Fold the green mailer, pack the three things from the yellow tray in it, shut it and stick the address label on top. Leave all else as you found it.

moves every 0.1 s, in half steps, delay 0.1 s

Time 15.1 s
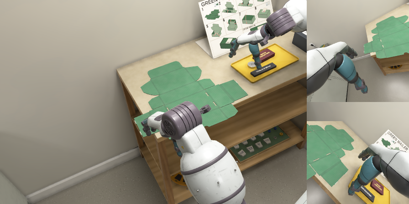C545 R578712514500600500433500575119t521486652i530630654m506630655e690678559 L486704404500600499566499425119t521513652i530370654m506370654e554716310

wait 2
B499503499
B499506498
B499508497
B498511496
B497514495
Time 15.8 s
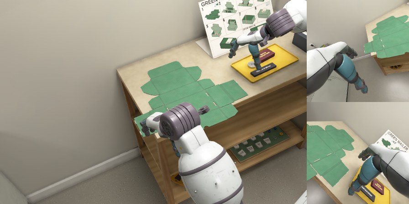C545 R577712513500600500434500575119t521486652i530630654m506630655e690678557 L485704403500600499566499425119t521513652i530370654m506370654e552716309

B497516493
B496518492
B496521492
B495523491
B495525490
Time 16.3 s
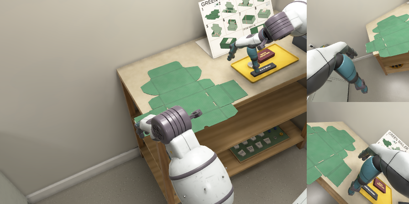C545 R574712508500600500436500577119t521486652i530630654m506630655e688678550 L479704400500600499564499423119t521513652i530370654m506370654e544716305

B495528490
B494530489
B494531488
B494533487
B494534487
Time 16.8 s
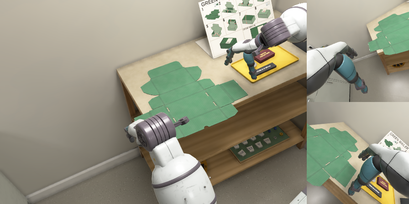C545 R569712500500600500439500579119t521486652i530630654m506630655e685678537 L470704396500600499561499420119t521513652i530370654m506370654e531716298

B493535486
B493537486
B493538485
B492539485
B492540485
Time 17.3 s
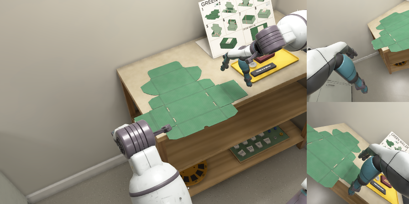C545 R563712491500600500443500582119t521486652i530630654m506630655e680678521 L459704392500600499557499418119t521513652i530370654m506370654e514716291

B493540485
B493540484
B492540484
B492540484
B492540485
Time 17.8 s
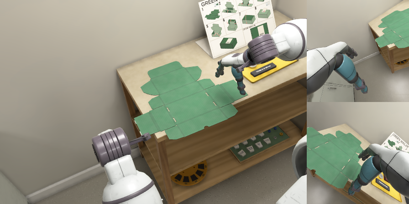C545 R555712480500600500449500586119t521486652i530630654m506630655e674678504 L444704388500600499551499414119t521513652i530370654m506370654e495716284

B493539485
B493539485
B493538485
B493537486
B493536486
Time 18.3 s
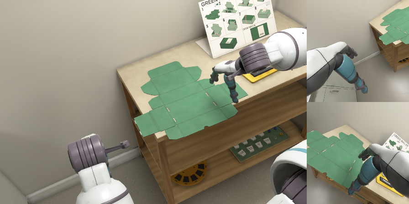C545 R546712470500600500454500589119t521486652i530630654m506630655e667678487 L431704385500600499546499411119t521513652i530370654m506370654e475716278

B493535486
B494533487
B494531488
B494529489
B494528489
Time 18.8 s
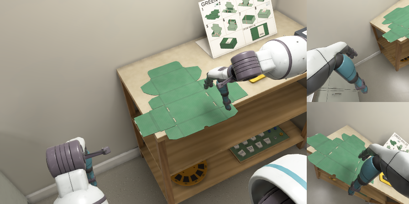C545 R539712462500600500458500591119t521486652i530630654m506630655e660678473 L419704383500600499542499409119t521513652i530370654m506370654e458716273

B495526490
B496523491
B496521492
B496519493
B497516494
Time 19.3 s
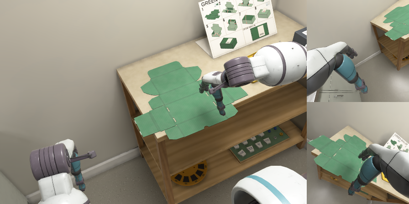C545 R534712457500600500461500592119t521486652i530630654m506630655e654678463 L411704382500600499539499408119t521513652i530370654m506370654e445716271

B497513495
B498511495
B498509496
B499506498
hold
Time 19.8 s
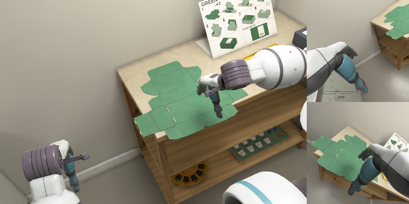C545 R531712454500600500463500593119t521486652i530630654m506630655e651678458 L407704381500600499537499407119t521513652i530370654m506370654e439716270

hold
hold
R501498502 L501498502
R498484501e491540486 L500486500e495476489
R497464499503500501500e479572470 L499466498503500501500e493448479
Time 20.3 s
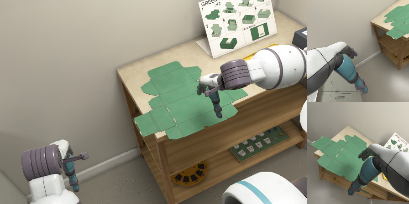C545 R531711454500600500463500593119t521486652i530630654m506630655e651678458 L407704381500600499537499407119t521513652i530370654m506370654e438716270

R499452498e473572460 L499450498e492434477
R502450499e468560455 L500448500e492432482
R500458500e467552452 L500456500e495436485
R500476500e470548445 L500474500e501444482
R500498500499500498500e472558445 L500496500497500499500e503464483
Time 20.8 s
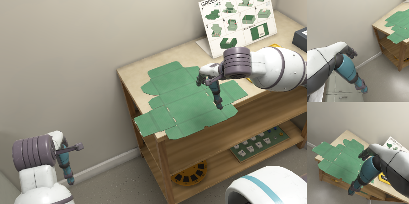C545 R530699454499600501463499593119t521486652i530630654m506630655e644694448 L407692381499600500537501407119t521513652i530370654m506370654e436700265

R500510500e479548464 Le502484490
Re489526485 L500506500
hold
hold
hold
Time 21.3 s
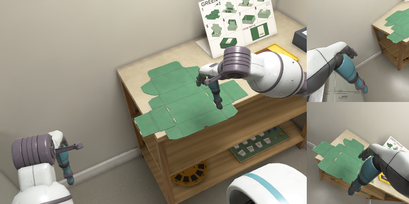C545 R530699454500600500463499593119t521486652i530630654m506630655e640703440 L407692381500600499537499407119t521513652i530370654m506370654e436695262

Ri499500500m500495500
Ri496500500m500471496
R500500500i494500499m501438475
Ri493500499m502439452
Rm502463450
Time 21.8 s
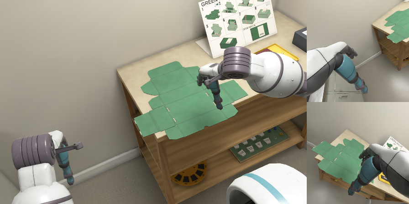C545 R530699454500600501463499593097t521486652i525629653m506579638e640703440 L407692381500600499537499407119t521513652i530370654m506370654e436695262

Rm502486471
Rm501496490
Rm500498493
hold
hold
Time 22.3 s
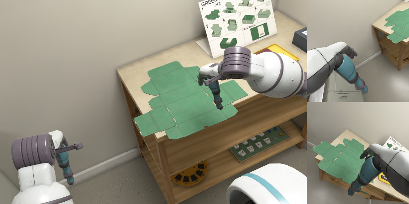C545 R530699454500600501463499593086t521486652i521630653m508555595e640703440 L407692381500600499537499407119t521513652i530370654m506370654e436695262

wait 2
Li499500500m500506500
Li496500500m500535495
Li494500499m501565470
Li493500499m502560449
Lm503534449
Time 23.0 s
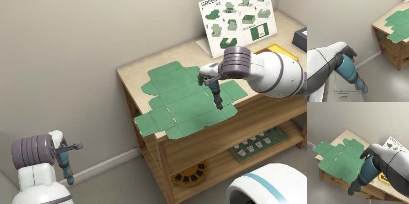C545 R530699454500600501463499593085t521486652i521630653m508554593e640703440 L407692381500600499537499407102t521514652i526371653m505412645e436695262

hold
Lm501503489
Lm500501496
hold
hold
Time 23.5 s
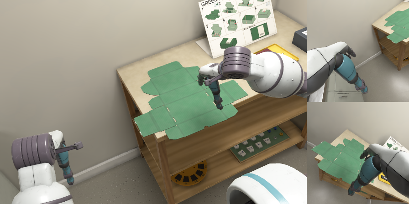C545 R530699454500600501463499593085t521486652i521630653m508554593e640703440 L407692381500600499537499407085t521514652i521370653m508446593e436695262

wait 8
R502512499t500503501i500490502 L536512540500518500500t500497501i500510502
R503522501t500507501i500486502 L573522581500534500500t500493501i500514502
R502530504503500501500t500509501i500486501 L587526598500540500500t500491501i500514501e473478552
R503528505t500510500i500489500 L587526598500542500500t500490500i500511500e477490566
R503528501503500501500t500510500i500490500 L588528596502542499500t500490500i500505500e483506578
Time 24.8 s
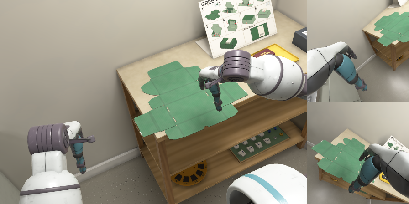C545 R531703454500600502463499593071t522493653i521615655m508554593e642705438 L419695394500600499518499402071t522507653i521385655m508446593e432691269

R502528499503500503500t500510500i500489496 L588528594502542499500t500490500i500505500e493522594
R500526500t500510500i501489490 L587528596502542499500t500494500i500504500e504536604
R502524504503500501500t500510499i502490485 L587524598502542499500t500495500e513540613
R503528503503500501500t500510494i502492486 L589528597501540497500t500499500i500502500e520542614
R503530501t501511486i501497492 L588528596501540497500t500493500i500507500m500500499e525538616
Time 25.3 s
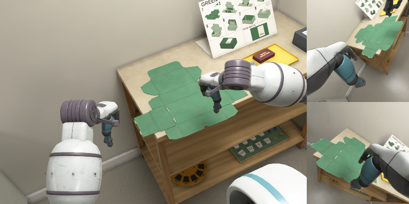C545 R531710455499600504463496593045t522509653i523596644m508554593e645708436 L442703420499600499479498402054t522494653i521393654m508446593e431696295

R502528499502500504500t502511482i501497497 L588526594502542499500t500498500i500501500m500500501
R503526501503500503500t501504490i500498499 L586526595502542499500t500498500i500498500m500500501
R503526501t501504493 L588526596502540499500
R502528504503500501500t500501499i500499499 L588526596500540500500
R502528504t501505499i501496499m500500497 L586528595500540500500
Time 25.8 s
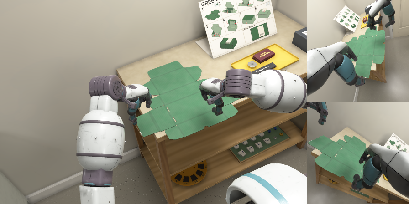C545 R531718455498600506463493593029t524523635i525591635m508554593e649711433 L466710446500600499443499418050t522490653i521394654m508446593e439704327

R503528501503500503500t500500499i500501500m501500500 L586526595502540499500
R502526499t500501500i500499500e516506492 L588526594502540499500
R502526499t500500499i500502500 L588528594503540501500
R502526504503500501500i500501500 L585532593501540502500
R503528501m499500500 L577544585500536500500
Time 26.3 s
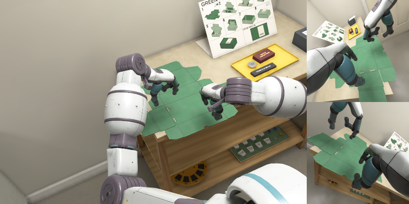C545 R532725456497600509463491592025t524526634i525589635m509554593e653713431 L490718472499600499416499445050t522490653i521394654m508446593e454703359

R503528501503500503500 L553576557502524499500
R503528501 L525606526503512501500
R499528498503500501500 L504598505
R498522501503500501500 L497566499
R501526502503500501500 L497534499
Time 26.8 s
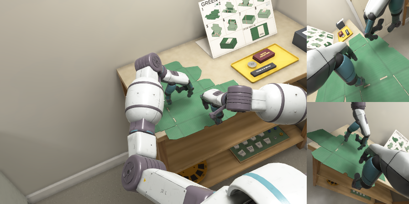C545 R533733456496599511463488592026t524526633i525590635m508554593e656717427 L502736485499600499407499463050t522490653i521394654m508446593e467705372

R503530501503500501500
R503540501e515508489 L500502500500500500500
R502546499e515508489
R499532498
R499512498
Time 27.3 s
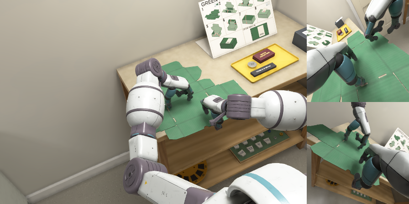C545 R533742457495599513463486592026t524526633i525590635m508554593e658719424 L502743485499600500407499463050t522490653i521394654m508446593e468707371

hold
hold
hold
L500506500
L500512500
L500516500
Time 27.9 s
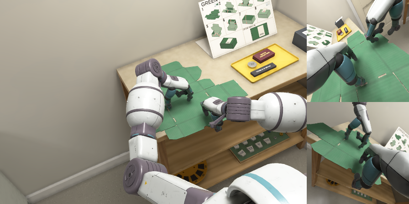C545 R533744457495599513463486592026t524526633i525590635m508554593e659719424 L502744485499600500407499463050t522490653i521394654m508446593e468707371

L500514500
L500518500
L500524500
hold
hold
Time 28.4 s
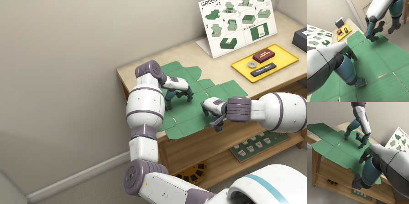C545 R533744456495599513463486592026t524526633i525590635m508554593e659719424 L502745485500600500407500463050t521491653i521394654m508446593e469708370

Li500499501
hold
hold
L498530501
L498536501
L500542500
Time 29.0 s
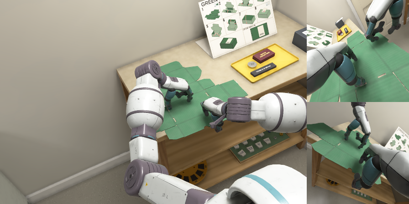C545 R533744456495599513463486592026t524526633i525590635m508554593e659719424 L502744485501600501407501463050t521491653i521395655m508446593e469708370

L498544501t500499501i501498500
L498546501
Lt500498501i501497500
Lt500498500
hold
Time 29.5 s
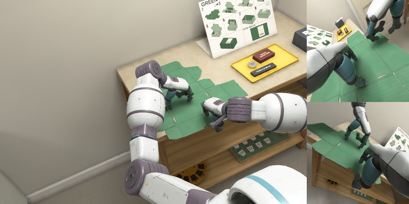C545 R533744456495599513463486592026t524526633i525590635m508554593e659719424 L502744485500600501407500462050t521491654i521395654m508446593e469708371

R497504508 Li501496500
R497516508 L498550501t500498500
R497526508
R493522514 Li500497501
R489510525 Lt499497500
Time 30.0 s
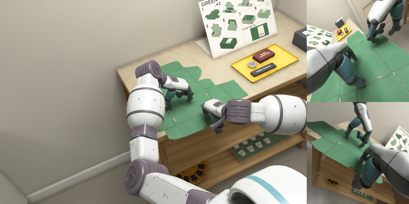C545 R533747456495599513463486592026t524526633i525590635m508554593e659720423 L502745485500600501407500462050t522491653i522394654m508446593e469708371

Li500496501
R494502511
hold
Lt500497501
R499504507 Li501496500
hold
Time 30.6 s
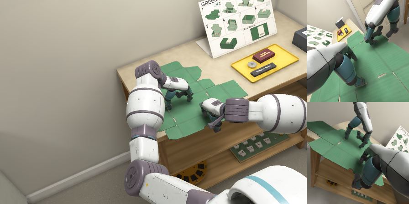C545 R532747458495599513463486592026t524526633i525590635m508554593e658720423 L502744485500600501407501462050t521491653i521394655m508446593e469708370

R497506508 Li501495500
R496506511
R495508513 Lt499497500
hold
hold
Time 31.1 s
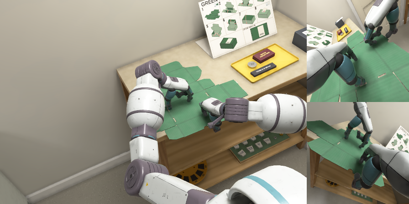C545 R532747459495599513463486592026t524526633i525590635m508554593e658720423 L502744485500600501407500462050t522490653i522394655m508446593e469708371

Rt500499500 L500552500
Li500495501
R497506508
R496506511
R495506513t500500501 Li500495500
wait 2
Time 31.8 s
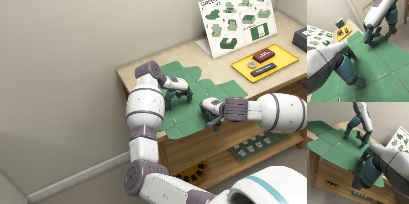C545 R531747460495599513463486592027t524525633i525590635m508554593e658720423 L502744485501600501407501462050t521490653i521394655m508446593e469708370

Li500495499
hold
R498506510
R495506513 Li501495500
R495508513
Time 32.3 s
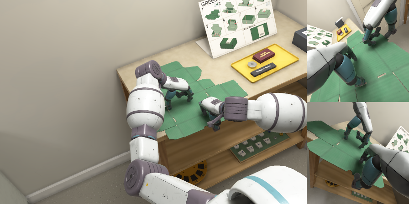C545 R531747460495599513463486592026t524526634i525590635m508554593e657720424 L502745485500600501407500462050t521490653i521394654m508446593e469708370

R496508511
hold
L501554502
Li501495501
R497508508
R497508512 Lt499497501
R495508513
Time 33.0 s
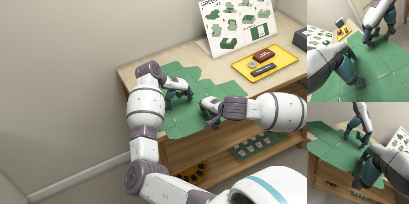C545 R531747461495599513463486592026t524526634i525590635m508554593e657720424 L502744485500600501407500462050t521491653i521394655m508446593e469708370

hold
hold
R497508508t501501499 Lt499497500i500494500
Lt500498500i501500500m500500499
R502508499e509498500 Lt500494500i500506500m500500497
R510506478e515500495 L498554501t501490500i501510500m500501496
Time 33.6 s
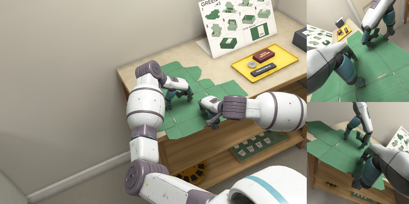C545 R530747462495599513463486592025t525526633i525590635m508554593e657720424 L502744485500600501407500462050t521491653i522395655m508446593e469708371

R512506473t500499501e516504492 Lt500491500i500507500m500500496
R506512484500500500500 Lt500493500i500504500m501500496
R496514506 Lt500494500i501502501m501500496
R490512522 Lt500495500i501501501m500500496
R489508525 Lt500496500m500499498
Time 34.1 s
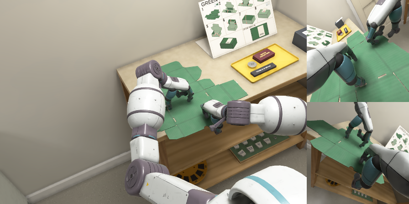C545 R533748457495599514463485592026t525526633i525590635m508554593e659720423 L502745485500600501407500463051t521492653i521396654m509446587e469708371

Li500501500m500499501
Lt500497500i500500501m500500503
Lm500500503
R497506508t499500500 Lm500500503
Li500499500
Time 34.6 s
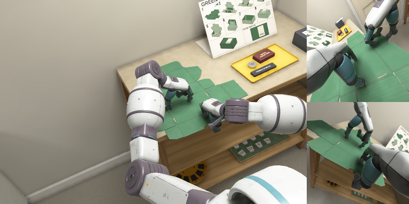C545 R532748459495599514463485592026t525525633i525590635m508554593e658720423 L502745485501600501407501463051t521492653i521396655m509446587e469708371

Lt500498501m500500502
R497508508 L498554501m500500502
hold
hold
R494508511
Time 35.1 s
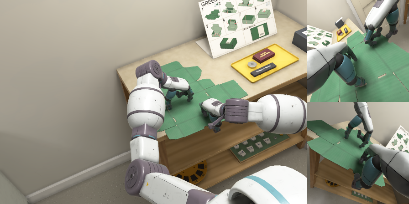C545 R532748459495599514463485592027t524525634i525590635m508554593e658720423 L502745485500600501407500463051t521492653i521396654m509445591e469708371

R493508514t500501499 Lm500500501
Rt500501499
Rt500502499
L496556500
hold
R495508513t500503499
R494506516
R493504519
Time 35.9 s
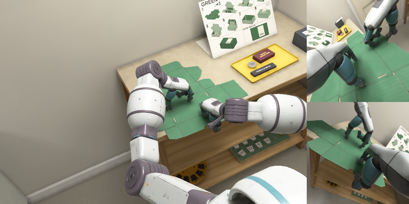C545 R531748460495599513463486592027t524524634i525590635m508554593e658720423 L502745485500600501407500463051t521492653i520396654m509445591e469708371

R492502521
R492500521t500504498
R491498519
R491494519t501506497
R491488519
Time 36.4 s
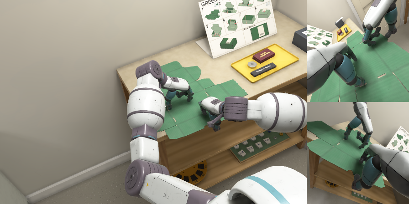C545 R531747461495599513463486592029t523523635i525590635m508554593e657720424 L502745485500600501407500462051t521492653i520395654m509445591e469708370

R490484522t502507496
R489482525t502508496
R487480530t502508495e491484518
R485476534t502509495 L497558499
R485474538
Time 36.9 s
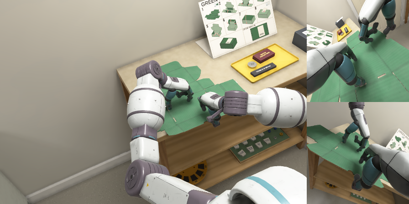C545 R530740462495599513462485592029t523523634i525590635m508554593e656717426 L502745485500600502408500462051t521492653i520395654m509445591e469708370

R483482543t502508496 L497558499
R482488550t502507498
R490500560t502505500
R503510569t502503502
R517510574t500501502e521480512
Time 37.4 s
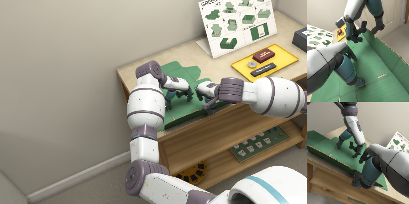C545 R528734472495599513463486592022t526530630i525590635m508554593e653714430 L502745485500600501408500462051t521492653i520395654m509445591e469708370

R522504576t499501502
R513508576t498500501 L497556499
R503516567t498500501
R498516547t498500501
Rt498500501
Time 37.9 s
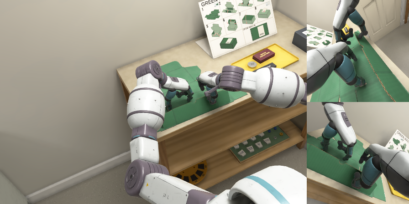C545 R532735488495599513463486592024t525528633i525590635m508554593e655710433 L502745485500600501407500462051t521492653i520395654m509445591e469708370

Rt498500500 L497556499
hold
Rt499500500
R497506508500498500500t499499500i500501500
R499492503500488500500t497495504i499505504
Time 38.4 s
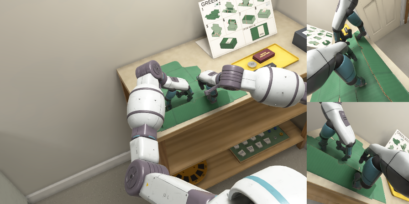C545 R532735489495599514463485592025t524527633i525590635m508554593e655709433 L502745485500600501407500462051t521492653i520395654m509445591e469708370

R501476497500478500500t496490512i498505508
R505466496498472501500t495485516i497509514
R508470494497468499500t496489514i498506514
R533480489500456496500t497492509i499510510e570456507
R557492485501444493500t499496504e601446499
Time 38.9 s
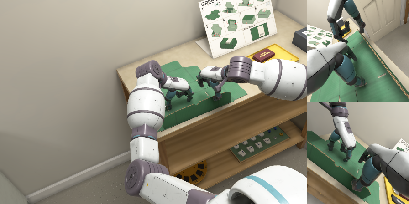C545 R534727486493599512443486581049t519509652i522602652m508554593e662704435 L502745485500600501407500462051t521492653i520395654m509445591e469708370

R571496482503438492500t498501500i500504501e609440493
R571498482501436493500t501501499
R568496484501436493500t503502499
R563496488500436491500t504500500
R560498487500436491500
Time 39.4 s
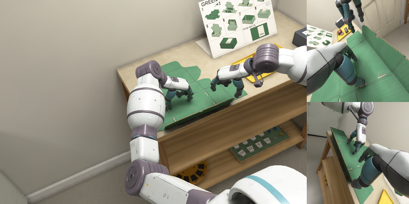C545 R551725480493599513410488541052t519508653i521608655m508554593e687689433 L502745485500600501407500462051t521492653i520396654m509445591e469708370

R557496489500436491500t501499500
R554496488500436491500
R550498488502436490500
R540520492500444491500
R530544497499454494500
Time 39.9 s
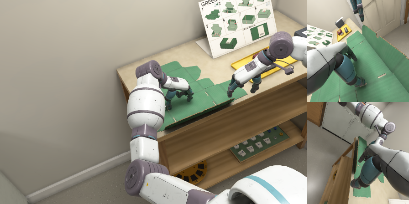C545 R567722475494599514401497484053t521508653i521608655m508554593e697679432 L502745485500600501407500462051t521492653i520395654m509445591e469708370

R513574505498472496500
R499588516
R482568542
R470534563499500498500e452512525
R459506570498500496500e441500534
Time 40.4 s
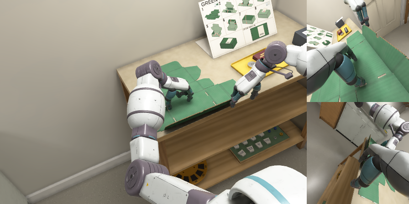C545 R569738479494599513407499463053t521508653i521608655m508554593e694685431 L502745485500600501407500462051t521492653i520395654m509445591e469708370

R452494567494500496500e432500538
R438492551486500493500
R425492533478502490500m500501501
R421496506474502488500i498504499
R426504479474500488500i498505499
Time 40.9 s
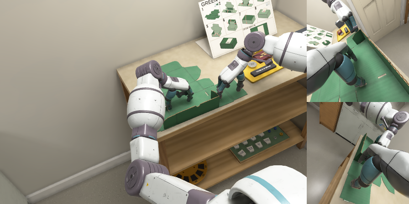C545 R555735490499600501407499463052t521508653i522605655m508554593e674686442 L502745485500600501407500462051t521492653i520396654m509445591e469708370

R444516455480500490500
R466522450488500492500
R483518468494500496500i500502500
hold
hold
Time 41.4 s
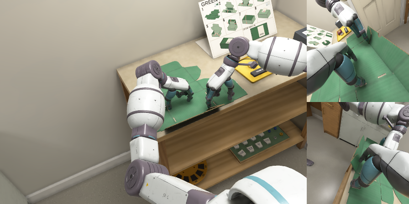C545 R545737479505599488407500462054t522508653i520609654m508555593e661688445 L502745485500600501407500462051t521492653i520395654m509445591e469708371

R498508505i501500501
R497502508499500503500t500502500i501498501e504492500
R496476520506500508500t500504499i501493498
R496450535513502514500t500507494i501490492
R498450547512502516500t501510487i502490487
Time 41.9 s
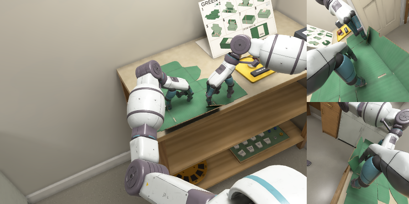C545 R545733481501600492407498463048t522511653i521604653m508555593e662686445 L502745485500600501407500462051t521492653i520395654m509445591e469708370

R498462563508500516500t503511482i503492484
R500482577503500512500t502505489i502497492
R499502584499500507500t501504493i501496494
R496516586496500506500t500505497i499500502m500500499e460494514
R493524585498500505500t500509497i500495502m500500497
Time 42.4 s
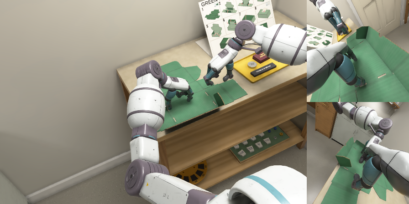C545 R545725496490599496408489463030t524523635i524593637m508555593e661684446 L502745485500600501407500462051t521492653i520395654m509445591e469708370

R485538577499500503500t500500499i501498498m500499500
R479552569t500500502i501497498m500499500
R474560563t501506498i502492494m500500497
R474562558t500498500i500501499m500500501
R482564537t500497500m500500502
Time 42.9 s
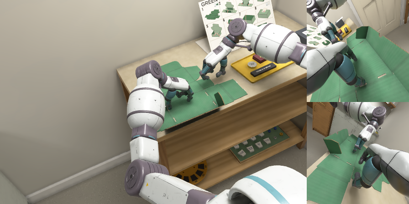C545 R541735516486599494408485463018t525531633i526585634m508554590e644684449 L502745485500600501407500462051t521492653i520395654m509445591e469708370

R491562518
R497542508t500498500
hold
hold
hold
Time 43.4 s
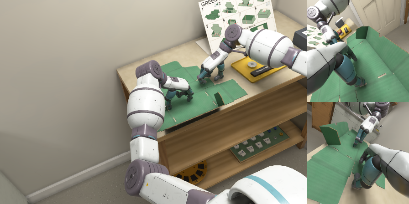C545 R540744519487599495408486463026t524526633i525590635m508554593e636687449 L502745485500600501407500462051t521492653i520395654m509445591e469708371

hold
hold
R496510506
hold
R496510506
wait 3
R495524513
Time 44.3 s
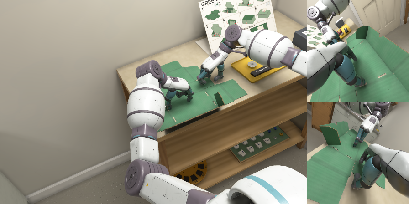C545 R540744518487599495408486463026t524526633i525590635m508554593e636687448 L502745485500600501407500462051t521492653i520395654m509445591e469708371

R491538518
R482532513e476498500
R478516504e487496501
R483516501e495502498
Rt499500501e497504497
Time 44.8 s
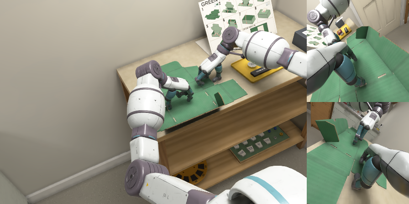C545 R537748520488599496408487463027t525525633i525590635m508554593e632686449 L502745485500600501407500462051t521492653i520396654m509445591e469708371

R490516502
hold
Rt499501501
R490512502
R490508502
R488506503
R487504501t499502500
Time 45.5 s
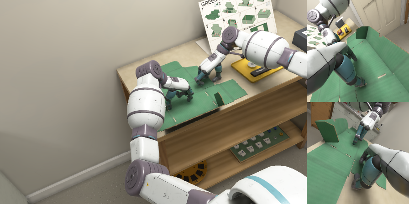C545 R537747520488599496408487463027t525524634i525590635m508554593e632686449 L502745485500600501407500462051t521492653i520396654m509445591e469708370

R487500501
R487496501t499504498
R487492501t499505498
R485488500t499505497
R482484499t499506497
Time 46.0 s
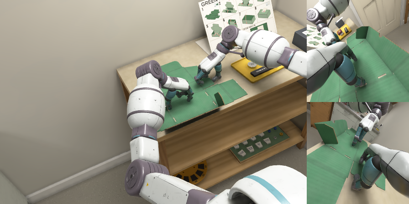C545 R537745519487599496408487463029t524523635i525590635m508554593e632686449 L502745485500600501407500462051t521492653i520396654m509445591e469708370

R477482498
R471482496t499507497
R466484494t499507497 Lt500497500
R461490492 Lt500496500
R455498488t499506498 Li501499501m500500499
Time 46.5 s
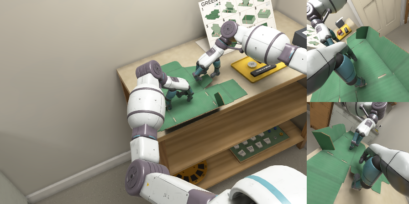C545 R535739519487599496408487463028t524524633i525590635m508554593e633683450 L502745485500600501407500462051t521493653i520396654m509445591e469708370

R441512483
R433526480t499503502e465506496
R431540479t499499505e462510494 L497558499t501497500
R434550482t499494507e458516491 Lt501498500
R440546484t500495503e457516489
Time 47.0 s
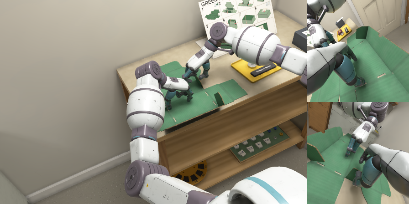C545 R520737512488599496408487463020t523532631i525590635m508554593e626683450 L502745485500600502408501462051t520491653i520394654m509445591e469708370

R450546488t500496502 Li501500500m500500501
R471536496t501497501 L497556499
R490520502
Rt501498500
R498510505
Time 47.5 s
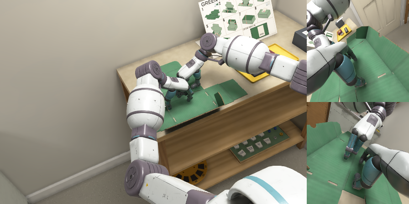C545 R511745509487599495408486463026t523526634i525590635m508554593e618686447 L502745485500600501407500462051t521492653i520395654m509446591e469708370

R501502506t501502500i500498500
R517460512t500506500i500495500
R539418517t500507499
R573416524498498501500t500504499i501495500e575468518
R600446524i500495500e591478511
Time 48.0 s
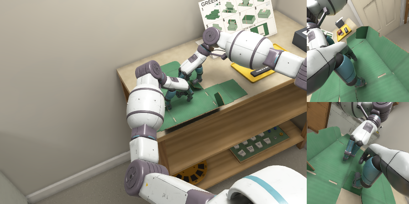C545 R515735510487599496408486463020t524530633i525586635m508554593e624684449 L502745485500600501407500462051t521492653i520395654m509445591e469708370

R618476516t500501500i500496500e606496501
R621496499t500502500e617510490
R621514481t500503500i500499500e624516478
R619526471t501500500i500498500
R615540467t501504499i501494498m500500497
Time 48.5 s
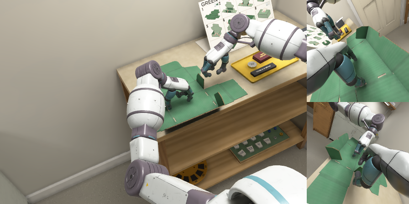C545 R542726510487599496409486462014t524533633i526581635m508554593e653683448 L502745485500600501407500462051t521492653i520395654m509445591e469708370

R611554464t500502500i500500501m500501500
R609562465t500503499i500498499m500500499
R600566469t499500501i499503501m500500501e592512455
R560566483i500502500m500500501e552510469
R519560498
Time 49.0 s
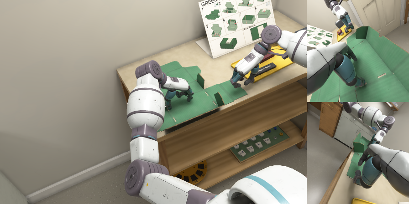C545 R576738499487599496409486462009t524537632i526579635m508554592e683688437 L502745485500600501407500462051t521492653i520395654m509445591e469708370

R496540506t500499500
R494520507
hold
hold
L497556499
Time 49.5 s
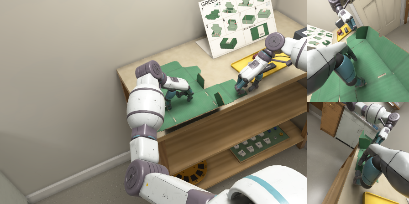C545 R578746497487599495409486462011t524536633i526581635m508554593e684690435 L502745485500600501407500462051t521492653i520395654m509445591e469708370

R496508506
R494514505
R490522502
R485524500
R479516499
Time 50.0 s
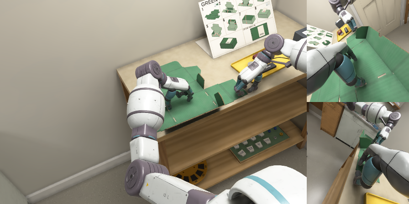C545 R577748497487599495409486462012t524536633i526581635m508554593e683691435 L502745485500600501407500462052t521492653i520395654m509445591e469708370

R479510499
hold
hold
hold
R490508502t500502499
R487506501t499502499
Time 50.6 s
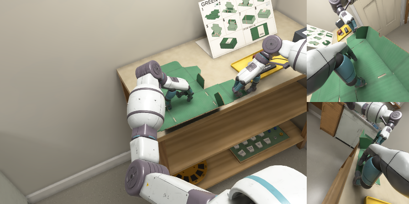C545 R576748496487599495408486462013t525534634i526581635m508555593e682691435 L502745485500600501407501462052t521493653i520395654m509445591e469708370

R485502500t499503499
R487500500t499504498
R487496501t499506497
R487492501
R485488500t500508496
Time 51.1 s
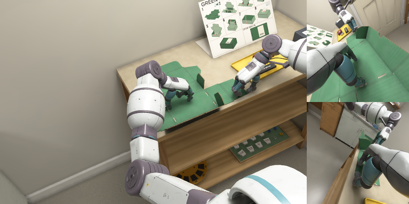C545 R575746496487599495408486462016t524531635i526581635m508554593e682691435 L502745485500600501407501462052t521493653i520396654m509445591e469708370

R483486501t500509496
R478480499t500510495
R474476497t500511495
R469476495e495488509
R464478493t499512495
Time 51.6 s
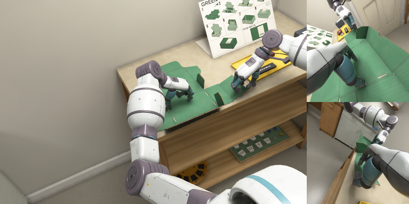C545 R573739495487599496408486462015t524532633i526581635m508555593e683689436 L502745485500600501407501462052t521493653i520396654m509445591e469708370

R456484490
R450492488t499511496
R450504488
R456514490t500503502
R461522492t500498505
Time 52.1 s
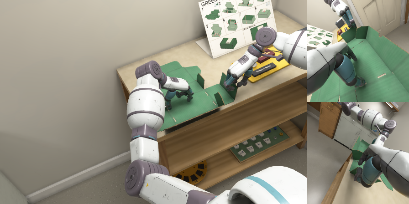C545 R563732491487599495409486462001t524546625i526581635m508555593e679687438 L502745485500600501408500462051t521492652i520394654m509445591e469708370

R466526494t499493507
R479524499t499490508
Rt499487510
Rt500491505
Rt500495502
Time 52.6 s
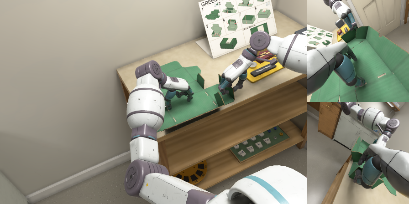C545 R558735489487599495409486462010t523537634i526581635m508554593e676689439 L502745485500600501407500462051t521492653i520395654m509445591e469708370

R496508506
hold
Rt501500499
R497508508t501503498i500497500
R499508507501500497500t500502498i500495500
R500510509t500501499
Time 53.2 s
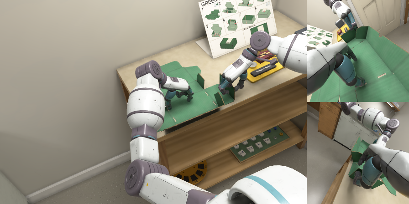C545 R558735489487599495409486462014t524534634i526581635m508554593e676689439 L502745485500600501407500462051t521492653i520395654m509445591e469708370

R500510509501500497500i500495500
R500510509500500496500i500495500
R500508509i500495500
R500508509i500495500
R502508508500500496500i500495500
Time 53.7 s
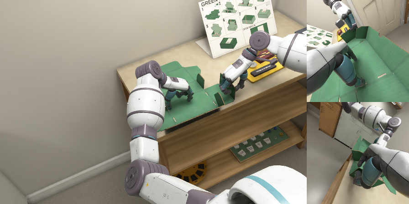C545 R559735490489599496408489462009t524535633i527573635m508554593e676689439 L502745485500600501407500462051t521492653i520395654m509445591e469708370

Ri500495500
R499508507501500497500t500502500i500499500
R500510509501500497500t501507498i501496497m500500498
R500510509500500496500t501512496i502491494m500499496
Rt502515494i503488492
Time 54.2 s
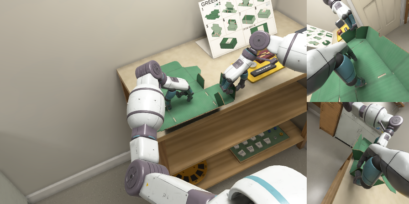C545 R560736490492600498408492462003t524537633i528567635m508555592e676688439 L502745485500600501407500462051t521492653i520395654m509445591e469708370

Ri502492495m500500496
R496508506t502518493i502490496
Rm500500496
Ri501490495m500500496
Rt502518492i502489494m500500496
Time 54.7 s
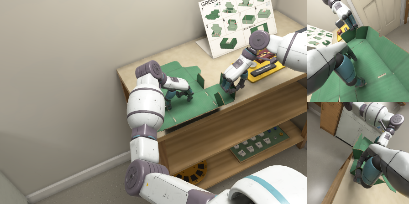C545 R561736490493600498408493462000t524541633i529560632m508556588e676688440 L502745485500600501407500462052t521492653i520395654m509445591e469708370

Ri502489493m500500496
Rm500500496
hold
R496504506501500497500i502488492m500500497e500490504
R488486503504500485500e491472518
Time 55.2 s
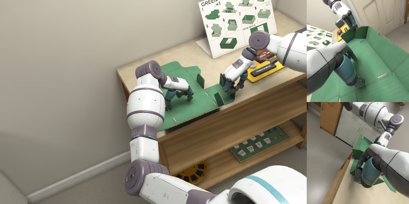C545 R561736490493600498408493462000t524542634i529560633m508556581e676688440 L502745485500600501407500462051t521492653i520395654m509445591e469708370

R480468500509500476500
R470456496511500475500
R462450494510500478500
R454450491506500484500
R446458488503500488500
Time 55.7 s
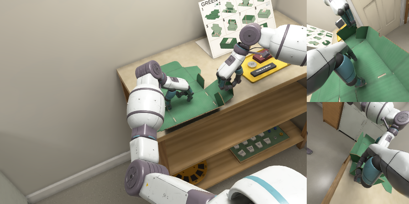C545 R556726488510599505408511462000t524542634i529560633m508556579e669679446 L502745485500600501407500462052t521492653i520395654m509445591e469708370

R440468484
R442476485
R464490494e476490509
R486502502
R497504508
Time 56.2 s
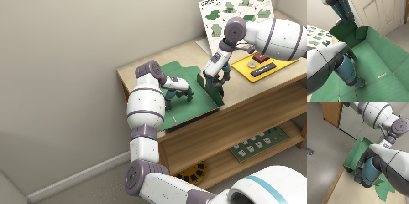C545 R544717483516599507409517463000t524542634i529560634m508556579e658675450 L502745485500600501407500462051t521492653i520395654m509445591e469708371

hold
Ri502488492m500500499
Rt503511499i500497503m501500500
Rt501492514i495522520m500499504
Rt492465520i493548522m500498509
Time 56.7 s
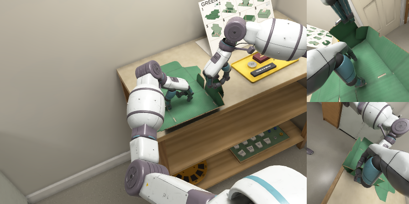C545 R544717483515599507409517463000t524542634i529560634m508556579e659675450 L502745485500600501407500462052t521492653i520395654m509445591e469708370

Rt496449514i494556512m500499511
Rt498460504i498540500m500500509
Rt502479498i500520496
Rt501490498i500510497
hold
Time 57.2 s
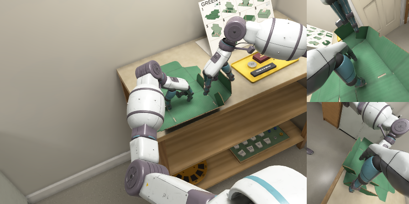C545 R544717483515599507409517463077t521491653i522623655m509554592e658675450 L502745485500600501407500462052t521492653i520395654m509445591e469708370

hold
hold
R500488509496500506500t500506501i500498501 L489516494
R502468510493500514500t500509502i500494502 L476478487t500498501i501499501
R504456509493500519500t500511501i500491502 L460448475t501501501i502500501m500500501
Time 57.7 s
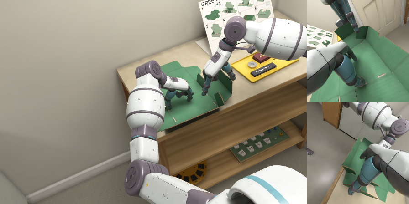C545 R544716483515599507409516463085t521487652i522629653m509554593e659675450 L502745485500600501407500462051t521491653i520394654m509445592e468708370

R501456502493500519500t500511500i500490501 L447428461t500502500
R478472501498500514500t500510500i500490500 L440434451t500502500
R449492508502500510500t500510500i500491500 L441446448i500499500
R428510516507500506500t500510500i500490500 L454468429503500501500
R424526517508500503500t500511500i500490500e442502509 L472488403505500502500
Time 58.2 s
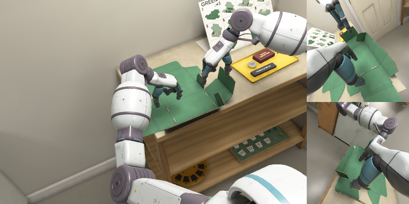C545 R539706485499600503407500462058t522505653i522613655m509554593e659676450 L488728474499600501407499462053t521492653i522392655m509446592e458704363

R441544510507500501500t500509500i500490500 L484496384508500503500
R460558503505500502500t500502500i500497500 L487490381510500502500
R478578501t500502500i500496500 L489494382510500502500
R490584502503500501500t500500499i500498500 L487498391508500503500
R493586503t500510499i501489499m500500498 L487526416505500502500
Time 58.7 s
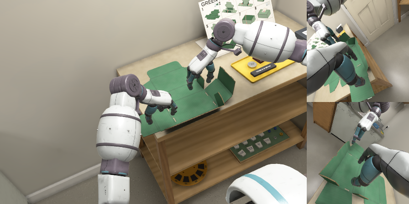C545 R524718488498600508408501462042t522516654i522601655m509554593e648680450 L482724446495599510408500462053t521492653i522392655m509446592e445709332

R494584501t500501500i500498500m500500501e495532489 L490554445
R495570503i499501500m500500501e496524491 L494578477499500498500
R499556503e496520491 L496580500
R499548503e496518491 L498554505500500500500
R502548504
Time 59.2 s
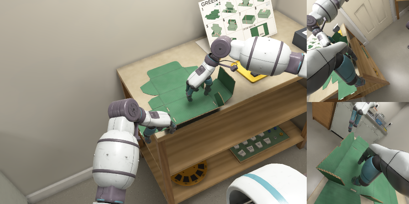C545 R523737489497600509408501462037t522518653i521598655m509554593e646688447 L479737433495599513408500462053t521492653i522392655m509446592e443713315

R501530502
hold
Ri500501500
R500510500
hold
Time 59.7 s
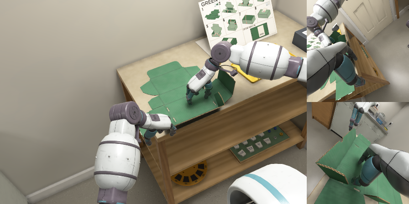C545 R523742489497600509408500462038t522518653i521597655m509554593e646690446 L480739433494599513408500462053t521492653i522392655m509446592e444714314

hold
Ri500502500 L499504503
Rt499500500
hold
Ri501502500
hold
Ri501503501
R500514500
R500522500
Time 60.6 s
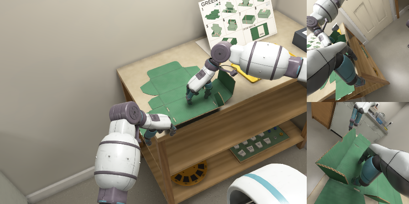C545 R523742490497600509407500462038t521518653i521598654m509554593e646690446 L479740434494599513408500462053t521492653i522392655m509446592e444714315

R502528499
R502534499
R500540500
R500544500t501500500i500504500
Rt501501500
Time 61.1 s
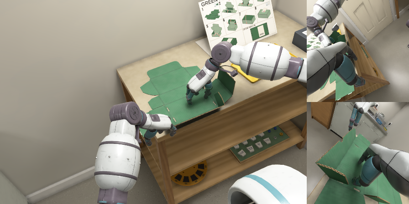C545 R523742489496599509407499462038t521517653i521597655m509554593e645691446 L480740433494599513408500462053t521492653i522392655m509446592e444714314

Ri500505501
hold
hold
Rt502502501i501506501
R501546502 L491504519
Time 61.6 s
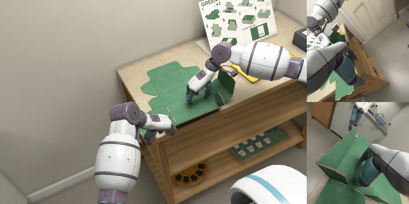C545 R523742489496599509407499462038t520517653i521597654m509554593e645691446 L480740433494599513408500462053t521492653i522392655m509446592e444714314

R501548502t502502501i501507501 L480510542
L476510562
L477506568
Rt502502500 L485494568497500499500
Rt502502500i500508501 L495482566491500495500
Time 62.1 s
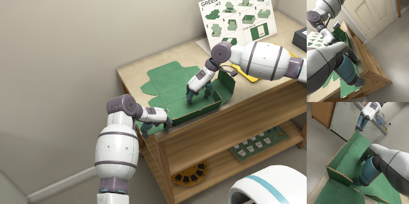C545 R523742489496599509407500462038t521517653i522597655m509554593e645691446 L476740445495599513407500462053t521492653i522392655m509446592e446714324

L514478564484500494500m499500501
L532482560479500492500i498499500
L546492547476498491500
Rt503502500 L556502531476498491500i499498499
Rt503502500i501509500 L559516512481500493500
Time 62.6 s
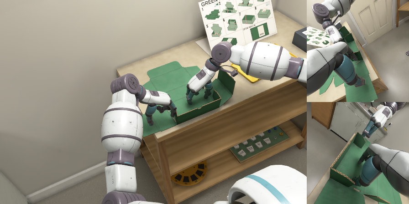C545 R523742490496599509408499462038t521518653i521597655m509554593e645691446 L484736457502600496408500462052t521492653i521394655m508446593e452710346

L556528496487500495500i500497499
Ri500509500 L538528491492500497500
R499548498 L515516495i500497500
hold
hold
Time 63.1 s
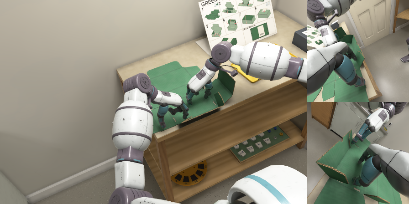C545 R523742490496599509408500462038t521518653i522598654m509554593e645691446 L494740455505599488407500462054t521492653i521391654m508446593e456713350

L496506506
Li501500501
Rt503502501
L495508509
L493510510i501501500
hold
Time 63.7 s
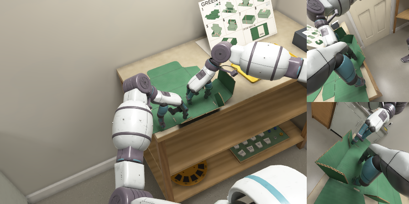C545 R523742490496599509408500462038t521518653i522598654m509554593e645691446 L494740456505599488407500462054t521493653i521390655m508446593e456713350

Rt503501501
hold
Ri500509501 Li500501500
Rt503501500i499509501 L493496510502500499500t500498500i500502500
L487472519510500498500t501495499i500505498
Ri499509501 L479452530517500499500t501492495i500508493
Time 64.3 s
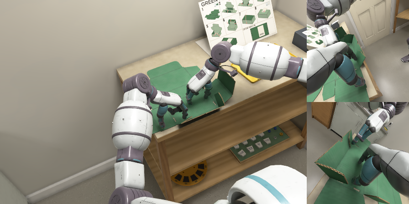C545 R523742490496599509408500462037t521518654i521598654m509554593e645691446 L494739456505599489407500462053t521492653i522392655m508446593e456712350

L472450535519498498500t501490487i501509487
L466462540516498497500t502489482i502509484
Ri500510501 L454480548511500495500t501495488i501503492
L447496553506500493500t501496493i501503494
Rt504501500 L446508554503500492500t501496497i500500502m501500499
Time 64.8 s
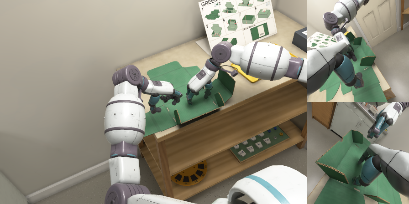C545 R523742489496599509408499462037t521518653i521597655m509554593e645691446 L486727465508600503408508462031t524477636i524406638m508446593e455708353

Ri500510500 L448512555502500495500t500500499i500500499m501500500
Rt504500500 L453522555503500497500t500500501
L460532556t500497501i501507497m500500498
Ri500510500 L469544556500500500500t501489499i502513496m500501496
Ri500511500 L475550556t500500499i500501499m500500501
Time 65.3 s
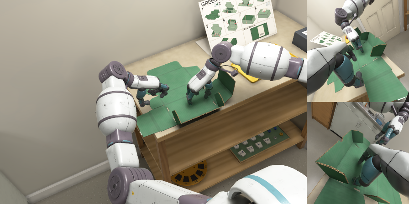C545 R523742490495599509408499462038t521518653i521597655m509554593e645691446 L474730479513599506408514463027t524475635i524408636m509446593e458702364

L480554556m500500502
L482556548
L488560527
L494554511
Rt503500501 L495534504
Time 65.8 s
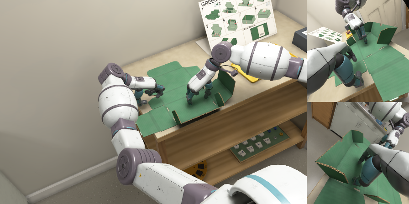C545 R523742490495599509408499462038t521518653i522598655m509554593e645691446 L470743490513599505408514463026t524474634i525410635m509446593e465696376

Ri499511500
hold
hold
hold
L500520509
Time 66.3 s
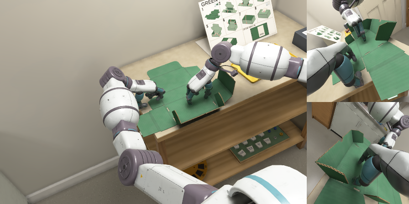C545 R523742490496599509408500462038t521518653i521598654m509554593e645691446 L470746490512599506408514463026t524474634i525410635m509446593e465698376

L502530510
Rt504500501 L510526513
L516512515
L511508510
hold
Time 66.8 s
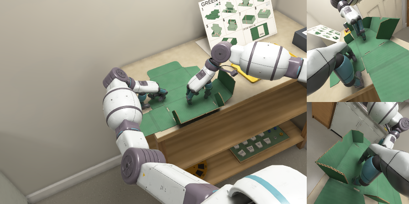C545 R523742490496599510408500462037t521518654i521598654m509554593e645691446 L473749491512599506408514463027t524475634i525410635m509446593e467698377

Lt500499499
Rt504499500 Lt501499499
L499508507
Ri500512501 L502508508
L504508509
L506508508
hold
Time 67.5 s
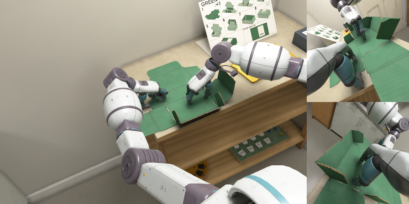C545 R523742490496599509408500462038t521517653i521597655m509554593e645691446 L473749491512599506408513462027t524475633i525410635m509446593e467698377

Ri500513500
Lt501497499
hold
Ri499514500 L504508509
L504506509
L506504508t500496498
L506502508
L506498508
Rt503500501 L507494510
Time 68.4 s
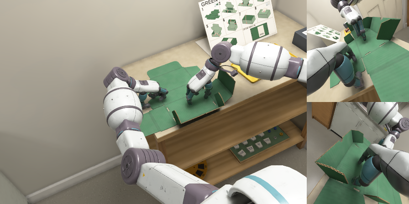C545 R523742490496599509408500462038t521518653i521597655m509554593e645691446 L473749491512599506408513462028t524476634i525410635m509446593e467698377

L509490509t500495497
L511488510
Ri499515500 L514488511
L517486512t500495497e496496500
L523484516
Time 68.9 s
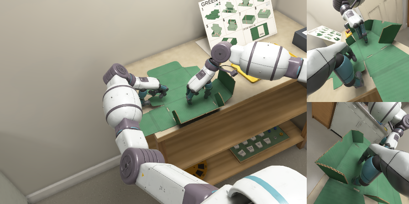C545 R523742489496599509408500462038t521518654i521597655m509554593e645691446 L474744492512599506408513462027t524475633i525410635m509446593e467698377

L528486518t500495498
Rt504500500 L533490520
L539500522
R500550500i500515500 L549512526
Rt504499500 L558524530t501500504
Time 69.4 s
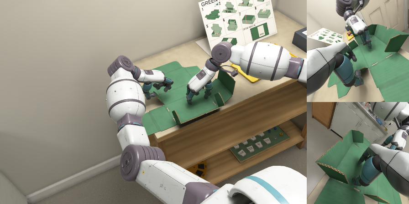C545 R523742489496599510408500462037t521519653i521598655m509554593e645691446 L481737495512599506408513462022t524470628i525410635m509446593e467696378

L564538534t501503506
L562548533t501507507
R497550499t504497501 L554548530t501505504
Ri500513500 L540546525t500503502
L525538515t500502501
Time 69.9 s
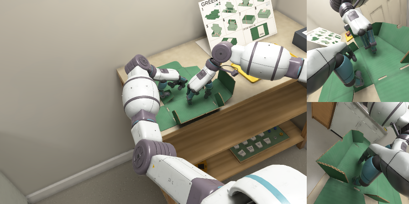C545 R523742490495599509408499462037t521519653i521599655m509554593e646691446 L497744501512599505408513463026t525474635i525409635m509446593e476699384

hold
Rt504497501i500512500 Lt500501500
Rt503497501 Lt500500499
L493506510t500497499i500502500
L475488531496500506500t500493499i501505500
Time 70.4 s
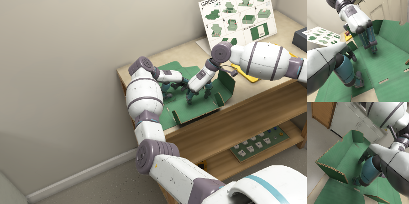C545 R523742489496599509408500462039t521518653i521599655m509554593e645691446 L499747502512599506408514463027t524475634i525410635m509446593e478700385

L456472553493500514500t500490499i501508500
Ri500511500 L452478553495500513500t500490500i501505500
L456502538495498509500i501505500
Rt501501500i500501500m500500499 L456512529495498509500t500502500i500501500
Rt501506500i501494500m500500497 L454508528497500508500t500503498i501505498m500500499
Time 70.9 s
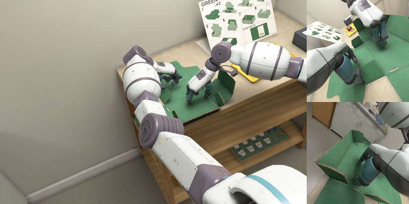C545 R523742489496599510408500462039t521518653i521600654m509554593e645691446 L489742512504600502408504462010t525463634i526418635m509446593e483683397

Rt501510499i501490500m500499496 L442516509498500505500t500495497i501511496m500500496
Rm500500496 L427524485498500505500t499500500i500502500m500500501
Rt501510499i501492500m500500496 L415532469t500500501m500500502
Rt501508500i501493500m500500496 L419530467t500497499i500502500m499500500
Rt501507500i501495500m500500496 L449524475500500500500t500501501i500499501m500500501
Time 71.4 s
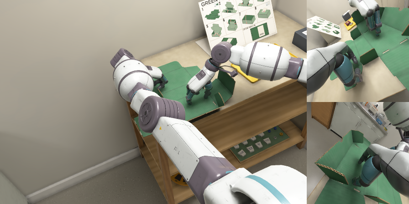C545 R522742489496599509407500462039t520517653i521598654m509554588e645691446 L473745509500600501408500462009t524463633i526423634m509446593e485670403

Rt502506500i501497500m500500496 L489510481t500500501m500500501
Rt501506500m500501498 L508492483505500502500e437586426
L506478484511500504500
Rt502507500i501495501m500500501 L508468479516500506500
Rt501508500m501500500 L513464472519500507500
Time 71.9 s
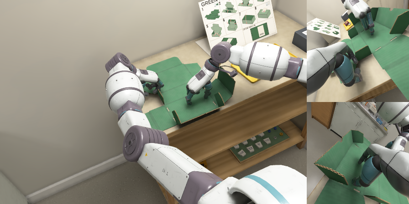C545 R522742489496599509407500462040t520516653i521597654m509555583e645691446 L469743502497600507408499462009t524463633i526421635m509446593e471686388

Rt501509500i501494501m500500499 L517466461520500506500
Rt501508500i501495500m500500498 L520472453520502506500
Rt501507500i501496500 L522484448521502508500
Rt502506500i501497500m500500501 L523494445521502508500
Rt501505500m500500502 L522508443521502508500
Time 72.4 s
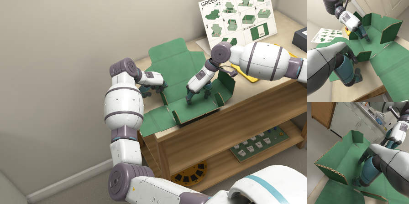C545 R522742489496599509407500462040t520516653i521597654m509555582e645691446 L474732490488596527408500461009t524463633i526421635m509446593e458701365

Ri501498500m500500503 L523518445519502509500
Rt502506500i501497500 L516520464511502506500
Rt502507500i501496500
Rt502508500i501495501m500500499 Li500499501
Rm500500498
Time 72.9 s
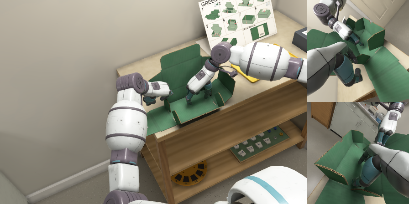C545 R522742489496599510407500462040t520516653i521598654m509555585e645691446 L478733480484591538408500461008t524463633i526422635m509446593e453711347

R503550503m500500497
Ri501495500
Rt502506500i501496500
Ri501497500m500500501 L490510522495500498500
Rm500500502 L484508541487500495500
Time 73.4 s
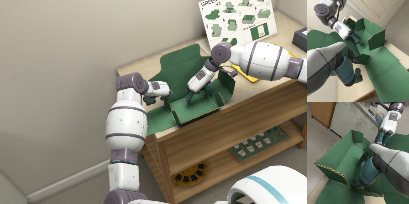C545 R522742489496599509407500462040t520516653i521597654m509555582e645691446 L478732480485591538408500462009t524463633i526421635m509446593e453711347

Rm500500503 L481510553482500495500
Ri501496500 L481514555482500495500
R503552503t502507500m499500500 L481518549482500495500
Rm500500499 L481522544485500496500
Rm500500498 L480504533490500498500
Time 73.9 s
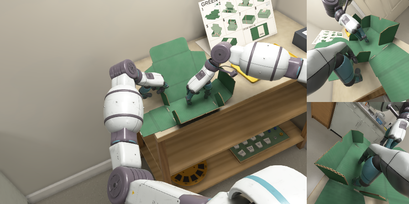C545 R522742489496599510407500462040t520516653i521598654m508555584e645691446 L473732491491596525408501462009t524463633i526421635m509446593e457703363

Rt502508500i501495501 L478480519i500501500
L474454497497498499500i500501500
Rm500500499 L471442476497494495500
L472464464495482485500
Rt501507500i501496500 L472498462490468474500
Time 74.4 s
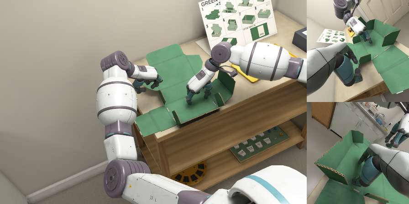C545 R522742489496599509408500462040t520516653i521597654m509555582e645691446 L468722489493597521409503459009t524463633i526421636m509446593e455697366

Rt501506500i501497500m500500501 L475522465488460468500
Rm500500502 L476526467488458466500e484538437
L480528467490458465500
Ri501496500 L480526467491458467500
Rt502507500 L483526468489460467500
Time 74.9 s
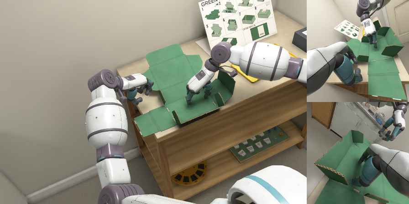C545 R522742489496599509407500462040t520516653i521597654m509555584e645691446 L463724478514598514431519430009t524463633i526421636m509446593e451706351

Rt502508500m500500499 L482524471489462467500
Ri501495501 L488520484494474477500
Rm500500498
L499508507499498498500
hold
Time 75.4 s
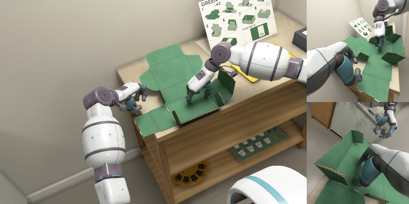C545 R522742489496599509407500462040t520516653i521597654m509555582e645691446 L461727471531594514458527414009t524463633i526421636m509446593e451714338

Rt502506500i501497500
Ri501498500m500500502
Rt501505500m500500503
Rt501506500m500500503
Rt502507500i501496501 L499510507
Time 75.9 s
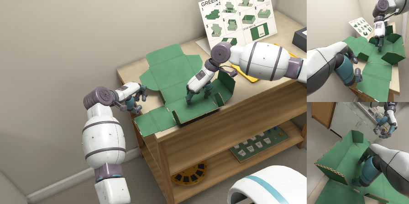C545 R522742489496599509407500462040t520516653i521597654m509555584e645691446 L461727471531594514458527413009t524463633i526421636m509446593e451714338

Rt502508500i501495501m500500499
Ri501495500m500500498
Ri501496500m500500498
Rt502506500i501497500
Lt500500501i500498501
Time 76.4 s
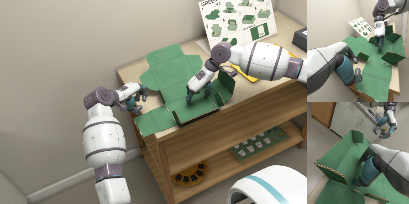C545 R522742489496599509407500462040t520516653i521597654m509555583e645691446 L462728471531594514458527413009t524463633i526421636m509446593e451714338

Rm500500501 Lt500511510i499484504m499500507
Lt499539518i499461509m498474536
Lt498566506i502433498m497428546
Lt496565486i505447493m498405525
Lt495539483i505464487m499425500
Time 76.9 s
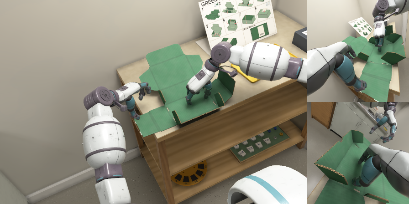C545 R522742489496599509407500462040t520516653i521597654m509555584e645691446 L462728471531594514458527413115t523516649i526364642m506397640e451714338

Lt499518486i503484492
Li501492495m500487494
hold
Rt502507500i501496501m500500501 Lt501501498
Rt502508500i501495500m500500499
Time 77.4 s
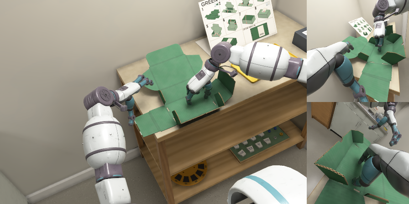C545 R522742489496599509407500462040t520516653i521597654m509555584e645691446 L462728471531594514458527413119t521544631i530340630m505340631e451714338

L493514510496496491500t500497502i500503503m501502503
L485530520487484473500t500495504i500505505m501504505
L478544528482472456500t500495504m500504505
L476546533478468448500t500499501i500501500m500501500
L478542534478468448500t500493505i500504503m500503501
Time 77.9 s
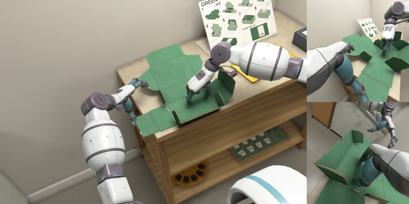C545 R522742489496599510407500462040t520516653i521597654m509555583e645691446 L460733474551585511477526406119t521540634i530345635m506344636e453716340

L477536537479468450500t500498502i500501502m500502502
L481538540479470450500t500497502i500502501m500502501
L494540549482472451500t500501499i500499500m500500501
L518544558487476458500t500501499
L549546563494488472500
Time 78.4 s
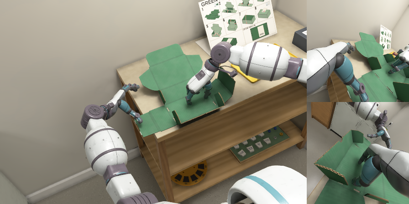C545 R522742489496599510407500462040t520516653i521597654m509555583e645691446 L458740484581556516512510401119t521537636i530346636m506346637e461719348

Rm500500499 L573542559499496487500
L587528546i500501500
L585518516499500503500
L568510471498500510500
L551510434497498517500e488544402
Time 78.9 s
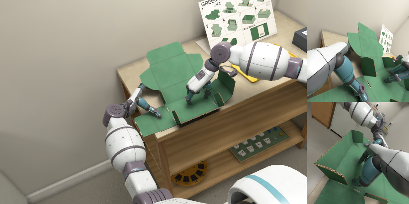C545 R522742489496599509408500462040t520516653i521597654m509555582e645691446 L478746492585550517516507402119t521537635i530347636m506345637e472725354

L542508423497498517500e480536395
L538504430498500514500
L535506437498498510500
L527504454
L516508477
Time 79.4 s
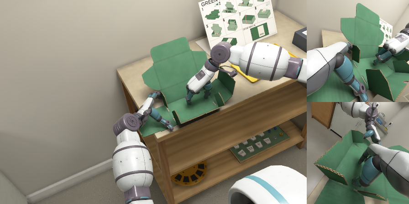C545 R522742489496599509407500462040t520516653i521597654m509555582e645691446 L489746472577561519519508402119t521538635i529344635m506346637e469734329

hold
Li501503503
Li501504504
L504508509498496501500t500499503i501502501m500503502
L513506509497484499500t500494506m500507506
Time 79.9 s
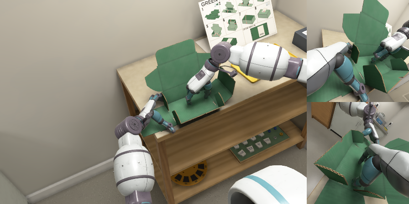C545 R522742489496599509407500462040t520516653i521597654m509555582e645691446 L490746470577561520519508402119t521538635i529343635m506346638e469735324

L520504510499474498500t500491507m500509508
L518502511501474497500t500490507m500510509
L510500511502482499500m500511507
L501500513t502502500m500511507
L498502514500496500500t504503497i501505502m500503499
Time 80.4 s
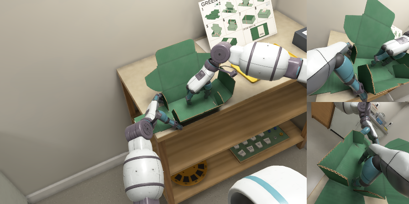C545 R522742489496599510407500462040t520515653i521597654m509555582e645691446 L493745471573560534537507407119t518529644i529344634m505358649e474739319

Rt502509500i501495501m500501499 L497502512497498499500t504494502i500509505m501504499
Rm500501498 L498500510495498498500t503483507i500512506m501505499
L495496509492500497500t502484507m501506501
Rt501508500 L496496511492500497500t502485506i501512507m501510503
Rt501507500i501496500m500500501 L499498512492498497500t502488504m501511503
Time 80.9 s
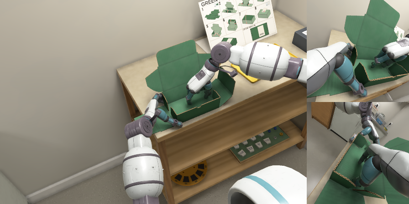C545 R522742489496599509408500462040t520516653i521597654m509556580e645691446 L493743472573560532538503407119t519520647i529354639m505361649e473739320

Rt501506500i500497500m500499502 L501498511492498497500t503490503m501511503
Ri500498500m500499503 L502498510492498497500t504489503i500506504m501512503
Rm500499503 L502500510493498499500t504488503i500506504m501513504
L502502508t505487503i500506504m501514504
Rt502507500i501497501 Lt506485504i500506503m501516504
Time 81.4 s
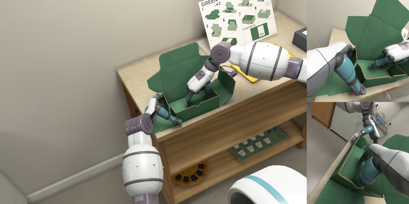C545 R522742489496599509407500462040t520515653i521597654m509554584e645691446 L493742473573560531541498409119t516516648i529361645m505364651e473738322

Rt502508500i501496501 Lt506484504i500506503m500517504
Rm500501499 L502504510497502497500t506483504
Lm501518503
Rt501507500i500498500 L502506510t506482504i500503502m501519503
Rt501506500m500500501
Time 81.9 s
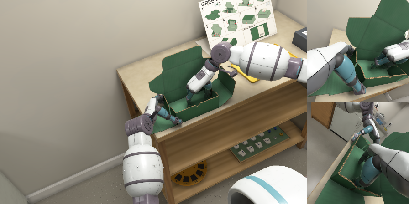C545 R522742489496599509408500462040t520515653i521597654m509555583e645691446 L493742472573560532541499409119t517515649i528364647m505365653e473738321

R505534502497500497500t501510500i501494500m500499502
R507486501492498497500t502520498i502485499
R507434501488498499500t503529495i504475496m500500499
R503386503488498503500t503528494i504474494m500500497e500452520
R512376501488498503500t499491502i498509502m500500503e507448519 Lt498481503i500502501
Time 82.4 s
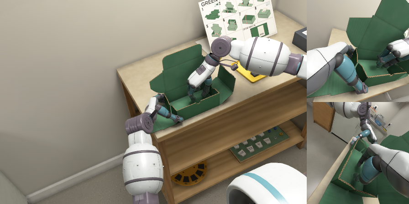C545 R523737489497600505408499462013t522534651i523582653m509554585e645689447 L493742474573560531540499408119t523515650i529364648m506366653e473739322

R524404504489498505500i497517504e518464511
R520456506
R509494505496500502500t500494501m500500503 Lt497482503i500502501m500520503
Rm500500503
Rm500500503
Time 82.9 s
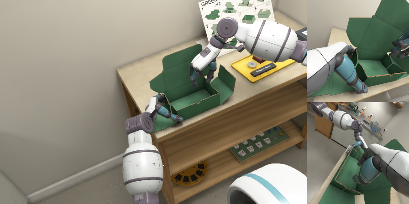C545 R527716490493600498408493461026t521526653i522590654m509554589e648681450 L493742474574560531540498408119t522514650i529362648m506365653e473738322

Rm500500503 Lt496481503m500520503
R500500500m500500503 L500500500500500500500
hold
hold
hold
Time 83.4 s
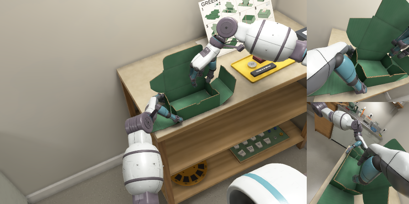C545 R527716490493600498408493461026t521525653i522590654m509554593e648681450 L493741474574560531540498408119t520514650i529362648m506365654e473738322

hold
R530490513496500506500
R562478524493500514500
R578472530492502517500
R578474530491500518500
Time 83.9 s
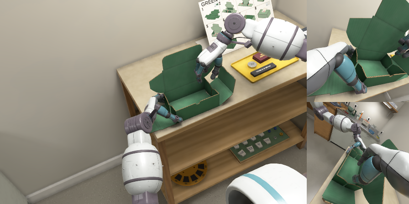C545 R534712493487599495409486461026t521525653i522590654m509554593e653682449 L493742474574560531540498408119t520514650i529362648m506365654e472738322

R590478538490500520500e562506482 Lt497481503i501503501m501522503
R605484546489500523500e569508477
R618496549485500529500e564518472
R620510550483500534500e551532467
R616536550480500542500e532546465
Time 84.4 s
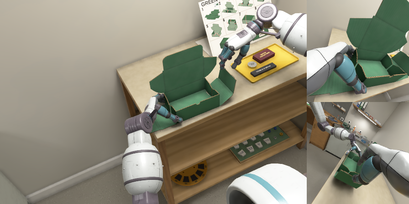C545 R561707503464592485415461464026t521525653i522590654m509554593e671685443 L493742474574560531540498408119t519514650i529363648m506365654e473738322

R602560545480500547500e510554469
R561594527486500531500e487554477
R519606509493500514500e474544486
R495572498
R497526497
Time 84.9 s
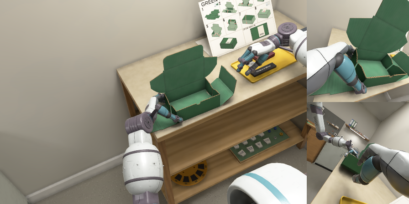C545 R577726511440576475430435471026t521525653i522590654m509554593e673697436 L493742474574560531540498408119t519514650i529363648m507365654e473738322

R499504498
Lt499480503
hold
hold
R499500498
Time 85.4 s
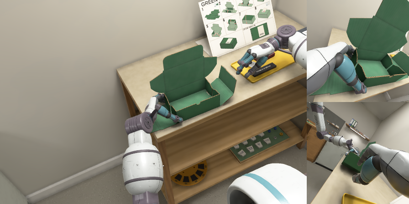C545 R577727511441576475430435470026t521525653i522590654m509554593e671698436 L493742474574560531540498408119t519514650i529363648m507365654e473738322

R502496495
R502494495
hold
R500500500
hold
hold
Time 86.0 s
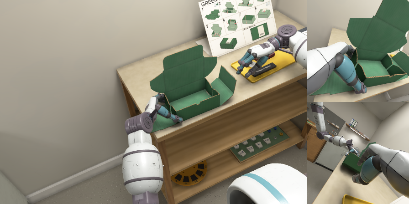C545 R577726510441577475429436471026t521525653i522590654m509554593e673698435 L493742474574560531540498408119t519513650i529363648m507364654e473738322

R465502487
R432504472
R416506466e480520496
R419504469500502500500e481516498
R419504469500502500500e479516497
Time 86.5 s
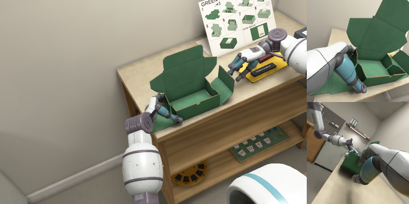C545 R564727504441577475429436471026t521525653i522590654m509554593e669701435 L493742474574560531540498408119t519513650i530363648m507364654e473738322

R422500470e475514498
R427496470e476512500
R430490473501502497500e478506504 Lt500482503m499522503
R440496475506502489500i500501501e484494508 Lt500483503m499520503
R448502478510500478500e487480515
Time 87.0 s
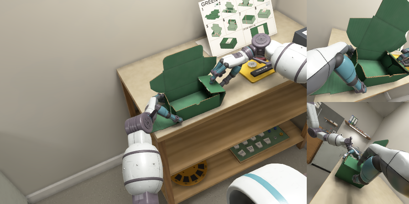C545 R544726497442578476427437471026t521525653i522590654m509554593e663704435 L493742474574560531540498408119t519513651i529362647m506364654e472738322

R462506485513500470500e491468524 Lt501484502i500502500m500521502
R473510488515500466500e492462526 Lt501485502
R481510491514500465500t500502500e490458527 Lt501486502m500520502
R484510494514500465500i500499499e486456526 Lt501485502i500503501m500523502
R487514495514500465500t500503499 Lt501483503m500524503
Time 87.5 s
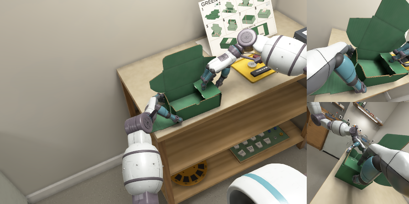C545 R537728494468594486413465465028t521524654i522591655m509554593e660695441 L493742473574560531540498408119t519513651i529362647m506363654e472738322

R487516495514500465500 Lt501482503m500525503
R489518494514500465500t500504499 Li500504502
R489518496515498466500
R493512499510500478500 Lt501481503
R497506499t500504500i499501501
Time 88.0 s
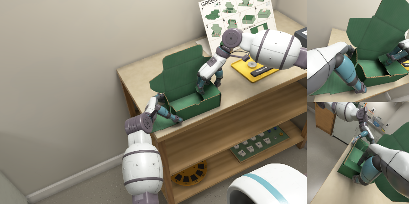C545 R535732493499600500407499462027t521524653i522590654m509554593e653685447 L493742473574560531540499408119t519513650i529362647m506364654e473738322

hold
Rt501505500
hold
Rt501506499i501494499 Lt501486502i500502501m500517502
R501504502498502501500t501516497i502483496m500500497 Lt500495501i500501500m500506501
R503506503499504503500t502526494i504474493m500499496 Lt500501500i500500499m500499500
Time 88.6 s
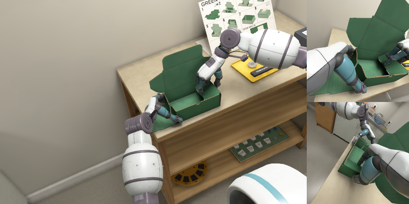C545 R535732493500600500407500463027t521525653i522590655m509554593e652684448 L493742473574560531540499408119t519513650i529362647m506363654e473738322

R506506504499506503500t503529492i504476493m500499496 Li500500499
R504504505497506503500t502526493i502485496m500500496 Lt501501500i500499500m500501500
R504502505497506503500t502522494i502488497m500500496 Lt501500499i500499499m500500499
R504504505499506503500i502486496m500500496 Lt501502498i500497498m500498498
R504504505500508504500t503522493i503482494m500500496 Lt500507495i501493495m500495495
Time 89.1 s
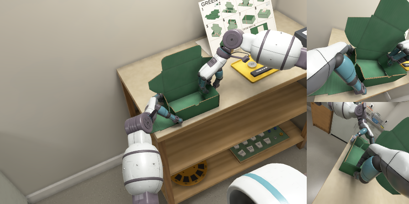C545 R536733494498600499405498467004t521540651i524573652m509554587e654685447 L493742474574560531540498408119t518516649i529359645m506361653e473738322

R506506504498510505500i503480493m500500496 Lt502509496i501492495m500494494
R509508505497512508500t504521493m500500496 Li501495498m500497496
R511508506498516510500i504479493m500501497e534510488 Lm500500499
R514508507497520512500e542512485 Lt501501500i500501502
R513508505498522514500m500502498 Li500502502m500501500
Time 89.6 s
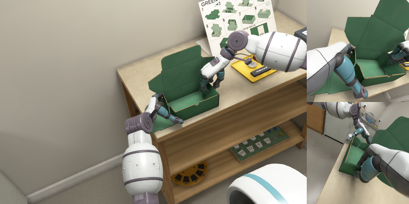C545 R537733495492600498403492477001t520543651i524574653m509554580e660687445 L493742473574560531540498408119t520525645i530351641m506356647e473738322

R513510505497524517500 Lt501500500i500503502m500501500
R513510505497522517500t506517494i502477491 Lt502500500i500503502
R511508504498514510500 Lt502500500i500503502m500501500
R506508504 Li500503502
Rt509516495
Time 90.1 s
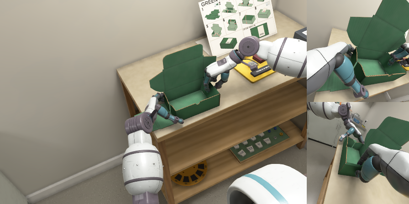C545 R539733495480598499402480495000t518545650i525575654m509556578e669691440 L493742473574560531540498408119t523525645i529355644m506357647e473738322

Li501502502m500501501
Lt499501500
Rt510516495i503478491 Lt498500500m500501500
R503514503t511514496i503481493 Li500503501
R503524503t511512497i503483494
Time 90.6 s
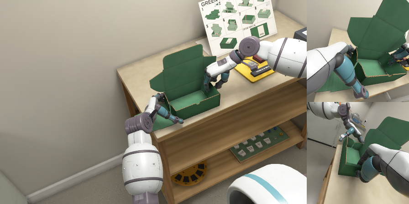C545 R539734495480598499402480495000t518545650i524574654m509556578e670691440 L493742473574560531540498408119t522526645i530356645m506358647e473738322

R503534503t511511497i502484494
R503540503t510510498
R503540501t502510497i501486495
R503544501t502509497i502488496
R503550501
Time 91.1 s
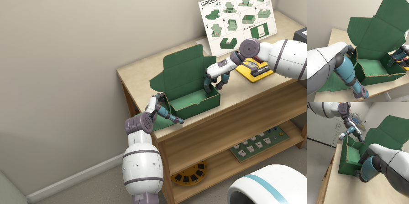C545 R539735496479598500402479495000t521545650i525571652m509557578e670693440 L493741473574560531540498408119t521525645i530356645m506357647e473738322

R503556501t502509498i501491497 Li500504502m500501501
R503558501 Li500504502
hold
Li500505502
Ri501493498
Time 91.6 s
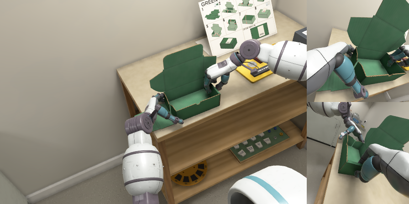C545 R539736496478598501403478495000t520543651i525568652m509558577e669693439 L493741473574560531540498408119t521525645i530355645m506357647e473738322

hold
L499506507i500505503m500502501
hold
Li500505502m500502500
hold
Rt503509498i501494498 Lt500501499i500504501m500500499
R504550500t501504499i500497499m500499501 Lt500503499i500502500m500498499
R504544500t500499500i500501500m500500501 Lm500498499
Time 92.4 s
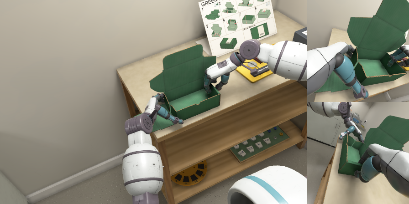C545 R539736496478598502403478495000t520543651i525568652m509558577e670693439 L493742473574560531540498408119t521525645i530358645m506358647e473738322

R504536500 Li500501500m500498499
R504528500i500501500
R504520500t501500500i500501500 Li500500499
R505512502t501498500i500503500m500499502
R503504501 Li500499499
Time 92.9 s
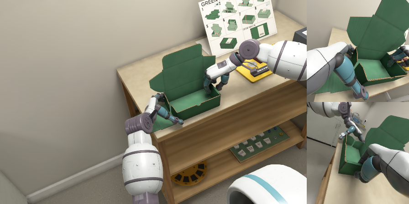C545 R539736496479598500402479495002t520541651i525570652m509558577e670693439 L493742474574560531540498408119t521528644i530358645m506356646e473738322

R503498501i499502500m500499502 Li500498500
R498492501498500492500 Li500499501
R496488500500500480500t500499501i499502501m500499503
R493490499501500482500t500498501i499503501
Rt501497501i499505501m500498507
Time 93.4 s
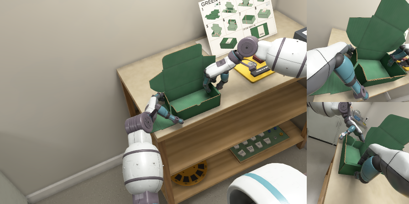C545 R539734496486599500401486495005t520539651i524573652m509557580e668690442 L493742474574560531540498408119t521528644i530356645m506356646e473738323

Rt501497501i499505501m500500505
Rm500499507
Ri499503501m500498505
Rm500499505
L499502498
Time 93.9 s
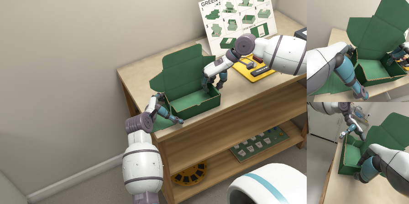C545 R539734496489599500401489495011t521535653i523580654m509554589e666689443 L493742474574560531540498408119t521528644i530357645m506356646e473738323

Rt500499500m499501502 L500500496
R501504497 L503498492
hold
hold
hold
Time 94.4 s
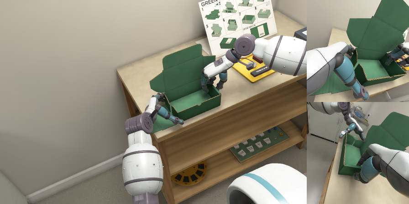C545 R539734495489599500401489495013t521535653i523581655m508555592e666689443 L493741473574560531540498408119t521528644i530357645m506356646e472738322

R501502502498500501500
R503502501500500504500t500504500i500496500
R502502499501500506500
R504504498500500504500i500496500
R503502501498500505500t500503500i500496500
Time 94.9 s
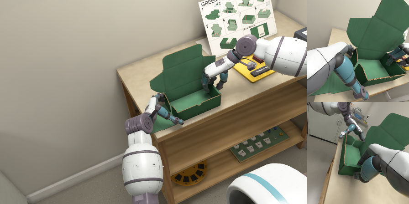C545 R539734496486599500401486495008t521538653i523578655m508555592e667690442 L493741473574560531540498408119t521528644i530357645m506356646e472738322

R501502502499500507500t500503500i500496500
R500504500t500503500i500495500
R502504499500500504500t500503500i500495500
R502502499501500506500t500498500i500495500
R502502499501500506500i500495500
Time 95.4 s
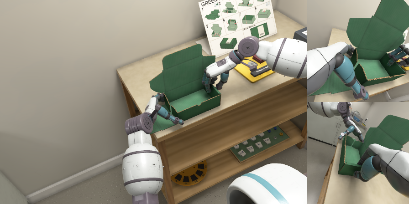C545 R539735496482598499402482496001t521541653i524571655m508555592e669692440 L493741473574560531540498408119t521528644i530356645m506356646e472738322

Rt501505499i501495498
R503502501498500501500t502517496i503486494m501500497
R501502502t503525492i504479490m501500496
Ri504479490m500500496
Rt503522492i504477490m500500496
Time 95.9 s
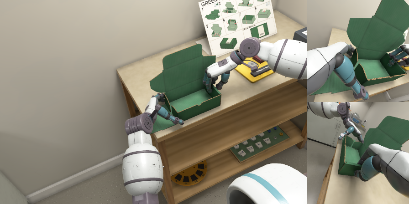C545 R540735496479598499402479496000t521543652i525568654m509555589e670693440 L493742473574560531540498408119t521528644i530356645m506356646e472738322

Rt502522492m500500496
R500498500t502523492i501477490m500500496
Rt504525491i505475489m500500496
R500498500m500500496
Rm500500496
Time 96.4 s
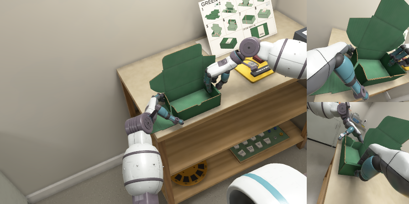C545 R540734496480598499402479496000t520544652i525568654m509555583e670693440 L493741473574560531540498408119t521528644i530356645m506356646e472738322

Rm500501497
hold
R500506500t504522492i504478490
R500516500t504521493i504480492m500500499e502500499
R500524500t503519493i502481492
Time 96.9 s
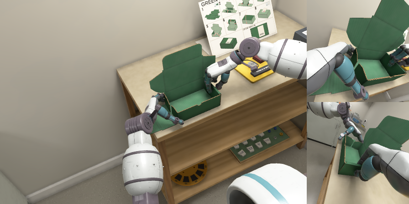C545 R540735496479598499402479496000t522545652i529567654m509556579e670693440 L493741473574560531540498408119t521528644i530356645m506356646e472738322

R501528497t502517494
R499536498t502517494i500482492
R499542503t503516495
R499546503i503482493
R501550502
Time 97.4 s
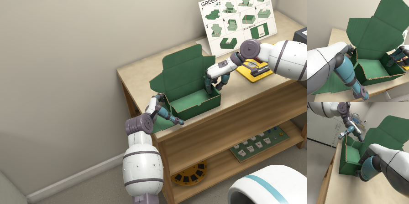C545 R540736495478598499402478495000t519545652i525568654m509556578e670693439 L494741472574560531540498408119t521528644i530355644m506356646e473738322

R501554502
Rt504515495i501483493
hold
Li500502501
hold
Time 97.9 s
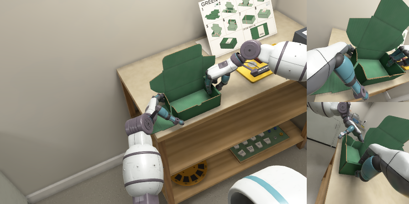C545 R539736495478598500403478495000t518545652i525567654m509557577e670694439 L494741472574560531540498408119t521528644i530355644m506356646e473738321

L488500503t498503498i499499499m500497498
L467496495t497507496i499495495m500493495
L445488481503504501500t501508494i500491491m500492493
L431480470505512502500i500493494
L425474462509518505500
L422468461511522506500t500501499
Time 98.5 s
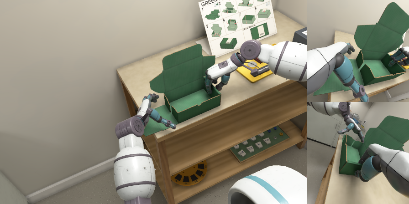C545 R539736495478597500403478495000t518545652i525567654m509557577e670694439 L484738467574560529536501407119t521537638i530348637m506348639e467735317

L440476471508518503500
L469490490
hold
hold
L497504508
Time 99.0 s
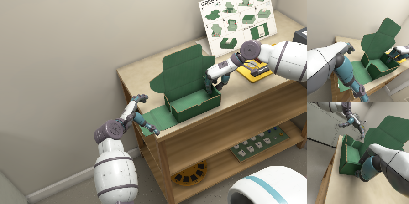C545 R539736495478597500403478495000t518545652i525567654m509557577e670694439 L472733459576561525525507404119t521538637i529347637m506347638e460730314

hold
L495504509
L497506512
L495506513
L496506511
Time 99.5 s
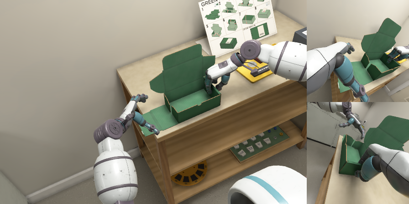C545 R539736495478598500403478495000t518545652i525567654m509557577e670694439 L472733460576561524525507404119t521538637i529347637m506347638e460730315

hold
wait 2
Lt500498501i499502503m500505502
Lt501493506i496509508m500532506
Lt500485511i494514511m501577489
Lt500481512i494519512m502584462
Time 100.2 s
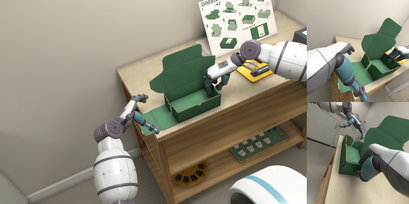C545 R539736495478597500403478495000t518545652i525567654m509557577e670694439 L472733460576561524525507404119t521537638i529348639m506351640e460730315

Lt500484508i496517508m502555455
Lt501490504i498510504
Lt500496501m501505489
Lm501503493
hold
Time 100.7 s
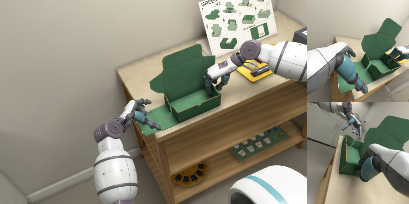C545 R539736495478598500403478495000t518545652i525567654m509557577e670694439 L472733460576561524526507404086t522514652i521370652m508444598e460730315

Lm500501497
hold
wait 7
R501544502t502508498i501492497m500500501 L494502511507520515500t500490502i500511502
R501538502t499500500i500499500 L493498514515540528500t500486502i500515502
R499532503t500499500i500501500 L492496515517548532500t500485501i500515501
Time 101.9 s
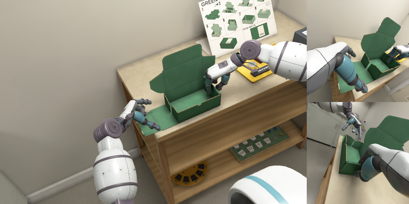C545 R540736495478598500403478495000t518545651i525568654m509557577e670694439 L472733460574563522520510403082t521512652i521374653m509446593e459729317

R502524504m500500501 L492498510517548532500t500488500i500511500
R502518504t501500500i500501500 L491496509519546531500t500489500i500510500
R502510504t501499500i500501500m500499502 L493496508517546532500t500491499i500510496
R501504502t501495500i499506500 L494498505517546532500t500490494i501510490
R501498502497498497500t503489501i498513500m500499505 L493498503517546532500t502489486i502510485
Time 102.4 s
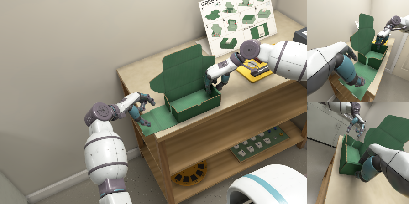C545 R539736496479598500402479495001t517542652i525570654m509557577e670694439 L469732462560579506476526406052t522492653i521394654m509446593e454720331

R501488502498486492500t503487501i498516500m500499509 L494500501518546534500t503490482i503509486
R498478501500474487500t502489501i498513500m500498512 L496498500518548534500t502493487i502509492
R494476496503468483500t501494500i499506500m500499505 L493500499517548532500t500493494i501509497
R493480494504466480500t501499500m500500503e450462530 L492502497517546532500t500492498i501506499
R490480493504466480500m500500503e448460531 L492504497517546532500t500491499i501506499
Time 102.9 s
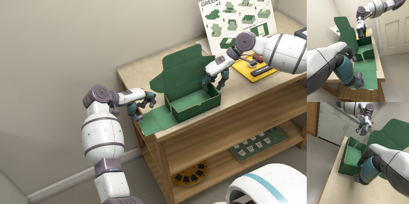C545 R540732496487599498403487480023t521527653i522588654m509554589e663689443 L466731462532595501428525435025t524475634i525413636m509446593e450711343

R492480493504470480500 L491504495516544530500
R495492494503482488500 L496504495508526518500t500499500i500503500
Rm500500501 L497500499503508507500t500499500
R502502499499498498500 Lt500498500
Lt500500499i500501500
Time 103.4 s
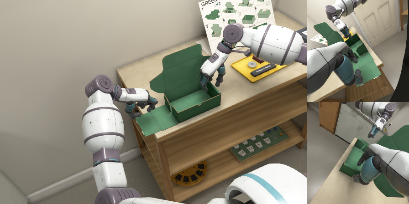C545 R538728494500600500409500460023t521528653i522588654m509554592e654682449 L463732462512599506409514462014t524467633i526419635m509446593e449706347

Lt500497498i501505498m500500497
Lt500501500i500501500m500499500
Lt500497500i500502499m500500499
L501502497t500500501i500497501m500500502
R500504500 L504502494
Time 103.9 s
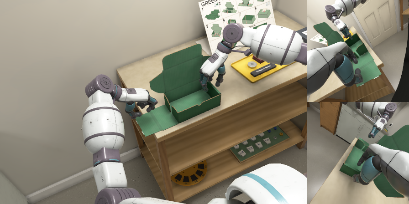C545 R539728494500600500409500459023t521528653i522588654m509554592e654682449 L463732462512599506409514462010t524464633i526422634m509446592e449706347

R500506500 L504502494m500500501
L503502497
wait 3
Rt500497501i500505501m499500503
Rt500486503i501512502m498504522
Rt500472502i503528502m497528549
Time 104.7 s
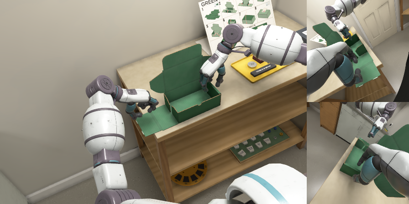C545 R539729494500600500409500459024t521527653i522589655m509554593e654682449 L464732461512599506409514462012t524464633i526419635m509446593e448706346

Rt500468499i504533499m498553553
Rt500474496i505524496m499563535
Ri505512497m500546512
Rm500525501
Rm500511499
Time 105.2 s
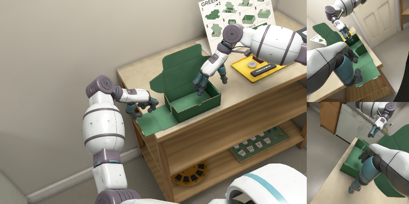C545 R539729494500600500409500459113t521489652i528625655m506620655e654682449 L464732461512599506409514462012t524464633i526419635m509446593e448706346

hold
hold
hold
R494526496 L474538488
R488552492502500499500 L452574478
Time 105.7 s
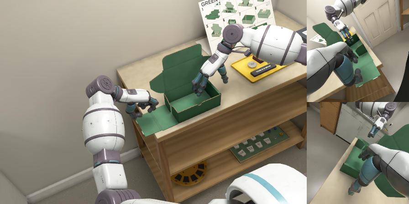C545 R539729494500600500409500459119t521486652i530629654m506630655e654682449 L464732461512599506409514462012t524464633i526419635m509446593e448706346

R483568488501500497500 L461582483
R482556491 L485560496
R493534494 L498532501
L503510501
R503500501
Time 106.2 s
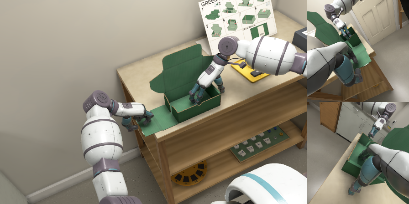C545 R535742492501600500409501459119t521486652i530629654m506631654e650688447 L457748458513599506409514462012t524464633i526419635m509446593e449710342

hold
hold
hold
R500498500
R500496500 L500498500
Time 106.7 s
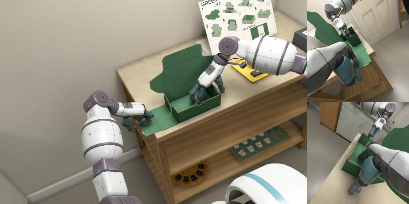C545 R535742492501600500409501459119t521486652i530629654m506631654e651688447 L457748458512599506409514462012t524464633i526419635m509446593e449710342

hold
hold
hold
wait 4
R500506500
R500512500
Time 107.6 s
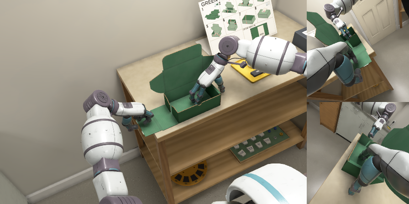C545 R535742492501600500409501459119t521486652i530629654m506631654e651688447 L457748458512599506409514462012t524464633i526419635m509446593e449710343

R500514500
R500518500
R500518500
hold
R500516500501500493500m499500501
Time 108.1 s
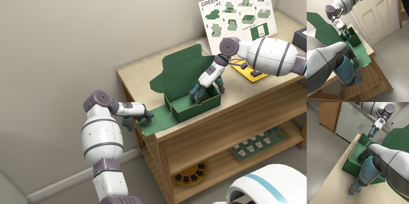C545 R535743492499600500409499459119t521486652i530629654m506630654e651690446 L457747458512599506409514462012t524464633i526419635m509446593e449710343

R500514500
hold
R500518500
R500522500
R500526500m499501502
R500526500
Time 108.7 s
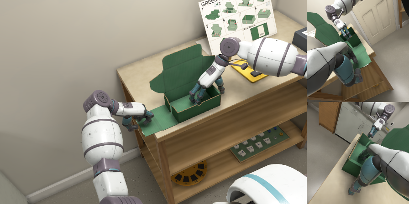C545 R535743492498600500409498459119t521487652i530629654m506630654e651690446 L457747458512599506409514462012t524464633i526419635m509446593e449710343

R500528500 L497502503
R500530500
Rm498501502
hold
hold
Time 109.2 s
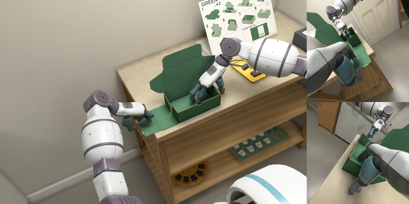C545 R535743492496600500409496459119t521487652i530629654m506630654e651691445 L457747457512599506409514462012t524464633i526419635m509446593e449710343

R498530501
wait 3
Rm497501502
hold
hold
Rt501499500
hold
hold
Rt500501500 L497516508499498498500
L497528512499494498500
Rm497501501 L507524515
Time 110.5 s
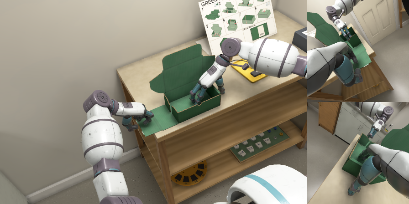C545 R535743492496600499409496459119t522486652i530629654m506630655e651691445 L457748458513599506409514461012t524464633i526419635m509446593e450710343

R497532499 L515510513
L511506510
hold
Rm497502502 Lt500499500i499500501
hold
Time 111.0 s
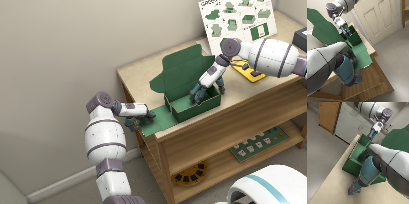C545 R535743492496600499409496459119t522486652i530629654m506630654e651691445 L459750460513599506410514459012t524465633i526419635m509446593e451711344

hold
Rm497503501 Lt500498499i499499501
Lt500497499
L500506504
L503506507i499498501
L506506508t500496499
L506506508
Rm497504501 Lt500495498i499498501
hold
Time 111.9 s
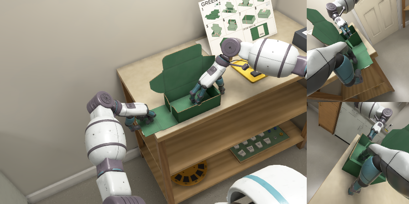C545 R535743492496600499409496459119t522486652i530629654m506629654e651691445 L460750460513599506410514459014t524467634i526420635m509446593e451711344

Lt500494497
Lt500493497
Li499498501
Lt500492497
Rm497505501 Lt500492496
Lt500491496
Li499498501
Lt500490496
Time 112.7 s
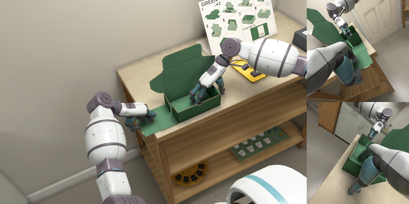C545 R535743492496600499409496459119t522486652i530629654m506630654e651691445 L460750460513599506410514459014t524467634i526419635m509446593e451711344

L506504508
L508504507
L509500509t500489495
L509498509
Rm497506501 L511494510t500488495
L511492510
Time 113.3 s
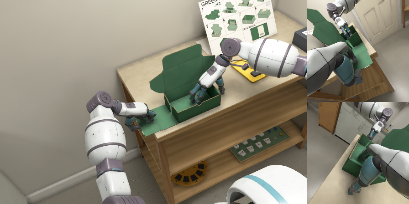C545 R535743492496600499409496459119t522486652i530629654m506629654e651691445 L460749460513599506410514459014t524467634i526418636m509446593e451711344

L514488511
L514484511t501487494
Rm496507501 L517480512t501489495i500500499
L520478515t500494498i500503499m500500499
L525474517i501505498m500500496
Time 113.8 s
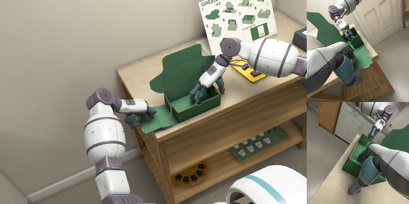C545 R535743492496600499409496459119t522486652i530629654m506629655e651691445 L461745460513599506410514459015t524467634i526418635m509446593e451710344

Rm497507500 L528474518t501490496i501508498
L533476518t501488495i501507498m500500496
L536480521t501489496i501503500m500500496
L539492522t501492497i500499501m500500496
L539504522t500494497i499497502m500500496
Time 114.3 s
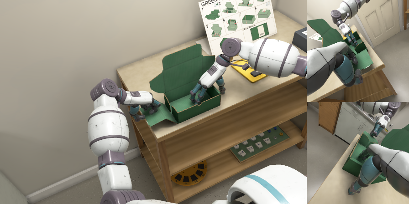C545 R536743492496600499409496459119t522486652i530629654m506631654e652691445 L468736463513599506410514459011t524467634i527426632m509446587e452709348

L536512521t500496497i499496502m500500496
L531514519t499501500i499495502m500500508
L517510514m500501509
Rm497504501 Lm500500508
hold
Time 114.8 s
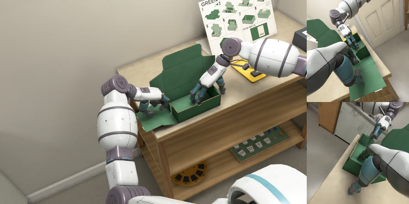C545 R536743493496600499409496459119t522487652i530629654m506632654e652691445 L477737467513599506410514459010t524464633i526420635m509446590e455711351

Rt499500500m497504501
hold
hold
L495506504
Rm497504501 L494508507
hold
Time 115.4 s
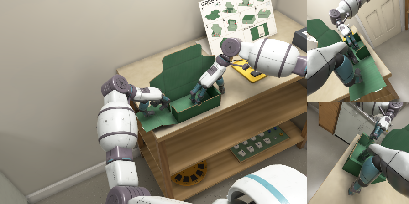C545 R536743492496600499409496459119t521486652i530629654m506631654e652691445 L477737467513599506410514459011t524464633i526420635m509446593e455711351

L498508505
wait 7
Rm497504500
hold
hold
R497532499t501500500m497503501
hold
hold
hold
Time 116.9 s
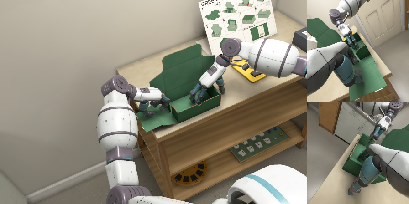C545 R536743492496600499409496459119t522486652i530629654m506631654e651691445 L477738468513599506410514459011t524464633i526420635m509446593e455711351

Rm497503502
hold
hold
hold
Rm497502502
Rt500501500
hold
Rt500502500
Rt500503500
Rt500504501m497502501
hold
hold
Rt500502500
hold
Rm497502501
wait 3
Rm497501501 L453504484
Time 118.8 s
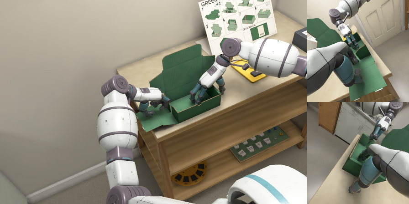C545 R536743492496600499409496459119t522491652i530629654m506631654e652691445 L477738468513599506410514459011t524464633i526420635m509446593e455711351

L410506467
Rt501500500 L395516458e463480462
L412534463
L445548481
Rt500498501 L480554496
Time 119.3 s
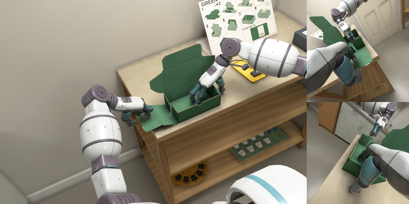C545 R535743492496600500409496459118t522491652i530629654m506630654e651691445 L456742459513599506410515459011t524464633i526420635m509446593e449708344

Rt500499501 L498536505
Rt500498499m498502502
Rt499497498 L497506503
hold
hold
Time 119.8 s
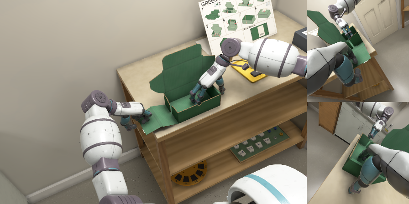C545 R535743492496600500409496459119t522488651i530629654m506630654e651691445 L456748458513599506410514459011t524464633i526420635m509446593e449709343

Rt500500501
hold
hold
Rt500499500
hold
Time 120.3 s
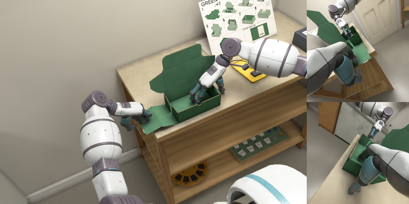C545 R535743492496600499409496459119t521487652i530629654m506630654e651691445 L456748458513599506410514459011t524464633i526420635m509446593e449709343

Rm498502502
L503508507
L511516510
Rt501500500 L512526512
L504528509
L503522507
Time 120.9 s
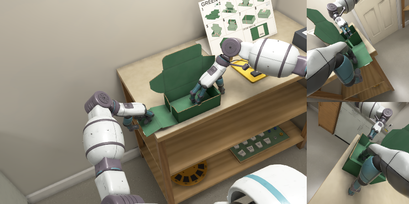C545 R536743492495600499409496459119t521486652i530629654m506631655e652691445 L458750460513599506410514459011t524464633i526420635m509446593e451710344

L511514510
L514512511
L510510508i499496502
hold
Li499494503
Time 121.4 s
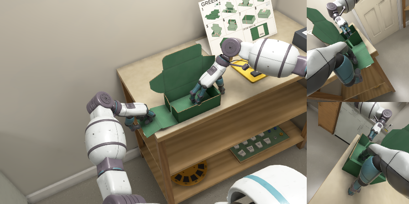C545 R535743492495600499409496459119t522486652i530629654m506630655e651691445 L460751461513599507410515459009t524464633i527423633m509446593e452711345

Li498493503
Rt499500500 L504514505i498493504
L508514507i498492504
hold
Rm498503501 L508514507i498491504
Li498490505
hold
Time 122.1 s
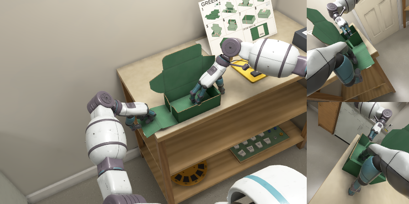C545 R535743492495600499409496459119t521486652i530629654m506630655e652691445 L460751461514599507410515459010t524464633i526422634m509446593e452711345

Li498489505
Rt501500500 Li498489505
Rm498503501 L508514507i498489505
L510512508i498489505
L512510508i498489505
Rm498503500 L510508507i498488505
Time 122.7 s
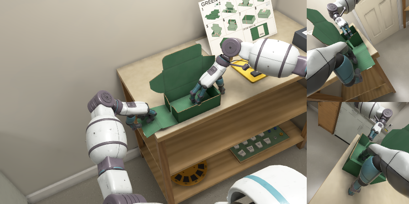C545 R536743492496600500409496459119t522486652i530629654m506630655e652691445 L461750461514599507410515459010t524464633i526421635m509446593e452711345

L508504507
Rm498502501 L506500508
Rt500501500 L508494507
L508488507i499496502
L508480507i500500501
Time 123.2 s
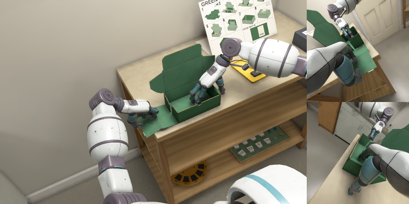C545 R536743492496600500409496459119t522486652i530629654m506631654e652691445 L463748462513599506410515459015t524464633i525412638m509446593e452711346

L510476508i501506497
Rm498501502 L514472511i501508496
R497534499 L519474513i501506497
Rm498501502 L525478517
Rt500501500 L531488519i500502499
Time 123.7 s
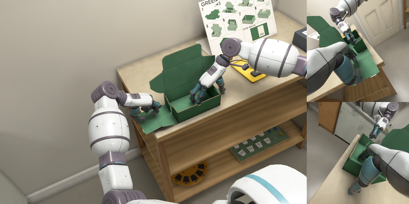C545 R536743492496600500409496459119t522486652i530629654m506631654e651691445 L466741464513599506410514459013t524465633i525417636m509446593e452709348

Rt500502500 L532498521
L531508519
Rt500502500 L528512518
Rt501504501m498501503 L520512515
Rt501505501
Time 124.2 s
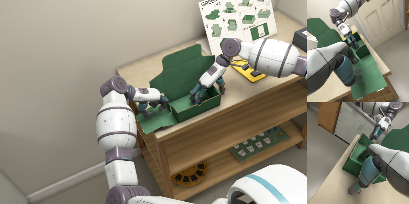C545 R536743492496600499409496459119t522488651i530629654m506631654e652691445 L476738468513599506410514459011t524464633i526419635m509446593e455710351

hold
Rm498501502
L497506503
hold
Rm497501501
R497534499
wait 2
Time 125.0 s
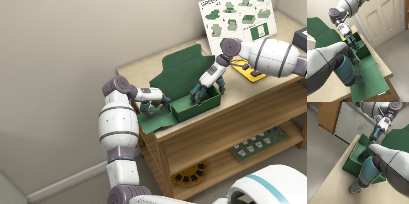C545 R536743492496600499409496459118t522491652i530629654m506630655e652691445 L477739468513599506410514459011t524464633i526419635m509446593e456711352

hold
Rm497501501
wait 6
Rt500501501m498500501
hold
hold
Rm498501501
Rt500500499
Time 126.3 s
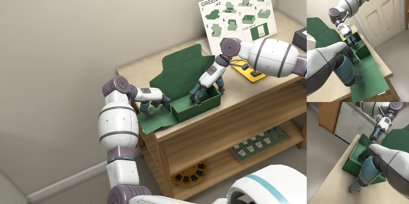C545 R535743492496600500409496459118t522491653i530629654m506630654e651691445 L477739468513599506410514459011t524464633i526419635m509446593e456711352

hold
Rt500501500m498501502
Rt500501500
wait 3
Rm498501502
hold
Rm498501503
hold
hold
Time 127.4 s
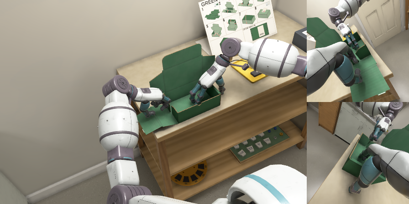C545 R535743492496600500409496459118t522491652i530629654m506630654e651691445 L477739468513599506410514459011t524464633i526419635m509446593e456711352

Rt499496501 L469504490
Rt499495500 L427500470
L398508457
Rt500498499m497500501 L397522458
L427540472
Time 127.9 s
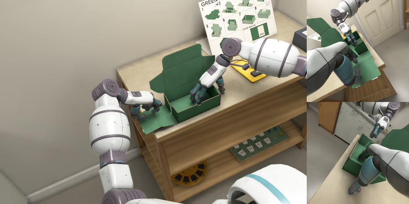C545 R536743492495600499409495459119t521487652i530629654m506630655e652691445 L465739463513599506410514459011t524464633i526419635m509446593e451709347

L467552491
Rm498502501 L495546503
Rt500500501
L498506505
hold
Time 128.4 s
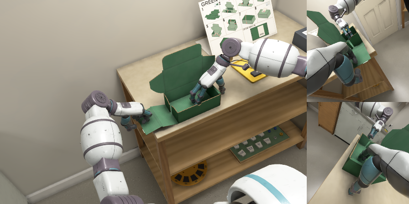C545 R536743492495600499409495459119t521486651i530629654m506631654e652691445 L456747458513599506410515459011t524464633i526419635m509446593e450710343

hold
L506514508
L517526517
L517534517
L507530510
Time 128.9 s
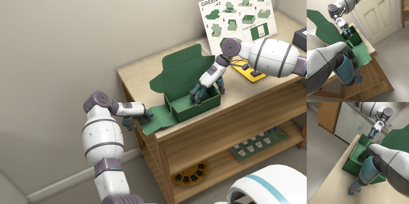C545 R535743492496600499409496459119t521486652i530629654m506630654e651691445 L458749460513599506410514459011t524464633i526419635m509446593e451711344

Rm497501501 L505522506i500499501e500502500
L513520509
Rt501500500m498501501 L514520511i499497503
Li499495504
R498534501 L507520506i498492504
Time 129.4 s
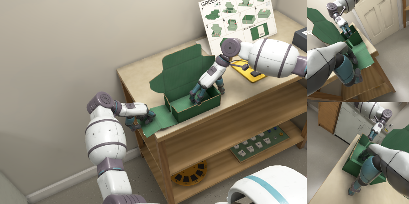C545 R535743492496600500409496459119t521486652i530629654m505629654e651691445 L460751461514599507410515459009t524464633i527424632m509446593e452711345

Li498490505
L507520506i498489505
Rm499503502 Li497488506
Li497486506
Li497485506
Rt500501500 Li497484506
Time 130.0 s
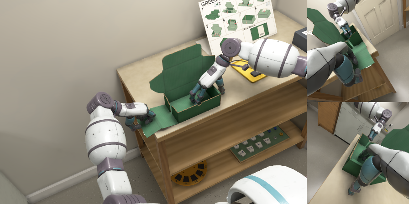C545 R535743492496600500409496459119t522486652i530629654m505630654e651691445 L460751461514599507410516459009t524464633i527425633m509446593e452711345

Li497483507
Rt500501500 Li497483507
Rt500502500m499503502 Li497483507
L513520509i497483507
Rt500503500 L516520510i497483507
Rt500502501 L516518510i497483507
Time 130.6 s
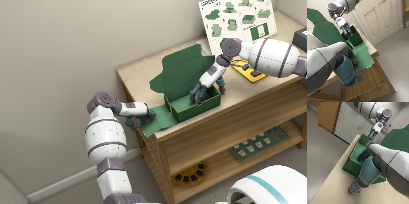C545 R535743492496600500409496459119t522488652i530629654m505630655e652691445 L460751461514599507410516459010t524464633i526421634m509446593e452711345

Rt500498500m499503501 L515514508i497482507
Rm499504501 L513512509i497482507
Rt500497500 L510508508i497483507
L510502508
L511496510
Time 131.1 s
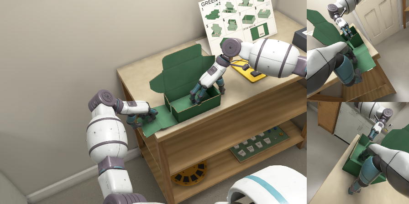C545 R536743492495600500409496459119t522487652i530629654m506630655e652691445 L462749462514599507410516460013t524464633i525415637m509446593e452711346

Rt500499499m499503501 L511490510i498491503
L514482511499500503500i499496501
R497534499 L514474511i501504499
R497534499t499501500 L517470512i502511496
Rt499502501m498501502 L522476514i502511495
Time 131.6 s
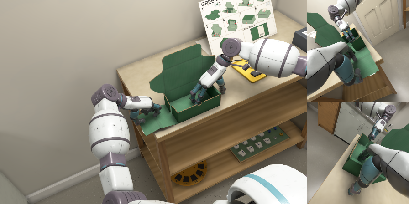C545 R536743493495600499409496459119t522486651i530629654m507632654e652691445 L466744464512599506410514460018t524465633i524407640m509446593e452710347

Rt500503501 L527486516i501508496
Rt500504501 L531496519t500499499
Rt500504500m498501501 L531504519
Rt500503500 L531512519t500500501i500501500
Rt500503501m497501501 L523514516t500501501
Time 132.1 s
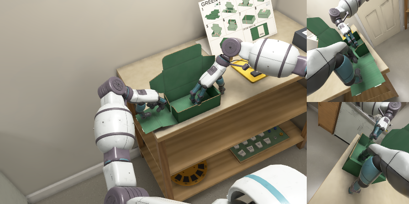C545 R536743493495600499409496459119t522489652i530629654m507631654e652691445 L474739467512599506410514459011t524464632i526419635m509446593e454710350

hold
Rt501503501 L500508504
hold
hold
hold
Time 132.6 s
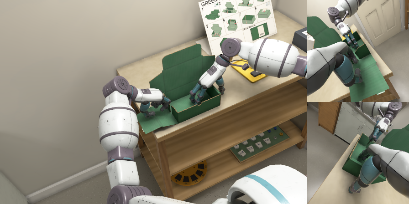C545 R535743493496600500409496459119t522491652i530629654m506631654e651691445 L477740468512599506410514459011t524464633i526419635m509446593e456711351

Rm497500502
hold
hold
Rt500501500
hold
hold
Rt501502501
hold
Rt501501500
hold
hold
Rt500501500
Rm497500502
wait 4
Rm497500503
hold
hold
Rt500499501m497501502
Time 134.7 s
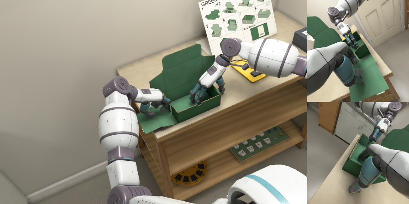C545 R535743492495600499409496459118t522491652i530629654m506630655e651691445 L477740468512599506410514459011t524464633i526419635m509446593e456711351

Rt500499500m497501501
hold
Rt500500499
Rt500501500
Rt500502501
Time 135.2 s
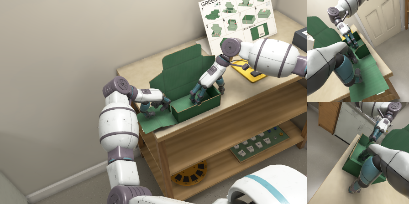C545 R535743492495600499409496459119t522491652i530629654m506630655e651691445 L477740468512599506410514459011t524464633i526419635m509446593e456711351

hold
Rm497501501
hold
Rt500501500
Rt500500499
hold
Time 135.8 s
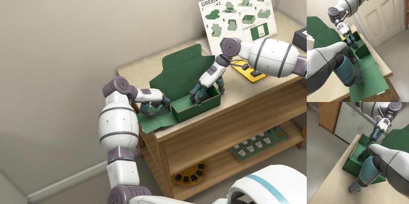C545 R535743492496600500409496459118t522491653i530629654m506630654e651691445 L477740468512599506410514459011t524464633i526419635m509446593e456711351

Rt501501500
Rt501502501
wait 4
Rm498501501
Rt500501500
hold
hold
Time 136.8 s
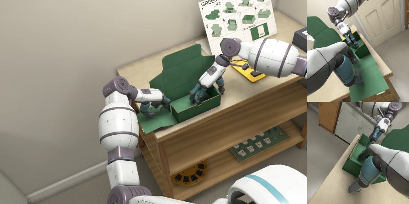C545 R535743492496600500409496459118t522491652i530629654m506631654e651691445 L477740468512599506410514459011t524464633i526419635m509446593e456711351

hold
hold
Rt500502500m497501502
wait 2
Rt500502501
Rt500501501
hold
Rm498500503
Rt500500499
hold
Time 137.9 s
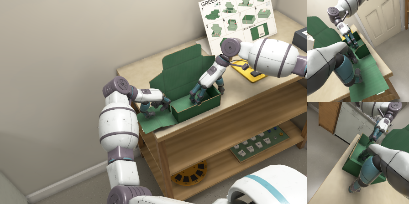C545 R535743492496600500409496459117t522492653i530629654m506630654e651691445 L477740468512599506410514459011t524464633i526419635m509446593e456711351

hold
Rt501501501
Rm497501501
hold
hold
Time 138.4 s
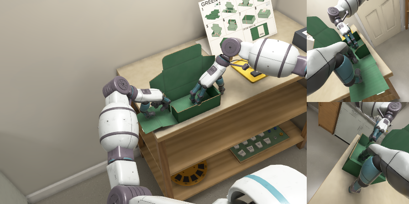C545 R535743492496600499409496459118t522492652i530629654m506630655e651691445 L477740468512599506410514459011t524464633i526419635m509446593e456711351

R498534501
hold
Rt500499499
hold
Rt500500499m497501501
hold
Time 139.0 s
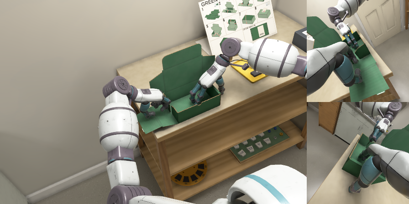C545 R535743492496600499409496459118t522491652i530629654m506630655e651691445 L477740468512599506410514459011t524464633i526419635m509446593e456711351

hold
Rm497501501
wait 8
Rm497501502
hold
hold
hold
hold
hold
hold
Rt499501501
hold
hold
hold
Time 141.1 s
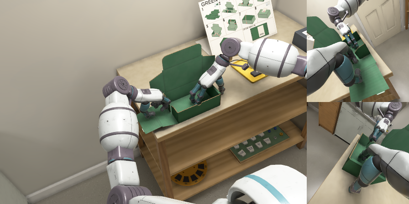C545 R535743492496600499409496459118t522491652i530629654m506630654e651691445 L477740468512599506410514459011t524464633i526419635m509446593e456711351

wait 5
Rm497502502
hold
hold
hold
L458498486507500481500t501503500i500497500
Rt500500499 L419494469514500465500
R497534499t500500499m497501501 L403500461519500456500t500502500
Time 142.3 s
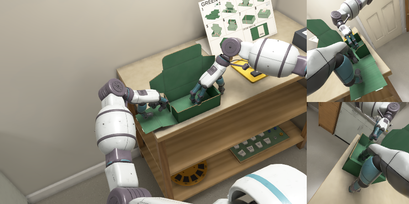C545 R536743493496600499409496459117t522492653i530629654m506631655e651691445 L472739466521597510411523460014t524466633i526418635m509446593e455711350

Rt500501500 L414508467520500453500
Rt500500501 L434524477520500453500
L451534485520500453500
L462546489520502453500
L470550492519502456500
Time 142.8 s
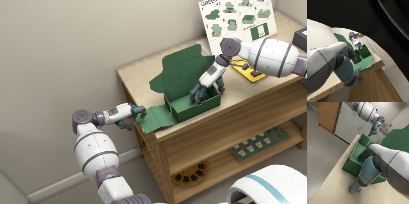C545 R535743492496600500409496459117t522493653i530629654m506630655e651691445 L456742459559576527430565469015t524467633i526416635m509446593e456716345

Rt501500500 L495556503514500465500
L517554514509500476500
Rt500499499m497502501 L534534522504500489500
L539510522
Rm497502501 L526502514
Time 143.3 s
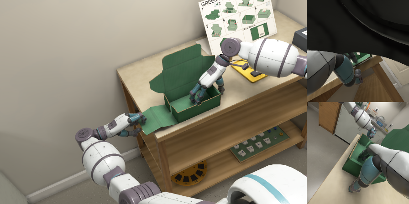C545 R535743492496600500409496459117t522493652i530629654m506630654e651691445 L460751461575557534448582477015t524467633i526416635m509446593e464717355

hold
hold
Rt501499500
hold
L497506503
Rm498502501
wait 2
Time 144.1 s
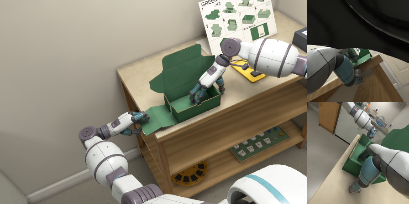C545 R535743492496600500409496459118t522492652i530629654m506630654e651691445 L462751462574558534447582477015t524467633i526416635m509446593e465719354

hold
hold
Rm498502502
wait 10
Rm497502502
Rt500500499
hold
Rm497502501
hold
hold
Rm497501501
hold
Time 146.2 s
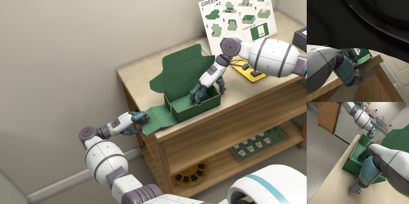C545 R535743492496600499409496459118t522491651i530629654m506631654e651691445 L462751462574558534447582477015t524467633i526416635m509446593e465719354

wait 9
Rt500500501
Rm498500502
hold
hold
hold
hold
hold
hold
hold
hold
Rm497501502
hold
hold
hold
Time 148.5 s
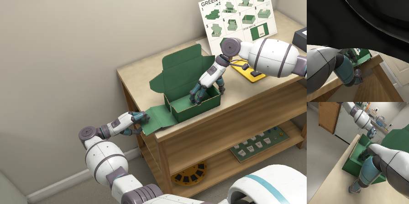C545 R535743492496600500409496459118t522492652i530629654m506631654e651691445 L462751462574558534447582477015t524467633i526416635m509446593e465719354

hold
hold
hold
hold
hold
hold
hold
hold
Rm498502501
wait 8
Rt501500500
hold
hold
hold
hold
hold
hold
hold
Rm497501502
hold
hold
L497502503t500496500i500504500
L499500503t500495500i500505500
L498502501i500505500
L496506502i501505500
L493506503i501505500
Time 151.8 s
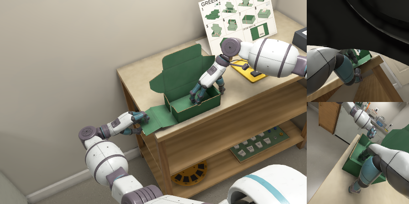C545 R535743492496600499409496459118t523491652i530629654m506630655e651691445 L462750461574558534447582477009t524463633i526421635m509446593e465719353

L493504503t500503500i500501500
L492500502t501496497i501505497m500500498
Rm497501501 L494496501t501490495i502510494m500501496e491498491
L494494501t502484493i503515492
L495492503t501487495i502512495m500500496
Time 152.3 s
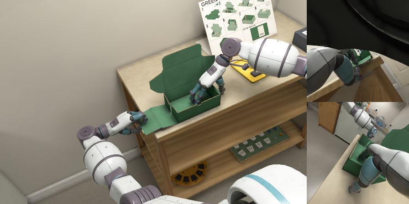C545 R535743492496600499409496459118t523491652i530629654m506630654e651691445 L461748461574558534447582477001t525459631i528428632m509447590e464719352

L499488503t501488496i501511496m500500496
L502486504499500503500i501510497m500500496
Rt501500500 L503486505496500506500t502488496i502511496m500500496
L505486506494500507500t502488495i502512495m500500496
L505488506495498509500t502488495i502512494m500500496
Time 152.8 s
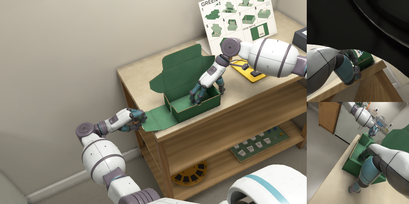C545 R535743492496600499409496459118t523491652i530629654m506630654e651691445 L461744461573560533445580476000t524454631i528432633m509446584e463719350

L505492506495498509500t502488495i503513493
Rm498501502 L503496505496500506500t502488495i503513493m500499498
hold
Lt503487494i503514492m500498498
hold
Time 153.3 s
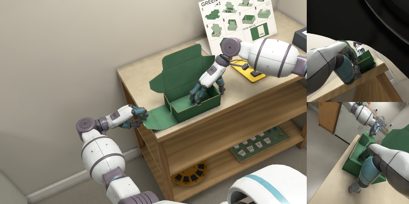C545 R535743492496600500409496459118t523491652i530629654m506630654e651691445 L462741461570564531441576474000t524452631i528433634m509446580e462719348

hold
hold
Rt501500500
hold
hold
hold
hold
hold
hold
hold
hold
hold
hold
hold
hold
Lt503488495
hold
hold
hold
Rm497501501
hold
hold
hold
hold
hold
Rm497501502
hold
hold
hold
hold
hold
Li503515491
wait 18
Lt504488495i503515490
Rm498502503
hold
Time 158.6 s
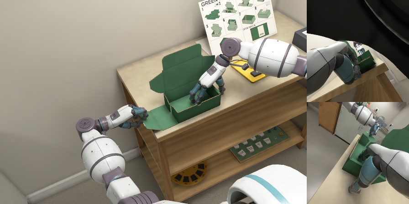C545 R535743492496600500409496459118t523491652i530629654m506630654e651691445 L462741461570564532441577474000t525453632i528434635m509444579e462719348

Rt500498500
Rt498496500m497501501
Rt498496500 L503500507494500511500
L510494511488498526500
L514490511485498534500
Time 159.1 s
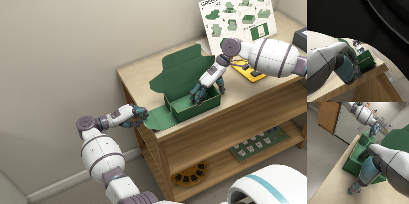C545 R535743492495600499409495459119t522487652i530629654m506630655e652691445 L463740462566569530437573472000t525453632i528434635m509444578e461719348

L514492511485498534500
Rm498502501 L517494512485500534500
L517496512485500534500
L517498514484498532500
Rm498502501 L519500513484498532500
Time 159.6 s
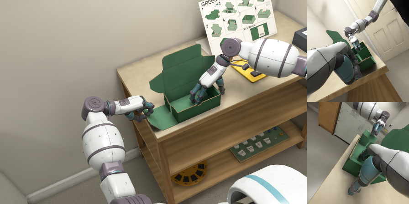C545 R535743492495600499409495459119t522486652i530629654m506630655e651691445 L466737463541589519419546464000t525453632i528434635m509444578e456715345

L520502515485500534500e482474508
Rm498501501 L520504515485500534500
L517504514484500532500
Rm498501501 L517500514484500532500
Rm498501501 L519492513487500533500
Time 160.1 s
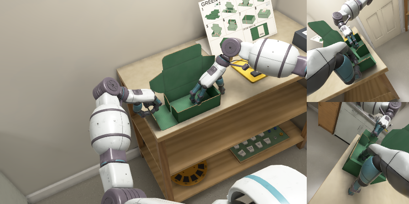C545 R535743492496600499409496459119t522486652i530629654m506631654e651691445 L470736465516599507410517460000t525453632i528434635m509444578e452709349

Rm498501501 L520480515486498531500
Rt500501500 L525464517488498526500
L531454519490500520500
Rt500502500 L540452524492500517500
L549456526494500511500
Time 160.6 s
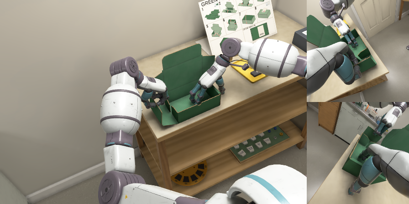C545 R535743492496600499409496459119t522487652i530629654m506631654e651691445 L477727468488599495410487459000t525453632i528434635m509444578e452701358

Rt500503500 L553466528496500506500
Rt500504501 L556474529
Rt500504501 L536488521
Rm497500502 L514500511
hold
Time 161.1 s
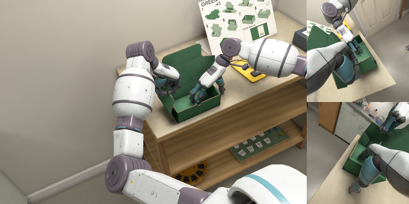C545 R535743493496600500409496459119t522489652i530629654m506631654e651691445 L489718474483598493411482459000t525453632i528434635m509444578e456696368

Rt500502500
hold
hold
Rm498500503
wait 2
Rt500497500
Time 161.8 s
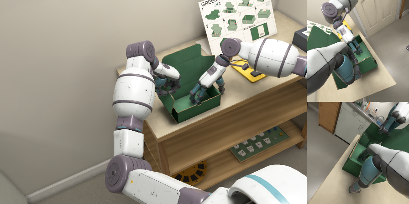C545 R535743492496600500409496459118t522491652i530629654m506630654e651691445 L489718474483598493411482459000t525453632i528434635m509444578e457696368

hold
Rt500497500m498500501
Rt500497499
Rt500497499
hold
Rt500499499
hold
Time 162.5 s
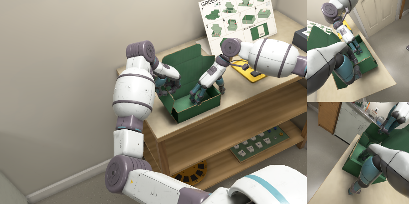C545 R535743492495600499409496459119t522486651i530629654m506630654e651691445 L489718474483598493411482459000t525453632i528434635m509444578e457696368

Rt500500501
hold
hold
Rm498501502
Rt500501500
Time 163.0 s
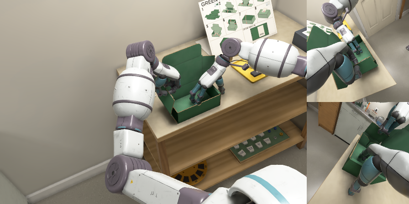C545 R535743492496600499409496459119t522486652i530629654m506630654e651691445 L489718474483598493411482459000t525453632i528434635m509444578e457696368

Lt503491497i502512493
Lt503498506i499499508m500500502
Lt499524521i493469521m500501506
Lt496548520i493448518m500500507
Lt494553510i494445505m500502510
Rm497500501 Lt498534499m500501509
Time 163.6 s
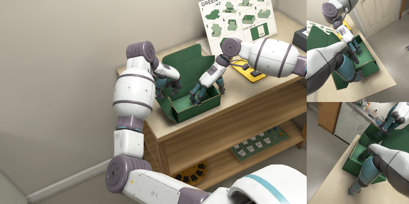C545 R535743493495600499409496459119t522486652i530629654m506631655e651691445 L489718474484598493411482459034t525478653i524403656m509445584e457696368

Lt499515497
Lt499506498
Lt499503499
Rt500501500
Rt500502500m498499502
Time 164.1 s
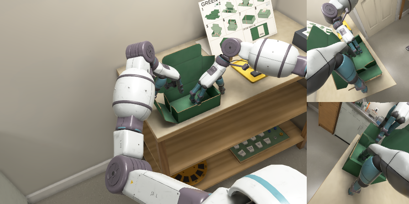C545 R535743492496600499409496459119t522486652i530629654m506631654e651691445 L489718474484598493410483459084t521513652i522371653m509446593e457697368

Rt500503500
Rt500504500
Rt500505501
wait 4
Rt501502501m498499503
hold
hold
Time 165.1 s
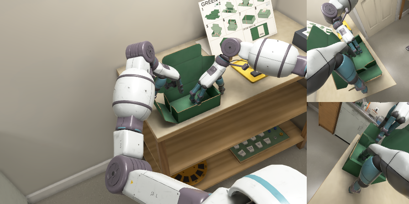C545 R535743492496600500409496459119t522491652i530629654m506631654e651691445 L489718474484598493410483459085t521514652i522371653m509446593e457697368

hold
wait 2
Rt500500499m497499501
hold
Rt500501500
hold
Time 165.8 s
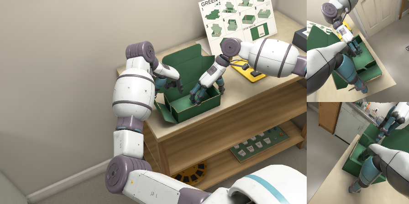C545 R535743492496600499409496459118t522491652i530629654m506630654e651691445 L489718474484598493410483459085t521514652i522371653m509446593e457697368

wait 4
Rm498500502
hold
Rt501501501
hold
Rt501501500
hold
Rt500500499 L495494503501500497500t500492502i500503501
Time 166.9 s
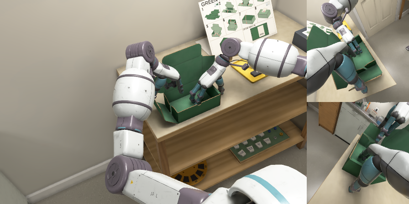C545 R535743492496600500409496459118t522492653i530629654m506630654e651691445 L489718474484598493410483459085t521514652i522371653m509446593e457697368

L488474499504500489500t500488502i500506502
L482460495506500484500t500486501i500509501
L480460494507500481500t500488500i500510501
L479466492509500481500t500491500i500510500
L477476493510500478500t500491500i500509500
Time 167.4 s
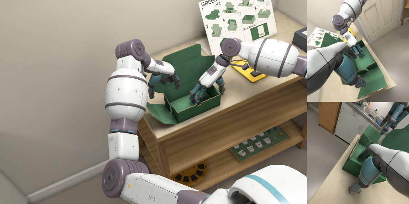C545 R535743492496600499409496459118t522491652i530629654m506631654e651691445 L487710472494600497409493459064t521498654i522382655m509446593e454696365

L473486495509500476500t500490500i500510500
L471492496509500476500t500489500i500510500
L472494493511502477500t500490500i500510500
L474498492511500477500t500491500i500510500
L472498493509500476500t500492500i500511500
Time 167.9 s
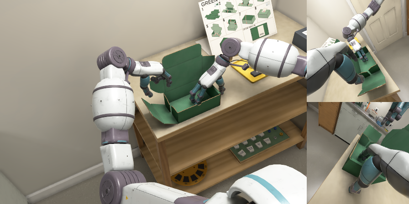C545 R535743492496600499409496459118t522491652i530629654m506631654e651691445 L481704469517598509410519460038t521482654i522399655m509446593e452700359

L471500494509500476500t500501500i500502500
L468502493510500478500t501491498i501511498m500500498
L467506491510500478500t500499500i500504500m500499500
Rm498499502 L465508490509500476500t500501500i500501500m500500501
Rm498499501 L459516488509500476500t500492499i501508499m500500499
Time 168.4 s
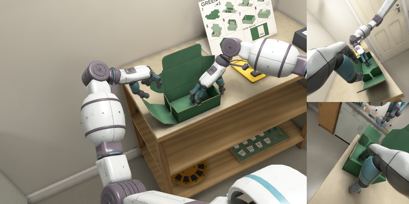C545 R535743492496600500409496459118t522491652i530629654m506631654e651691445 L475703466537591518417541462026t522475653i522411655m509446592e452706353

L454524486508500479500t500499500i499500500m500500501
L453530484507502481500i500498500
L456532485508502483500i499495501m500500501
Rm498499502 L457534487508500483500
L462538489507500486500
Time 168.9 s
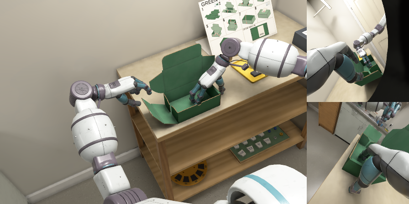C545 R535743492496600500409496459119t522491652i530629654m506630654e651691445 L464708461554581525426559467026t521474653i522410655m509446593e453711347

L478548495502500490500e501510488
L492554502
L498556505
Rm498499503 L501556506
L501556506
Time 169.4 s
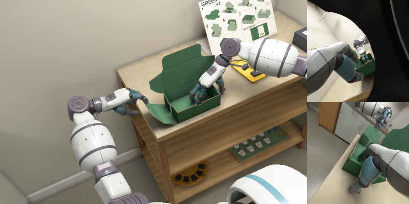C545 R535743492496600500409496459119t522491652i530629654m506630654e651691445 L460720460559577527430564469026t521474653i522409655m509446593e455714345

L501546506
Rt500498500 L498526505
hold
Rt500499500
Rt500498501
Rt500497500
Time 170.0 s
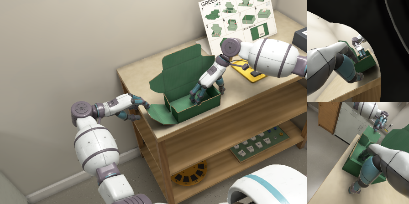C545 R535743492495600499409496459119t522489652i530629654m506630655e651691445 L461727460558577527430564468026t521474653i522409655m509446593e457716345

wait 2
Rm498500501
Rt499499499
hold
Rt500500499
Rt500501500
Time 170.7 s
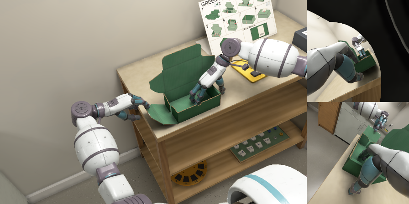C545 R535743492496600499409496459119t521486651i530629654m506631654e651691445 L461727460558577526430564468026t521474653i522409655m509446593e457716345

Rt500502501
Rt500500501
hold
Rm498499502
hold
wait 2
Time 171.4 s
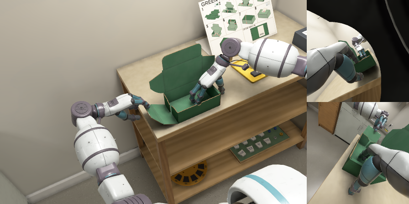C545 R535743492496600499409496459119t521487652i530629654m506630655e651691445 L461727460558577526430564468026t521474653i522409655m509446593e457716345

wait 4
Rt500501500m498499503
hold
hold
Rt501501500
hold
Rt501503500
Rt501504501
Rm497499501
Rt500502500
hold
L509508509
L536516521
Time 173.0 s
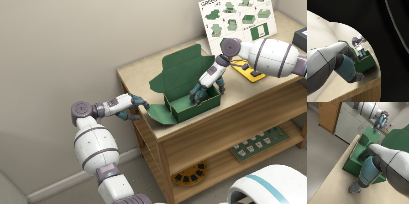C545 R535743492496600499409496459119t522490652i530629654m506630654e651691445 L461727460558577527430564468026t521474653i522409655m509446593e457716345

Rm498499502 L559522532
L567524535
L566518533
L563502530
L556488531
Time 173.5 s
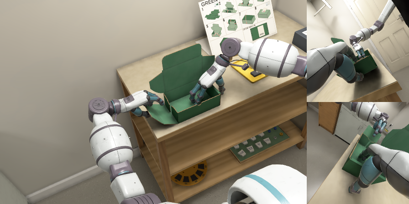C545 R535743492496600499409496459118t522491652i530629654m506630654e651691445 L477731467558577526430564468027t521475653i522409655m509446593e463721348

Rt499501501m498500502 L555492532498500505500
L551500529495500513500t500498500e503496512
Rt499501500 L540506524490500522500m499500500
L527510516486498526500t500496500
L520512515487498528500
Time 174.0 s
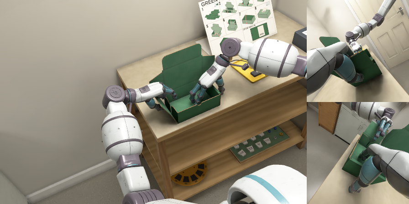C545 R535743492496600499409496459118t522491652i530629654m506630654e651691445 L489729473550584523424555466029t521477653i522409655m509446593e465721351

L515514513487500530500t501495500
L512516512486500531500
L511514510486500531500
L509516509485500529500t500496499
L509516509485500529500
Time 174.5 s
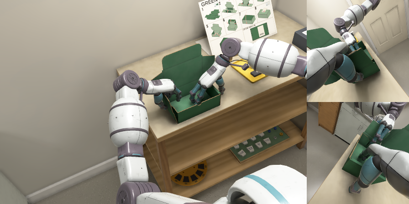C545 R535743492496600499409496459118t522491652i530629654m506630654e651691445 L493732474520597510411523460027t521475654i522409655m508446593e462714356

L509518509486500531500
L506516508488500526500
L501510506493500514500
Lt500499500
hold
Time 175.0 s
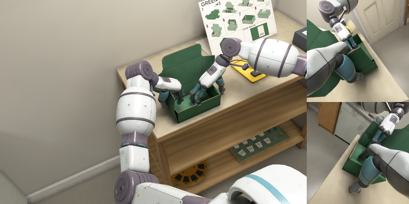C545 R535743492496600499409496459118t522491652i530629654m506631654e651691445 L494735475499600500409500459025t521473653i522409655m508446593e461709362

hold
Rm498500501
hold
Rt501500500 Lt500499500
hold
Rm498500502 Lt501500500
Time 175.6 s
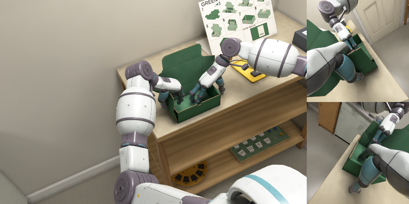C545 R535743492496600500409496459118t522491652i530629654m506630654e651691445 L494735475500600501409500459026t521474653i522409655m508446593e461709362

hold
hold
Lt500499500
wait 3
Lt500498500
hold
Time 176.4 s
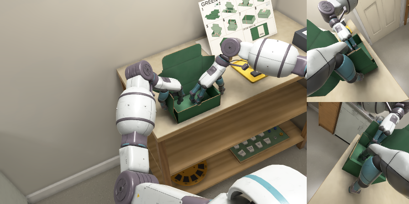C545 R535743492496600500409496459118t522491652i530629654m506630654e651691445 L494735475500600501409500459027t522475653i522409655m508446593e461709362

Rm498500503
hold
Rt500500501 Lt499498500
Rt499496501
Rt499496500
Rt499496499m498500501 Lt500497499
hold
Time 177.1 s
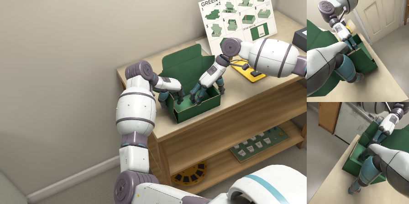C545 R535743492495600499409496459119t522488652i530629654m506630655e651691445 L494735475500600501409500459027t521475654i522409655m508446593e461709362

hold
Rt500499499
Rt500500499
Rt500501500
Rt500501501
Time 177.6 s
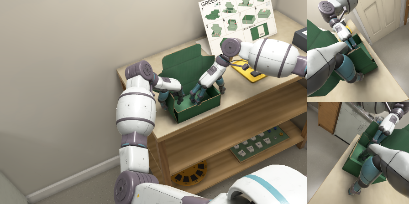C545 R535743492495600499409496459119t521486651i530629654m506631654e651691445 L494735475500600501409500459026t521474653i522409655m508446593e461709362

hold
hold
hold
Rt500499500
Lt500499500
hold
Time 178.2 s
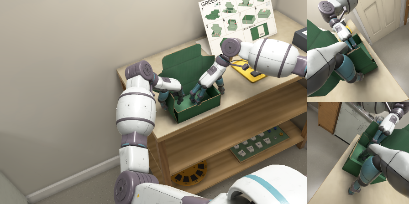C545 R535743492496600499409496459119t521487652i530629654m506631654e651691445 L494735475500600501409500459026t521474653i522409655m508446593e461709362

L489496501502500495500
L467476491507500481500
Rt500499499m498499501 L448460482513500470500
L436458477515500466500
L428462474513500467500
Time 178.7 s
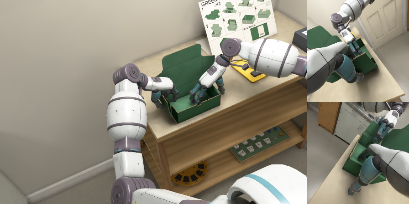C545 R535743492496600499409496459119t521486652i530629654m506631654e651691445 L487728472515599508410516459026t521474653i522409655m508446593e458710357

L422464470513500465500
Rt501501500 L416470466513500465500t500501500
Rt501502501 L410476462515500466500
Rt501503501m498499503 L405484462513500467500
Rt501504501 L403496461512502468500
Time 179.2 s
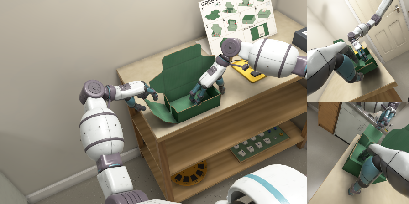C545 R535744492496600499409496459119t522486651i530629654m506631654e651691445 L469718464541589520419545463026t521474653i522409655m508446593e454712347

L419506467511502475500
Rt500502500 L455510483505500487500
Rt500503500
hold
Rt500503501m497499502 L498504505
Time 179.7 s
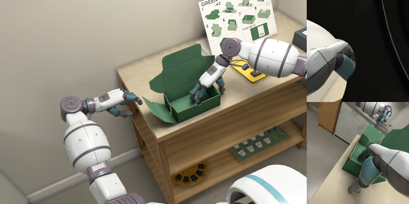C545 R535743492495600499409496459119t522490652i530629654m506631655e651691445 L454717457556579526428562468026t521474653i522409655m508446593e452712344

Rt500502501
L495506504
hold
hold
hold
Rm498499501
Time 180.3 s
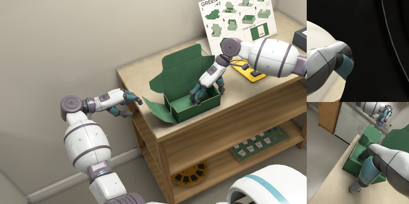C545 R535743492496600499409496459118t522491652i530629654m506631655e651691445 L454717457556579526428562468026t521474653i522409655m508446593e452712344

Rt500501500
hold
Rt500501500
hold
hold
Rt500502501
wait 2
Rt500500499
hold
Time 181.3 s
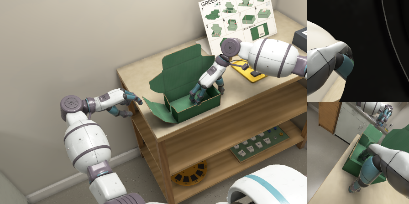C545 R535743492496600500409496459118t522492653i530629654m506631654e651691445 L454717457556579526428562468026t521474653i522409655m508446593e452712344

Rt500501500m498498503
Rt500501500
hold
hold
hold
hold
Rm498499502
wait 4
Rm498499501
hold
hold
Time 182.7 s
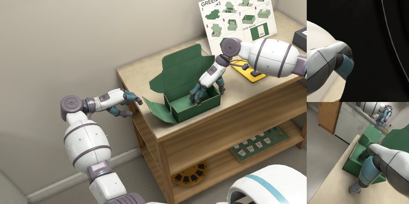C545 R535743492496600499409496459118t522491652i530629654m506630654e651691445 L454717457556579526428562467026t521474653i522409655m508446593e452712344

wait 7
Rm498499502
hold
hold
hold
hold
hold
Rm498499503
L498508505
L494538507501500497500
Rt500497501 L495572509502500495500
Rt500497500 L519570518e520518504
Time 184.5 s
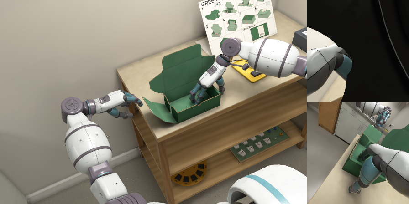C545 R535743492496600499409496459118t522492652i530629654m506631655e651691445 L454722457557578526429563468026t521474653i522409655m508446593e453712344

L549544530501500497500e523520507
Rt500500499m498499501 L569522539
Rt500499500 L578512541
L578502541
Rt500498500 L575500538
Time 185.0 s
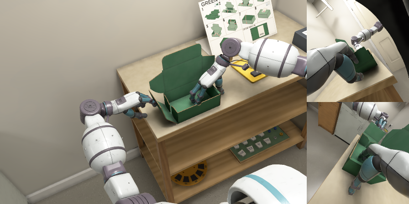C545 R535743492495600499409495459119t522488652i530629654m506630654e651691445 L470729465558577527430564469026t521474653i522410655m508446593e460718347

L570500536498500501500
L565500536
L556504531494500511500
Rm498500502 L550508527490500522500
L537512523487500528500
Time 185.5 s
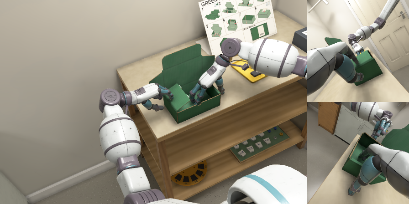C545 R535743492496600499409496459119t522486652i530629654m506630654e651691445 L488728473553581524426559467026t521474653i522410655m508446593e466721351

L523514516484498532500i500499499
L514514511483498534500
L512516512484500536500e479468516
L510518511486500535500
L507518510485500534500
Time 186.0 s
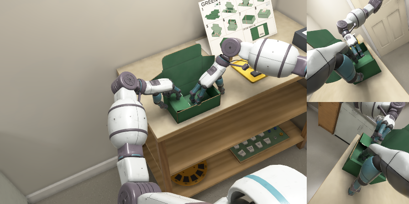C545 R535743492496600499409496459119t522486652i530629654m506630654e651691445 L493731475529595513414531461027t521474653i522409654m508446593e463715356

L508520507483500534500i500500501
L509518509485500534500
L503514507490500522500
Li499502500
Rt499500500
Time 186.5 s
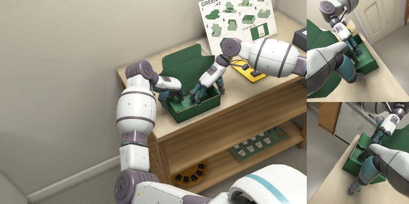C545 R535743492495600499409496459119t522486652i530629654m506631654e651691445 L494735476500600501409500459027t521474653i522409655m508446593e461708362

L495506504
hold
Rm498499501
Lt500499500i500501500
L495506503499496498500t500496500
L495508503499494498500i500501500
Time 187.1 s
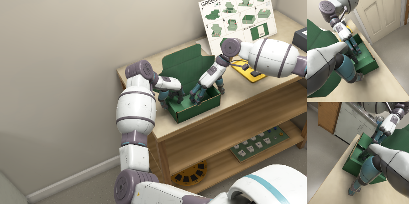C545 R535743492496600499409496459119t521486652i530629654m506631654e651691445 L494735476500600501409500459026t521474653i522410655m508446593e461708362

Rt501500500 L492510502501494497500t500496500i500501500
Rm499499502 L492510502501492497500t500497500i500501500
L492510502501490497500t500497500
L492508502503490497500t500497500i500501500
L491508500502490495500t500497500
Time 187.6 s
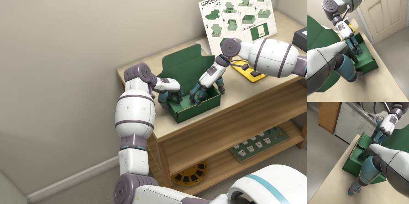C545 R535743492496600499409496459119t521486652i530629654m506631654e651691445 L493736475502600502412503453021t522469653i522408655m508446593e461710359

Rm498498503 L489508501504488494500t500497500
L489508501506486493500t500497500
L490510498505484491500
L488508499507482490500t500498500
Rt500501500 L488510499508482490500t500498500
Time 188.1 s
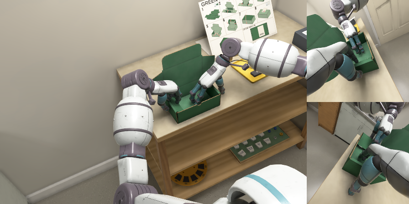C545 R535743492496600499409496459119t521486652i530629654m506631654e651691445 L492736475507600506418509444018t522465653i522407655m508446593e460714353

L487510500508480490500
L488508499507482490500t499498500
L491508500504488494500t499498500
Rt500501500 Lt500498500i500503499
Rt500502500 Lt500498500
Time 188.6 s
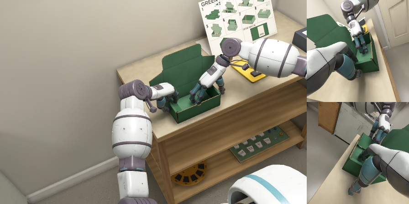C545 R535743492495600499409496459119t521486652i530629654m506631655e651691445 L491737474514598514429520432015t521461653i522406655m508446593e460720345

Lt500498500i500502499
Rt501502501 Lt500498500i499501500
Rt501502501 Lt500498500i499500500m501500500
Rt501503501 Lt500498500
Rt501502500m498497502 Lt500498500
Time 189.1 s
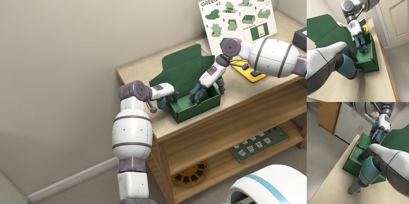C545 R535743492495600499409496459119t522488652i530629654m506631655e651691445 L491737474514598515430520432013t522458653i522405655m508446593e460720345

Lt500498500i500501500
Rt500502500 Lt500498500
Rt500502500
Lt500498500i500501500
Rt500502501 Lt500497498i500507499m500500499
Lm500500498
L495506504t500497499m500500497
Rt500501500 Lm500500497
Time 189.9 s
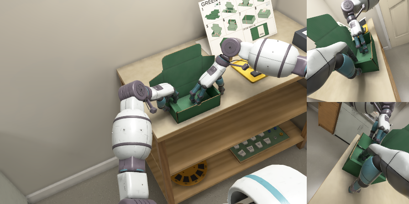C545 R535743492496600499409496459118t522491653i530629654m506630655e651691445 L490737474514598515430520432009t522455652i522406654m509446592e460720345

Lt500497500i501506500
Lt500496499i501507499m500500498
Lt500495498i501508499
Lt500494498i501508499m500500498
Lt500493498i501508499
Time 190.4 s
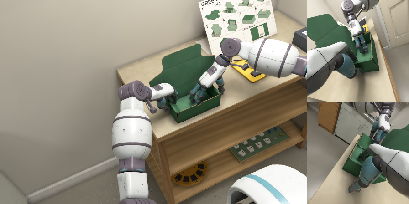C545 R535743492496600499409496459118t522491652i530629654m506630654e651691445 L490737474514598515430520432006t522454652i522409654m509446588e460720344

Lt500492498i501508499m500500498
Lt500491498i501509499m500500497
Lt500491498m500500496
Rm499498501 Lt501490497i501508498m500500496
Lt501488496i501509498m500500496
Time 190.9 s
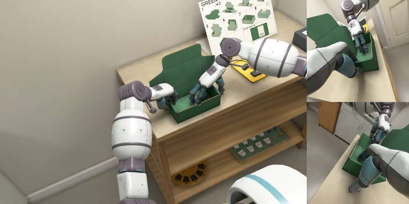C545 R535743492496600499409496459118t522491652i530629654m506630654e651691445 L490737473514598515430520432001t522451652i523414654m509445584e460720344

Lt501487495i501509498m500499497
Lt501486495i501510498
Rt499501500 Lt501485495i501511498
Rm498498503 Lt502484494i502512497m500500501
Rt499502500 Lt502483494i502514497
Lt502482493i502515496
Lt502481493m500500501
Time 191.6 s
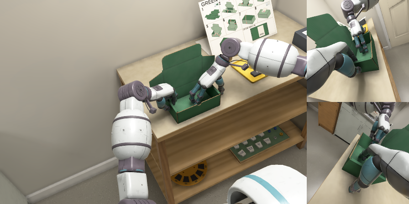C545 R535743492496600500409496459117t522492652i530629654m506630654e651691445 L490737473514598514430520432000t522450652i523416654m509445580e460720344

Lt502480492i502516496
Rm498498502
Lt503479491i503518495m500500499
Rt500501500 Lt503478491i503519495
hold
Lt503476490i503520494m500500499
Rt501500500
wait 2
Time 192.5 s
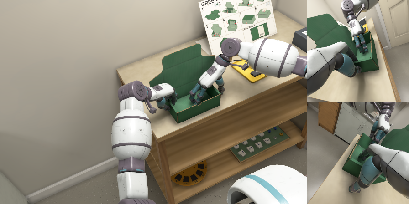C545 R535743492496600500409496459117t522493652i530629654m506630654e651691445 L490737473514598514429520432000t522449652i523416654m509445580e460720344

Rm498499502
Rt501500500
hold
hold
Rt501499500
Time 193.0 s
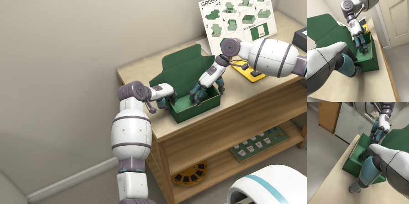C545 R535743492496600500409496459117t522492652i530629654m506630654e651691445 L490737473514598514429520432000t522449652i523416654m509445579e460720344

hold
hold
hold
hold
Lt504476489i503520494m500500499
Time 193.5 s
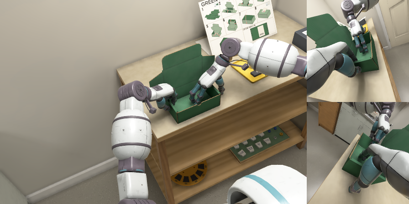C545 R535743492496600500409496459118t522492652i530629654m506630654e651691445 L490737473514598514430520432000t522449652i523417654m509445579e460720344

hold
hold
L501504506
Rm498500502
hold
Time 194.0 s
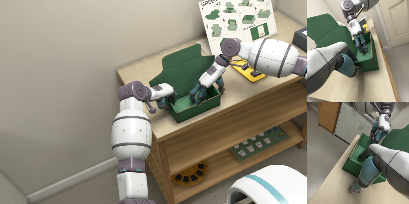C545 R535743492496600500409496459118t522491652i530629654m506630654e651691445 L490737473514598515429520432000t522449652i523417654m509445579e460720344

hold
hold
hold
Rt500500499
Rt500500499
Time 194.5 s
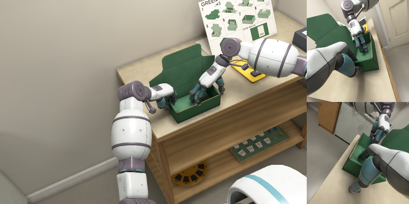C545 R535743492496600500409496459118t522491652i530629654m506630654e651691445 L490737473514598515429520432000t522449652i523417653m509445579e460720344

Rt500501500
Rt500500501m498500502
hold
hold
hold
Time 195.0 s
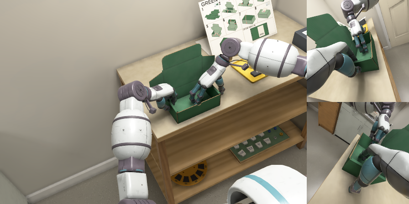C545 R535743492496600500409496459118t522491652i530629654m506630655e651691445 L490737473514598515429520432000t523449652i523417653m509445579e460720344

hold
hold
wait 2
Rm498501502
hold
hold
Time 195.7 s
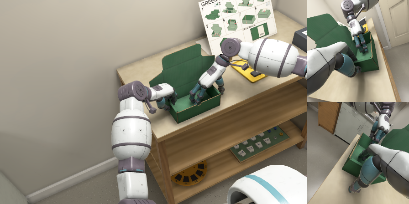C545 R535743492496600500409496459117t522492652i530629654m506630655e651691445 L490737473514598515429520432000t523449652i523417653m509445579e460720344

hold
hold
Rt499500499 L503514507t504478491i503518495
Rm498501501 L506526508t504480492i502516496
L503532507499498498500t504482493i502515497
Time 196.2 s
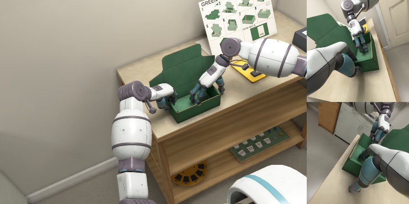C545 R535743492496600499409496459118t522492652i530629654m506630655e651691445 L490737473514598515429520432000t523449652i523417653m509445579e460720344

Rt500496501 L503540507t501483493i502515496
Rt500495501 L504546509497500499500t501484494
R497536503t500496500 L504552509i502514497
R497536503 L504558509t502485495
Rt500499500 L504564509
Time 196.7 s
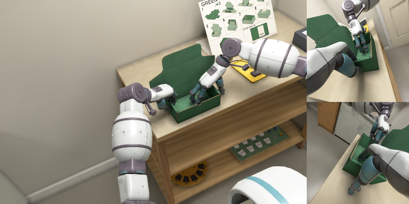C545 R535743492496600500409496459119t521487652i530629654m504630654e651691445 L490738474515597517430523432000t522449652i523417653m509444578e461721344

Rm501501502 L504566509
hold
R496538506m502501502
Rm502501501
Rm502501501 L503562507t502481493i502515496
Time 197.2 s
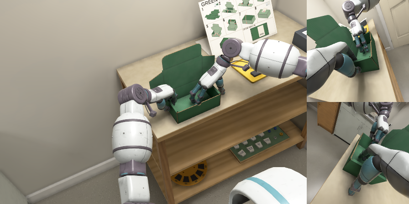C545 R536743492495600500408496460119t521486652i530629654m504630654e651691445 L490738474515597519430524433000t521450652i523418653m509444577e461721343

Rm502501501 L503550507t503477491i503520495
Rm502500502 L503534505t503476490i503520494
Rm502500502 L502520504
L502508504i503521494
L499504503497500499500
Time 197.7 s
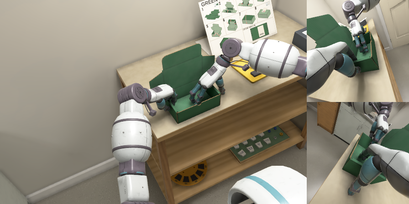C545 R535744492495600500408496460119t522485652i530629654m507631654e652691445 L490738473515597517430523432000t521449652i523417653m509444578e460721343

R499534498t499501501 L499502503500500496500
R499532498m499499503 L498500501504500494500t504475490i503521494
Rt499502501 L498500501504500494500
Rt499502501 L496498502506500493500
Rm498499502 L496498502506500493500t504475489i504522493
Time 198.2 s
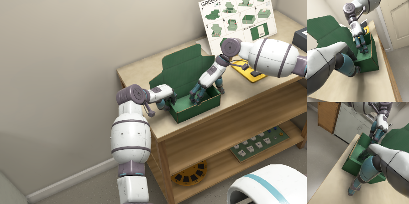C545 R535743493496600500409496460119t522486652i530629654m508631655e652691445 L490737473518597518431526432000t521448652i523418654m509444578e461722342

Rt499500500 L497496499506500493500
Rm497499502 L497496499506500493500t503474489i503520493
L498498501505500496500
R501536497
Rm497499502
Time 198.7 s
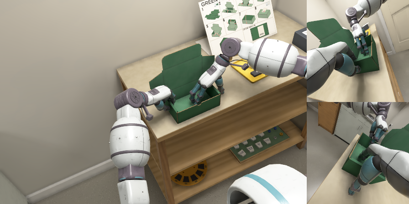C545 R535743493496600500409496459119t521487652i530629654m507631655e651691445 L489737473523595523432532434000t520446652i524422653m509444578e462724340

hold
Rt500499500m496499502 L499498503500500500500t504477490i503518494
Rm496499501 L502504504494500505500t504479491i502516495
L503512505487500510500t504480492i502514496
L503520505487500510500t504481493i502513496
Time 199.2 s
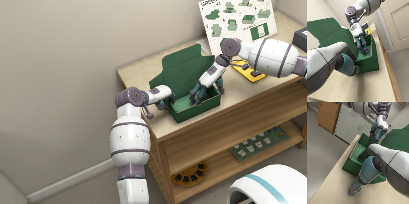C545 R535743492495600499409496459119t521486652i530629654m506630654e651691445 L489737473520596520431528433000t520446652i524422653m509444578e461723341

L503528505491500509500t504482493
L502534504t504483493i502512496
Rt501501500 L502540504
L502546504t503485494
R499536503m499499502 L503552505494500501500
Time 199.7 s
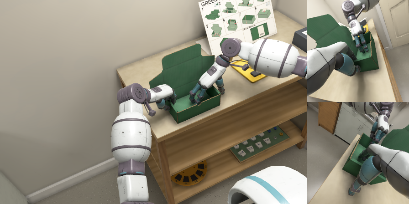C545 R535743492496600500409496459119t521486652i530629654m504630654e651691445 L489738473515597517430523432000t521445651i524421653m509444579e460721343

Rt499500500 L503558505
Rt499500500m500500502 L503562505
Rt501500500m501500502 L503564505
hold
R496538506m502499502
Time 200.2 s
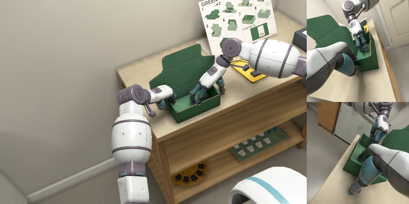C545 R536743492496600500409496460119t521487652i530629654m504631654e651691445 L489738473515597519430524433000t520445651i524421653m509444579e461721342

hold
Rt501501500m502499502
L503562505
Rt500502501
Rt500502501
Rt500503501
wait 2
Rt500502500m502499502
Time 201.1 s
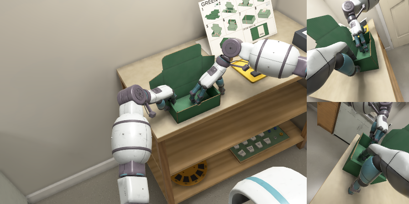C545 R535743492495600500408496460119t522488652i530629654m505631654e651691445 L489738473515597519430524433000t520445651i524421653m509444579e461721342

Rt500502500
hold
Rm502499503
Rt500502500
hold
Rt499502500
Rt499502501
hold
Rm501499501
Rt500500499
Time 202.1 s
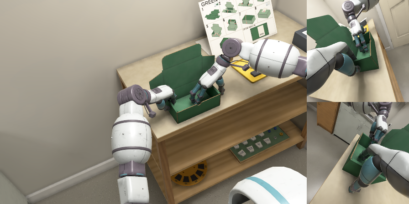C545 R535743492495600500408496460118t522492653i530629654m506631655e651691445 L489738473515597519430524433000t520445651i524421653m509444579e461721342

hold
Rt500501500m501498501
hold
hold
R499538503
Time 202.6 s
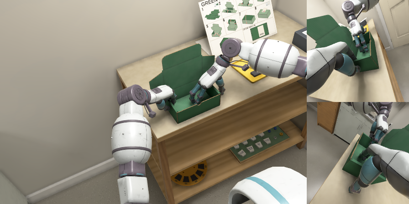C545 R535743492496600500408496460118t522491652i530629654m506630654e651691445 L489738473515597519430524433000t520445651i524421653m509444579e461721342

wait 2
R499540503
Rm502498503
Rt501501501
hold
Rt501501500
Rt501500499
hold
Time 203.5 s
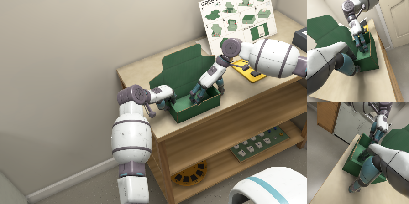C545 R535743492496600500408496460117t522492653i530629654m506630655e651691445 L489738473515597519430524433000t520445651i524421653m509444579e461721342

Rt501501500
hold
Rm502498502
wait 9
Rm502498501
hold
Rt500501501
hold
hold
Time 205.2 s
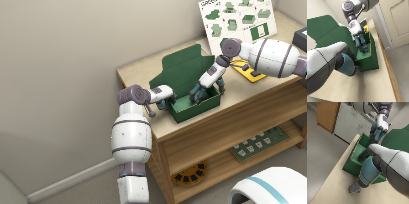C545 R535743492496600500408496460118t522491652i530629654m506631654e651691445 L489738473515597519430524433000t520445651i524421653m509444579e461721342

Rt500501500m502498502
Rt500500499
hold
Rt500501500m502498503
hold
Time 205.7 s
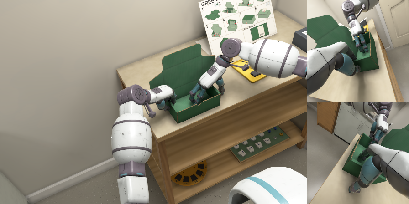C545 R535743492496600500408496460118t522491652i530629654m506630654e651691445 L489738473515597519430524433000t520445651i524421653m509444579e461721342

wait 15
Rm502497502
hold
hold
hold
Rt500502501
Rt500499500 Lt502490497i501508498
Rt500501500m502498501 L503554505t500497499i500502499
Rt500500499 L503548505t500501500i500499500
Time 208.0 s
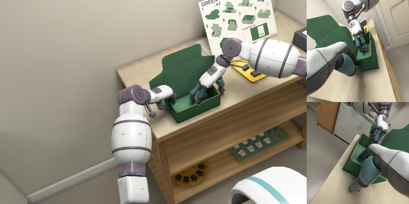C545 R535743492496600500408496460117t522492653i530629654m506630655e651691445 L489738473515597519430524433000t520445651i524421653m509444579e461721342

L503540505
Rt500501501m501497502 L502534504t501500499i500499500m500500501
L502526504i500499500
Rt499502501 L502518504t501502499i499497500
Rm500497503 L502512504t502511501i499491501m500500503
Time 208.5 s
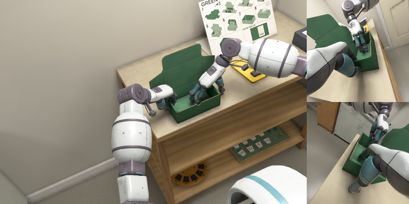C545 R535743492496600500408497460118t523491652i530629654m507631654e651691445 L489738473515597518430523432000t519448652i524419653m509445578e460721343

R503538501 L502504504495504503500t502522501i498487501m499501510
Rt498500499 L502492504490514507500t502524501
Rt497500499m499497503 L503484503488524512500t500513501m500500509
L506484504487530515500t500504501i500499501m500500506
Rm499496503 L511488504487532515500i500501501
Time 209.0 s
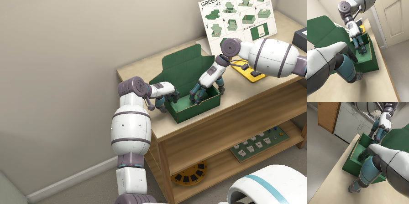C545 R535743493496600500409496460118t523492652i530629654m507631654e651691445 L490735473511599511423515438027t521473653i521406654m508446589e459716349

Rt499501501m498496503 L511490504487530515500i500502500
L508492503489528514500i500503500
Rm498496502 L503498503493516508500i500503500
Rt499501500 Li500503500
L497510503498500501500i500503500
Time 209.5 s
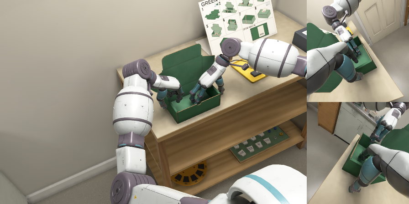C545 R535743493496600500409496459117t522492653i530629654m507631655e651691445 L493730473500600501409500458025t521472653i522408655m508446593e459707360

R500538500 Li500503500
Rt499500500m498497502
hold
Li500501500
Rt500500499
Lt500505501i500493501m500500507
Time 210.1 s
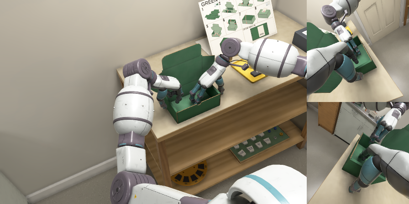C545 R535743492496600500409496459118t522492652i530629654m506630655e651691445 L493731473499600500409500458023t521473653i522411655m508446593e459707360

Lt500518502i501484502m499493528
Rm497497502 Lt500529501i503469500m497465552
Lt501530498i506468497m497438551
Lt500524496i507479497m498443528
Li505490498m501466506
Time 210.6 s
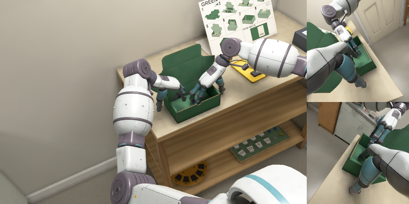C545 R535743492495600500409496459119t521491651i530629654m506630655e651691445 L493731473499600500409500458097t522504654i527376655m505399653e459707360

Rt501501501 Lm501480500
hold
hold
Rm498498501
R500536500
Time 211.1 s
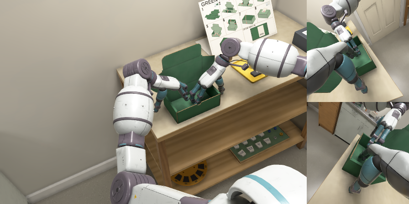C545 R535743492496600500409496459118t522491652i530629654m506630655e651691445 L493731473499600500409500458119t521514652i530370653m506370655e459707360

hold
hold
Rt501501500
hold
Rm498498503
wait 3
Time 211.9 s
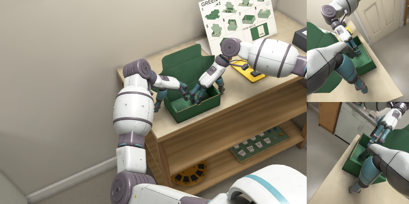C545 R535743492496600500409496459118t522491652i530629654m506630654e651691445 L493731473499600500409500458119t521514652i530370653m506370655e459707360

Rm498499502
hold
hold
hold
Rt502501500
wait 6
Rt501501501
Rm497500503
hold
hold
R500536500m498500502
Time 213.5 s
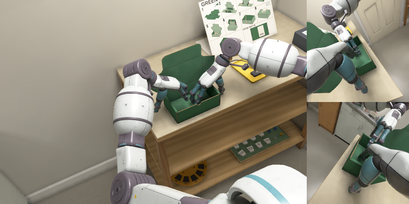C545 R535743492495600499409496459118t523491652i530629654m506630655e651691445 L493731473499600500409500458119t521514652i530370653m506370655e459707360

Rm498500501
hold
Rt500500499 L496490502499498498500t500493502i500503501m500502500
L490446492498494496500t500490501i500506501m500506499
R500534500 L482410484498484492500t500488501i500509501m500509500
L471410485497466484500t500489500i500509500m500510500
L463430486494452478500t500490500i500509500m500510500
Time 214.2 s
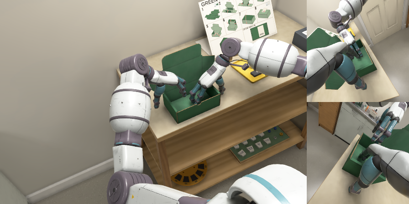C545 R535743493496600499409496459118t523491651i530629654m506631655e651691445 L491719470502600500412502453106t521503653i530377655m506376654e456705359

Rt500500501m498499501 L457440489494448477500t500490500i500510500m500510500
L458444491493446475500t500489500i500510500m500510500
L461446492493446475500t500489500i500510500m500511500
Rt499501500 L461450496493448475500t500490500i500510500m500511500
L460456508489450472500t500491500i500510500m500511500
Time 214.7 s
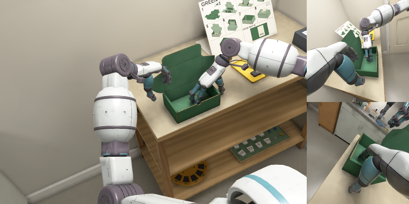C545 R535743492496600500409496459118t522491652i530629654m506630654e651691445 L482701466523597501445514418073t521487653i530393655m506393654e450706349

Rm498500502 L458468524486454469500i500510500m500510500
L457482549481458465500t500498500i500503500m500501500
L456494567478462462500t500503500i500501500m499500500
L458502577475466461500t500500499i500502500m500502500
L457504579477466460500t500496500i500504500m500502500
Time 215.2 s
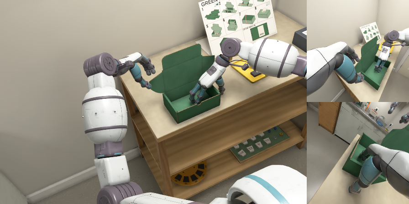C545 R535743492496600500409496459118t522491652i530629654m506631654e651691445 L473691474551586502488509401056t521479653i530404655m506403654e451704352

L457508579477466460500t501484498i500510499m500505499
L463520577478468462500t500499500i500501500m500502500
L476546566481474469500
L491576553487480477500
L504596533493488490500
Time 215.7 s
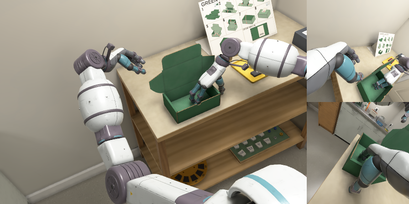C545 R535743492496600500409496459118t522491652i530629654m506631654e651691445 L464694493578563504516487402046t522475653i530409655m506407654e457699365

Rm498499503 L511604519i500499500
L517604514
L516594510
Rt500497500 L508556507500500500500
Rt500496500
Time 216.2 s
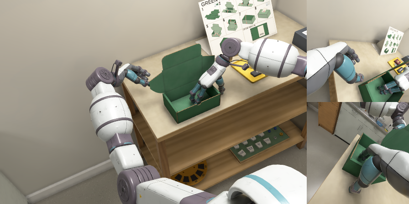C545 R535743492496600499409496459118t522492652i530629654m506631655e651691445 L468718498580559506520483403050t521477653i530407655m506407654e464708365

hold
Rt500499501 L497506503
Rt500499500m498499501
Rt500499499
hold
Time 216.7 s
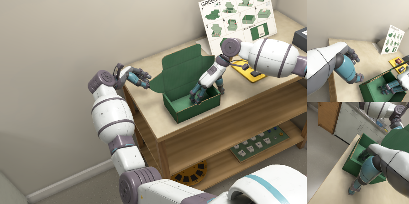C545 R535743492495600499409495459119t521487652i530629654m506631655e651691445 L468720498580559506520483403050t521477653i530407655m506407654e464709365

L507506486
L521506459
L531508444
Rt500499501 L536502444
L545496459e496530453
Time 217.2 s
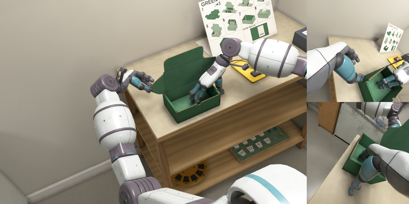C545 R535743492495600499409495459119t521486651i530629654m506631654e651691445 L473720490580560507520483404048t521475653i530407655m506407654e464715357

L557490476
Rt500501500 L561488498t501505501
L558486521
L549488539t502504501
L538492549
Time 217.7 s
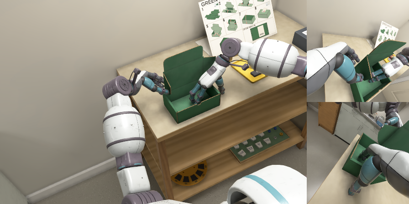C545 R535743492496600499409496459119t521486651i530629654m506631654e651691445 L487716485580560507520483403050t520478653i530407655m506407654e465720351

L522496538
L507502519t503499500
hold
Lt502498500
Rm498498503 Lt502498500
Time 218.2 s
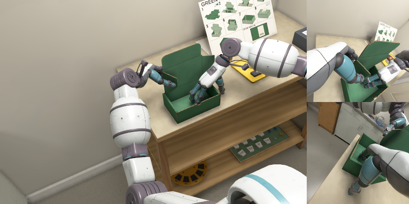C545 R535743492496600499409496459119t521486651i530629654m506631654e651691445 L493714492580559506520483403053t521480654i530407655m506407654e468719357

R500534500t500501501 Lt502497500
hold
Rt501502501m498498502 Lt501497499
Lt501497499
Lt500499500i500504500m500503500
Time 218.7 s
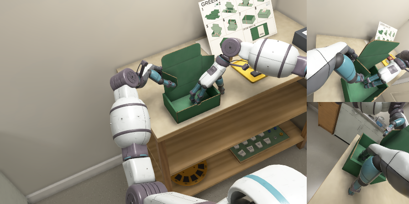C545 R535743492495600499409495459119t521487652i530629654m506630655e651691445 L493714491580559506520483403051t522478653i530407655m506407654e468719357

Li500505500m500505500
Lt499500500i500506500m500505500
Rt500501500 Li500506500m500505500
Li500506500m500505500
Li500506500m500505500
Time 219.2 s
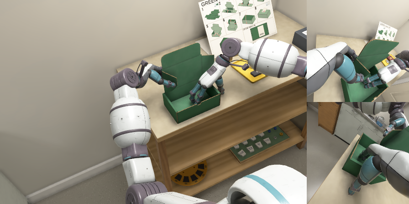C545 R535743492495600499409496459119t522487652i530629654m506631655e651691445 L493714491580559506520483403044t521478653i530414655m506413654e468719357

Rm498498501 Li500506500m500505500
Li500506500m500505500
Li500506500m500505500
Rt500502500 Li500501500m500505500
Lm500505500
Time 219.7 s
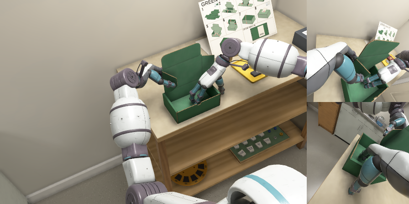C545 R535743492496600499409496459119t522487652i530629654m506631654e651691445 L493714491580559506520483403037t521479653i530422655m506421654e468719357

Lt501496500i500503499m499500500
Rt501502500 Lt501486498i500510497m500502498
Rt501502500m498497503 Lt502475496i499515495m501506497
Rt501504501 Lt503471493i499519493m501509496
Rt500503501 Lt502479495m500506498
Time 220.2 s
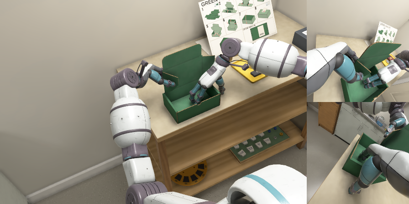C545 R535743492496600499409496459119t522489651i530629654m506631654e651691445 L493714492580559506520483403022t521469652i530428654m506426653e468719357

Lt501486496i500517494m500507498
Lt500488497i500516495m500506499
Rt500502500 Lt500486496i500517494m500507499
L495504504t500483495i499517494m500508499
L495504504t501481494i498518494m501509498
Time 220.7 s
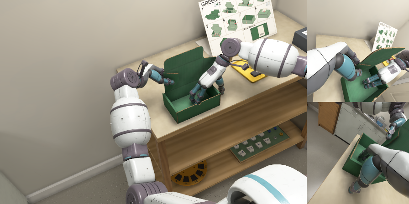C545 R535743492496600499409496459119t522490652i530629654m506631654e651691445 L493714492580559507520483403004t522459651i531436653m506433652e468719357

Lt501479493m501509497
Rm498496502 Lt501478493i500517493
hold
hold
hold
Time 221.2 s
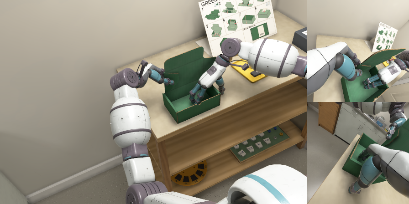C545 R535743492496600499409496459119t522490652i530629654m506630654e651691445 L493714492580559507520484403003t522461652i533438654m507435653e468719357

L497504503
hold
hold
Li495514493m500508496
hold
hold
hold
Lm501509495
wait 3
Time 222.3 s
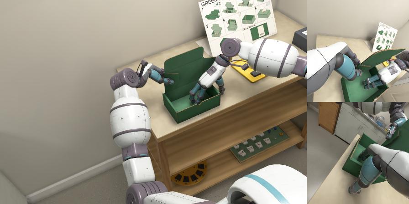C545 R535743492496600499409496459119t522490652i530629654m506630654e651691445 L493714492580559507520484403003t521461652i530438654m507435653e468719357

Rm499497503
hold
Lt501481494i498513494m500508495
Lt500492498i499505498m500503498
Lt501500500i501500500m500499500
Rm498496502 L495508503t501500500i501499500
Lt500501500i501499500m500499500
Lm500499500
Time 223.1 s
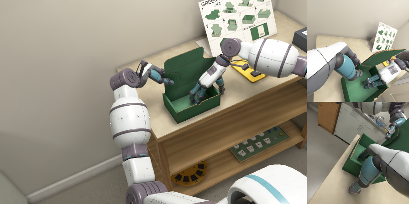C545 R535743492495600499409496459119t522490652i530629654m506631655e651691445 L493714492580559507520483403007t522463653i530436654m507434653e468719357

Lt500501499i500499499m500498500
Lt500504499i500493499m500492500
Lt500508500i500485501m500485501
Rm498497502 Lt500512501i500479500m499482501
Lt500511501i499483500m499489501
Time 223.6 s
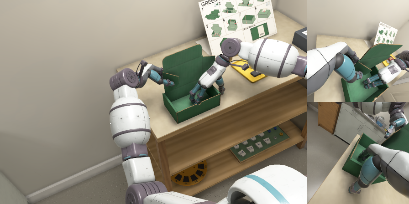C545 R535743492495600499409496459119t522490652i530629654m506630655e651691445 L492714492580559506520483403022t521469652i531427654m507425653e468719357

Lt501508500i499493500
Li499500501
Lt501501500
Lt501499500
L490502502t501498500
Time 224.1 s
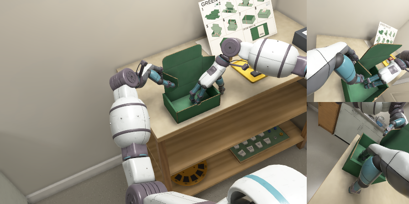C545 R535743492495600499409496459119t522490652i530629654m506630655e651691445 L492714492580559506520483403047t521481653i530413655m506414654e468719357

L479498499t501497500
L468494497t501496500
L463494495t500496500
L449488490t500496501
L439484487t500498500
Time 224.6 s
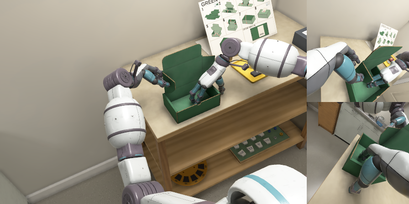C545 R535743492496600499409496459119t522490652i530629654m506630655e651691445 L486712490580559506520483403042t522477653i530414655m506414654e466717357

L452488491t500498500
L480500500
Lt499498500
Lt499497500
Rm498497501 Lt500497500
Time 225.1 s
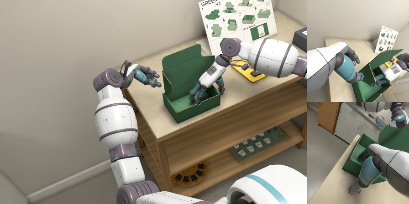C545 R535743492496600499409496459119t522490652i530629654m506630654e651691445 L478709488580559506520483403039t521474653i530414655m506414654e462714356

Lt500497500
hold
hold
Rm498498503
hold
hold
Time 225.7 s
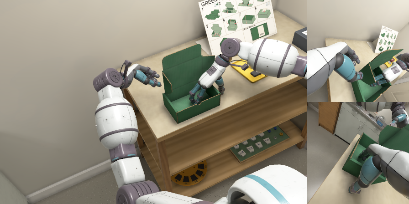C545 R535743492496600500409496459119t522490652i530629654m506630654e651691445 L478709488580559506520483403036t522470653i530414655m506414654e462714356

hold
hold
hold
hold
hold
Rm499497503
hold
Rt501501500
hold
hold
Rm498497502
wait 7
Rm498497502
Rm498497501
hold
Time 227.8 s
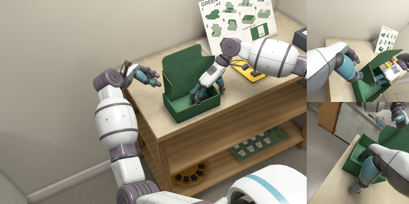C545 R535743492495600499409496459119t522490651i530629654m506630655e651691445 L478709488580559506520483403036t522470653i530414655m506414654e462714356

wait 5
Rm498497503
hold
hold
hold
hold
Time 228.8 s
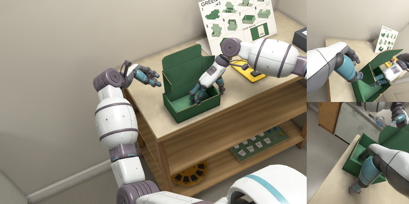C545 R535743492496600500409496459119t522490651i530629654m506630654e651691445 L478709488580559506520483403036t522470653i530414655m506414654e462714356

hold
Rt500501501
hold
Rt500501500
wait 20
Rm499497503
hold
Rm499497502
hold
hold
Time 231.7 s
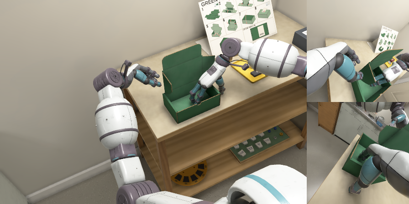C545 R535743492495600499409496459119t522491651i530629654m506630655e651691445 L478709488580559506520483403036t522470653i530414655m506414654e462714356

hold
hold
R504482498t500507503i500499500m499497501 L494488454504510514500t500501500i500499500m500499500
R507430497t499513503i500495501m500495501e507452521 L497476402508522527500t500502500i500498500m500498500
R506382495t499514501i500493500m501493499e512434525 L514478379512530536500
R512370492500504496500i500494499m501491499e514440520 L538496379515534542500
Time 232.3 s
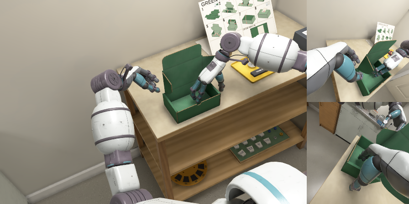C545 R536734493500600500409500459104t522500654i529622656m506626655e653688447 L478707475572569502512490401039t521471653i530412655m506413654e457715348

R525388502492522502500t500507499i500494498m500490499e532458507 L559514389515538546500
R534406517484540508500t500507500i500493500m500490500e552472498 L570524408513540547500
R543426526478550510500t500509500i500492500m500490500 L583528446513540547500
R546436527476554511500t500510500i500490500m500490500 L595528482513540547500
R543438526477556513500t500509500i500490500m500489500 L606524519513540547500
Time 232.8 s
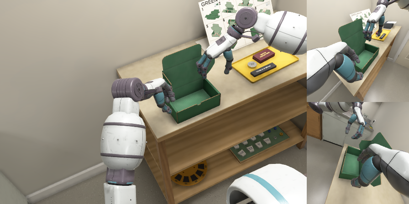C545 R544706494494599489401493489076t521514653i529610655m506610654e663677448 L494711452535594495479503402040t521472653i530412655m506412654e450716331

R542442525479556512500t500507500i500490500m500489500 L610524548513538547500
R537450531476554511500t500501500i500489500m500489500e559484484 L601530570512534541500
R526454541470550512500t500501500i500495500m500495500e540484490 L579536585512528534500
R506470555464546512500t500501500i500495500m500495500 L536542602507516519500
R487484568459542510500t500501500i500498500m500499500 L499552606503506505500
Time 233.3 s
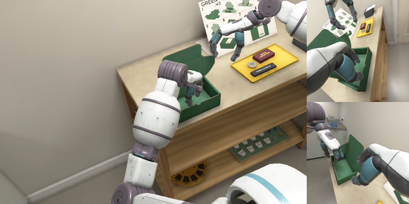C545 R552690503474593473410486540055t521521653i529596655m506596654e679673444 L517719468497600501450500414040t521472653i530412655m506412654e458713353

R474496578455538508500t501510498i500492499m500496499 L485584577
R468500583453536508500t500501500i500499500m500499500 L487608539
R467502581453536508500t500507499i500495499m500497499 L492590512
R467506577454536510500t499496501i501502501m500501501e433496518 L496554502
R468532563460530508500e439504511 L497536499
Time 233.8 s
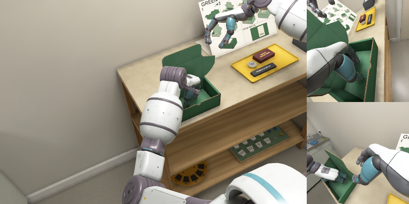C545 R544688523453572449430505571043t522527653i529590654m506592654e665673449 L515740483496600501449499414040t521472653i530412655m506412654e466716360

R469562547469524505500i500503500e445520506 L498534501
R471592522484514503500e463538497 L500526500
R475600503496506502500 L498508501
R480608490 Li500499500
R482596491 L497508499
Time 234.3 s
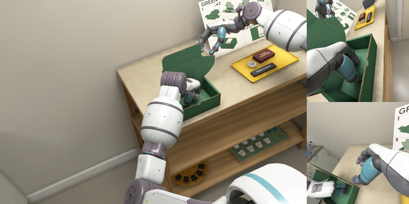C545 R537707530443559444440517578050t521523654i530593654m506593655e653679450 L515744483497600502449500414039t521472653i530413655m506412654e468718358

R489560494
R495524498 Li500499500
hold
Li500498500
hold
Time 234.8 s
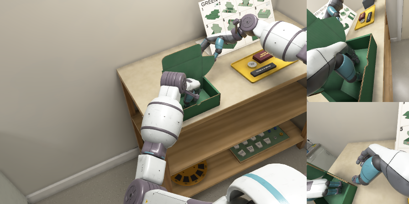C545 R535717529442560444441516579050t521523654i530593654m506593655e650686448 L515744483497600502449500414039t521472653i530412654m506412654e467718358

Lt500501500
R501502502
hold
R501502502
Li501499501
Lt500502501
hold
L497512499
L497520499
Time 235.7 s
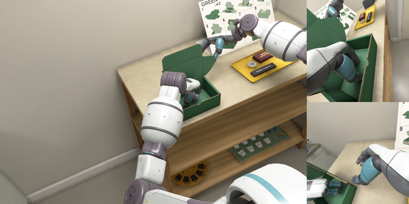C545 R535717529442560444441516579050t521523654i530593654m506593655e650686448 L515744483497600502449500414040t522472653i530412655m506412654e467718358

L497528499t499501500
L497532499i499498500
L497536499
hold
L496538502i500498501
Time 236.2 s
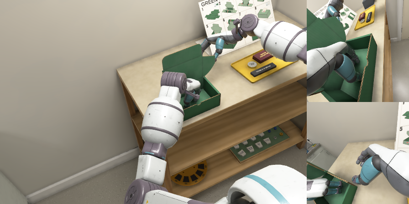C545 R535717529442560444441516579050t521523654i530593654m506593655e650686448 L515744483497600502449500414040t521472653i530412654m506412654e468718358

Lt501501501
hold
Li501496501
hold
R503504492 Lt501500500
R514504465e554508488 Lt501500500
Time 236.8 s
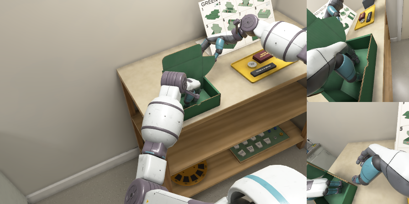C545 R535717529442560444441516579050t521523654i530593654m506593655e650686448 L515744483497600502449500414040t521473653i530413654m506412654e468718358

R520504444e575510481 L497540499501500502500t501500500i500496501
R518498439
R503494439498500501500t501498500 L497538497i500495501
R480488443t501496500 L495538498
R460486452t502495500 Lt502499501
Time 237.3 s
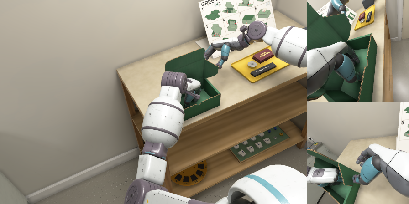C545 R539716513442560445441516579047t520526653i530593654m506593655e666688443 L515744483496600503449500414040t521473653i530413654m506412654e468718358

R446484470 Li500495502
R439486488t502497500
R441490505 Li500495501
R454496510t502499500e465490514
Lt502500500
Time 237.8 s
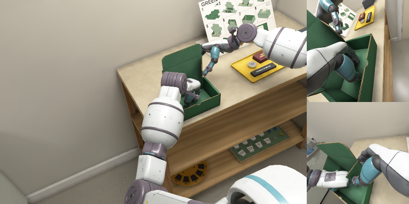C545 R525712507442560444441516579053t520520653i530593654m506593655e661688444 L515744483496600503449501414039t521472654i530412655m506412654e468718358

R494504507t503501500
R499506507t502502501
Rt502503501 Li501494501
Rt500500501i500497500m500496499 Lt503500500
Rt499500500i500496501m500494500
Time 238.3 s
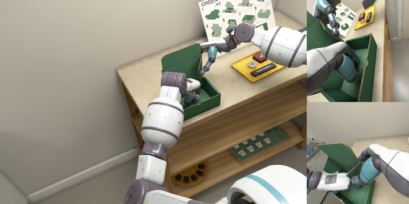C545 R524711507442560444441516579052t522521654i530593654m506593655e659687445 L515744483496600503449501414040t521472653i530412655m506412654e468718358

Ri500496500
Ri500495500m500495500
Ri500494500m500494500
Rm500495500 Lt502501501i500494501
Ri500495500m500495500 L498540501
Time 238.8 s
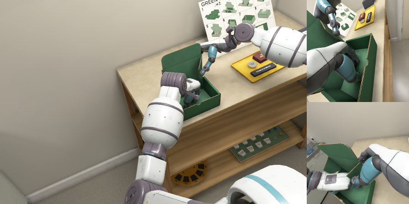C545 R524711507442560444441516579044t521520654i530585655m506584655e659687445 L515744483496600503449501414040t521472653i530412654m506412654e468718357

Ri500494500m500495500
Ri500494500m500495500
Ri500494500m500495500 Li500494501
Ri500494500m500495500
Rt501505500i500499500m500499500
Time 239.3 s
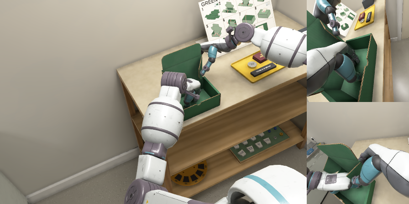C545 R524711507442560444441516579038t521519654i530578655m506577655e659687445 L515744483496600503449500414040t521472653i530412654m506412654e468718358

Rt501516498i500494498m500498498 Li499494502
Rt502527495i500488495m500495497
Rt503530493i500482493m500491496
Rt502520495m500491497 Li500493501
Ri499486495m500490497 Lt503500501
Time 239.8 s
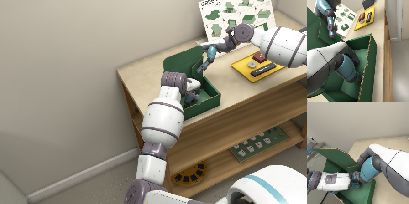C545 R523712507442560444441516579005t523543650i530567652m506570652e659687445 L515744483497600503448501414040t521473653i529413655m506412654e468718358

Rt500508498i499489497m500493498 Li500492501
Rt500510497i500489496
Rt501513496i500488495m501493497
hold
Rt501517495i499484494m501489497
Ri499483494 Lt503501500
R501506506t501519495m500488496
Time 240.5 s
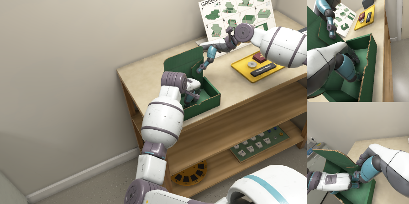C545 R523711507442560445441516579004t522541651i529565652m507567653e659687445 L515744483496600503449500414039t521472654i530412655m506412654e468718358

R501506506t501520494
Li500492501
hold
hold
R501508506
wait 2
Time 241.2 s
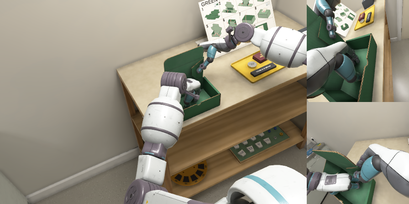C545 R523711508442560445441515579004t521540652i527563653m506565654e659687445 L515744483496600503448501414040t521472653i530412654m506412654e468718358

Li500492501
Rt500521493
hold
hold
R498506505500500500500
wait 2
Li500492502
R498506505500500500500
Lt504501501
hold
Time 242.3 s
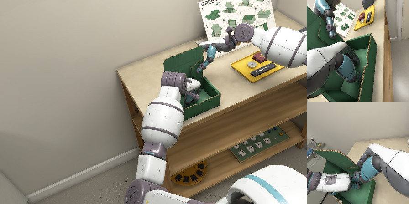C545 R523711508441560446441514580004t521540652i527563653m506565654e659687445 L515744483496600503448501414040t521472653i530412655m506412654e468718358

hold
Rt499514496i502489496m501493496 Lt504503501i500489501m500498500
Rt500504499i501497499m500498499 Lt504508501i500485501m500494500
Rt500499500i499500500m500501500 Lt504513501i500480500m500491500
Ri499501500 Lt504518501i500475500m500490500
Rm500501500 Lt503520500i500477499
Rt500500499i500501500m500501500 Lt503521500i500484499m500497500
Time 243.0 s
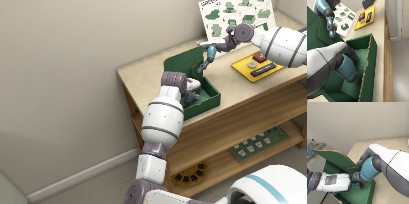C545 R523711508441560446441514579007t521538652i527564654m506566654e659687445 L515744483496600503448501414052t522474653i530400655m506403655e468718358

Rt500498500i499503500m500503500 Lt504521500i500493499
Rt500494500i499514501m500510500 Lt504521500i500498500
Rt500490500i500516500m500519500 Lt503519500i501502500
Rt501486500i502520499m500515500 Lt500499501i500504501m500502500
Rt501485500i503514500m500513500 Lt500483500i500512501m500505499
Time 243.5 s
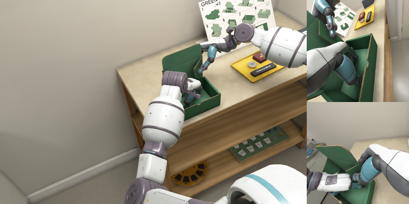C545 R523711508441560445441514579026t520530652i527577654m506577654e659687445 L516744484496600503449500414074t523487652i530387654m506400654e468718358

Rt501484500i502511501m500510500 Lt500471497i500519500m500508498
Rt501484500i501509501m500511501 Lt501468495i500523500m500508498
Rt501487499i501507500m500508500
Rm500505500 Lt501492499m500500501
Rt500503501i500502500 Lt498522504i501508500m500494502
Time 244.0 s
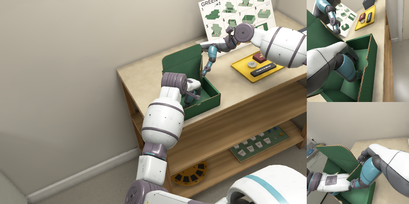C545 R523711508441560445441514579070t522506652i530596654m506596655e659687445 L516745484497600505449503414036t523459649i529396654m506409652e468719357

Rt500508501 Lt498527504i501504500m500491502
Rt500510501 Lt498530504i501505501
Rt500508500 Lt499531503
Rt500506500 Lt499528502
Lt500524501i500502500
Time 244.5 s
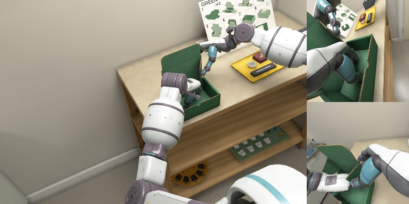C545 R523711508441560446441514579066t521512653i530598654m505598654e659687445 L516744484497600504449502414055t521475652i530401655m506400654e468719357

Rt500503501 Lt500518500
Rt500502501 Lt501514500
Li500499500
R500504504t499500500 Lt502506500
R509502509497500499500 Lt502502500
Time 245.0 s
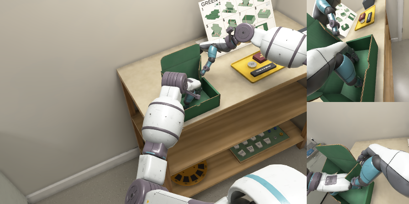C545 R523711508441560445441514579063t522515654i530598654m505598654e659687445 L516744484497600504449501414073t520494653i530402654m506400654e468718358

R518500516497500497500t500499500 Lt502500501i500499501
R526496523 Lt502498501
R532492527t500498499 L494528496t502497501
R542488533 L493482494t502496500
R557484542503500497500t501500500 L495432494498500501500t502495500
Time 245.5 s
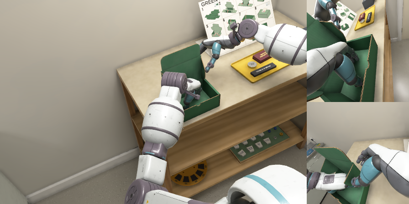C545 R529709511442560445441516579064t521514654i530598654m505598654e662686445 L516744483497600503449501414072t521492654i530400655m506400654e468718358

R581488546512500483500t500502500e536460506 L499386489t500494500
R599498547524500471500t500503500e545446506 L506382471
R608506547531500466500t500503500e547448502 L514408436t499497500
R606510548530498464500t500503500e546454499 L510442412501504497500i500500499
R602512550530498464500e543458498 L473478418510518484500
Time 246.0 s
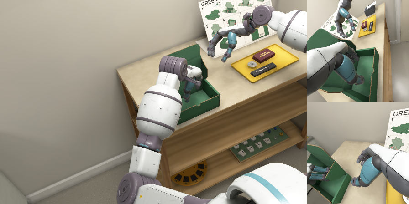C545 R552708524454576455444514582062t521516653i530598654m505598654e672676446 L516720476496600503449501414065t522485654i530400655m506400654e462711359

R600512549530500464500e540462497 L433500436519532474500
R600510549530500464500e539466493 L414510447523538469500
R600512549530498464500e536470492 L415512454526538466500
R602514550530500464500e535474490 L420520465526538466500
R603520547530500464500e534480488 L419532478527538468500
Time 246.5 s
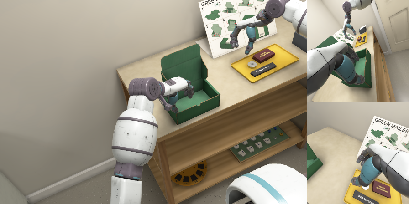C545 R578711537479595477447509584060t521517653i530598654m505598654e683666445 L505717460516597517432523430064t521485654i530400654m506400654e451717334

R602524550531500466500e533486487 L419544496527538468500
R599534547531498466500e531494486 L425556509523536469500
R596542546530498464500e528498485 L447562514519526478500
R587542541525500469500e524502485 L470556512511516486500
R552528522516500482500 L487536506504508494500
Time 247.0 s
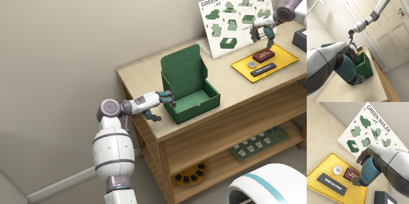C545 R607717551511599504449502586060t521517653i530598654m505598654e692663441 L486726458550582528426558465064t521485654i530400654m506400654e456722332

hold
hold
R497502499
hold
hold
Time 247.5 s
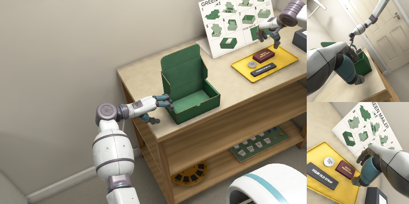C545 R617721556522596514449499586060t521518653i530598654m506598654e693663440 L484732459555579528427562471064t521485654i530400654m506400654e458723334

L504500498
R502502499
L501500497
R500502500
hold
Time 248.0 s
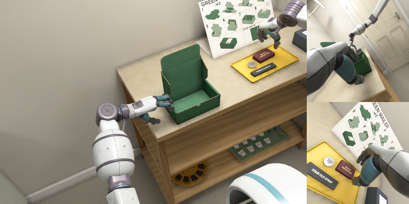C545 R617721556522596514449500586060t521518653i530598654m506598654e693663440 L484732458555579528427562470064t521485654i530400654m506400654e458723334

hold
L502504499
L505516497500498500500
L507524497
L505522497500498500500
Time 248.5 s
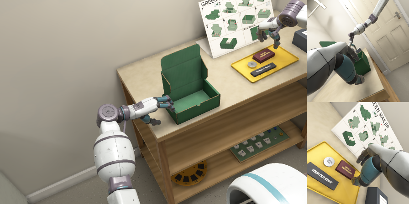C545 R617721556522596514449500586060t521518653i530598654m505598654e693663440 L484733458555578529427562470065t521485654i530399654m506399654e458724333

L506524499
L507526501
L507526501i500504501m501504501
L508526503m501505501
Li501506501m501506501
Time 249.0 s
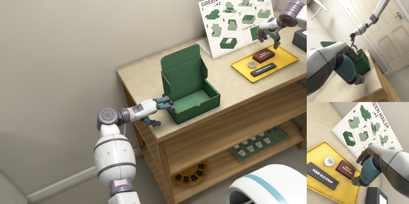C545 R617721556522596514449500586060t521518653i530598654m506598654e693664440 L484734458556577531429564470069t521485654i529396655m505396654e460725332

Li501507500m501507500
Li501508500m501508501
R494516507t500498500i500502500m500502500 L510526502
R484550512 L510530502i500508500m501508501
R477578513 L510532502i500508499m501508500
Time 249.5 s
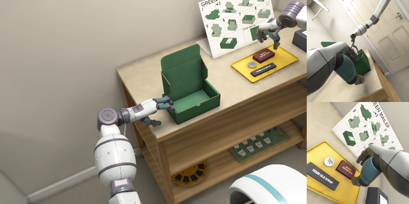C545 R617722556522596514449499586061t521517653i530599654m505599654e693664440 L484734458557576531430565470067t521485654i530397655m506397654e460725332

R483580510 L510534502i500509499m501509500
R494558507
R501536497e503506497 Li501510500
R506518493 Li501511500m501510501
R508508490 Lm501511500
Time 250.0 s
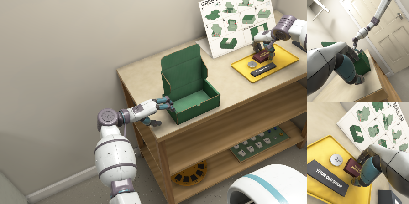C545 R614739557522596514449500586064t521516653i530600654m505600654e688671441 L484734458557575532430566471067t521485654i530397655m505397654e460726332

R507510490 Li501511499
R505514496 Li501512499m501512500
R501516502 L508534503
R499512503 L508534503i501512499
Lm501512500
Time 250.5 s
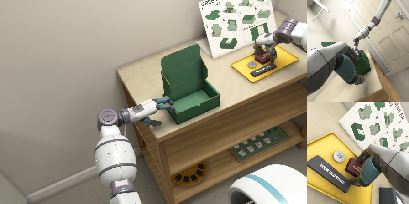C545 R616741554522596514449499586064t521516653i530601654m505600654e691671439 L485734458558575532431566471066t521485654i530398655m506398654e460726332

Li500513499
Lm501513500
Li500513499
Li500513499
R497502508 Li500513499
Lm501513500
Li500514499
hold
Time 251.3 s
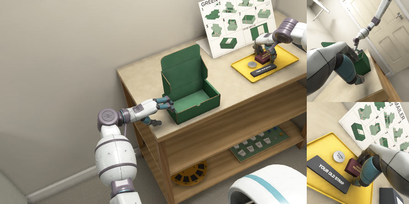C545 R616741555522596514449499586064t521516653i530601654m505600654e690671439 L485734458558575532430566471065t521485654i530399655m506399654e461726332

hold
Rt500503500i500497500m500497500
Rt500506500i500495500m500495500
Ri500495500m500495500
Rt500504500i500495500m500495500
Rt500504500i500495500m500499500
Rt500499500i501500500
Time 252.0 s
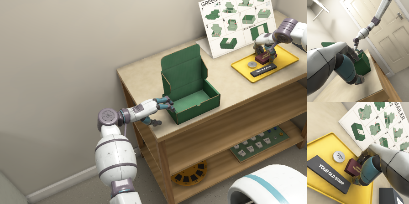C545 R616741555522596514449499586054t521521653i530595654m505595654e690671439 L485734458558575532430566471065t521485654i530399655m506399655e460726332

Rt500505500i500498500m500499500 Li500514498
Rt501509499i500495499m500497499
Rt501512498i500493499m500496499
hold
Rt501512498i500492499m500494499
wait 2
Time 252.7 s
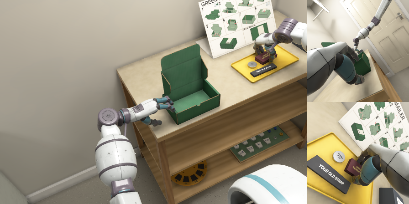C545 R616741555522596514449499586051t522522653i530594654m505595654e690671439 L485734458557575532430566471065t521485654i530400654m506400654e461726332

hold
R496466500 Li500514499
R490428493500496500500
R471410467500484500500
R451422437497472499500e533464489
R438434419497466499500e535468486 Lm502512499
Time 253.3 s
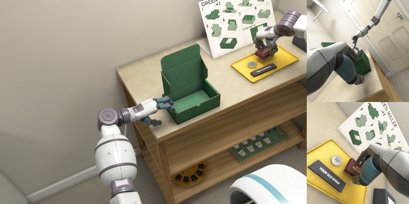C545 R613728551521596516445499583051t522522653i530594654m505594654e694667439 L485734458558575532430566471065t521485654i530400655m506400655e461726332

R430446411498462501500e528474489
R427468404497458499500
R425486400497454499500
R423500397496454500500 Lm501512499
R422504397496454502500
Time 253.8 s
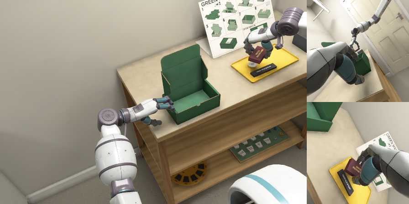C545 R595715526516596523418500558051t522522653i530594654m505594654e701662435 L485734458558575532431566471065t521485654i530400655m506400655e460726332

R420506398496454502500e498502501
R422508397498454501500e492502506 Li500514498
R420508398497454499500e483506510
R414508401496456500500e470512516
R403504415496460502500t499511499m501495499e455514526 Lm501511499
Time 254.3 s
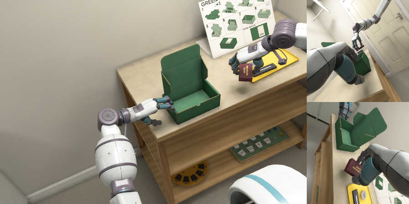C545 R574716498506596527402500519051t522522653i530594654m505594654e700663436 L485734458558575532431566471064t521485654i530400655m506400654e460726332

R395508425496464502500e436518534
R385508438497468499500e419520540 Li500513499
R380504450497472499500e407518541
R379504462498476501500e400516540
R381504480498480501500e396514537
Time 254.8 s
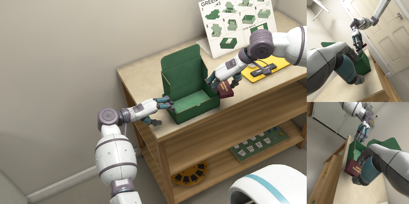C545 R546716478497596526401501487052t521522653i530593654m506594654e682667445 L485734458557575532430566471064t521485654i530400654m506400654e461726332

R391508513500486500500t501512498i499493499e395512531
R404514545e403510523
R425528557e421514515
R444550550e439522506
R470576531e467534495
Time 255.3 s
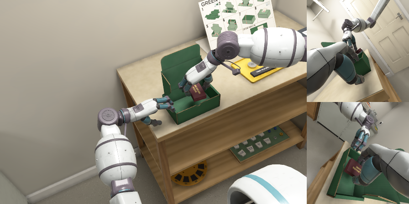C545 R518719482495597525403501476051t521522653i530593654m506594654e655670452 L485734458558575532430566471065t521485654i530400655m506400654e460726332

R492590515501500502500e490540489
R503588505
R503570505
R500538504
R499514503
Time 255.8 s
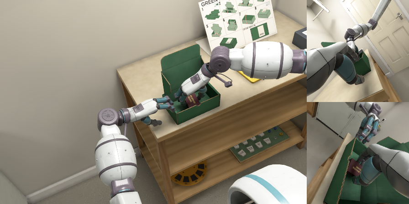C545 R515739485494597525403500476051t521522653i530593654m506594654e650680450 L485734458558575532430566471065t521485654i530400655m506400654e460726332

R499504503
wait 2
Li500514499
hold
R499506503
hold
Lm502511500
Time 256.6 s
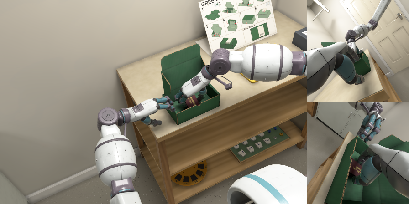C545 R515740485494596526403500476051t521522653i530593654m506594654e650680450 L485734458558575532430566471065t521485654i530400655m506399654e460726332

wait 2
R497504503
R497508503 Li499515498
R497512503
R499514503 Lm501512499
R497504503
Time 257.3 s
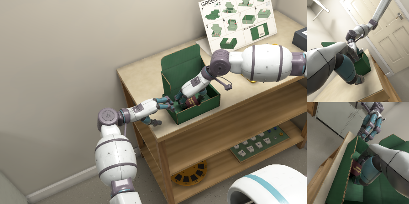C545 R515741485494596526403500476051t521522653i530593654m506594654e650681450 L485734458558575532430566471065t521485654i530400655m506399655e460726332

R500502504t502512498m500496499
hold
hold
R497504503
hold
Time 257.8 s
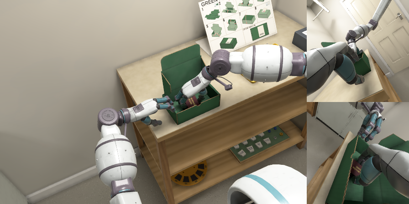C545 R515741485494596526403500476051t522522653i529593654m506594654e650681450 L485734458558575532430566471064t521485654i530400654m506400654e460726332

Ri500493499
Rt500506500i500497500m500498500 Lm501511500
Rt500499500i500501500m500501500
hold
Ri500501500m500501500
Rt500499500i500501500m500501500
Ri500502500m500502500
Rt500495500i500505500m500505500
Ri500505500m500505500 Li500515499
hold
Rt499499500i500502500
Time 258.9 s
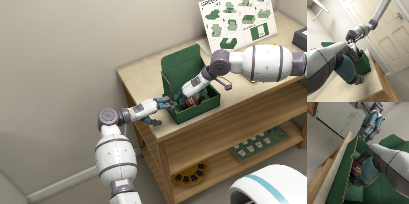C545 R515741485494596526403500476063t522516653i530599655m506600654e650681450 L485734458558575532430566471064t521485654i530400655m506400654e460726332

Lm502511499
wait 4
Li500515498
R499492503
R500474500
R502446499
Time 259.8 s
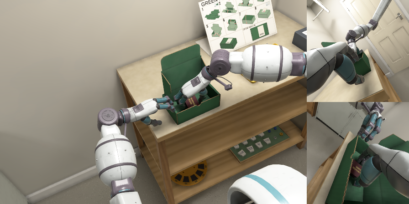C545 R515740485494596526403500476066t521515653i530601655m506601654e650681450 L485734458558575532431566471065t521485654i530400655m506400654e460726332

R503424497
R514418487e524458509
R536430472
R559452457
R573470448
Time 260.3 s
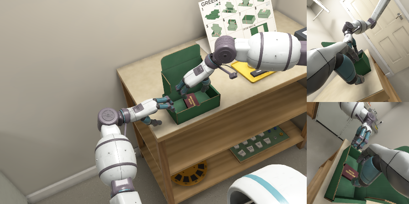C545 R519721481494596526403500476066t521515653i530601655m506601654e656672451 L485734458558575532431566471065t521485654i530400655m506400654e461726333

R586486471497510499500
R599496514496524500500e596484473 Lm501510499
R607502545494534501500e598482468
R608502553494538501500e593484463
R605500555496538500500e586484462
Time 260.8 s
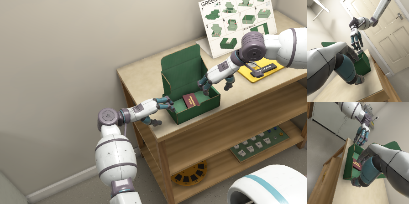C545 R544716478497597525400499491066t521515653i530601655m506601654e681668445 L485734458558575532431566471065t521485654i530400655m506399654e460726332

R603502560496540500500e575484463
R596502570496542500500e564484466
R588498580496546502500e549486473
R582498587496548502500e535488480
R578500592496548500500e523490487
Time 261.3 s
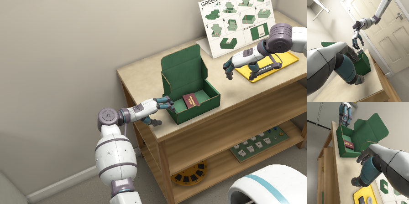C545 R569715492504598522403498526066t521515653i530601655m506601654e700664436 L485734458558575532430566471065t521485654i530400655m506400654e460726332

R578498596496550500500
R577502594496550500500 Lm501510499
R577508594498550501500
R575522595497548499500
R574534593497548499500e491504504
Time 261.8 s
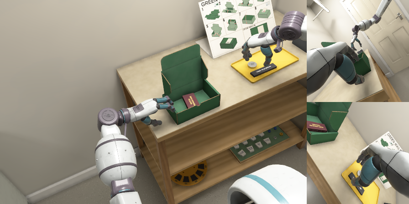C545 R594715518510599513429499570066t521515653i530601655m506601654e704663433 L485734458558575532430566471065t521485654i530400654m506400654e460726333

R573542592497548499500e486506509
R553534568500534500500
R521520532500516500500
Lm501511500
R495504503
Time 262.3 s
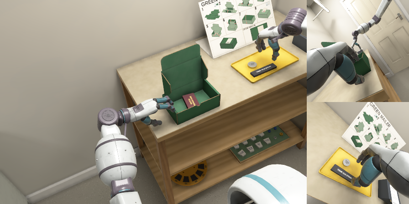C545 R610721536512599506456500590066t521515653i530601655m506601654e702664434 L485734458558575532430566471065t521485654i530400654m506400654e460726332

hold
Li500516499
hold
R495506504
hold
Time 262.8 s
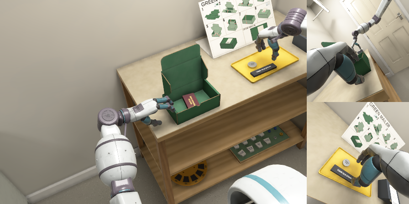C545 R610721536513599506456500590066t521515653i530601655m506601654e701664434 L485734458558575532430566471065t521485654i530400655m506399655e460726332

hold
hold
R502530495500502500500t500503500i500498500m500498500 Li500516498
R503556488500504500500t500506500i500494500m500495500
R503568488498504501500t500509500i500491500m500491500
R502560495499504503500t500511500i500490500m500490500 Lm501511499
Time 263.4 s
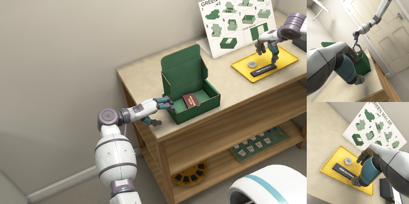C545 R610727534513599506458500591061t521518653i530599655m506599654e702666433 L485734458558575532430566471065t521485654i530400655m506399655e460726332

R500552500t500502500i500498500m500499500
R496542502t501511498i500493499m500497499
R495530504t500499500i500497500m500497500e495504503
R497522508t500501500
R497512512t500506499i500495499m500498499
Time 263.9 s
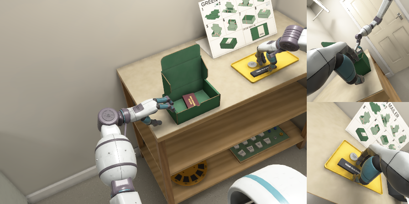C545 R610739533512599506459500591039t522529652i530587654m506590654e702671432 L485734458558575532430566471064t521485654i530400655m506400654e460726332

R495510513t500499500i501500500m500499500
R494508511t500501500i500499500m500499500
R495512509t500497501i500503501m500500501 Li500515498
R496514506
R498516505
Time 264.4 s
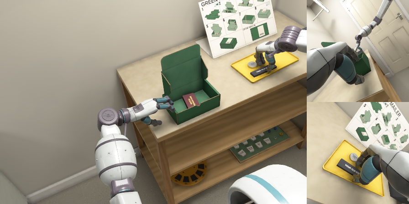C545 R609740535512599506459500591038t521529653i530586654m506588654e700671433 L485734458558575532430566471064t521485654i530400655m506400654e460726333

hold
Li500515498m501510499
hold
hold
R497508503499500498500t500504500i500496500m500496500
Rt500505500i500495500m500495500
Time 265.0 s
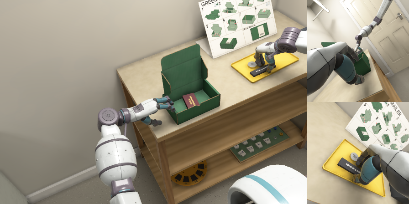C545 R609742535512599506459499591039t522528653i530587655m506588655e700672433 L485734458558575532430566471065t521485654i530400654m506400654e460726332

Rt500505500i500495500m500495500
Rt500504500i500494500m500495500
R499508503t500504500i500494500m500495500
Rt500499500i500497500m500500499
Rt500504499i500497499m500499499
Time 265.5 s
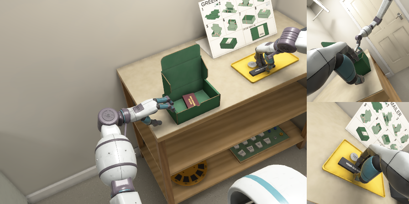C545 R609741535512599506459499591029t522533653i530582655m506582655e699672434 L485734458558575532430566471065t521485654i530400654m506400654e460726332

Rt500509498i500494498m500498499
Rt501513497i500492498m500496499
hold
Ri500492498m500495499
hold
R499506503m500496499
hold
Lm501510500
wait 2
R496468502 Li501516499
R489430496500498500500
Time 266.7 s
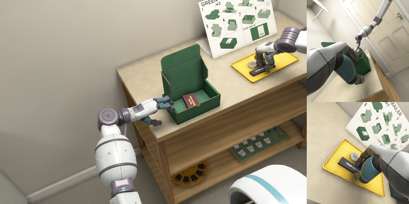C545 R609741535512599506459500591026t522534653i530581655m506581654e699672434 L485734458558575532430566471065t521485654i530400654m506400654e460726332

R468412473500492500500e512466501
R445424444499484498500e510470502
R431434426499480498500e505478502
R422448417498478501500e498486505
R416466413498478501500e491494509 Li500516498
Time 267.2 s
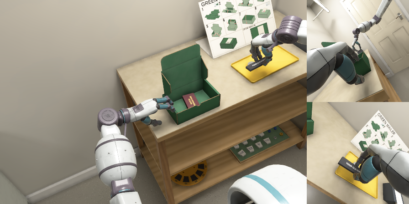C545 R597720522512599508448499586026t522534653i530581655m506580654e702665434 L485734458558575532431566471065t521485654i530400655m506400655e460726332

R412488411497476499500e484502512
R409500408497474499500
R409504408498476501500 Lm501510499
R408508410498478501500
R404506417498478501500e452516525
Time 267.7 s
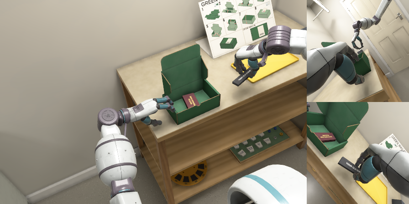C545 R574716496510599511431499572026t522534653i530581655m506580654e697666437 L485734458558575532430566471064t521485654i530400655m506400655e460726332

R395506430498480501500e436514532
R386504440498484501500e418518536
R383506446497488499500e405522537 Li500515498
R380502456497490499500e398520536
R382504480498490501500e395518531
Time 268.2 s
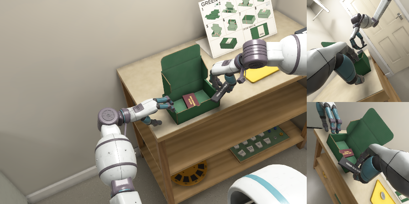C545 R548717479508599511421499562026t522534653i530581655m506580654e678671445 L485734458558575532430566471064t521485654i530400655m506400654e460726333

R389506507499492503500e399512525
R408512545e412506519
R428522569500498500500e427506514
R456550558e455520503
R480578533e483534492
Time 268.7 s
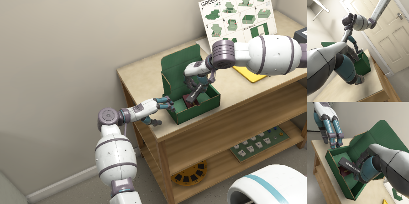C545 R520720485508599511418500557026t522534653i530581655m506580654e653674452 L485734458558575532430566471065t521485654i530400655m506400654e460726333

R496584515e499538487
R501568506e503530488
R503542505
hold
hold
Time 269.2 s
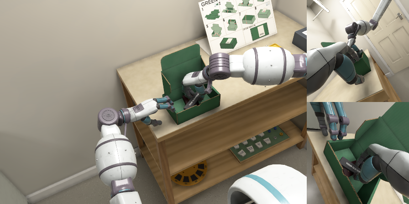C545 R519735487508599511418500557026t522534653i530581655m506580654e650681449 L485734458558575532430566471065t521485654i530400654m506400654e460726332

hold
R497504503 Lm500510500
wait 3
Li501516498
R497508503
R497512503
R499516503 Lm501509500
R500514504
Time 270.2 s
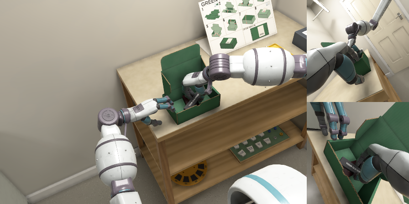C545 R519736487507599512418499557026t522534653i530581655m506580654e650682449 L485734458558575532430566471065t521485654i530400654m505400654e461726332

R498514505
R497504503
hold
hold
hold
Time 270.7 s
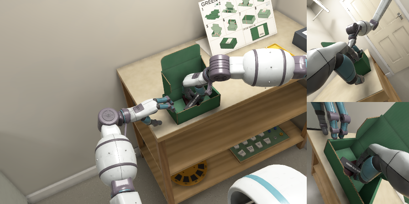C545 R519736487507599512418499557026t522534653i530581655m506580654e650682449 L485734458558575532430566471065t521485654i530400654m506399654e461726332

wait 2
Rt501510498i500494498
Rt500504499i500497499m500499499
R498504505t500499500i500501500m500501500
hold
Ri500501500m500501500 Li500517499
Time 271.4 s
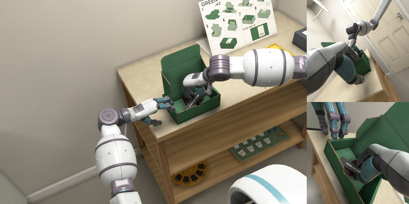C545 R519736487507599512418499557028t522533653i530581655m506581654e650682449 L485734458558575532430566471065t521485654i530400654m506399654e461726332

Rt500499500i500501500m500502500
Rt500498500i500502500m500503500
Rt500496500i500503500m500506500 Lm501510499
Ri500503500m500506500
Rt500499500m500506500 Li500517498
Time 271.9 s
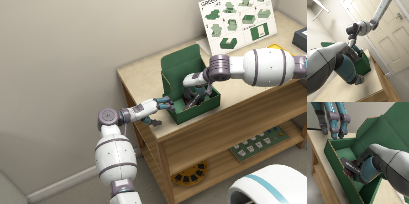C545 R519736487507599512418499557033t522530653i530584655m506582654e650682449 L485734458558575532430566471065t521485654i530399655m506399655e460726332

Rt500501500
hold
Rm499503501 Li500517497
hold
R497502503
R499486503
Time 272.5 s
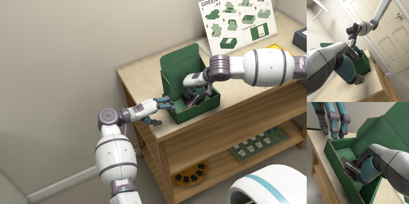C545 R519736487507599512418499557037t522530653i530586655m506587654e650682449 L485734458558575532430566471064t521485654i530400654m506400654e461726333

R500462500m500501500
R508436490
R520418476i500501500m500499500e522462510 Lm500510500
R539428451e544466504 Li500517498
R559454433e561478494
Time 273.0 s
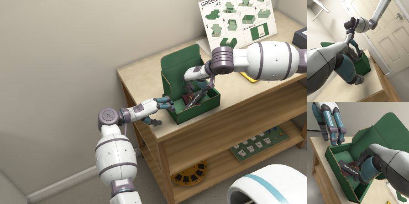C545 R521723483507599512418499557037t522530653i530586655m505588655e653677450 L485734458558575532430566471065t521485654i530400654m506400654e461726332

R582484462497502499500m501499500e583488484
R599498514496504500500e597486477 Lm501510500
R609506544494504501500e603482470
R608504551495506503500e601480466
R603502556496506502500e592478466
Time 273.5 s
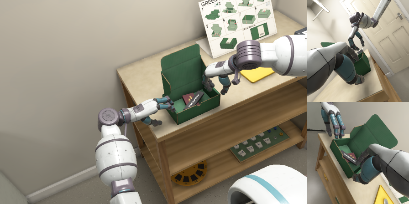C545 R544716478506599511419499559037t522530653i530587655m506587655e676672446 L485734458558575532430566471065t521485654i530400654m506400654e461726332

R599506562496506500500e582478467 Li501517499
R587500579494506501500
R576500593495506503500
R565502602495506503500
R558502605495506503500
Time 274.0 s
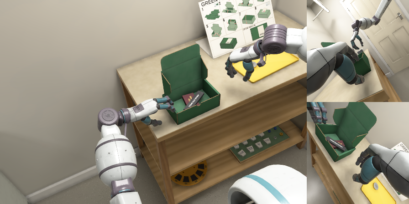C545 R570715496504600507422499563037t522530653i530587655m506587655e695667438 L485734458558575532430566471065t521485654i530400655m506399655e460726332

R555500609496506502500e501488502
R554506607496508502500e495490504 Li500518498
R554516607496508502500e490498507
R553528605497506503500e485506509
R552536604497506503500
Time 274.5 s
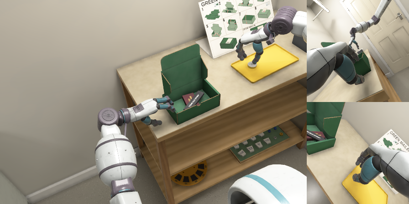C545 R586716524502600502426500568037t522530653i530587655m506587655e695665438 L485734458558575532430566471065t521485654i530400655m506400655e461726332

R551538600499508503500
R534530568
R511516528500502500500 Li500518497
hold
R496504502
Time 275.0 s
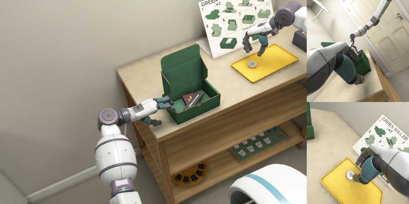C545 R596722543499600499429500571037t522530653i530587655m506587655e690667441 L485734458558575532430566471065t521485654i530400655m506400655e460726332

R497506503t500499500m500501500
R497524503t500495500i500504500m500504500
R497544503t500492500i500507500m500508500
R497556503499498498500t500490500i500510500m500510500 Lm500509500
R500554504t500492500i500508500m500508500
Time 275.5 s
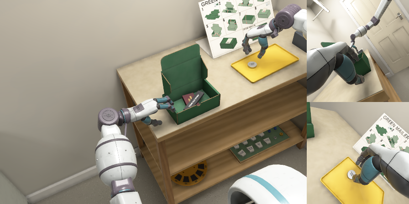C545 R596726543500600500429500571045t522525653i530591655m506591655e690669440 L485734458558575532430566471064t521485654i530400655m506400654e461726332

R500552504e497512497
R497548503 Li501517498
R497540503 Lm501509500
R499536503t500499500
R500528504
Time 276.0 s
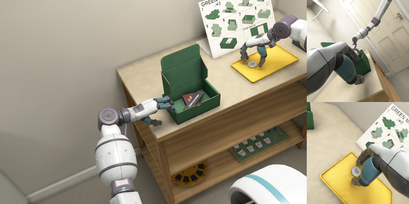C545 R596737543500600500429500570061t521518653i530599655m506599655e688673440 L485734458558575532430566471064t521485654i530400655m506400654e461726332

R497520503
R497512503
R497508503
hold
Ri500501500
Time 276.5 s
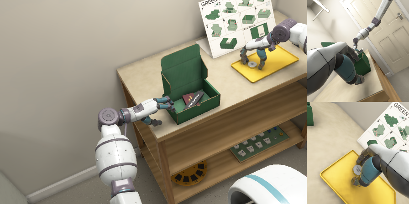C545 R596742543500600500429500570061t521517653i530598655m506599655e687675440 L485734458558575532430566471064t521485654i530400655m506400654e461726332

Rt500501500i500499500m500499500 Lm500508500
Rt500505500i500495500m500495500
hold
Rt500505500i500495500m500495500 Li500517498
Rt500504500i500495500m500495500
Rt500504500i500495500m500495500
Rt500504500i500494500m500495500
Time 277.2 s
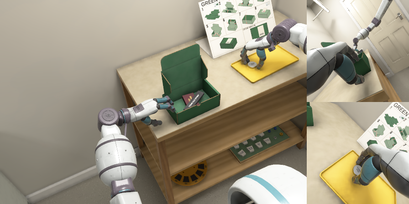C545 R596742543500600500429500570048t522523653i530593655m506591655e687675440 L485734458558575532430566471065t521485654i530400655m506400654e461726332

Rt500504500i500494500m500495500
Rt500504500i500494500m500495500
Rt499500500i500494500m500499500
Ri500494500
Rt500503499i500498499m500498499
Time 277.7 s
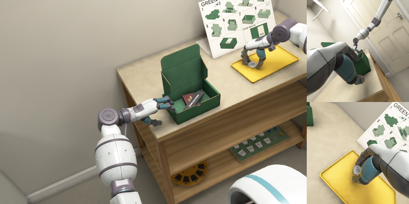C545 R596742543500600500429500570040t521526654i530586655m506586655e687675440 L485734458558575532430566471065t521485654i530400655m506400654e461726332

Rt501509499i500496499m500497499
Rt501513498i500494498m500496499
Rt501513498i500492498m500495499
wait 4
R499506503
hold
Rt501511498i499494499
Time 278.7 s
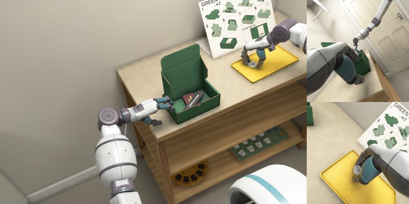C545 R596742543500600500429500570037t521528653i530585654m506585655e687675440 L485734458558575532430566471065t521485654i530400655m506400654e461726332

Rt501509498i499495499m500496499
Rt501511498i499494499
R498506505t501510498i500494499
Rt501509499i500495499
Li501518498
R497504503
R496476502
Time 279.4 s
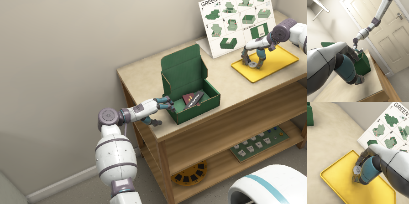C545 R596742543500600500429500570038t522527653i530585655m506585655e687675440 L485734458558575532430566471065t521485654i530400655m506400654e461726332

R495440498500498500500
R481420478500492500500t501511498i500494499e520464500
R466426445498484501500t501509498i500495499
R451434423498480501500
R446444413497478499500t501511498i499494499
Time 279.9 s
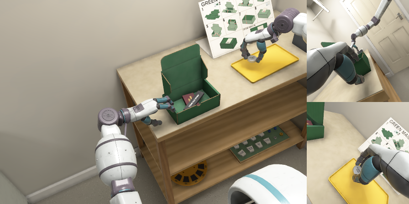C545 R592724534500600500424500564037t522527653i530585655m506585655e691669439 L485734458558575532430566471065t521485654i530400655m506400654e461726332

R441462406497474499500t501512498i499493499m500495499
R438480401498472501500t501513498e513492494
R439496396498472501500
R436502395497472499500i500492498
R432508397496472500500
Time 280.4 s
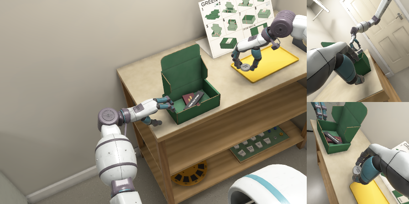C545 R576716507500600501410500545037t522528653i529586655m506585655e696666437 L485734458558575532430566471065t521485654i530400655m506400654e461726332

R426508402496474502500 Lm500507501
R414508414498478501500e463512519
R401506429497482499500t501511498i500494499e443512529
R391504440497484499500t500510498i500495499m501496498e426516535
R385504452498486501500t500509499e415518535
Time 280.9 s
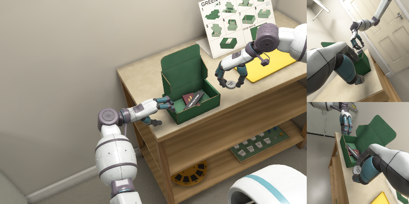C545 R557717485501600500404500527037t522528653i530585655m506585655e688669441 L485734458557575532430566471065t521485654i530400655m506400655e461726332

R384508463498488501500e408518534 Lm500508500
R386506478498492501500t500509498e402514530
R392506504498494501500e402510526 Li500518497
R403512534t501512498m500496499
R428536540t501513498i500494499
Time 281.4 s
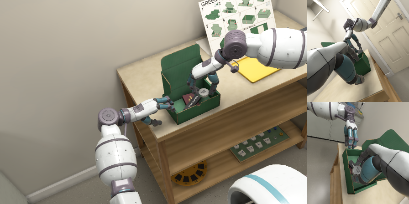C545 R524717477500600499401501517037t522527653i530585655m506585654e662673450 L485734458558575532430566471065t521485654i530400655m506400654e461726332

R453562533
R478572519i500493498
R493566510
R501542506t501511498
R500520504t501509498i499495499m500496499
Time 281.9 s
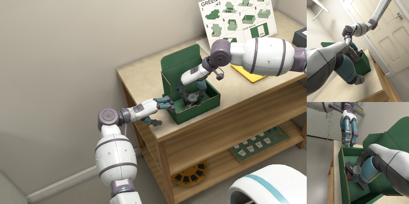C545 R516731482500600499401501517037t522528653i530585654m506585654e650680450 L485734458558575532430566471065t521485654i530400654m506400654e461726332

hold
Li501518498
Ri500495499
R500508504
R500512504500500500500
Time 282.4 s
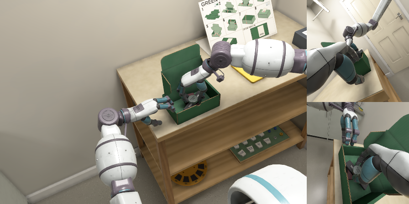C545 R516732482500600499401500517037t522527653i530585655m506585654e650681450 L485734458558575532430566471065t521485654i530400654m506400654e461726332

R497514503
R497514503
R497514503
R497514503e501496502
R497504503e500500500
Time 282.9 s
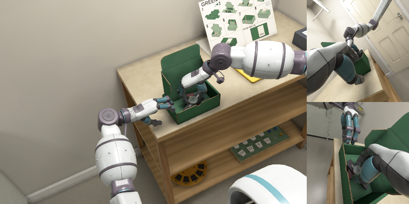C545 R516734482500600500401500517037t522527653i530585655m506585654e650682449 L485734458558575532430566471065t521485654i530400654m506400654e461726332

Rt500511498i500494499
hold
hold
Li500519499
hold
Rt501509499i499495499 Li500519498
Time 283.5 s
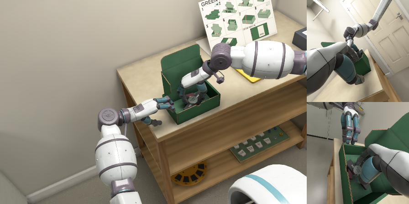C545 R516734482500600500401500517037t522527653i530585655m506585654e650682449 L485734458558575532430566471065t521485654i530400654m506400654e461726332

Rt501508499i499496499 L505536502m501508500
Rt500504500i500498500m500498500
Rt500500499i501500500m500501500
Rt500500499i501501500
R500504504t500499500i500501500m500501500
Ri500501500m500501500 Li500519497m501508500
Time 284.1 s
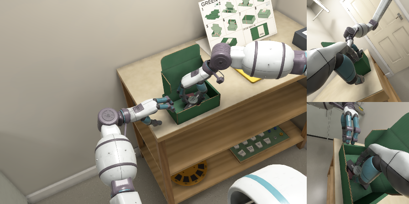C545 R516734482500600500401500517040t522526653i530586655m506586655e650682449 L485734458558575532430566471065t521485654i530400655m506399655e461726332

Rt500498500i500502500m500502500
R497504503t500495500i500506500m500506500
Rt500494500i500508500m500508500
Rt500497500
hold
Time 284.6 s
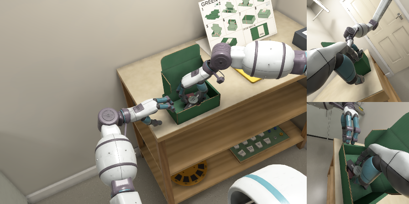C545 R516734482500600499401500517051t521521653i530592655m506592655e650682449 L485734458558575532430566471064t521485654i530400655m506400655e461726332

Ri499501500
Li500519497
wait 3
Li500518497m501507500
R498486501
R501460497
R502426495500504500500
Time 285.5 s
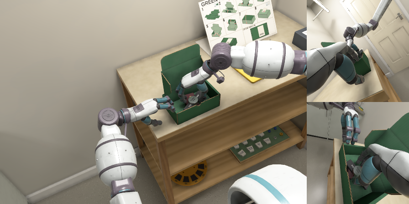C545 R516734482500600499401500517055t521520653i529595655m506595655e650681449 L485734458558575532430566471064t521485654i530400655m506400654e461726332

R504402489503510501500
R498402490504526505500e518460509
R490422498507544510500e514472507
R485440500508554512500
R482448504510556513500
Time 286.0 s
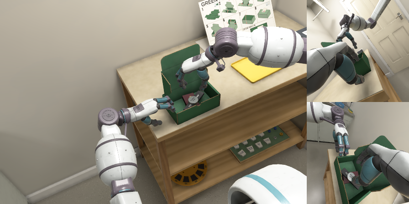C545 R516709479496600504407495535055t521520653i529595655m506595655e654673452 L485734458558575532430565471064t521485654i530400654m506400654e461726332

R480448505510558513500
R479448503510558513500
R478442506512558512500
R478436510511556510500e433486511
R473424523508544507500e432466514
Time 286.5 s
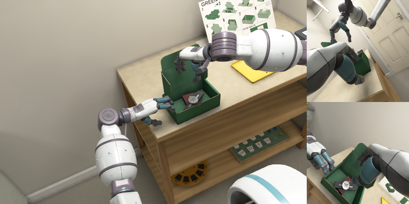C545 R512695480489598515435481574055t521520653i529595655m506595655e646673453 L485734458558575532430566471064t521485654i530400654m506400654e461726332

R470408540506526504500e439450515
R463422568e446450512
R456456591e449464508
R466486578e464480503
R483500539500500500500
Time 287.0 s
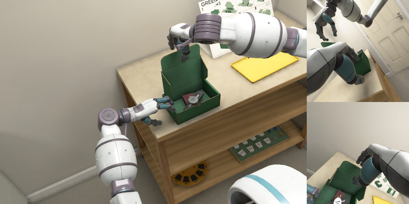C545 R503673493489597524458474587055t521520653i529595655m506595655e631663456 L485734458557575532430565471064t521485654i530400654m506400654e461726332

R494502511 Li500519498
hold
hold
hold
hold
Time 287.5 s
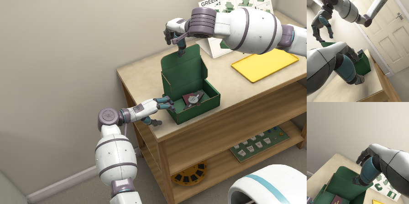C545 R501672497489596524459474587055t521520653i529595655m506595655e629662456 L485734458558575532430566471065t521485654i530400654m506399654e461726332

R496508506
hold
hold
hold
R497522503t500503500i500497500m500497500
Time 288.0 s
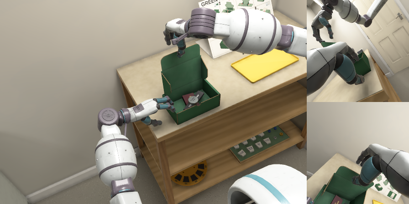C545 R501672497489596524459474587055t521520653i529595655m506595655e629662456 L485734458558575532430566471065t521485654i530400655m506399654e461726332

R497542503t500505500i500494500m500495500
R497552503t500505500i500494500m500495500
R497548503t500504500i500494500m500494500 Li500520498
R497530503t500504500i500494500m500495500
Ri500494500m500494500
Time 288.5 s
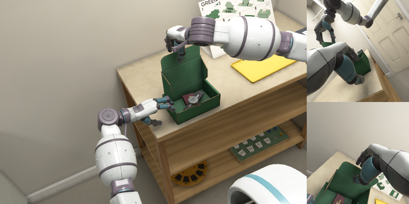C545 R501681497489596524459474587043t522525653i529588655m506589655e630667455 L485734458558575532430566471065t521485654i530400655m506399654e461726332

R498504505t500504500i500494500m500494500
Rt500504500i500494500m500494500
Rt500504500i500494500m500494500
Rt500504500i500494500m500494500 Lm500508500
Rt500504500i500493500m500494500
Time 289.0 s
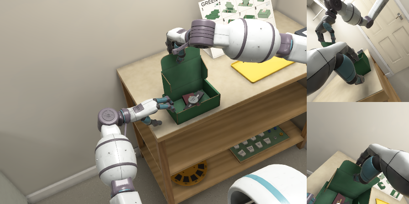C545 R501682497489596524458474587028t522531653i529579655m506580655e630668455 L485734458558575532430566471065t521485654i530400655m506399654e461725332

Rt500505500i500493500m500494500
Rt499505500i500493500m500494500
Rt499505500i500493500m500494500
Rt500505500i500494499m500494499
Rt500505500m500494499 Li500520497m501508500
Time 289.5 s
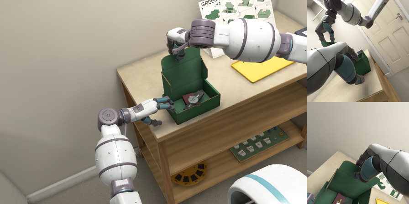C545 R501682497489596524459474587011t521538653i529568655m506570655e630668455 L485734458558575532430566471065t521485654i530400655m506399654e461725332

Rt500505500
R499506503503500501500t500505500m500498500
R507510486518500509500t500501500m500501500e528514498
R516514468534500517500t500506498i500496499m500498499e551532492
R521520459542500520500t501510496i500492497m500496498e555550486
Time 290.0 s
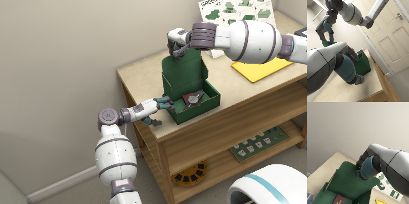C545 R502682496486595529459468585002t521543654i529565655m506565655e633669454 L485734458558575532430566471065t521485654i530400655m506400654e461726332

R519526460545500521500t501513496i500490496m500495498e551558481
R516534464545500521500t501512496e545562477
R514540469545500521500m501494498e540564473 L503538503
R512550474545500521500i499490496e533568467 Li501520497
R510556480545500521500i499489496m501493497e528570465
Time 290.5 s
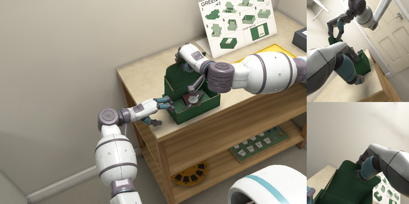C545 R507685486470570564470429564000t521546652i530565655m506565655e645683449 L485734458558575532430566471064t521485654i530400655m506400654e461726332

R508564483545500521500t501510497i499489496m500494497e521570464
R505568487543500522500e513566465 Li501519497m501507500
R508564483537500518500e507554468
R511554475528500513500e507544472
R517540461514500507500e514532478
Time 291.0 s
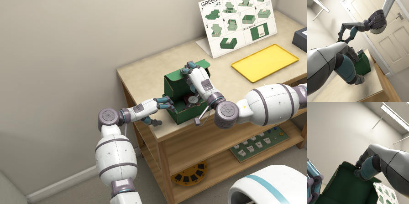C545 R510695479459533585486406530000t521547652i529566655m505566655e650699441 L485734458558575532431566470064t521485654i530400655m506400654e461726332

R523534450500500500500e520522482
R526532446491500495500e523518483
R524534451489500494500t502513496i500491497m501495498e522516485 Li500519498
R513526472491500495500
R502512495
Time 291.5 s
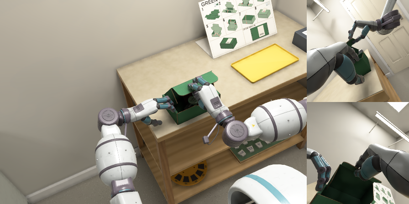C545 R516703465459530586487405527000t521546652i529565655m506566655e655705436 L485734458558575532431566471064t521485654i530400654m506400654e461726332

R497506503 Lm500507500
hold
R497504503t501510497i500493497m500496498
R495498509495500498500t500503499i500498499m500499499
R494490511491500495500t500499500i500501500m500501500
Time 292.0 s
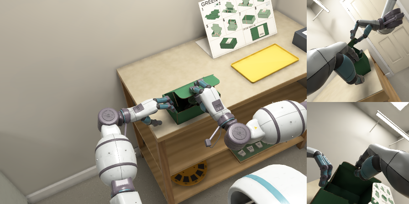C545 R517704464459532585486405529000t522546652i530565655m506566655e656706435 L485734458558575532430566471065t521485654i530400655m506400654e461726332

R493486514489500494500
R493482514486500493500i500501500m500501500
R493468514477500489500t500499500m500501500e494472520 Li500520497
R494458511466500485500t500497500i500503500m500503500e490460527
R498458505458500480500t500493500i500508499m500508499e487456528
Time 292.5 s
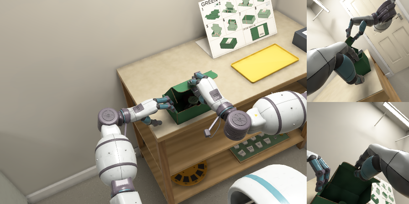C545 R516697467462548579479412543004t521544653i530568655m506568655e655702438 L485734458558575532430566471065t521485654i530400655m506400654e461726333

R501464497454500477500t500490500i500514500m500511499e480454529
R498466501453500475500t500488501i500513500m500512500e472452531
R492462512451500476500t500488501i500511500m500511500e462446533
R482454537451500476500t500488501i500509500m500511500e452438535
R471446560451500476500t500488500i500510500m500511500e441430534
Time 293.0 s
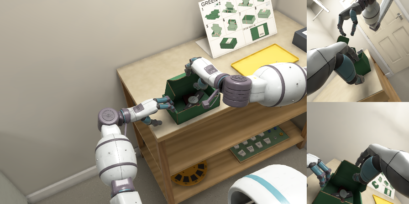C545 R516687466475582551464443574036t521528654i530585655m506585655e649689446 L485734458558575532430566471064t521485654i530400655m506400654e461726333

R465442571451500476500i500509500m500509500e431428532
R467448566454500477500m500505500e433432527
R479470541470500487500t500499500 Lm501506501
R492490517489500496500t500501500
R500506504t500502500
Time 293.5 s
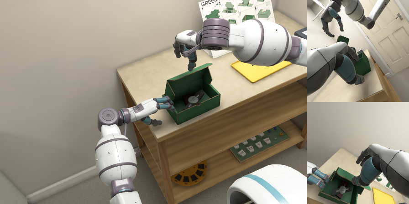C545 R510675478491598519458479588056t521519653i530595655m506595655e633672454 L485734458558575532430566471065t521485654i530400655m506399654e461726333

hold
hold
hold
R486534531497500499500
R478560548494500496500
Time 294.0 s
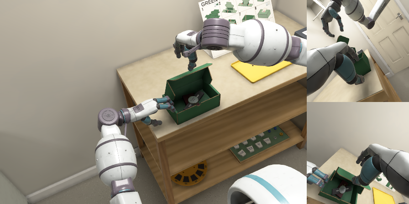C545 R510675478491598519458479588055t521520653i530595655m506595655e633672454 L485734458558575532431566471065t521485654i530400655m506400654e461726332

R490572522
R510568480 Li500520498
R523568454e537540485 Li499520498m500507501
R525570449498500501500e537538485 L504536500
R518576463495500498500e528538485 Lm500507500
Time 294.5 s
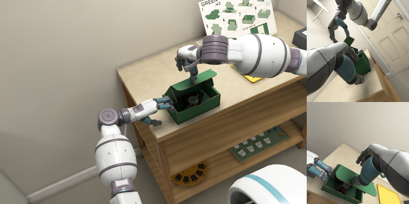C545 R512692476492598517458481589054t521521653i530596655m506595655e636680451 L485734458558575532430566471065t521485654i530400655m506400655e461726332

R510580480e521538484
R502566495509500505500e526536484
R496552506523500511500
R488546526514500507500 Li500520497
R480546542497500499500
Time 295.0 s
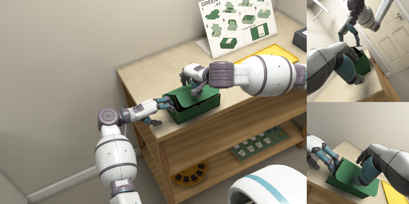C545 R513709472488596524458473587057t521518653i530596655m506595655e643690446 L485734458558575532430566471065t521485654i529400655m505400655e461726332

R480548542489500496500t501504500
R487550528492500497500 Li501519497m502506500
R495546509503500501500t501506499e507516492 L503538503
R500542496511500506500t501507499e519520489
R501528497
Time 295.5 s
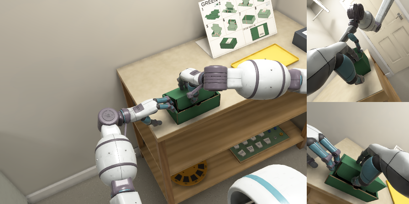C545 R511719477490598520458478588058t521517653i530596655m506595655e641694445 L485734458558575532430566471065t521485654i530400655m506399654e460726332

R499516503503500503500t501504500i500498500
R496512506t501507500i500495500m500497500
hold
Ri500496499
Ri500497499
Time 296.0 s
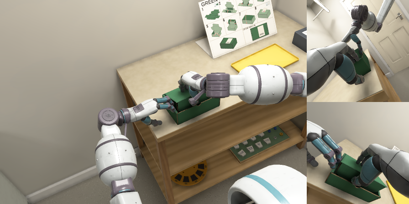C545 R511721476488596525458472587057t521518653i530594655m506596654e644696444 L485734458558575532431566470065t521485654i530400655m506400654e461726332

Rt500505500i500498500 L503534503t500499500i500510499m501503500
R498508505495500498500t500502500i500500501m500499500 L503516501t500495500i500503500m500501500
R497508503491500495500t500499500i500501500m500501500 L500496500t500492500i500501500m500501500
R498506501490500493500 L489482496t500490499i500501500m500501500
R500504500489500496500t500501500i500502500m500502500 L473470490t500489499i500499500m500499500
R502504499489500496500t500502500i500502501 L458458480t500490500i500499500
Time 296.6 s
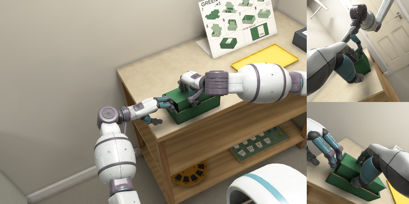C545 R511721476490597522458476587062t521513654i530595655m506597654e643695444 L484732458555578530428563469056t521477653i530400655m506400654e459725332

R501504497489500494500t500501500i500503501m500503501 L453450480497498503500t500491500
R501508497483500492500t500499500i500505500m500504501 L470448503490490511500t500502500i500503500m500502500
R503512497477500489500 L496452529481480520500t501494498i500510499m500507499
R504514494471500485500t500499500i500503499m500503500 L510452540477474526500t499500500i500503500m500502500
R507516490469500486500t500501500i500500499 L511452543477474526500t500499500i500502500m500504500
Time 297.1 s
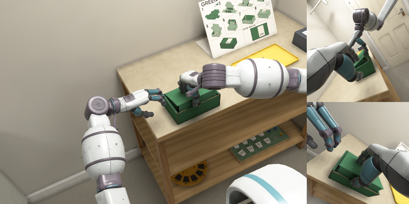C545 R512722475495599510457489590068t521513654i530600655m506602654e640693445 L476719457546585527426553459045t522468653i530404654m506402654e451717332

R506516489472500487500i500499500 L509452542477474526500i500504501m500505501
R504516489477500489500m500498500e482492504 L510456540478474524500t500499500i500508500m500509500
R502510495486500493500 L506472523487482515500i500510500m500510500
Ri501496501m500498500 L502494508i500506500m500511500
R501516497m500498500 L498504501t500499500i500505500m500505500
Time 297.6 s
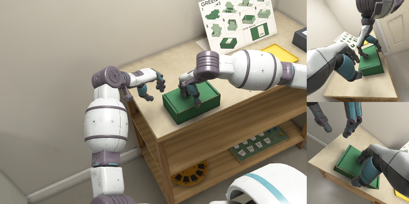C545 R513723472505599489457512589070t521513654i530604655m506603654e635691446 L477708467521596516428527436033t521466653i530413655m506412654e445704341

Ri501494500 Lt500501500i500502500m500501500
Ri501493500 Lt501491498i500508498m500502499
Lt500501500i500502500m500501500
Ri501492500 Lt500502500
R511492499498500496500t501503500i500496500m500497500 Lt500493499i500505499m500503499
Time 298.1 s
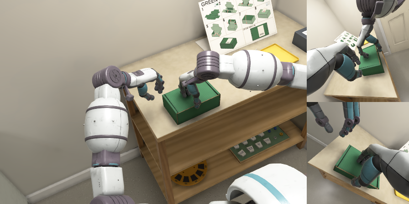C545 R513723472504599489457511590068t521514654i530603655m506601654e636691446 L477708467521596517429527435021t522462652i530421654m506419654e445704341

R528452507501500497500t501506500i500494500m500493500 Lt500500501i501500500m500501500
R557434524505500502500t500509500i499494500m500490500 Lt500495499i500504499m500502499
R595462538511500506500t500510500i500491500m500489500e601478499 Lt499504501i500497501m500499501
R621498547517500508500t500510499i500494499m500495500e636490485
R629506550518500509500t500503500i500494500m500495500e644494473
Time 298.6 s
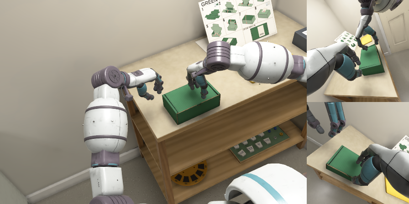C545 R525714476503600494457506590049t521522654i530593655m506591654e647687447 L477708467521596517429527435019t522461652i530423654m506420654e444704341

R627506549518500509500t500503500i500496500e641494461 L518506516495496504500
R621506547518500509500t500499500i500499500m501500500e637488454 L544514543490490511500
R621506547517500508500t500507499i500496499m500498500e633480449 L567516564485486516500
R625510550517500508500t500501500i500499500m500499500e630476442 L577518570484482518500
R625508550519500509500t500502500i500498500e624470436 L577516570484482518500
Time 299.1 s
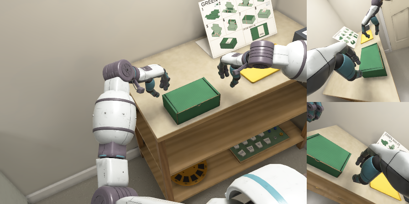C545 R558715490495599512458487590038t521528653i530587654m506587654e685684437 L485710474514598511431518430024t521464653i530420655m506419655e448702349

R624508548519500509500i500501500m500501500e618462432 L574518569484482518500
R623506547518500509500 L556514554489486514500
R623506547518500509500 L528506527
R621508547519502509500 L507502506499498503500
R621506547519502509500
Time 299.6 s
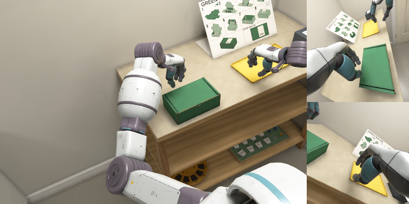C545 R592716505487595529459468586036t521530653i530586654m506587654e716674419 L500713489500600501440501420024t521464653i530420655m506419655e457698367

R622506549518500511500
R625508550518500511500e557444443
R625512550519500509500e547448449
R622510549519500509500
R609508544517500508500
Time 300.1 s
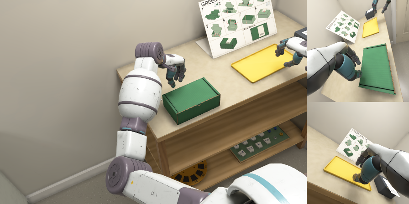C545 R625717519479587545463450578036t521530653i530586654m506587654e734660402 L500713488500600501440500420024t521464653i530420655m506419655e457698367

R589506536514502507500
R576506531511502506500
R569506530511502506500e509500482
R564506528511500504500
R556504525509500505500
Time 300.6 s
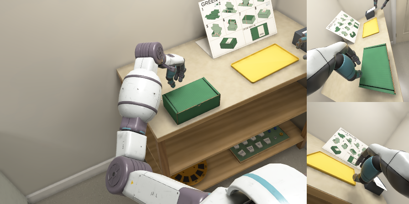C545 R649718529474579556467438571036t521530653i530586654m506587654e739656394 L500713488500600501440501420024t521464653i530420655m506419655e457698367

R552504522509500505500
R552504522509500505500e501556473
R552504522509502505500e495584465
R550502523508502503500
R551504520508502503500
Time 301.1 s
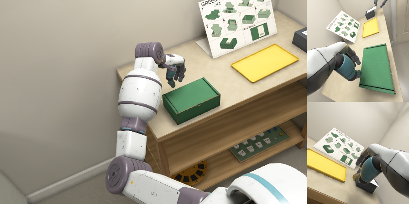C545 R664719535471573562469432566036t521530653i530586654m506587654e739669388 L500713488500600501440501420024t521464653i530420655m506419655e457697367

R551500520510502502500e455644459
R549504519508500503500e448622473
R564502528511500506500e440606490
R591502539517502508500e426602506
R588510537514502507500e429582518
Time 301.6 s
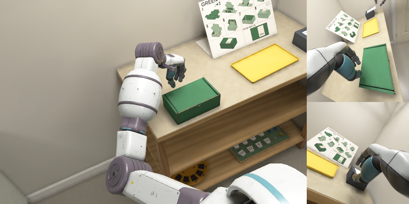C545 R679719541469567567472426561036t521530653i530586654m506587654e727702379 L500713488500600501440501420024t521464653i530420655m506419655e457698367

R545504521508500503500e458540515
R510500507e489510505
Re502498499
hold
hold
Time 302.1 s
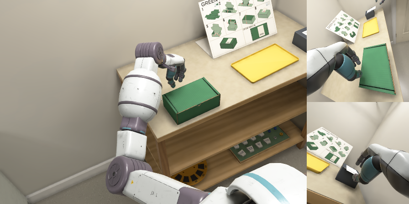C545 R690721546467562571474421556036t521530653i530586654m506587654e718713382 L500714488500600500440500420024t521464653i530420655m506419655e457698367

hold
hold
R502496499
R503494497
R503496497
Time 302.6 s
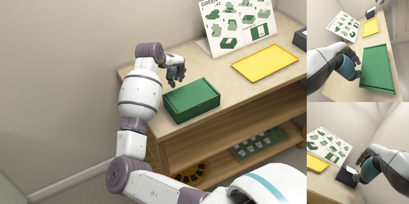C545 R690720546467562572474421556036t521530653i530586654m506587654e718712382 L500714488500600501440500420024t521464653i530420655m506419655e457698367

hold
hold
R499504503
R494516516t500504500i500497500m500496500
R488528532t500505500i500496500m500495500
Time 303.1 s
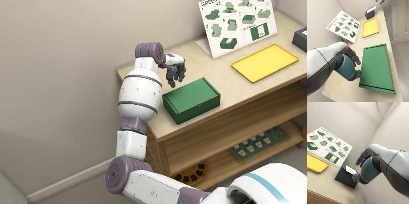C545 R691720546467562572474421556036t521530653i530586654m506587654e718712381 L500714488500600501440500420024t521464653i530420655m506419655e457698367

R484532541i500496500m500495500
R484532541t500504500i500496500m500495500
R486522535t500503500i500496500m500495500
R487514528t500504500i500496500m500495500
R492506517t500504500i500496500m500495500
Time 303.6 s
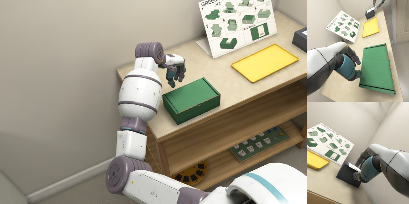C545 R687727556467562571474421556023t522536653i530580654m506579655e709716391 L500714489500600500440500420024t521464653i530420655m506419655e457698367

R496502506t500504500i500496500m500495500
Rt500504500i500496500m500495500
Rt499504500i500496500m500495500
Rt499504500i500495500m500495500
Rt500504500i500495500m500499500
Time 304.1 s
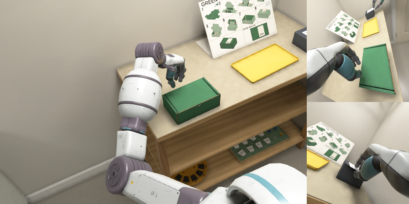C545 R686728558467562572474421556010t522543653i530574655m506571655e707716394 L500713488500600501440500420024t521464653i530420655m506419655e457698367

Rt500499500i500495500
Rt500499500i500495500
R500500500t500502499i500499499m500498499
R500498500t501508498i500497498m500497498
R501496502m500497499
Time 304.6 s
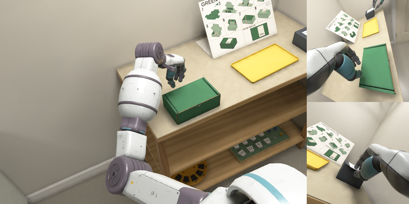C545 R686728558467562572474421556006t521543653i530568655m506570655e707716393 L500714488500600501440500420024t521464653i530420655m506419655e457698367

R499494503
Rt500505499i500496499m500497499
Rt500505499
Rt500505499i500495499m500497499
Rt500507498i499495498
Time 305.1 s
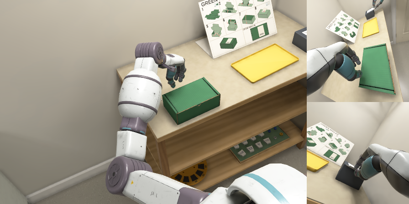C545 R686727558467562572474421556001t522547653i530568654m506569654e708715394 L500713488500600501440500420024t521464653i530420655m506419655e457698367

R500498500t500508498i499494498m500496499
R501480497t501509497
R503458492t501509497i500493498m501495498
R509428482t501510497i500492497e548462480
R509410472i500492497m500495498
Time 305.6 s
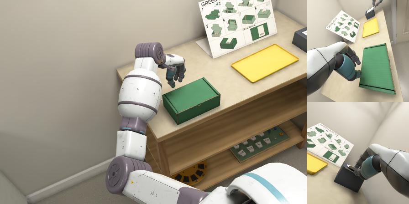C545 R686723558467562572474421556000t521550652i529566654m506567654e711713393 L500714489500600500440500420024t521464653i530420655m506419655e457698367

R489412461501500502500t501510497
R457430456503500501500t501511496i500491496m500495497
R421462453503500503500t501513496m501494497
R394486452505498502500
R384502450505498502500t501514495i499490496
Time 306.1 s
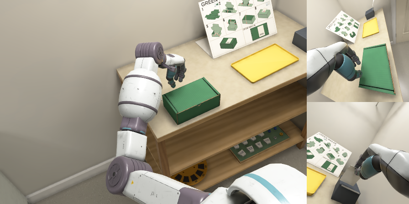C545 R678703547467560573475420555000t521550652i530565654m506566654e728698384 L500713488500600501440500420024t521464653i530420655m506419655e457698367

R385500452505500502500
R384500450504498505500e522452510
R384500450504498505500e514456520
R384500450503498503500e501472526
R383498453505498502500e490492527
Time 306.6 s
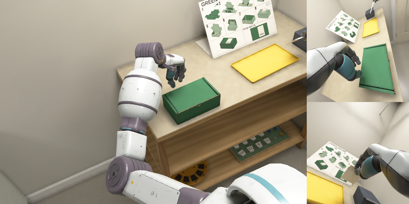C545 R647703534465556575477417551000t521550652i530566654m506566654e734686385 L500714488500600500440500420024t521464653i530420655m506419655e457698367

R385500452
R385502452503498503500
R385500452503498503500e463546526
R384500450505500502500e457552526
R385498452505500502500e450556525
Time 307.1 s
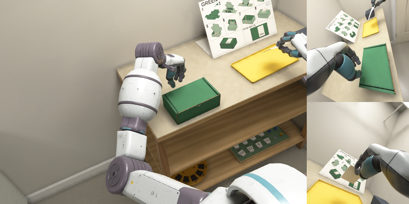C545 R619703522464553577478415548000t521550652i530566654m506566654e728690392 L500714488500600500440500420024t521464653i530420655m506419655e457698367

R385498452505498502500e443564524
R385500452505498502500e436568523
R386502449503498503500e429570522
R387496451504498505500e422568521
R385500452503498503500e415568517
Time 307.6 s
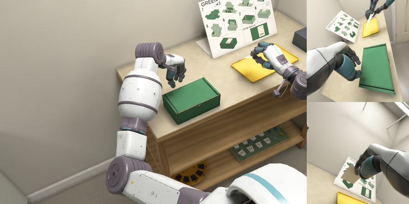C545 R584703508463548579479412544000t521550652i530566654m506566654e712707399 L500713488500600501440500420024t521464653i530420655m506419655e457698367

R385500452505498502500e408568516
R385500452505498502500e405564513
R387500451505500502500e399562510
R387496451505500502500e395556507
R384500450503498503500e393552503
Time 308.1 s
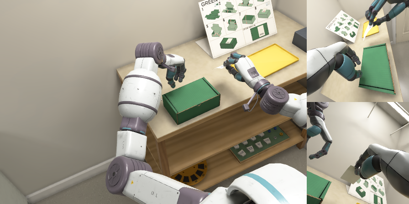C545 R556703496462544581481410540000t521550652i530566654m506566654e687725403 L500714488500600500440500420024t521464653i530420655m506419655e457698367

R388506453503498503500i500489496m500493496e395548498
R404524459e410542487
R426546464503500501500e432536477
R452560467e460530470
R472566473e480524467
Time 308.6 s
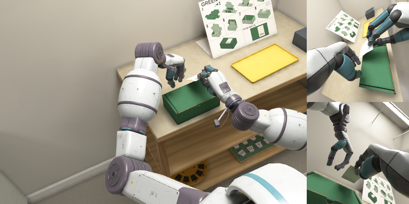C545 R526707483461541583482409537000t521550652i530565654m506566654e661738400 L500714488500600501440500420024t521464653i530420655m506419655e457698367

R492560477e499518470
R503550479e510512473
R508530488
hold
hold
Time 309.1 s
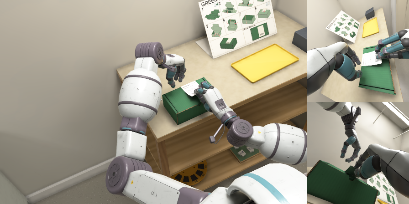C545 R523721477461540583482409536000t521550652i530565654m506566654e660742393 L500713488500600501440500420024t521464653i530420655m506419655e457698367

hold
R500500500
hold
R500498500
hold
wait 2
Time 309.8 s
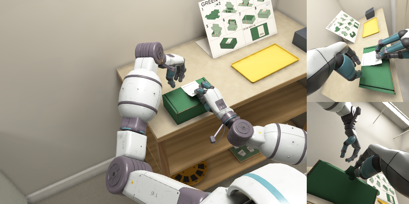C545 R523721477461541583482409537000t521550652i530565654m506566654e660742393 L500714488500600501440500420024t521464653i530420655m506419655e457698367

R499500494 L527514512
R498500490 L555526523
L560536525
L545538521
L530540513
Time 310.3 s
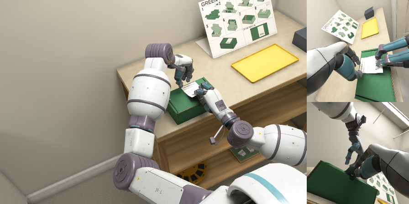C545 R523721476461541583482409537000t521550652i530565654m506566654e660742392 L510719493500600500440500420024t521464653i530420655m506419655e462700371

L516538506
L508522503
L503508501
hold
hold
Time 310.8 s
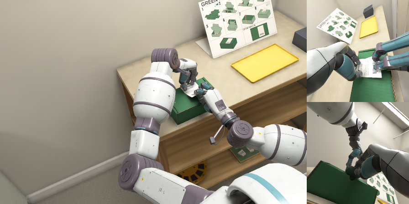C545 R523721476461541583482409537000t521550652i530565654m506566654e660742393 L513725494500600501440500420024t521464653i530420655m506419655e465703371

R499500498
hold
L500498500
R499500498 L499498498
hold
hold
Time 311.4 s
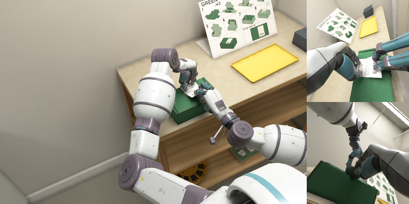C545 R523721475461541583482409537000t521550652i530565654m506566654e660743392 L513725494500600501440500420024t521464653i530420655m506419655e465703371

hold
L500502500
L500508500
L500514500
L500516500i500499500
L500518500
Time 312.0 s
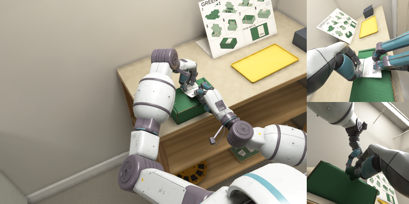C545 R522721475461541583482409537000t521550652i530565654m506566654e660743392 L513726494500600501440501420024t521464653i530421654m506419655e465703371

hold
hold
Rt501507498i499495498m500497499 L498520501t501500501i500498501
Rt500499500i500499500m500499500 L498522501
Ri500501500m500501500
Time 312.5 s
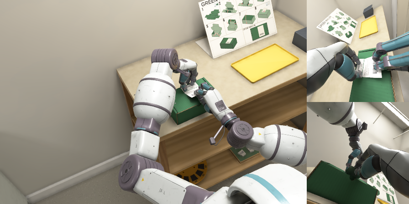C545 R522721475461540583482409537000t521550652i530566654m505566654e660743392 L513726494500600501440501420024t521464653i530421654m506420654e466703371

L500522500
Rt500500499i500502500m500502500 Lt501501500i500497500
Rt500499500m500502500
Rt500495500i500505500m500505500 Li500497501
Rt500490500i500509500m500509500 L498520501
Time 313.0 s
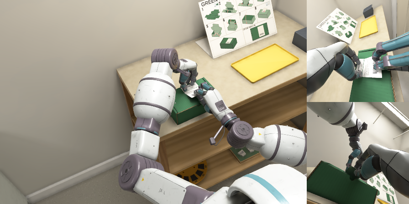C545 R522721475461540583482409536000t521547652i530568654m505568654e660743392 L513726494500600500440500420024t521464653i530420654m506419654e466703371

Rt500487500i500510500m500510500
Rt500489500m500507501
Rt500493500
Li500496501
R499502503
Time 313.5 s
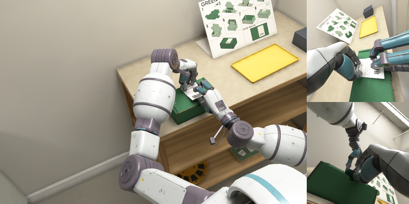C545 R522721475461540583483408536024t521534653i530578654m505579654e660743392 L513726494500600501440501420024t521464653i530421654m506419655e466703371

R499500503t500497501
R497496503t500498501
R498492505
R497492508t500501501 Lt502501501
Li499495501
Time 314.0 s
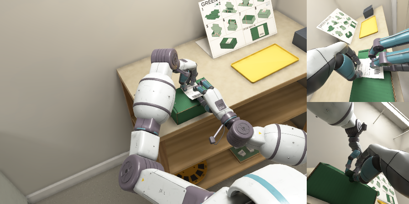C545 R522719475461540583482409536027t521532653i530579654m505579655e659742393 L513726494500600501440501420024t521464653i530421654m506419655e466703371

Rt500502500
Rt500503500 L500522500
Lt502502500i500496501
Rt500503500
Rt501502499
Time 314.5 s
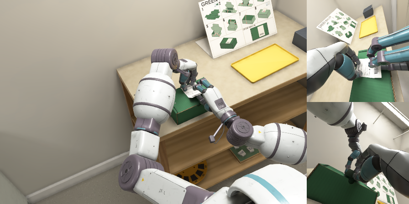C545 R522719476461540583482409536024t521535654i530579654m505579655e659742393 L513726494500600501440501420024t521464653i529420655m506419655e466703371

R501504506
R499504507 Lt502502501
hold
hold
R501502502t499500500 Li501496501
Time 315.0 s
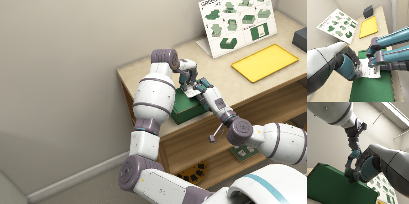C545 R522719476461540583482409536022t522537653i530579654m505579655e659742393 L513726494500600501440501420024t521464653i529420655m506419655e465703371

R503498497
R505492491t499499500
R509490482e512500497
R513486472e517500494
R520486462e520502486 Lt498502500i500496501
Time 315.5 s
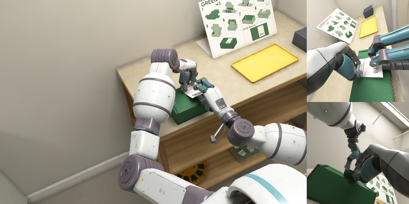C545 R523718474461540583482409536025t522534654i530579654m505579655e660742393 L513726494500600501440501420024t524464653i530420655m506419655e466703371

R521484455t499504499e524502480
R522486452e524502480 Lt495502500i499497501
R520486458t499506499e522502481 L496520502i499498500
R514494474t499505499e514502487 Lt495501500i499499500
Rt500501500e505500496 L496522502t498499500
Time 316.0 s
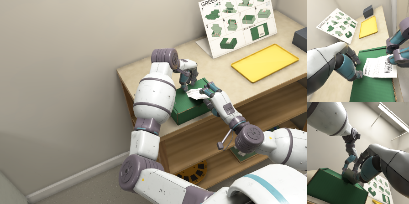C545 R528714464461540583483408536023t521535653i530579654m505579655e666743388 L513726494500600500440501420027t523466653i530418655m506419655e466703371

Lt498499500i500499500
R497504503 Lt498498500
L496524502i500500501
Lt499498500i500500501
L496516502t500494498i500503499m500502499
L496500502t500490498i500505498m500503499
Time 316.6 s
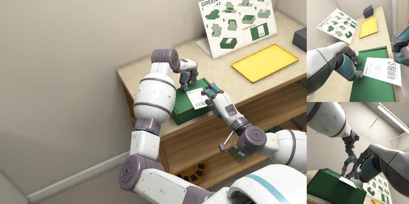C545 R529714462461540583482408536021t521537653i530579654m505579655e667743388 L513726494500600501440501420027t521466654i530419655m506419655e466703371

L505492482t501493499i500504499
L525488449t500503501i500499501m500499501
L530496437m500498501
L522506457
L509516482
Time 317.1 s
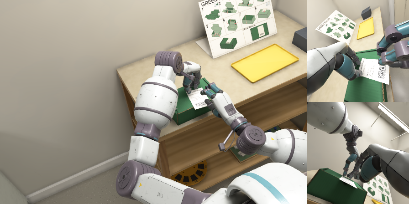C545 R529714462461540583482409536021t521537653i530579654m505579655e667743388 L517724486500600501440501420022t521462653i530420655m506421654e463706366

L502526499
L499526503
Li500499500
L500524500
hold
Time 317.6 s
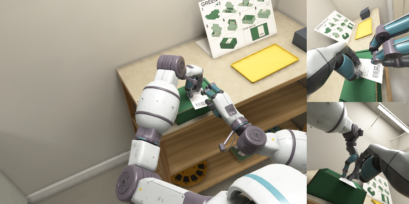C545 R529714462461540583482409536021t521537653i530579654m505579655e667743388 L518726483500600501440501420024t521464653i530420655m506420655e463707364

hold
L498520501496500502500
L499518503494500501500
Lm500499500
hold
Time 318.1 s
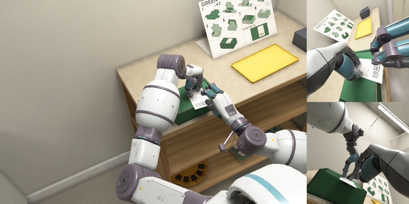C545 R529714462461540583482409536021t521537653i530579654m505579655e667743388 L518726483500600499440499420024t521465653i530421654m506421654e463707365

hold
L497502499i500498501
L500488496m500498501
L507486472497500499500m500499500
L514490449497500495500i500501500m500501500
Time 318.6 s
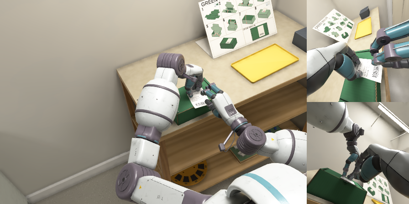C545 R529714463461541582482409537021t521537653i530579654m505579655e667743388 L518725483500600498440499420025t521464653i530419655m506419655e463707365

L511504453497502495500m500501500
L503512474
L502520495
L501526502
L500520500
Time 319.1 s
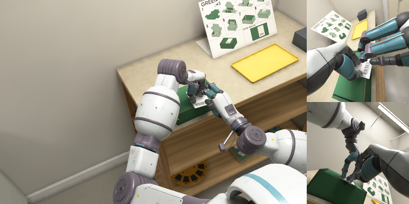C545 R529714462461540583482409536021t521537653i530579654m505579655e667743388 L521726475503600497440500420024t521464653i530420655m506421654e461710360

hold
L498520501
Lm500499501
Lt501501500
hold
Li500500499m500498501
L500518500499498503500
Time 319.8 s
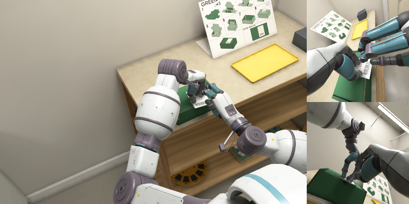C545 R529714462461540583482409536021t521537653i530579654m505579655e667743388 L521726475502600497439499420023t521464653i530420655m506421654e461710360

L500516500499498507500
L500516500501500506500t501501501m500497502
Lt501498500m500499501
Lt501494499i500503500m500501500
Lt501491498i500506499m500502499
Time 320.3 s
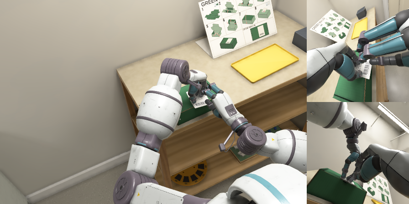C545 R529714462461540583482409536021t521537653i530579654m505579655e667743388 L521726474499600498440498420023t521464653i530420654m506421654e461709360

Lt501493498i500505499
Lt499505501i500498501m500498501
Lt499508502
L495516498497500497500i500496502
L496520500494500492500m500498501
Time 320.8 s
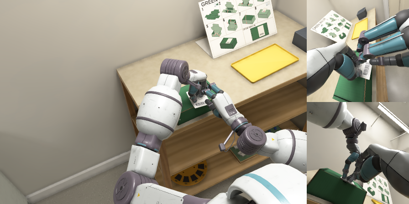C545 R529714462461540583482409536021t521537653i530579654m505579655e667743388 L521726475500600499440499420018t522460652i530422654m506422653e461710360

Lm499498501
L497520499t500504501i500496501
Lm500497502
Lm500497502
Lt501505501i501495500
hold
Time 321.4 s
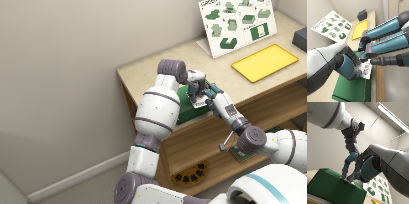C545 R529714462461540583482409536021t521537653i530579654m505579655e667743388 L521726475503600497440500420020t521462653i530421655m506421653e461710360

L497518499t501506501m500496502
L497502499m500496503
L500488500t501507501
L516486506501500502500i499502500
L531490510504500505500t500498500m500499500
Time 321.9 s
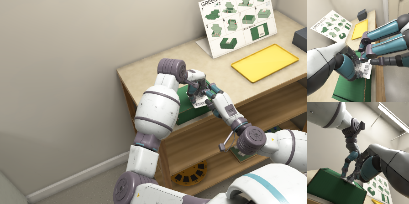C545 R529714462461541583482409536021t521537653i530579654m505579655e667743388 L521725474503600496440499420029t522467653i530417655m506418656e461709360

L529502506i500503500m500502499
L515510504501500502500
L503520501t499498500i500501500m500502499
L500524500
L499520498
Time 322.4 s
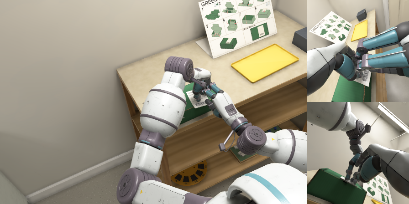C545 R529714462461540583482409536021t521537653i530579654m505579655e667743388 L526726476501600498440499420025t522465654i530420655m506419655e463710362

L499520498
hold
L498520501
hold
Lt501500500
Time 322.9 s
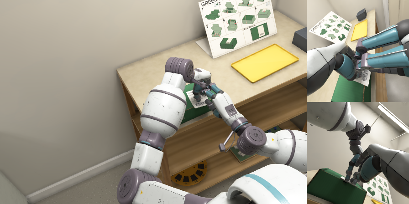C545 R529714462461540583482409536021t521537653i530579654m505579655e667743388 L526726476500600498440499420024t521464653i530420655m506420654e464710362

L497516499
L494494501
L482472499t501501500
L452466491502500499500
L422480483503500501500
L408494479503500501500t499500500
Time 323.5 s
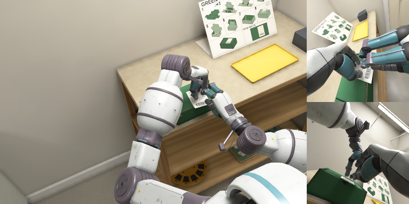C545 R529714463461540582483409537021t521537653i530579654m505579655e667743388 L521722476500600499440499420024t522465653i530420655m506419655e461708362

L409498480503500501500
L436518486502500499500
L466534494
L488530499
hold
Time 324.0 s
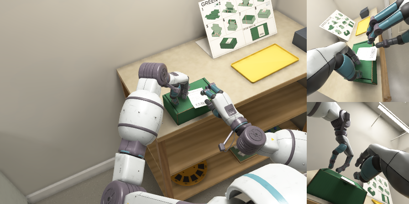C545 R529714462461541582482409536021t521537653i530579654m505579655e667743388 L502725471500600501440501420025t521465653i530420655m506420655e453707351

hold
hold
L499502498
L500506500
L500512500
L502516499
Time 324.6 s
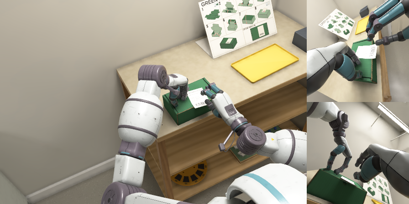C545 R529714462461540583482409536021t521537653i530579654m505579655e667743388 L501726472500600501440501420024t521465653i530420655m506420654e453708351

L499518498
L500520500
Lt501500500
hold
Lt501499500
R497502499500502500500t500497500i500503500m500502500 L499520498i500499500
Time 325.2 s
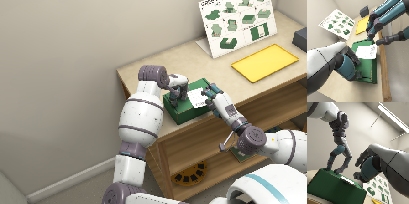C545 R529714462461540583482409536021t521537653i530579654m505579655e667743388 L502726472500600501440501420024t521465653i530420654m506420654e453708351

R493510481500516500500t500495500i500505500m500504500 L499524498
R490524465500528500500 L499526498m500499500
R490546469500524500500e452534449 L499530498
R494560492500514500500e478516473 Li501499501
R494556516
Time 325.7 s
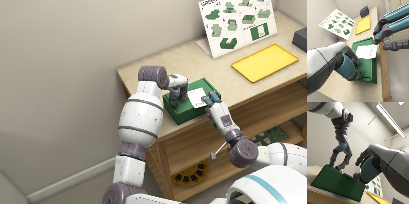C545 R528721456473540588488408538030t521533653i530584654m505583655e658749379 L501726471500600501440501420024t521464653i530419654m506419654e453708351

R490538531 L501532502t501498500i500501500
R487520539 Lt501494499i500503499m500502500
R488510536 Lt501491498i500504499
R491504524
L500532500
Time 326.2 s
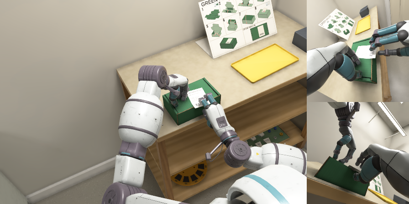C545 R526728463474540588489408538030t521533653i530584654m505583655e655749380 L501726471500600501440501420023t521464653i530422654m506420654e453708351

Lt501493499i500501500
Lt501494499
Rt501502501m500498500 Lt501495499i500499500
Rt501505501i500497501m500495500
R499500507t500505500m500495500 Lt501496500
Rt500506500i500495500m500494500
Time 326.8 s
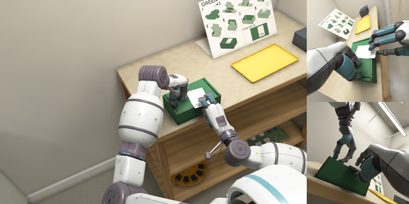C545 R526728464474540588489408539025t521536654i530582655m505580655e655749380 L501726471499600501440500420021t521464653i530423653m506420654e453708351

Rt500506500i500493500m500495500 Lt501495499
R498502505t500505500i500494500m500494500 Lt501496499
Rt500506500i500494500m500494500 Li500499500
R496500506t500506500i500493500m500494500 Lt501496500
R496500506t500506500i500493500m500494500 Lt501494499i499500500
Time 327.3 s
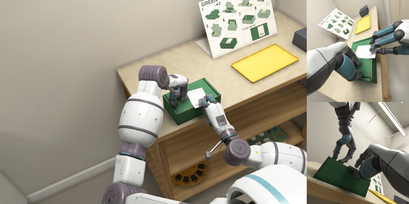C545 R526727464474540588489408539009t521543654i530574655m505572655e655749381 L501726471499600501440500420021t521464652i530423653m506420654e453708351

Rt500506499i500493499m500495499 Lt501493499i500501500m500502500
R499502507t500503499i500497499m500498499
Rt500507497i499495498m501497498 Lm500501500
R499502507t501512496i499493497m501496498 Lt501495499
Rt501513496i499492497m501495498 Lt501496499i500499500
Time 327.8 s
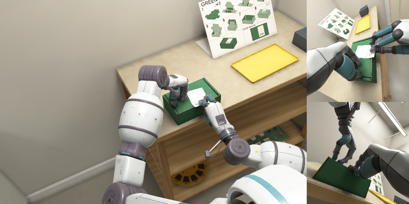C545 R526727465474540588489408539000t522548653i530567655m506567655e655749381 L501726471499600501440500420020t521463653i530423653m506422654e453708351

R498500505 Lt501497500
R498502505 Lt501498500i500499501m500499501
L501532502t501496500i500500501
hold
hold
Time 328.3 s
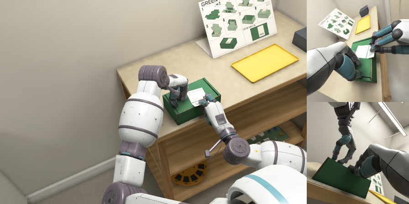C545 R526726465474540588489408539000t522550653i529566654m506566654e654749381 L501726471500600501440500420020t521463653i530423654m506422654e453708351

Lt501498500i500499500
Li500498500
R498504505 Lt501499500
Lt501500500
Li500498501m500498501
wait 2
R497502508497500499500 Lt501498500
R497498512495500498500
R498494514493500499500 Lt501499501
R496494515492500497500 L501534502
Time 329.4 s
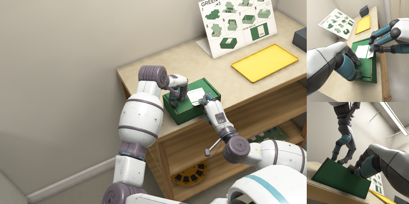C545 R526725465475542587488409541000t522550653i529566654m506566654e654749381 L501726471500600501440501420020t521463652i530423654m506422654e453708351

R495496513492500497500
R495494513493500499500 Lt501501500
R497494512493500499500
R497492512492500497500
R497492512492500497500 Li500497501
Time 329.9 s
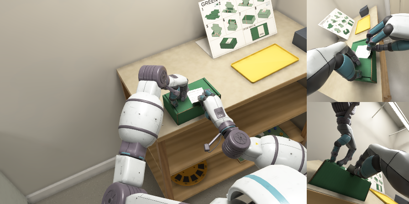C545 R525723467475549584487413547000t522550653i529567654m506566655e652749383 L501726471500600501440500420020t521463653i530423654m506422654e453708351

R495492513495500498500
R495492513495500498500
R495492513495500498500
R495494513495500498500
R495496513495500498500
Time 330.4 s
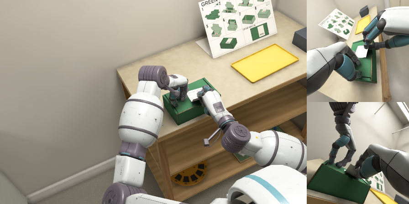C545 R525720468476553581485415551000t521550653i529567655m506567655e650748385 L501726471500600501440501420020t521463652i530423654m506422654e453708351

R496494515493500499500
R496494515495500498500e494494516
R495494513495500498500
R495496513495500498500
R495496513495500498500 Lt501499501
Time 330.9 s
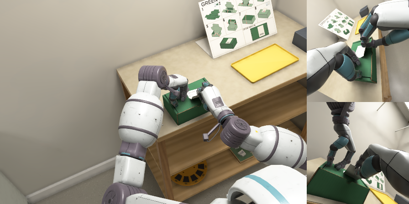C545 R524717470477558579484418555000t522550653i529567655m506567655e648747388 L501726471500600501440501420020t521463652i530423654m506422654e453708351

R496496511
R496496511497500499500
R496494511496500500500 Lt501500500
R496492511
R497490508497500499500 Lt501501500
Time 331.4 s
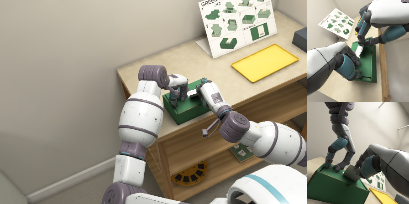C545 R524715472478561576483421559000t522550653i529566654m506566654e646746390 L501726471500600500440500420020t521463653i530423654m506422654e453708351

R497490508497500499500
R496488506497500499500
R497492508497500497500
R498494510496500500500
R498494510496500500500
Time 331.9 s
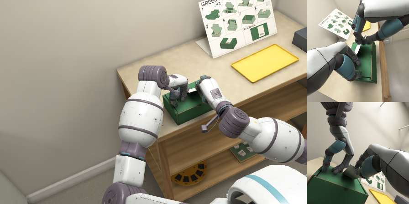C545 R523711473479563575482422560000t522551653i529566654m506566655e644746392 L501726471500600501440501420020t521463652i530424654m506422654e453708351

R497494508
R495492509497500499500e496492515 Lt501500501
R496494511497500497500e494492516
R496492511495500498500
R498494510
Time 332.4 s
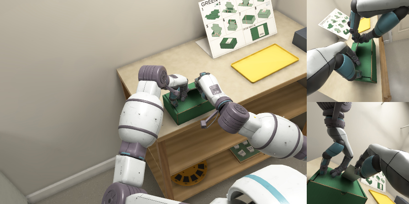C545 R523709474479565573482424563000t522551653i529566654m506566655e642744395 L501726471500600501440500420020t521463653i530423654m506422654e453708351

R498492510497500499500
R497498508
hold
R498504505
hold
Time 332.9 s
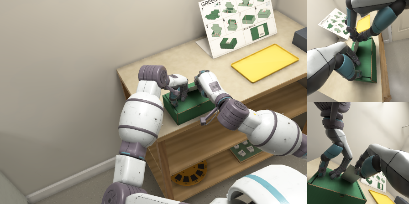C545 R523707475479566572481425564000t522551653i529566654m506566655e640744396 L501726471500600500440500420020t521463653i530423654m506422654e453708351

hold
R498498505509492505500
R499492507521486508500
R504492509527482512500
R502496510530480513500e565492497
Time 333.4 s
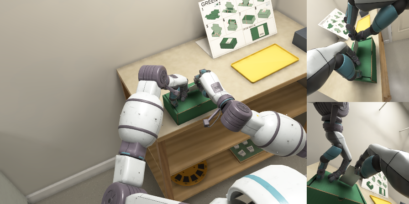C545 R523705475474560575481420557000t522551653i529566654m506566655e645743396 L501726471500600500440500420020t521463653i530423654m506422654e453708351

R500524509525486511500e551500485
R498554505519492507500
R499568498511496504500
R503566492506498504500
R506558489503500503500e513512467
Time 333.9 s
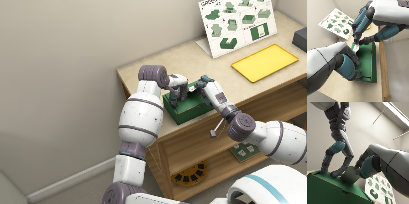C545 R523713475461542582482409538000t522551653i529566654m506566655e656745390 L501726471500600500440500420020t521463653i530423654m506422654e453708351

R506550489
R504532494
hold
hold
hold
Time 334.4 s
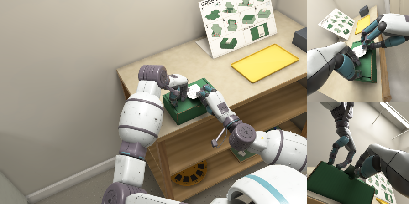C545 R524721472461540583483408536000t522551653i529566654m506566655e659747384 L501726471500600500440500420020t521463653i530423654m506422654e453708351

R497504508 L502510504
R498504510 L502488508
R499502512 L505472526
R502500508 L511464543501500502500t500501500i500499500
L526476556i500499500
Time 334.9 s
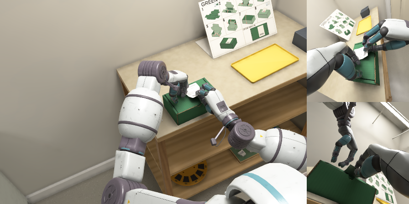C545 R524721474461540583483408537000t522551653i529566654m506566655e658747385 L502724474500600500440500420023t522463653i530421655m506420655e453706354

Rt500510497i500492497 L528490551498500501500
L517500527
hold
hold
hold
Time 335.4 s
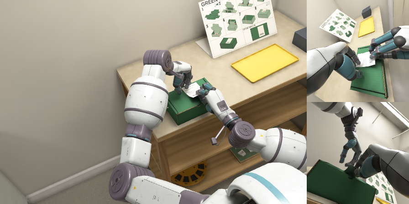C545 R524721475461540583483408537000t522550653i530566654m506566655e658747385 L506720483499600499440499420024t521464653i530420655m506420655e458703364

hold
R501500502 L528502527
L551506547500498500500
L547522540
L526538519
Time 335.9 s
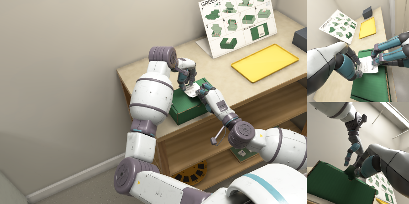C545 R524721475461540583483408537000t522550653i530566654m506566655e658747385 L513720489499600499440499420024t521464653i530420655m506420655e462703369

L507530506
hold
hold
hold
hold
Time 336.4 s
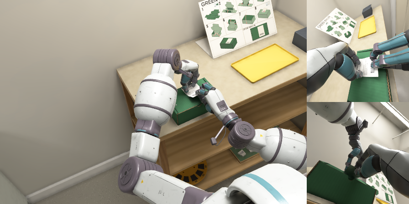C545 R524721475461540583483408537000t522550653i530566654m506566655e658747385 L514725491499600500440499420024t521464653i530420655m506420655e465704370

hold
L499506498
L499510498
L500514500
R500502500 L500520500
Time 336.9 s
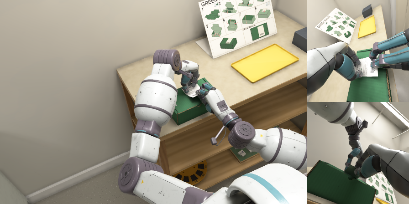C545 R524721475461540583483408537000t522550653i530566654m506566655e658747385 L514726491499600500440499420023t521464653i530420655m506420655e465705370

L500524500
L500528500m500499500
L500532500
L500534500t502502501m500498501
Li500498501
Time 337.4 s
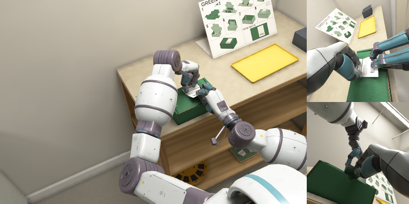C545 R524721474461540583483408537000t522550653i530566654m506566655e658746385 L515726491500600500440500420022t520464653i530421654m506421654e466705370

L497534499t503502501m500497501
Li500497501
hold
L497534499499500503500t504502500i500496501m500497501
hold
Lt504503501
Rt500505498i500496499m500498499 Lm500497502
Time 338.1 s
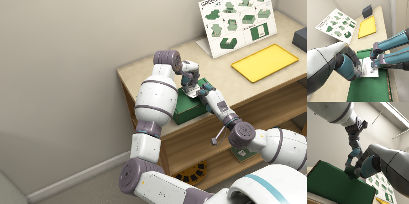C545 R524721474461540583483408537000t522550653i530566654m506566655e658747385 L515726491499600501440500420022t520464653i530421654m506420654e466705370

Rt501500500i500499500m500499500 L498536501t503500501i500498501m500499501
Rt500499500i500501500m500501500 Lt502495499i500502500m500501500
R498502505 Lt502493499i500503500m500502500
Rt500499500i500502500m500502500 L497536499t502494499
Ri500502500m500502500 Lt502496499i500501500
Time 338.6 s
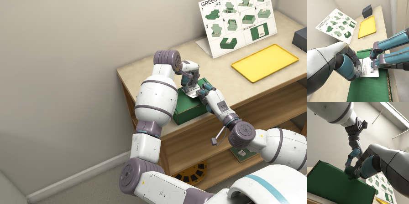C545 R524721474461540583483408536000t522548653i530567655m506567655e658747385 L515726491499600501440500420021t520463653i530422654m506421654e466705370

Rt500494500i500505500m500505500 Lt501498500m500499500
Rt500490500i500508500m500508500 L497536499t501500500
Rt500486499i500510500m500510500 Li500499500
Rt500488499i500507500 Lt501501501
Ri500503500 Li500499501m500499501
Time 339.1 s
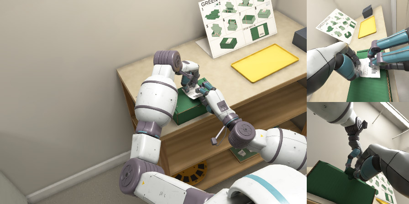C545 R524721474461540583483408536017t522539653i530576654m506576655e658747385 L515726491499600501440501420019t521461652i530422654m506422654e466705369

Lt501499500i500501500
Rt499498500 Lt501500500
R499502503 Lt501501500
Rt499499501 Li500500501
R497498503t499500501
R497496503t499501501 Lt501500500
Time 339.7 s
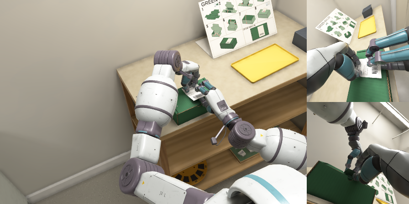C545 R524720475461540583483408537026t522533653i530579654m506579655e658747385 L515726491499600501440500420019t521461652i530422653m506422654e466705370

R498496505t499502500
R500498504t499503500 Lt501500501
L497538499t501501501i500499501
Rt499503500
hold
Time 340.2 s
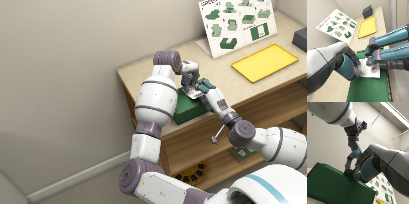C545 R524719475461540583483408536024t521535653i530579654m506579655e658746385 L515726491500600501440501420019t521461652i530422654m506422654e466705369

Li500498500
Lt501502500
hold
R499504503 Lm500498501
R500502500 Lt501499501i500500501m500499501
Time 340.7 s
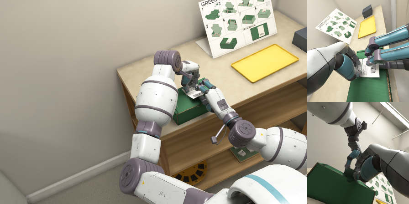C545 R524719475461540583483408536022t521537654i530579654m506579655e658746385 L515726491499600501440500420019t521462652i530422653m506422654e466705370

R502502495t500501499 Lt501496500i500502500m500500501
R498504505 Lt501494499i500503500m500501500
R496502506 Lt501495499
hold
Rt500499500
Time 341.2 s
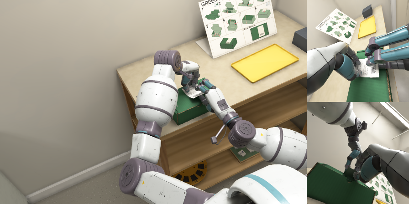C545 R524719474461540583483408536021t521537653i530579654m506579655e658747385 L515726491499600501440500420018t521461652i530422654m506422654e466705370

Lm500499500
hold
Lt501498500i500501500
R500504500 Lt501500500
R503504497 Li500500501m500499500
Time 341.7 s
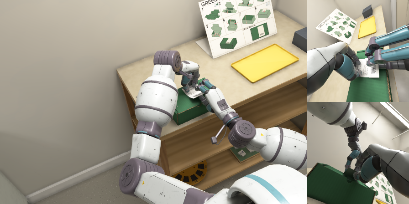C545 R524719474461540583483408536022t521537653i530579654m506579655e658747385 L515726491499600501440501420018t521460652i530422654m506422654e466705370

R504504494 Lt501501501i500499501
R502502495 Lt501501501m500499501
R502504495 Lt501502501m500499501
R502504495
R504504494
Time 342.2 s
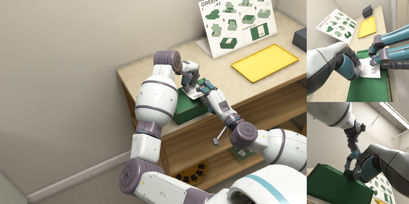C545 R525719472461540583483408536022t521537653i530579654m506579655e659747383 L515726491499600501440501420018t521461652i530422654m506421654e466705370

R504502494 Li500498501
R502502495
R502504495
R501504497 Lt501503501
hold
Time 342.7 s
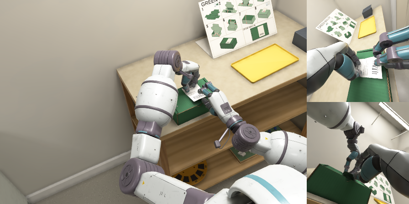C545 R527718469461540583483408536022t521537653i530579654m506579655e661747382 L515726491499600501440501420018t521461652i530422654m506421654e466705370

hold
R517494479e523498492 L497506499
R539480456e544494482 L498480496
R564466471e565484488 L507472481
R581456498e576470502 L514478465t500501500i500499500m500499500
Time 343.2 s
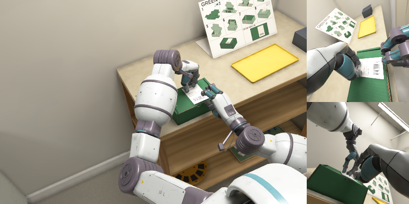C545 R531717464461541583483409537022t521537653i530579654m506579655e666747379 L514725491499600500440499420022t521463653i530421655m506420654e465705370

R586458513e582462510 L513504467t500501500
R554474512
R519496507
R499506503
hold
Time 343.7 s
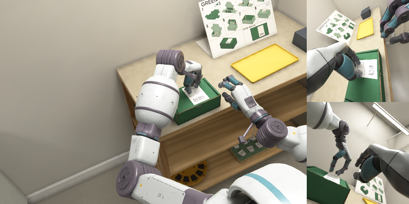C545 R547708465461540583483409537022t521537653i530579654m506580655e681741381 L517722485498600500440499420024t521464653i530420655m506420654e463705367

hold
hold
R528488507 L502504499
R554474512 L501512497
R566468514e567460511 L501532497
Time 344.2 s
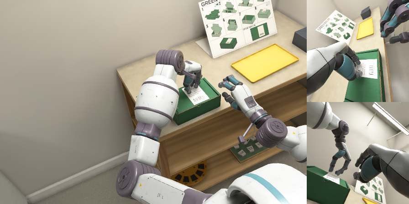C545 R548707466461540583483408537022t521537653i530579654m506580655e682740381 L517722485499600500440499420024t521464653i530420655m506420654e463705367

R561474512e562460511 L504548498
R537486509 L502536499
R511498506 L499530498
Li501498501
Li501498501
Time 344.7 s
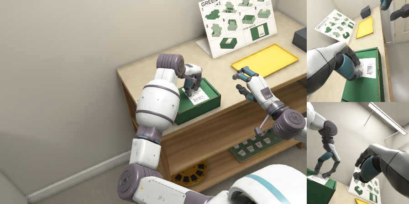C545 R561701468461540583483408536022t521537653i530579654m506580655e695732382 L517726485499600501440500420023t521464653i529421654m506420654e464707366

Lt501500500
Li501497501
hold
Lm499499501
hold
Li501496501
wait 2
L500502500i500496502
L502478495
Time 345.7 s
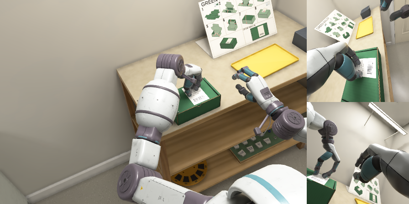C545 R560701468461540583483408536022t521537653i530579654m506580655e694732382 L517726485499600501440500420023t521464653i530421654m505420654e464707366

R499498503 L511472477
L520480458i500501499m501500500
L518500458i500503498
L510512478i500502499m500501499
L502532495
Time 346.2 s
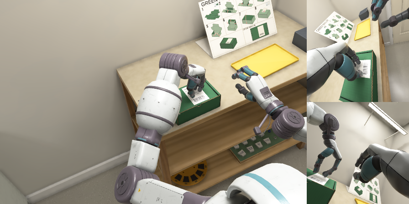C545 R560701468461540583483408536022t521537653i530579654m506580655e694732383 L520722478498600501440499420025t522464653i530419655m506419655e462708363

L501544502
L500532500
hold
L497522499
Li500499501
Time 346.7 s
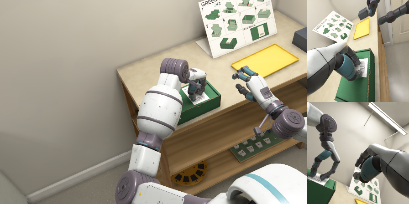C545 R560701468461540583483408536022t521537653i530579654m506580655e694732382 L521726478499600501440500420023t521464653i530421654m505420654e462710361

hold
hold
L499496498
L501474497i500498501
L518470496498500501500
L535482490
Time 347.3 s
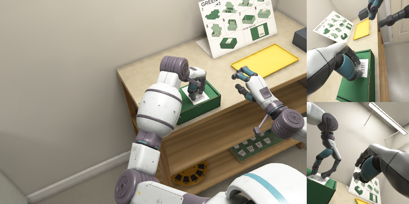C545 R560701468461540583483408537022t521537653i530579654m506580655e694733383 L521723477499600500441499420024t522464653i530419655m505420654e462709362

L533502491i500501499
L516514497
L504530500
L500540500
L499530498
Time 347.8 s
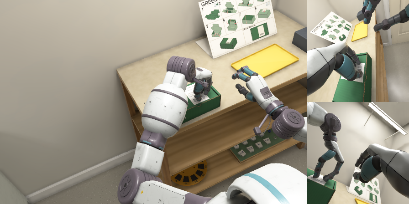C545 R560701468461540583483408537022t521537653i530579654m506580655e694732382 L526726476499600500440499420024t522464653i530420654m505420654e464710362

L499518498i500499501
hold
Li500499501m501499501
hold
Li500498501m500499501
L499514498i500497501
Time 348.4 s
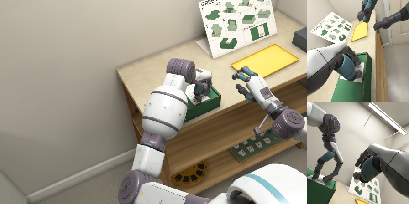C545 R560701468461540583483408537022t521537653i530579654m506580655e694732382 L526726476500600501440500420023t521464653i530421654m506420654e464711362

L499494498t499500500
L490474507
L446470554t499500500
L406482592t501500500i500501500
L418500580
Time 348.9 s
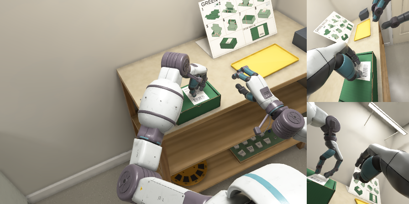C545 R560701468461540583483408536022t521537653i530579654m506580655e694733383 L522722480499600500440499420025t521464653i530419655m506419655e464708365

L454514543
L483526515
L496532502
L502526499
Li500499500
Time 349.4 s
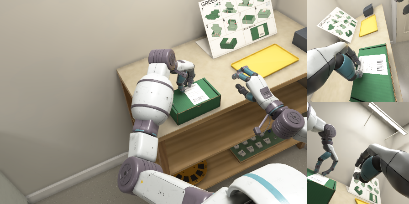C545 R560701468461540583483408536022t521537653i530579654m506580655e694732383 L510726492499600500440500420024t522464653i529420655m506419655e465704370

hold
L499520498i501499500
Li501498500
hold
Rt500497500i500503500m500502500 L499514498t499503500i501495501m500497500
Rt500494500i500506500m500506500 L499490498t499507500i501491501m500493500
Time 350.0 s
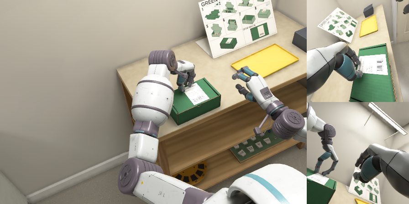C545 R560701468461540583483408537022t521536653i530579654m506580655e694732382 L510726492500600501441500420024t522464653i530420654m506420654e465704369

Rt500491500i500509500m500509500 L496462495t499512500i501486501m500488500
Rt500490500i500510500m500510500 L471438476t500511500i500487500m500489500
Rt500492500i500508500m500508500 L442434450i499494500m500494500
L417442430t501503500i499500500
L407446424
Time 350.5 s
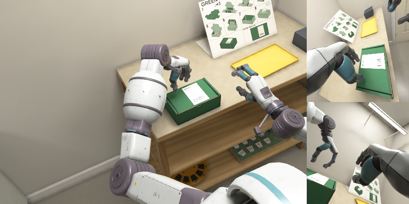C545 R560701468461540583483408537048t521524653i530592654m506592655e694732383 L502714485498600500440499420051t521477653i530405655m506407654e459701367

L406450425e436476433
L413456430e442474437
L444470455
hold
hold
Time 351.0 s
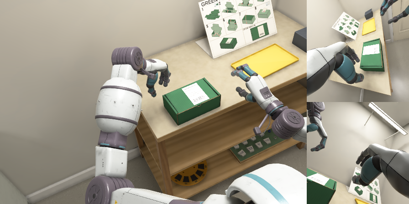C545 R560701468461540583483408536050t521523653i530593654m506593655e694732382 L482703469499600500440500420051t522478653i530407655m506407654e445696351

hold
hold
hold
R499500498
R500500496 L499502498
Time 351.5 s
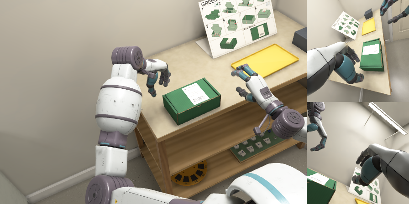C545 R560701468461540583483408537050t521523653i530593654m506593655e694732382 L482703469499600500440499420051t522478653i530407655m506407654e445695352

R500500496
hold
hold
hold
hold
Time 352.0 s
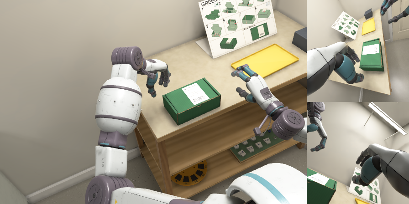C545 R560701467461540583483408537050t521523653i530593654m506593655e694732382 L482703469499600499440499420051t522478653i530407655m506407654e444695351

hold
hold
hold
hold
hold
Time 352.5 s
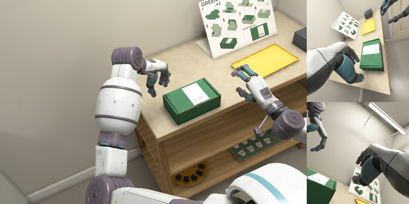C545 R560701468461540583483408537050t521523653i530593654m506593655e694732382 L482703469499600499440499420051t522478653i530407655m506407654e444695351

done
